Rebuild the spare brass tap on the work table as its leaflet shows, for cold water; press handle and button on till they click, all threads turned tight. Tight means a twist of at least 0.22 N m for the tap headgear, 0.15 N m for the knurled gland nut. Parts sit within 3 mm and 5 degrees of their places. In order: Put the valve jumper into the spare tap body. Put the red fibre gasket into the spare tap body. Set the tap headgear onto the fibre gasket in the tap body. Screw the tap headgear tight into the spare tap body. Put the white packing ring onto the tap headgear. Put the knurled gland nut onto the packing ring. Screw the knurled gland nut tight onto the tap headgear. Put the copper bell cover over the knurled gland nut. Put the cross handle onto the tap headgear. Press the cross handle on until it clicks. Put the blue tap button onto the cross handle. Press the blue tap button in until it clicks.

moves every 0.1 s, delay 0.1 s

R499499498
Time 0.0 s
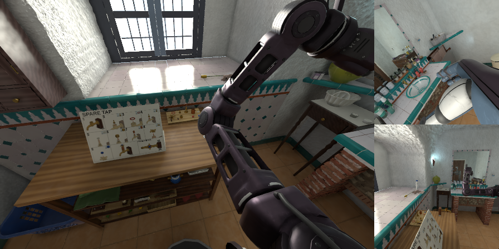C542 R599517325582536545547504412081t513490603i518589604m503590605r489590602l476588586e522563325 E481542

E490500
E465501
E434501
E411502
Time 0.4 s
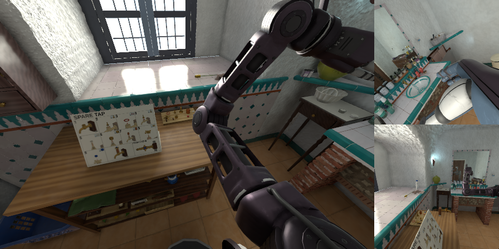C542 R592517332578536551554504416081t513490603i518589604m503590605r489590602l476588586e514562326 E477542

E409502
E428501
hold
hold
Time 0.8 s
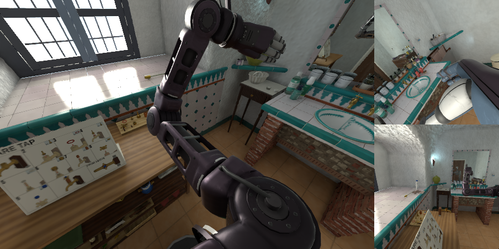C542 R554517356557536574578504438081t513490603i518589604m503590605r489590602l476588586e483562325 E458542

hold
hold
hold
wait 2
B503501503
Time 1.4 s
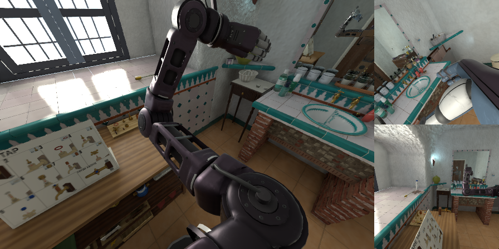C542 R546517359552536578582504443081t513490603i518589604m503590605r489590602l476588586e477562324 E454542

B514504511
B529508523
B542511534
B548513540
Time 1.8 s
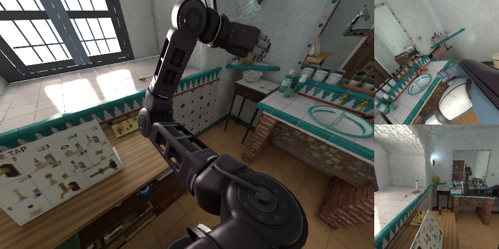C542 R545517359552536578582505443081t513490603i518589604m503590605r489590602l476588586e474562325 E454542

B548513540
B541512534
B529508524
B513504511
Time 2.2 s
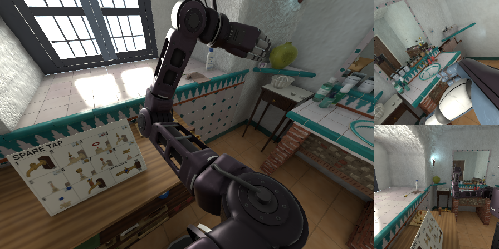C543 R546517359552536577582503443081t513490603i518589604m503590605r489590602l476588586e478562323 E454542

B508501508
R505500497 B517501514
B533502526
B544504535
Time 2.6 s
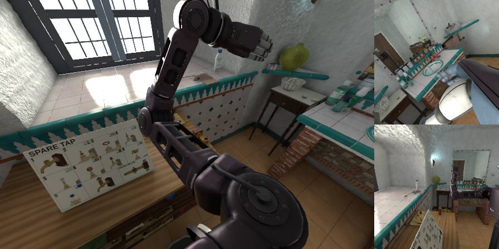C542 R546517359552536578582505443081t513490603i518589604m503590605r489590602l476588586e475562326 E454542

B549505539
B548505538
B540504531
B527503522
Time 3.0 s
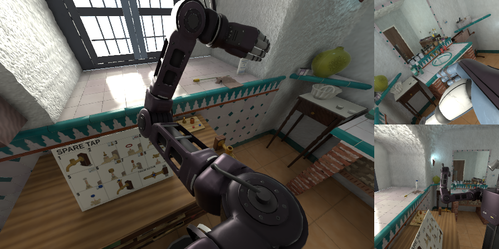C543 R545517360552536577582503443081t513490603i518589604m503590605r489590602l476588586e474562324 E454542

B511501510
hold
hold
hold
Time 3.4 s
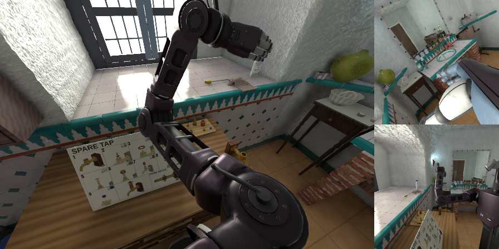C543 R547517359552536577582504443081t513490603i518589604m503590605r489590602l476588586e478562324 E454542

hold
hold
hold
hold
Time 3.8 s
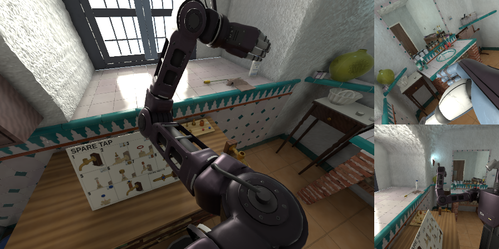C542 R546517360552536577582504443081t513490603i518589604m503590605r489590602l476588586e477562324 E454542

hold
hold
hold
hold
R500503498e500504500
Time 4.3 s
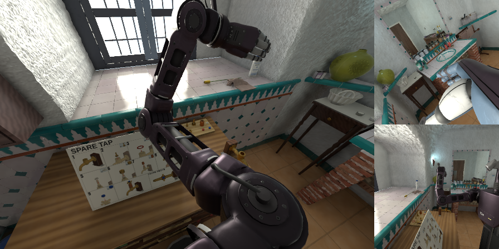C542 R546517360552536578582504443081t513490603i518589604m503590605r489590602l476588586e477562324 E454542

R500510498e500511500
R500518499e500519500
R500524499e500525500
R499527499e500528500
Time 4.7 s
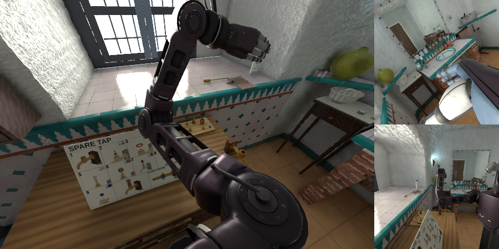C542 R546518360552536578582504443081t513490603i518589604m503590605r489590602l476588586e477563324 E454542

R499527498e500528500
R500525498e500525500
R500524498e500524500
R500522498e501523501
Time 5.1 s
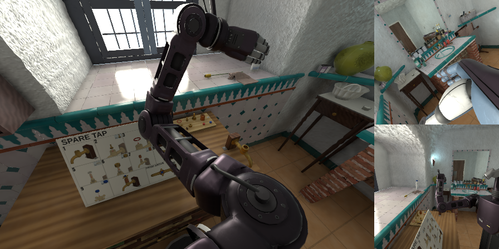C542 R546519360552536578582504443081t513490603i518589604m503590605r489590602l476588586e477563324 E454542

R500521498e501522501
R500517498e501518501
R500511498e500513501
hold
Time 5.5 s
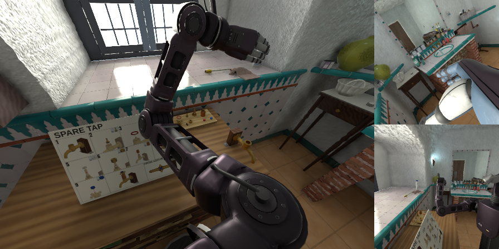C542 R546518360552536578582504443081t513490603i518589604m503590605r489590602l476588586e477563324 E454542

hold
hold
hold
hold
hold
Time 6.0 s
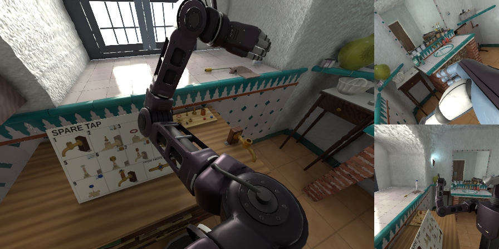C542 R546517360552536578582504443081t513490603i518589604m503590605r489590602l476588586e477562324 E454542

Ri499500500m500490501r500495501l500499500
Ri497500500m500463490r500472498l501485506
Ri496500500m501450470r501448478l504459500
Ri496500500m502461461r502452461l506447479
Rm502481469r501472457l504461462
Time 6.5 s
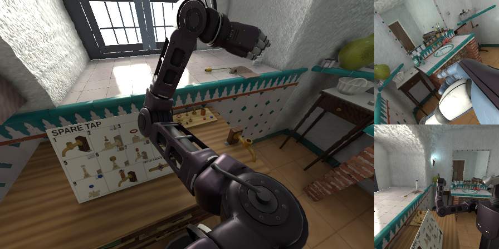C542 R546517360552536578582504443070t513490603i515589604m503555597r490562600l477572591e477562324 E454542

Rl502484465
Rm500498494r501499492l500498483
Rm500499496r500500498l500500494
R501497500501500499500t500510501i500489501m500500497r500500497l501500497
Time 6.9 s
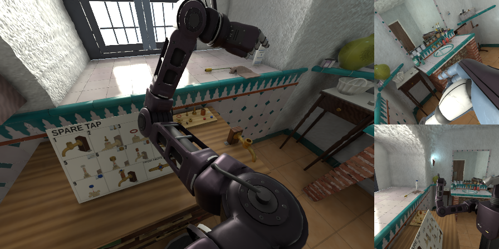C542 R546517360552536578582504443060t513489603i513588604m505537565r492534559l482532553e477562324 E454542

R502493503502501496500t500512501i500488501r500500497e499497499
R503489506503501494500t500514501i500487501e496494497
R504486508504501493500t500512500i500490500l500500499e498494499
R504482512506501491500t500504500i500496500e506498505
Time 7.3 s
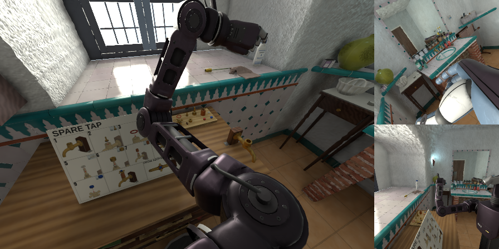C542 R547515361554532578582501442043t513501605i513576606m505537563r492534556l482533551e476562323 E454542

R506475517509501488500t501522498i501479497m500500498r500500498l500500498
R506470521510500485500t500503500i500499500m500500499r500500499l501500500
R505469523511499483500t501524496i502478496m500500498r500500498l500500499
R502468524512498483500t499495500i499507500m500500501r500500501l500500501
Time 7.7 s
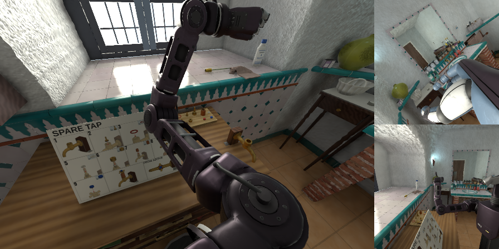C542 R549504370559511580581494441022t513516604i513563605m505537561r492534555l482533549e481561327 E454542

R500469525512496483500i499505500
R499471525511495483500
R497473524511494483500
R495474524511493483500i500502500
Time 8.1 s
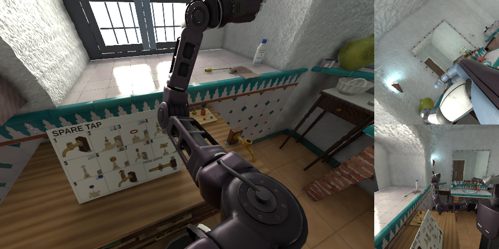C542 R549492379556488582581485443025t512513604i512566605m505537562r492534556l482533550e490563332 E454542

R493476525510492484500
R491478525510491484500
R490480524509489485500
R489483524508488485500
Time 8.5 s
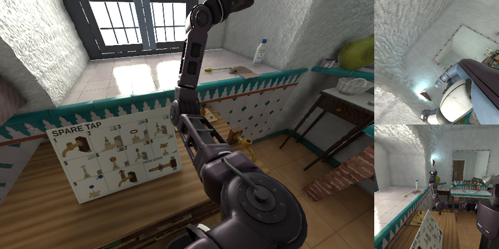C542 R546481391539462584582473449028t512511604i512568605m505537562r492534556l482533550e499564336 E454542

R487485523507487485500
R486488523506487486500
R485490522505486486500
R484494522504485486500
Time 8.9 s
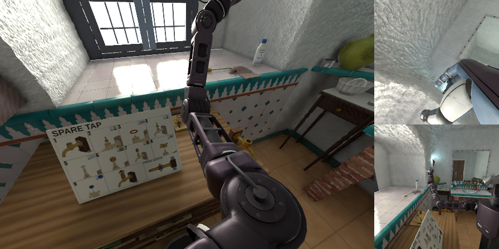C542 R540475401519450585583462460028t512511604i512568605m505537562r492534556l482533550e507564339 E454542

R484497521503485487500
R483499520502484487500
R482501519501484487500
R482504518499484488500
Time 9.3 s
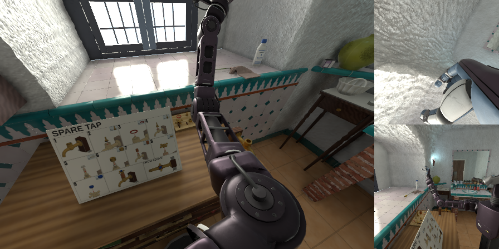C542 R532474411487445583581446477028t512511604i512568605m505537562r492534556l482533550e516564340 E454542

R482508517498483488500
R482510516497483488500e523499502
R482513516495484489500e528499501
R482515515494485489500e531497500
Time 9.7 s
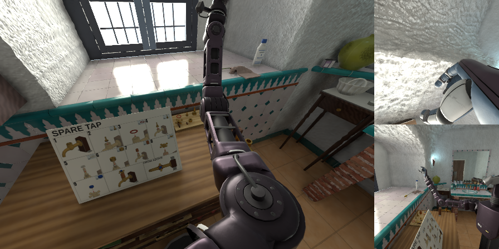C542 R523477419460452578574433497028t512511604i512568605m505537562r492534556l482533550e523563341 E454542

R482518514492485489500e534496498
R483520513491485489500e536493496
R483523512490485489500
R484526511489487489500
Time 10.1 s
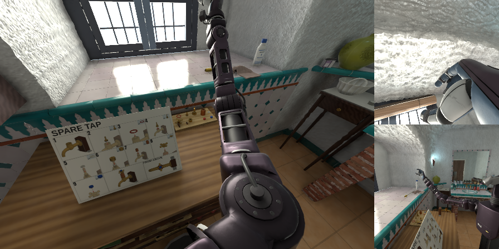C542 R516484424440466573564425517028t512511604i512568605m505537562r492534556l482533550e536562340 E454542

R484528509487488489500
R485530508486489489500
R488532508486490490500
R488533507485491489500
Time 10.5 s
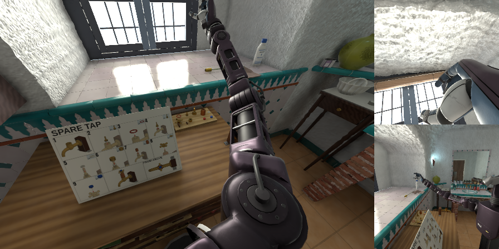C542 R508498429423491564545422543028t512511604i512568605m505537562r492534556l482533550e548556338 E454542

R487535507484493489500
R490537505484494488500
R490540504483495488500
R491541504483497488500
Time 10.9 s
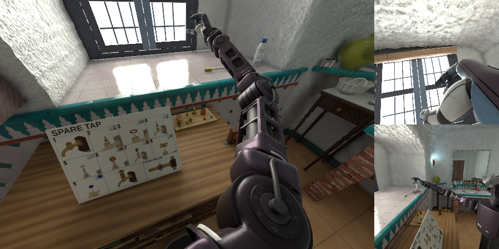C542 R504513432418515555529428563028t512511604i512568605m505537562r492534556l482533550e554549336 E454542

R493542503483498487500e504485496
R494542501484499487500
R495542500484501487500
R496543499484502486500
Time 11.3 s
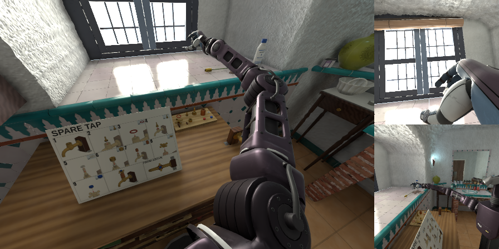C542 R501531433421540546516440579028t512511604i512568605m505537562r492534556l482533550e556544334 E454542

R497543498485503485500
R498544497486504485500
R499542496487505485500
R500541495488505484500e496503502
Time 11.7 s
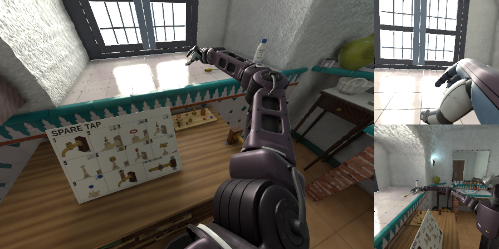C542 R501548433432561540510453588028t512511604i512568605m505537562r492534556l482533550e555541334 E454542

R501541494489506483500e496508503
R502542493491507483500
R502540493493507482500
R501539492494506481500
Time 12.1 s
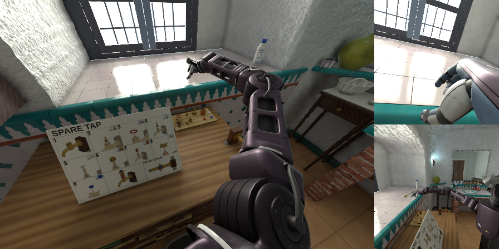C542 R502565431451580534508465593028t512511604i512568605m505537562r492534556l482533550e554543335 E454542

R500538490495505481500
R499538489497505481500e493510504
R498538488499504480500
R496534488500502481500
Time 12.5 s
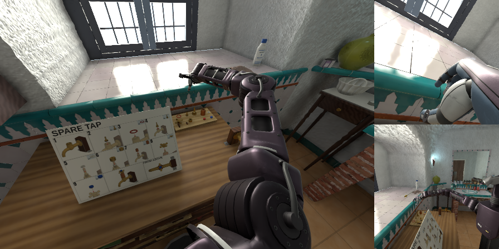C542 R504584428480593532507469595028t512511604i512568605m505537562r492534556l482533550e551545336 E454542

R495527489501501484500
R495520490502500488500
R497514492502499492500
R498509494501499495500
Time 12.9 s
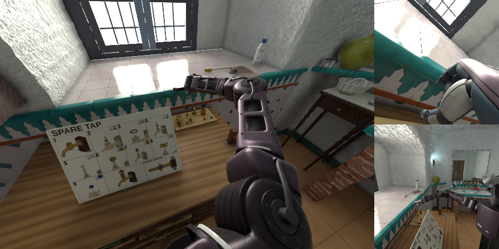C542 R503594424499594533502467594028t512511604i512568605m505537562r492534556l482533550e548547338 E454542

R498504497
hold
hold
hold
hold
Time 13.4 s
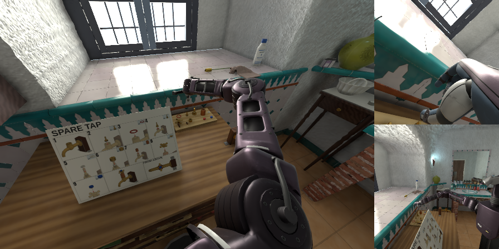C542 R502596423503594534500466594028t512511604i512568605m505537562r492534556l482533550e547548338 E454542

R500499498
R500498497
hold
hold
hold
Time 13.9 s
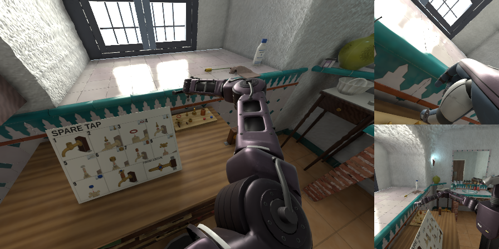C542 R502596423502594534500466594028t512511604i512568605m505537562r492534556l482533550e548548338 E454542

R499502499499497497500t500505500i500495500
R499506499498493494500t500502500i500496500
R498509500497489492500t501515498i501485498m500500499r500500499l500500499
R497511500497487491500t500504500i500496500m499500500r500500499l501500500
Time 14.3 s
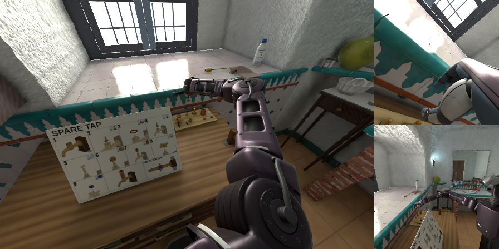C542 R502598423505594532492468594024t512514604i512564605m505537562r492534556l482533550e547548338 E454542

R497512500496486490500t500503500i500496500m500500501r500500499l501500500e496508502
R497513500496485490500t500501501i500499501m500500501r500500501e495507502
R497513500496485490500t501512497i501487497m500500499r500500499e494506502
R497513500497485490500t504533487i505468486m500500497r500500498l500500498e492502502
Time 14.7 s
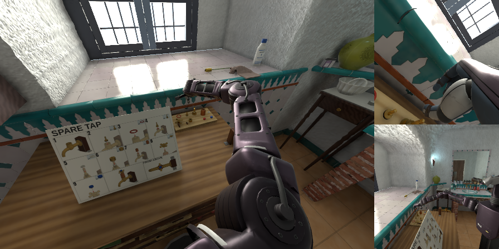C542 R501603423512595529469476592015t513520604i513558605m505537563r492534555l483533550e546550339 E454542

R497513500496485490500t501506499i501494499m500500499r500500499l499500500e490504503
R497513500496485489500t499491503i498511503m500500501r500500501l500500501e489504502
R497513499496485489500e488503502
R497512499497485490500
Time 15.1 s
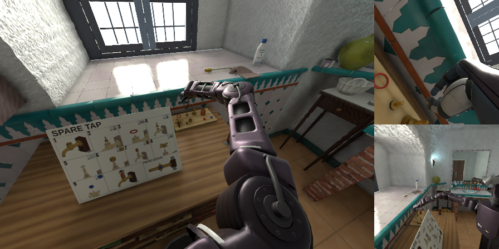C542 R500608424519594527451486586000t514531602i514547603m505537561r492534554l482533549e542551340 E454542

R498512499497486490500
R498513499497487491500
R498515499497491494500
R499516499499495497500
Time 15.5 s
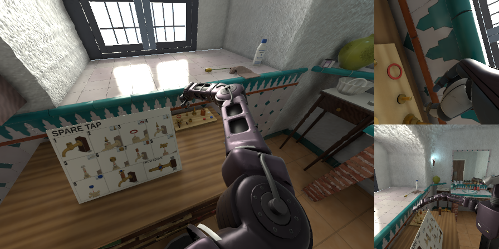C542 R500615424527592527432498573012t513522604i513556605m505537562r492534556l482533550e537554341 E454542

R500511499
R500503499500500499500
hold
R500499498500500500500
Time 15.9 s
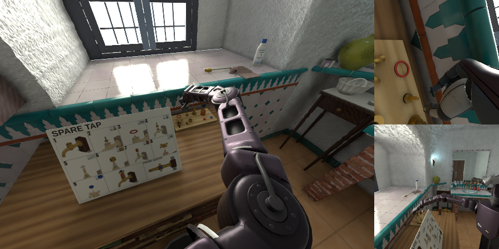C542 R500619424528592527430500572012t513522604i513556605m505537562r492534556l482533550e534557341 E454542

R500499498
R501504498
R501512498
R501517498
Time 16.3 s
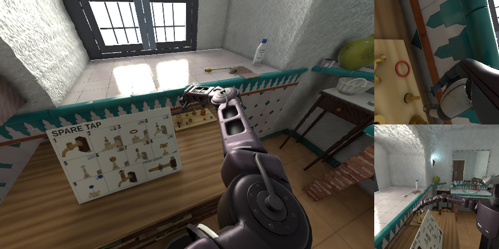C542 R500620424528592527430500572012t513522604i513556605m505537562r492534556l482533550e534557341 E454542

R501516499
R500512499
R500509498
R500506498
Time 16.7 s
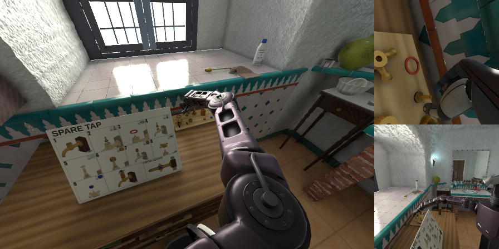C542 R500626424528592527430501572012t513522604i513556605m505537562r492534556l482533550e532561341 E454542

R500502498
hold
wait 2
Rt500505500i500497500
hold
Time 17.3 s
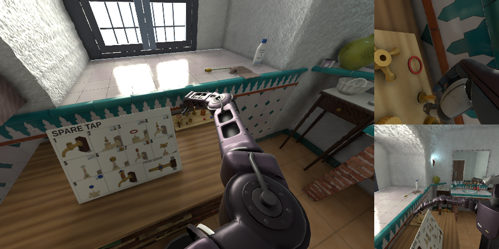C542 R500628424528592527430500572012t513522604i513556605m505537562r492534556l482533550e532562341 E454542

Rt500505500i500496500
Rt500505500i500496500
Rt500504500
Rt500504500i500496500
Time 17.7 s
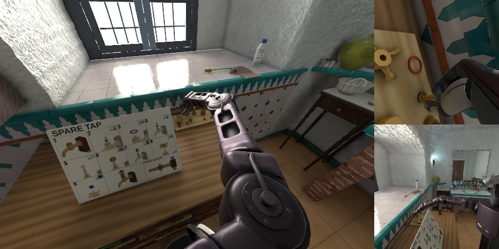C542 R500628424528592527430500572005t513527604i513553605m505537562r492534556l482533550e532562341 E454542

Rt500504500i500496500
Rt500504500
Rt500505500i501496500
Rt500502499i500498499l500500499
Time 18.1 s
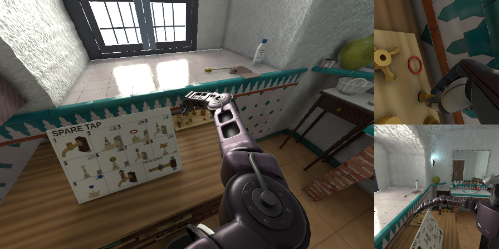C542 R500628424528592527430500572000t513531605i513549605m505537562r492534556l482533550e532562341 E454542

Rt500502499i500497499m500500499r500500498l500500498
Rm500500498
Rt500504499r500500498
Rm500500498l500501499
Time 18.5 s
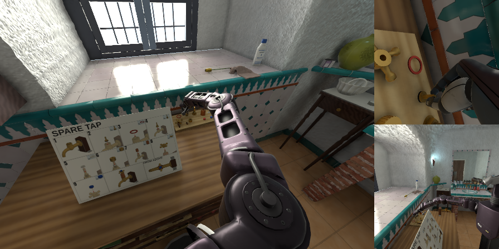C542 R500628424528592527430500572000t513532605i513549605m505537562r492534554l482533549e532562341 E454542

hold
hold
R500496498
R500492498
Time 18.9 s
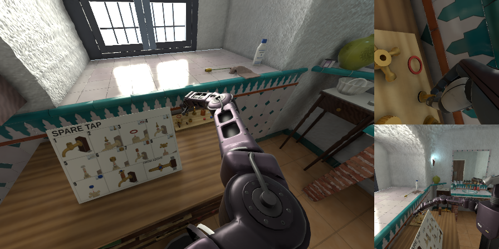C542 R500628424528592527430500572000t513532605i513549605m505537560r492534553l482534548e532562341 E454542

R500486498
R500483498
R500488498
R500494499
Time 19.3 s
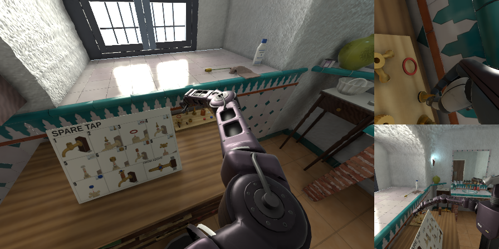C542 R500623424528592527430500572000t513532605i513549605m505537560r492534553l482534548e534560341 E454542

hold
hold
hold
R503484496
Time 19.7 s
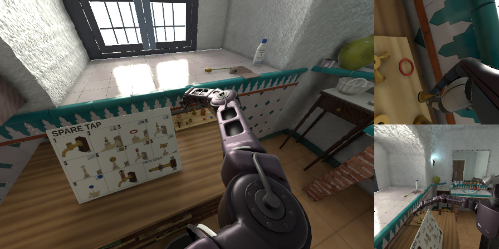C542 R500622425528592527430500572000t513532605i513549605m505537560r492534553l482534548e534559341 E454542

R507469493501501501500
R518459486502503502500
R528458479502505502500
R536463474502506503500
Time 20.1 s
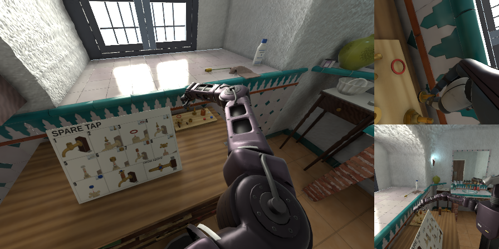C543 R503612422528592528431499573000t513532605i513549605m505537560r492534553l482534548e543553339 E454542

R541469470502506503500
R543476466502507503500
R544480464502508503500
R543485463501508502500
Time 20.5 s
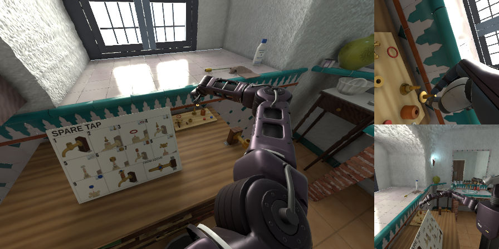C542 R517600413526592529437494578000t513532605i513549605m505537560r492534553l482534548e566552330 E454542

R542488461499509501500
R542490460498509500500e534523465
R541492458498509500500e530527463
R539496457498509501500e527525461
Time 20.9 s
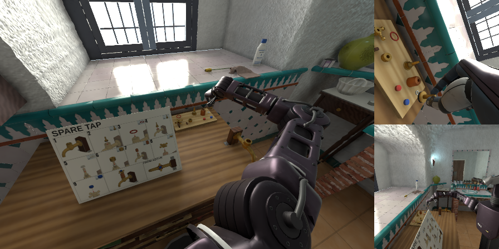C542 R536594396527593526448491585000t513532605i513549605m505537560r492534553l482534548e582560316 E454542

R538498456498510501500e525513460
R537500455497510500500e526500456
R536501453497510499500t501503499m500500499r500501499e525491453
R533504453497510499500e523482451
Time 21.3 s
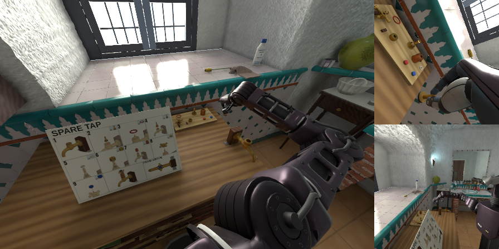C542 R552593379529593521460492591000t513532605i513549605m505537560r492534553l482534548e593566300 E454542

R532507453497510498500e519475451
R530510452497510496500e515471451
R526514454498510495500e509480456
R519519464498508496500
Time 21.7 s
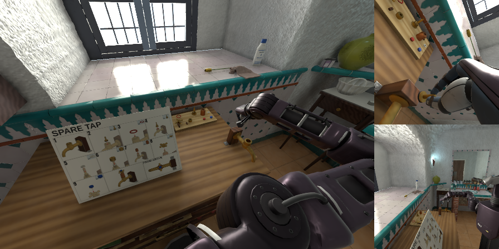C542 R566595359534593514473496596000t513532605i513549605m505537559r492535553l482534548e601558280 E454542

R512521476499506497500
R505514488
hold
hold
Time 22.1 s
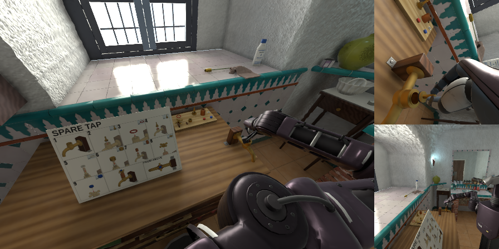C542 R572602348539592510482497598000t513532605i513549605m505537559r492535553l482534548e602556269 E454542

R499500500
R499500500
R499500500
R499501501
R500504501
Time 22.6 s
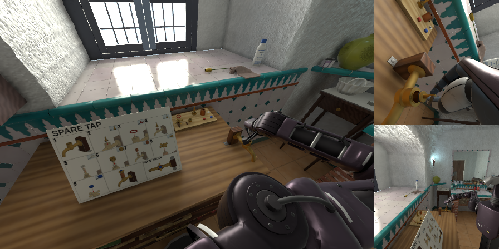C542 R572603348539592510482498598000t513532605i513549605m505537559r492535553l482534548e603557269 E454542

R499507500
R499510500
R498511500
R498511500
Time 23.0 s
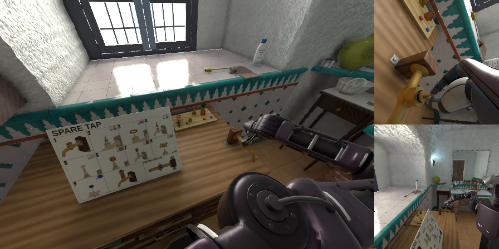C542 R572606348539592510482498598000t513532605i513549605m505537559r492535553l482534548e603557269 E454542

R499509500
R499506500
hold
hold
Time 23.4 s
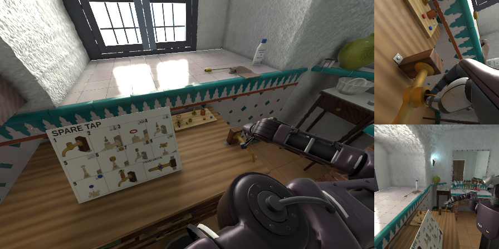C542 R572609348539592510482498598000t513532605i513549605m505537559r492535553l482534548e602559270 E454542

hold
hold
hold
R498501501
hold
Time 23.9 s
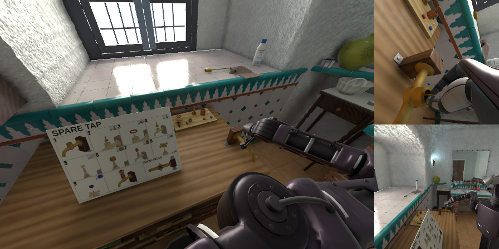C542 R572609349539592510482498598000t513532604i513549605m505537559r492535553l482534548e602559270 E454542

R498501501
hold
hold
Rt501502500i500498500
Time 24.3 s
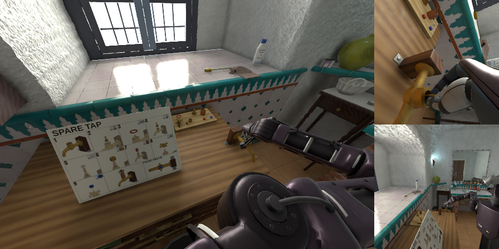C542 R572609349539592509482498598000t512532604i513549605m505537559r492535553l482534548e602559271 E454542

Rt501500500i500501500
Rt500498500i500502500
Rt500495500i499505500
Rt500492500i499507500m500500501r500500501
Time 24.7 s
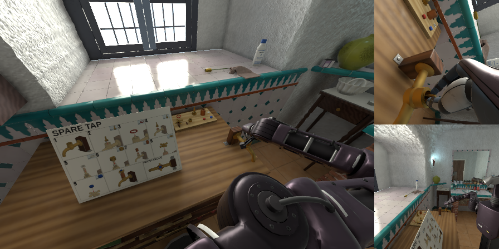C542 R572609349539592509482498598000t512531604i513549605m505537559r492535553l482534548e603559271 E454542

Rt501491500i499507500m500500502l500500501
Rt502491500i500503500r500500502
Rt501497500m500500502
R498494500i500499500l500500501
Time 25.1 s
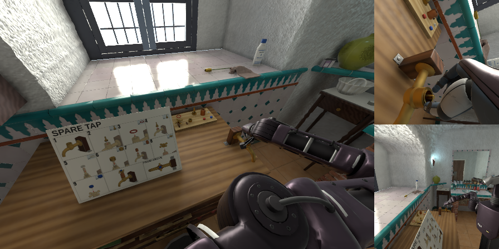C542 R572610349539592509482498598011t513523604i513556605m505537561r492535554l482534549e602559270 E454542

R498486500t500502500r500499501
R498480500m500500501e501495498
R499478499e500491499
R499483500l501499501e501489500
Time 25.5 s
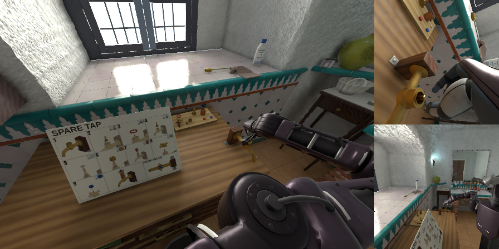C542 R572605349539592510481498598010t513524604i513555605m505537562r492534555l482534549e603557270 E454542

R499491500e499491501
hold
hold
hold
hold
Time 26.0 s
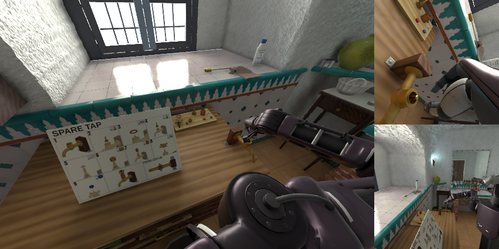C542 R572601349539592509482498598009t513524604i513555605m505537562r492534555l482533550e603554270 E454542

Rt499496501i499505501
Rt499486502i499516502
Rt500474501i500527500
Rt500470498i501528497
Rt501477497i501520497
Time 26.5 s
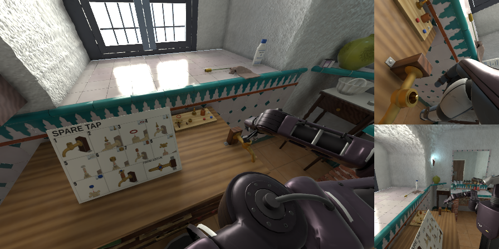C542 R572601349539592509482498598036t512507606i512575607m505537562r492534555l482533550e603554270 E454542

hold
hold
hold
hold
R499487505t500505501i500494501
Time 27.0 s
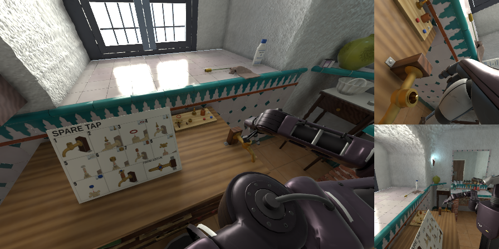C542 R572601349539592509482498598061t513490603i513589604m505537562r492534555l482533550e603554270 E454542

R500476511501499501500t500510499i500486495
R501469521502498503500t500512495i500483489
R502469531504498504500t499513488i500487487
R502472537505497505500t500512488i500497494e497500521
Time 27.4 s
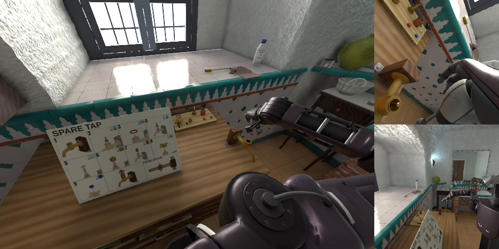C542 R573592355536593512480495598041t513501602i513572597m505537562r492534555l482533550e602552272 E454542

R501476538505497505500t500506493i500497497e496504524
R500480533504497505500t500504496
R500484525503498503500t500506501i501492498m500500499r500500499l500500499
R499490514502499502500t500499500i500499499m500499500r499500500l500500499
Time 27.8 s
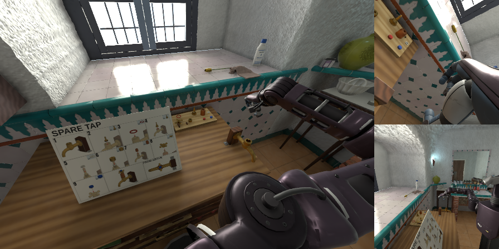C542 R573582369529594518477489597030t513510592i513568592m505537562r492534555l482533550e601552280 E454542

R499495505t500507498i501494498m500500499
Rt500499498i500503500m500500501r500500501l500500501
hold
hold
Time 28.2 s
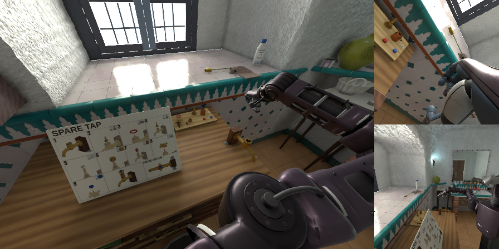C542 R574581372527594519477487596024t513514591i514565591m505537562r491533555l482533550e600551283 E454542

B498497505
B494490518
B488480535
B483471550
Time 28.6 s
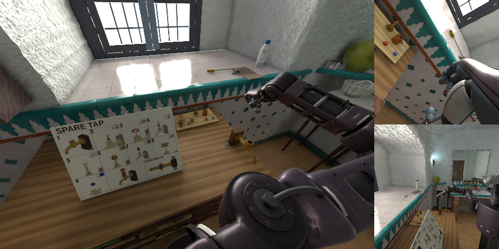C542 R574580372528594520477487596028t513511591i513568591m505537563r492534556l482533551e601552282 E454542

B481466558
B481465559
B483470551
B487478538
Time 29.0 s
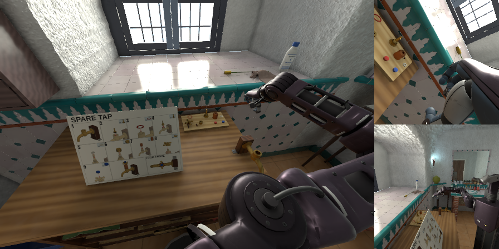C542 R574581372527594519477487596028t513511591i513568591m505537563r492534556l482533551e599552281 E454542

B494488520
B496494511
B491492519
B482483537
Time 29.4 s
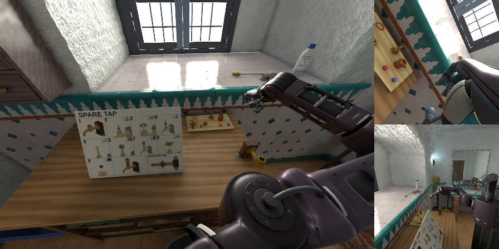C542 R573581371527594519477487596028t513511591i513568591m505537563r492534556l482533551e600551283 E454542

B476475551
B472471558
B472471558
B477476550
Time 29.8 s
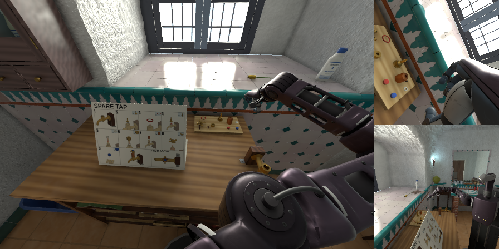C542 R574581372527594519477487596028t513511591i513568591m505537563r492534556l482533551e599552281 E454542

B484483536
B492492517
hold
hold
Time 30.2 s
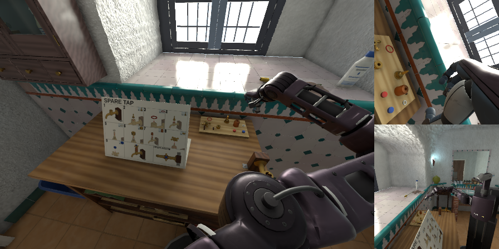C542 R573581371527594519477487596028t513511591i513568591m505537563r492534556l482533551e599551283 E454542

hold
hold
hold
hold
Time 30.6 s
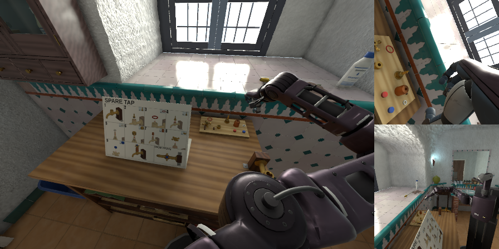C542 R574581372527594519477487596028t513511591i513568591m505537563r492534556l482533551e600552283 E454542

hold
R488508510499499502500
R479517521498498504500
R471523532496497506500
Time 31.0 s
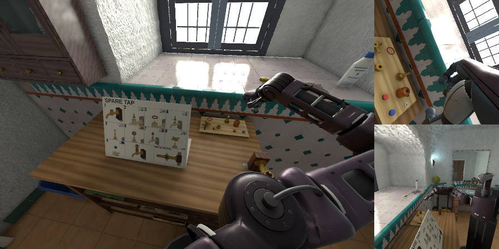C542 R571583374525595519476487596028t513511591i513568591m505537563r492534556l482533551e600552285 E454542

R467525536496497507500
R466526537496496507500
R466527538495496507500
R467529539495496507500
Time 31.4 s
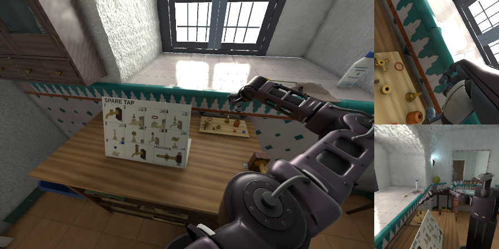C542 R558593388515598514472491596028t513511591i513568591m505537563r492534556l482533551e594553300 E454542

R469531539495497507500
R471533538495497506500
R474535536495497505500
R476538534495497505500
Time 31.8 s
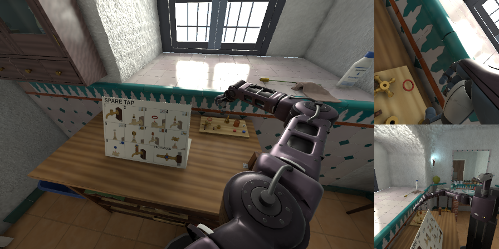C542 R546606403506600506468497595028t513511591i513568591m505537563r492534556l482533551e582554317 E454542

R480540530496498504500
R486538521498499503500
R493532511499499502500
R498519504
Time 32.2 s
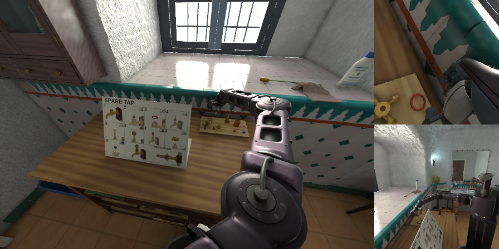C543 R539621413501600500466500594028t513511591i513568591m505537563r492534556l482533551e566559330 E454542

hold
hold
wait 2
R499499498
R499498497
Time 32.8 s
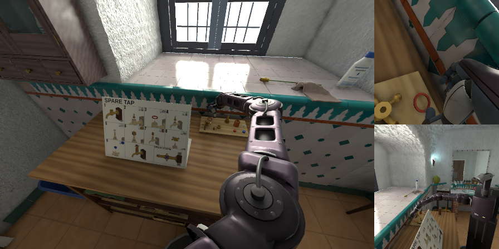C542 R539626415500600500465500594028t513511591i513568591m505537563r492534556l482533551e563561332 E454542

hold
hold
hold
R500508499
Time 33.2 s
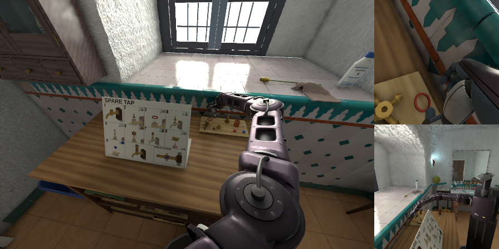C542 R539625414500600500465500594028t513511591i513568591m505537563r492534556l482533551e563561331 E454542

R501517498
R500520498
R500516499
R499511499
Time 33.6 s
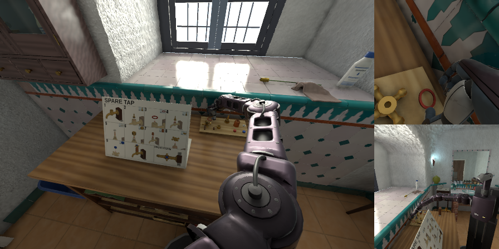C542 R539631414500600500465500594028t513511591i513568591m505537563r492534556l482533551e562563332 E454542

R499508498
hold
hold
R500499499
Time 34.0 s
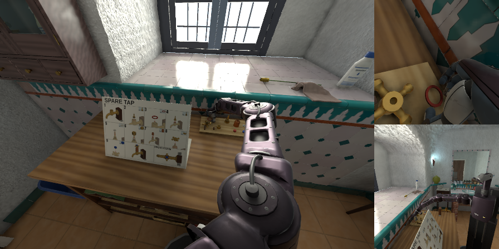C542 R539635414500600500465500594028t513511591i513568591m505537563r492534556l482533551e560565332 E454542

hold
hold
Rt500505500i500495500
hold
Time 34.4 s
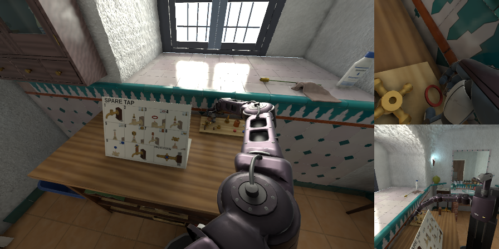C542 R539635414500600500465500594028t513511591i513568591m505537563r492534556l482533551e560565333 E454542

Ri500495500
Ri501495500
Rt501501500i501495500
Rt501501500i501495500
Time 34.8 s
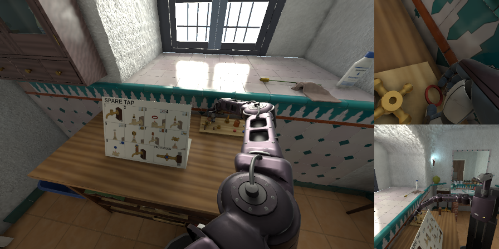C542 R539635414500600500465500594021t513516591i514563592m505537563r492534556l482533551e560565333 E454542

Rt500496500i500495500
Ri500495500
Ri500495500
Ri501495500
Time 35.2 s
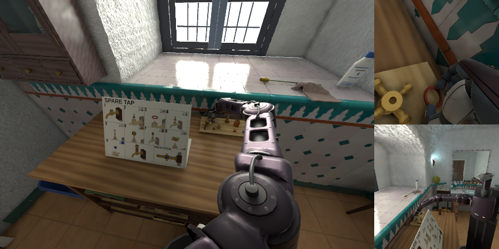C542 R539635414500600500465500594019t514515591i514557592m505537563r492534556l482533551e560565333 E454542

Ri501495500
hold
Rt500504499i500498498m500500499r500500499l500500499
Rt500506499i500497498m500500497r500500497l500500498
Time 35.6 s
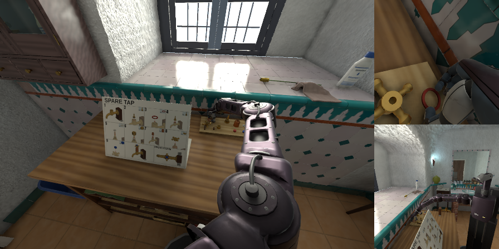C542 R539635414500600500465500594020t513512591i515552592m505537563r492534556l482533551e560565333 E454542

R499498498l501500498
R499496498t500505499i501494497m500500497l501500498
R499493499m500500497r500500498l501500498
R499490499r500500498l500500498
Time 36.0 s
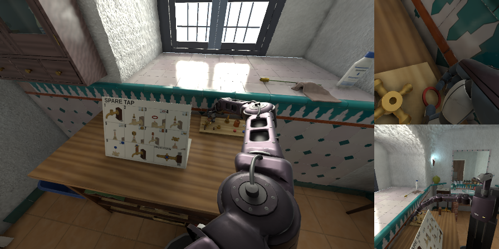C542 R539634414500600500465500594018t514515592i514555593m505537560r492533553l483533548e561565332 E454542

R499488498
R499486498t499503498m500500497r500500498l500500498
R499487499
R499492499
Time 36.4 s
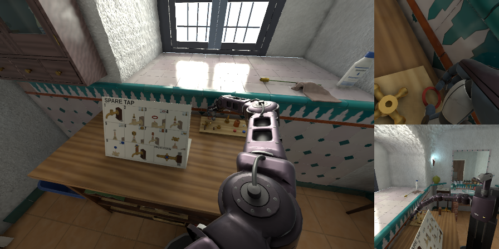C542 R539630414500600500465500594018t514515592i514555593m505537557r492533551l482533546e562563332 E454542

Rm500501498r500501498l500501499
hold
hold
R501484496501501499500
R503468492502502499500r499501499l500501499
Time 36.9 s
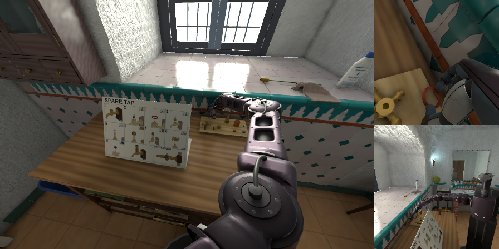C542 R539628414500600500465500594018t514515592i514555593m505538554r492534549l482534545e563562332 E454542

R508455483503504498500
R512453474504506497500
R517454467505509496500
R521458463506510495500
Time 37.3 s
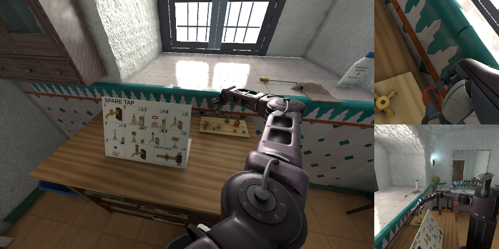C542 R542613409503600504470497595018t514515592i514555593m505538554r491535548l482535544e574556325 E454542

R523463461506511495500
R525466460507511494500
R527469459507512494500e528507462
R528471458506512494500e525511462
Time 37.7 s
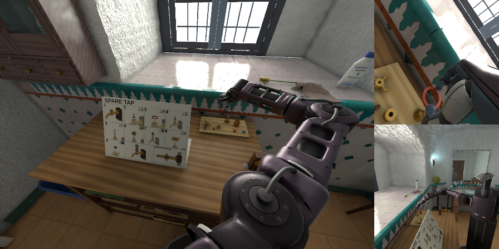C542 R552597394511599513484489598018t514515592i514555593m505538554r491535548l482535544e588552310 E454542

R530473458506512494500e521508462
R529474460505512493500e517494462
R525476467505510494500e513485467
R518479476503507495500e508477475
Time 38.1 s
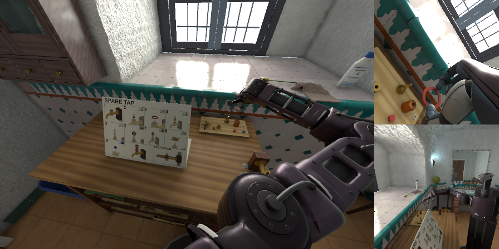C542 R564586378522596520500480598018t514515592i514555593m505538554r491535548l482535544e597554294 E454542

R509487487e503483487
R503495495500501499500
hold
hold
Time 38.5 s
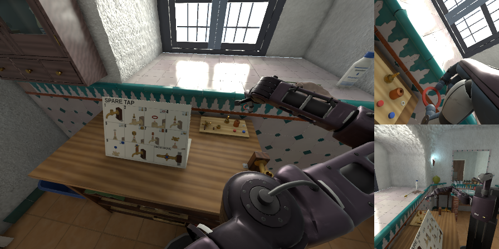C542 R570580372527594521505477597018t514515592i514555593m505538554r491535548l482535544e599548287 E454542

R498500500t498503498r500501500
B498502500
B491509500
B482518500
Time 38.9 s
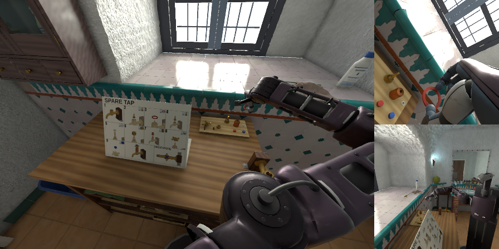C542 R570580372527594521505477597018t513515592i514555593m505538554r491536548l482535544e599548286 E454542

B473527500
B466534500
B460540500
B457543501
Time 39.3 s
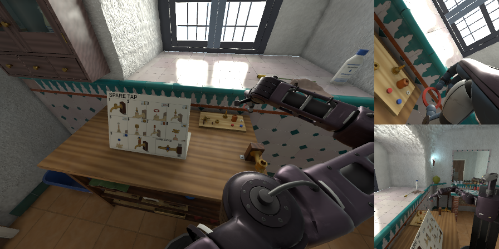C543 R569580372527594521505477597018t513515592i514555593m505538554r491536548l482535544e599548283 E454542

B458542501
B459541500
B463537500
B468532500
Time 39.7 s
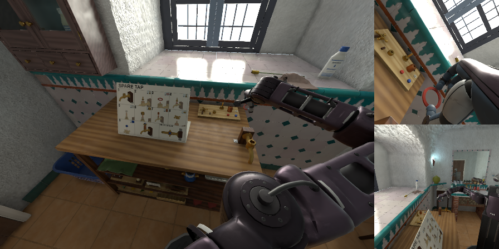C542 R570580372527594521505477597018t513515592i514555593m505538554r491536548l482535544e599548287 E454542

B476523500
B484515500
hold
hold
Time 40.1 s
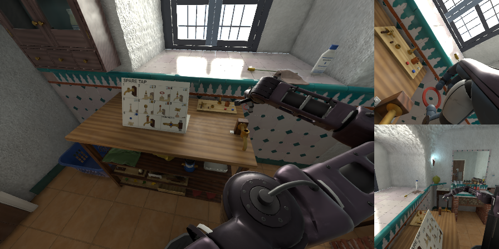C542 R570580373527594521505476597018t513515592i514555593m505538554r491536548l482535544e599548289 E454542

hold
hold
hold
hold
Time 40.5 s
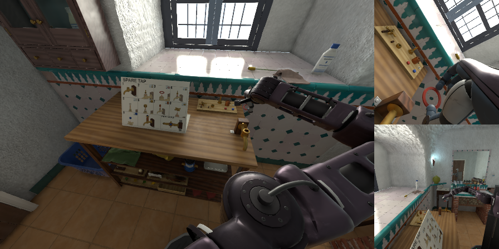C543 R570580372527594521505477597018t513515592i514555593m505538554r491536548l482535544e599548286 E454542

hold
hold
R503510498497502504500
R507520495494503508500
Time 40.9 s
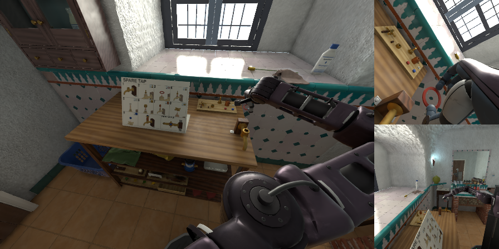C542 R570580372527594521505477597018t513515592i514555593m505538554r491536548l482535544e599548287 E454542

R511528493491504512500
R512532493490505514500
R513538493490506514500
R512543493491505513500e502512495
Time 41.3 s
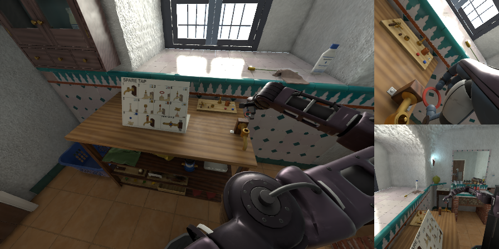C542 R574591370513599509513489599018t513515592i514555593m505538554r491536548l482535544e600549284 E454542

R508541495493503510500
R504534497496502506500
R500519499
hold
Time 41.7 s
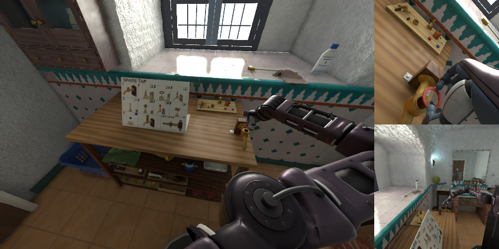C542 R577606367500600499519501598018t513515592i514555593m505538554r491536548l482535544e600553283 E454542

R498500500
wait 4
R498500500
R498500501
hold
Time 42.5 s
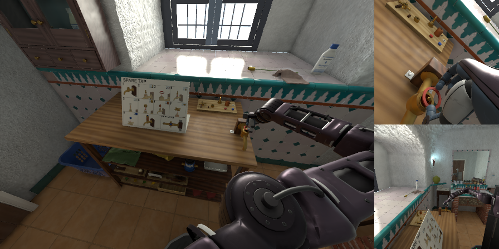C542 R577609367499600499519501598018t513515592i514555593m505538554r491536548l482535544e600554283 E454542

hold
hold
R499501498
R499502498
R499504498
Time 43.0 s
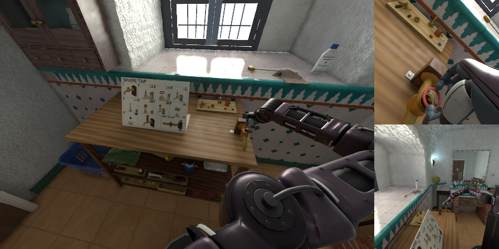C542 R577609367499600499519501598018t513515592i514555593m505538554r491536548l482535544e600554283 E454542

R498507499
R498508499
R499507500
R499504500
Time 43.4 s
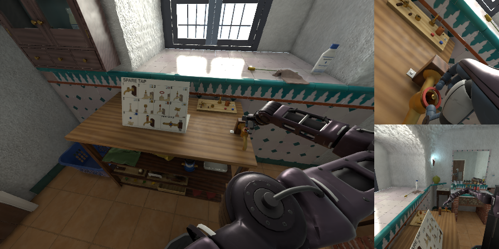C542 R577611367499600499519501598018t513515592i514555593m505538554r491536548l482535544e600554283 E454542

hold
hold
Rt499502498i501495498
Rt500501499i501498499
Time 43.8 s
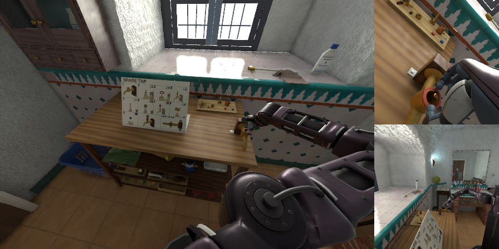C542 R577613367499600499519501598018t513515592i514555593m505538554r491536548l482535544e600554284 E454542

Rt500499500i500501500
Rt500496500i500503500
Rt499494500i499506500
Ri498511499m500499504r500500501l500500501
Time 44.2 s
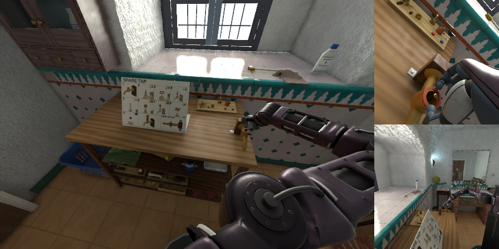C542 R577613367499600499519501598020t513514592i515556593m505538554r491536548l482535544e600554284 E454542

Rt500500499m500500505r500497503l501498503
Ri499505499m500500505r500497504
R499498500t501503499m500500505l500499502
R499489499m500499504r500500502l500500501
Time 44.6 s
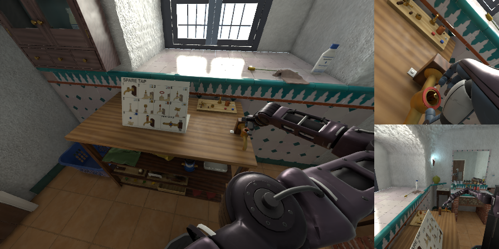C542 R577613367499600499519501598028t512511591i513566592m505537558r491534550l482534546e600554284 E454542

R499479499r500500502l500500501
R498475499l500500501
R498476500r500500502l500500501
R498485500l500500501
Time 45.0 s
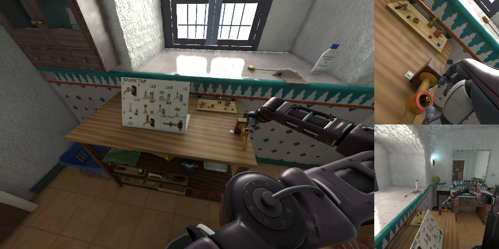C542 R577606367499600499519501598026t513513590i513566592m505536562r491533553l482533548e600552283 E454542

R499494500l501500501
Rr500501501l501500501
Rl501500501
Rl500500501
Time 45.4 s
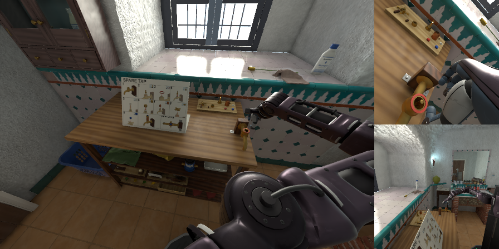C542 R577602367499600499519501598025t513513590i513566592m505536562r491533554l482533549e601551282 E454542

Rt500500501i500501501m500500501
Rt501496507i501506508m499501510
Rt502488512i502514513m499510528
Rt501481512i503519511m499535540
Rt501480507i506516505m501547533
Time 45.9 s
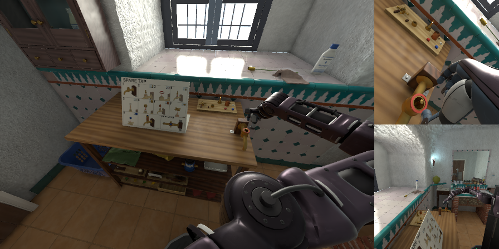C542 R577602367499600499519501598033t514509597i513573600m504537573r492534555l482533550e600551282 E454542

Rt498488502i504506501m501539517
Rt498494499i504503499m501526502
Rm500512499
hold
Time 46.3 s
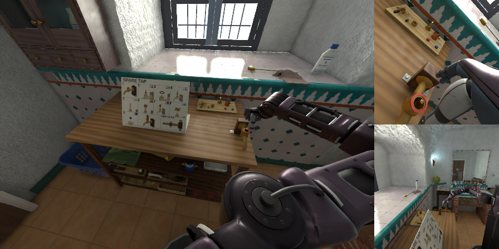C542 R577602367499600499519501598081t513491604i519587605m505583606r492534555l482533550e600551282 E454542

hold
Ri500503499
hold
hold
hold
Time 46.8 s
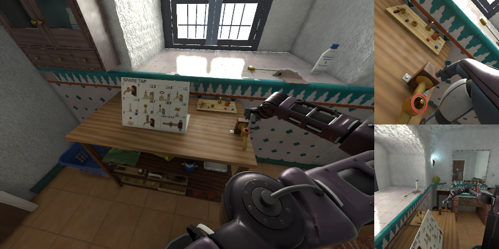C542 R577602367499600499519501598081t513490603i520588605m505590605r492534555l482533550e600551282 E454542

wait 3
R496485501501501498500t500507501i500496501m500495500e500502501
R494470502503501495500t500517501i500488501m500487500
R491464504506502491500t500516501i500488500
R488466506509503487500t500513500i500492499m500488500
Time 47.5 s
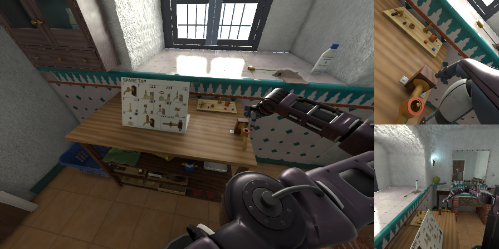C542 R576597367502600501520499598076t513496604i520584606m505585605r492534555l482533550e600551283 E454542

R486471506511504486500t500512500i500493499m500488500e496488511
R486475506512503487500t500507500i500488500m500488500e494484512
R488480505510503489500t500509500i500496500m500498500e496482508
R491484504508502492500t502525494i500489499m500492498r500500499l500500499e495484508
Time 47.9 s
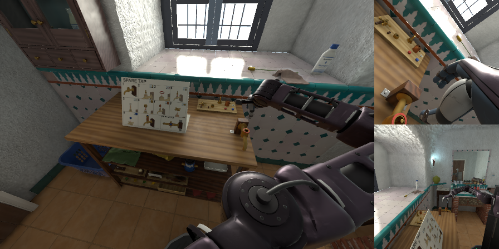C542 R572584370519597514523481596045t513512604i520571605m505569605r492534555l482533550e599546286 E454542

R494490503505501495500t500505500i500497500m500497500r500500501l501500500e497490505
R497496501t502520494i499486498m500485497r500500499l500500499
Rt499487502i500501500m500500501r500500501l500500501
Rl500500501
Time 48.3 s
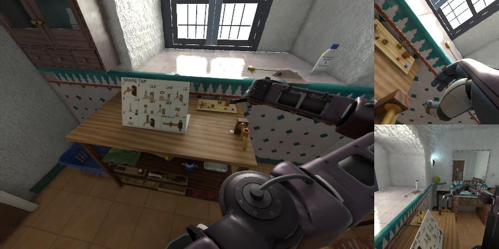C542 R571580372527594521523472593025t514526603i520563605m505564604r492534555l482533549e598542288 E454542

Ri501506501
hold
B500499500
B503494500
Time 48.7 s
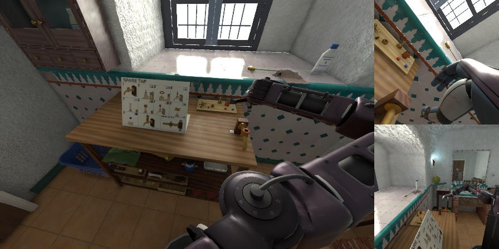C542 R571580372527594521523472593036t513515604i520564605m505564605r492534556l482533550e598542288 E454542

B508484500
B513473500
B517463500
B520456500
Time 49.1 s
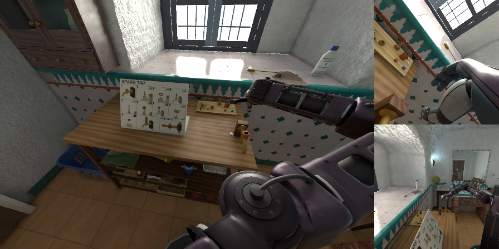C542 R571580372527594522523472593037t513514604i520564605m505564605r492534556l482533550e599542292 E454542

B523450499
B524448499
B524449500
B523452500
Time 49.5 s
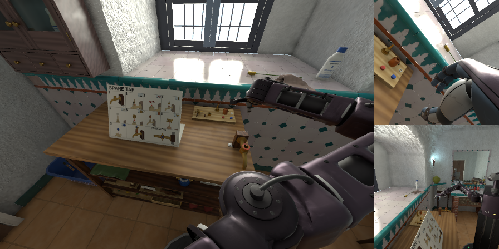C542 R571580372527594521523472593037t513514604i520564605m505564605r492534556l482533550e599542292 E454542

B521456500
B517463500
B513473500
B508483500
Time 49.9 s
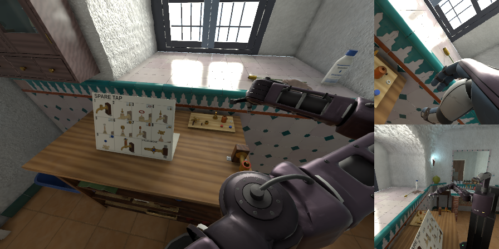C543 R570580371527594521523473593037t513514604i520564605m505564605r492534556l482533550e598542287 E454542

hold
hold
hold
hold
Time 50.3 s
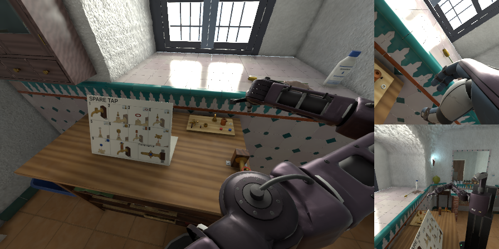C543 R570580371527594521523472593037t513514604i520564605m505564605r492534556l482533550e597541287 E454542

hold
hold
hold
hold
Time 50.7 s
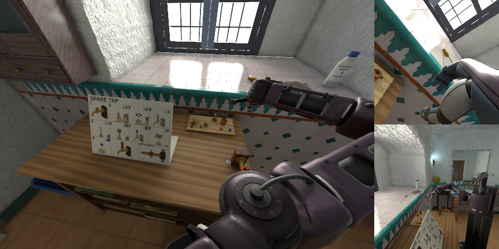C542 R571580372527594521523472593037t513514604i520564605m505564605r492534556l482533550e598542288 E454542

R493508511499502504500e494496514
R488518525497505508500e487492529
R482525537495507511500e481498542
R479527542494508512500
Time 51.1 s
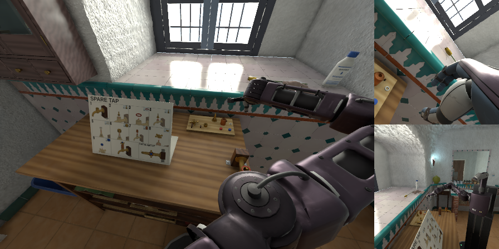C542 R568583376523596519527475593037t513514604i520564605m505564605r492534556l482533550e595540294 E454542

R476527543493508512500
R475527542492509511500
R474527542492509510500
R474529541491509510500
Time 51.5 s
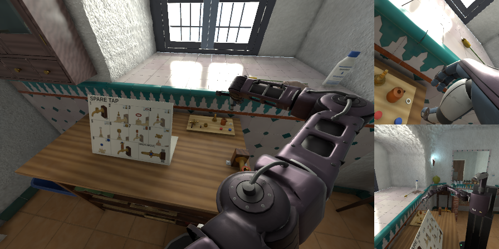C542 R559595393508599506541491591037t513514604i520564605m505564605r492534556l482533550e585547312 E454542

R474531538491508508500
R475532534491507507500
R480531526493505505500
R487527516496504502500
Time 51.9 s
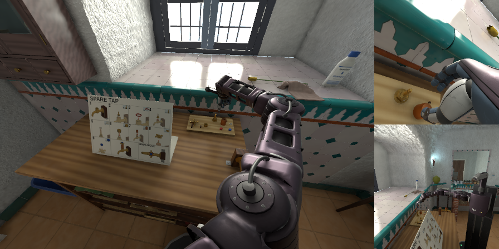C542 R549608408495600492551509585037t513514604i520564605m505564605r492534556l482533550e568559329 E454542

R494516507
hold
hold
hold
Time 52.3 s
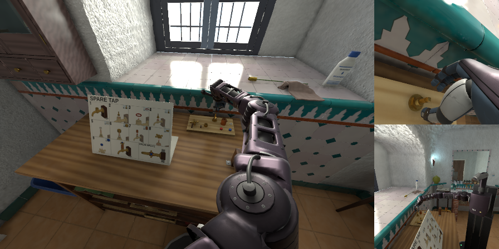C542 R546615412493599488554513583037t513514604i520564605m505564605r492534556l482533550e560563333 E454542

hold
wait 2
R500499498
hold
hold
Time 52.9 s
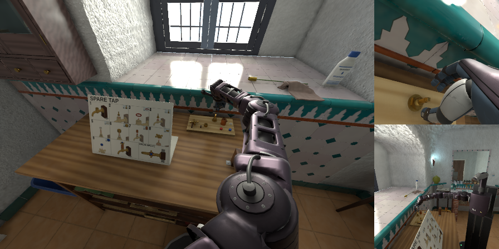C542 R546615412493599489554513583037t513514604i520564605m505564605r492534556l482533550e560563333 E454542

hold
R500509499
R501519499500499500500
R500527499
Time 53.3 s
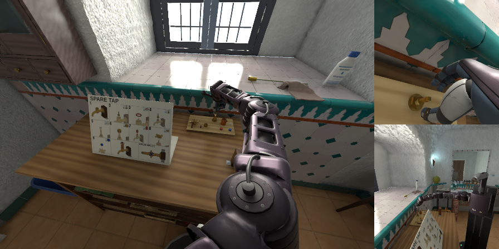C542 R546618412493599489554513583037t513514604i520564605m505564605r492534556l482533550e560563333 E454542

R500527498
R499522498e495505501
R500516499
R500511499
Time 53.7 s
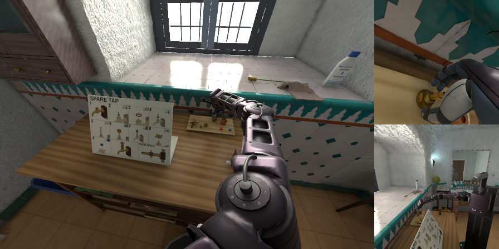C542 R546628412494599489553513584037t513514604i520564605m505564605r492534556l482533550e558567333 E454542

R500508499
R499504499
hold
hold
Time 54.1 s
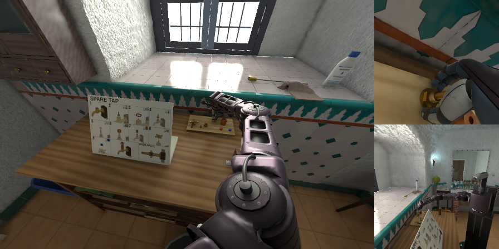C542 R546631412493599489553513584037t513514604i520564605m505564605r492534556l482533550e557568334 E454542

hold
Rt500505500i500495500m500495500
hold
Rt500505500i500495500
Rt500504500i500495500m500495500
Rt500504500i500495500m500495500
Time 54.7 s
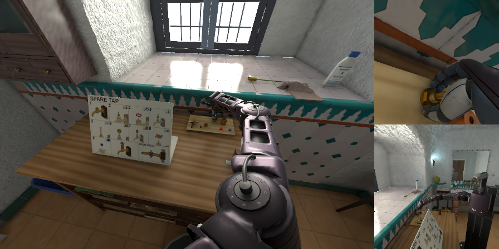C542 R546631412493599489553513584029t513518604i520560605m505560605r492534556l482533550e557568334 E454542

Ri500495500
Rt500503500i500495500m500495500
Rt500499500i500499500m500499500
Rt501510497i499496498m500496498r500500499l500500499
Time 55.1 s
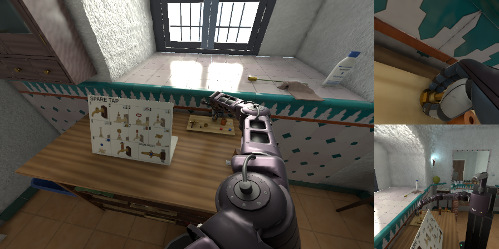C542 R546631412493599489553513584022t513521604i520555606m505555605r492534556l482533550e557568334 E454542

Rt502520494i498492497m500492496r500500497l500500498
Rt503526490i498488495m500488494l501500498
Rt502524491i498489496l501500498
R500498499i499488496m500487494r500500498l501501498
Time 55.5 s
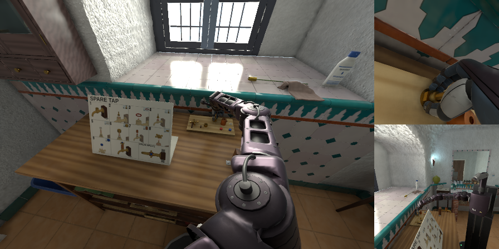C542 R546631412493599489553513584017t514524604i520554605m505554605r492534554l482533549e557568334 E454542

R500496499r500500498
R500494498t501520493m499487495r500500498l500500498
R500491499t501521492m499486494r500500498l500500498
R499487499
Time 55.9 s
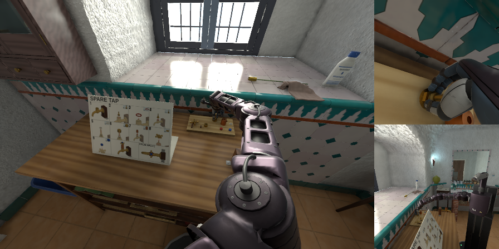C542 R546630412493599489553513584014t514526603i521551604m506554605r492534552l482534546e557567333 E454542

R499483499t501522491i498489497m499485493r500500498l500500498
R499485498
hold
R500497499i497491497m500485493r500501498l500501499
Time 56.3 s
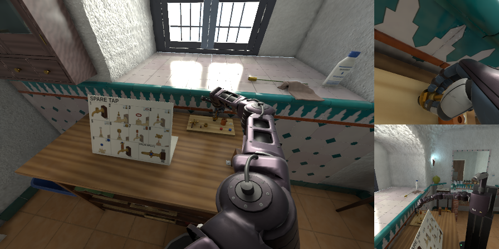C542 R546624412493599489553513584013t513527603i521550604m504554605r492534549l482534544e559565333 E454542

hold
hold
R494487496501496500500
R487475492503491499500
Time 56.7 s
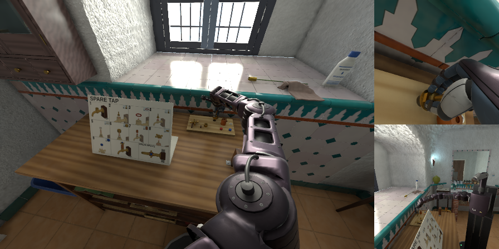C542 R546624412493599489553513584013t513526603i520550605m505553605r492535548l482535543e559565333 E454542

R481471489505486498500
R478475487506483498500
R476481486506482497500
R475484486505481497500
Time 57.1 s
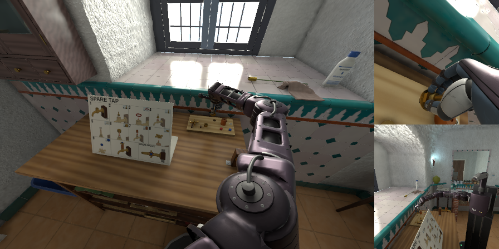C542 R540614409497600494538507592013t513526603i520550605m505553605r492535548l482535543e565561330 E454542

R475486485505481497500
R476487485505481497500
R477489485505481497500
R477489485505481496500
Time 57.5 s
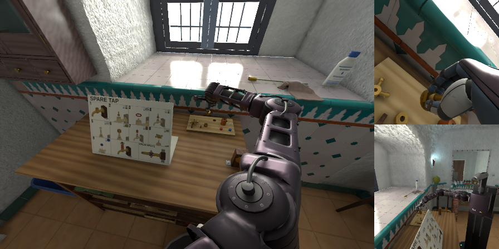C542 R531609404502600501516499599013t513526603i520550605m505553605r492535548l482535543e570558327 E454542

R477490485505482496500
R477490484505482496500
R477491484505481496500
R478491484505481496500
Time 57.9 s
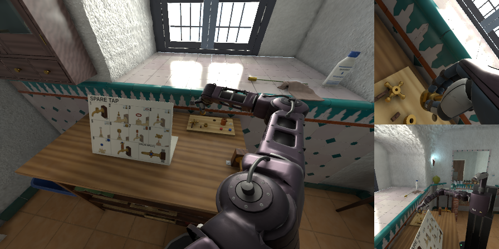C542 R522605399506599509490492599013t513526603i520550605m505553605r492535548l482535543e573556326 E454542

R479491484505482495500
R479491483505481495500
R478491483505481495500
R479492483505482495500
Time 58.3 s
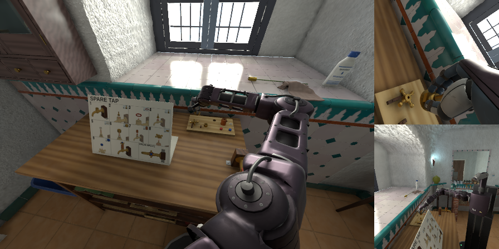C542 R514602393509598518464486592013t513526603i520550605m505553605r492535548l482535543e574555324 E454542

R479492483505482494500
R480491484504482494500
R483491486504484495500
R487491488503488496500
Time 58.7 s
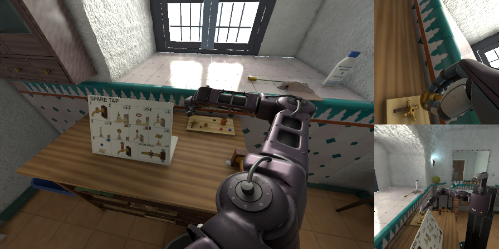C542 R505598386511595529437484576013t513526603i520550605m505553605r492535548l482535543e574555324 E454542

R492494493502493498500
hold
hold
hold
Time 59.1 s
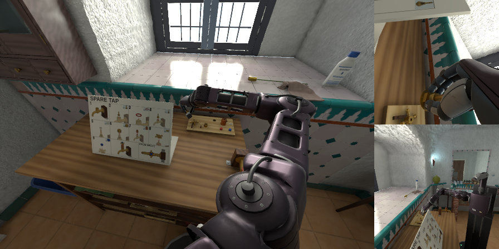C542 R501595383511594533428484568013t513526603i520550605m505553605r492535548l482535543e574555324 E454542

hold
hold
R499500498
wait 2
Rt501522491m500484492r500501499l500501499
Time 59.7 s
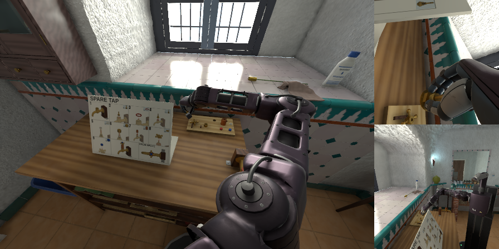C542 R501596383511594533429484568013t513526603i520550605m505553605r492535548l482535543e574555324 E454542

hold
hold
R500497499
R500492499e500493500
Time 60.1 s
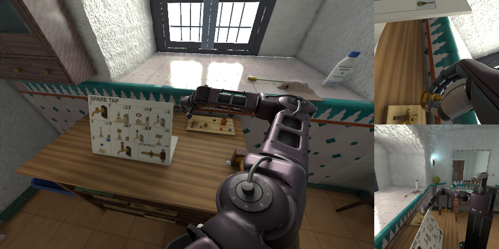C542 R501596383511594533429484568013t512526603i520550605m506553605r492535547l481536542e574555324 E454542

R499484499e500485500
R499476499e500479500
R499472499e500478500
R500474499e500479500
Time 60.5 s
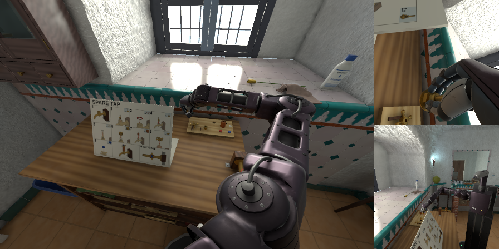C542 R501595383511594533428484568013t512526603i520550605m506553605r492535547l481536542e574555324 E454542

R500478499e500479500
R499480499e500479500
R499479499e500479500
R499479499e500479500
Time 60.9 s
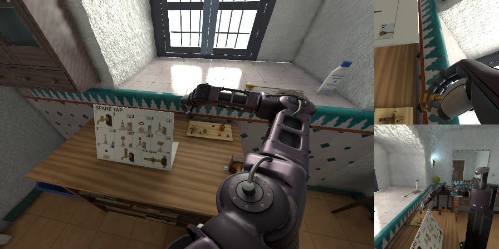C542 R501594383511594533429484568013t512526603i520550605m506553605r492535547l481536542e574556324 E454542

R499479499e500479500
R499481499e500479500
R499485499e500480500
hold
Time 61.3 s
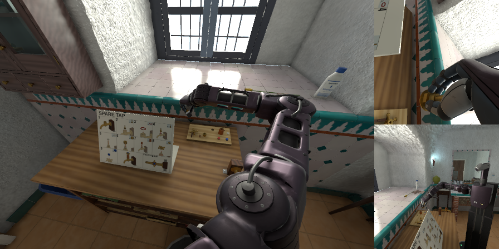C542 R501594383511594533428484568013t512526603i520550605m506553605r492535547l481536542e574556324 E454542

hold
Rt503522492i499492497r499501500
hold
hold
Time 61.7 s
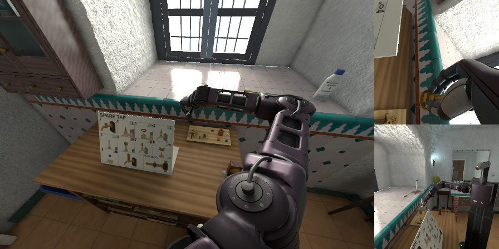C542 R501596383511594533429484568013t512526604i520549605m506553605r491536547l481536542e574555324 E454542

hold
B499500496
B498500486
B496501471
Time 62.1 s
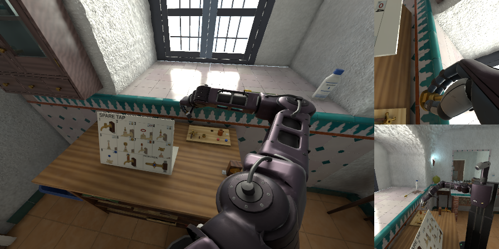C542 R501596383511594533428484568013t513526604i520549605m506553605r491536547l481536542e574555324 E454542

B494501458
B492501447
B490501437
B489501430
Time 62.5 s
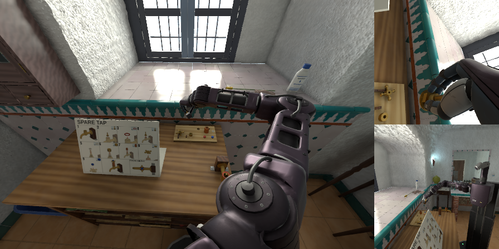C542 R501596383511594533429484568013t513526604i520549605m506553605r491536547l481536542e571555326 E454542

B489501428
B489501428
B490501430
Rt503523491i498493497m498483491 B491501437
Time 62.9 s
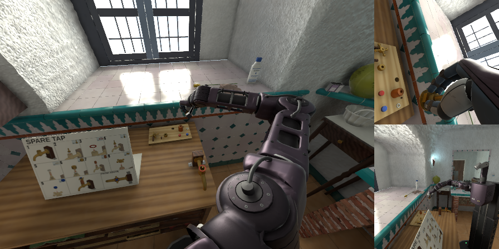C542 R501595383511594533429484568013t513526604i520549605m506553605r491536547l481536542e571555326 E454542

B492501444
B493501454
B495501467
Rt500522491i499493498m503483491 B497500481
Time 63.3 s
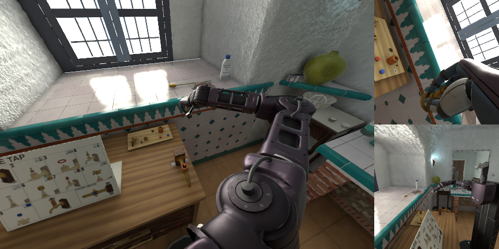C542 R501595383510594533428484568009t516528604i519548604m501552605r491536547l481536542e572555326 E454542

R498500500500500499500 B499500492
Rt498522491 B499499489
B497498476
B495497462
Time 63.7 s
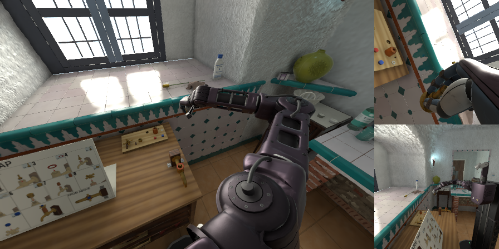C542 R501596383511594533428485568009t516528604i520547604m503553605r491536547l481536542e574555324 E454542

B493497450
R502498497t497522491i498495498m501482490 B491496441
B490495433
B490495428
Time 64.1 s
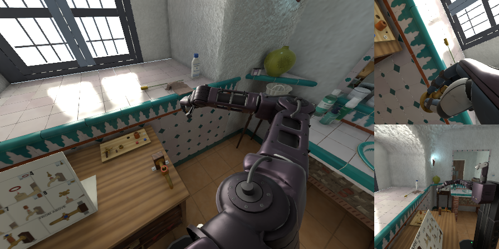C542 R501596383511594533428485568009t515528604i520547604m503553605r491536547l481536542e574555324 E454542

B491496427
B491496430
B491496435
B492496442
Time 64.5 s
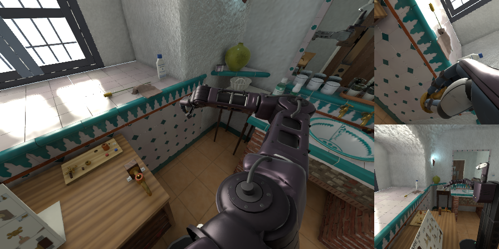C542 R501595383511594533428484568010t514528604i519547604m503553605r491536547l481536542e571555326 E454542

B493497452
B495498464
Rt497522490m501481489 B497498476
hold
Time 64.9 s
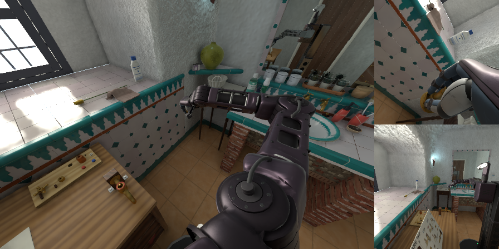C542 R501595383511594533428484568010t513528604i519547604m503553605r491536547l481536542e572555325 E454542

hold
hold
hold
hold
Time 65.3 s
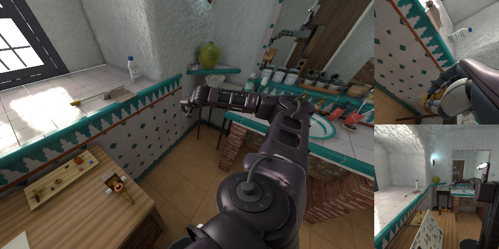C542 R501596383511594533428485568009t512528604i519546604m501552605r491536547l481536542e574555324 E454542

hold
R490502493499495499500
R479506487498489498500t497522491i500497499m503481489
R471508482497484496500
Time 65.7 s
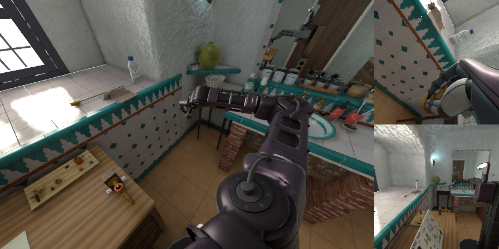C542 R499596381510594533425486565009t512528604i519546604m501552605r491536547l481536542e574555325 E454542

R468507480496482496500
R467506478496481496500t507525490i499492497m498484493
R468506477497481496500
R469506476497481496500t510524490m496482492
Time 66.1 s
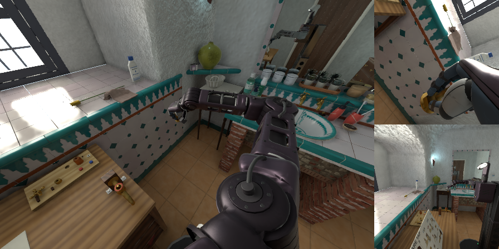C542 R486599373508595530411493545005t508530603i519542603m507554607r491536547l481536542e568559329 E454542

R468506476496481496500t507522490
R469506475496481496500
R470507475497481496500
R471507474497481496500
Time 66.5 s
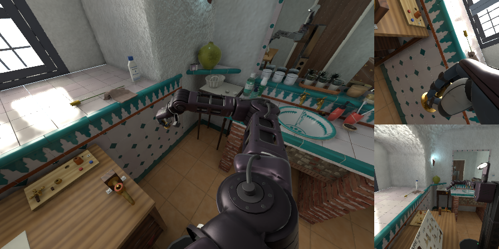C542 R474602364506596528402500520002t512532603i519538601m502556608r491536547l481536542e560563333 E454542

R472507473497481496500
R472506473497481496500
R473506472497481496500e474504508
R473506472497481496500
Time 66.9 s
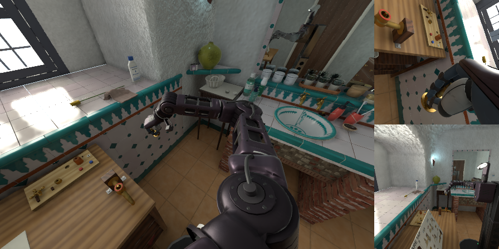C542 R463605353504597525400507493002t512532603i519539601m501556608r491536547l481536542e550567337 E454542

R475507471497481496500
R475508471497481496500
R475508470498481496500
R476508470498481496500
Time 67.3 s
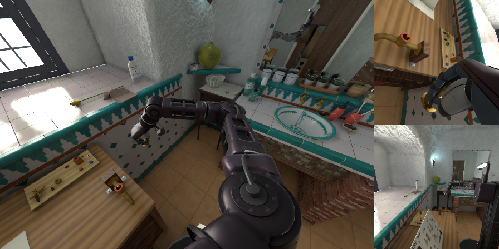C542 R454608343504597522406511469002t512532603i519539601m501556608r491536547l481536542e539569339 E454542

R477508469497481496500
R478508470497482496500
R479508469498482496500e467502499
R480509468498481495500e467496499
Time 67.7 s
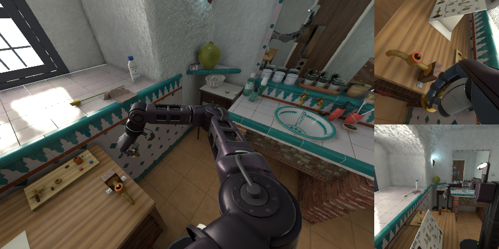C542 R443612330504598520420515442002t512532603i519539601m501556608r491536547l481536542e526572340 E454542

R480510468498481496500e466494498
R481511468498481496500e465496496
R482512468498481496500e467494495
R483514468498481496500e466494493
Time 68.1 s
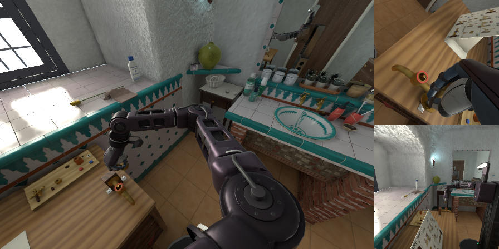C542 R436616319505598518436517425002t512532603i519539601m501556608r491536547l481536542e512571339 E454542

R484515469498482496500e467496491
R487518474499485497500e470500490
R490519481499489498500e478504491
R495513488499494499500
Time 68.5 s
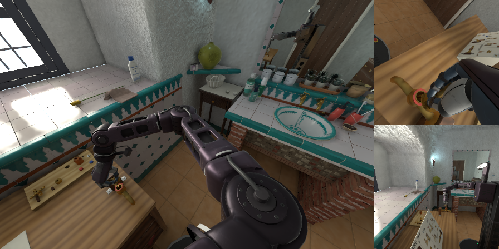C542 R430623307506598517458519411002t512532603i519539601m501556608r491536547l481536542e499570335 E454542

R499505495
hold
hold
R500499498
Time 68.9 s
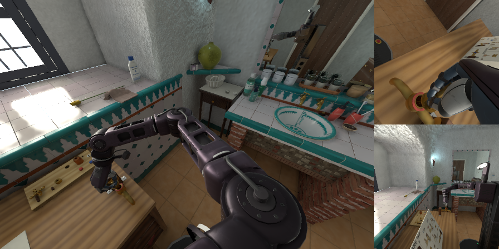C542 R429626305507598517463518409002t512532603i519539601m501556608r491536547l481536542e496571334 E454542

hold
hold
R500497499
R501494500499499500500
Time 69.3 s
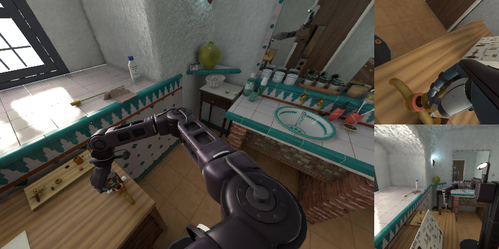C542 R429626305506598517463518409002t512532603i519539601m501556608r491536547l481536542e496571334 E454542

R501494500497499500500
R501496501494499501500
R502499501492498501500
R502499502490497502500
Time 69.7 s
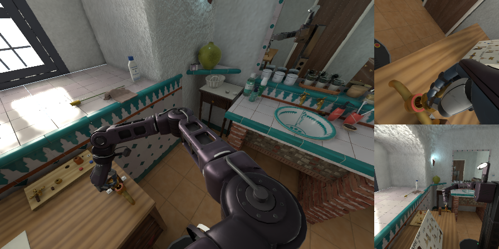C542 R429625305506599511464512407002t512532603i519539601m501556608r491536547l481536542e497571334 E454542

R502499501490497502500
R502499502490498502500e505503501
R503500502489498502500
R503500502489497502500e502503500
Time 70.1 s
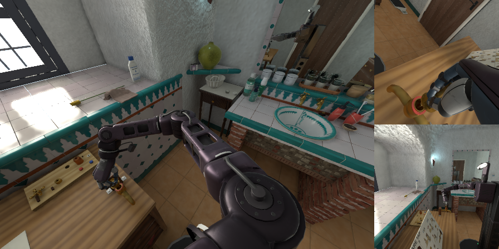C542 R430624306503600499467500405002t512532603i519539601m501556608r491536547l481536542e498574334 E454542

R503500501490497502500e501501500
R502499502491498502500e499498501
R501499501492498501500
R501499501494498501500
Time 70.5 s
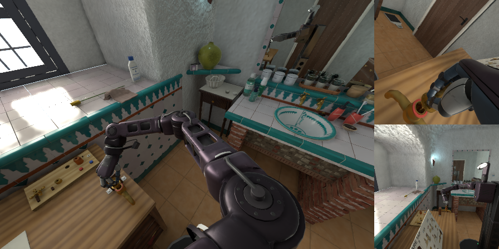C542 R431625307500598483471483406002t512532603i519539601m501556608r491536547l481536542e499574334 E454542

hold
R501500499499500500500
hold
hold
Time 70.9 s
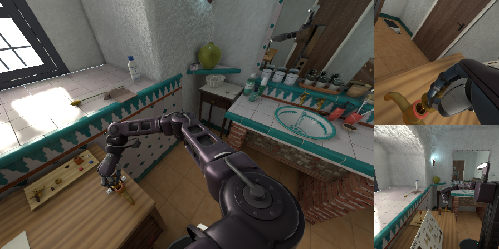C542 R431624307500598478473479406002t512532603i519539601m501556608r491536547l481536542e499575334 E454542

hold
R500500499
R500502499
R500504498
R500505498
R500506499
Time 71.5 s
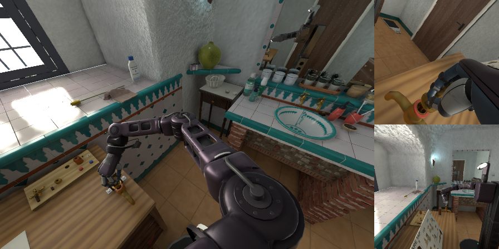C542 R431625307500598478473479406002t512532603i519539601m501556608r491536547l481536542e499576334 E454542

R500505499
hold
R500500498
hold
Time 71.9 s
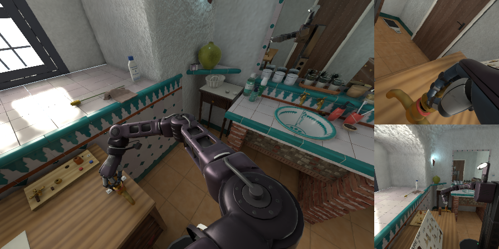C542 R431628307500598478472479406002t512532603i519539601m501556608r491536547l481536542e499577333 E454542

hold
R500502499
R500503498
R500504498
R500503498
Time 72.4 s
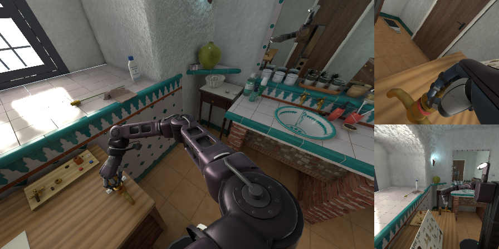C542 R431628307500598478472479406002t512532603i519539601m501556608r491536547l481536542e499577333 E454542

R500502499
hold
hold
R501500498500512500500
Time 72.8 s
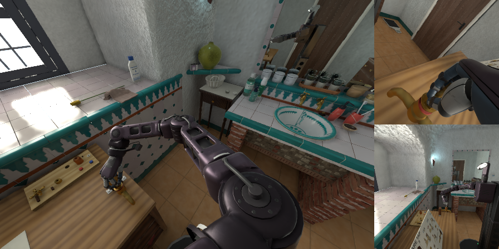C542 R431629307500598478473479406002t512532603i519539601m501556608r491536547l481536542e498578333 E454542

R501500497500524500500
R502500497500531500500e535495512
R502500497500532500500
R501500497501532500500
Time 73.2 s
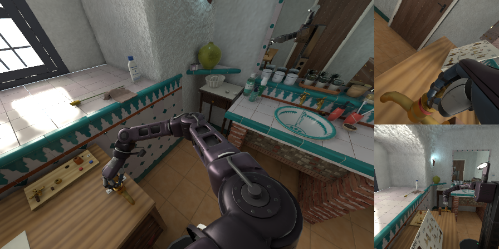C542 R431629306495598479449479417002t512532603i519539601m502556608r491536547l481536542e507578336 E454542

R501500497501531500500
R501501497501529500500
R501501497500527500500
R501501497500526500500e509490503
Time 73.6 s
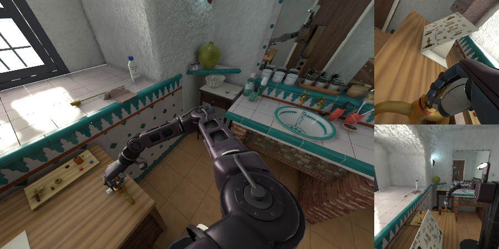C542 R431630306485598485416480449002t512532603i519539601m502556608r491536547l481536542e517573339 E454542

R501501496500525500500
R501501496500525500500
R500501496500528500500
R500501496500531500500
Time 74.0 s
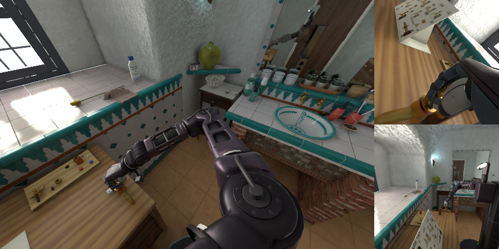C542 R431630304481598490405479476002t511533603i519539601m501556608r491536547l481536542e521574339 E454542

R499501497501532500500
R499500497501533500500
R499500497500533500500
R499500498500531500500
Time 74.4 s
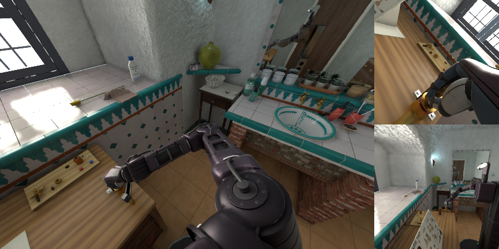C542 R431630304478598500405478524002t511533603i519539601m502557608r491536547l481536542e522589334 E454542

R499500498500523500500e483515489
R500500498500514500500
R500500499501510499500
R498499494500508500500e481489503
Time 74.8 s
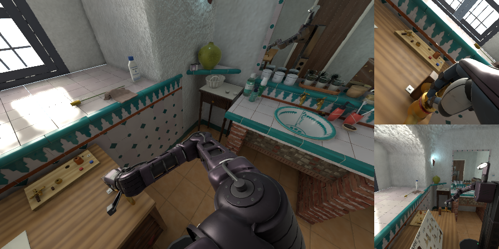C542 R430630304478597505415478548002t512533603i519539602m502557608r491536547l481536542e516596329 E454542

R498499494500508500500e466452518
R499500494499508499500e454426521
R500500497500509498500e447416511
R501501497500514498500t504516492i498495498m503477489e433409490
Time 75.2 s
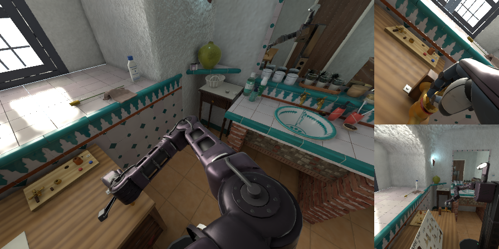C543 R429630302478597507421478557000t511537601i519540602m501557608r491536547l481536542e504580333 E454542

R501501499501520499500t504515493
R500500501501521499500m501477490e435433457
R500499501501514499500t505516493i499494498m493476489
Re486485486
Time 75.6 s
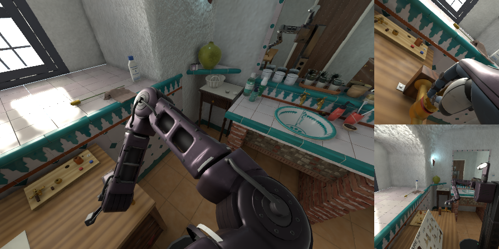C542 R429630303481597513438478575000t510538601i518540602m506556608r491536547l481536542e479549326 E454542

Rt505516492m500478490
Rt504519491i498493497m494477489
Rt504517492
R502500500t502508497i499497499m496490497
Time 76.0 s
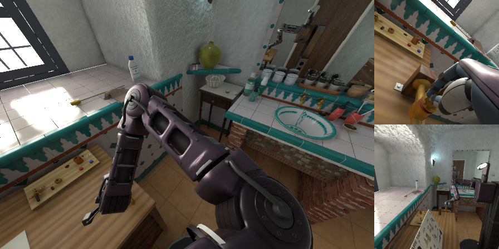C542 R429629303482597513440478577000t512537602i519540603m511555608r491536547l481536542e475545322 E454542

R501500500t500499500i501500500m500501500
R501500499t500497500i501502500m501503500
R500501499t501495500i501505500m501505499
Rt501486501i502515501m499509497r500500501l500499501
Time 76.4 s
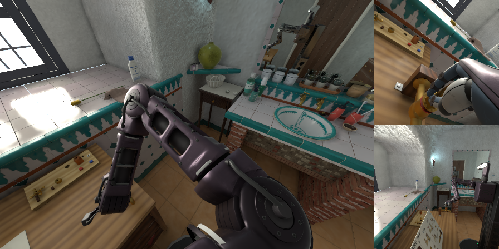C542 R429629303482597513440478577002t511536602i519542604m511558608r491536547l481536542e475545322 E454542

Rt501479502i501519501m497509497r500498505l501498504
Rt501475502i500516501m497505498r500499504l500499503
Rt501483502i499510501m496501499r500498506l501499505
Rt500495501m497498500
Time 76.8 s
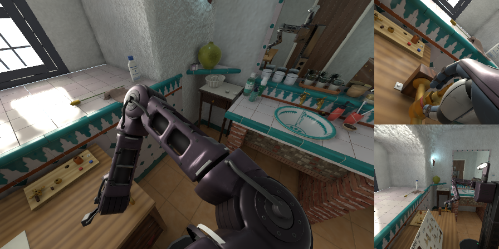C542 R429630303482597513440478577035t512515604i520560605m508566605r491535551l482534546e475545322 E454542

Rt500502501r500499504l500500502
Rl500500501
Rl500500501
hold
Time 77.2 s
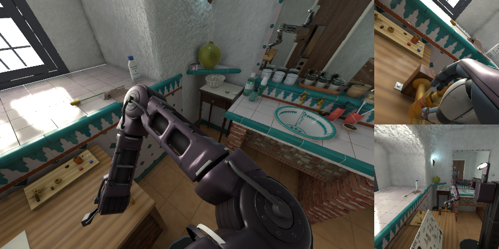C542 R429630303482597514440478577037t513514605i520563605m506564605r491534555l482534548e474545321 E454542

hold
Rt500503500i500499500m500499500l501499501
Rt500509498i500496499m499496499r500500499l501499500
R500499500499500498500t500503500i500499500m500498500r501500500l501499501
R499500503495500493500t500499500
R499500505490500489500r500500501l500500501e514495511
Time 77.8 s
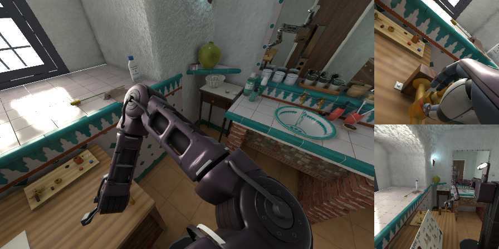C542 R429630303484598512439481577029t513520604i520561605m505561605r492534555l482533550e475545322 E454542

R498501505487500487500t500498500e517498514
R498502505487500486500e514499511
R498503503487500486500e512502509
R498502501489493488500e512505509
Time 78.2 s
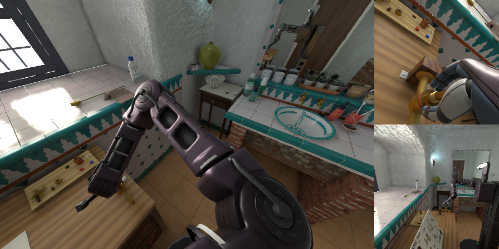C542 R429631305503600496438505578032t513517604i520562605m506562605r492534556l482533550e480544326 E454542

R499501498493473492500e521509515
R500500498498454497500e526508517
R501500497500445500500e527505516
R502499497500444500500e522504512
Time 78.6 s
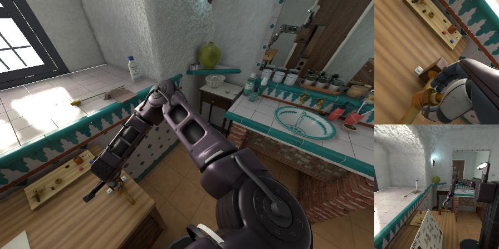C542 R429631305516598492413518545032t513517604i520562605m506562605r492534556l482533550e487547331 E454542

R502500497500448499500
R501500498500453500500
R500499498500457500500e497489497
R500499498500460501500e504510503
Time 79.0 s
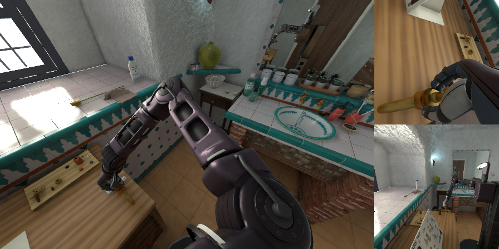C542 R429632305518598504404519478032t513517604i520562605m506562605r492534556l482533550e492546333 E454542

R500499498500461501500e511530508
R502500499500456500500
R503500499500449499500e502537501
R502500498500444499500
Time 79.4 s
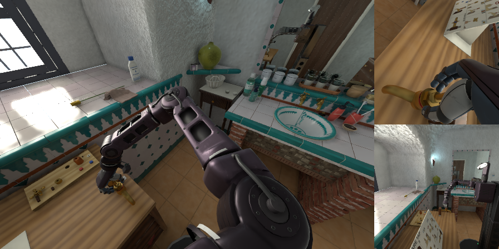C542 R429632305514598512426518435032t513517604i520562605m506562605r492534556l482533550e495553335 E454542

R502500498500442500500
R501500499500442500500e474507486
R502500500500442500500e468498483
R501499500500443500500e466485480
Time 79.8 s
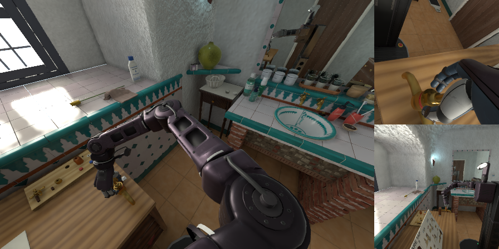C542 R430631305500598518504518402032t513517604i520562605m506562605r492534556l482533550e489562332 E454542

R501499500500442500500e465480477
R500499501500442500500e468480476
R500499501500442499500
R500499501500457499500
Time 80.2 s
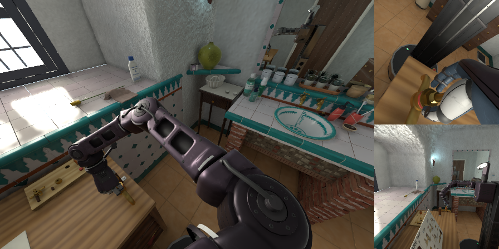C542 R430632306488598513567517428032t513517604i520562605m506562605r492534556l482533550e476556323 E454542

R500499500501478500500e488490489
hold
hold
hold
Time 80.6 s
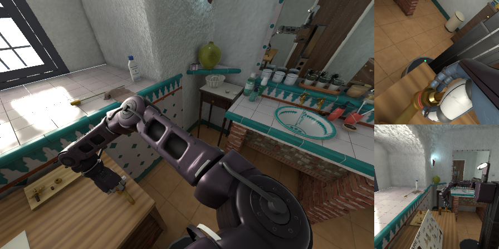C542 R430631306485598508589517459032t513517604i520562605m506562605r492534556l482533550e470552318 E454542

hold
hold
R501500498
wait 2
Rt500501500i500499500m500498500
Rt500505500i500495500m500495500
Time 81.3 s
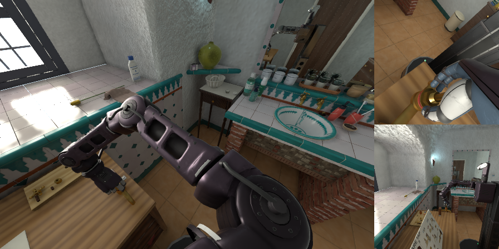C542 R430631306484598508589518458032t513517604i520562605m506562605r492534556l482533550e471552318 E454542

Rm500495500
Rt500505500i500495500m500495500
Rt500504500i500495500m500499500
Rt500499500i500495500
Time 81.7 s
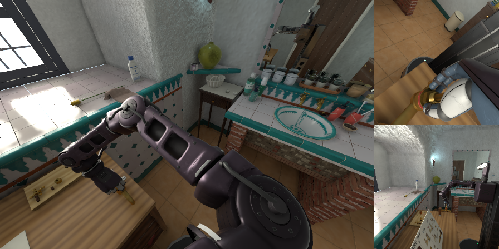C542 R430631306485598508589518458023t513521605i520557605m506558606r492534556l482533550e471552318 E454542

Ri500495500
Rt500505499i500498499m500496499
Rt501513497i499494498m499493498r500500498l500500498
Rt501516496i499493497m499492497l501500498
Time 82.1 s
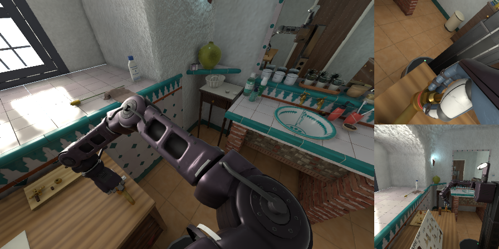C542 R430631306485598508589518458021t513522604i520554606m506556605r492534556l482533550e471552318 E454542

Rt501512497i499494498m499495498r500500497
R501499498500514500500t501513497i499493498m500494498l501500498
R501500497500536500500t501513496i499494498r500500498e510501510
R500500496500552500500t502515496i499493498m500492497r500500498l500500498
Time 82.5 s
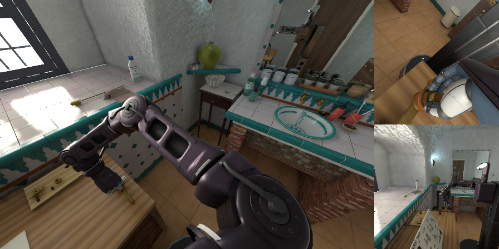C542 R430631306486598510583518447017t512524604i520552605m505555605r492533553l483533548e471552319 E454542

R500500496500557501500r500500498l500500498
R500500496500558501500t502517495i499492498m500491497r500500498e528505523
R500500497500558500500t502519493i498492497m500491496r500500498l500500498e531502522
R499500498500557500500t503520493i498492497m500490496r500500498
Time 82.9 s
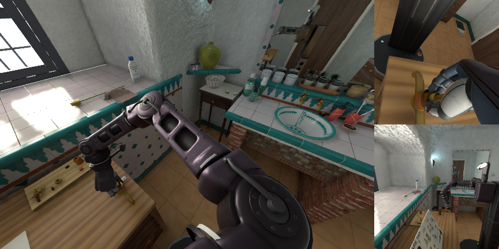C542 R430632306495598518530519407016t512524604i520551605m505555605r492533551l482533546e480553326 E454542

R499500498500558501500m499490496r500501498l500501498
R498501499500558501500t504516495e521487511
R498501499500558501500m499489495r500501499
R499501499499548501500
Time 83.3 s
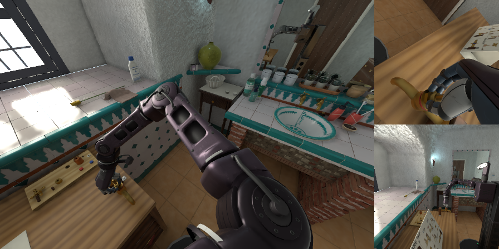C542 R430631305510598516445519419014t512527603i520551605m505555605r492534549l482534544e489549332 E454542

R499501499499534500500
R500501499500525500500m500488495r500501499l500501499
R500501500501522500500e484476483
R501501500501521500500e491487490
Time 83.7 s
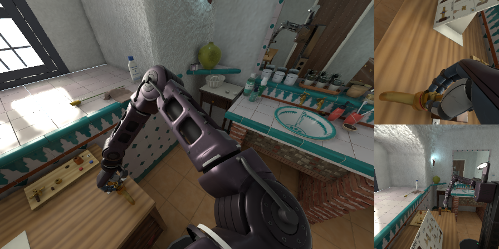C542 R430631305516598509413518454013t512527603i519551604m505555605r492535548l482534543e486536328 E454542

R501502499500522499500e503503503
R501502499500531499500t505516495r499501499e519525519
R500502500501542500500e528544527
R500501502502551501500
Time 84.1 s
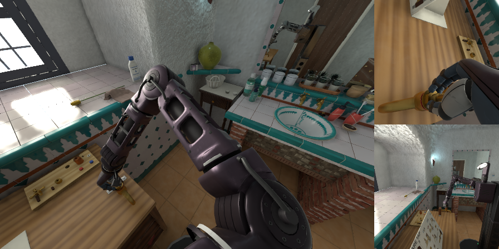C542 R430631304519598503404519481013t510527603i519550604m505556605r492535547l482535543e487536328 E454542

R500501502502556501500
R501502502501558501500t506514495m499486494e489521496
R501502501501559501500e479512489
R502502501501559500500e472500483
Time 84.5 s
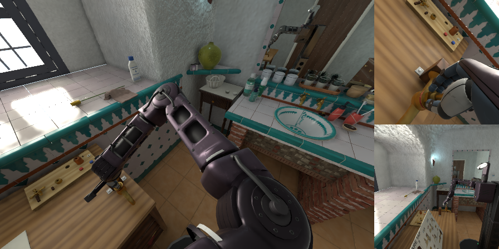C542 R429631305514598489422518560013t513528603i520552605m505556605r491536547l482535543e489550332 E454542

R502502500501558499500e467490477
R503502500502559499500e467492475
R503501500502558499500t501514495i498490497e470493475
R503502499502558499500e472492474
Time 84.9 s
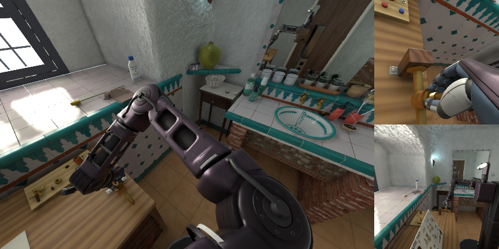C542 R429631306502598482489518598013t515528603i520552605m504555605r491536547l482535543e478547325 E454542

R503501499501558499500e476491475
R503501498501542499500
R502501498501521499500
hold
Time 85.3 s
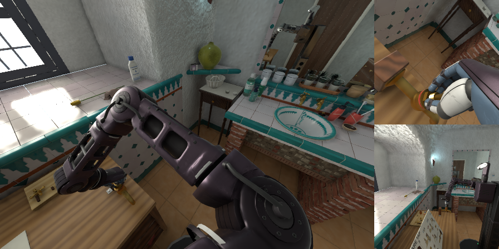C542 R429631307491599486552517584013t514528603i519552605m504555605r491536547l482535543e470544316 E454542

Rt500514495i499491497
hold
Rt499510497i499494498m500492496
Rt500502499i499499499m500498499
Rt500498500i499502500m500502500
Rt500496500i500504500m500504500
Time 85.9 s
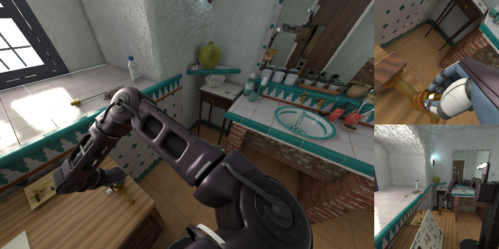C542 R429631307490599486554517582013t514527603i520552605m504555605r491536547l482535543e469545316 E454542

Rt500493500i500507500m500507500r500500501l500500501
Rt499491501i500508500m500507500r500500503l500500502
Rt498490501i500508500m501504500r500499503l501498503
Rt498495501i500504501m501501500r500498506l501498504
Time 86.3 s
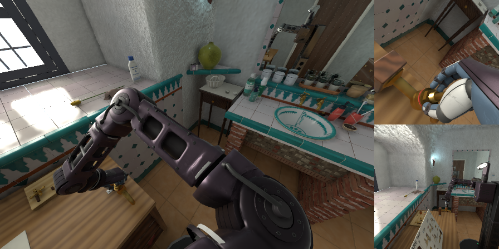C542 R429632306491599486554517582029t514520604i520560605m504562605r491536549l481535544e469545316 E454542

R500500499500493500500t499499500i500501500r500499503l500499502
R499500498500474500500i500499500r500500503l500500502
R499499499500457500500t500501500r500500502e507488505
R500499498500448500500l501500501
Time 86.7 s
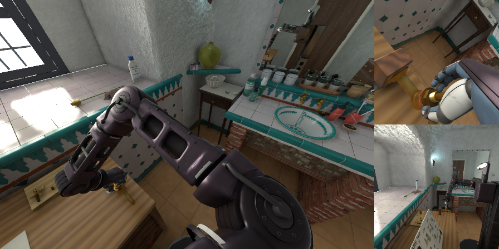C542 R429632306495599484534517593033t513517604i520562605m505562605r491534553l482533547e470544316 E454542

R499499497500446500500r500500502l500500501e520500519
R499500497500445499500l500500501e529516529
R499500498500445500500r500500501l500500501
R500500498500446500500l501500501e531509524
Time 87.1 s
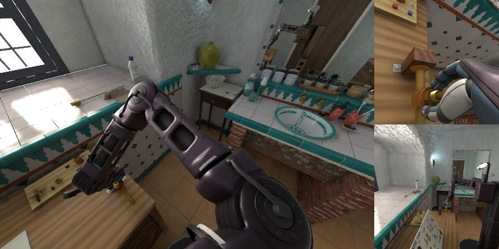C542 R429632306508599485461517590032t513517604i520562605m505562605r491534555l482533548e477545323 E454542

R500499497500446500500l501500501
R500499497499446500500e529507518
R500499497499446500500l500500501e526508515
R501500497500446500500
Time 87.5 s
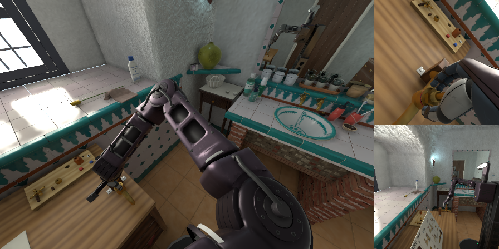C542 R429632305516598492414518547032t513517604i520562605m505562605r491534555l482533549e488547331 E454542

R502500497500447499500
R501500498500454500500
R499499498500461501500m500499500e500499500
R500499499500463501500e509519507
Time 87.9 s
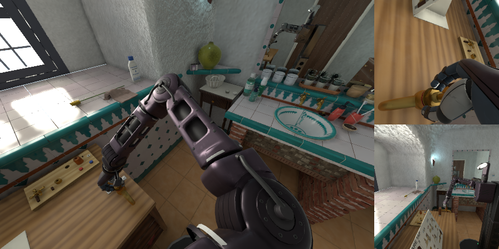C542 R430632305517598506406518472033t513517604i520562605m505562605r491534555l482533550e491543332 E454542

R502500499500461500500
R503500499500457499500
R502500498500453499500
R501500498500449500500
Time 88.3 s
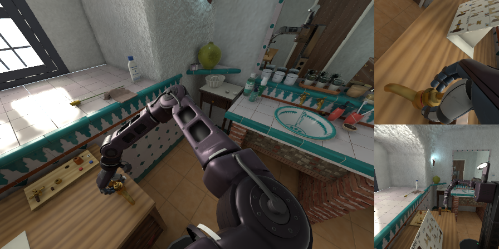C542 R430632305512598514435519427032t513517604i520562605m505561605r491534555l482533550e494552335 E454542

R501500499500446500500e483518491
R502499499500445500500
R501499499500444500500e475505485
R501500500500446499500e469493481
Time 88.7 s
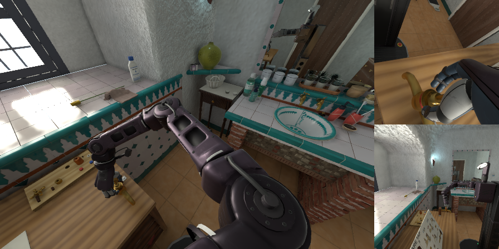C542 R430632305500598518502518402032t513517604i520562605m505561605r491534555l482533550e489561332 E454542

R501500500500461499500e474488484
R500499500500481500500
hold
hold
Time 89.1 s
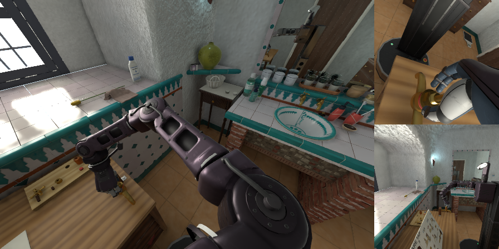C542 R431632306493599516545517412032t513517604i520562605m505561605r491534555l482533550e480558327 E454542

hold
Rt500505500i500496500m500495500
hold
Ri500496500m500495500
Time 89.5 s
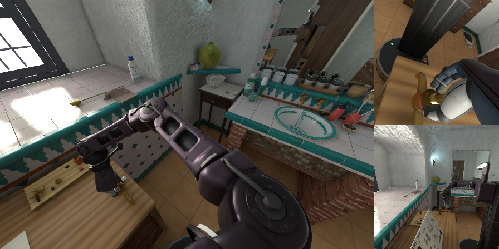C542 R430632306492598516545517412031t513518604i520561605m505561605r491534555l482533550e480558326 E454542

Rt500504500i500496500m500500499
Rt500504500i500496500m500501500
Rt500499500i500496500
Ri500496500
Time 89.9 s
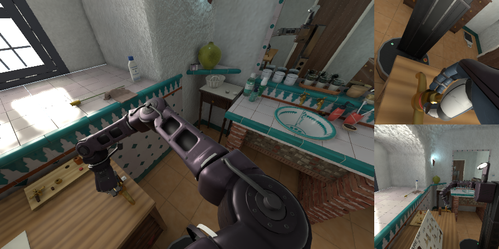C542 R430632306492598516545517412022t513522605i520556605m505558605r491534555l482533550e480558326 E454542

Ri500496500
Ri500496500
Ri500496500
Rt500505499i500498499m500497499
Rt501512497i499496498m500494498r500500498l500500498
R500499498501506500500l501500498
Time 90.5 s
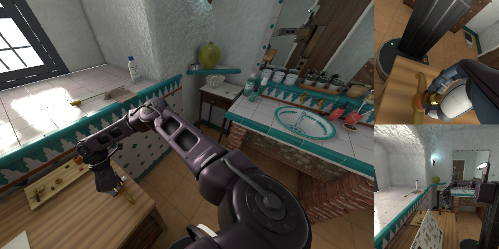C542 R430632306493598516545517412021t513521604i520551605m505558605r491534555l482533550e480558326 E454542

R499499498501525500500t500508498r500500497
R499500497500543500500t500509498i499495499l501501498
R499500497500553501500t501510498i499494499m499496499r500500498e522489515
R498500498500555501500t502512497i499493498m499495498r500500498l500500498
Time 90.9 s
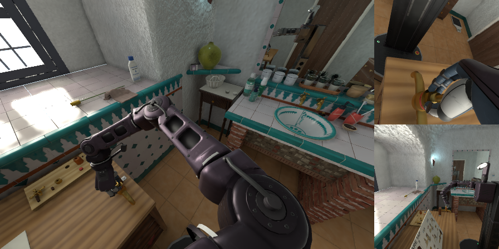C542 R430632306498598518516518403017t512524604i520551605m506556604r491534553l482533548e484558329 E454542

R498500498500555500500t503513497m499494498r500500498l500500498e517479509
R498500499500554500500t503514496i499492497m500493497r500500498
R498500500500550501500t503516495i498492497m500492497r500500498l500500498e504474500
R497501500500546501500t503516495i498491497m500491497r500501498
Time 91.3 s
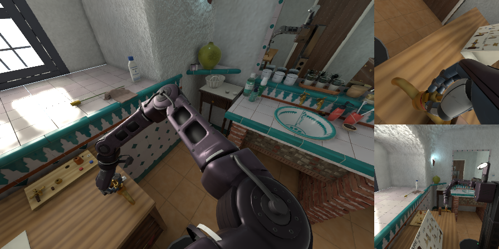C542 R430632305511598516445519419015t512526604i520550605m505556604r492534550l482534545e490549333 E454542

R498501500500538501500i498493497m500493497r500501498l500501498
R499501501500529500500t502515495i499492497m500492497e478465478
R499501501500524500500i499491497r500501499e488482487
R500501500500522500500e502503502
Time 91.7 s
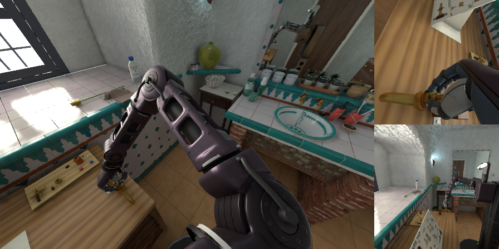C542 R430632305516598509413518455013t512528603i520550605m505556605r492535548l482534544e484535327 E454542

R500502500500522500500t503516494i498490496m499489496r500501499e514519514
R499502501500531500500e524538523
R499502502501544500500
R499501503502553501500
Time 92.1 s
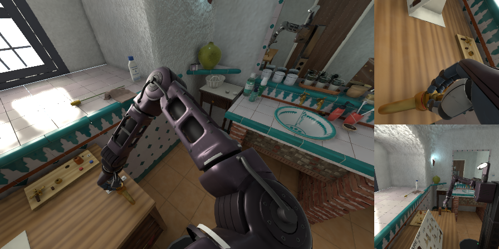C542 R430631304518598502402519490011t510529603i520548604m505557605r492536547l482535543e489540331 E454542

R500501503502555501500
R501501504501555501500
R502502504501556500500e478510488
R502502503501556499500t504514495i498491497m500487495e471494482
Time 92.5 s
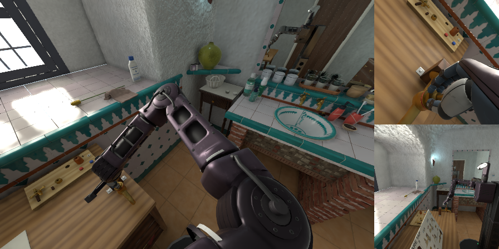C542 R429631305514598490421517559011t512529603i520549604m505557605r492536547l482535543e489551333 E454542

R503502502501556499500e466487476
R504502501501555499500e470488476
R505502501501555499500e472488475
R505501500501555499500e475491476
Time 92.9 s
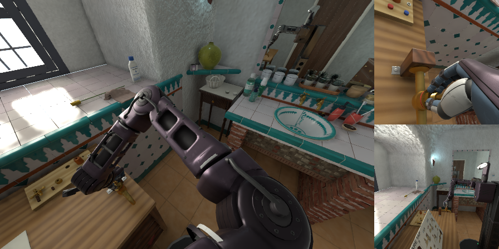C542 R428632306503598483484518597011t513529603i521549605m506556605r492536547l482535543e477548324 E454542

R505501499501555499500e478492477
R504501498501541499500e485498484
Re493499492
R503501497500505499500
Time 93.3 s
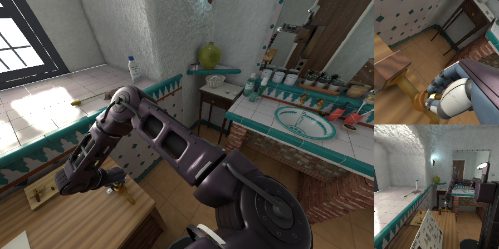C542 R429632307491599486550517585011t514529603i521549605m506555605r492536547l482535543e470544316 E454542

Rt500515495m499489496
hold
Rt500510497i498494498m499493497
Rt500503499i500499499m500498499
Rt500499500i500502500m500502500
Rt500496500i500504500m501504500
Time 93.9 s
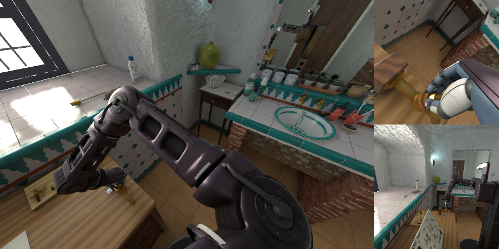C542 R429632307490599486554517583012t514528603i521549605m505556605r492536547l482535543e469544315 E454542

Rt500493500i500509500m500507500r500500501l500500501
Rt498489501i500512500m500507500l500500502
Rt497489501i499512500m500503500r500498505l500499502
Rt498493501i499505500r500499503l501498505
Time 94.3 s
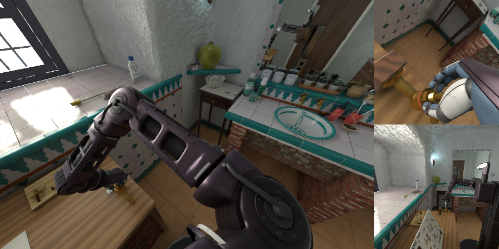C542 R429632306491599486554517583025t515522603i521557605m506562605r492536548l482535544e469544315 E454542

R500500499500493500500t499498500i499500500m500499500l500499503
R499500499500473500500t500501500r500500502l500500503
R499500499500454499500l500500502
R499499498500444499500e516495515
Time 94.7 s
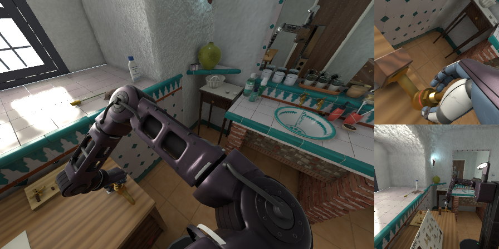C542 R429632306495599484532517593033t513516604i520562605m506562605r492534552l482533548e469544316 E454542

R499499497500442500500r500500502e524506524
R499500497499442500500l500500501e531512529
R500500497500443500500r500500502e533514528
R500500497500443500500e532512524
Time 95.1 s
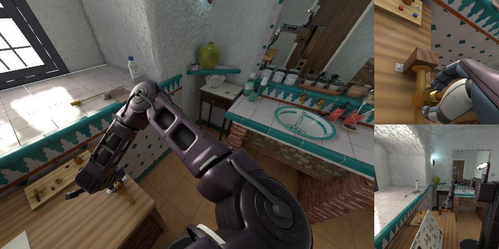C542 R429632306507598484464517592033t513517604i520562605m506562605r492534554l482533549e478544324 E454542

R500499497500442500500e530508520
R500499497500442500500l501500500e527506516
R501500497500443500500
R501500497499448500500
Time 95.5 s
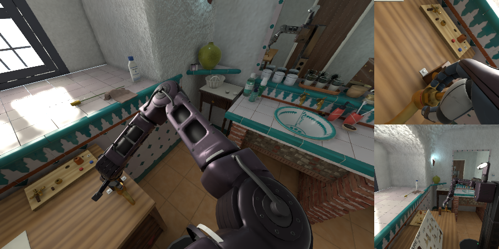C542 R429632305517598494409518538033t513517604i520562605m506562605r492534555l482533550e490548332 E454542

R501499497499454499500
R500499498500459500500e494483494
R500499499500462501500e503504502
R500499499500464501500e513526510
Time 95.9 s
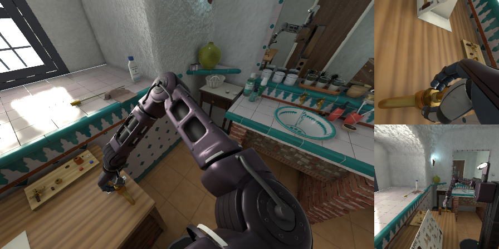C542 R430632305517598507407518467033t513517604i520562605m506562605r492534555l482533550e490542332 E454542

R502500498500463500500e516542512
R502500499500455499500
R502500499500447499500
R502500498500442500500
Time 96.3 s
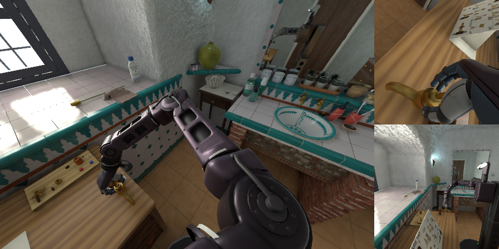C542 R430633305512598514440519422033t513517604i520562605m506562605r492534555l482533550e494555335 E454542

R502500498500441500500e477515488
R502500500500441500500e473505485
R501499500500441500500e467494481
R501499500500442500500e463481477
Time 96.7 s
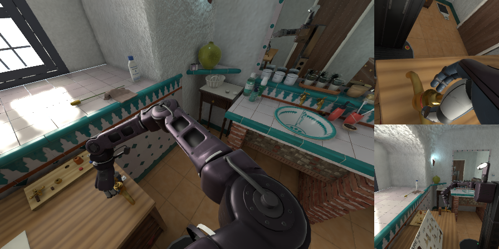C542 R430632306498598518515518403033t513517604i520562605m506562605r492534555l482533550e487561331 E454542

R500499500500441499500e464480474
R500499501501441499500e471484476
R500499501500446500500
R500500501500467500500
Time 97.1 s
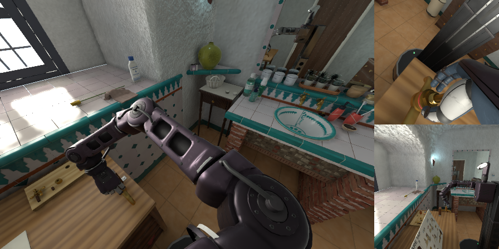C542 R430632306486598510581517444033t513517604i520562605m506562605r492534555l482533550e474555322 E454542

R500499500500487500500e492491492
hold
hold
Rm500499500
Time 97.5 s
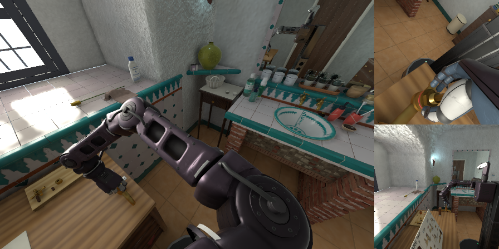C542 R430633306485599507591517462033t513517604i520562605m506562605r492534555l482533550e470553318 E454542

Rt500504500i500496500m500495500
hold
Rt500504500i500496500m500495500
Rt500504500i500496500m500495500
Ri500496500m500495500
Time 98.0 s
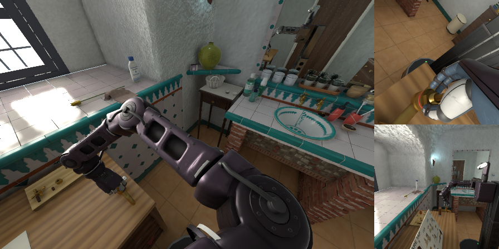C542 R430633306485599507591517461026t513520604i520558605m506558605r492534555l482533550e470553318 E454542

Rt500499500i500496500m499500500
Ri500496500
R500500499i500496500
Rt500501500i499500500m500498499
Rt500509498i499497499m500495498
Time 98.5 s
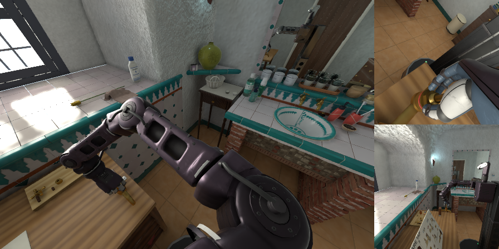C542 R430633306485599507591517461023t513520604i520554605m505557606r492534555l482533550e470553318 E454542

Rt501513497i499495498m500493497r500500498l500500498
Rt501511498m500494499
R500500498500514500500t501511497i499494498m500493498r500500498
R500500497501536500500t501513497i499494498m500492498r500500498l501500498
R500501497500552500500m500492497r500500498
R500501497500557501500t502512497r500500498l500500498
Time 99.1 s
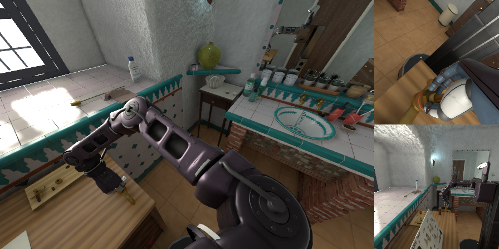C542 R430633306486598511580518443019t512523604i520553605m505556605r492534553l482533548e472553320 E454542

R499502497500558501500r500500498l500500498
R499501498500558500500t503513496i499493498m499491496r500500498e528503521
R498501498500559500500t503514496m499490496r500500498l500501498
R499502499500559501500t503515496i499492498m499489496
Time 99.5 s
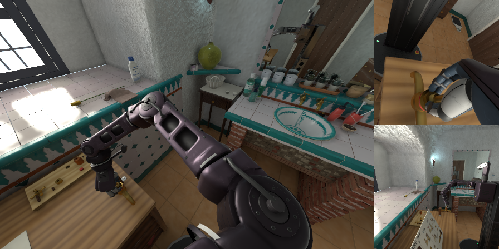C542 R430632306498598519515519403016t511525603i520552605m506555605r492534550l482533545e482554328 E454542

R499502500500559501500t504516496r499501499e522488512
R499502500500558501500t504517494i499491497m499488495r499501499l500501499
R499501500499549501500
R500502500499535501500
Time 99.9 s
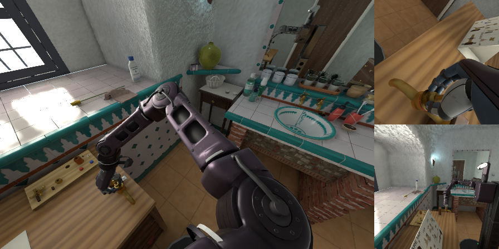C542 R430632305510598516447519417015t511526604i520552605m505556606r492534549l482534544e490547333 E454542

R500502500500525500500i498491497m500487495r500501499
R501502500501521500500e483475483
R501502500501520500500e488483487
R502502499500522499500e498495497
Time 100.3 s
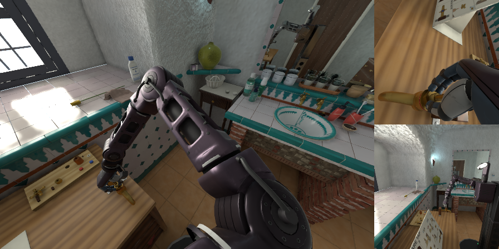C542 R429632305515598509413518455015t511526603i520551605m505556605r491536548l482535543e485536327 E454542

R502503498499529499500e515519515
R501502499500537500500t506516495l500500499e527541526
R501502501501544501500e524547522
R502502502501552500500t509516495
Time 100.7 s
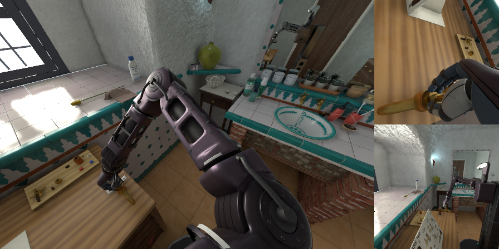C542 R429632304518598501402518491014t508526603i520550605m506556606r491536548l482535543e489541331 E454542

R502502501501557500500
R502502501501559500500e483515492
R502502500501558500500e476506487
R502502499501558500500e467493479
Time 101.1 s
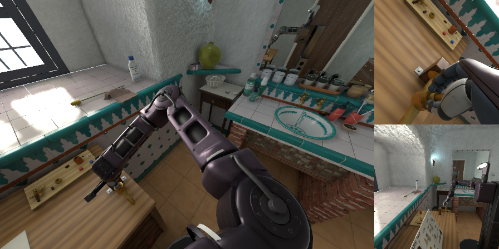C542 R429632305514598489423518561015t512527603i520552605m506556606r491536547l482535542e489552332 E454542

R503502499501559499500e465488475
R503502499501559499500e466487473
R503502499501558499500i498489496m499486494e470488473
R503502498501558500500e473489473
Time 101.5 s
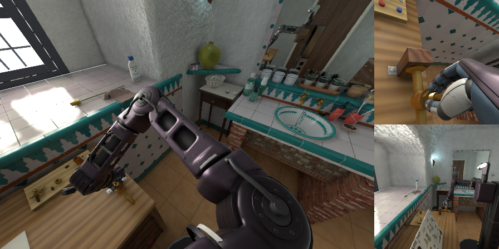C542 R429632306502598483491517598015t513527603i520552605m506556606r491536547l482535542e477548324 E454542

R502502498501550500500e479491477
R501502497501530499500
hold
hold
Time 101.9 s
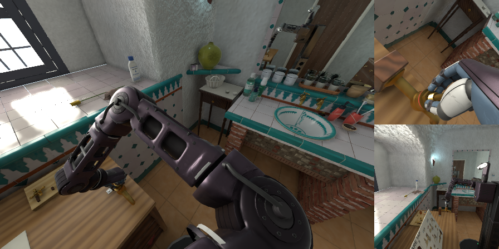C542 R429632307491599486552517583014t513526603i520552605m505555606r491536547l482535542e469544316 E454542

Rt503513496i498491497m499489496
Rt501506499i499496499m500495499
Rt500499500i500501500m500501500
Rt500497500i500503500m500503500
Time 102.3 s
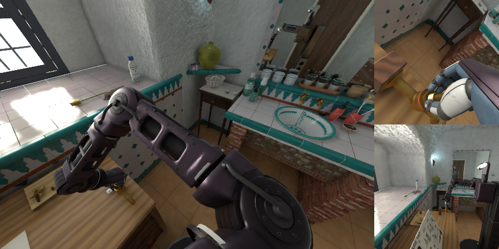C542 R429632307491599486554517583016t513526604i521553605m505556606r491536547l482535542e468544315 E454542

Rt500495500i500505500m500505500
R500502498t500491501i500509500m500506499r500500501l500499503
Rt499489501i499508500r500497503
Rt499488502i499504500m500502500r500498505l501498505
R500500498500498500500t499495501r500499503l501499503
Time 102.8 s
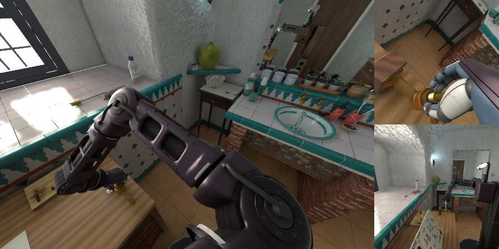C542 R429632306491599486554517583029t513520604i520561605m505562605r491535549l481534544e468545315 E454542

R500499499500482500500t500500501m500499500r500500502
R499499499500460500500t500503500r500500502l500500501e506488504
R499500498500446500500r500499502l500500501e514493513
R499500497500442500500r500500502l500500501e523503523
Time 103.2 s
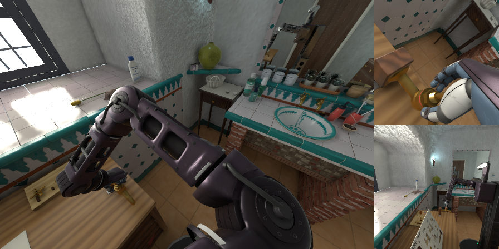C542 R429633306495599484531517594034t513515605i520561605m505562605r492534552l482533547e470543316 E454542

R499500497500442500500r500500502l500500501e530511529
R499499498500442500500l500500501e531509527
R500499497500441499500l500500501e533511526
R500500496500441499500l501500501e534510524
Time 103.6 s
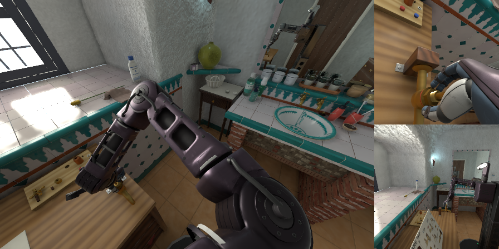C542 R429632306507599485462517591032t513517605i520561605m505562605r492533554l482533549e479545325 E454542

R500500497500442500500e529509518
R501500497499442500500e525505514
R501500497499446500500e516500508
R501500498500450500500
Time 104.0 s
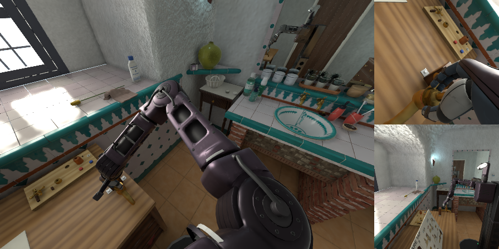C542 R429632305517598495408518534032t513517605i520561605m505562605r492533555l482533550e491548333 E454542

R501500498500454500500
R500499498500459500500e500499500
R500499498500461500500e509524507
R502500499500460500500e515541510
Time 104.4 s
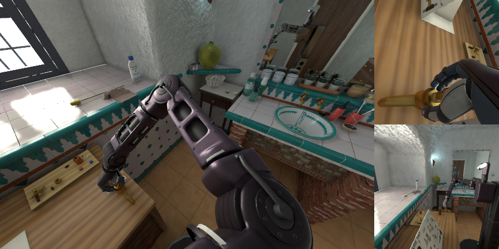C542 R430632305517598507409518463032t513517605i520561605m505562605r492533555l482533550e492545333 E454542

R503500499500453500500
R503500499500446500500
R501499498500442500500
R501500498500440499500e475513486
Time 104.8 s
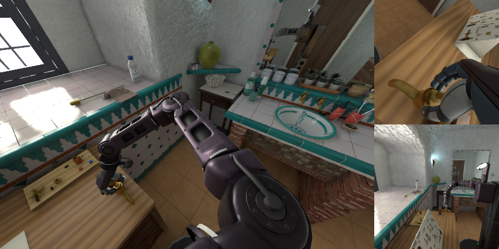C542 R430632305510598516449518416032t513517605i520561605m505562605r492533555l482533550e494559335 E454542

R501500500500440499500e471501483
R502499500500441500500e467488481
R501499501500441500500e466481478
R500499501500447500500e469482478
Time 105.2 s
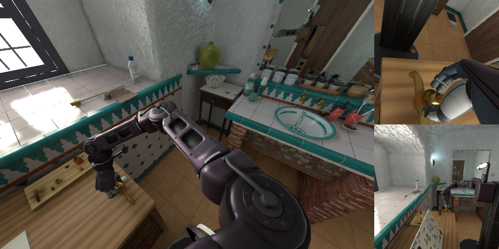C542 R430633305497598518518518403032t513517605i520561605m505562605r492533555l482533550e483561329 E454542

R500500500500466499500
hold
hold
hold
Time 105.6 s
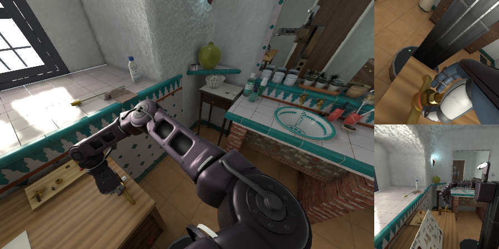C542 R430633306489599513570517431032t513517605i520561605m505562605r492533555l482533550e475557323 E454542

Rt500501500i500499500m500499500
Rt500505500i500495500m500495500
hold
R500499499t500505500i500495500m500495500
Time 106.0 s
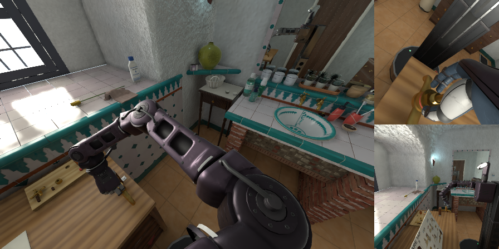C542 R430633306489599513570517430031t513517605i520561605m505561605r492533555l482533550e475557323 E454542

Rt500505500i500495500m500495500
Rt500499500i500495500m500499500
Rt500499500i500495500
Rt500504499i500499500m500497499
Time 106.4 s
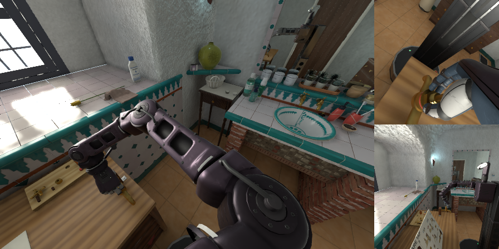C542 R430633306489599513570517430022t513521605i520554606m505557606r492533555l482533550e475557323 E454542

Rt501512497i499496498m500493497r500500499l500500499
Rt501518495i499493497m500491496r500500497l500500498
Rt501516496
R500500498500514501500m499490496l501500498
R500500497501536501500m499489496r500500498l501501498e514497512
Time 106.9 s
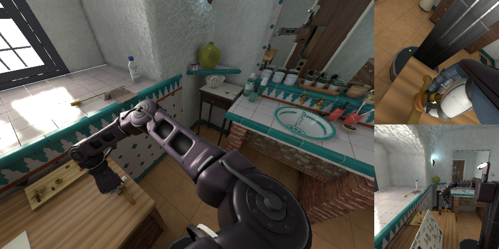C542 R430633306489598513569517429019t512523604i520552605m506558606r492533553l482533548e475557323 E454542

R499500497501552501500t502516495m499488496r500500498
R499500497500558500500t502518494i499494498r500500498l500500498e523491517
R498500498500559500500t502517495r500500498l500500498
R498500498500559500500t502511497i499497499m500492497
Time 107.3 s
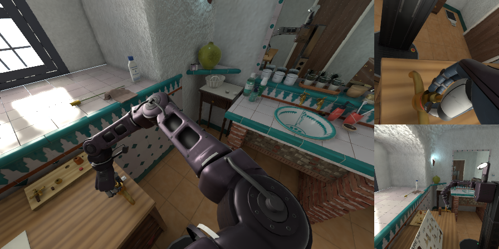C542 R430633306500598518506518402015t512525604i520551604m505555605r492533551l482533546e482556328 E454542

R498501498500558501500t501505499i499499500m500495498r500501499l500501499
R498501499500557501500t501506499i499498500l500501500e514480506
R498501500500549501500t501508498i499496499m500493497r500502500
R498501500500535501500
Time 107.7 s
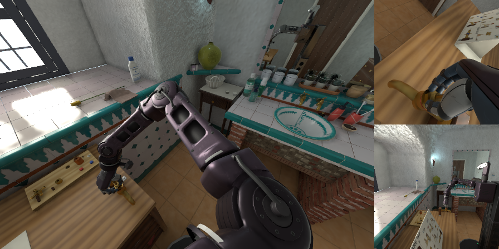C542 R430632305512598514434519427015t512527603i520552605m505556606r492534549l482534544e489548332 E454542

R499501500500525500500t502510497i499494498m500491497
R499501500500521500500t502511497m500491497
R500501501500520500500t502512497i499493498m500490497r500500499e486479485
R500502500500520500500t502513496m500490496l500500499e494491493
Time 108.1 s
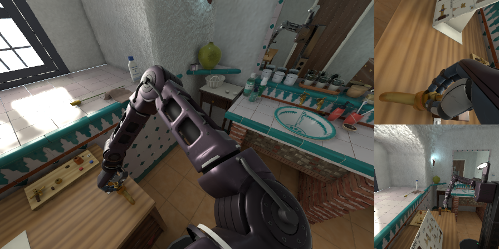C542 R430632305516598509414518452014t512527603i520551605m505556605r492535549l482534545e485536328 E454542

R501502499500525499500t502514495i499492497m500489495e509511509
R500502500500531500500t502516494i498491497m500487495r499501499e521531521
R499502502501536501500t505517494e527544525
R500502503502544501500
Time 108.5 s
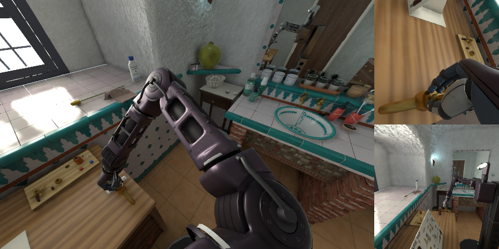C542 R430632304518598501402518490012t510528603i520549604m505556605r492536548l482534544e487538329 E454542

R500502503502552500500
R500502503501557500500m499485494r500500499l500501499
R501502503501559500500e482515491
R502502502501559500500e474503485
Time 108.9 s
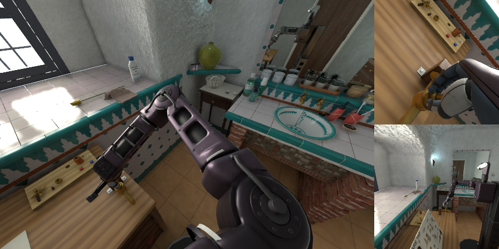C542 R429632305515598490419518557012t512529603i520550605m505556606r491536548l482535543e490551333 E454542

R503502502501559500500e467489478
R504502501501559499500e466487475
R504502501501559499500e467488473
R505502500501559499500e471488473
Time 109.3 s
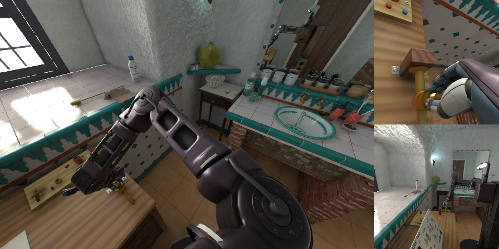C542 R429632306502598482486518597012t514529603i520550605m505555606r491536547l481535543e479549325 E454542

R505502499501560499500e474492474
R504502498501546499500t500517494i499491497e483497482
R503502498501523499500
hold
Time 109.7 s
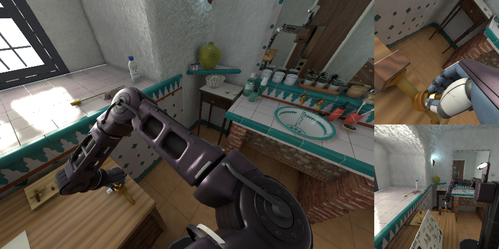C542 R429632307491598485549517586012t514528603i520550605m505555606r491536547l481535543e470545317 E454542

hold
R502502497t500517494i498493497m500488495
Rt500508498i499497499m500494498
Rt500499500i500501500m499500500
Rt500497500i500502500m499502500
Rt500495500i500504500m500504500
Rt499490500i500510500m500508499r500500501l500499502
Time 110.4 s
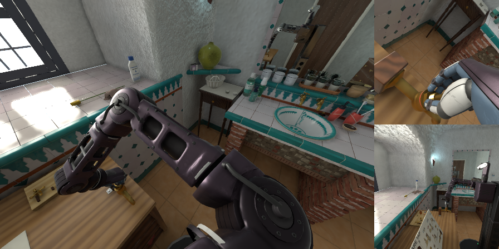C542 R429632307490599486553517583014t514527604i521551605m505556606r491536547l481535543e469545316 E454542

Rt498488501i500511500r501497503
R501501498500500499500t498489501i499510500m500503499r500498505l501498505
Rt499496501i499503500r500499503l500499502
R500499499500487499500t499500500r500500502l501498503
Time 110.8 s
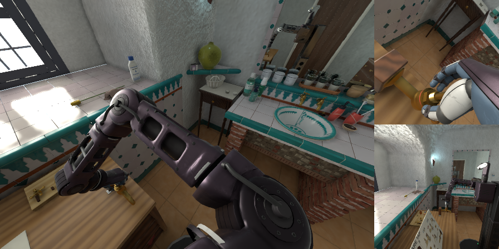C542 R429633306491599486553517583034t513516604i521562605m505563605r492534550l481534545e469546316 E454542

R499499499500465499500t500502500m500499500r500500502l501499502
R499499498500449500500t500502500
R499500497500445500500e517496516
R499500497500444500500r500500502l500500501e525506524
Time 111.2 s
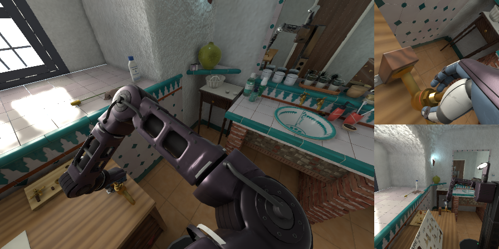C542 R429633306498599484517517597033t513516604i520562605m505562605r492534553l482532548e471543318 E454542

R499500497500444499500l500500501e529513527
R499499497499444500500e533511527
R500499497499444500500r500500501l500500501e532508523
R501500497500444500500e531508520
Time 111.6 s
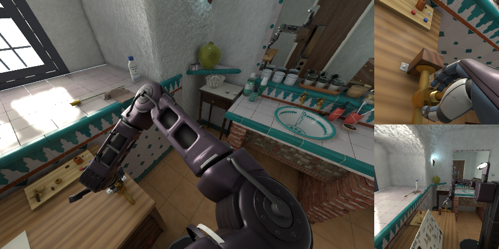C542 R429633305510599486451517586033t513517605i520562605m505562605r492534555l482532549e481547327 E454542

R501500497500444500500e526505515
R501500497500445500500e521505511
R501500497500445499500e514500507
R501499498500448499500
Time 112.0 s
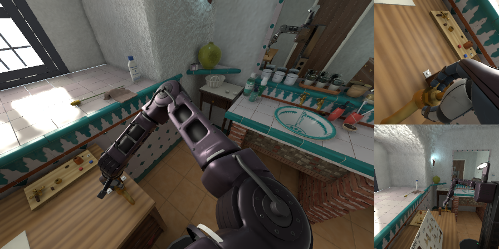C542 R429632305518598498403518517033t513517605i520562605m505563605r492534555l482532550e492548333 E454542

R500499499500454500500
R499499498500460501500e503507502
R501499498500459501500
R503500499500455500500
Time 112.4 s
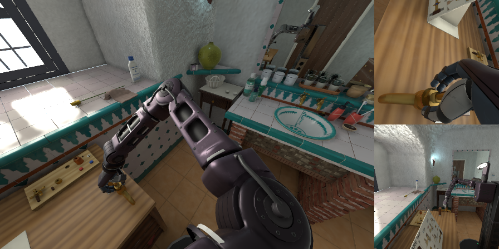C542 R430633305517598508410519460033t513517605i520562605m505562605r492534555l482532550e493548334 E454542

R503500499500450499500
R502500499500446499500e489522494
R501500498499443499500
R501500499499443500500
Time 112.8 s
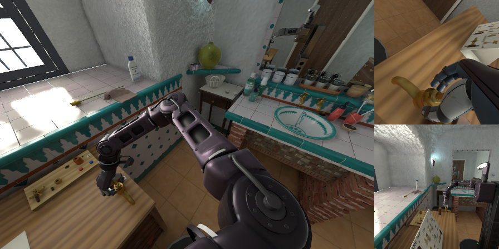C542 R430633305509598516451519415033t513517605i520562605m505562605r492534555l482532550e492559334 E454542

R501500499500443500500e471502483
R501500500500443500500e466486479
R500499500500452500500e468479479
R500499500500472500500
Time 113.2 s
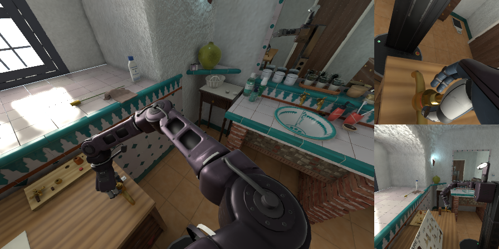C542 R430633305494598516536517408033t513517605i520562605m505562605r492534555l482532550e481560327 E454542

R500499500501490500500
hold
hold
Rt500504500i500498500m500497500
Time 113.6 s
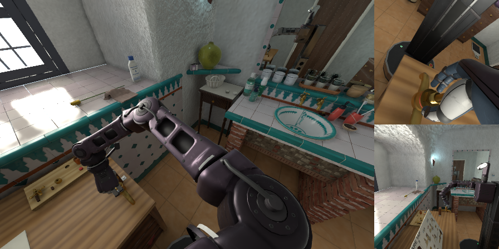C542 R430632306490598514558517420033t513517605i520562605m505562605r492534555l482532550e477556324 E454542

Rt500505500i500496500m500496500
Rt500505500m500496500
Rt500505500i500496500m500496500
Rt500504500i500496500m501500500
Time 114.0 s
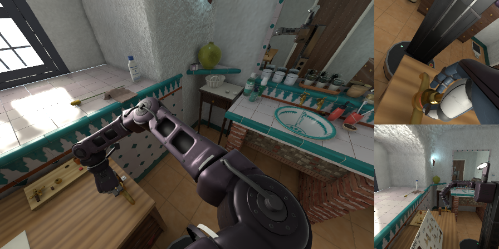C542 R430632306490598515558518420025t513521605i520559605m505559605r492534555l482532550e477556324 E454542

Rt500499500
Rt500499500i500496501m500501500
Ri500496500
Ri500495500
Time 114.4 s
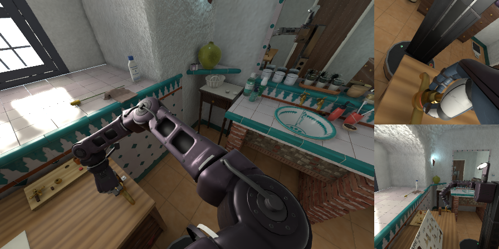C542 R430632306490598515557518420023t513522605i520555605m506559605r492534555l482532550e477556324 E454542

Rt500506499i499498499m500498500
R500500499500501500500t501511498i499497499m500495499r500500498l500501498
R500499498500518500500t501512497i499496498l501500498
R500500498501539500500i499495498m500494498r500500497
R499500497501552501500t501512496i499494498m500492497l501500498
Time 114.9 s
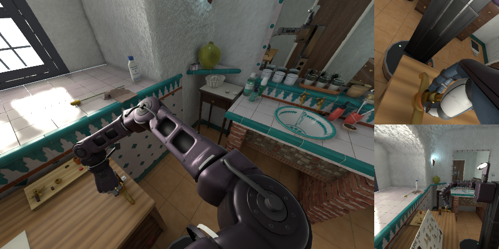C542 R430632306492598516550518415020t513523605i520552605m505559606r492534554l482533549e478556325 E454542

R499500498500556501500t501513496m500491497r500500498
R499500498500557501500t502514496r500500498l500500498
R499500499500556500500m499490497r500500498l500500498e517478509
R498500499500556500500r500500498e511477505
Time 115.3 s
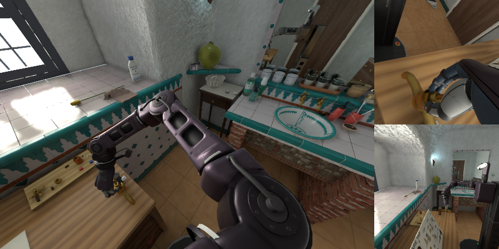C542 R430632305502598518489518402019t512524604i520552605m506559605r492534552l483533547e487554332 E454542

R498501500500554501500t503512497r500501498l500501499
R498501500500545501500t502507498i500496499m500494498
R499500500500532501500m500498500
R499501500501524500500t501508498i499494498m500497499r500501500e481470481
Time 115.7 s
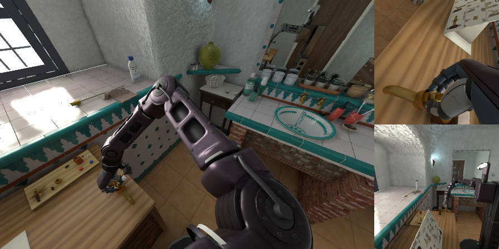C542 R429633305514598511421518442016t512526604i520552605m505556605r492534549l482533545e488542331 E454542

R500501500500521500500e489482488
R500501499500521499500t502510497i498493498m500495498e499498499
R500501499500526499500e515521515
R499501500500539500500t504512497i499493498m500494498e528543526
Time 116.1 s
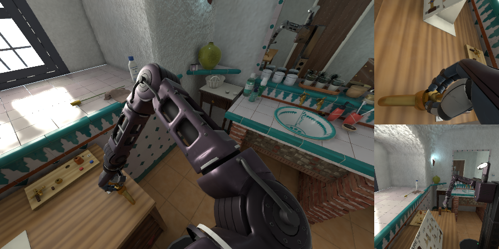C542 R430633305517598507408518465016t512526604i520552605m505557605r492535550l482534545e484535327 E454542

R499501502501551501500
R499501503501558501500
R500501503501558501500
R500501502501558501500e484516492
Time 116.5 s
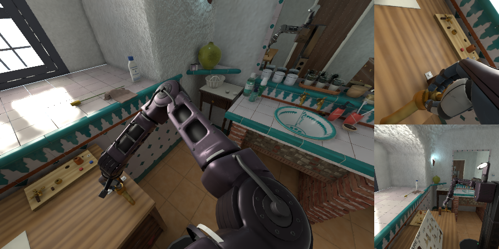C542 R429633305517598495406518530015t513527604i520551605m505557605r492535550l482534545e490549333 E454542

R501501502501558500500i498492498m500493498r499501499l500501499e477505487
R502501502501557500500e468491479
R503501502501557499500e467487476
R503501501501558499500t501510497m500495498e468487474
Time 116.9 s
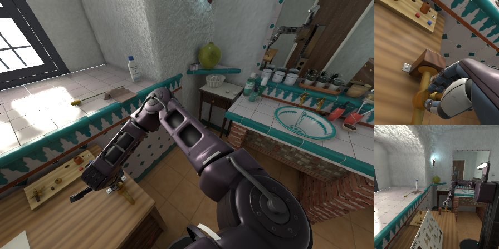C542 R429632306508598484455517588015t513527604i520552605m505557605r491536549l482534544e482551328 E454542

R504501500501558499500t500504499i499496498m500498499r500499501l500500501e472487474
R504501500501558500500e474489474
R504501499501549500500r500499502l501499502e481494480
R503501498500529499500e490498489
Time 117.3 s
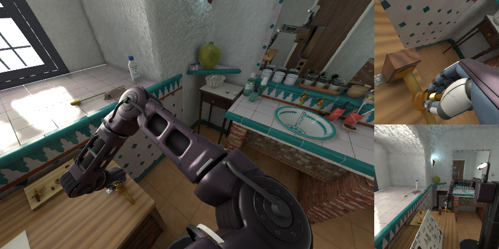C542 R429632306496599483521517596016t513526604i520551605m505556605r491535549l482535545e471546318 E454542

hold
R503500498500502499500
hold
R502501498
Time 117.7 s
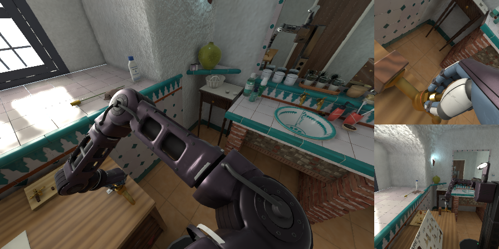C542 R429633307490599486554517583016t513525604i520551605m505556605r491535551l482534546e469545315 E454542

hold
Rt501505499i499497499m500499500
Rt500502500i500499500
Rt500499500i500501500m500501500
Rt500497500i500503500m500503500
Rt500496500i500505500m500505500
Rt500494500i500509500m500505500r500500502l500500501
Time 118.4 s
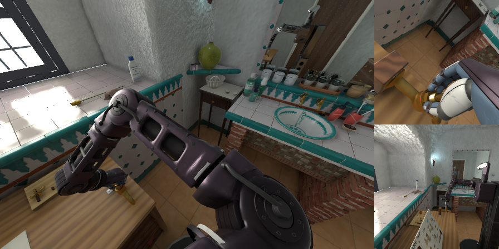C542 R429633307490599487554516583019t513523604i521553605m505557605r491535551l482534546e469545315 E454542

Rt499494500i499510500m500502500l500499502
Rt500496500i499506500m500501500r500500502l500499502
Rt500499500i500502500r500500502l500499502
R500499498503500498500
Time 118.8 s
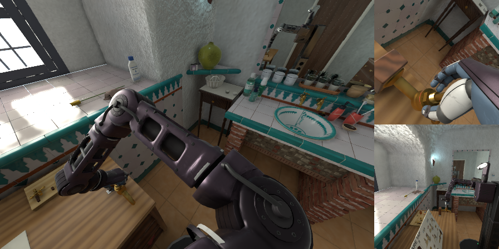C542 R429633306491599486554516583032t513517604i520562605m506562605r491534552l482533548e468546315 E454542

R499500497507500495500r500500502l500500501
R499501497510500494500l500500501e484500480
R499501497510499494500e482498476
R499500498508483496500r500499501e493498490
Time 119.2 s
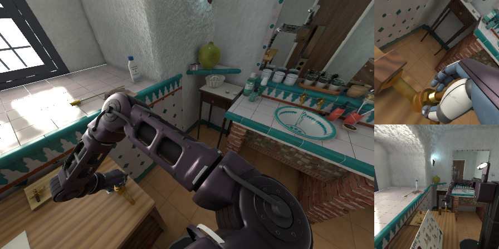C542 R429633306495600492554509584032t513517604i520562605m506562605r491534554l482533549e465546311 E454542

R500500498504463498500e507499509
R501500498501449499500e515495519
R501499498500445500500
R501499497499445500500e521491522
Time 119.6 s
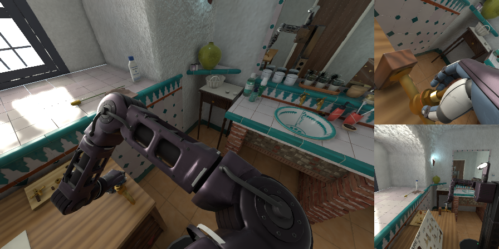C542 R429634306501600501515499599032t513517604i520562605m506562605r491533556l482533550e465545311 E454542

R501500497499446499500e534505536
R501500498499446499500e542514541
R501500499499446500500e549521541
R501500499499446501500e555524538
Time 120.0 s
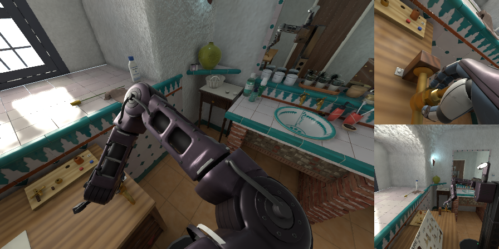C542 R429634305502600500441501581032t513517604i520562605m506562605r491533556l482533550e477545324 E454542

R501500499500446501500e554525531
R501499499500446501500e543510521
R501499500500446500500e525497510
R500499500499459500500e512490504
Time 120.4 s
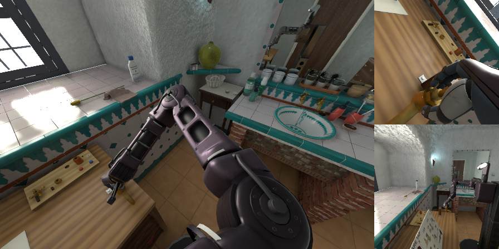C542 R430634305501600501404501527032t513517604i520562605m506562605r491533556l482533550e496552336 E454542

R498499500499475501500
R498499500499486501500e496491498
R500500499500488500500
R501500499500489500500e491487495
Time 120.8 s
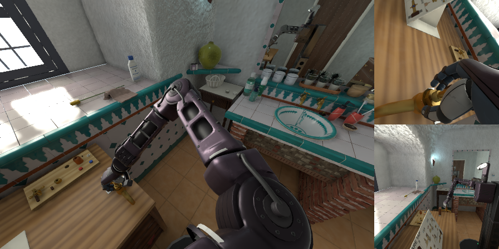C542 R430633305500600501403500475032t513517604i520562605m505562605r491533556l482533550e498548336 E454542

R500500499500488500500e487484492
R501500498499488499500e483481489
R499499499500489500500e484481489
R497499501502490501500e500505501
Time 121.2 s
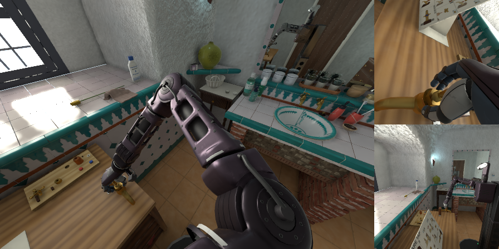C542 R430634305501600500409501459032t513517604i520562605m505562605r491533556l482533550e493542333 E454542

R498500500502485500500e523533515
R502500499500476499500
R504499500499469499500
R502499500499470500500
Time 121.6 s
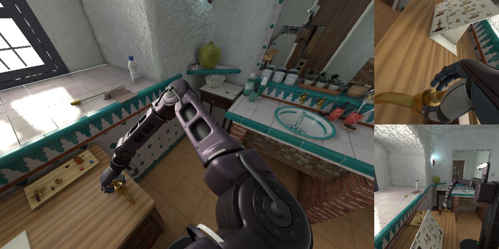C542 R430633305501600502420502441032t513517604i520562605m505562605r491533556l482533550e498552337 E454542

R500499498499481500500
R499499497500492500500
hold
R501500499
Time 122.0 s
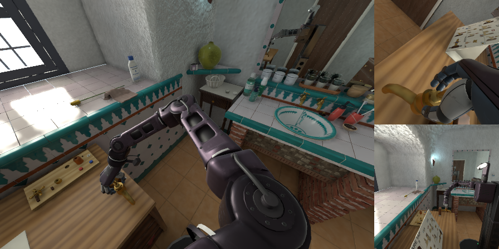C542 R430633305501600500439501420032t513517604i520562605m505562605r491533556l482533550e501561337 E454542

hold
hold
Rt500505500i500496500m500495500
hold
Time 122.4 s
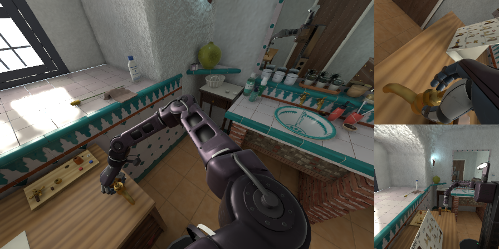C542 R430633305501600501440501420032t513517604i520562605m505562605r491533556l482533550e500561337 E454542

hold
Rt500504500i500496500m500495500
Rt500504500i500496500m499500500
Rm500501500
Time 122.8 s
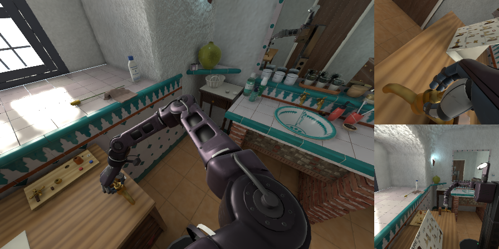C542 R430633305501600501440501420022t513523604i520557605m506557605r491533556l482533550e500561337 E454542

Rt500499500i500496501m500501500
Ri500496501
Ri500495500
Rt500502499i499498499m500499499
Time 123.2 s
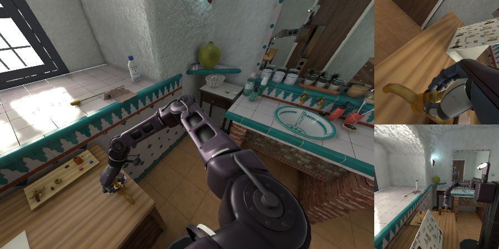C542 R430633305501600501440501420021t513522605i521553606m505558606r491533556l482533550e500561337 E454542

Rt501519494i498491496m500491496r500501498l501501499
Rt502527490i497487495m499487495r500500497l501500498
R500499499500503500500t503528489i498486495m499487495e499495500
R499499499501513500500t504531486i497484494m499485494r500500498l501500498e501488501
R498500499501523501500t505534482i497482492m500482492r500500498l501500498e499477501
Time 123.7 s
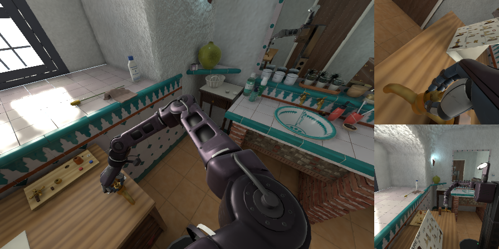C542 R430633305501600500439501421015t513526604i520550605m505557605r491534553l482533548e500561337 E454542

R498500499501528501500t505536479i496482491m500481491r500500498
R497500500501528501500t506541474i496479489m499478489r500500498l500500498
R497500500500521501500t507542471m497476487r500500498l500500498e474458485
R499500497499513500500t506540473i492485492m497476488r500500498e488481492
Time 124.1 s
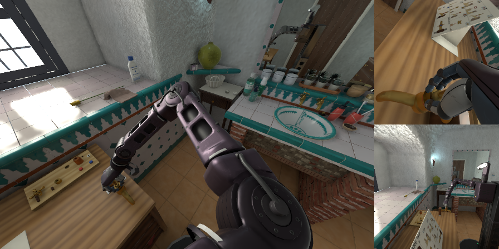C542 R430634305500600502418501443012t513527604i524546604m507557605r492533552l483533546e496547335 E454542

R498500498499510499500t507543468i495480489m498475486r500500498l500501498
R498500500499511500500m499474486r500501498
R498499500500511500500
R498499501501511500500i495479489l500501499
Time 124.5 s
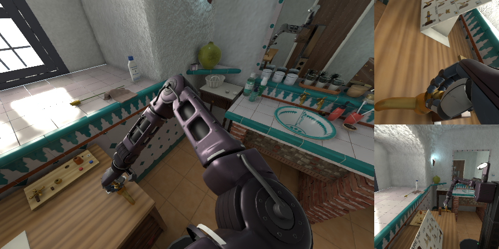C542 R430634304501600500408501462011t513528603i520548604m503557605r492534549l482534544e497547336 E454542

R497500501501511500500i496478488m501474485r500501499
R498500501501511500500
R498499501501511500500
R498500502501511500500
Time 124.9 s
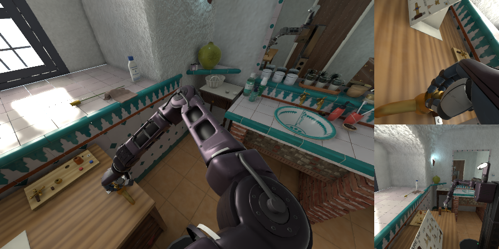C542 R430634305501600500403501476011t513528603i520548604m503557605r492535548l482535543e502555338 E454542

R498500502501516500500
R498500502501532500500
R497500502501549500500
R497500503501558500500e480529489
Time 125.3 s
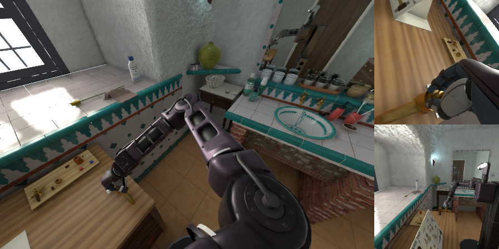C542 R430634304501600500400501501011t513528603i520548604m503557605r492535548l482535543e504562339 E454542

R498500503501559500500e464509485
R498500503501557500500t510542469i496481489m500472484r500501499e444475478
R500500505501552500500i497483491e436448471
R502499506502535500500t518542469i497487492m498470483e455457476
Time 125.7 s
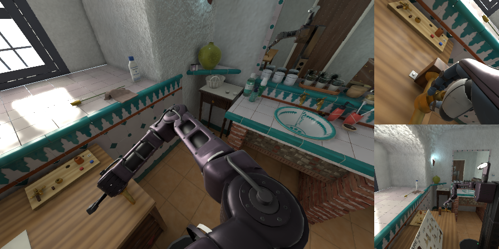C542 R429634304500600499429501571010t504529602i519543602m506559605r492535547l482535543e491566333 E454542

R503499506i498490494e482481489
Rt523542469i499492495m495469482
Rt524542469i499495498
Rt521544469i498486492m495470485
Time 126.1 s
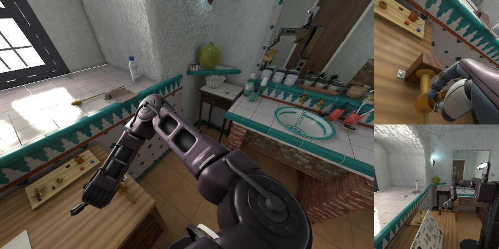C542 R428634304499600500452499588007t499530601i517539600m508559605r492536547l482535543e480555327 E454542

Rt512527490i500492496m498484495
Rt499500500i499501500m500499500
Rt500498500i500504500m500502500
Rt500496500i500506501m500505500
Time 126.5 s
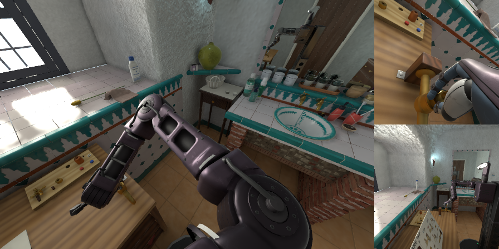C542 R428634305499600501453499588006t498529601i518537600m509559605r492536547l482535543e480555327 E454542

Rt505488501i501517504m500511500r500500501l500500501
Rt512487502i501524505m498512500r500497503l501498502
Rt512491502i502530505m497505500r500498505l500499504
Rt510497502i502532505m497497500r500499503l500499503
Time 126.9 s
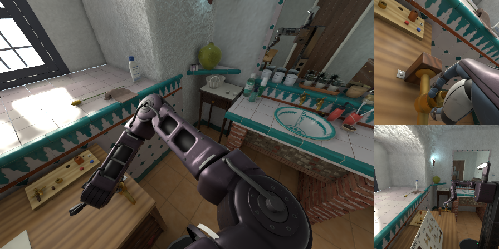C542 R428634305499600500453499588024t502518602i518542600m509568605r492535548l482534544e480555327 E454542

R504495507t505501501i502532504m498492500r500500502
R504484507i502530503r500501503l500500503e499474498
R501477502500497499500t502501500i501503500e496461493
R500479498500491499500i500489500r500500503e500466495
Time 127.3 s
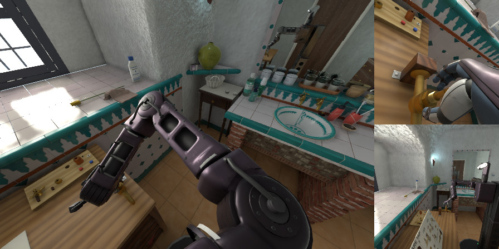C542 R429631305500600501454499589041t511516604i520576605m506564605r492534552l482533547e479551326 E454542

R500485496500486499500i499485500l500500501e508479502
R500487498500482500500i499490500r500499502l501500501e514488508
R500490500500481500500e517492510
R500490500500480500500e518493510
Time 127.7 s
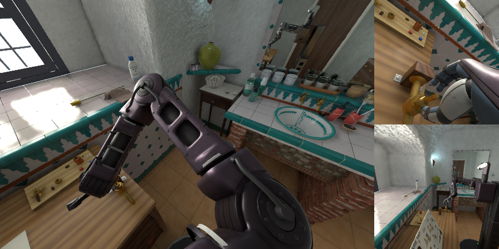C542 R429624305500600501439500579035t513516604i520564605m505562605r492534555l482533549e482540327 E454542

R500490499500480499500e518495510
R500489498500480500500e521498512
R500490498500482500500e520499511
R500492499500486500500
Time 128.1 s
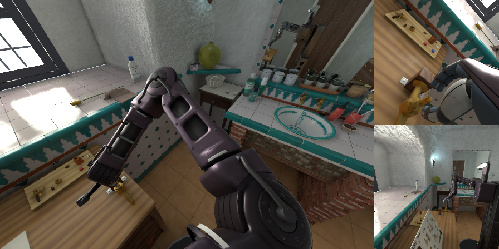C542 R429619305501600501419500559034t513516604i520562605m505562605r492533556l483533550e489538330 E454542

R500495499500491500500
hold
R500499498500499500500
hold
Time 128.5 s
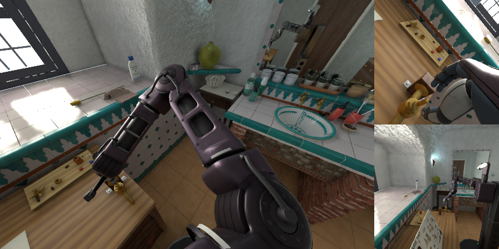C542 R429617305500600501412500547034t513516604i520562605m505562605r492533556l483533550e493537332 E454542

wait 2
Rt500498501i500504501m500496499
Rt500490502i498513502m499484489
Rt500480501i496521501m499478475
Rt500477499i494522498m500479463
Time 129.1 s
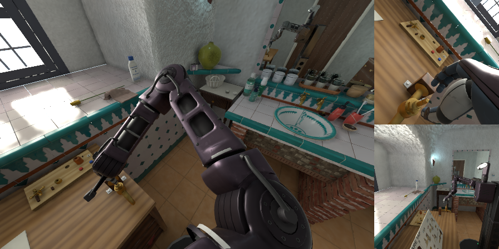C542 R429617305500600501412500547036t512513605i519567606m505557603r492533556l483533550e493537332 E454542

Rt500482497
Rm501496482
Rt500496499i498502499
Rm500500496
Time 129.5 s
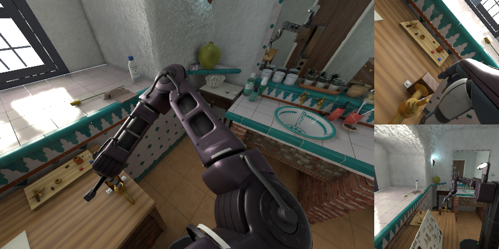C542 R429617305500600501412500547058t513492604i514587604m505537568r492533556l483533550e493537332 E454542

R500497500t500506501i499495501
R502486505501501500500t500511498i500489496
R506474513501503501500t500512495i500488491
R512468525503506502500t500512489i500491489
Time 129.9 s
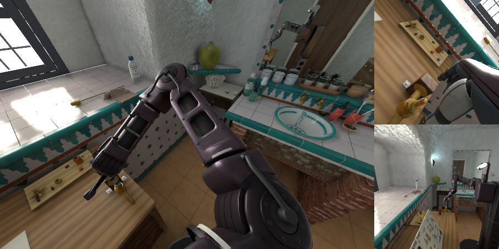C542 R429615306500600501412500547052t513495604i512582606m505537562r492533556l483533550e494536332 E454542

R518468535504508502500t500511488i500492488
R522471542505510502500t501512491i501490494e544493511
R524476544505510502500t501511495i501489496e546500511
R526480544505510502500t501510498i501491499e547507510
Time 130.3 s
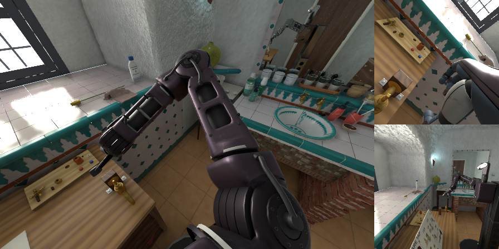C542 R435603320497600506417495556030t513510592i513568592m505537562r492533556l483533550e509530336 E454542

R528481544506510502500t500504500e545507506
R530482544506511501500e543505503
R531484544506511501500e541502500
R532485543506511501500t500501500e538503498
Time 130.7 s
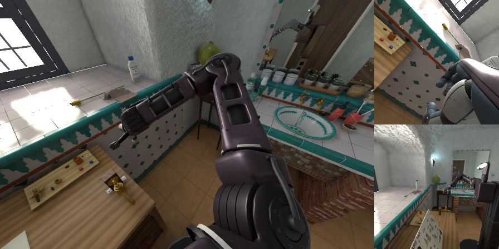C542 R447595339496599513426488567018t514518591i514559591m505537562r492533556l483533550e527532338 E454542

R533486541507510500500
R535487541506511500500e537514497
R536487540506511500500t500501499i500497499r500500499e536517496
R538487539506511499500t500505498i501493498m500500498r500500498l500500499e534514494
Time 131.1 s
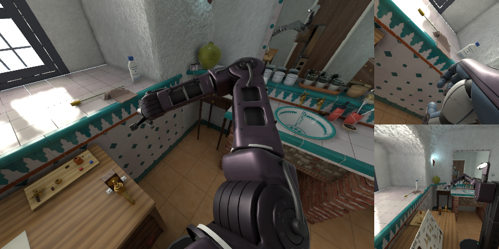C542 R460589357498598522437482575016t514519591i514559591m505537562r492533556l483533550e542535337 E454542

R538486537506510499500t500502500i500499500m500500499r499500500l500499500e531510492
R539487536506510498500t500500501i499502501m500500501
R539487534506510498500t500498501m500500501r500500501l500500501
R534487528505509498500m500500501
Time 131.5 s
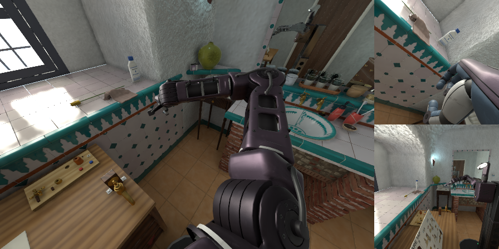C542 R476584373502596529448476582012t514521590i514557591m505536561r491533555l482533550e554540334 E454542

R527488520504507498500i500501500
R515492511
hold
hold
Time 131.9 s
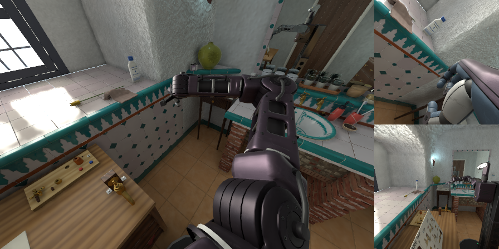C542 R487580382507594534456473586015t514520591i514559591m505536562r492533556l482533550e561543332 E454542

hold
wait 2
R499499499
R498499499
hold
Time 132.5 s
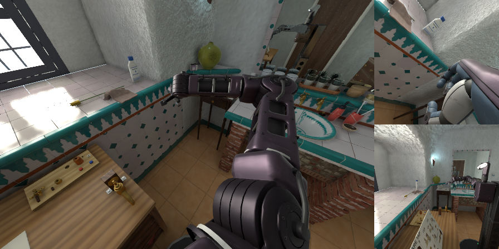C542 R487580382508594534456473585015t514520591i514559591m505536562r492533556l482533550e561543332 E454542

hold
hold
B500500501
B502503509
B505508525
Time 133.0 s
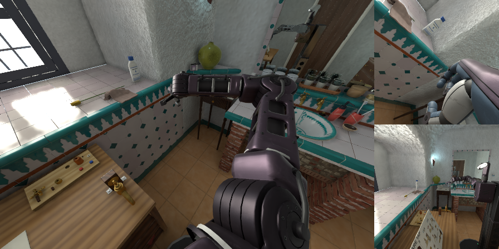C542 R487580382508594534456473585015t514520591i514559591m505536562r492533556l482533550e561543332 E454542

B508514542
B510519554
B512522562
B512522565
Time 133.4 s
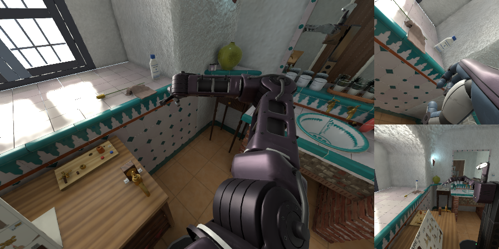C543 R487580382507594534456473585015t514520591i514559591m505536562r492533556l482533550e560543332 E454542

B512521563
B510518553
B508514541
B504508525
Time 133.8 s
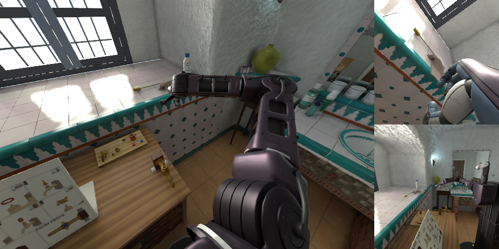C542 R487580382508594534456473585015t514520591i514559591m505536562r492533556l482533550e564543331 E454542

B502503511
B504503513
B508506527
B513511544
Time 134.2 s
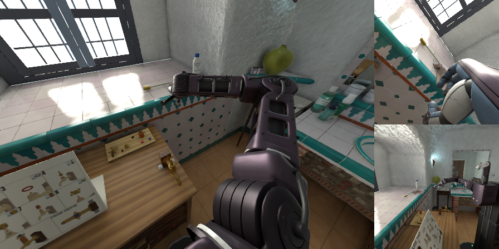C542 R487580383507594534456473585015t514520591i514559591m505536562r492533556l482533550e561543332 E454542

B517514556
B519516563
B519517565
B517516561
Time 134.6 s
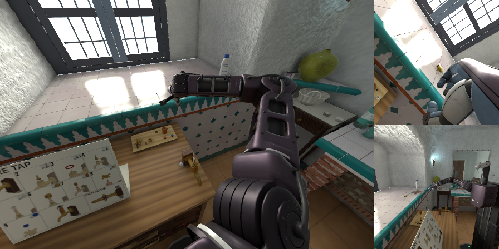C543 R487580382508594534456473585015t514520591i514559591m505536562r492533556l482533550e565543330 E454542

B515513552
B511509538
B506505522
hold
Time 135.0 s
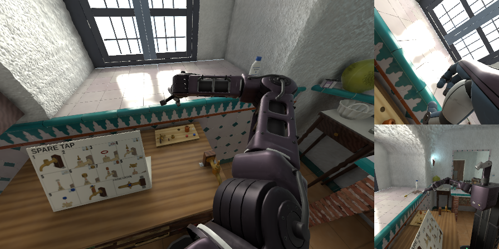C542 R488580382508594534456473586015t514520591i514559591m505536562r492533556l482533550e563543332 E454542

hold
hold
hold
hold
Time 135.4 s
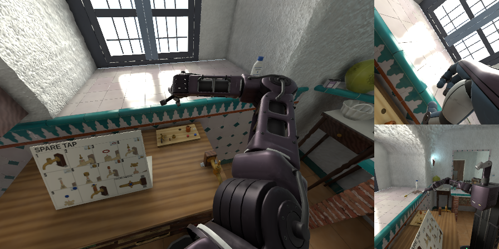C542 R487580383508594534456473585015t514520591i514559591m505536562r492533556l482533550e560543332 E454542

hold
hold
hold
R500501499
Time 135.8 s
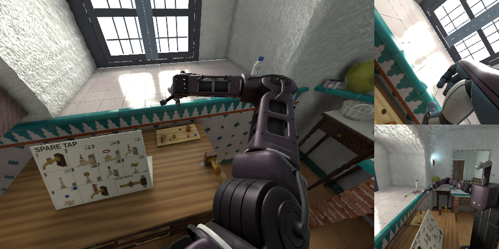C542 R487580382508594534456473585015t514520591i514559591m505536562r492533556l482533550e561543332 E454542

R499506499e501507500
R499514499e501514500
R499522499e501520500
R500523499e500522500
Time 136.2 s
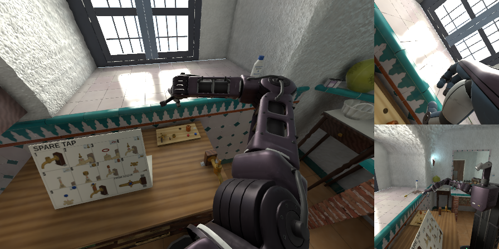C542 R487581383508594534456473585015t514520591i514559591m505536562r492533556l482533550e561544332 E454542

R500521499e501521499
R499520498e501522499
R499523498e501524500
R499519499e501521500
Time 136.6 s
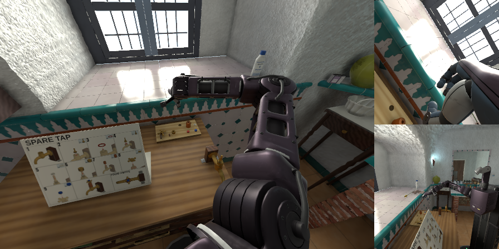C542 R487581382508594534456473585015t514520591i514559591m505536562r492533556l482533550e561542332 E454542

R500517499e501519499
R500519499e501521499
R499521499e501523500
R499517499e500520500
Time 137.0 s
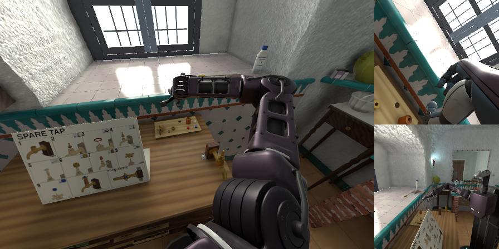C542 R487581382508594534456473585015t514520591i514559591m505536562r492533556l482533550e561542332 E454542

R500510499e501515499
hold
hold
hold
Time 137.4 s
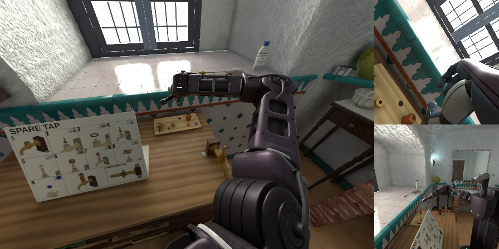C542 R487579382508594534456473585015t514520591i514559591m505536562r492533556l482533550e561543332 E454542

hold
hold
R506508509497500500500
R513516521494501500500
R520522531491501501500
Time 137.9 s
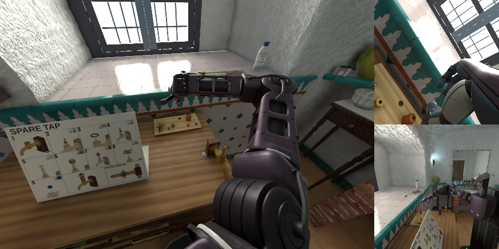C542 R487580383508594534456473585015t514520591i514559591m505536562r492533556l482533550e561543332 E454542

R524525535490501502500
R526526536490501502500
R527528535491501502500
R526530533491500502500
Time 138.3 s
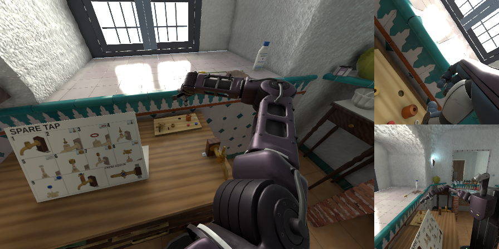C542 R496589395507598521457484589015t514520591i514559591m505536562r492533556l482533550e562546332 E454542

R526532531492500503500
R524535528493501503500
R522538525494501503500
R518541520495501502500
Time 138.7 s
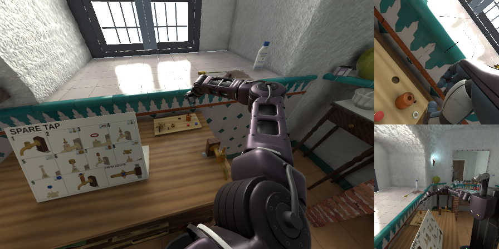C542 R507604410503600506458495591015t514520591i514559591m505536562r492533556l482533550e558549334 E454542

R515542516496500502500
R510538509
R505530504
R501516500
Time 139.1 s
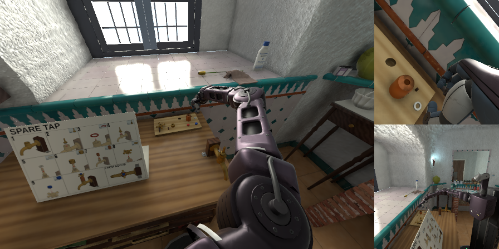C543 R514621417500600500458500591015t514520591i514559591m505536562r492533556l482533550e550556337 E454542

R500505498
hold
R500499498
hold
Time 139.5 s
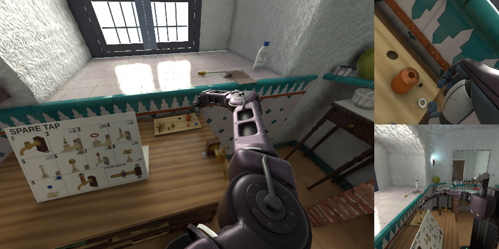C542 R514625417500600500458500591015t514520591i514559591m505536562r492533556l482533550e548558338 E454542

R499504498
R500513497
R500518497
R500517498
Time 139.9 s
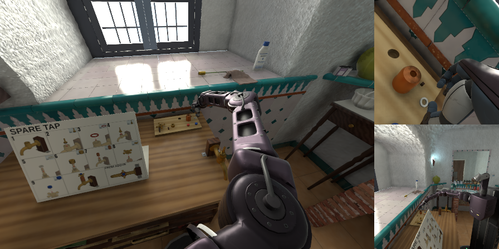C542 R514628417500600500458500591015t514520591i514559591m505536562r492533556l482533550e548559338 E454542

R499513498
R499510498
R500506499
hold
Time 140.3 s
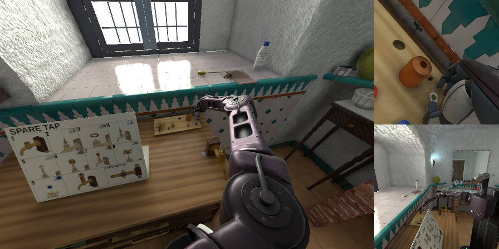C542 R514634417500600500458500591015t514520591i514559591m505536562r492533556l482533550e546563338 E454542

hold
hold
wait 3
R500498497
hold
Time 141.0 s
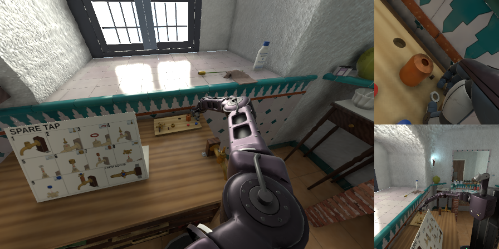C542 R514635417500600500458500591015t514520591i514559591m505536562r492533556l482533550e545563338 E454542

R500498498
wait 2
Rt501505500i501495500
hold
R500500498
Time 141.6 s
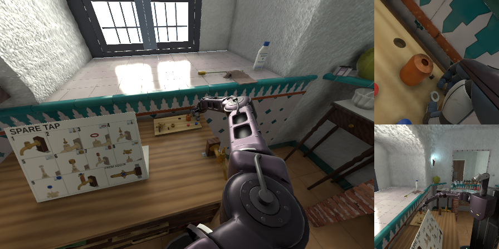C542 R514634417500600500458500591014t514521591i514558591m505536562r492533556l482533550e546563338 E454542

Ri500495500
Rt500501500i500495500
Rt500501500i500495500
Rt500502500i501495500
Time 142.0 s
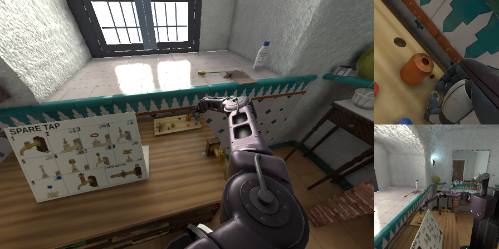C542 R514635417500600500458500591006t515525591i515552592m505536562r492533556l482533550e546563338 E454542

Rt500503500i501495500
Rt500501499i500498499
Rt500503498i500496497m500500498r500500498l500500498
Rm500500497
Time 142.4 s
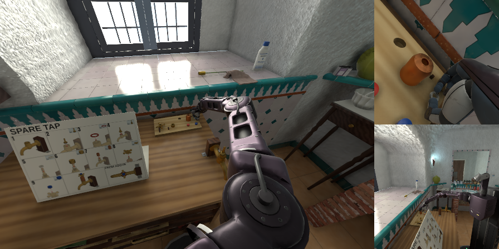C542 R514634417500600500458500591005t515525591i515549593m505536562r492533556l482533550e546563338 E454542

Rt501505498i501495498r500500497
Rm500500497l501500498
Rm500500497r500500498
Rr500500498l501500498
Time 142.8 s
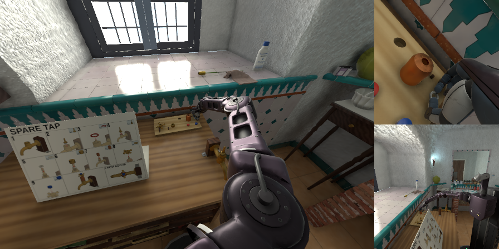C542 R514634417500600500458500591004t515526590i515549592m505536559r492533553l482533548e546563338 E454542

hold
Rm500500497r500500498l500500498
hold
R499498499
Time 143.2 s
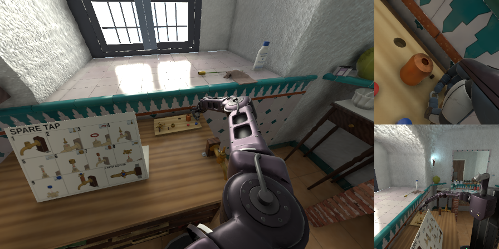C542 R514634417500600500458500591004t515526590i515549592m505537556r492533551l483533546e546563338 E454542

R499496499
R499493499m500501500r500501499l500501499
R500490498
R500488498
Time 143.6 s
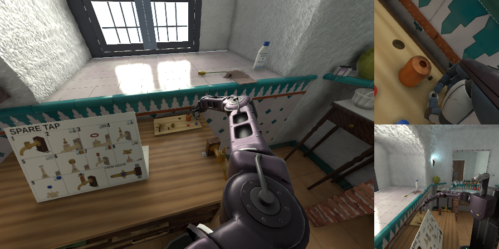C542 R514633417500600500458500591005t515526591i515549592m505537554r492534550l482534545e546563338 E454542

R500485498
R499487498r499501499
hold
hold
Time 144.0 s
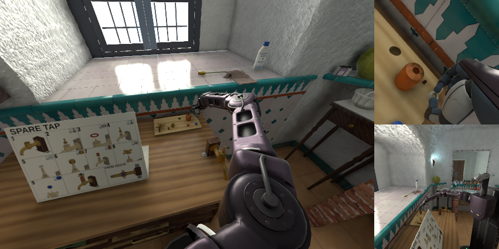C542 R514628417500600500458500591005t515526591i515549592m505537554r492534549l482534544e548560338 E454542

hold
R501483497500501500500
R503466494501501500500
R507454486503502498500
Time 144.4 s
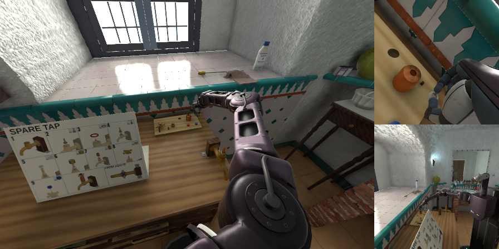C543 R515624416500600500459500591005t515526591i515549592m505537554r491535548l482534544e549559337 E454542

R511450479505502497500
R515450472507503496500
R517453468508504496500
R519457464509505495500
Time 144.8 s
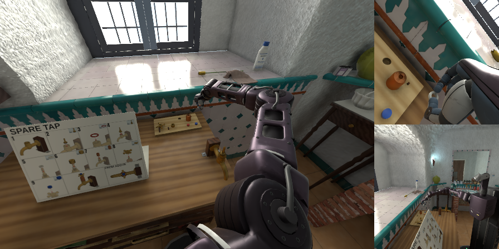C542 R520605408504600508462494592005t515526591i515549592m505537554r491535548l482534544e564553331 E454542

R520460462510505494500
R521462459510505494500
R520464459510505494500
R516468465508504494500e518516479
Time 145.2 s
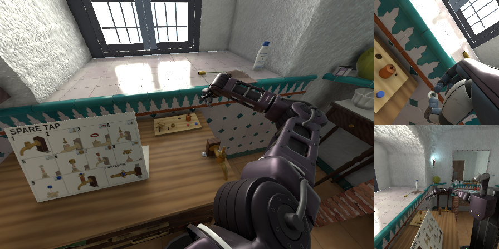C542 R527591396511597521467484593005t515526591i515548592m505537554r491535548l482534544e580558319 E454542

R511474475505503495500e509510488
R505485486502502497500e505502494
Re502499498
hold
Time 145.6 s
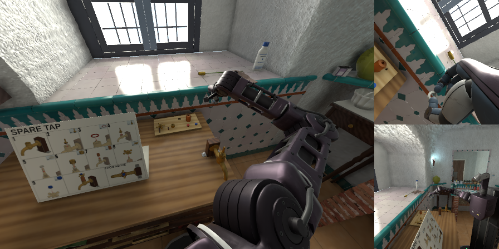C542 R533580385518594529471477593005t515526591i515548592m505537554r491535548l482534544e585562313 E454542

hold
hold
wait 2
R498501501
hold
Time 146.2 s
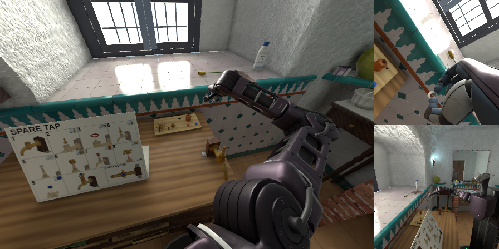C542 R533580385519594528471478593005t515526591i515548592m505537554r491535548l482534544e585562313 E454542

hold
hold
hold
B503506498
B508516495
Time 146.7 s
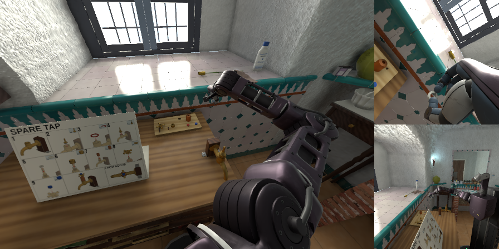C542 R532580386518594528471478593005t515526591i515548592m505537554r491535548l482534544e584562314 E454542

B515527492
B520537489
B525545487
B528551485
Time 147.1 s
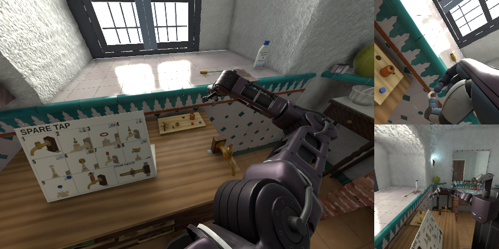C542 R532580385518594528471478593005t515526591i515548592m505537554r491535548l482534544e583562314 E454542

B529553484
B530554483
B529553484
R500500500 B527549485
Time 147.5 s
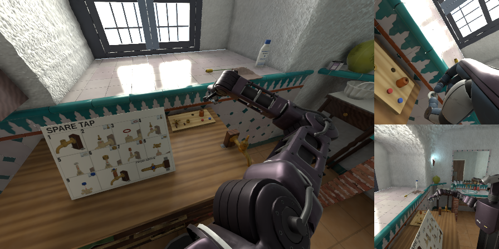C542 R532580386519594528471478593005t515526591i515548592m505537554r491535548l482534544e587562316 E454542

B523542487
B519534490
B513524493
B507514496
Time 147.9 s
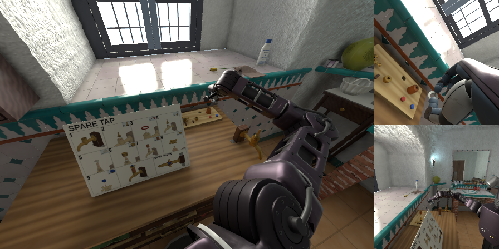C542 R533580386519594528471478593005t515526591i515548592m505537554r491535548l482534544e586562314 E454542

hold
hold
hold
hold
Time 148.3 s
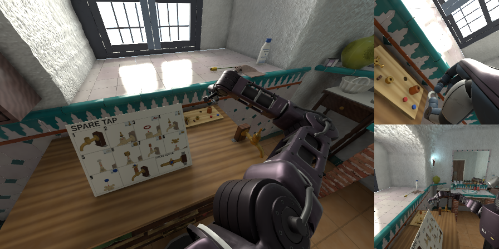C542 R533581386518594528471478593005t515526591i515548592m505537554r491535548l482534544e584562314 E454542

hold
hold
hold
hold
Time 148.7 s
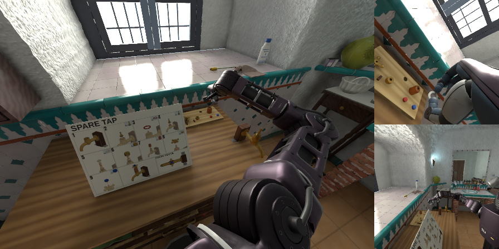C542 R532580386519594528471478593005t515526591i515548592m505537554r491535548l482534544e585562314 E454542

R512502494498504502500
R526504488496508505500e514504481
R539505483494511508500e521499471
R545504480494513509500e523496465
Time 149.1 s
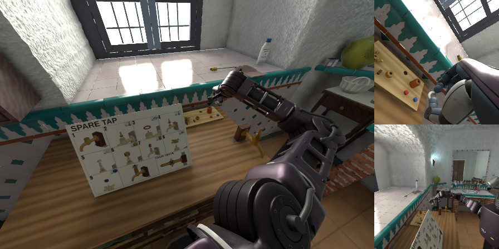C542 R539582383516596524478480596005t515526591i515548592m505537554r491535548l482534544e587563310 E454542

R547504478494514509500e522491463
R546504476494514509500e520487461
R544504475494513509500e519483458
R543505474494513510500t500504499i501495497r500501500e516479457
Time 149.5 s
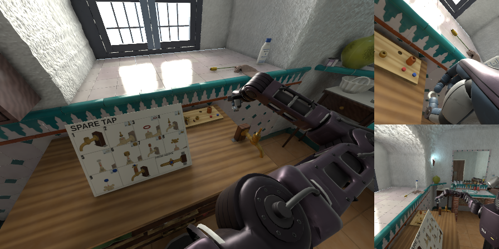C542 R558584373506599513499487599005t515526591i515548592m505537554r491535548l482534544e596560295 E454542

R543507473495514510500
R542509472495514510500
R540514472496513510500e507501460
R536518474496513510500e504503464
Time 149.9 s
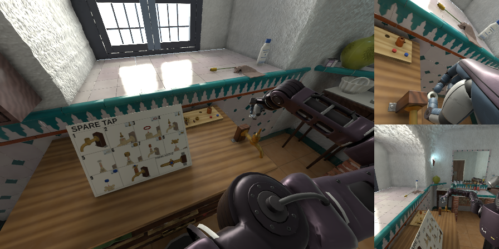C542 R575588362494600506519495598005t515525591i516548591m505537554r492535549l482534544e601556278 E454542

R526520479498510507500e502507472
R515521487499506505500e500511484
R506514494
hold
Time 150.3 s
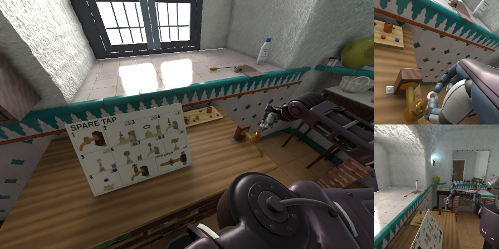C542 R585595355484599505531500595005t515525591i516548591m505537554r492536549l482534544e603558266 E454542

hold
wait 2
R499500500
R499500500498500501500
R499501501496500504500
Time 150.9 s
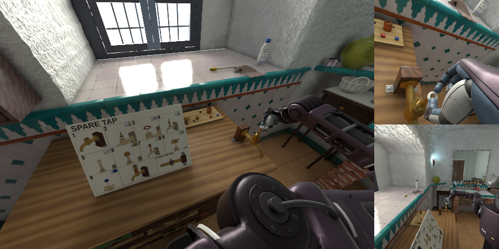C542 R585596355485599505531501595005t515525591i516548591m505537554r492536549l482534544e603559265 E454542

R499501501496500506500
R499501501496500507500t500506498
R499501501497500505500
R499503501498500503500
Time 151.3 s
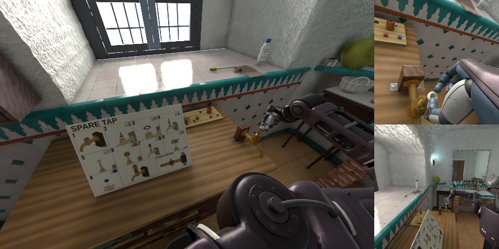C542 R585597355477597499531508595005t515525591i516548591m505537554r492536549l482534544e603558267 E454542

R498504500
R498505500
R498504500
hold
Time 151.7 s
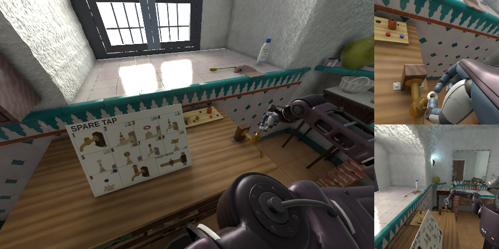C542 R585598355475597497531510595005t515525592i516548591m505537554r492536549l482534544e602559268 E454542

hold
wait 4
Ri500497498
hold
hold
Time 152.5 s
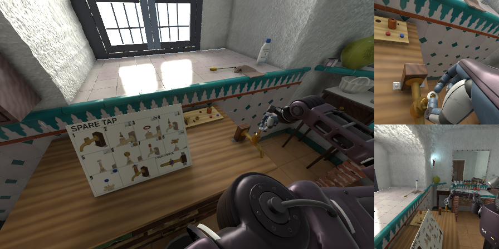C542 R585599355475597498531510595005t515525591i515548591m505537554r492536549l482534544e602559268 E454542

R499505500
R499510500
R498514500
R498514500
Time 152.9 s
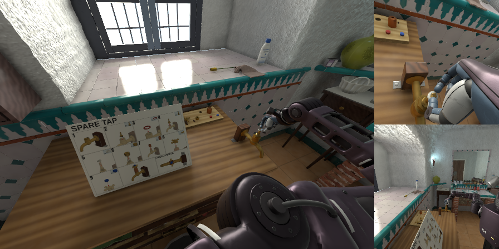C542 R585601355475597497531510595005t515526591i515548591m505537554r492536549l482534544e602560268 E454542

R499512500
R499508500
hold
hold
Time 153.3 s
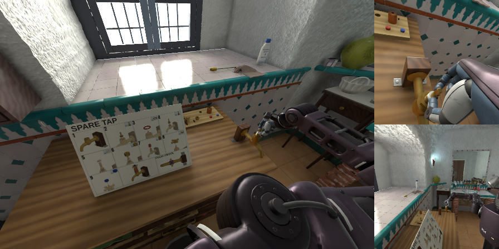C542 R585606355475597498531510595005t515526591i515548591m505537554r492536549l482534544e602561267 E454542

hold
Rt500503498i500498499
Rt501500500i500499500
Rt500498500i500502500
Rt500495500i500505500
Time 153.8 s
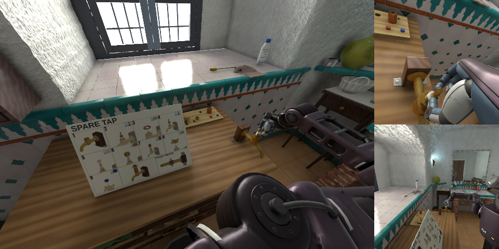C542 R585606355475597498531510595005t515526591i515548591m505537554r492536549l482534544e602561267 E454542

Rt499493500i499509500m500500502r500500501l500500501
Rt499496499m500499504l500499503
Rm500499506r500497503
Rt500501499m500500505r500498503
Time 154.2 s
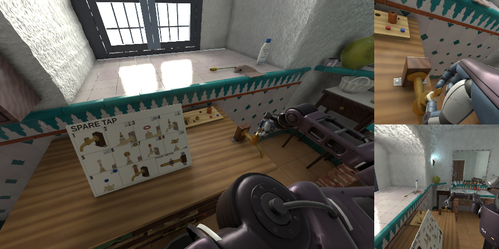C542 R585606355475597498531510595014t514520591i514557591m505537557r492535549l482534546e602561267 E454542

R499495500t500501500m500500504r500499503l500500501
R499486500r500500502l500500501
R499477500r500500502l500500501e500495503
R498472500r500500502l500500501
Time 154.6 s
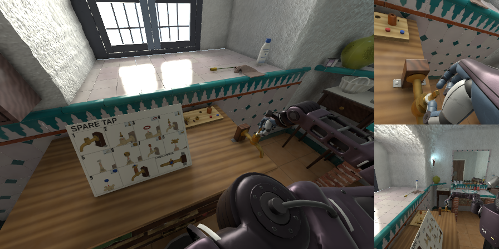C542 R585602355475597498531510595014t514521591i514557591m505537562r492533553l482533548e602560267 E454542

R498472500l501500501
R498475500r500500502l501500501
R498481500
Rl500500501
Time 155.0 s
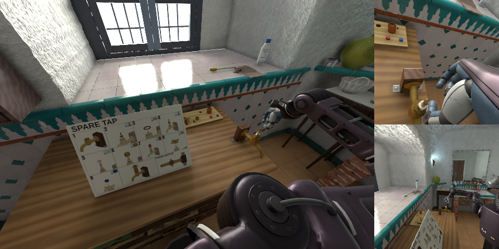C542 R585592355475597498531510595013t514521591i514557591m505537562r492533555l482533549e603557268 E454542

R499497500
hold
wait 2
Rt500498503i500504505m500500504
Rt500490510i500513512m499504519
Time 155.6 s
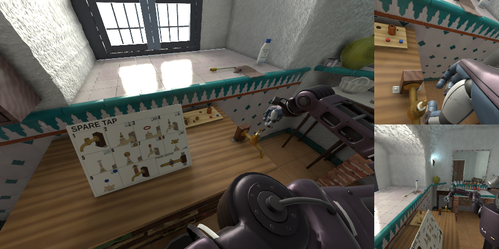C542 R585591355475597498531510595013t514521591i514557591m505537562r492533556l482533550e603556268 E454542

Rt500478514i501525513m499521536
Rt501473510i503526507m500541537
Rt499478504i505516502m501550525
Ri505508499
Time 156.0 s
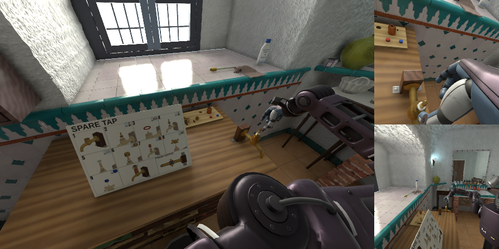C542 R585591355475597498531510595052t514502605i515581605m504553596r492533556l482533550e603556268 E454542

Rt498495499
hold
R498499501500500499500t499505501i500495501m500495500
R494498505501500495500t500513501i500488501m500489500
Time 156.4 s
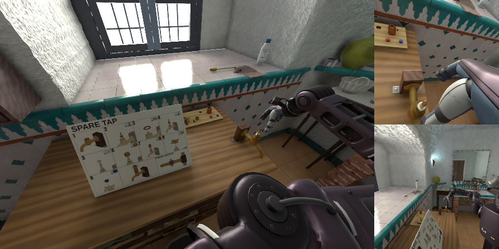C542 R585591355475597498531510595081t513490603i520588605m505589606r492533556l482533550e603556268 E454542

R489497510502498489500i500488500m500489499
R485497515503497485500t500509500m500489499
R483498517503497483500t500506500i500493499m500488500
R482499518504497482500i500489500m500488500
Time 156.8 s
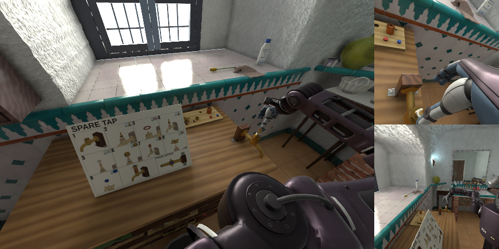C542 R583590359487599499530504595062t513502605i520575605m505577605r492533556l482533550e602553272 E454542

R482500519505496482500t500502498i500488500m500489500
R481502519506496482500t500508499i500495500m500495500e493485526
R479503520506496482500t500503500m500499500e492486528
R476503522507495483500t501515499i500493499m500493499r500501499e489487532
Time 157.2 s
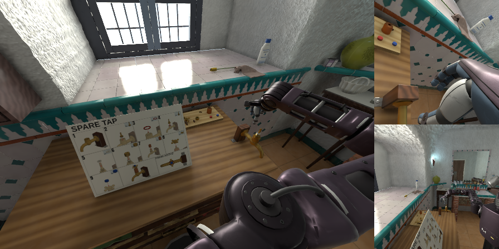C542 R577590367512599506524491597045t513507604i520564605m505564605r492533556l482533550e600548282 E454542

R473504525507494485500t500504500i500498500m500498500r500501500e487492535
R468507530506493491500t500505500
R463508536504493496500
R461509538502492499500
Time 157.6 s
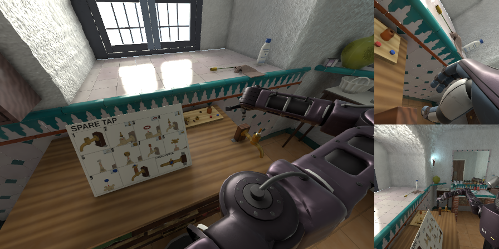C542 R567591377530594516514479597033t513516604i520562605m505561605r492534555l482533550e595545296 E454542

R459510537501492499500
R459511534502492500500
R458512533502492501500
R460513531499492503500
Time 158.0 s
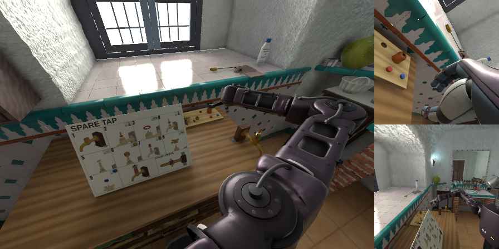C542 R551596392529593522503477597034t513516604i520563605m505562605r492534555l482533550e586550312 E454542

R462515529494493506500
R465515526490494509500
R467515524488494510500
R470516522486495510500
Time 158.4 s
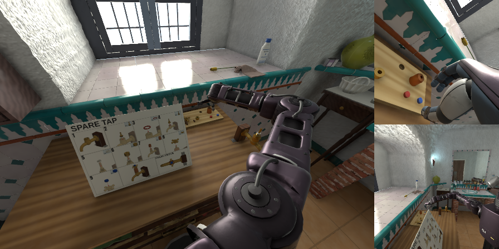C542 R535602404520596517495484599034t513516604i520563605m505562605r492534555l482533550e574555324 E454542

R471519520485496510500
R472524518485496509500
R474529516486496507500
R481531511489497505500
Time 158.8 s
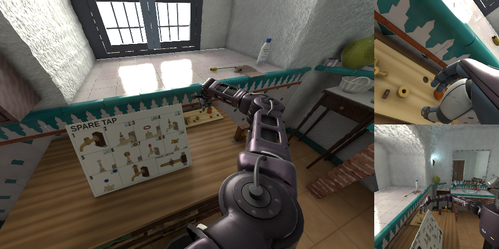C542 R525609411508600499490501600034t513516604i520563605m505562605r492534555l482533550e560561333 E454542

R490527506494499503500
R497516502498500501500
R500505499
hold
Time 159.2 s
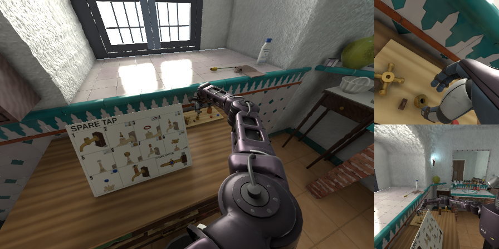C543 R518621415501599486486514598034t513516604i520563605m505562605r492534555l482533550e548566337 E454542

hold
hold
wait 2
R501499498
hold
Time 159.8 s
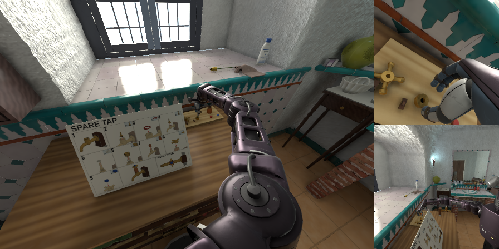C542 R518621415502599486486514598034t513516604i520563605m505562605r492534555l482533550e548566337 E454542

hold
hold
R500509498
R500518498
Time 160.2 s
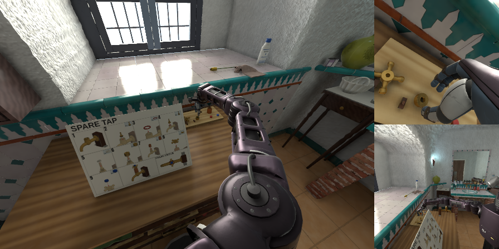C542 R518621415502599486486514598034t513516604i520563605m505562605r492534555l482533550e548566337 E454542

R499520498
R499516499
R499512499
R500509499
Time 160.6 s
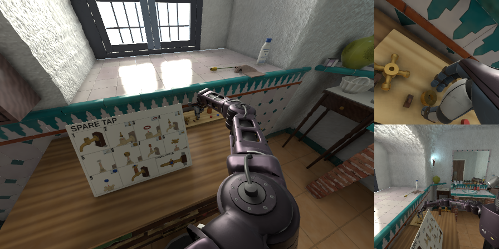C542 R518629415502599486486514598034t513516604i520563605m505562605r492534555l482533550e547569337 E454542

hold
hold
hold
Rt500504500i500495500m500495500
hold
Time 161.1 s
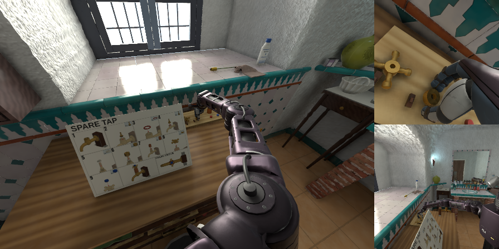C542 R518631415502599486486514598034t513516604i520563605m505562605r492534555l482533550e546570337 E454542

Rt500504500
Rt500504500i500495500m500495500
Rt500504500i500495500m500495500
R499499498t500504500i500495500
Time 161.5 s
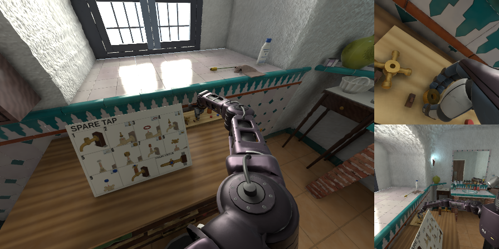C542 R518631415502599486486514598023t513521604i520556605m505556605r492534555l482533550e546570337 E454542

Rt500504500i500495500m500495500
Rt500504499i500498499m500499499
Rt500511497i499496498m500496498r500500498l500500499
Rt501518494i499493497m500494496l501500498
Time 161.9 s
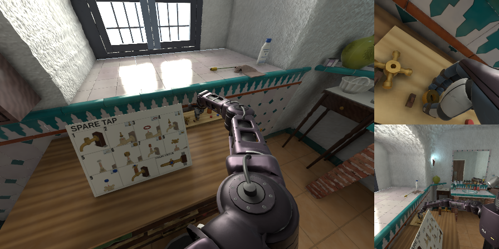C542 R518631415502599486486514598019t513522605i520554606m505553605r492534555l482533550e546570337 E454542

R500498499t501518494i499492497m500492497r500500497
R500494499i499491498l501500498
R500488499m499491497r500500498l500500498
R500482498i498490497r500500498e504491502
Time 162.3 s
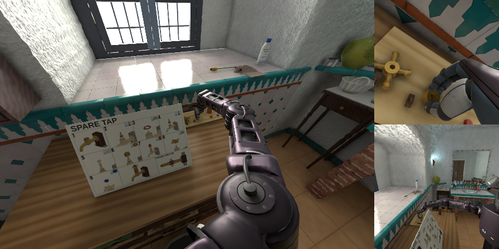C542 R518630415502599486486514598017t513524604i520554605m506554605r492534553l483533548e546570337 E454542

R500483498r500500498l500500498e504490501
R500490498
Rt502516495i499491497r500500498l500501498
R500499499
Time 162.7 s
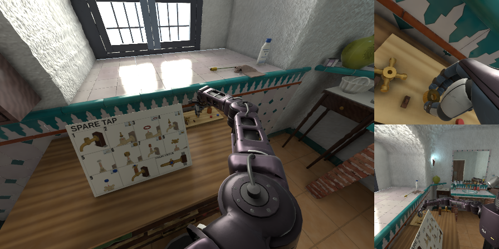C542 R518625415502599486486514598016t513524604i520553605m504553605r492534551l482533545e548566337 E454542

hold
Rr500501498l500501499
R499495498e499496500
R499488498e499489500
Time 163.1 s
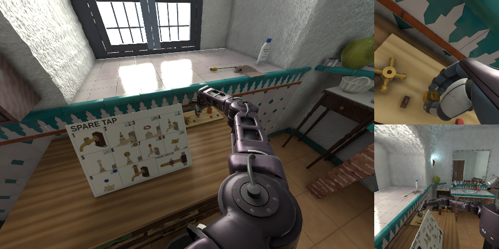C542 R518625415502599486486514598016t513524604i520553605m504553605r492535549l482535544e548567337 E454542

R500479499e499481500
R500473499e499476500
R500469498t501516495r499501499l500500499e500474500
R500470498e500474500
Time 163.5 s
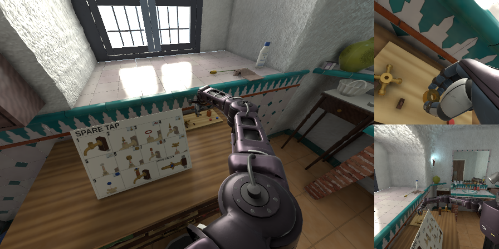C542 R518624415502599486486514598016t513524604i520553605m504553605r492535548l482535543e548567337 E454542

R500472499e500475500
R499477499e499478500
R499479499e499480500
R499481498e499482500
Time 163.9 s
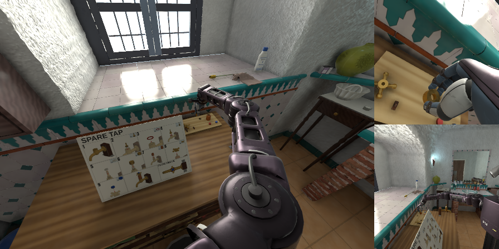C542 R518622415502599486486514598016t513524604i520553605m504553605r491536547l481535543e548565337 E454542

R500482498e499482500
R500486498e497483500
hold
hold
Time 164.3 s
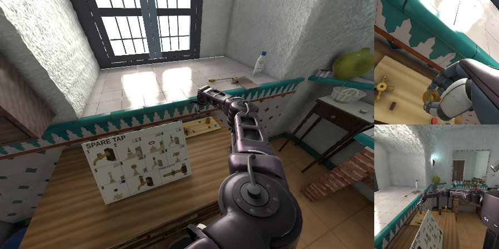C542 R518625415502599486486514598016t513524604i520553605m504553605r491536547l481535543e548567337 E454542

hold
hold
hold
R505488494504497498500
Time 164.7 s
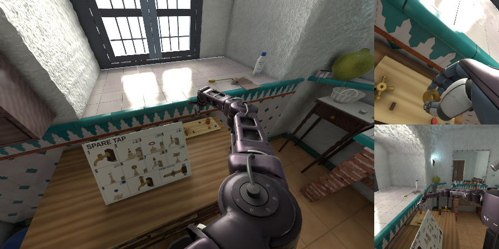C542 R518625415502599486486514598016t513524604i520553605m504553605r491536547l481535543e547567337 E454542

R511478490508494497500
R519476486511491495500
R522481483512489493500
R523485481512488492500
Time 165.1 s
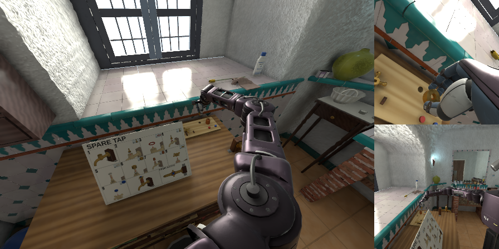C542 R523618412508600498478504597016t513524604i520553605m504553605r491536547l481535543e558563334 E454542

R523488480511487491500t500516495i498491497
R524490479510486490500
R526491478509486489500
R528492476506486489500
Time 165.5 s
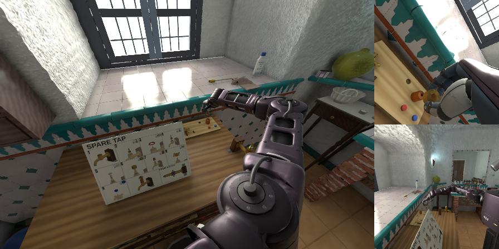C542 R534614405520597516460493591016t513524604i520553605m504553605r491536547l481535543e573557325 E454542

R529493474502485489500e526486475
R531493473498484491500e525486472
R533494471494483493500
R533494470491483494500
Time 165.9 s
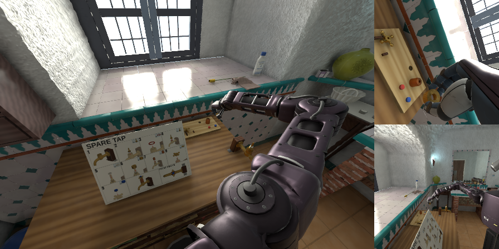C542 R547610395529593524440498580016t513524604i520553605m504553605r491536547l481535543e584550315 E454542

R533495470490483495500
R531496470491483496500
R530497469491483496500
R529498468490483496500
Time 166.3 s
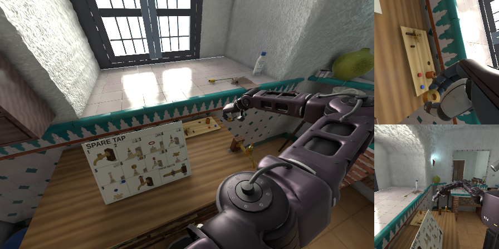C542 R560609383530593520423511563016t513524604i520553605m504553605r491536547l481535543e590543305 E454542

R528499469490483496500
R526501471489484500500
R523502472487484503500
R522503473487485506500
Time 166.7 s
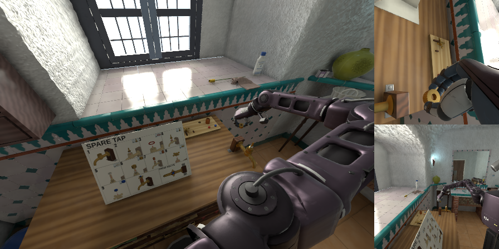C542 R570609372530594514413521544016t513524604i520553605m504553605r491536547l481535543e595542296 E454542

R520504474488485507500
R520506474489485507500m501491496
R519509474489485507500
R515514478492487506500
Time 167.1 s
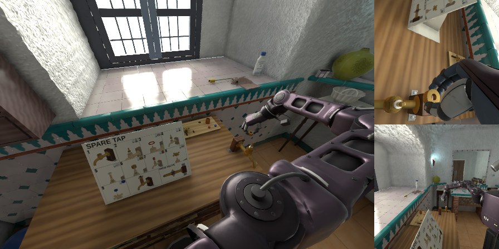C542 R580611359517598502403517519017t513524604i520553605m505553605r491536547l481535543e597546293 E454542

R510517484494490504500
R505512491497495502500
hold
R499500499
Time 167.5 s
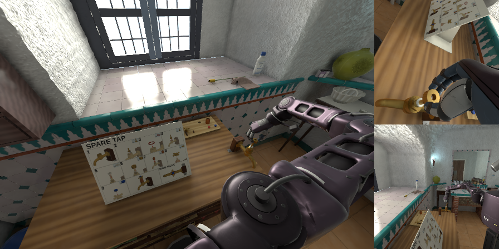C542 R584617354512599497401512506017t513524604i520553605m506553605r491536547l481535543e597550294 E454542

hold
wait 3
R498500501
hold
hold
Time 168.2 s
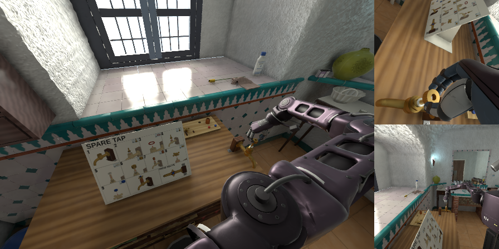C542 R584617354512599497401512507017t513524604i520553605m506553605r491536547l481535543e597550294 E454542

hold
R498500500503500499500
R497502500505500499500
R498504500505500499500
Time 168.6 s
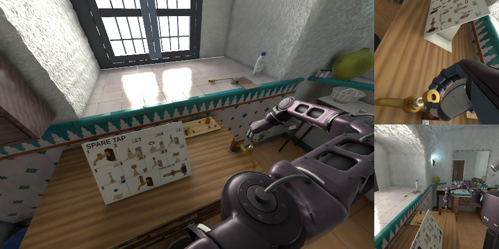C542 R584617354512599498401513507017t513524604i520553605m506553605r491536547l481535543e597550293 E454542

R499507500
R499509500
R498510500
R498509500
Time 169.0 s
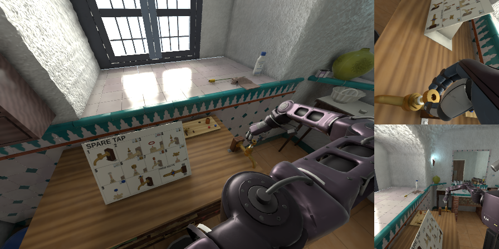C542 R584620354513599503401513507017t513524604i520553605m506553605r491536547l481535543e597551292 E454542

R498506500501500500500t502516495
R499503499
hold
hold
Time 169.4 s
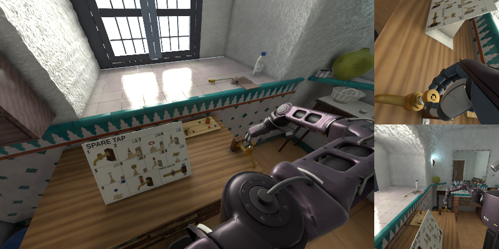C542 R584623354513599503401513507017t513524604i520553605m506553605r491536547l481535543e597552293 E454542

hold
R498505500
R498511500
R498512500
R498509499
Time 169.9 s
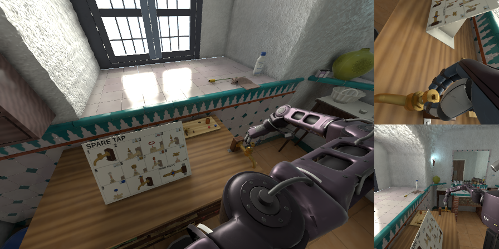C542 R584626354513599503401513507017t513524604i520553605m506553605r491536547l481535543e597553293 E454542

R498505499
hold
hold
hold
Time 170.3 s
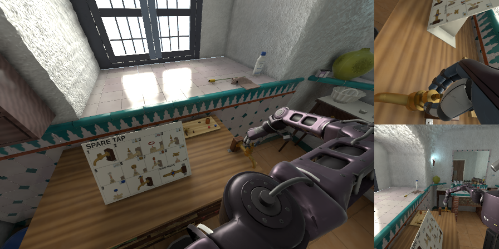C542 R584628354513599503401513507017t513523604i520552605m506553605r491536547l481535543e597554294 E454542

R499499500500522500500
R499499500500544500500
R500499500500555500500
R500499500500555500500
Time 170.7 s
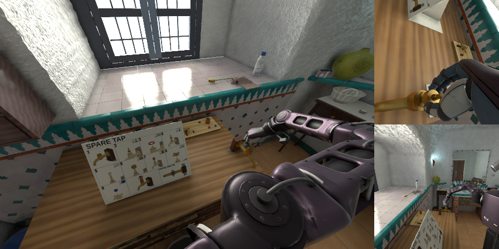C542 R584628354514599498411513543017t512523604i520552605m506553605r491536547l481535543e598552290 E454542

R500499500500550500500t504517495m499490495
R500499500500544500500
R501499500500538499500e480459526
R500499500500532500500
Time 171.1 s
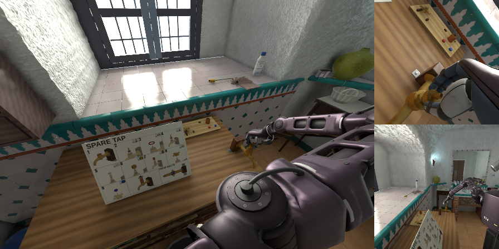C542 R584628355510599490457513589017t513524604i520553605m506553605r491536547l481535543e596537289 E454542

R499499499500526500500
R499499499500522500500
R499499499500522500500
R499499499500523500500
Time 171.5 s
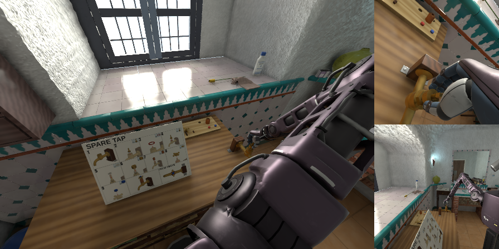C542 R584628354505599487491513599017t514524604i520553605m505553605r491536547l481535543e583523304 E454542

R500499499500530500500
R500499499500539499500
R500499498500543499500t501516495e448498537
R500499498499544499500
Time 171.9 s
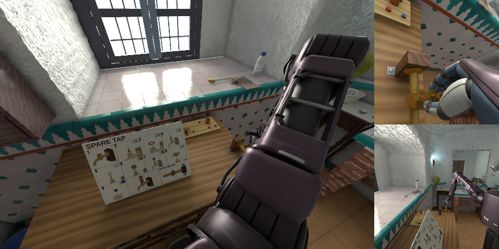C542 R584628354499599486536513592017t514524604i520553605m505553605r491536547l481535543e567519319 E454542

R500499498499543500500
R500499498500547500500
R500499497500552500500
R500499497500556500500
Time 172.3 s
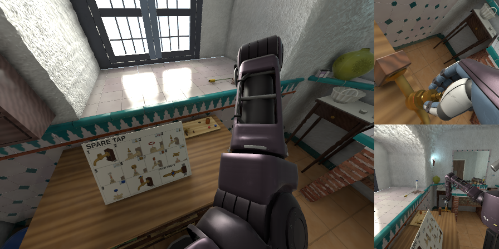C542 R585628354490599489584514553017t514524604i520553605m505553605r491536547l481535543e543522332 E454542

R499500497499557499500
R499499497499557499500
R499499496500555500500
R499499497500539500500
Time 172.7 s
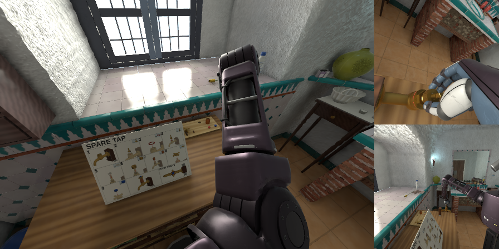C542 R585628354486599499596513477017t514524604i520554605m505553605r491536547l481535543e533527336 E454542

hold
R499499498500504500500
hold
hold
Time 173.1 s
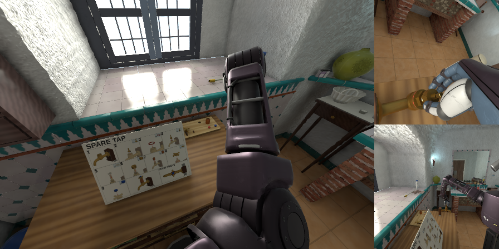C542 R584628354487599502588513454017t514524604i520554605m505553605r491536547l481535543e537528336 E454542

Rt500509498i499494499m500494498
Rt500502500i500499500m500499500
Rt500498500i500502500m500502500
Rt500496500i500504500m500504500
Rt500496500m500504500
Rm500503500
Ri500502500m500502500r500499501l500500501
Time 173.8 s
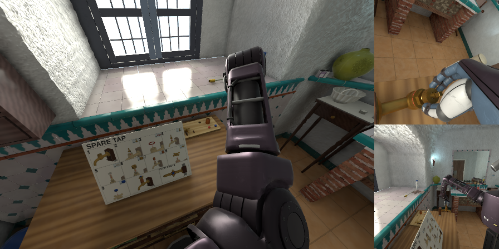C542 R584628354486599502588513454025t514520604i520558606m506557605r491536547l481535543e538528336 E454542

Rt499499500m500502500r500498503
Rr500499505l500499503
Rt498499500l501498505
R499499499501500502500r500500502
R500501499506501505500r500500502l500500502e520493493
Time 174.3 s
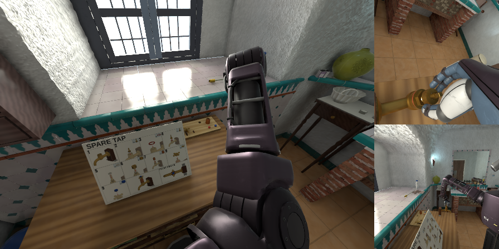C542 R585628354486599502588513454028t514519604i520560606m506559605r491534550l481534545e538528336 E454542

R500502499508492507500l500500501
R501501499505471506500r500500502l500500501
R500499500502452502500
R499499501501443500500r500500502l501500501
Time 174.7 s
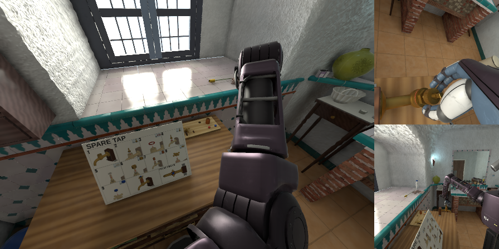C542 R584629354478597506593523470028t513519604i520560606m506560605r491534553l482533548e544524333 E454542

R498499501500442500500l501500501
R499500501500441500500
R499500501500442500500l500500501e517499494
R498499501500442500500
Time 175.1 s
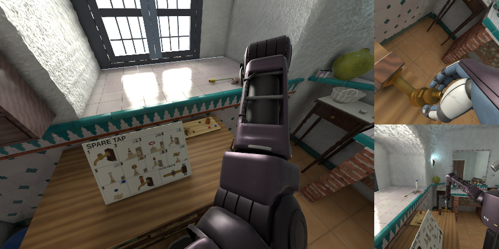C542 R585628354479597488586524546028t513519604i520560606m506560605r491534555l482533549e547522331 E454542

R498499500501442500500e525501490
R497500500501442500500
R497500500500442500500e517509496
R497500499500443500500
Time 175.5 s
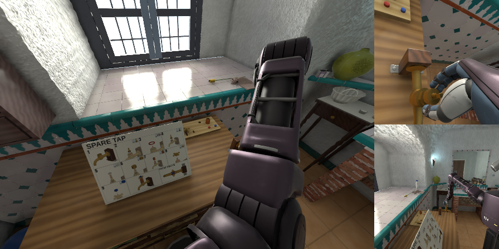C542 R584628354494597478524523594028t513519604i520560606m506560605r491534555l482533550e555522328 E454542

R497500498499442500500
R497500498499441500500e507515504
R497499498500442500500
R497500497500443500500
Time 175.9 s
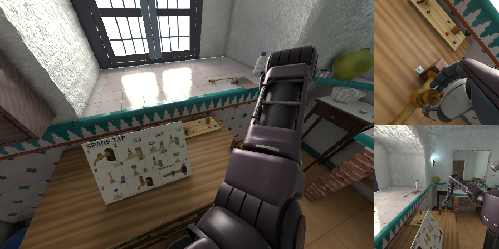C542 R584628355513597480447524582028t513519604i520560606m506560605r491534555l482533550e559526328 E454542

R498500497500442500500
R499499497500442500500e501515505
R499499497500443500500
R498500497500442500500
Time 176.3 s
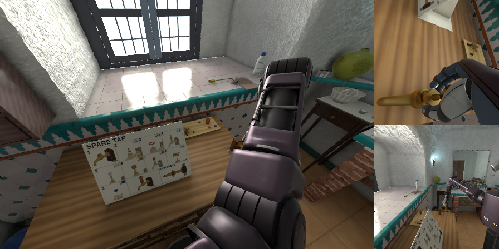C542 R584629354523597496404523518028t513519604i520560606m506560605r491534555l482533550e561531329 E454542

R499500498500442500500
R500499497500441500500e492506506
R500499497500441500500
R500499498500442499500
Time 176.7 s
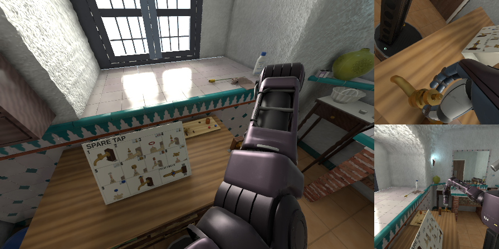C542 R584629354518597514421523443028t513519604i520560606m506560605r491534555l482533550e559534331 E454542

R500499499500450499500
R500499499500471500500
hold
hold
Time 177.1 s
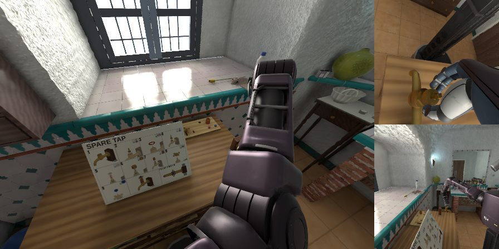C542 R584628354506597523473523407028t513519604i520560606m506560605r491534555l482533550e555532332 E454542

hold
hold
R499499498
R499499497
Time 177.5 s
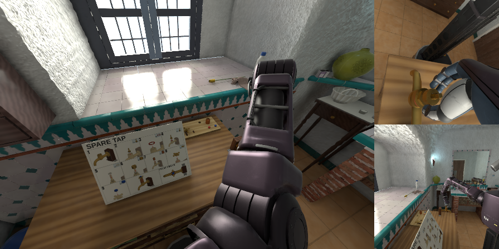C542 R584628354506597523474523406028t513519604i520560606m506560605r491534555l482533550e555532332 E454542

hold
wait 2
Rt500505500i500494500m500495500
hold
Rt500503500
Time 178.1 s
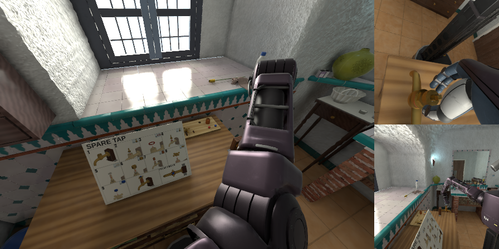C542 R584628353506597523474523406027t513519605i520559606m506559605r491534555l482533550e555532332 E454542

Rt501509498i499496499m499498499
Rt502522492i498491496m499492496r500500498l501500498
Rt502523492i498490496
R499500499t502525490i498489495m500492496r500500498
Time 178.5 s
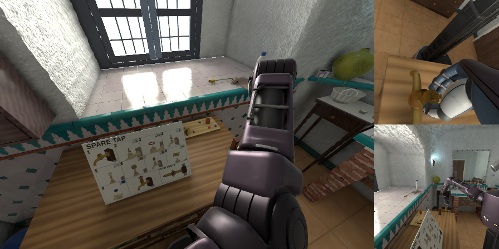C542 R584628354506597523474523406020t513521605i520554605m505554605r491534555l482533550e555532332 E454542

R499500499t502530487i498486495m500489495r500500498l501500498
R500500499500508499500t503533484i498484494m500487494r500500498
R499500500500529499500t503532485r500500498l500500498
R498500500500548499500t503530486i498486495r500500498l500500498e509508498
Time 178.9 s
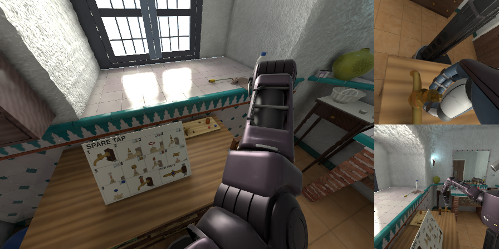C542 R584629354507597522470523407017t513524604i519553604m505554604r491534552l483533547e555533332 E454542

R498500501500558500500t504527488i498489496m499488495r500500498
R499500501501559500500t504524491i498491497m499491497r500500498l500500498
R499500502501559499500t504520493i499492497m500492497r500501498
R499501502501559499500t504518494i499492497m500492497r500501498l500501498e505496496
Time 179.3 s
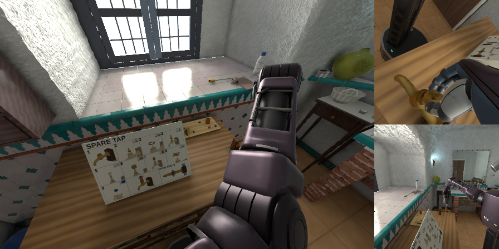C542 R584628354519597513422523442017t511524604i520552605m505554604r492534550l482533545e560534330 E454542

R499501502500559499500t504516495i499492498m500492497r500501498
R500500501500558500500i498493498m500493497
R501500501500558500500t504517494m500492497r500501499l500501499e499490497
R501500501500558499500t504519494i498491497
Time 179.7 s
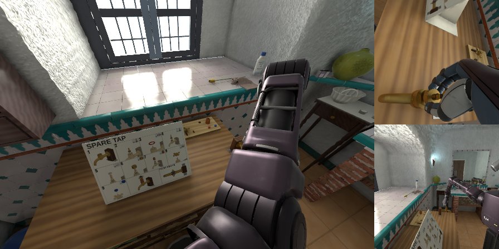C542 R584629354523597495405523518017t512524604i520553605m505554604r492535548l482534543e561531329 E454542

R501500500500558499500t504522492i498489496m500490496
R502500500500559499500t504526490i498487495m500488495e494487497
R502500500500558499500
R502500499500558499500e492490499
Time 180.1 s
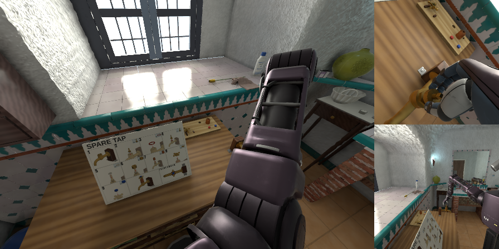C542 R585629355510597479457523587017t512524604i520553605m505555604r492536547l482535543e560526327 E454542

R502500499500558500500t504524490
R502500498500558500500t504523491i498489496m499489495
R501500498500558500500t504521492m499490496
R501500497500558499500t503520493i498490497
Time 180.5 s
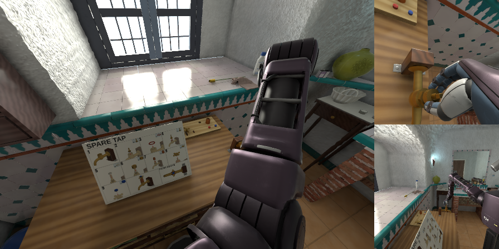C542 R585628355494597478526523594017t512524604i520553605m506554604r492536547l482535543e556522327 E454542

R501500497500558500500t503519493m500491496
R500500497500558500500i498491497
R500500497500558501500t502518494m500492497e495503503
R499500497500558500500e508503499
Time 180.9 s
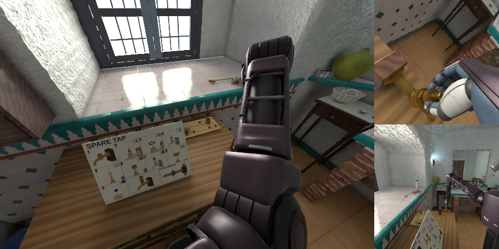C542 R585629354479597491590523536017t513524604i521553605m505554604r492536547l482535543e546522331 E454542

R499500497500559500500e522503494
R499500497500559500500e530507492
R499501498500559500500e534512491
R499500498500550500500
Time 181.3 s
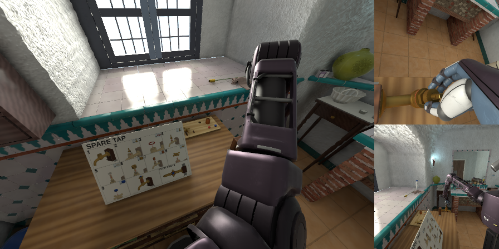C542 R585629354479597510588523459017t512524604i521553605m505554604r492536547l482535543e552523330 E454542

R499500498500529500500t504519493
Re508505498
hold
Rt504521493i498490497m500491496
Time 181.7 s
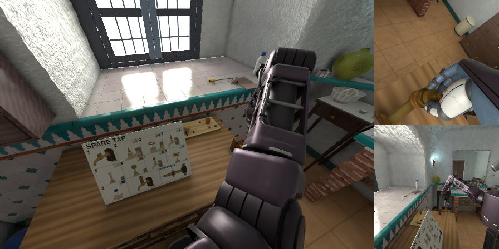C542 R585629354486597517561522424017t512524604i521553605m505554604r492536547l482535543e558526328 E454542

Rt503518494i498491498m500492497
Rt501508498i499496499m500497499
Rt500499500i500501500m500501500
Rt500497500i500503500m500503500
Rt500497500i500504500m500505500
hold
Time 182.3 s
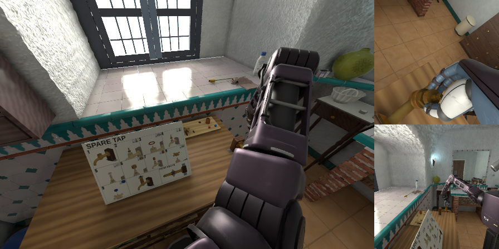C542 R585629354486597518561523424020t512521604i521554605m505554604r492536547l482535543e559526328 E454542

Rm500501500
hold
R499499500500499500500t501499500i500502500m500501501r500500501l500499503
R500500500500482500500i499502500r500498505
R500500500500460500500i499502500m500502501r500499504l501498505
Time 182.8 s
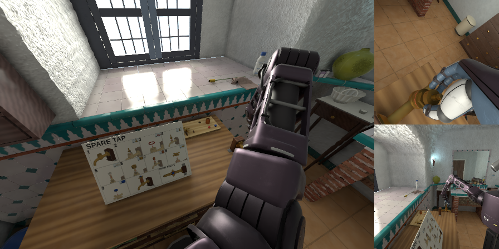C542 R585629354485597518561523424025t512520604i521557605m505557604r492536547l482535543e559526328 E454542

R500499501500446500500l500499502
R500499501500442500500r500500502l500500501
R499499501500442500500l500500501e484493504
R500499502500441500500r500500502
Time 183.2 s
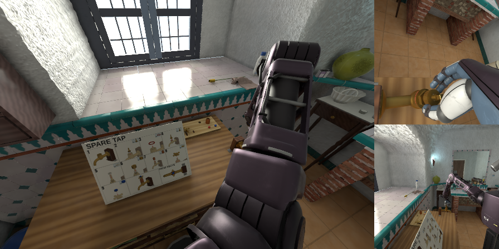C542 R585629354478597507592523468028t513519604i520559605m505559605r492535551l482533547e556522327 E454542

R498499501500445500500r500500502e453513523
R497500500500449501500l500500501e457519522
R496500501500449501500r500500502l500500501e486514510
R498499501501446501500l501500501e519502496
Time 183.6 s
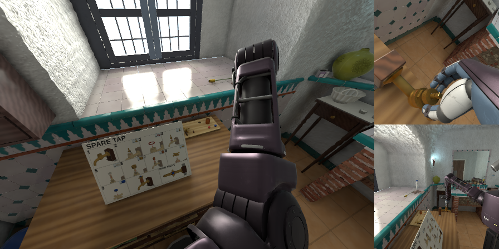C542 R585629354480597489587523543028t513519604i520559605m505559605r492534554l482533548e540525334 E454542

R499500500501443500500l501500501
R499500500501442500500l501500501
R497500500500441500500l500500501
R496499500500442500500r500499500e516511499
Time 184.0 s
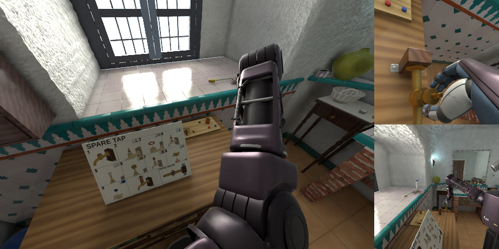C542 R585629355495597477523524595028t513519604i520559605m505559605r492534555l482533549e546527333 E454542

R497499499500442500500e513513500
R497500498500442500500
R497500498500441500500
R498500497500442500500
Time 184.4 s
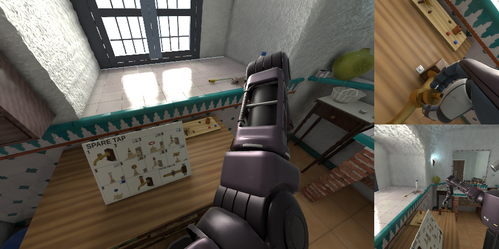C542 R585629354511597479455524586028t513519604i520559605m505559605r492534555l482533550e552531333 E454542

R498499497500443500500
R498499497500442500500
R499500497499442500500e509509499
R499500497499442500500
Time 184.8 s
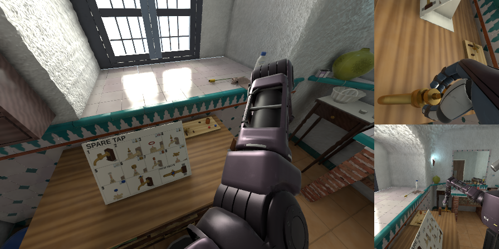C542 R584629354523597497404523516028t513519604i520559605m505559605r492533555l482533550e556534332 E454542

R500499497500442500500
R500499497500442500500
R500499498500441500500
R501499498500441499500
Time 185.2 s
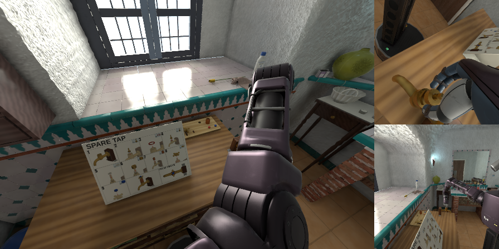C542 R584629354518597514423523441028t513519604i520559605m505559605r492533555l482533550e556535332 E454542

R501499498499452500500e488498504
R500499498499474500500
hold
hold
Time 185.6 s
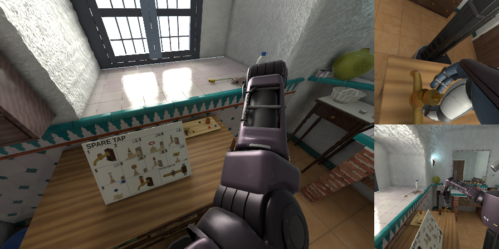C542 R585629354506597522474523406028t513519604i520559605m505559605r492533555l482533550e552534334 E454542

Rt500504500i500496500m500496500
Rm500495500
Ri500496500
Rt499503500i500497500m500497500
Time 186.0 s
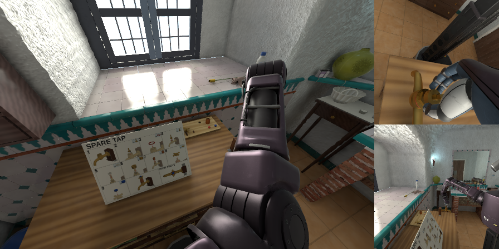C542 R585629354506597522474523406022t513521604i520556605m505556605r492533555l482533550e552534334 E454542

Rt500506499m500497499
Rt502520493i499491497m500491496r500500498l500500498
R499500499500503500500t503525491i498489496m500489495l501500498
R498500499500521500500t503525490i498488496m499488495r500500497
R498499499501542500500t503527489i498488496m499487495l501501498
R498499500501554500500t503528487i498487495m499487494r500500498e513506496
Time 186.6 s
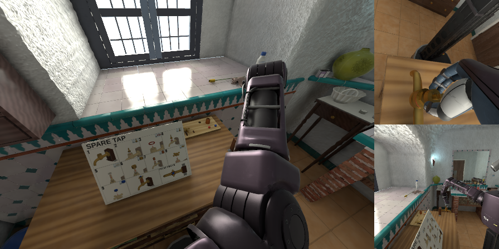C542 R585629354509597521464523409017t513524604i520553605m505554604r492533553l482533548e553534333 E454542

R498500501500558500500t502522491i499490496m500490495r500500498l500500498
R498500501500559500500r500500498l500500498
R498499501500558499500t503522491r500500498
R499499501500559499500i498490497r500500498l500500498e503494497
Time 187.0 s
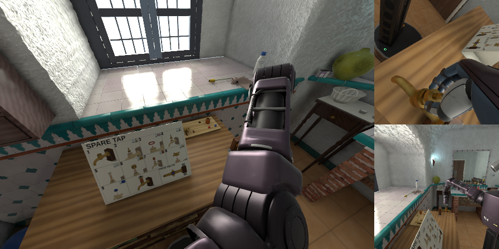C542 R584629354521597509411523461016t513525604i520553604m505554604r492533551l482533546e557535332 E454542

R499499501500558500500
R500499501501559500500
R500500501501559500500t503521492r500501499l500501499e497490498
R501500501500558499500
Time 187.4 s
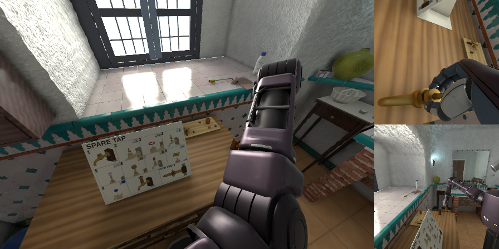C542 R584629354521597490411523539016t513525603i520554605m505554604r492533549l482533544e558532330 E454542

R501499501500558499500
R501499501500559499500e493488498
R502499500500558500500t502520492m500490496r499501499l500501499
R502499500500557500500t502520493e489491501
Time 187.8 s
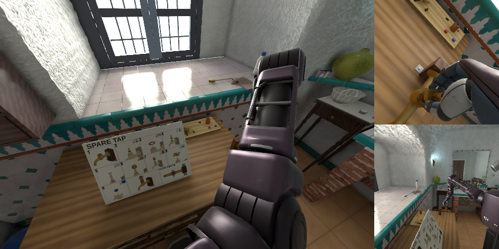C542 R585629354508597477469524592016t513525603i520554605m505554604r492534548l482534543e556527330 E454542

R502499499501558499500
R502499498500559499500r500501499
R502500498500558500500m500491496
R501500498500558500500
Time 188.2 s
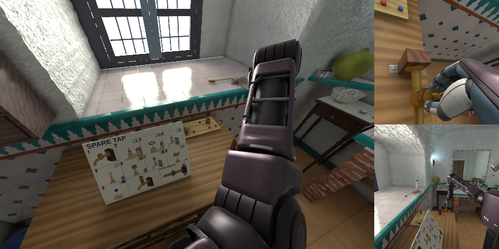C542 R585629354489597479546524586017t514525604i520554605m505554605r491535547l482535543e551523330 E454542

R501499497500558499500t501519493i498491497m500492497r500501500
R500500497500559500500
R500500496500559500500e505502499
R500500496500558500500t501518494e517502495
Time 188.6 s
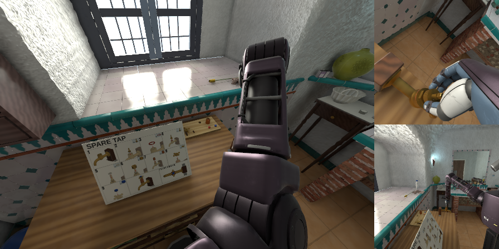C542 R585629354477597494594523525017t513524604i520554605m505554605r492536547l482535543e546523332 E454542

R500500496500558500500t501519493e527505492
R499500497500558500500t501520492m500491496e531509492
R498500497500556500500e528512493
R498500497499538500500t502521492i499490497
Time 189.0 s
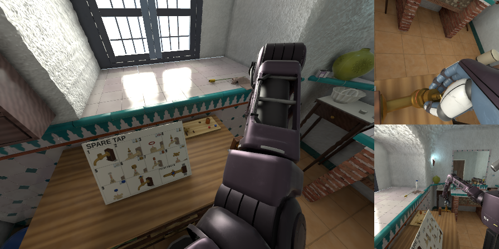C542 R585629354480597513583524449017t513524604i519554605m505554605r492536547l482535543e554524329 E454542

R499499498499516500500t503523492m499490496
R499499498500503500500t503524491i499489497
hold
Rt502522492i498490497
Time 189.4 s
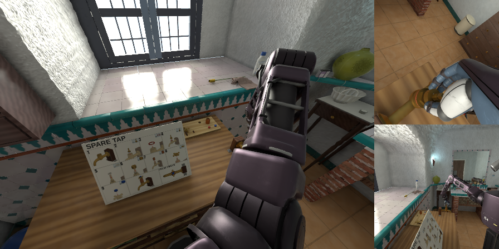C542 R585629354485597518560523424016t513524604i520553605m505554604r492536547l482535543e558526328 E454542

Rt501512496i498494498m500495498
Rt500501500i500499500m500499500
Rt500498500i500502500m500502500
Rt500497500i500504500m500505500
Rt500497500i500505500
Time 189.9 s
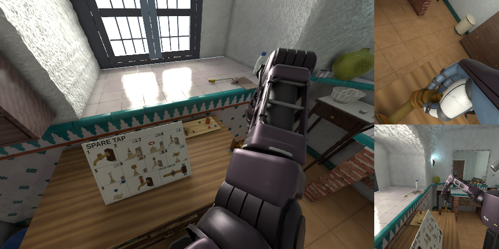C542 R585629354485597518560523424020t513522604i521555605m505554605r492536547l482535543e558526328 E454542

Ri500503500
Rt500499500
Rt500499500i500501500m500501500r500498502l500499503
R500500500500490500500r500499503
R500500500500468500500r500498506l501498505
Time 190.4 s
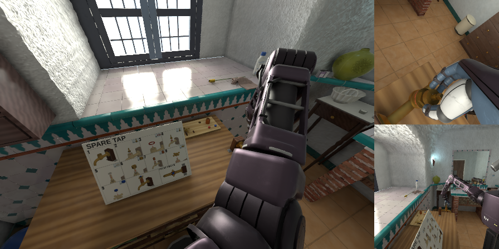C542 R585629354485597518561523424026t513520604i520558605m505559605r492536547l482535543e558526328 E454542

R500499501500450499500l500499502
R500499501500442500500i500501500r500500502l501498503
R500499501500441500500r500500502
R500499502500441500500l501499502
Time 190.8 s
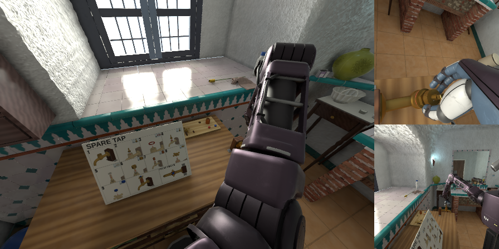C542 R585629354478597507593523470027t513519604i520559605m505559605r492534553l482533547e555523328 E454542

R499499501500443500500e459508519
R497500500500444501500r500500502e455517522
R496500501500444501500l500501501e480515512
R497499502501443500500e513504498
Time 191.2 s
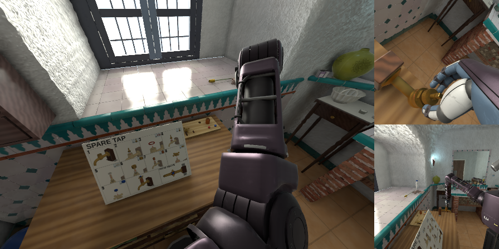C542 R585629354479597490589524538028t513519604i520560605m505559605r492534554l482532549e541525334 E454542

R499499501501442500500m501501500
R499500500501442500500
R497500500500441500500
R496499499500442500500e516511499
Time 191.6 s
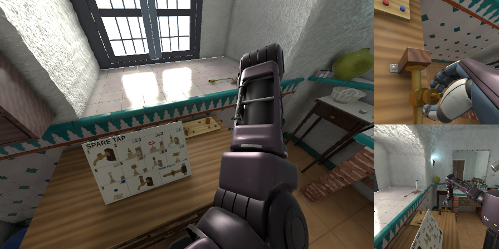C542 R585629355494597477525524594029t513519604i520560605m505560605r492534556l482533550e547526333 E454542

R497499499500441500500e514513500
R498500498500442500500
R498500498500442500500
R497500497500442501500
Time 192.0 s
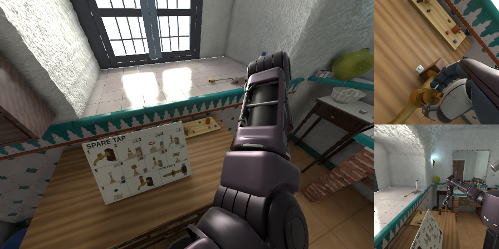C542 R585629354511597479456524587029t513519604i520560605m506560605r492534556l482533550e553530332 E454542

R497499497499442500500
R498499497499442500500
R499499497500443500500e508508499
R499500497500442500500
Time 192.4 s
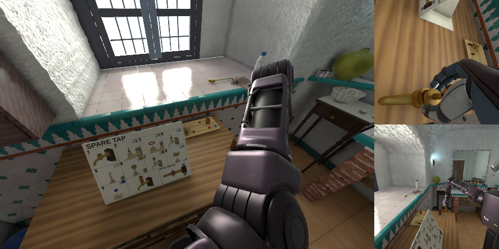C542 R584629354523597495404524517029t513519604i520560605m506560605r492534556l482533550e556534332 E454542

R500500497500441500500
R500499497500442500500
R500499498500442500500
R501499498500442499500
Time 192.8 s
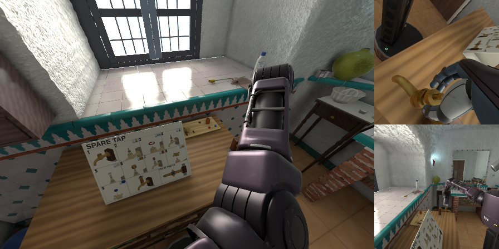C542 R584629354519597514422523442029t513519604i520560605m506560605r492534556l482533550e556536333 E454542

R501499498499450499500
R500499499499471500500
R499499499500490500500
hold
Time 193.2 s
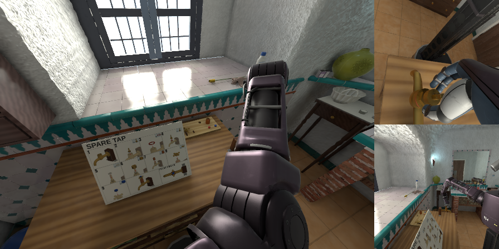C542 R585629354507597522474523406029t513519604i520560605m506560605r492534556l482533550e553534334 E454542

hold
Rt500503500i499497500m500498500
R499500499t500504500i499495500m500496500
hold
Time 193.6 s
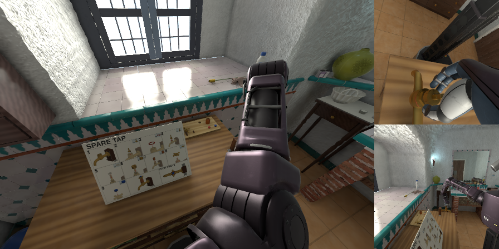C542 R584629354506597522475523406027t513520604i520559605m506559605r492534556l482533550e552534334 E454542

Rt500503500i500496500m500496500
Rt500503500i500498500m500499500
Rt502524491i499488496m499490496r500500498l500500499
Rt505541478i497479491m499481491l500500498
Rt506543473i497478489m499480489r500500497
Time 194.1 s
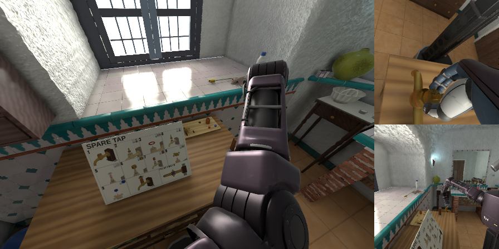C542 R584629354506597522474523406019t513523604i520554605m505555604r492534555l482533550e552534334 E454542

R499499498500502500500t506541476i497477490m499480490l501500498
R498499498500518500500t506538479i498479491m499482491r500500498l501501498
R497499499500540500500t505534482i499482493m502485493r500500498e509508498
R497499500500555500500t504530487i500484495m502489495r500500498l500500498
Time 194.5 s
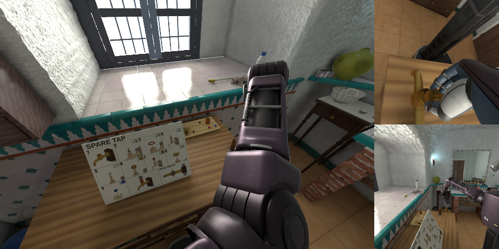C542 R584629354509597522467523409016t512525604i518554605m502552604r492534553l483533547e553534333 E454542

R497499500501559500500t503523491i499488496m502492496r500500498l500500498
R498499500501559500500t502517495i499491498m501494498r500500498e511501496
R499500500501559500500t502511497i498494498m501496499r500500498l500500498
R499500500500559500500t503508498i498496499m501498499r500500498
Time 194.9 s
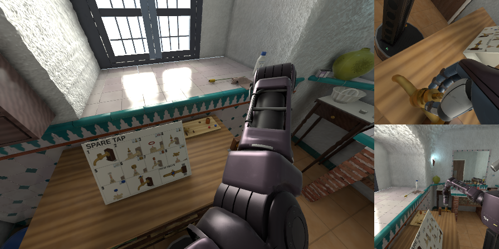C542 R584629354522597510412524459016t511524604i521554605m504553604r492534550l482534545e557535332 E454542

R499500501500560500500t503507498m500498499r500501498l500501499e503493496
R500500501500559500500t504508498
R501499501501559500500t504513497i499494499m500496499
R501499500501559500500t504520493i499490496m500492497r499501500e496489498
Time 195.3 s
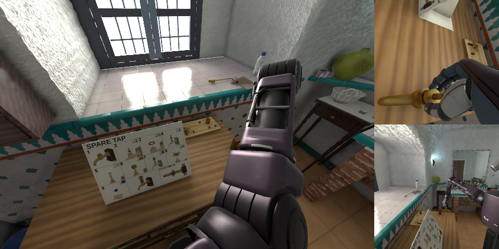C542 R584629354522597493407524527018t511523604i520554605m505554604r492534548l482534544e558532330 E454542

R501500500500558499500t505527490i498486495m500489496
R501500500500558499500t504524491r500501499
R501499499500559499500t504524491r500501499l500500499e492489499
R502499499500558500500t504523491m500490496
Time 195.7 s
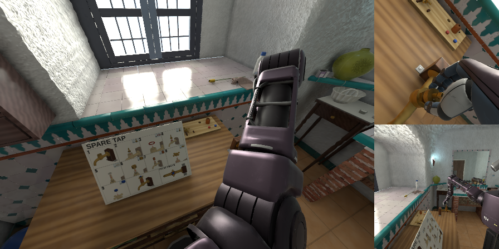C542 R585629354508597478466524591017t512525604i520554605m505554604r491535548l482535544e556527329 E454542

R502500499500558500500t504520493i498488497m500491497e487493503
R501500498500558500500t503518494i498489497m500492497
R501500498500558499500t503516495i498490497m499494498
R501500498500558499500t502513496i498492497m499495498
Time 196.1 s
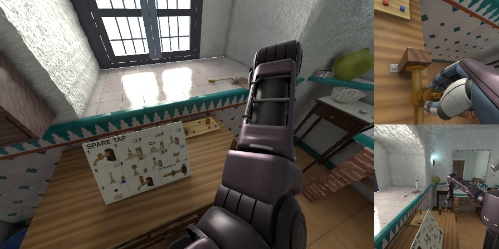C542 R585630354489597479544524587017t513524604i520554606m506554605r492536547l482535543e552523330 E454542

R500500497500558500500t502511497i498493498m500497499
R500500497500559500500t501510497i499494498
R500500497500559500500t501511497i499492498e503501499
R499500497500559500500t502515495i499491497m500495498e516502495
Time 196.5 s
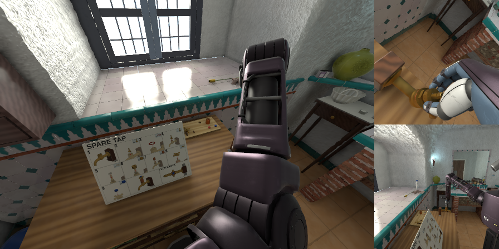C542 R585630354478597493593523527018t514523604i520554605m505554605r492536547l482535543e546523332 E454542

R499500497500558500500t502518495i498489497m499493498e526504492
R499500497500559500500t503519494m499493497e530508492
R499500497500557500500e530512492
R499500497500540500500t504518494
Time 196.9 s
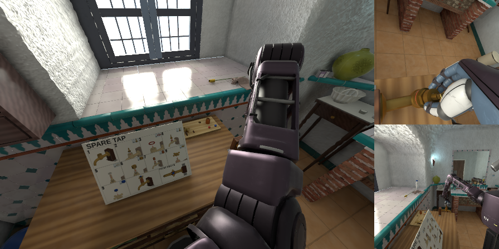C542 R585629354479597510588524459017t513524604i520554605m505553605r492536547l482535543e554524329 E454542

R499499498500518500500t505516495i498492497m500495498
R499499498t506515496i499493498m500496499
Rt507514496
hold
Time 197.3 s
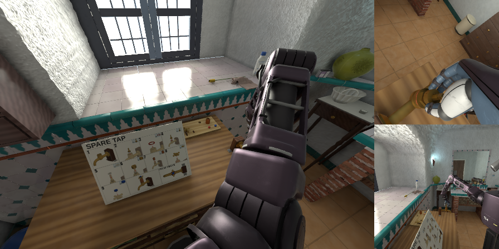C542 R585629354486597518561523424017t510523604i520553605m505554605r492536547l482535543e558526328 E454542

Rt504508498i499496499m500497499
Rt500502500i499499500m500499500
Rt498499500i499502500m500502500
Rt499497500i500504500m500504500
Rt500496500i500505500m500505500
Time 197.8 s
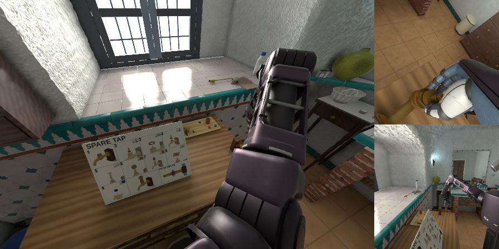C542 R585629354485597518561523424021t510521605i520555606m505554605r492536547l482535543e558526328 E454542

hold
Rt500498500r500499501l500500501
Rt501500500i500501500m500501500r500500503l501498502
Rt502501500i500501500m500501500r500500504l500499504
Rr500497504
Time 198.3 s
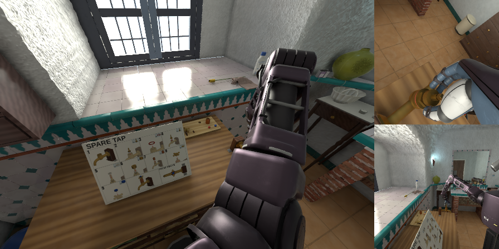C542 R585629354485597518561523424028t510518605i520559606m505559605r492536548l482534543e558526328 E454542

R499500500500492500500r500498504l500500502
R500500500500472500500r500499503l500500503
R500499500500455499500r500501503
R500499500500447499500r500500502
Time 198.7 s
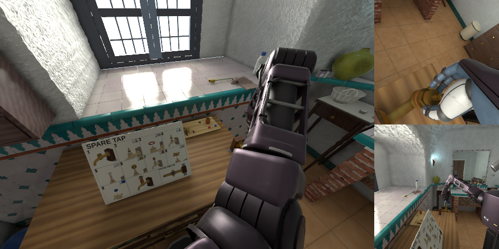C542 R585630354482597516572523435028t512519605i520560606m505559605r492534553l482533547e557525328 E454542

R500499501500446500500
R499499501500446500500l501500501
R500499501500446500500
R498500500499447500500e456514521
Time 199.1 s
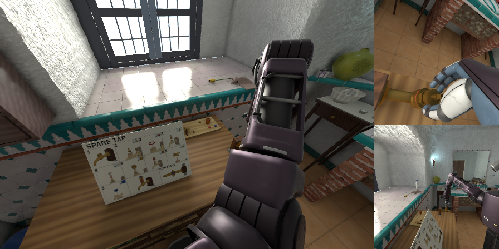C542 R585629354477597502597523492028t512519605i520560606m505559605r492534555l482533549e553522329 E454542

R496500501499448500500e467518518
R497499502501447500500e495511506
R499499502501446501500e517503497
R500500500501446501500
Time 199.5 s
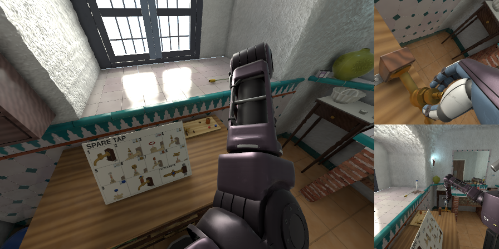C542 R585629354482597484576524560028t512519605i520560606m505559605r492534555l482533550e542526334 E454542

R498500499500446500500
R496500499500445500500
R496499500500452500500e513509499
R498499499500471500500e507508501
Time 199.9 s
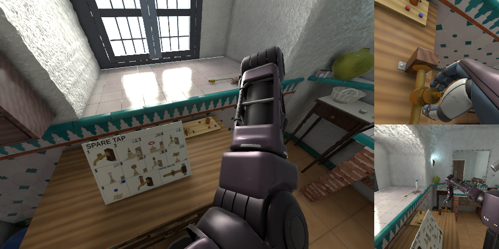C542 R585629354499597476504524597028t512519605i520560606m505559605r492534555l482533550e548528333 E454542

hold
hold
hold
hold
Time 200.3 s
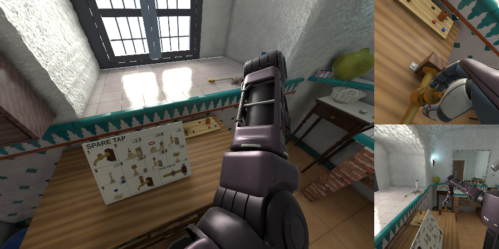C542 R585630354505597477479524595028t512519605i520560606m505559605r492534555l482533550e550530333 E454542

hold
R499500500
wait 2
Rt500504500i500497500m500498501
Rt500506500i500494500m500496501
Rt500506500m500495500
R499499500t500503499i500498499m500498499
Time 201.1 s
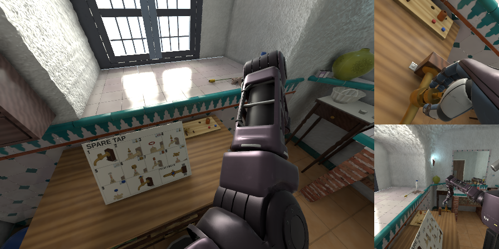C542 R585630354505597477479524595024t512521605i520557606m505558606r492534555l482533550e550530333 E454542

Rt501512496i499494498m500495497r500500499l500500499
Rt502520493i498491497m500492496r500500497l500500498
Rt502521493i498490497m500492497
R500499500500512500500t503524491i498488496m500490496l501500498
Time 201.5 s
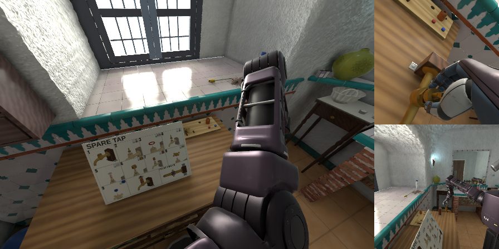C542 R585630354505597477479524595017t512525604i520555605m505555604r492534553l482533548e550530333 E454542

R501499500500529500500t503523491r500500498l501500498
R501499500501541500500t504526489i498486495m500489495r500500498e491495501
R501499499501545500500t506527489i498487496m499488496r500500498l500500498
R501499499500533499500m499488495r500500498l500500498
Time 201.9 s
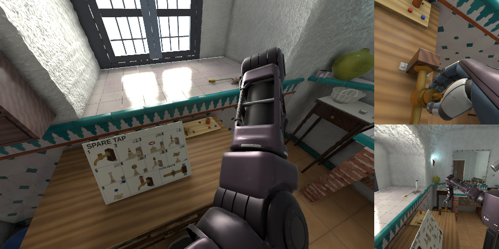C542 R585630355495597477518523596016t508525604i520554605m506555604r492534551l483533546e548528333 E454542

R500499499500516500500t510524491i498489497m499489496r500500498
Rt512519493i497491497m500492497r500501498l500500498
R500499499500501500500t513514496i498494498m500495498
Rt513510498i498496499m500497499l500501499
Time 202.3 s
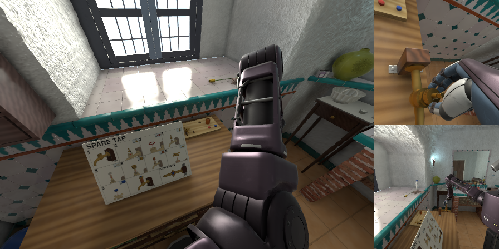C542 R585630354490597479538523590014t506527603i521554605m505554605r492534549l482533544e546527333 E454542

R499500500t511506499i498496499m500498499r500501499
Rt506504499i499497499m500499499
Rt500502500i500499500m500499500l500499500
Rt499500500i500501500m500502501r500499501
Rt499498500i500503500m500504501
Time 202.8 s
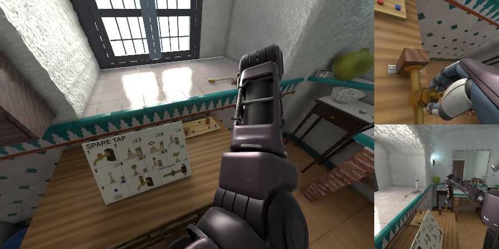C542 R585630354491597479538523589017t508524604i521555605m505553604r492535548l482534543e546527333 E454542

Rt501493500i500507500m500508500l500500501
Rt504492500i500507500r500500502l500500503
R499499499t506493500i500504500r500501504l501499503
Rt504497500i499501500r500500504l501499504
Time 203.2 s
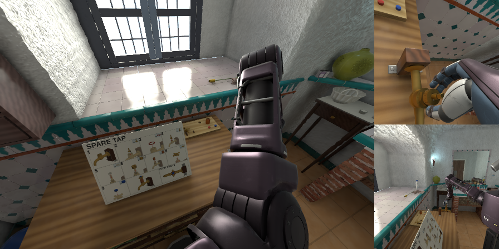C542 R585630354490597479539523589029t508519604i521561605m505560605r492534549l482533544e546527333 E454542

R499496499t502500500
R499485499t501501500l500500502
R499477499r499500502l500501502e492485496
R499483498l500500501
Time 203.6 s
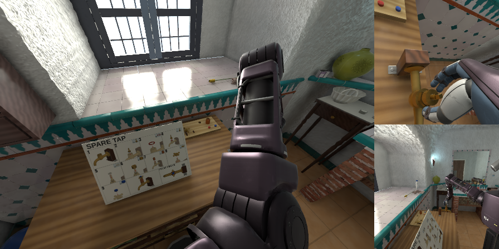C542 R585627354490597479539523589033t512516604i520562605m505562605r492534553l482532548e545525332 E454542

R499493499r500500502l500500501
Rl500500501
hold
hold
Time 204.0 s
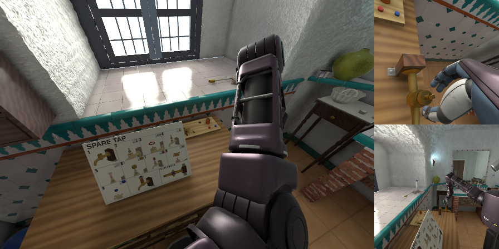C542 R585623355491597479539523589033t512517604i520562605m505562605r492534555l482533550e544522332 E454542

Rt500499501i500502501m500499500
Rt500492502i498510502m499489493
Rt500482501i496519501m499477478
Rt500477499i495523498m500477468
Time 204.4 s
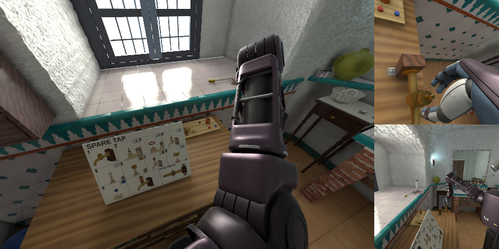C542 R585623355491597479539523589037t512513606i519568607m505555601r492534555l482533550e543522332 E454542

Rt501480497i495517496m501487469
Rm501497480
Rm500499491
Ri499503499m500499495
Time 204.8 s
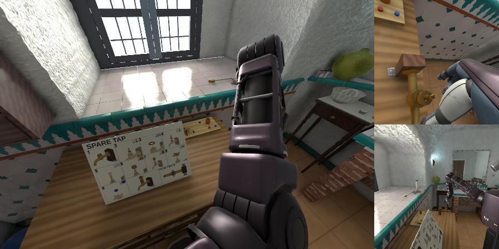C542 R585623355491597479539523589058t513491603i514586605m505537567r492534555l482533550e543522332 E454542

Rt500499500m500499496
hold
Rt500507502i500496501
R499500499501496498500t500517501i500488501
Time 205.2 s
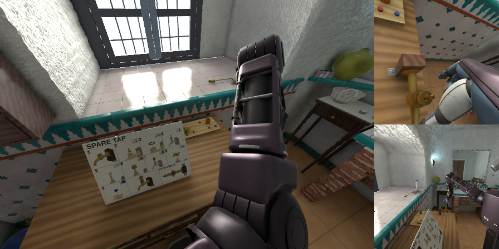C542 R585623355491597479539523589061t513489603i513588604m505536563r492534555l482533550e543522332 E454542

R498500498502492497500t500511501i500489501
R497501498503487496500t500511500i500488500
R498501498504483495500t500510500i500489500
R498501498505482495500t500512500i500488500e505503500
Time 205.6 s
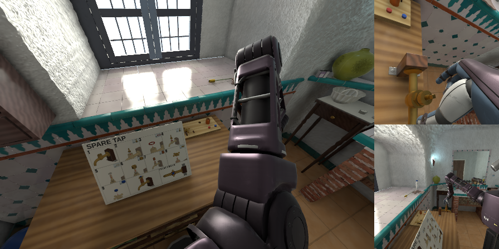C542 R585623354497598481527519594039t513504605i513574605m505536562r492534555l482533550e543523332 E454542

R498501498505482495500t500507500i500493500e508502498
R497501498505481495500t500511499i500489499m500500499r500500499l500500499
R498502497505481494500t499500500i500497500m500500501r499500500l501500500
R497502497505481494500t500502500
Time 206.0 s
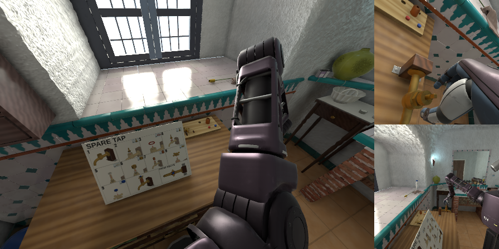C542 R584624354507599487506512599024t513514605i513564605m505536562r492534555l482533550e544523332 E454542

R498502498505481494500t501513497i502486497m500500499l500500499
R498501498505481495500t500501500i499500500m500501500r500500501l500500501
R498501498505482495500i499502500l500500501e513502497
R498502497505482495500m500500501l500500501
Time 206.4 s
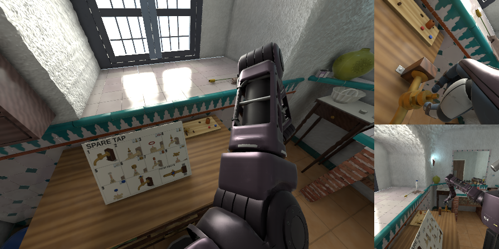C542 R584624354518598498480506598010t513523603i514554604m505536562r491534555l482533550e546526333 E454542

R498502497505482495500
R498501497505481494500t500499500
R498501498505481494500
R498502498505481494500
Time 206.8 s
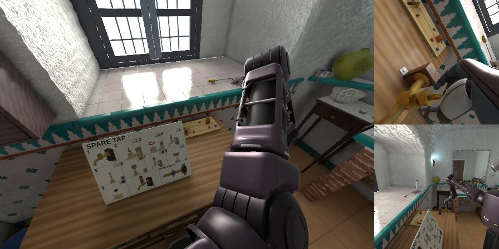C542 R584625353525596512453501588020t512516605i513562605m505537563r491534556l482533551e549527332 E454542

R499502497505481495500e512506498
R499502497505482495500e515503495
R498502497505482495500
R498502498507483493500e514504495
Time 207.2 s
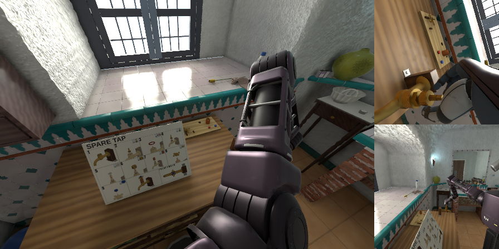C542 R584626353527593524434500575020t512517604i513562605m505537563r491534556l482533551e554529331 E454542

R499502498509485492500e517503493
R499503498512487492500
R500504497514489491500e522507490
R500504498515491491500e524506488
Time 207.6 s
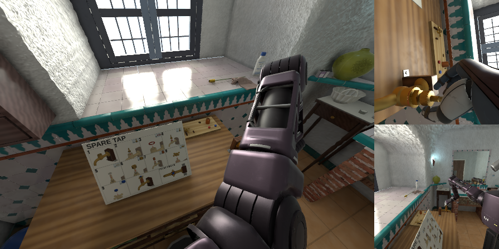C542 R584627353529585544418499557020t512517604i513562605m505537563r491534556l482533551e560531329 E454542

R500505498515491491500e526509487
R500505498515491490500e523513489
R499505498515491490500e520514490
R499504499513493492500e517515491
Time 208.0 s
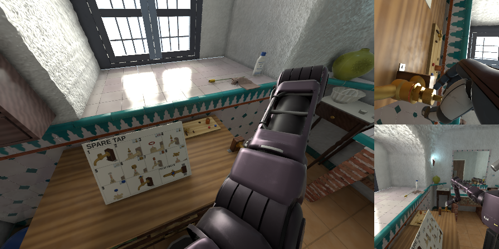C542 R584629353532572562412499547020t512517604i513562605m505537563r491534556l482533551e569534325 E454542

R499503499510494494500e513512493
R499502499
R499500499502499499500
R499500500
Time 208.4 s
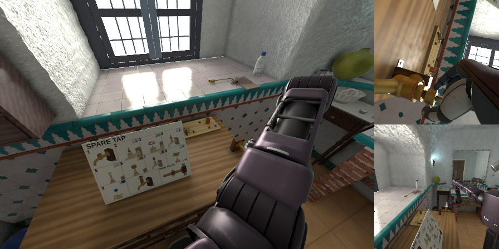C542 R584630353532559574408500540020t512517604i513562605m505537563r491534556l482533551e574538322 E454542

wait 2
Rt500505500i500496500
hold
Rt500505500i500495500
Rt500505500i500495500
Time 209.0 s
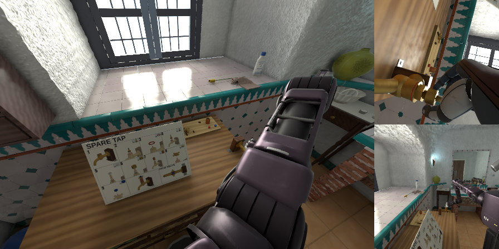C542 R584630353532559574408500540016t513520604i513559605m505536563r491534556l482533551e574539322 E454542

Rt500504500i500495500
Rt500504500i500495500
Rt501505499i501494499r500500499
Rt502520493i503480493m500500498r500500498l501500498
Rt504532485i506468484m500500497
Rt504536481i507465480r500500497
R498499500500503500500t505536481i508464479m500500497l501500498
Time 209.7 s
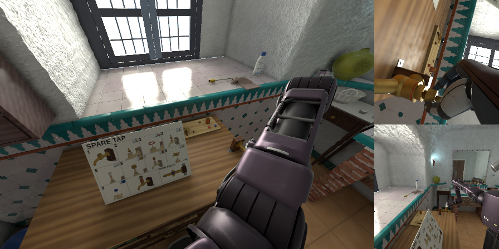C542 R584630354532559574408500540008t513525604i513555605m505537561r491534554l482533549e574538322 E454542

R498499500500510500500m500500497r500500498e503495496
R497500501500517499500r500500498l501500498
R497500501500520499500t505536480m500500497r500500498l500500498
R497499501500519500500
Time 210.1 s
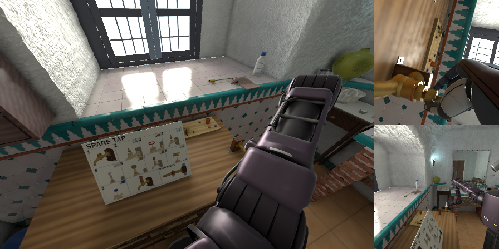C542 R584630354541559569414500551008t512525604i513554605m505537558r492534552l483533547e575537321 E454542

R498499501500516500500t506537480i507465480m500500497r500500498l500500498
R498499501500515500500
R497500500500514500500
R496499499500513500500t507536480m500501498r500501498l500501499
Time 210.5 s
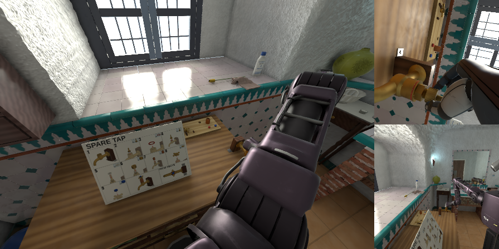C542 R584630354555559559426500568007t511525604i513554605m505537555r492534550l482533545e575536320 E454542

R496499499500513500500
R496499498500511500500
R496499498
Rr500501499l500501499
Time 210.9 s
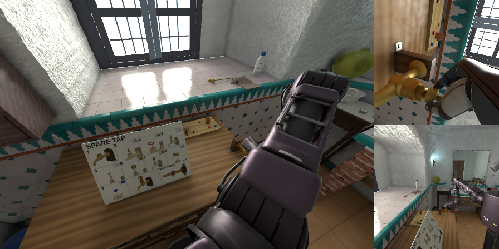C542 R584630354565559547441500581007t511526604i513554605m505538553r492534548l482534544e575536320 E454542

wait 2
Rt505522492i503479492
Rt500502500i500498500l500499501
R497499497500501499500t500498500i500502500r500499500
Rt500497500i500504500
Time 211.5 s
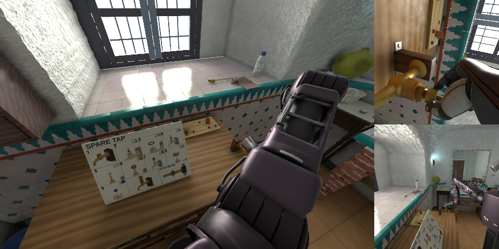C542 R584630354566559547442500582010t510524605i513555605m505538553r492535547l482534543e575536320 E454542

Rt501491499i501508500m500500502r500500501l500500501
Rt502491500i501509500m500500505r500499503l500500502
Rt502494500i500506500m500500506
Rt502499500i499500500m500500505r500499506
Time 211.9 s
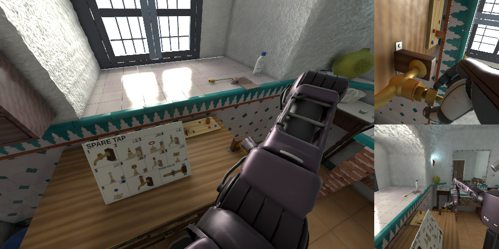C542 R584630354567559546443500582022t511516604i513564605m505537556r492534549l481534545e575536320 E454542

R499499500500498500500t501501500m500500504l501498503
R499499500500493500500i500498500m500499504
R500499499500488500500
R501500498500484500500r500500501l500500501
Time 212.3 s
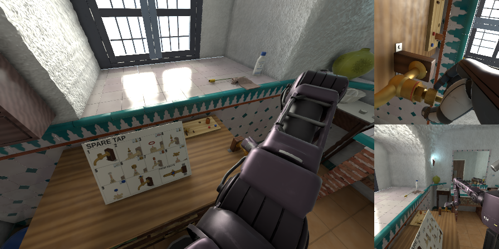C542 R584630354564559550438500579021t512516604i512562605m505537561r492533554l482532548e575536320 E454542

R501500498500482500500
R500500498500481500500l500501501
R500499498500481500500e503501498
R501499498500481500500
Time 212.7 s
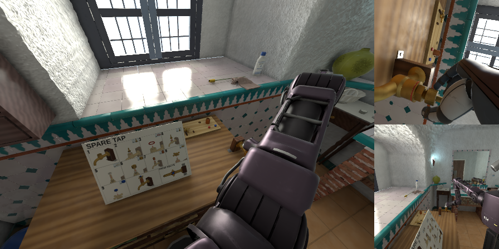C542 R584630354549559564420500561021t512516604i513562605m505536562r492533555l482532549e575536321 E454542

R501500498500483500500l500500501e507504495
R501500498500486500500e508501493
R500499499500491500500
R499499499500495500500
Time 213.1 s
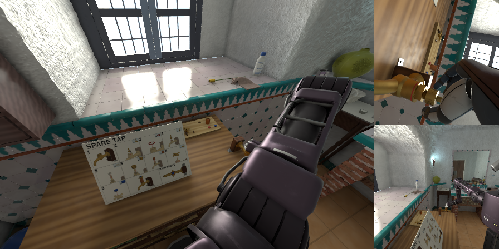C542 R584630353534559574409500542021t512516604i513562605m505536562r492533555l482533550e577537319 E454542

hold
hold
R499500500
Rt500504500i500496500
Rt500505500
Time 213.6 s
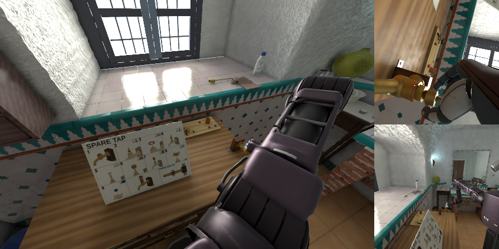C542 R584630353532559574408500539021t512516604i513562605m505536562r492533555l482533550e578537318 E454542

Ri500495500
Rt500504500i500495500
Rt500504500i500495500
Rt500504500i500495500
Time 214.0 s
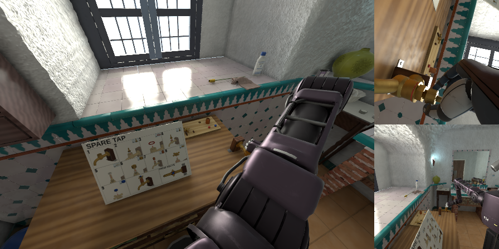C542 R584630353532559574408500539014t513521604i513558605m505536562r492533555l482533550e578537318 E454542

Rt500504500i499500500
Rt501505499i501493498
Rt502520493i504479492m500500498r500501498l501501498
Rt504532485i507467483m500500497r500500497
R499499500500501500500t505535481i507464479
R498500500500507500500t504535481i506464479m500500497r500500498l500500498
R497499501500515500500t504534482m500500497r500500498l500500498
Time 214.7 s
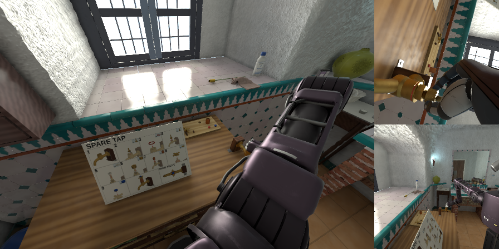C542 R584630353532559574408500540007t513525604i513555605m506537560r492534553l483533548e578537318 E454542

R496499501500519500500r500500498
R497499501500520499500m500500497r500500498l500500498
R498499501500517499500
R498499501500514500500t507536481i507466481m500500497r500500498l500500498
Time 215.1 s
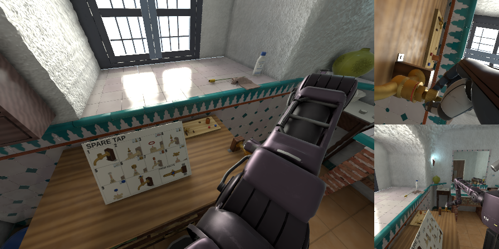C542 R584630354548559565420500560008t511525604i513554604m506537557r492534551l482533546e578536318 E454542

R499499500500512500500
R499499500500512500500
R499499500500512499500t508537480i506467482m500501499r500501499l500501499
R499499500500512499500
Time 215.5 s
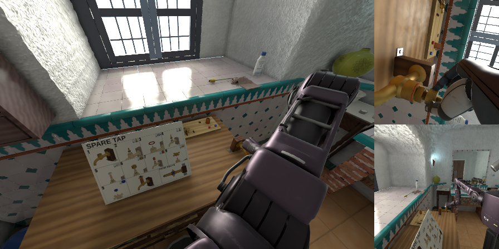C542 R584630354558559557430500571008t510524604i513553604m506537554r492533549l482533544e578536318 E454542

R499499499500508500500
R500499499500504500500
R500499499i506467482r499501499l500501499
hold
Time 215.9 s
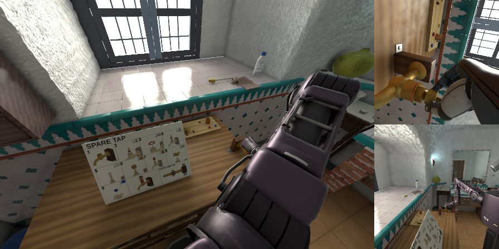C542 R584630354564559549440500580009t511524604i514553604m506538553r492534548l482534544e578536317 E454542

hold
Rt505523492i503480493
Rt500502500i500498500r501500501l500499500
Rt500498500i500502500
Rt500496500i498503500
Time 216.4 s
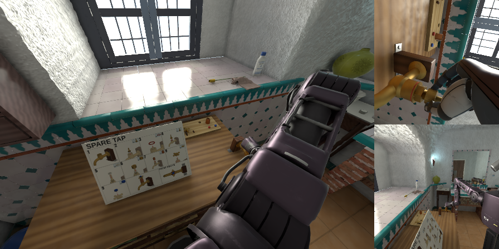C542 R584630354565559549440500580010t512524605i516554605m506538553r491535547l482535543e578536318 E454542

Rt500489499i499509500m500500502r500499501l500500501
Rt501490499i499511500m500500505r499500502l501498502
Rt501494500i498510500r499499505l501499504
Rt501499500i499501500m500500505
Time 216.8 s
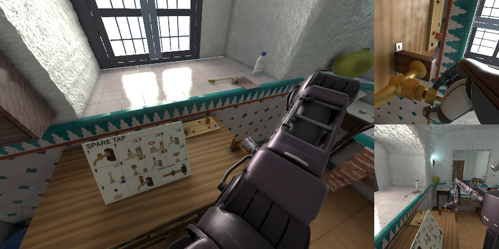C542 R584630354565559548440500580019t511517604i514560605m506537554r492535548l481534543e578536318 E454542

R496495498m500500504r500500503l500500502
R493487496t501502500m500499504r500500502l500500501
R492482495500502501500r500500502l500500501
R495483497499505503500
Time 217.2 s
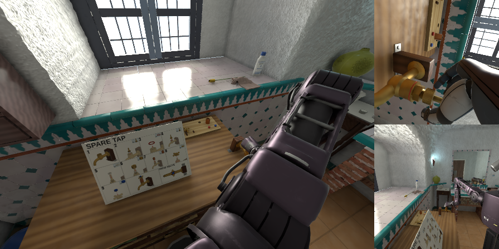C542 R583628353565559548440500580024t512514604i513564605m506537561r492534553l482533547e578534317 E454542

R498487500498509506500l500500501
R500489502497513509500r500500501l500500501
R502490502497514509500l500500501e494482497
R502490503498511507500l500500501e476483513
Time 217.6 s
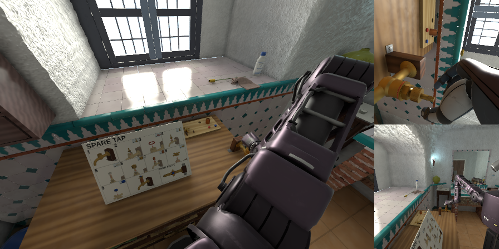C542 R582622352565565539450498587022t513515604i513564605m506536562r492534555l482533548e577527315 E454542

R502492502498508505500l500500501e456486529
R501493502498507504500e440492538
R499496502498507505500e429502541
R498496502497510507500l501500501e424510536
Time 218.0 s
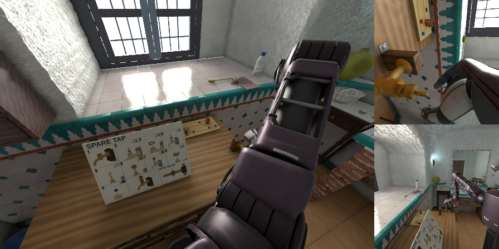C542 R583619353564572528463497593022t513515604i513564605m506536562r492534555l482533549e561521324 E454542

R500494502496513509500e442504521
R502491502496515509500e469492504
R503490502497515509500e489484495
R504491501497513508500e498485492
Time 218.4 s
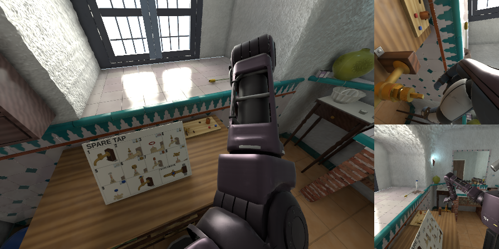C542 R584617354559580514478499598022t513515604i513564605m506536562r492534555l482533550e539521332 E454542

R503493501498509506500e500488494
R501496500499505503500
hold
R499499499
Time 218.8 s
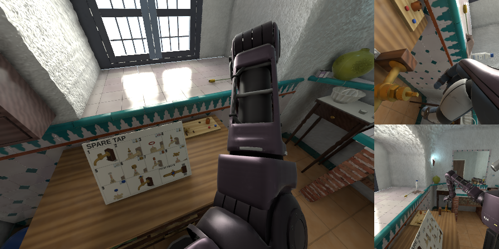C542 R584615354553585505491500600022t513515604i513564605m506536562r492534555l482533550e538516330 E454542

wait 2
Rt500499500i500501500m500500501
Rt500494501i501508501m499501510
Rt500485501i504516501m498509527
Rt500478500i505520500m499533540
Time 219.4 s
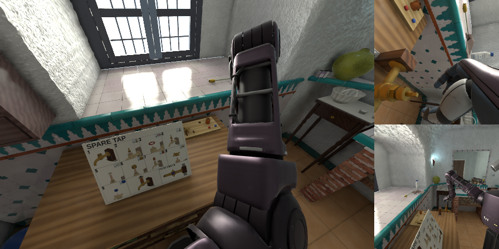C542 R584615354553585504492500600024t513514604i513565605m505536564r492534555l482533550e537516330 E454542

Rt500480498i505518498m500550533
Ri504511498m501542517
Rm502527503
hold
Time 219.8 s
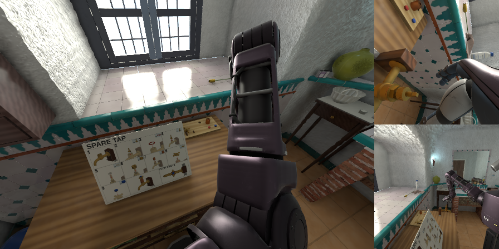C542 R584615354553585504492500600079t513492604i519588605m504579606r492534555l482533550e537516330 E454542

Rt500499500
hold
R499499501t500509501i500495501m500494500
R498494510501499503500t500516501i500488501m500488500
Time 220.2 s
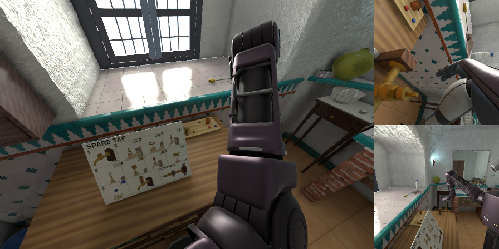C542 R584615354553585504492500600081t513489603i520589604m506589605r492534555l482533550e537516330 E454542

R496488521503497506500t500514501i500487501
R496481534504494510500t500511500i500489500m500488500
R496477542504492513500t500506500i500490500m500489500
R497480544502489515500t500505500i500496500m500495500
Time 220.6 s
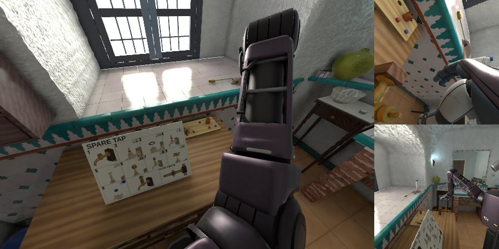C542 R583611363546588509488496599059t513505605i520576606m506577605r492534555l482533550e542512327 E454542

R498487542500488514500i500496500m500496500
R498498533499489509500t500506500i500499500
R496506526498491504500t501515499i500494500m500494499r500500498l500500498
R493510522498491502500t500506500i500497500m500497500r500500499l500500499
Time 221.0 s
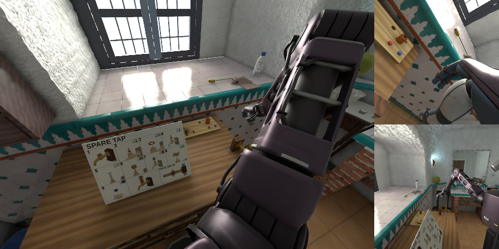C542 R581607381527595514473493596046t513511605i520570606m505570605r492534555l482533550e561511317 E454542

R492510521498492502500t500496500i500499500m499500500r500500501l500499500
R488516527498492500500m500502500r500500501l500500501
R482524536498491497500i500502500l500500501
R474528543499493495500
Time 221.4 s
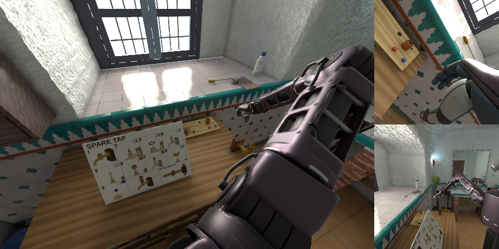C542 R578612391524596514462496593044t513511605i520568606m505568605r492534555l482533550e576524314 E454542

R467529544500495494500t500499500
R465528539500499493500
R466526534502502493500
R473520526503504495500
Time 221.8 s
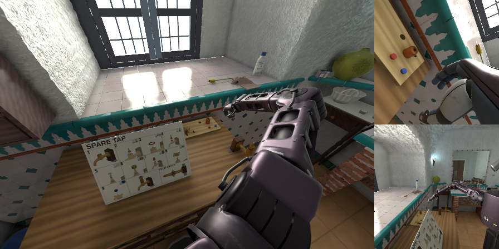C543 R566624408531594514457501590046t513510605i520569606m505569605r492534555l482533550e576547322 E454542

R478514518502504496500
R485507510
R492503503501501499500
hold
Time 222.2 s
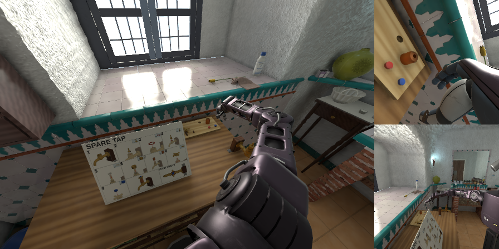C542 R558629415536592514461501592046t513510605i520569606m505569605r492534555l482533550e570569326 E454542

hold
hold
R499499499
hold
B497495506
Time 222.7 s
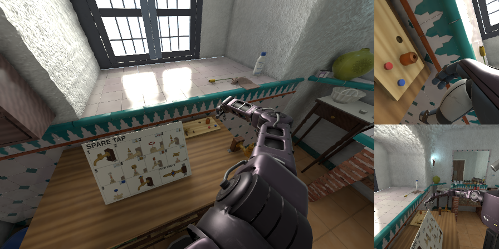C542 R558629415536592514462500592046t513510605i520569606m505569605r492534555l482533550e570569326 E454542

B491485519
B483472535
R503501500500500500500 B478461548
B475455555
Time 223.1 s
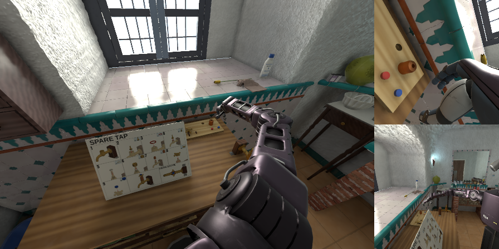C542 R559629416536592515462500592046t513510605i520569606m505569605r492534555l482533550e572569327 E454542

B475455555
B477460550
B482470539
B490482523
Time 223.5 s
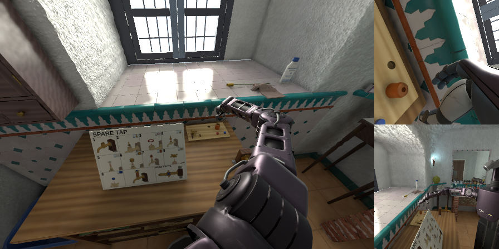C543 R558629415536592514462500592046t513510605i520569606m505569605r492534555l482533550e569569326 E454542

hold
hold
hold
hold
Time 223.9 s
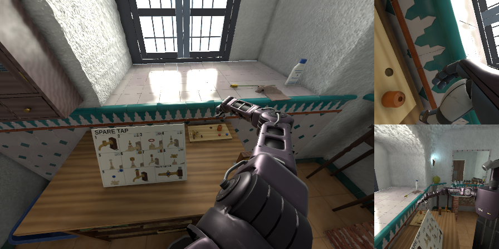C542 R558629415536592515462500592046t513510605i520569606m505569605r492534555l482533550e570569326 E454542

hold
hold
hold
hold
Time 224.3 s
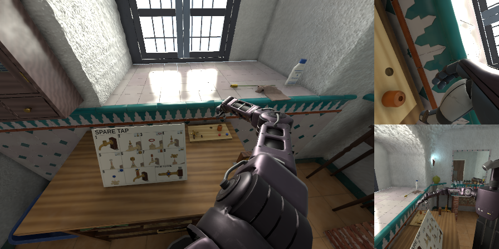C542 R558629415536592515462500592046t513510605i520569606m505569605r492534555l482533550e570569326 E454542

R500513498
R501527497
R500537498
R500538498
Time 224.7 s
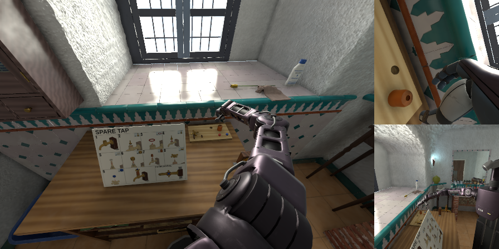C542 R559636415536592515462500592046t513510605i520569606m505569605r492534555l482533550e569572326 E454542

R499535498
R499529498
R499520498
R499513498
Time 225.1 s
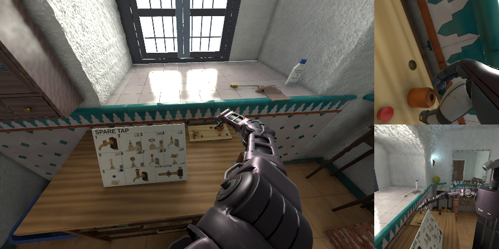C542 R559650415536592514462501592046t513510605i520569606m505569605r492534555l482533550e563582326 E454542

R499506499
hold
hold
R499499498
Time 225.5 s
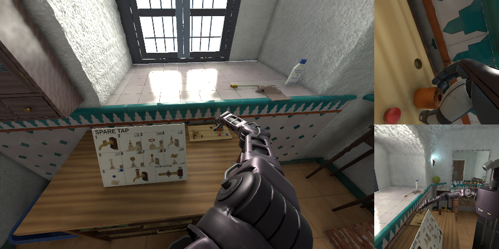C542 R559652415536592514462500592046t513510605i520569606m505569605r492534555l482533550e560585326 E454542

hold
hold
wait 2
R499498498
R499498497
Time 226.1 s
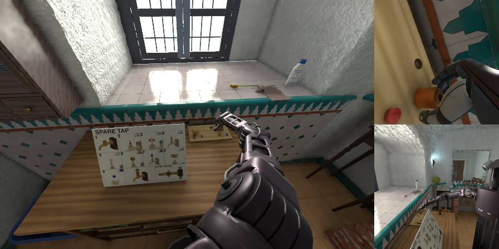C542 R559652415536592515462500592046t513510605i520569606m505569605r492534555l482533550e560585326 E454542

hold
hold
hold
Rt500505500i500495500m500495500
hold
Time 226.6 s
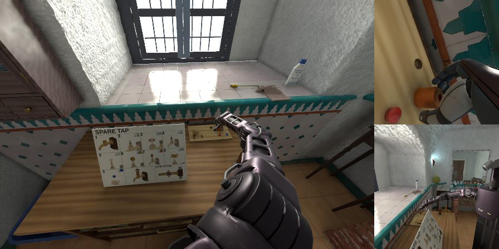C542 R558652414536592515462500592046t513510605i520569606m505569605r492534555l482533550e561585326 E454542

Rt500505500
Rt500504500i500494500m500495500
Rt500504500i500494500m500495500
Rt500504500i500494500
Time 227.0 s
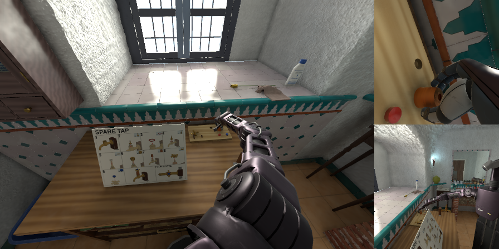C542 R559652414536592515462500592034t513515605i520562606m505562605r492534555l482533550e561585326 E454542

Rt500504500i500494500m500495500
Rt500501500i500498500m499500500
Rt500506499i500497499m500498499
Rt501513497i499495498m500496498r500500497l500500498
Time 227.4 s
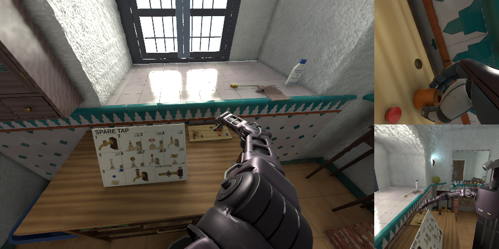C542 R558652414536592515462500592030t513516605i520558606m505559605r492534555l482533550e561585326 E454542

Rt501517496i499493498m500493498l501500498
R499496499t501515496i499492498
R499491499t501515497i499491498m500492498r500500498l501500498
R499484498r500500498
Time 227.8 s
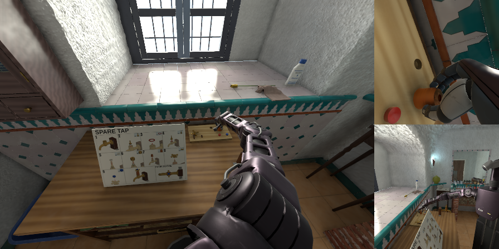C542 R558652415536592515462500592028t513518604i520558605m505559605r492534553l483533548e561584326 E454542

R500481498r500500498l500500498
R499485498
Rt501516496r500500498l500500498
hold
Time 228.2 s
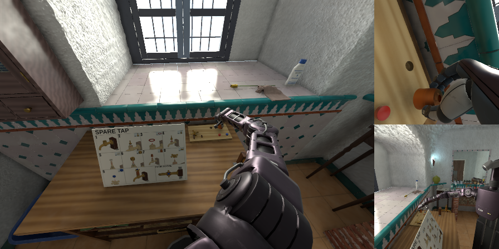C542 R558646414536592515462500592028t513518605i520557605m506559605r492534551l482533546e564580326 E454542

hold
R502483497501500501500r500501498l500501498
R506467492502500501500
R513455483504499503500
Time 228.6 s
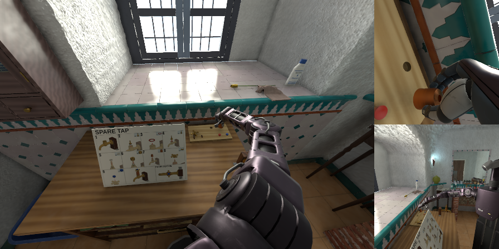C543 R559642414536592515462499592027t513518604i520557605m506559605r492534549l482534544e566579325 E454542

R515454474505497504500
R514459467505497505500e512413493
R515467462503497506500t502516496r500501499l500501500
R522472458503498506500
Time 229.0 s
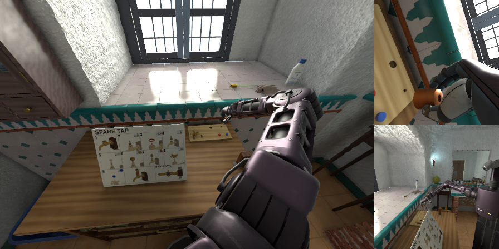C542 R565625405530592523459491591027t513518604i520557605m506559605r492535548l482534543e575549323 E454542

R525475452503498505500
R524477447
R521480445498499501500e521471456
R518482445496499499500e513469460
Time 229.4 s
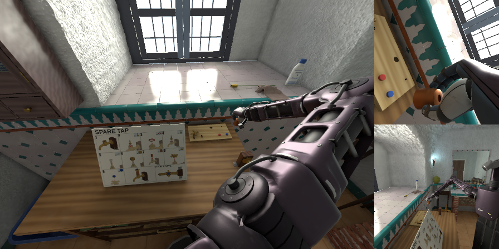C542 R573616389525593528457485589027t513518604i520557605m506559605r492535547l482535543e586535307 E454542

R515484445495499499500
R512486444495499499500
R510488443495499499500
R507491442496499498500
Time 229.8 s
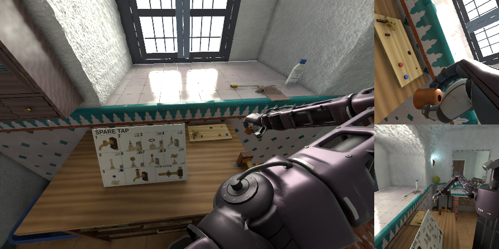C542 R580610367525594523456490589027t513518604i520557605m506559605r492535547l482535543e591524290 E454542

R504494441495499497500
R500497448496499497500
R497501460497499497500
R497504470498499497500e496492486
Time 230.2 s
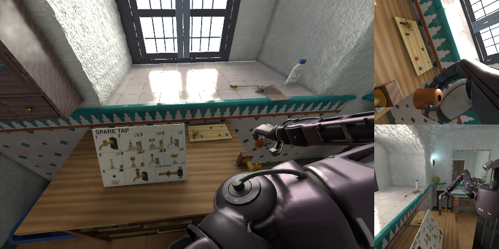C542 R582607342529594518455497589027t513518604i520557605m506559605r492535547l482535543e592516272 E454542

R498504473498500497500e489483501
R497506474499500497500e484478514
R494512475500499498500e491489515
R493515479
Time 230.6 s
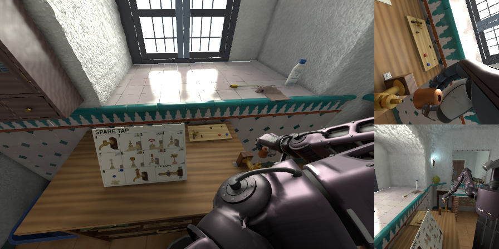C542 R582609331533593517454500589027t513518604i520557605m506559605r492535547l482535543e588510271 E454542

R495511487500499499500
hold
hold
hold
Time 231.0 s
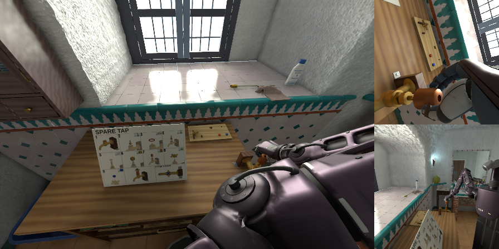C542 R580613326533593518453500588027t513518604i520557605m506559605r492535547l482535543e588511273 E454542

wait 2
R499500501
hold
R498500501
hold
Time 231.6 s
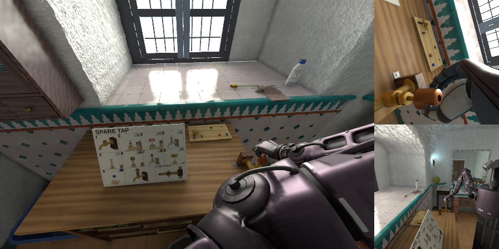C542 R581613327533593517453500588027t513518604i520557605m506559605r492535547l482535543e588511273 E454542

hold
R499501501
R499503501
R499507501
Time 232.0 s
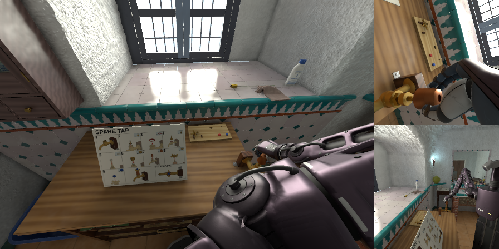C542 R581613327533593517453500589027t513518604i520557605m506559605r492535547l482535543e589511273 E454542

R498511500
R498515500
R499518500
R499519500
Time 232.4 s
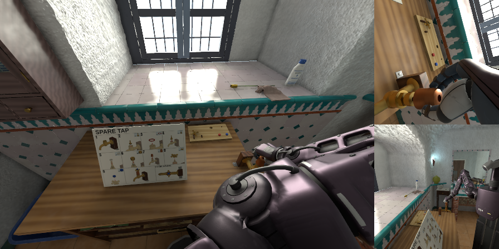C542 R581618327533593517453500588027t513518604i520557605m506559605r492535547l482535543e591515276 E454542

R498519500
R498518500
R498517500
R499513500
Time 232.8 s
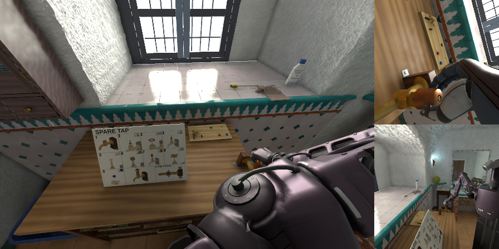C542 R581626327533593517453500589027t513518604i520557605m506559605r492535547l482535543e594522280 E454542

R498508500
hold
R498501499
hold
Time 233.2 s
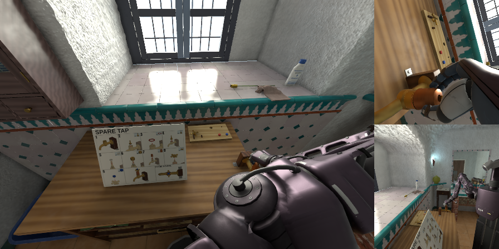C542 R580629327533593517453500588027t513518604i520557605m506559605r492535547l482535543e595526282 E454542

hold
hold
Rt500508499i500496499m500496499
Rt499500500i500499500m500499500
Rt500498500i500502500m500502500
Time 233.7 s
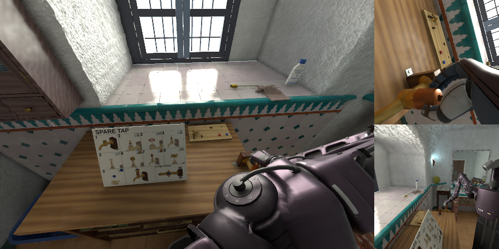C542 R581629327533593517453500588028t513517605i520558605m506559605r492535547l482535543e595526282 E454542

Rt500496500i500505500m500504500
Rt500493500i500511500m500509500r500500501l500500501
Ri500509500r500498503l500499503
Rt500497500m500505500r500499505
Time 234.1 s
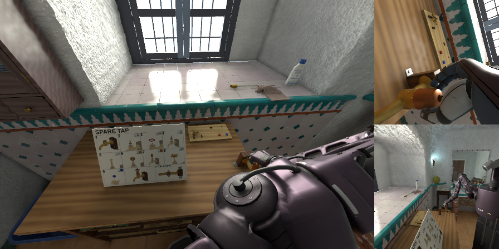C542 R581629327533593517453500588040t513512605i520565606m506565605r492535548l482535544e595526282 E454542

Ri500501500r500499503l501498504
R499495500r500500502l500500503
R499486500r500500502e495487497
R498479500l500500501
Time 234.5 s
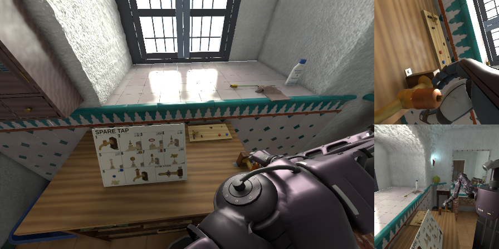C542 R581629327533593517453500589045t513510605i520568606m506568605r492534551l482533547e595525281 E454542

R498475500l500500501
R498475500r500500503l501499502
R499477500r500500502l500500501
R499483500
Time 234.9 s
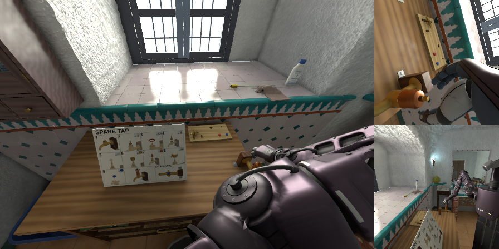C542 R581619327533593517453500588045t513510605i520568606m506568605r492534554l482533549e591517277 E454542

Rl500500501
Rl500499500
hold
hold
R498499500
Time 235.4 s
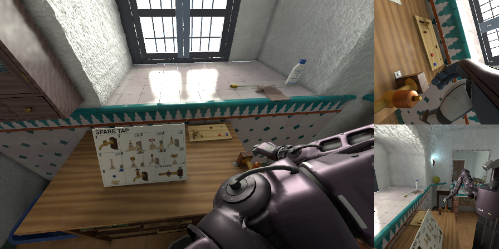C542 R581616327533593517453500588045t513510605i520568606m506568605r492534555l482533550e590513275 E454542

Rt500498500i499503500m499496499
Rt500492501i497510501m499485491
Rt500484500i495517500m499473476
Rt500482498i494518498m500473464
Rt500486497m501485468
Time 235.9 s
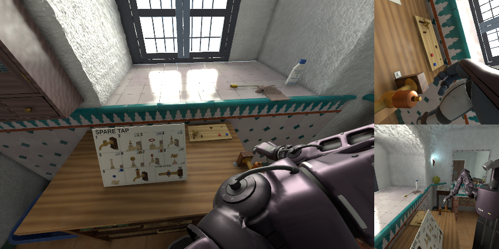C542 R581615327533593517453500588052t513500606i517581606m504547590r492534555l482532550e590513275 E454542

Rt500493498i497505498m501494480
hold
Rt500499500m500499497
hold
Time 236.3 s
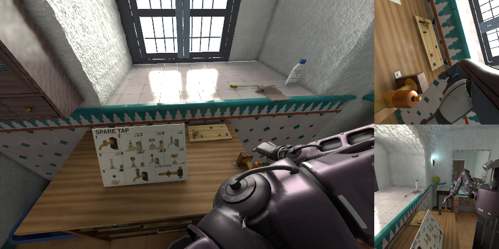C542 R581615327533593517453500588059t513490603i513588604m505537564r492534555l482532550e590513275 E454542

Re499499503
Re495496511
Re491493520
Re488492525
Re486492527
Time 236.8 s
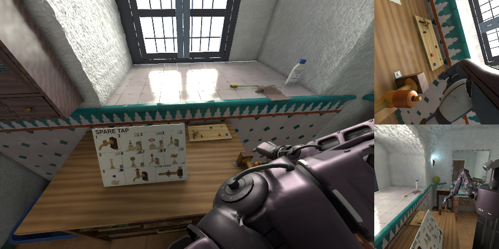C542 R581615327533593517453500588059t512490603i513587605m505536563r492534555l482532550e588511279 E454542

R499500500e485493528
Re484495530
R498494503t500515501i500489501e483492522
R497483511498498501500t500517501i500488501e485485503
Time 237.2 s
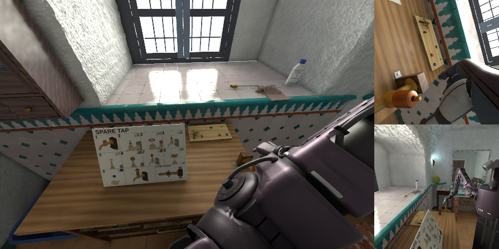C542 R581615327533593517453500588059t512490603i513587604m505536563r492534555l482532550e582508290 E454542

R494477523496495502500i500487501e489483490
R490479537494493503500t500512500i500490500e496491491
R486486548493491502500t500514500i500490500e500501503
R482492553494490499500t500509500i500490499e501509514
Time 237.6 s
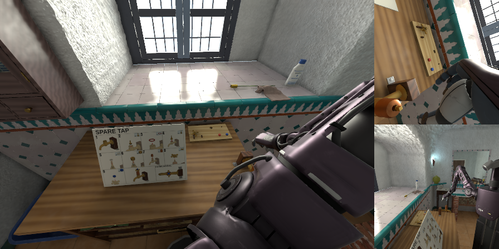C542 R579608336530594514448504585035t513507604i513573606m505536563r492534555l482532550e577503290 E454542

R478497552497490497500t500504500i500490499e501514522
R473500549499490498500t500502500i500495500e501517525
R470502546501489499500t500502500i500496500
R468504544502489499500t500503500
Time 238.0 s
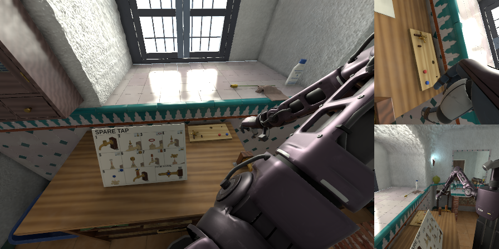C542 R570607356530595512437510577021t512516604i513561605m505536563r492534555l482532550e577507297 E454542

R466505543502489499500t501509498i501490498m500500499
R464506541502490500500t500502500i500499500
R462506539502490500500t501509498i501491498e495526528
R460507537502491500500t499497501i499504501e493528528
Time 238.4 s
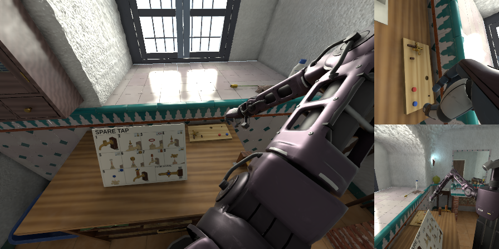C542 R557609374529594518426509567011t513522604i513555604m505536562r492534555l482532550e575515309 E454542

R458508535501491501500m500500501
R457509533499491504500
R457509531496490507500
R459509527493491509500t500499500e505576517
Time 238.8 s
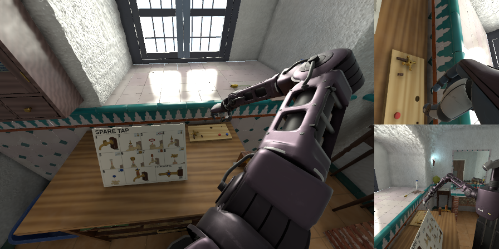C542 R541612389524595522418508557015t512520604i513559605m505536563r492534555l482532550e574529319 E454542

R462508524492492510500
R464510522491494510500e476602517
R465512520489495510500
R463512515489494508500
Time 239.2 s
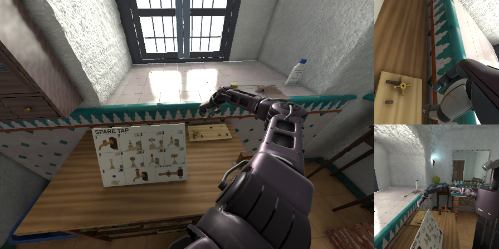C542 R526616399510599512412503547016t512519604i513559605m505536563r492534555l482532550e571565325 E454542

R469513510491495506500
R481508505495497504500
R493503501
R500500499500500500500
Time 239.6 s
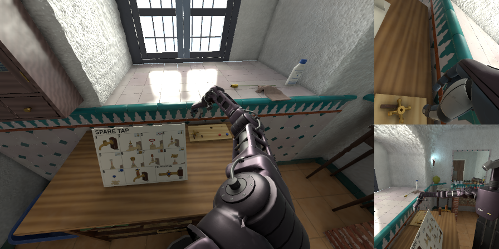C543 R514621404500600500409500541016t512519604i513559605m505536563r492534555l482532550e553577333 E454542

R501499498
hold
R500500499
R500506499e498506501
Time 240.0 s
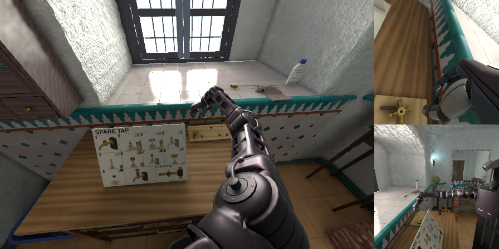C542 R514621404500600499409500541016t512519604i513559605m505536563r492534555l482532550e552577333 E454542

R500514499e498514501
R500521498e499521500
R499523499e499522500
R499523499e498522501
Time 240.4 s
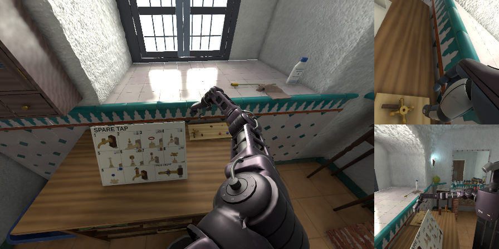C542 R514622404500600499409500541016t512519604i513559605m505536563r492534555l482532550e552579333 E454542

R500521499e499522501
R500522498e499523500
R500520498e499521500
R499518498e499519501
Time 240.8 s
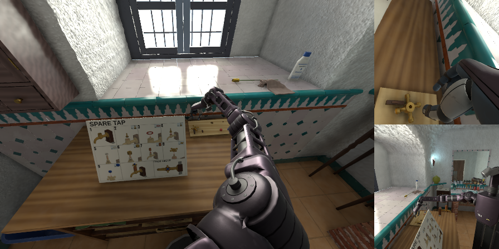C542 R514623404500600500409500541016t512519604i513559605m505536563r492534555l482532550e552578333 E454542

R499517499e499519501
R500518499e499520501
R500515499e500519501
R500509498e501513501
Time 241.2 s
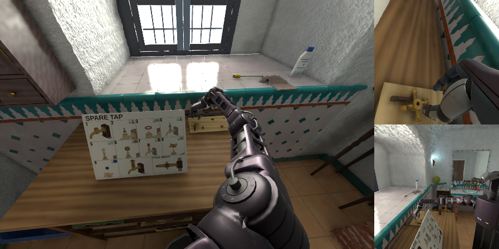C542 R514622404500600500409500541016t512519604i513559605m505536563r492534555l482532550e552578333 E454542

hold
hold
hold
R499500499
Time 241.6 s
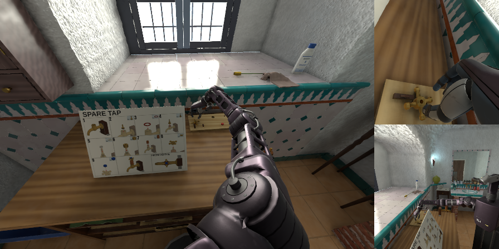C542 R514621404500600500409500541016t512519604i513559605m505536563r492534555l482532550e552577333 E454542

hold
R500502499
R500510497
R500517497501499500500
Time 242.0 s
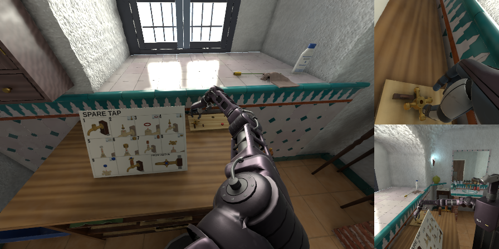C542 R514621404500600500409500541016t512519604i513559605m505536563r492534555l482532550e552578333 E454542

R500518497
R499514498
R499510498
R499508499
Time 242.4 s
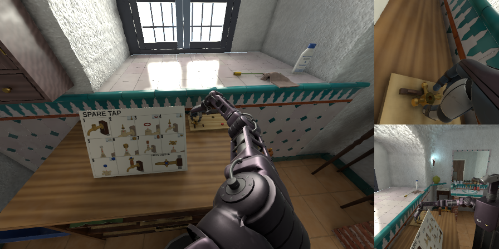C542 R514628404500600500408499540016t512519604i513559605m505536563r492534555l482532550e552580332 E454542

R500504499
hold
hold
hold
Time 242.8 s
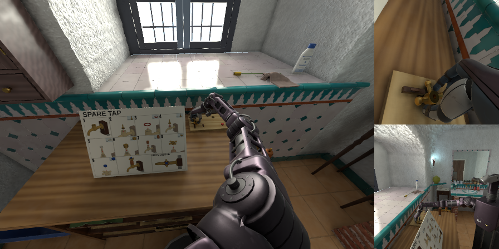C542 R514630404500600500408500540016t512519604i513559605m505536563r492534555l482532550e551581332 E454542

hold
R500499498
hold
R500499498
R500499498
hold
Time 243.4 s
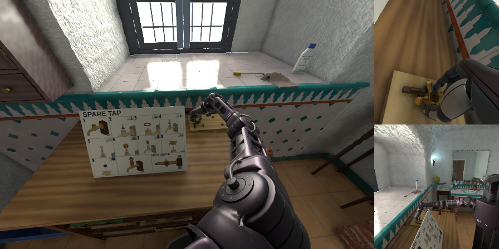C542 R514630404500600500408500540016t512519604i513559605m505536563r492534555l482532550e551581332 E454542

hold
Rt500503500i500498500
R500499499t500505500i500495500
Rt500505500
Rt500505500i500495500
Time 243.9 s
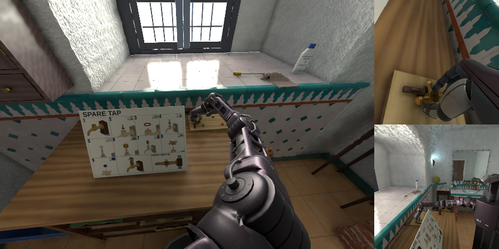C542 R514630404500600500408500540013t512521604i513558605m505536563r492534555l482532550e551581332 E454542

Rt500504500i500495500
Rt500500499i500498500
Rt501506498i501492498m500500499
Rt501514496i502486495m500500497r500500498l501501498
Rt502518494i503483493
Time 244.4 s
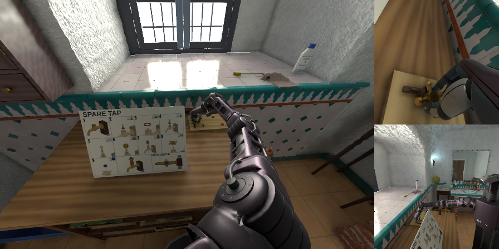C542 R514630404500600500408500540009t512523604i513554606m505536563r492534555l482532550e551581332 E454542

Rt502517495i503485494m500500497r500500497
Rt501512497i502490497m500500497l501500498
Rt501508498i501494498r500500498
Rm500500497r500500498l500500498
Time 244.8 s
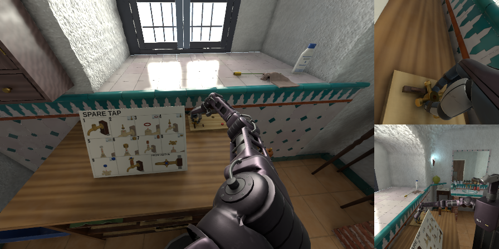C542 R514630404500600500408500540007t513525604i514552605m505536559r492534552l483533547e551581332 E454542

Rr500500498l500500498
Rm500500497r499500498
hold
R500498499
R500495499m500501499r500501499l500501499
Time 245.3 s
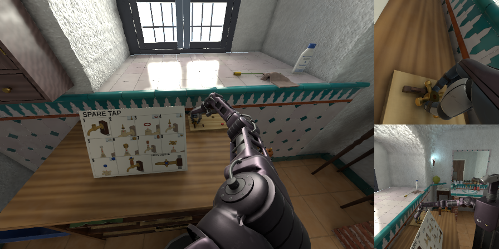C542 R514630404500600500408500540007t513525604i513553605m505536555r492534550l482533545e551581332 E454542

R500490499
R499484499
R499482498
R500488498t501509498i501491498m500500499r500501499l500501499
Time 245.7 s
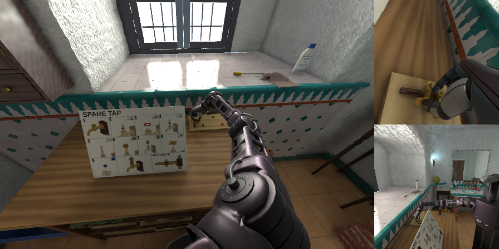C542 R514627404500600500408500540008t513525604i513553605m505537554r492535549l482534544e552580332 E454542

Rt501511497i501489497
Rt501513496i501487496r500501499
R499499499t502514495i502486495r500501499
Rt502517494i503484494
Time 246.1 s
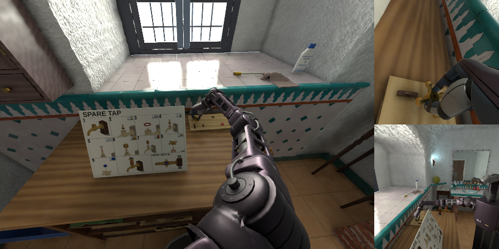C542 R514624404500600500408500540007t513525604i513553605m505537553r492535548l482535543e553579332 E454542

R501489497501500499500i503483493
R504475495503500499500i503483494
R512463491507500499500
R520457485513500499500
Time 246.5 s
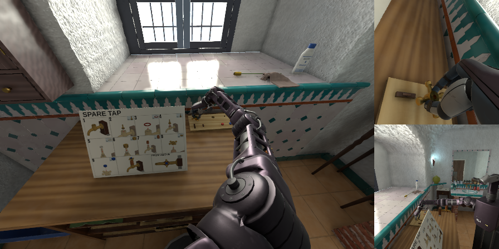C543 R515620403501600502408500540006t513526604i513552605m505537553r492536547l482535543e556577332 E454542

R522460480515499498500
R519467478514498498500e538408478
R518473478513499497500
R530474476512501496500
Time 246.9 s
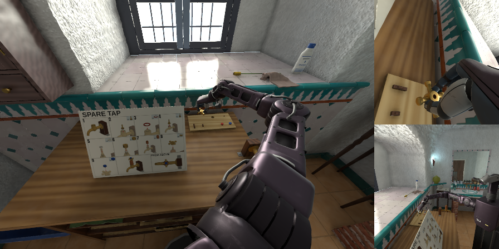C542 R522604397503598521407495537006t513526604i514553605m505537553r492536547l482535543e574552324 E454542

R536474471510501495500
R539475467505500495500
R538476466500500496500
R537478465498500496500
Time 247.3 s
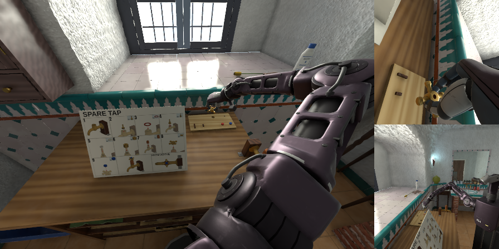C542 R534595389508594534408495538006t513526604i514552605m505537553r492536547l482535543e581527310 E454542

R535480463497500497500e518487459
R534482461496499497500e518493459
R534483461494499499500e518499459
R533484461493499501500e517504460
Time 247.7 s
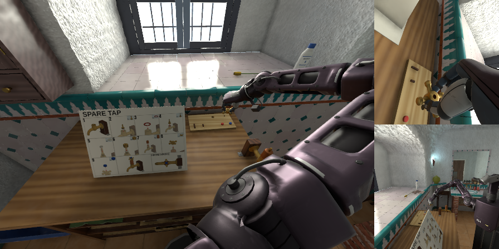C542 R549587374512594532408499538006t513526604i514552605m505537553r492536547l482535543e588520293 E454542

R531486461492498504500
R526489465493498505500
R520492472495498505500
R510495484497499503500
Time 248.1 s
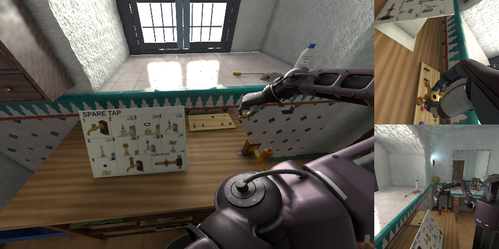C542 R563581357508597523407499537006t513526604i514552605m505537553r492536547l482535543e594522277 E454542

R503498494
Rt502513496i502485495
Rt501508498i500491497m500501499
Rt501506499i500492498
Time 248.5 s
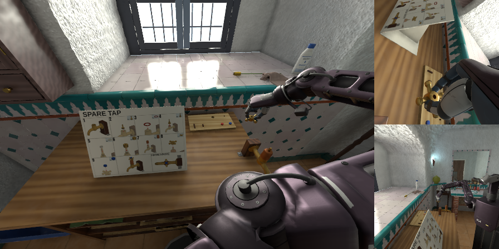C542 R567580352505598521407497536006t513526604i514552605m505537553r492536547l482535543e595523273 E454542

hold
Rt501508498i501493498m500500501
R497500501
hold
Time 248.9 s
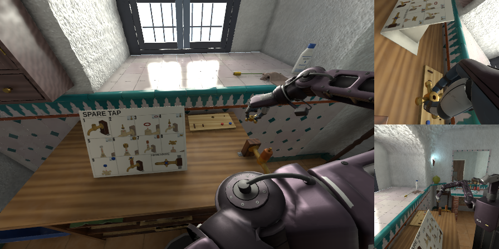C542 R567580352505598520407497536008t513525605i513552605m505538552r492536547l482535543e595523273 E454542

hold
R498499500
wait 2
B501502496
B505507483
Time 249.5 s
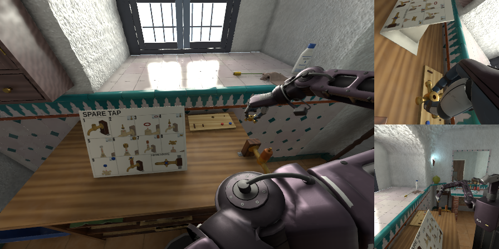C542 R566580353505598520407497536008t514525604i513553605m505538553r492536547l482535543e595523274 E454542

B510514465
Rt499507498 B514520450
B516525441
Ri501492498 B517526438
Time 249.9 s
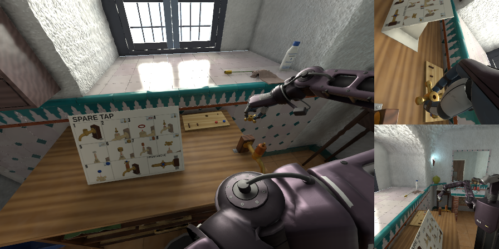C542 R566580352505598520407497536008t513525604i513553605m505538553r492536547l482535543e595523273 E454542

Rt501508498i502491497 B517525439
Ri501492497 B515521446
B511515460
Ri501493498 B506509478
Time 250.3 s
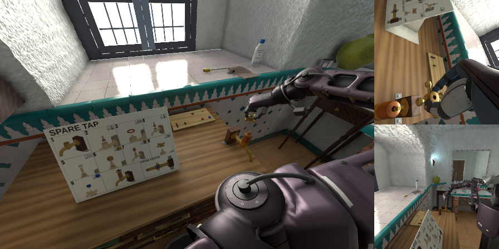C542 R566579353505598521407497536008t513525604i513552605m505538553r492536547l482535543e596523274 E454542

hold
hold
hold
hold
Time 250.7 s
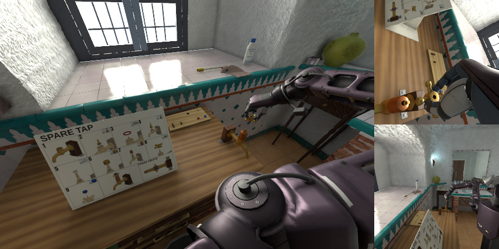C542 R567580353505598520407497536008t513525604i513553605m505538553r492536547l482535543e596523274 E454542

hold
hold
hold
hold
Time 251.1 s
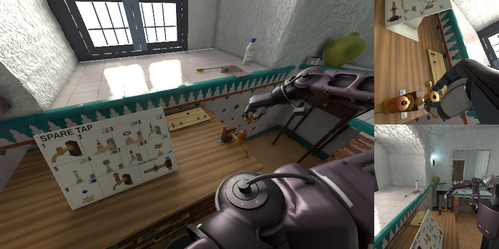C542 R566579353505598521407497536008t513525604i513553605m505538553r492536547l482535543e595523274 E454542

R499505500497499501500
R498512501493498503500
R499517502491498504500
R499519503490498504500
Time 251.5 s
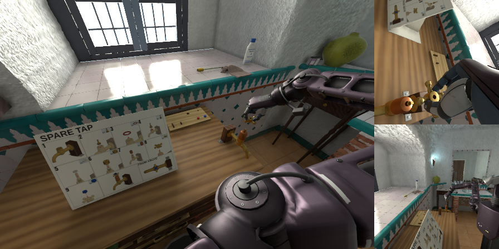C542 R566582353503599516406497535008t513525604i513553605m505538553r492536547l482535543e596524276 E454542

R499519501493498503500
R498518500496499501500
R498511500
hold
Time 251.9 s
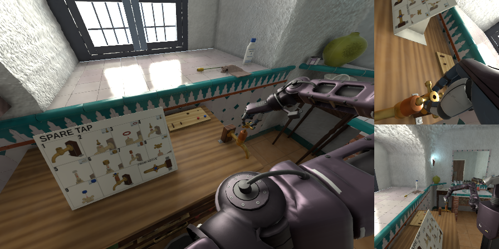C542 R566590353498600506406497533008t513525604i513553605m505538553r492536547l482535543e596528282 E454542

hold
hold
R498500499500502500500
R498502499500504500500
R498503499
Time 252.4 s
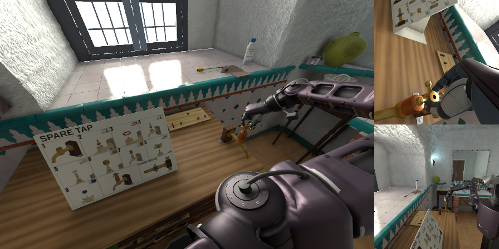C542 R566591353499600506406497534008t513525604i513553605m505538553r492536547l482535543e596528282 E454542

R499504499
R499505500
R499506500
R498506500
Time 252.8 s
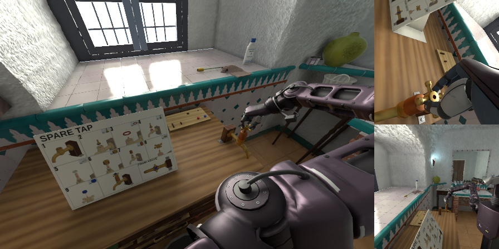C542 R566593353499600506407497536008t513525604i513553605m505538553r492536547l482535543e596529282 E454542

R498505500
hold
hold
hold
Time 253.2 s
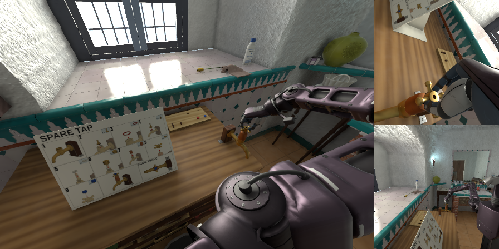C542 R566595353499600506407497536008t513525604i513553605m505538553r492536547l482535543e596529282 E454542

R499500499t500504499i500496499
Rt500501500i500499500
Rt500498500i500502500
Rt500497500i500503500
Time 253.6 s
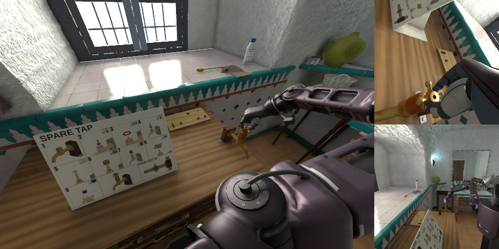C542 R566595353499600506407497536010t513524605i513555605m505538553r492536547l482535543e596529282 E454542

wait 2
R498495500500501501500m500499504r500499503l500500502
R499488501500501502500m500499506l500498504
R500486501500501505500m500499506r500497504l500499503
R501490500500502511500m500500505r500499505l500498504
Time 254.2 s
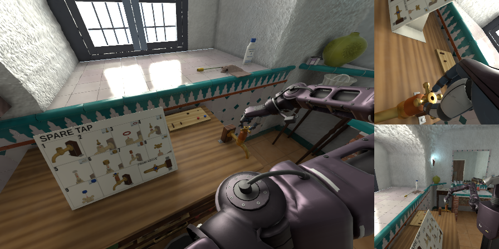C542 R566593353497600506407495537012t513522604i513557605m505537556r492535549l482535545e596529282 E454542

R501495500500503516500m500499503l501499503
R502497501500504517500m500500502e509527494
R501497501500504516500m500500502r500500502
R500497500500503513500l500500501
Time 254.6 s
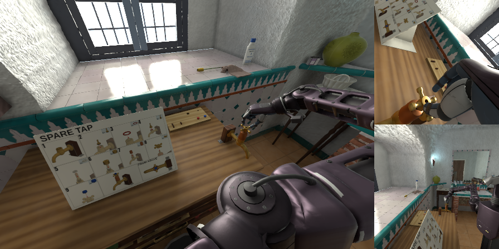C542 R566590353479598507411478541012t513522604i513557605m506536561r492534554l482533549e599536279 E454542

R500498500500502508500
hold
hold
R498500500500500500500
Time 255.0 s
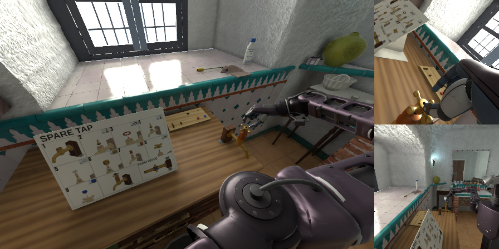C542 R567589353466594508416467543012t513522604i513557605m506537563r492534555l482533550e600541278 E454542

hold
Ri500501500
Rt512504500i500506501m499500502r500500501
Rt533519494i500531497m498510527r499500514l501498504
Rt542536481i503549488m496546543r497522541l497506524
Rt532549468i508553478m497584526r493565540l489535537
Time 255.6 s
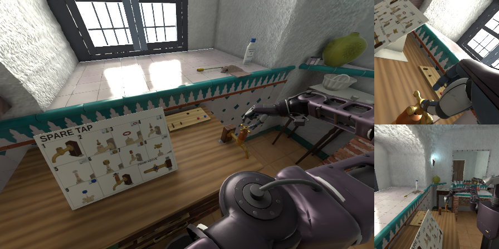C542 R567589353466594508416466543012t525526605i513565606m505536568r492533558l482532551e600541278 E454542

Rt505551462i508536479m500584498r494583516l483566521
Rt490536472i507517486r496567491l484562502
Rt490517487i503503497m502512492l495541486
Rt497501499i498490509m500496503
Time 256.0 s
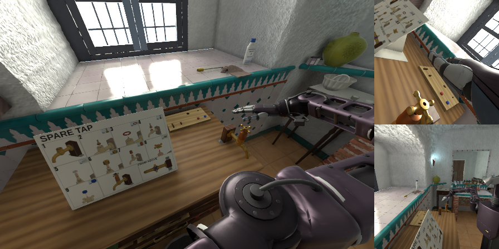C542 R567589353466594507416467543029t558576570i520616586m502619596r485601598l468576588e600541278 E454542

Rt498489508i493466521m499464517r501485509l501498501
Rt492477511i492440522m500427502r503441511l506466513
Rt481466508i496435512m502421472r506419483l513438498
Rt473461499i499454502m502446458r505435462l514440474
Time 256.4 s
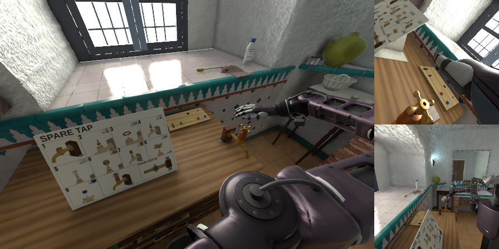C542 R567589353466594507416467543000t546577571i515589604m503591605r486598597l467592581e600541278 E454542

Ri500478497m502481466r504470459l506463466
Rt486485495i500493498l504490475
Rt493493498i500497499l503500490
R498500500t497498498r500500497
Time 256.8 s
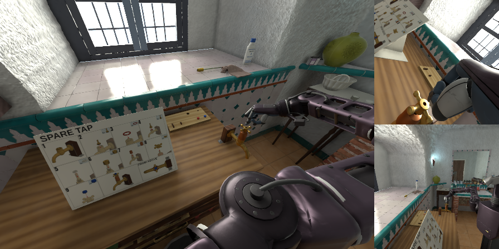C542 R567589353466594508416467543000t521539571i514543605m505537564r492534559l480532554e600541278 E454542

R498503500t499499498i500499500l501500498
R498506500t499500498
R498507500
R499507500i500499500
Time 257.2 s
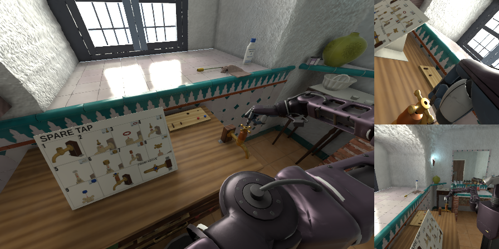C542 R567590353466594508416467543000t518537569i514541605m505537563r492534556l481532550e600542278 E454542

R499505500
R498504500
R498504500
R498505500
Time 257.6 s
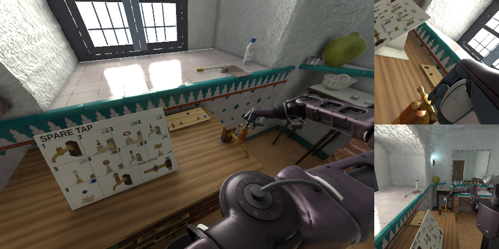C542 R567593353466594508416466543000t518537568i515539604m505537563r492534556l481532550e600543279 E454542

R499506500
R499508500i500501500
R498510500i500501500
R498511500i500502501
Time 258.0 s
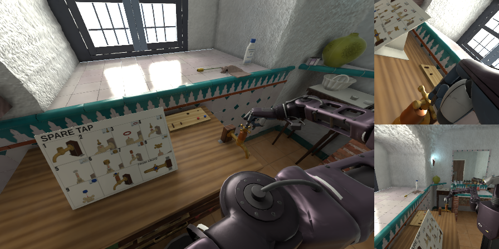C542 R567593354466594508417466543000t518537568i514540604m505537563r492534556l481532550e601543280 E454542

R498511501
hold
R497506501
R497503501
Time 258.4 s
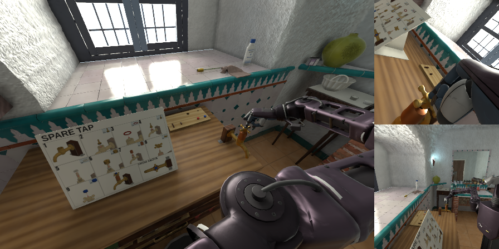C542 R567594354465593509417465543000t518537568i514541605m505537563r492534556l481532550e601544280 E454542

R497498501i499500500
R498494500i499500500
R498489500
R498487498i500499500
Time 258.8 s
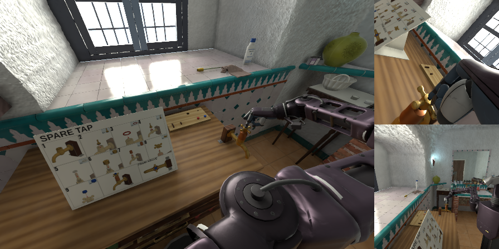C542 R567593354466594507416466543000t518537568i514541605m505537563r492534556l481532550e600542279 E454542

R498491499
hold
R499499500
hold
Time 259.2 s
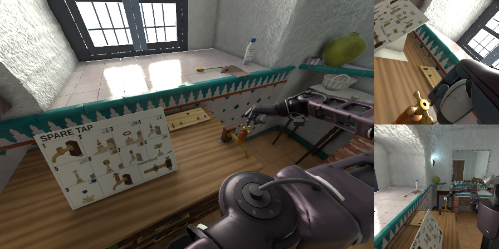C542 R567589353466594507416467543000t518537568i514540605m505537563r492534556l481532550e600540279 E454542

hold
Rt500500502i500503501
Rt499498514i498515503
Rt497484532i498532503
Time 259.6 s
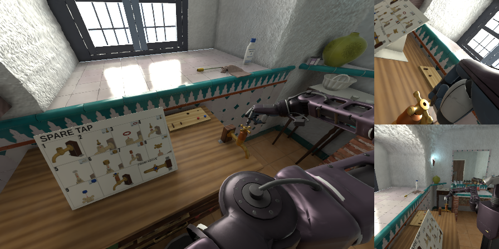C542 R567589353466594507416467543000t518537569i514541605m505537563r492534556l481532550e600540278 E454542

Rt496464534i498542499
Rt496456522i500536496l501500500
Rt498468508
Rt499482499
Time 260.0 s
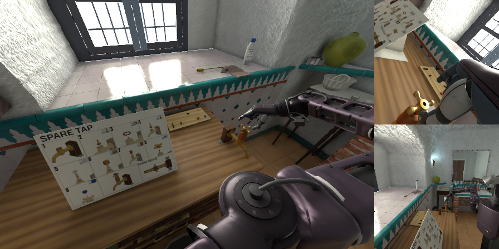C542 R567589353466594508416467543037t514509604i512580606m505537563r492534556l482532550e600540278 E454542

Rt499492498
Rt500496499
Rt500499500i500498501
R497491504t500508500i499489499
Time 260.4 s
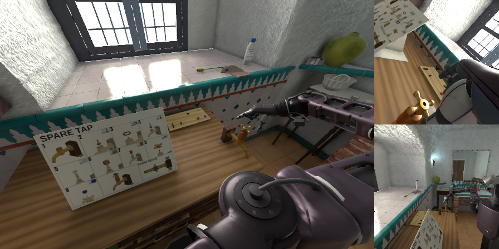C542 R567589353466594508416467543061t513490603i513589604m505537563r492534556l482532550e600540278 E454542

R494477509t500514495i500483490
R494475509t500513493i500485489
R496486504t501512487i501490488
Rt501510490i501490495
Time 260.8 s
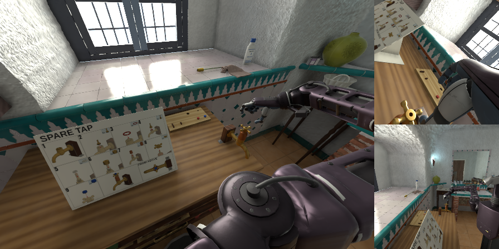C542 R565582356467594507416467543038t513504599i513571595m505537563r492534556l482532550e599537280 E454542

Rt500511493i501490498
Rt500510497i500495499
R498500500t500506499i500496500
R498500501
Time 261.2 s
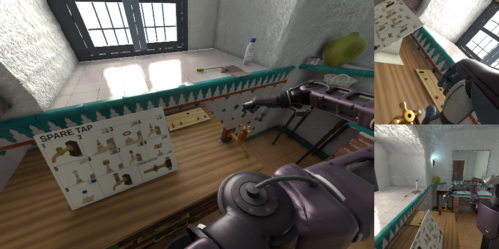C542 R565582356466594507416467543022t513515591i514562592m505537563r492534556l482532550e599537280 E454542

R496499506501501501500
R492497517505503504500i500499500
R488495533509506507500e498511517
R485493549513511510500t500501500e495510525
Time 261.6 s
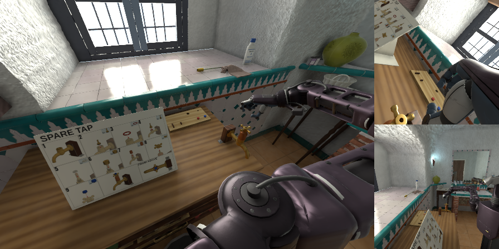C542 R564581361463592512419462544018t514518590i514560592m505537563r492534556l482532550e599538282 E454542

R482492564516515511500t500500499i500497499m500500499r500500499e492513532
R483492574517521512500t500501500i500500499e489516538
R485494581516526512500e485519542
R489500584512531510500i500502500e480520545
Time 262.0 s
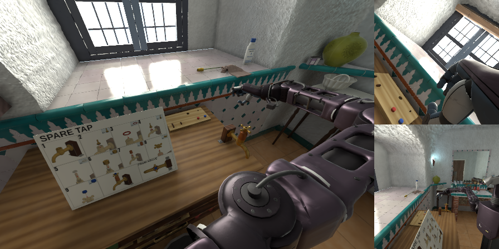C542 R557577388455580540438440550017t513519590i514559591m505537562r492534555l482532550e596543294 E454542

R492510584507534507500e473521549
R494523576500536504500m500500501e468521548
R493536564492536501500
R488548549484533499500
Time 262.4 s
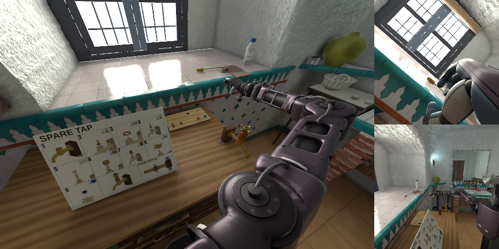C542 R555581417468573561467431565017t513519590i514560591m505537562r492533555l482532550e586551312 E454542

R481554533478528497500
R474556516473522496500
R467556500470516496500
R464551489470511496500
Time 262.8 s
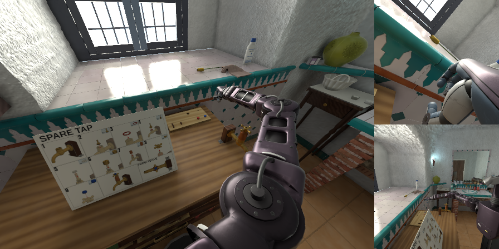C542 R548606431494591541497459591017t513519590i514560591m505537563r492533555l482532550e570558327 E454542

R464542483473506497500
R467531481478503498500
R474521482483501499500
R483512487489500499500
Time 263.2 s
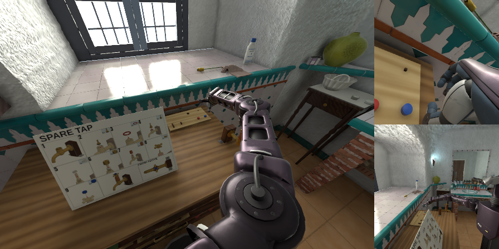C542 R534622424499600507504493600017t513519590i514560591m505537563r492533555l482532550e556563335 E454542

R492504493
hold
hold
R500499499500500500500
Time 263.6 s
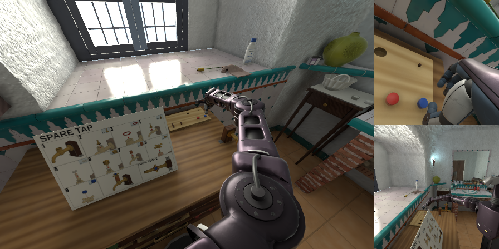C542 R531624422500600500504500600017t513519590i514560591m505537563r492533555l482532550e552564336 E454542

hold
R500503498
R501512497
R502520497
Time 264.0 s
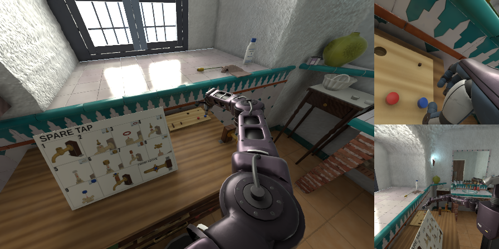C542 R532625422500600500504500600017t513519590i514560591m505537563r492533555l482532550e552564336 E454542

R501520498
R500516499
R500511499
R499507498
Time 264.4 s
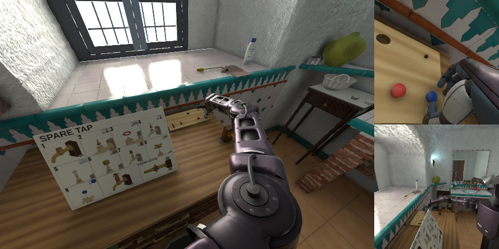C542 R532633422500600500504500600017t513519590i514560591m505537563r492533555l482532550e550568336 E454542

R499503498
hold
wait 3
R500499498
R501498497
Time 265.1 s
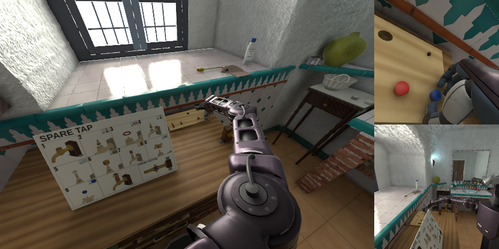C542 R532635422500600500504500600017t513519590i514560591m505537563r492533555l482532550e549569337 E454542

hold
hold
hold
R498500499t501503500i500497500
Rt501505500i500496500
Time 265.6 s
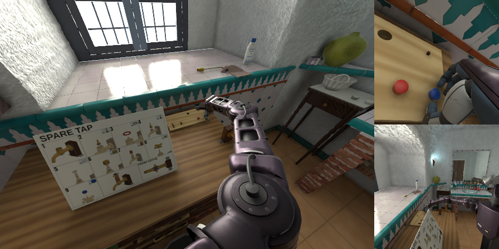C542 R532635421500600500504500600017t513519590i514560591m505537563r492533555l482532550e550568336 E454542

Ri500496500
Ri500496500
Ri500496500
Rt500501500i500496500
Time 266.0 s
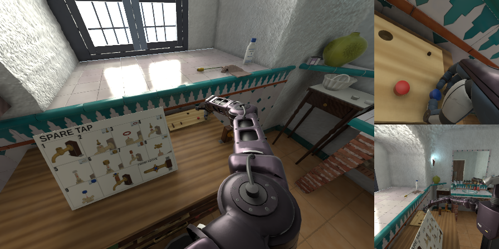C542 R532635421500600500504500600010t514524590i514556591m505537563r492533555l482532550e549569336 E454542

R499499498t500497500i501496500
Ri501495500
Ri500497500
R500498498t500503499i500499499m500500499l500500499
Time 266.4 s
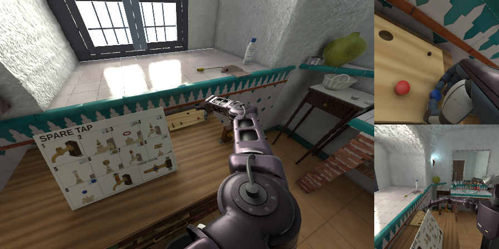C542 R532635421500600500504500600009t514522590i515552592m505537563r492533555l482532550e549569336 E454542

R500495498t500506498i500498498m500500497r500500498l500500498
R500492498t500505499l501500498
R499491498t500504499i500497499m500500497r500500497l501500498
R499488499i501496499m500500497l501500498
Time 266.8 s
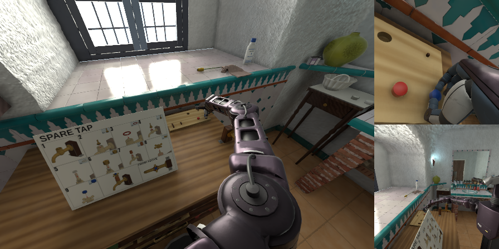C542 R532634421500600500504500600007t514525590i515551591m505537560r492533554l482532549e550568336 E454542

R499485499r500500498
R500487498i501495498m500500497r500500498l500500498
Rr500500498
hold
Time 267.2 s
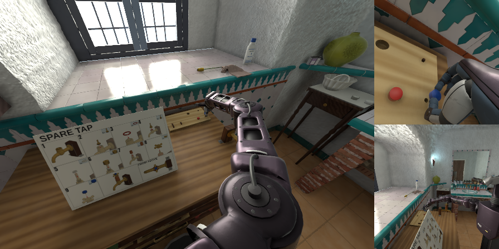C542 R532629421500600500504500600006t514525590i515551592m505537557r492533551l483533547e552566336 E454542

R499499499m500500498r500501498l500501499
hold
R499497498
R501485496501499499500
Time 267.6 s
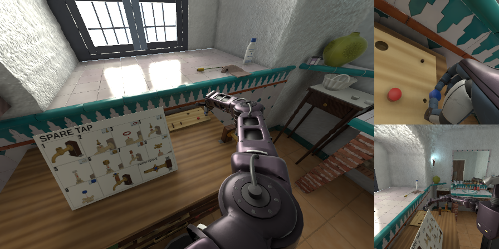C542 R532628421500600500504500600006t514525590i515551591m505537555r492534549l482533545e552566336 E454542

R503470494502499498500t501503499r500501499l500501499
R508458487505499495500
R512453479508498491500
R516455471511497488500
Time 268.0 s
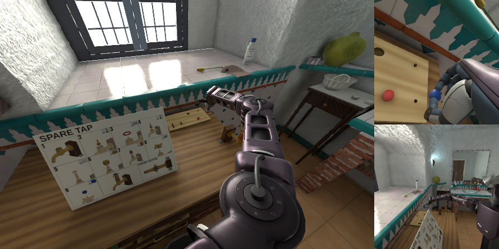C543 R533618419503600503503497600006t515525590i515551591m505537555r492535548l482534544e559561333 E454542

R519460466511496487500
R521466463510495486500
R522469459508495486500
R523473456503495490500
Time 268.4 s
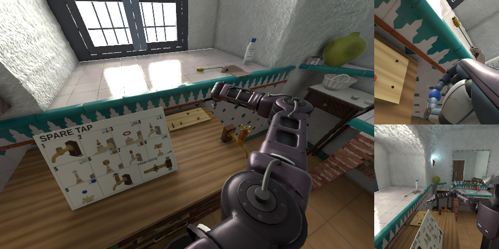C542 R541602407520596519496481598006t515525590i515551591m505537555r492535548l482534544e576555323 E454542

R525476454498495495500e533497463
R525479453495495497500e531500459
R524483452494495498500e528501458
R523486450493495499500e525497455
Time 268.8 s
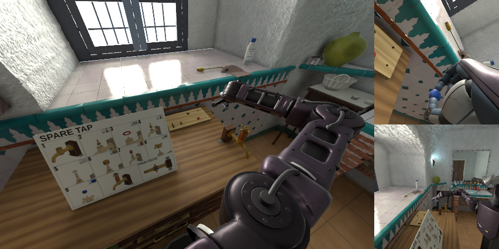C542 R550592392528593523488480597006t515525590i515551591m505537555r492535548l482534544e589553308 E454542

R521489450492494501500
R520493453490494506500
R518496457489495512500
R515500462489495515500
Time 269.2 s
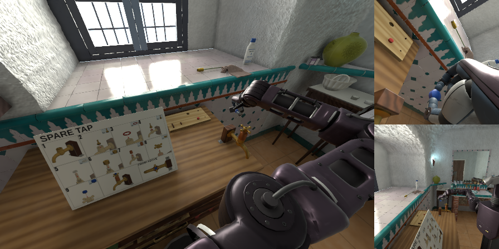C542 R561587370525596515480490597006t515525590i515551591m505537555r492535548l482534544e599552290 E454542

R512504466489495515500e508507463
R509510473492496513500
R506515481494498510500
R503512490497499506500
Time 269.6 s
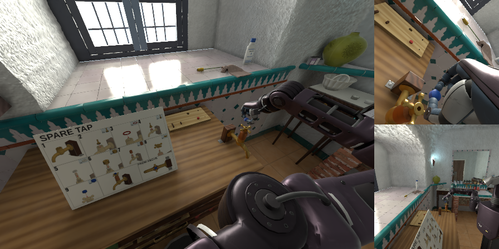C542 R566588356505600503475498597006t515525590i515551591m505537555r492535548l482534544e602554274 E454542

hold
hold
R498499500
hold
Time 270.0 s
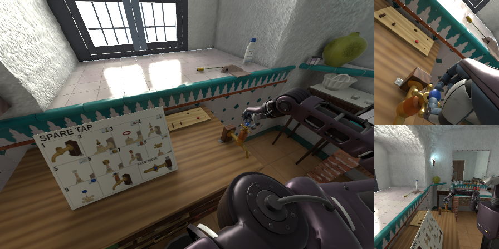C542 R567592353499600500474499597006t515525590i515551591m505537555r492535548l482534544e602555271 E454542

hold
Rt499504499r499501500
R498501501
hold
hold
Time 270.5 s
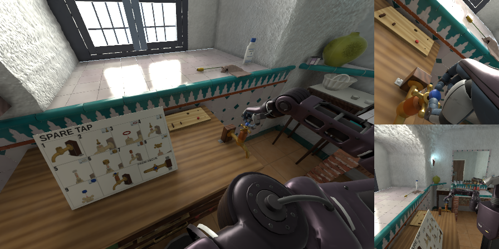C542 R567592353499600500474499597006t514525590i515551591m505537555r491536548l482534544e602555271 E454542

hold
R498500500
R499502501
R499504501
R499505500
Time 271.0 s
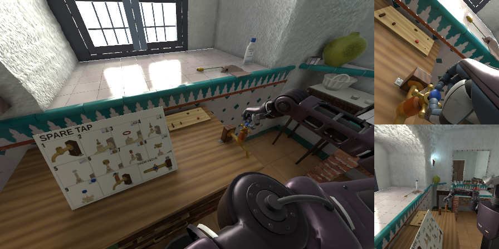C542 R567592354499600500474500597006t514525591i515551591m505537555r491536548l482534544e602555271 E454542

R498506500
R498506500
hold
hold
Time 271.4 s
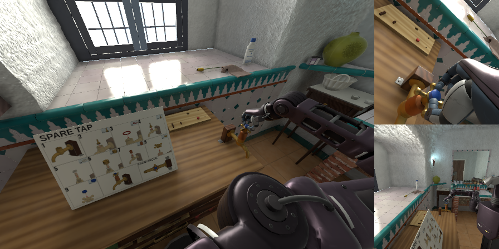C542 R566595354499600500474499597006t514525591i515551591m505537555r491536548l482534544e602556271 E454542

hold
Rt500503499i500497499
Rt500501500i500499500
Rt500499500i500501500
Rt500496500i500503500
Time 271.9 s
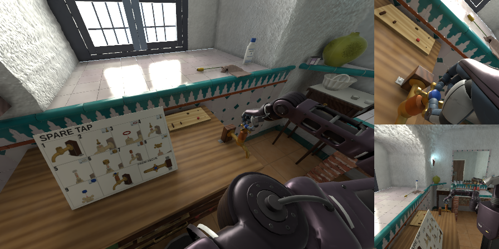C542 R566595354499600500474499597007t514525591i515551592m505537555r491536548l482534544e602556271 E454542

Rt500495500i500505500
Rt499494501i499507500m500500503r500500501l500499502
Rt500498500m500500505r501497503l501498503
Rm500499506r501498504l501498503
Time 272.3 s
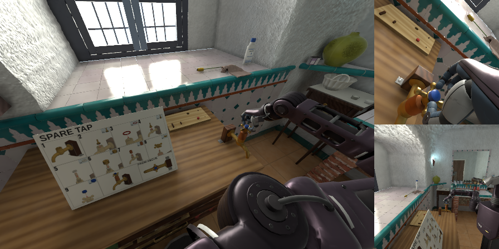C542 R566595354499600500474499597015t514519591i515557592m505537556r491536549l482534545e602556271 E454542

R498499499m500500505r500499502l500499504
R498493499500498500500r500500502
R499486500500496501500r500500502
R499487500502492503500m500500501r500499502
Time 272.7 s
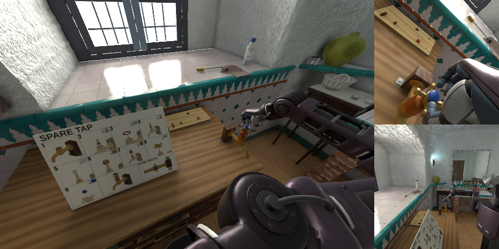C542 R566593354499600500472499596016t514519591i514559592m505537562r492534552l482532549e602555271 E454542

R499492500503487504500r500500502l501500501
R500495499504484505500
R500496499505482506500e499519498
R500496499505482507500r500500501
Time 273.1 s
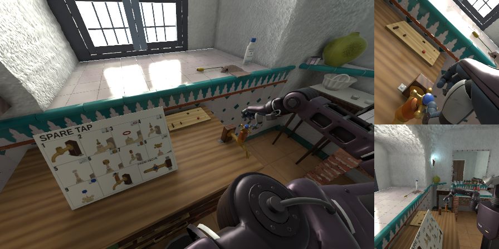C542 R566590354493600504455493589016t514519591i514559592m505537562r492534554l482532550e602557270 E454542

R500496500504482506500
R500496500504482506500
R499496500505482506500
R499496500505482506500e498508508
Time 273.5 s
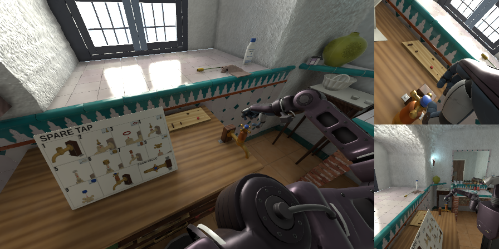C542 R567589353482598507435483574016t514519591i514559592m505537562r492533555l482532550e602565271 E454542

R499496500505482506500e498503512
R500496500505482506500e499498511
R500497500504483506500e499496512
R499497500503486505500
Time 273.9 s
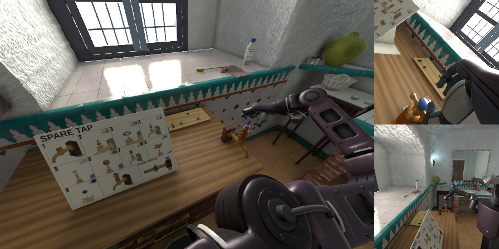C542 R567587353471595508421472554016t514519591i514559592m505537562r492533555l482532550e601567275 E454542

R499497500503490503500e499497509
R498498500502494501500
hold
hold
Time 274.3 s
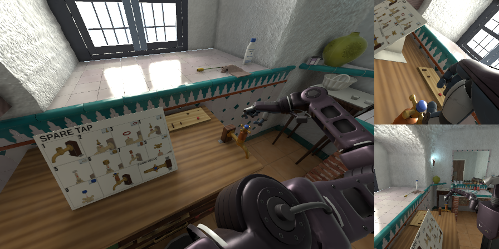C542 R567586353466594507416467543016t514519591i514559592m505537562r492533555l482532550e601566278 E454542

hold
Rt503502501i500502501m500500501
Rt522513502i499517506m499499513r500499504l500500501
Rt537529496i501541503m498524538r498507528l500500511
Rt539544484i503550495m498568537r495542545l493518533
Rt521551473i507540488m499587514r492579529l485553532
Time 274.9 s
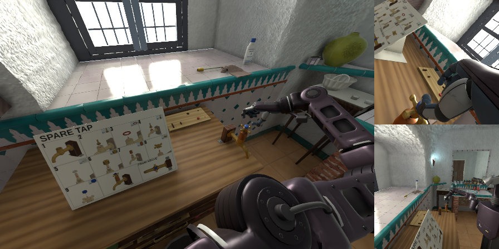C542 R567586353467594507416467543014t533529593i513576598m504537577r492532562l482532552e601566278 E454542

Rt497545472i507521488m500569491r494577506l484567513
Rt489528481i506508494r499550486l488555491
Rt491512492i502500501m500508494l495525486
Rt497498503i496481514m500483510r501497501l499506494
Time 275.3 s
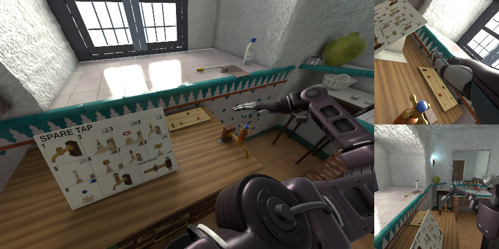C542 R567586353467594507416467543026t555579567i520615587m503620594r484608594l468587584e601566278 E454542

Rt496483510i493454522m500440511r502460513l502485509
Rt488470511i493434517m501420487r505426495l510449509
Rt477462503i498442506m502433464r506428469l515435485
Rt476466496i500463498m502467463r504456456l512450468
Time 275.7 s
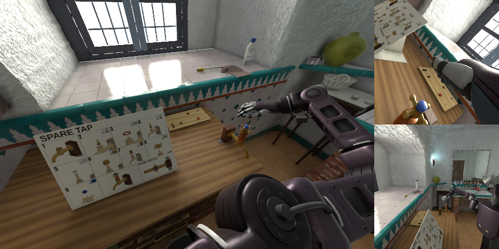C542 R567586353467594507416467543000t543572573i514578607m503569603r487578600l469583585e601566278 E454542

Ri501485497l508479466
Rt490488497i500495498
Rt496497498m500500495r500500496
R499502499t499499499
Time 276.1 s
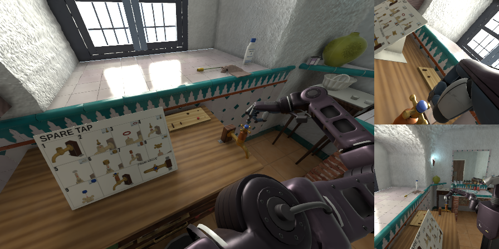C542 R567586353467594507416467543000t521539569i514542605m505537566r491534557l481533552e601566278 E454542

R499505499t499500499i500501500e501496498
R498507499t499500499e501495498
R498507500e501494498
R498506500t499500499i500501501
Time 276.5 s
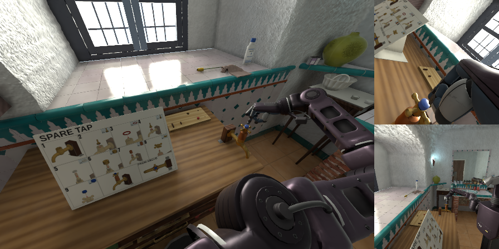C542 R567588353467594507416467543000t519537568i515539604m505537562r491534556l481532550e601564277 E454542

R499504500
R499504500
R499505500t499500500
R499505500
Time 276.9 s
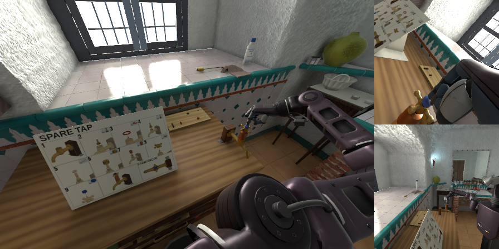C542 R567589353466594507416467543000t518537567i515540604m505537562r491534556l481532550e601564277 E454542

R499506500
R499507500
hold
R498505501i499500500
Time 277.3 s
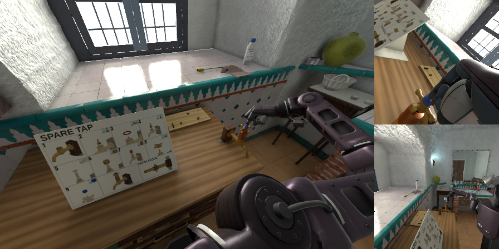C542 R567590354466594508416466543000t518537567i515541605m505537562r491534556l481532550e601565278 E454542

R498502501
R498499501
R499496500i500499500
R498491500
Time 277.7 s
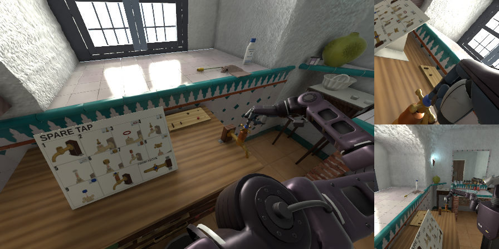C542 R567590354466594507416467543000t518537567i514540605m505537562r491534555l481532550e601564278 E454542

R498487499
R498489499i500501500
R498494500
hold
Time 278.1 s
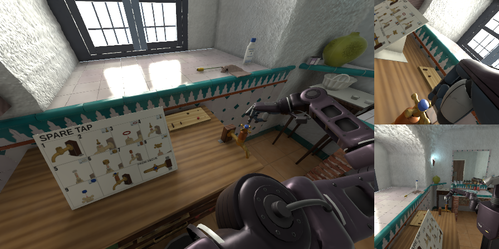C542 R567586353467594507416467543000t517537568i515539604m505537562r491534555l481532550e601563277 E454542

Ri500501501
hold
R499498499
R499488499i500501500e501488500
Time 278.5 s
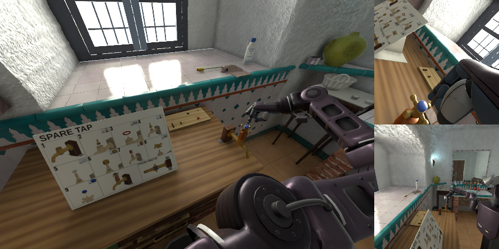C542 R567586353467594507416467543000t517537568i515539604m505537562r491534556l481532550e601562277 E454542

R498477499e501481502
R496468496e501480500
R494464492e501483497
R492463485
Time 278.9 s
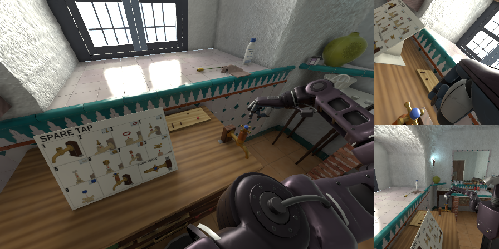C542 R566579353467594507416467543000t517537568i515540604m505537562r491534555l481532550e602557277 E454542

R490464481
R489471482
R491478485
R494488492
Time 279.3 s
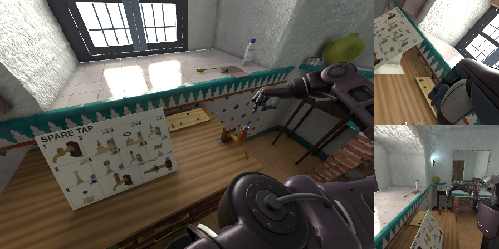C542 R563566346467594507416467543000t517537568i515540604m505537562r491534555l481532550e602553273 E454542

hold
R498499500
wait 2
Rt500501502i499503502m500500501
Rt499499515i499515504m500500510r500499504l500500501
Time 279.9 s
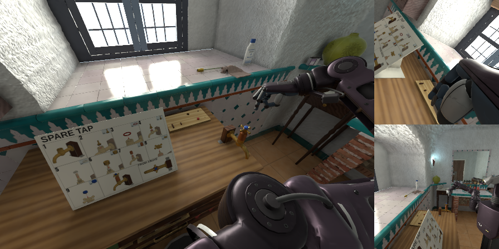C542 R562562344467594507416467543000t517537568i515540604m505537562r491534555l481532550e602552271 E454542

Rt497484532i500532503m499512529r500501522l501498512
Rt496464534i501537500m498531539r498523543l499509532
Rt496455522i504535497m499549532r498546542l495536539
Rt498468508i503524496m500538516r498554525l494553525
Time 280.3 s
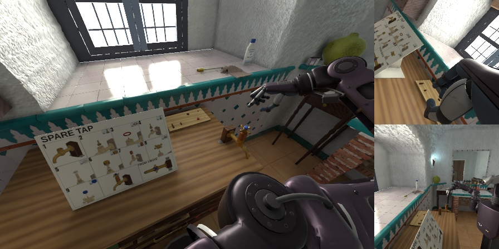C542 R562563344467594507416467543032t514517602i515570608m504553597r490541588l481533572e602552271 E454542

Rt499482499m500527503r500533507l496547506
Rt500493498r500516499l500523496
Rr500507499l501508496
Rr500506499l500504498
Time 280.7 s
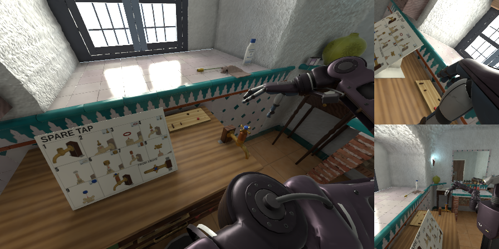C542 R562563344467594507416467543081t513491604i517589604m503588605r489585603l476584588e602552271 E454542

hold
Rl500503499
hold
hold
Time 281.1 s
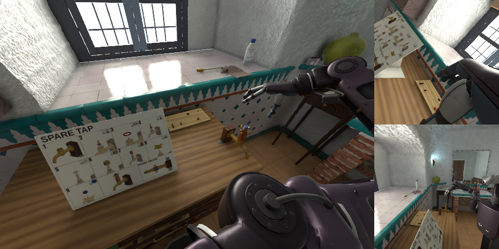C542 R562563344467594507416467543081t513490603i517589604m503589605r489590602l476588586e602552271 E454542

hold
hold
hold
hold
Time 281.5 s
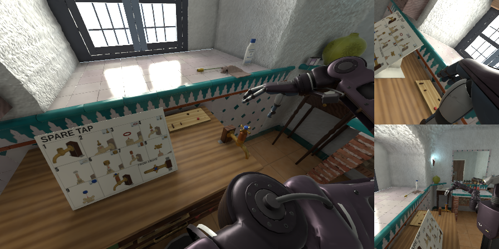C542 R562563344467594507416467543081t513490603i517589604m503589605r489590602l477587586e602552271 E454542

done
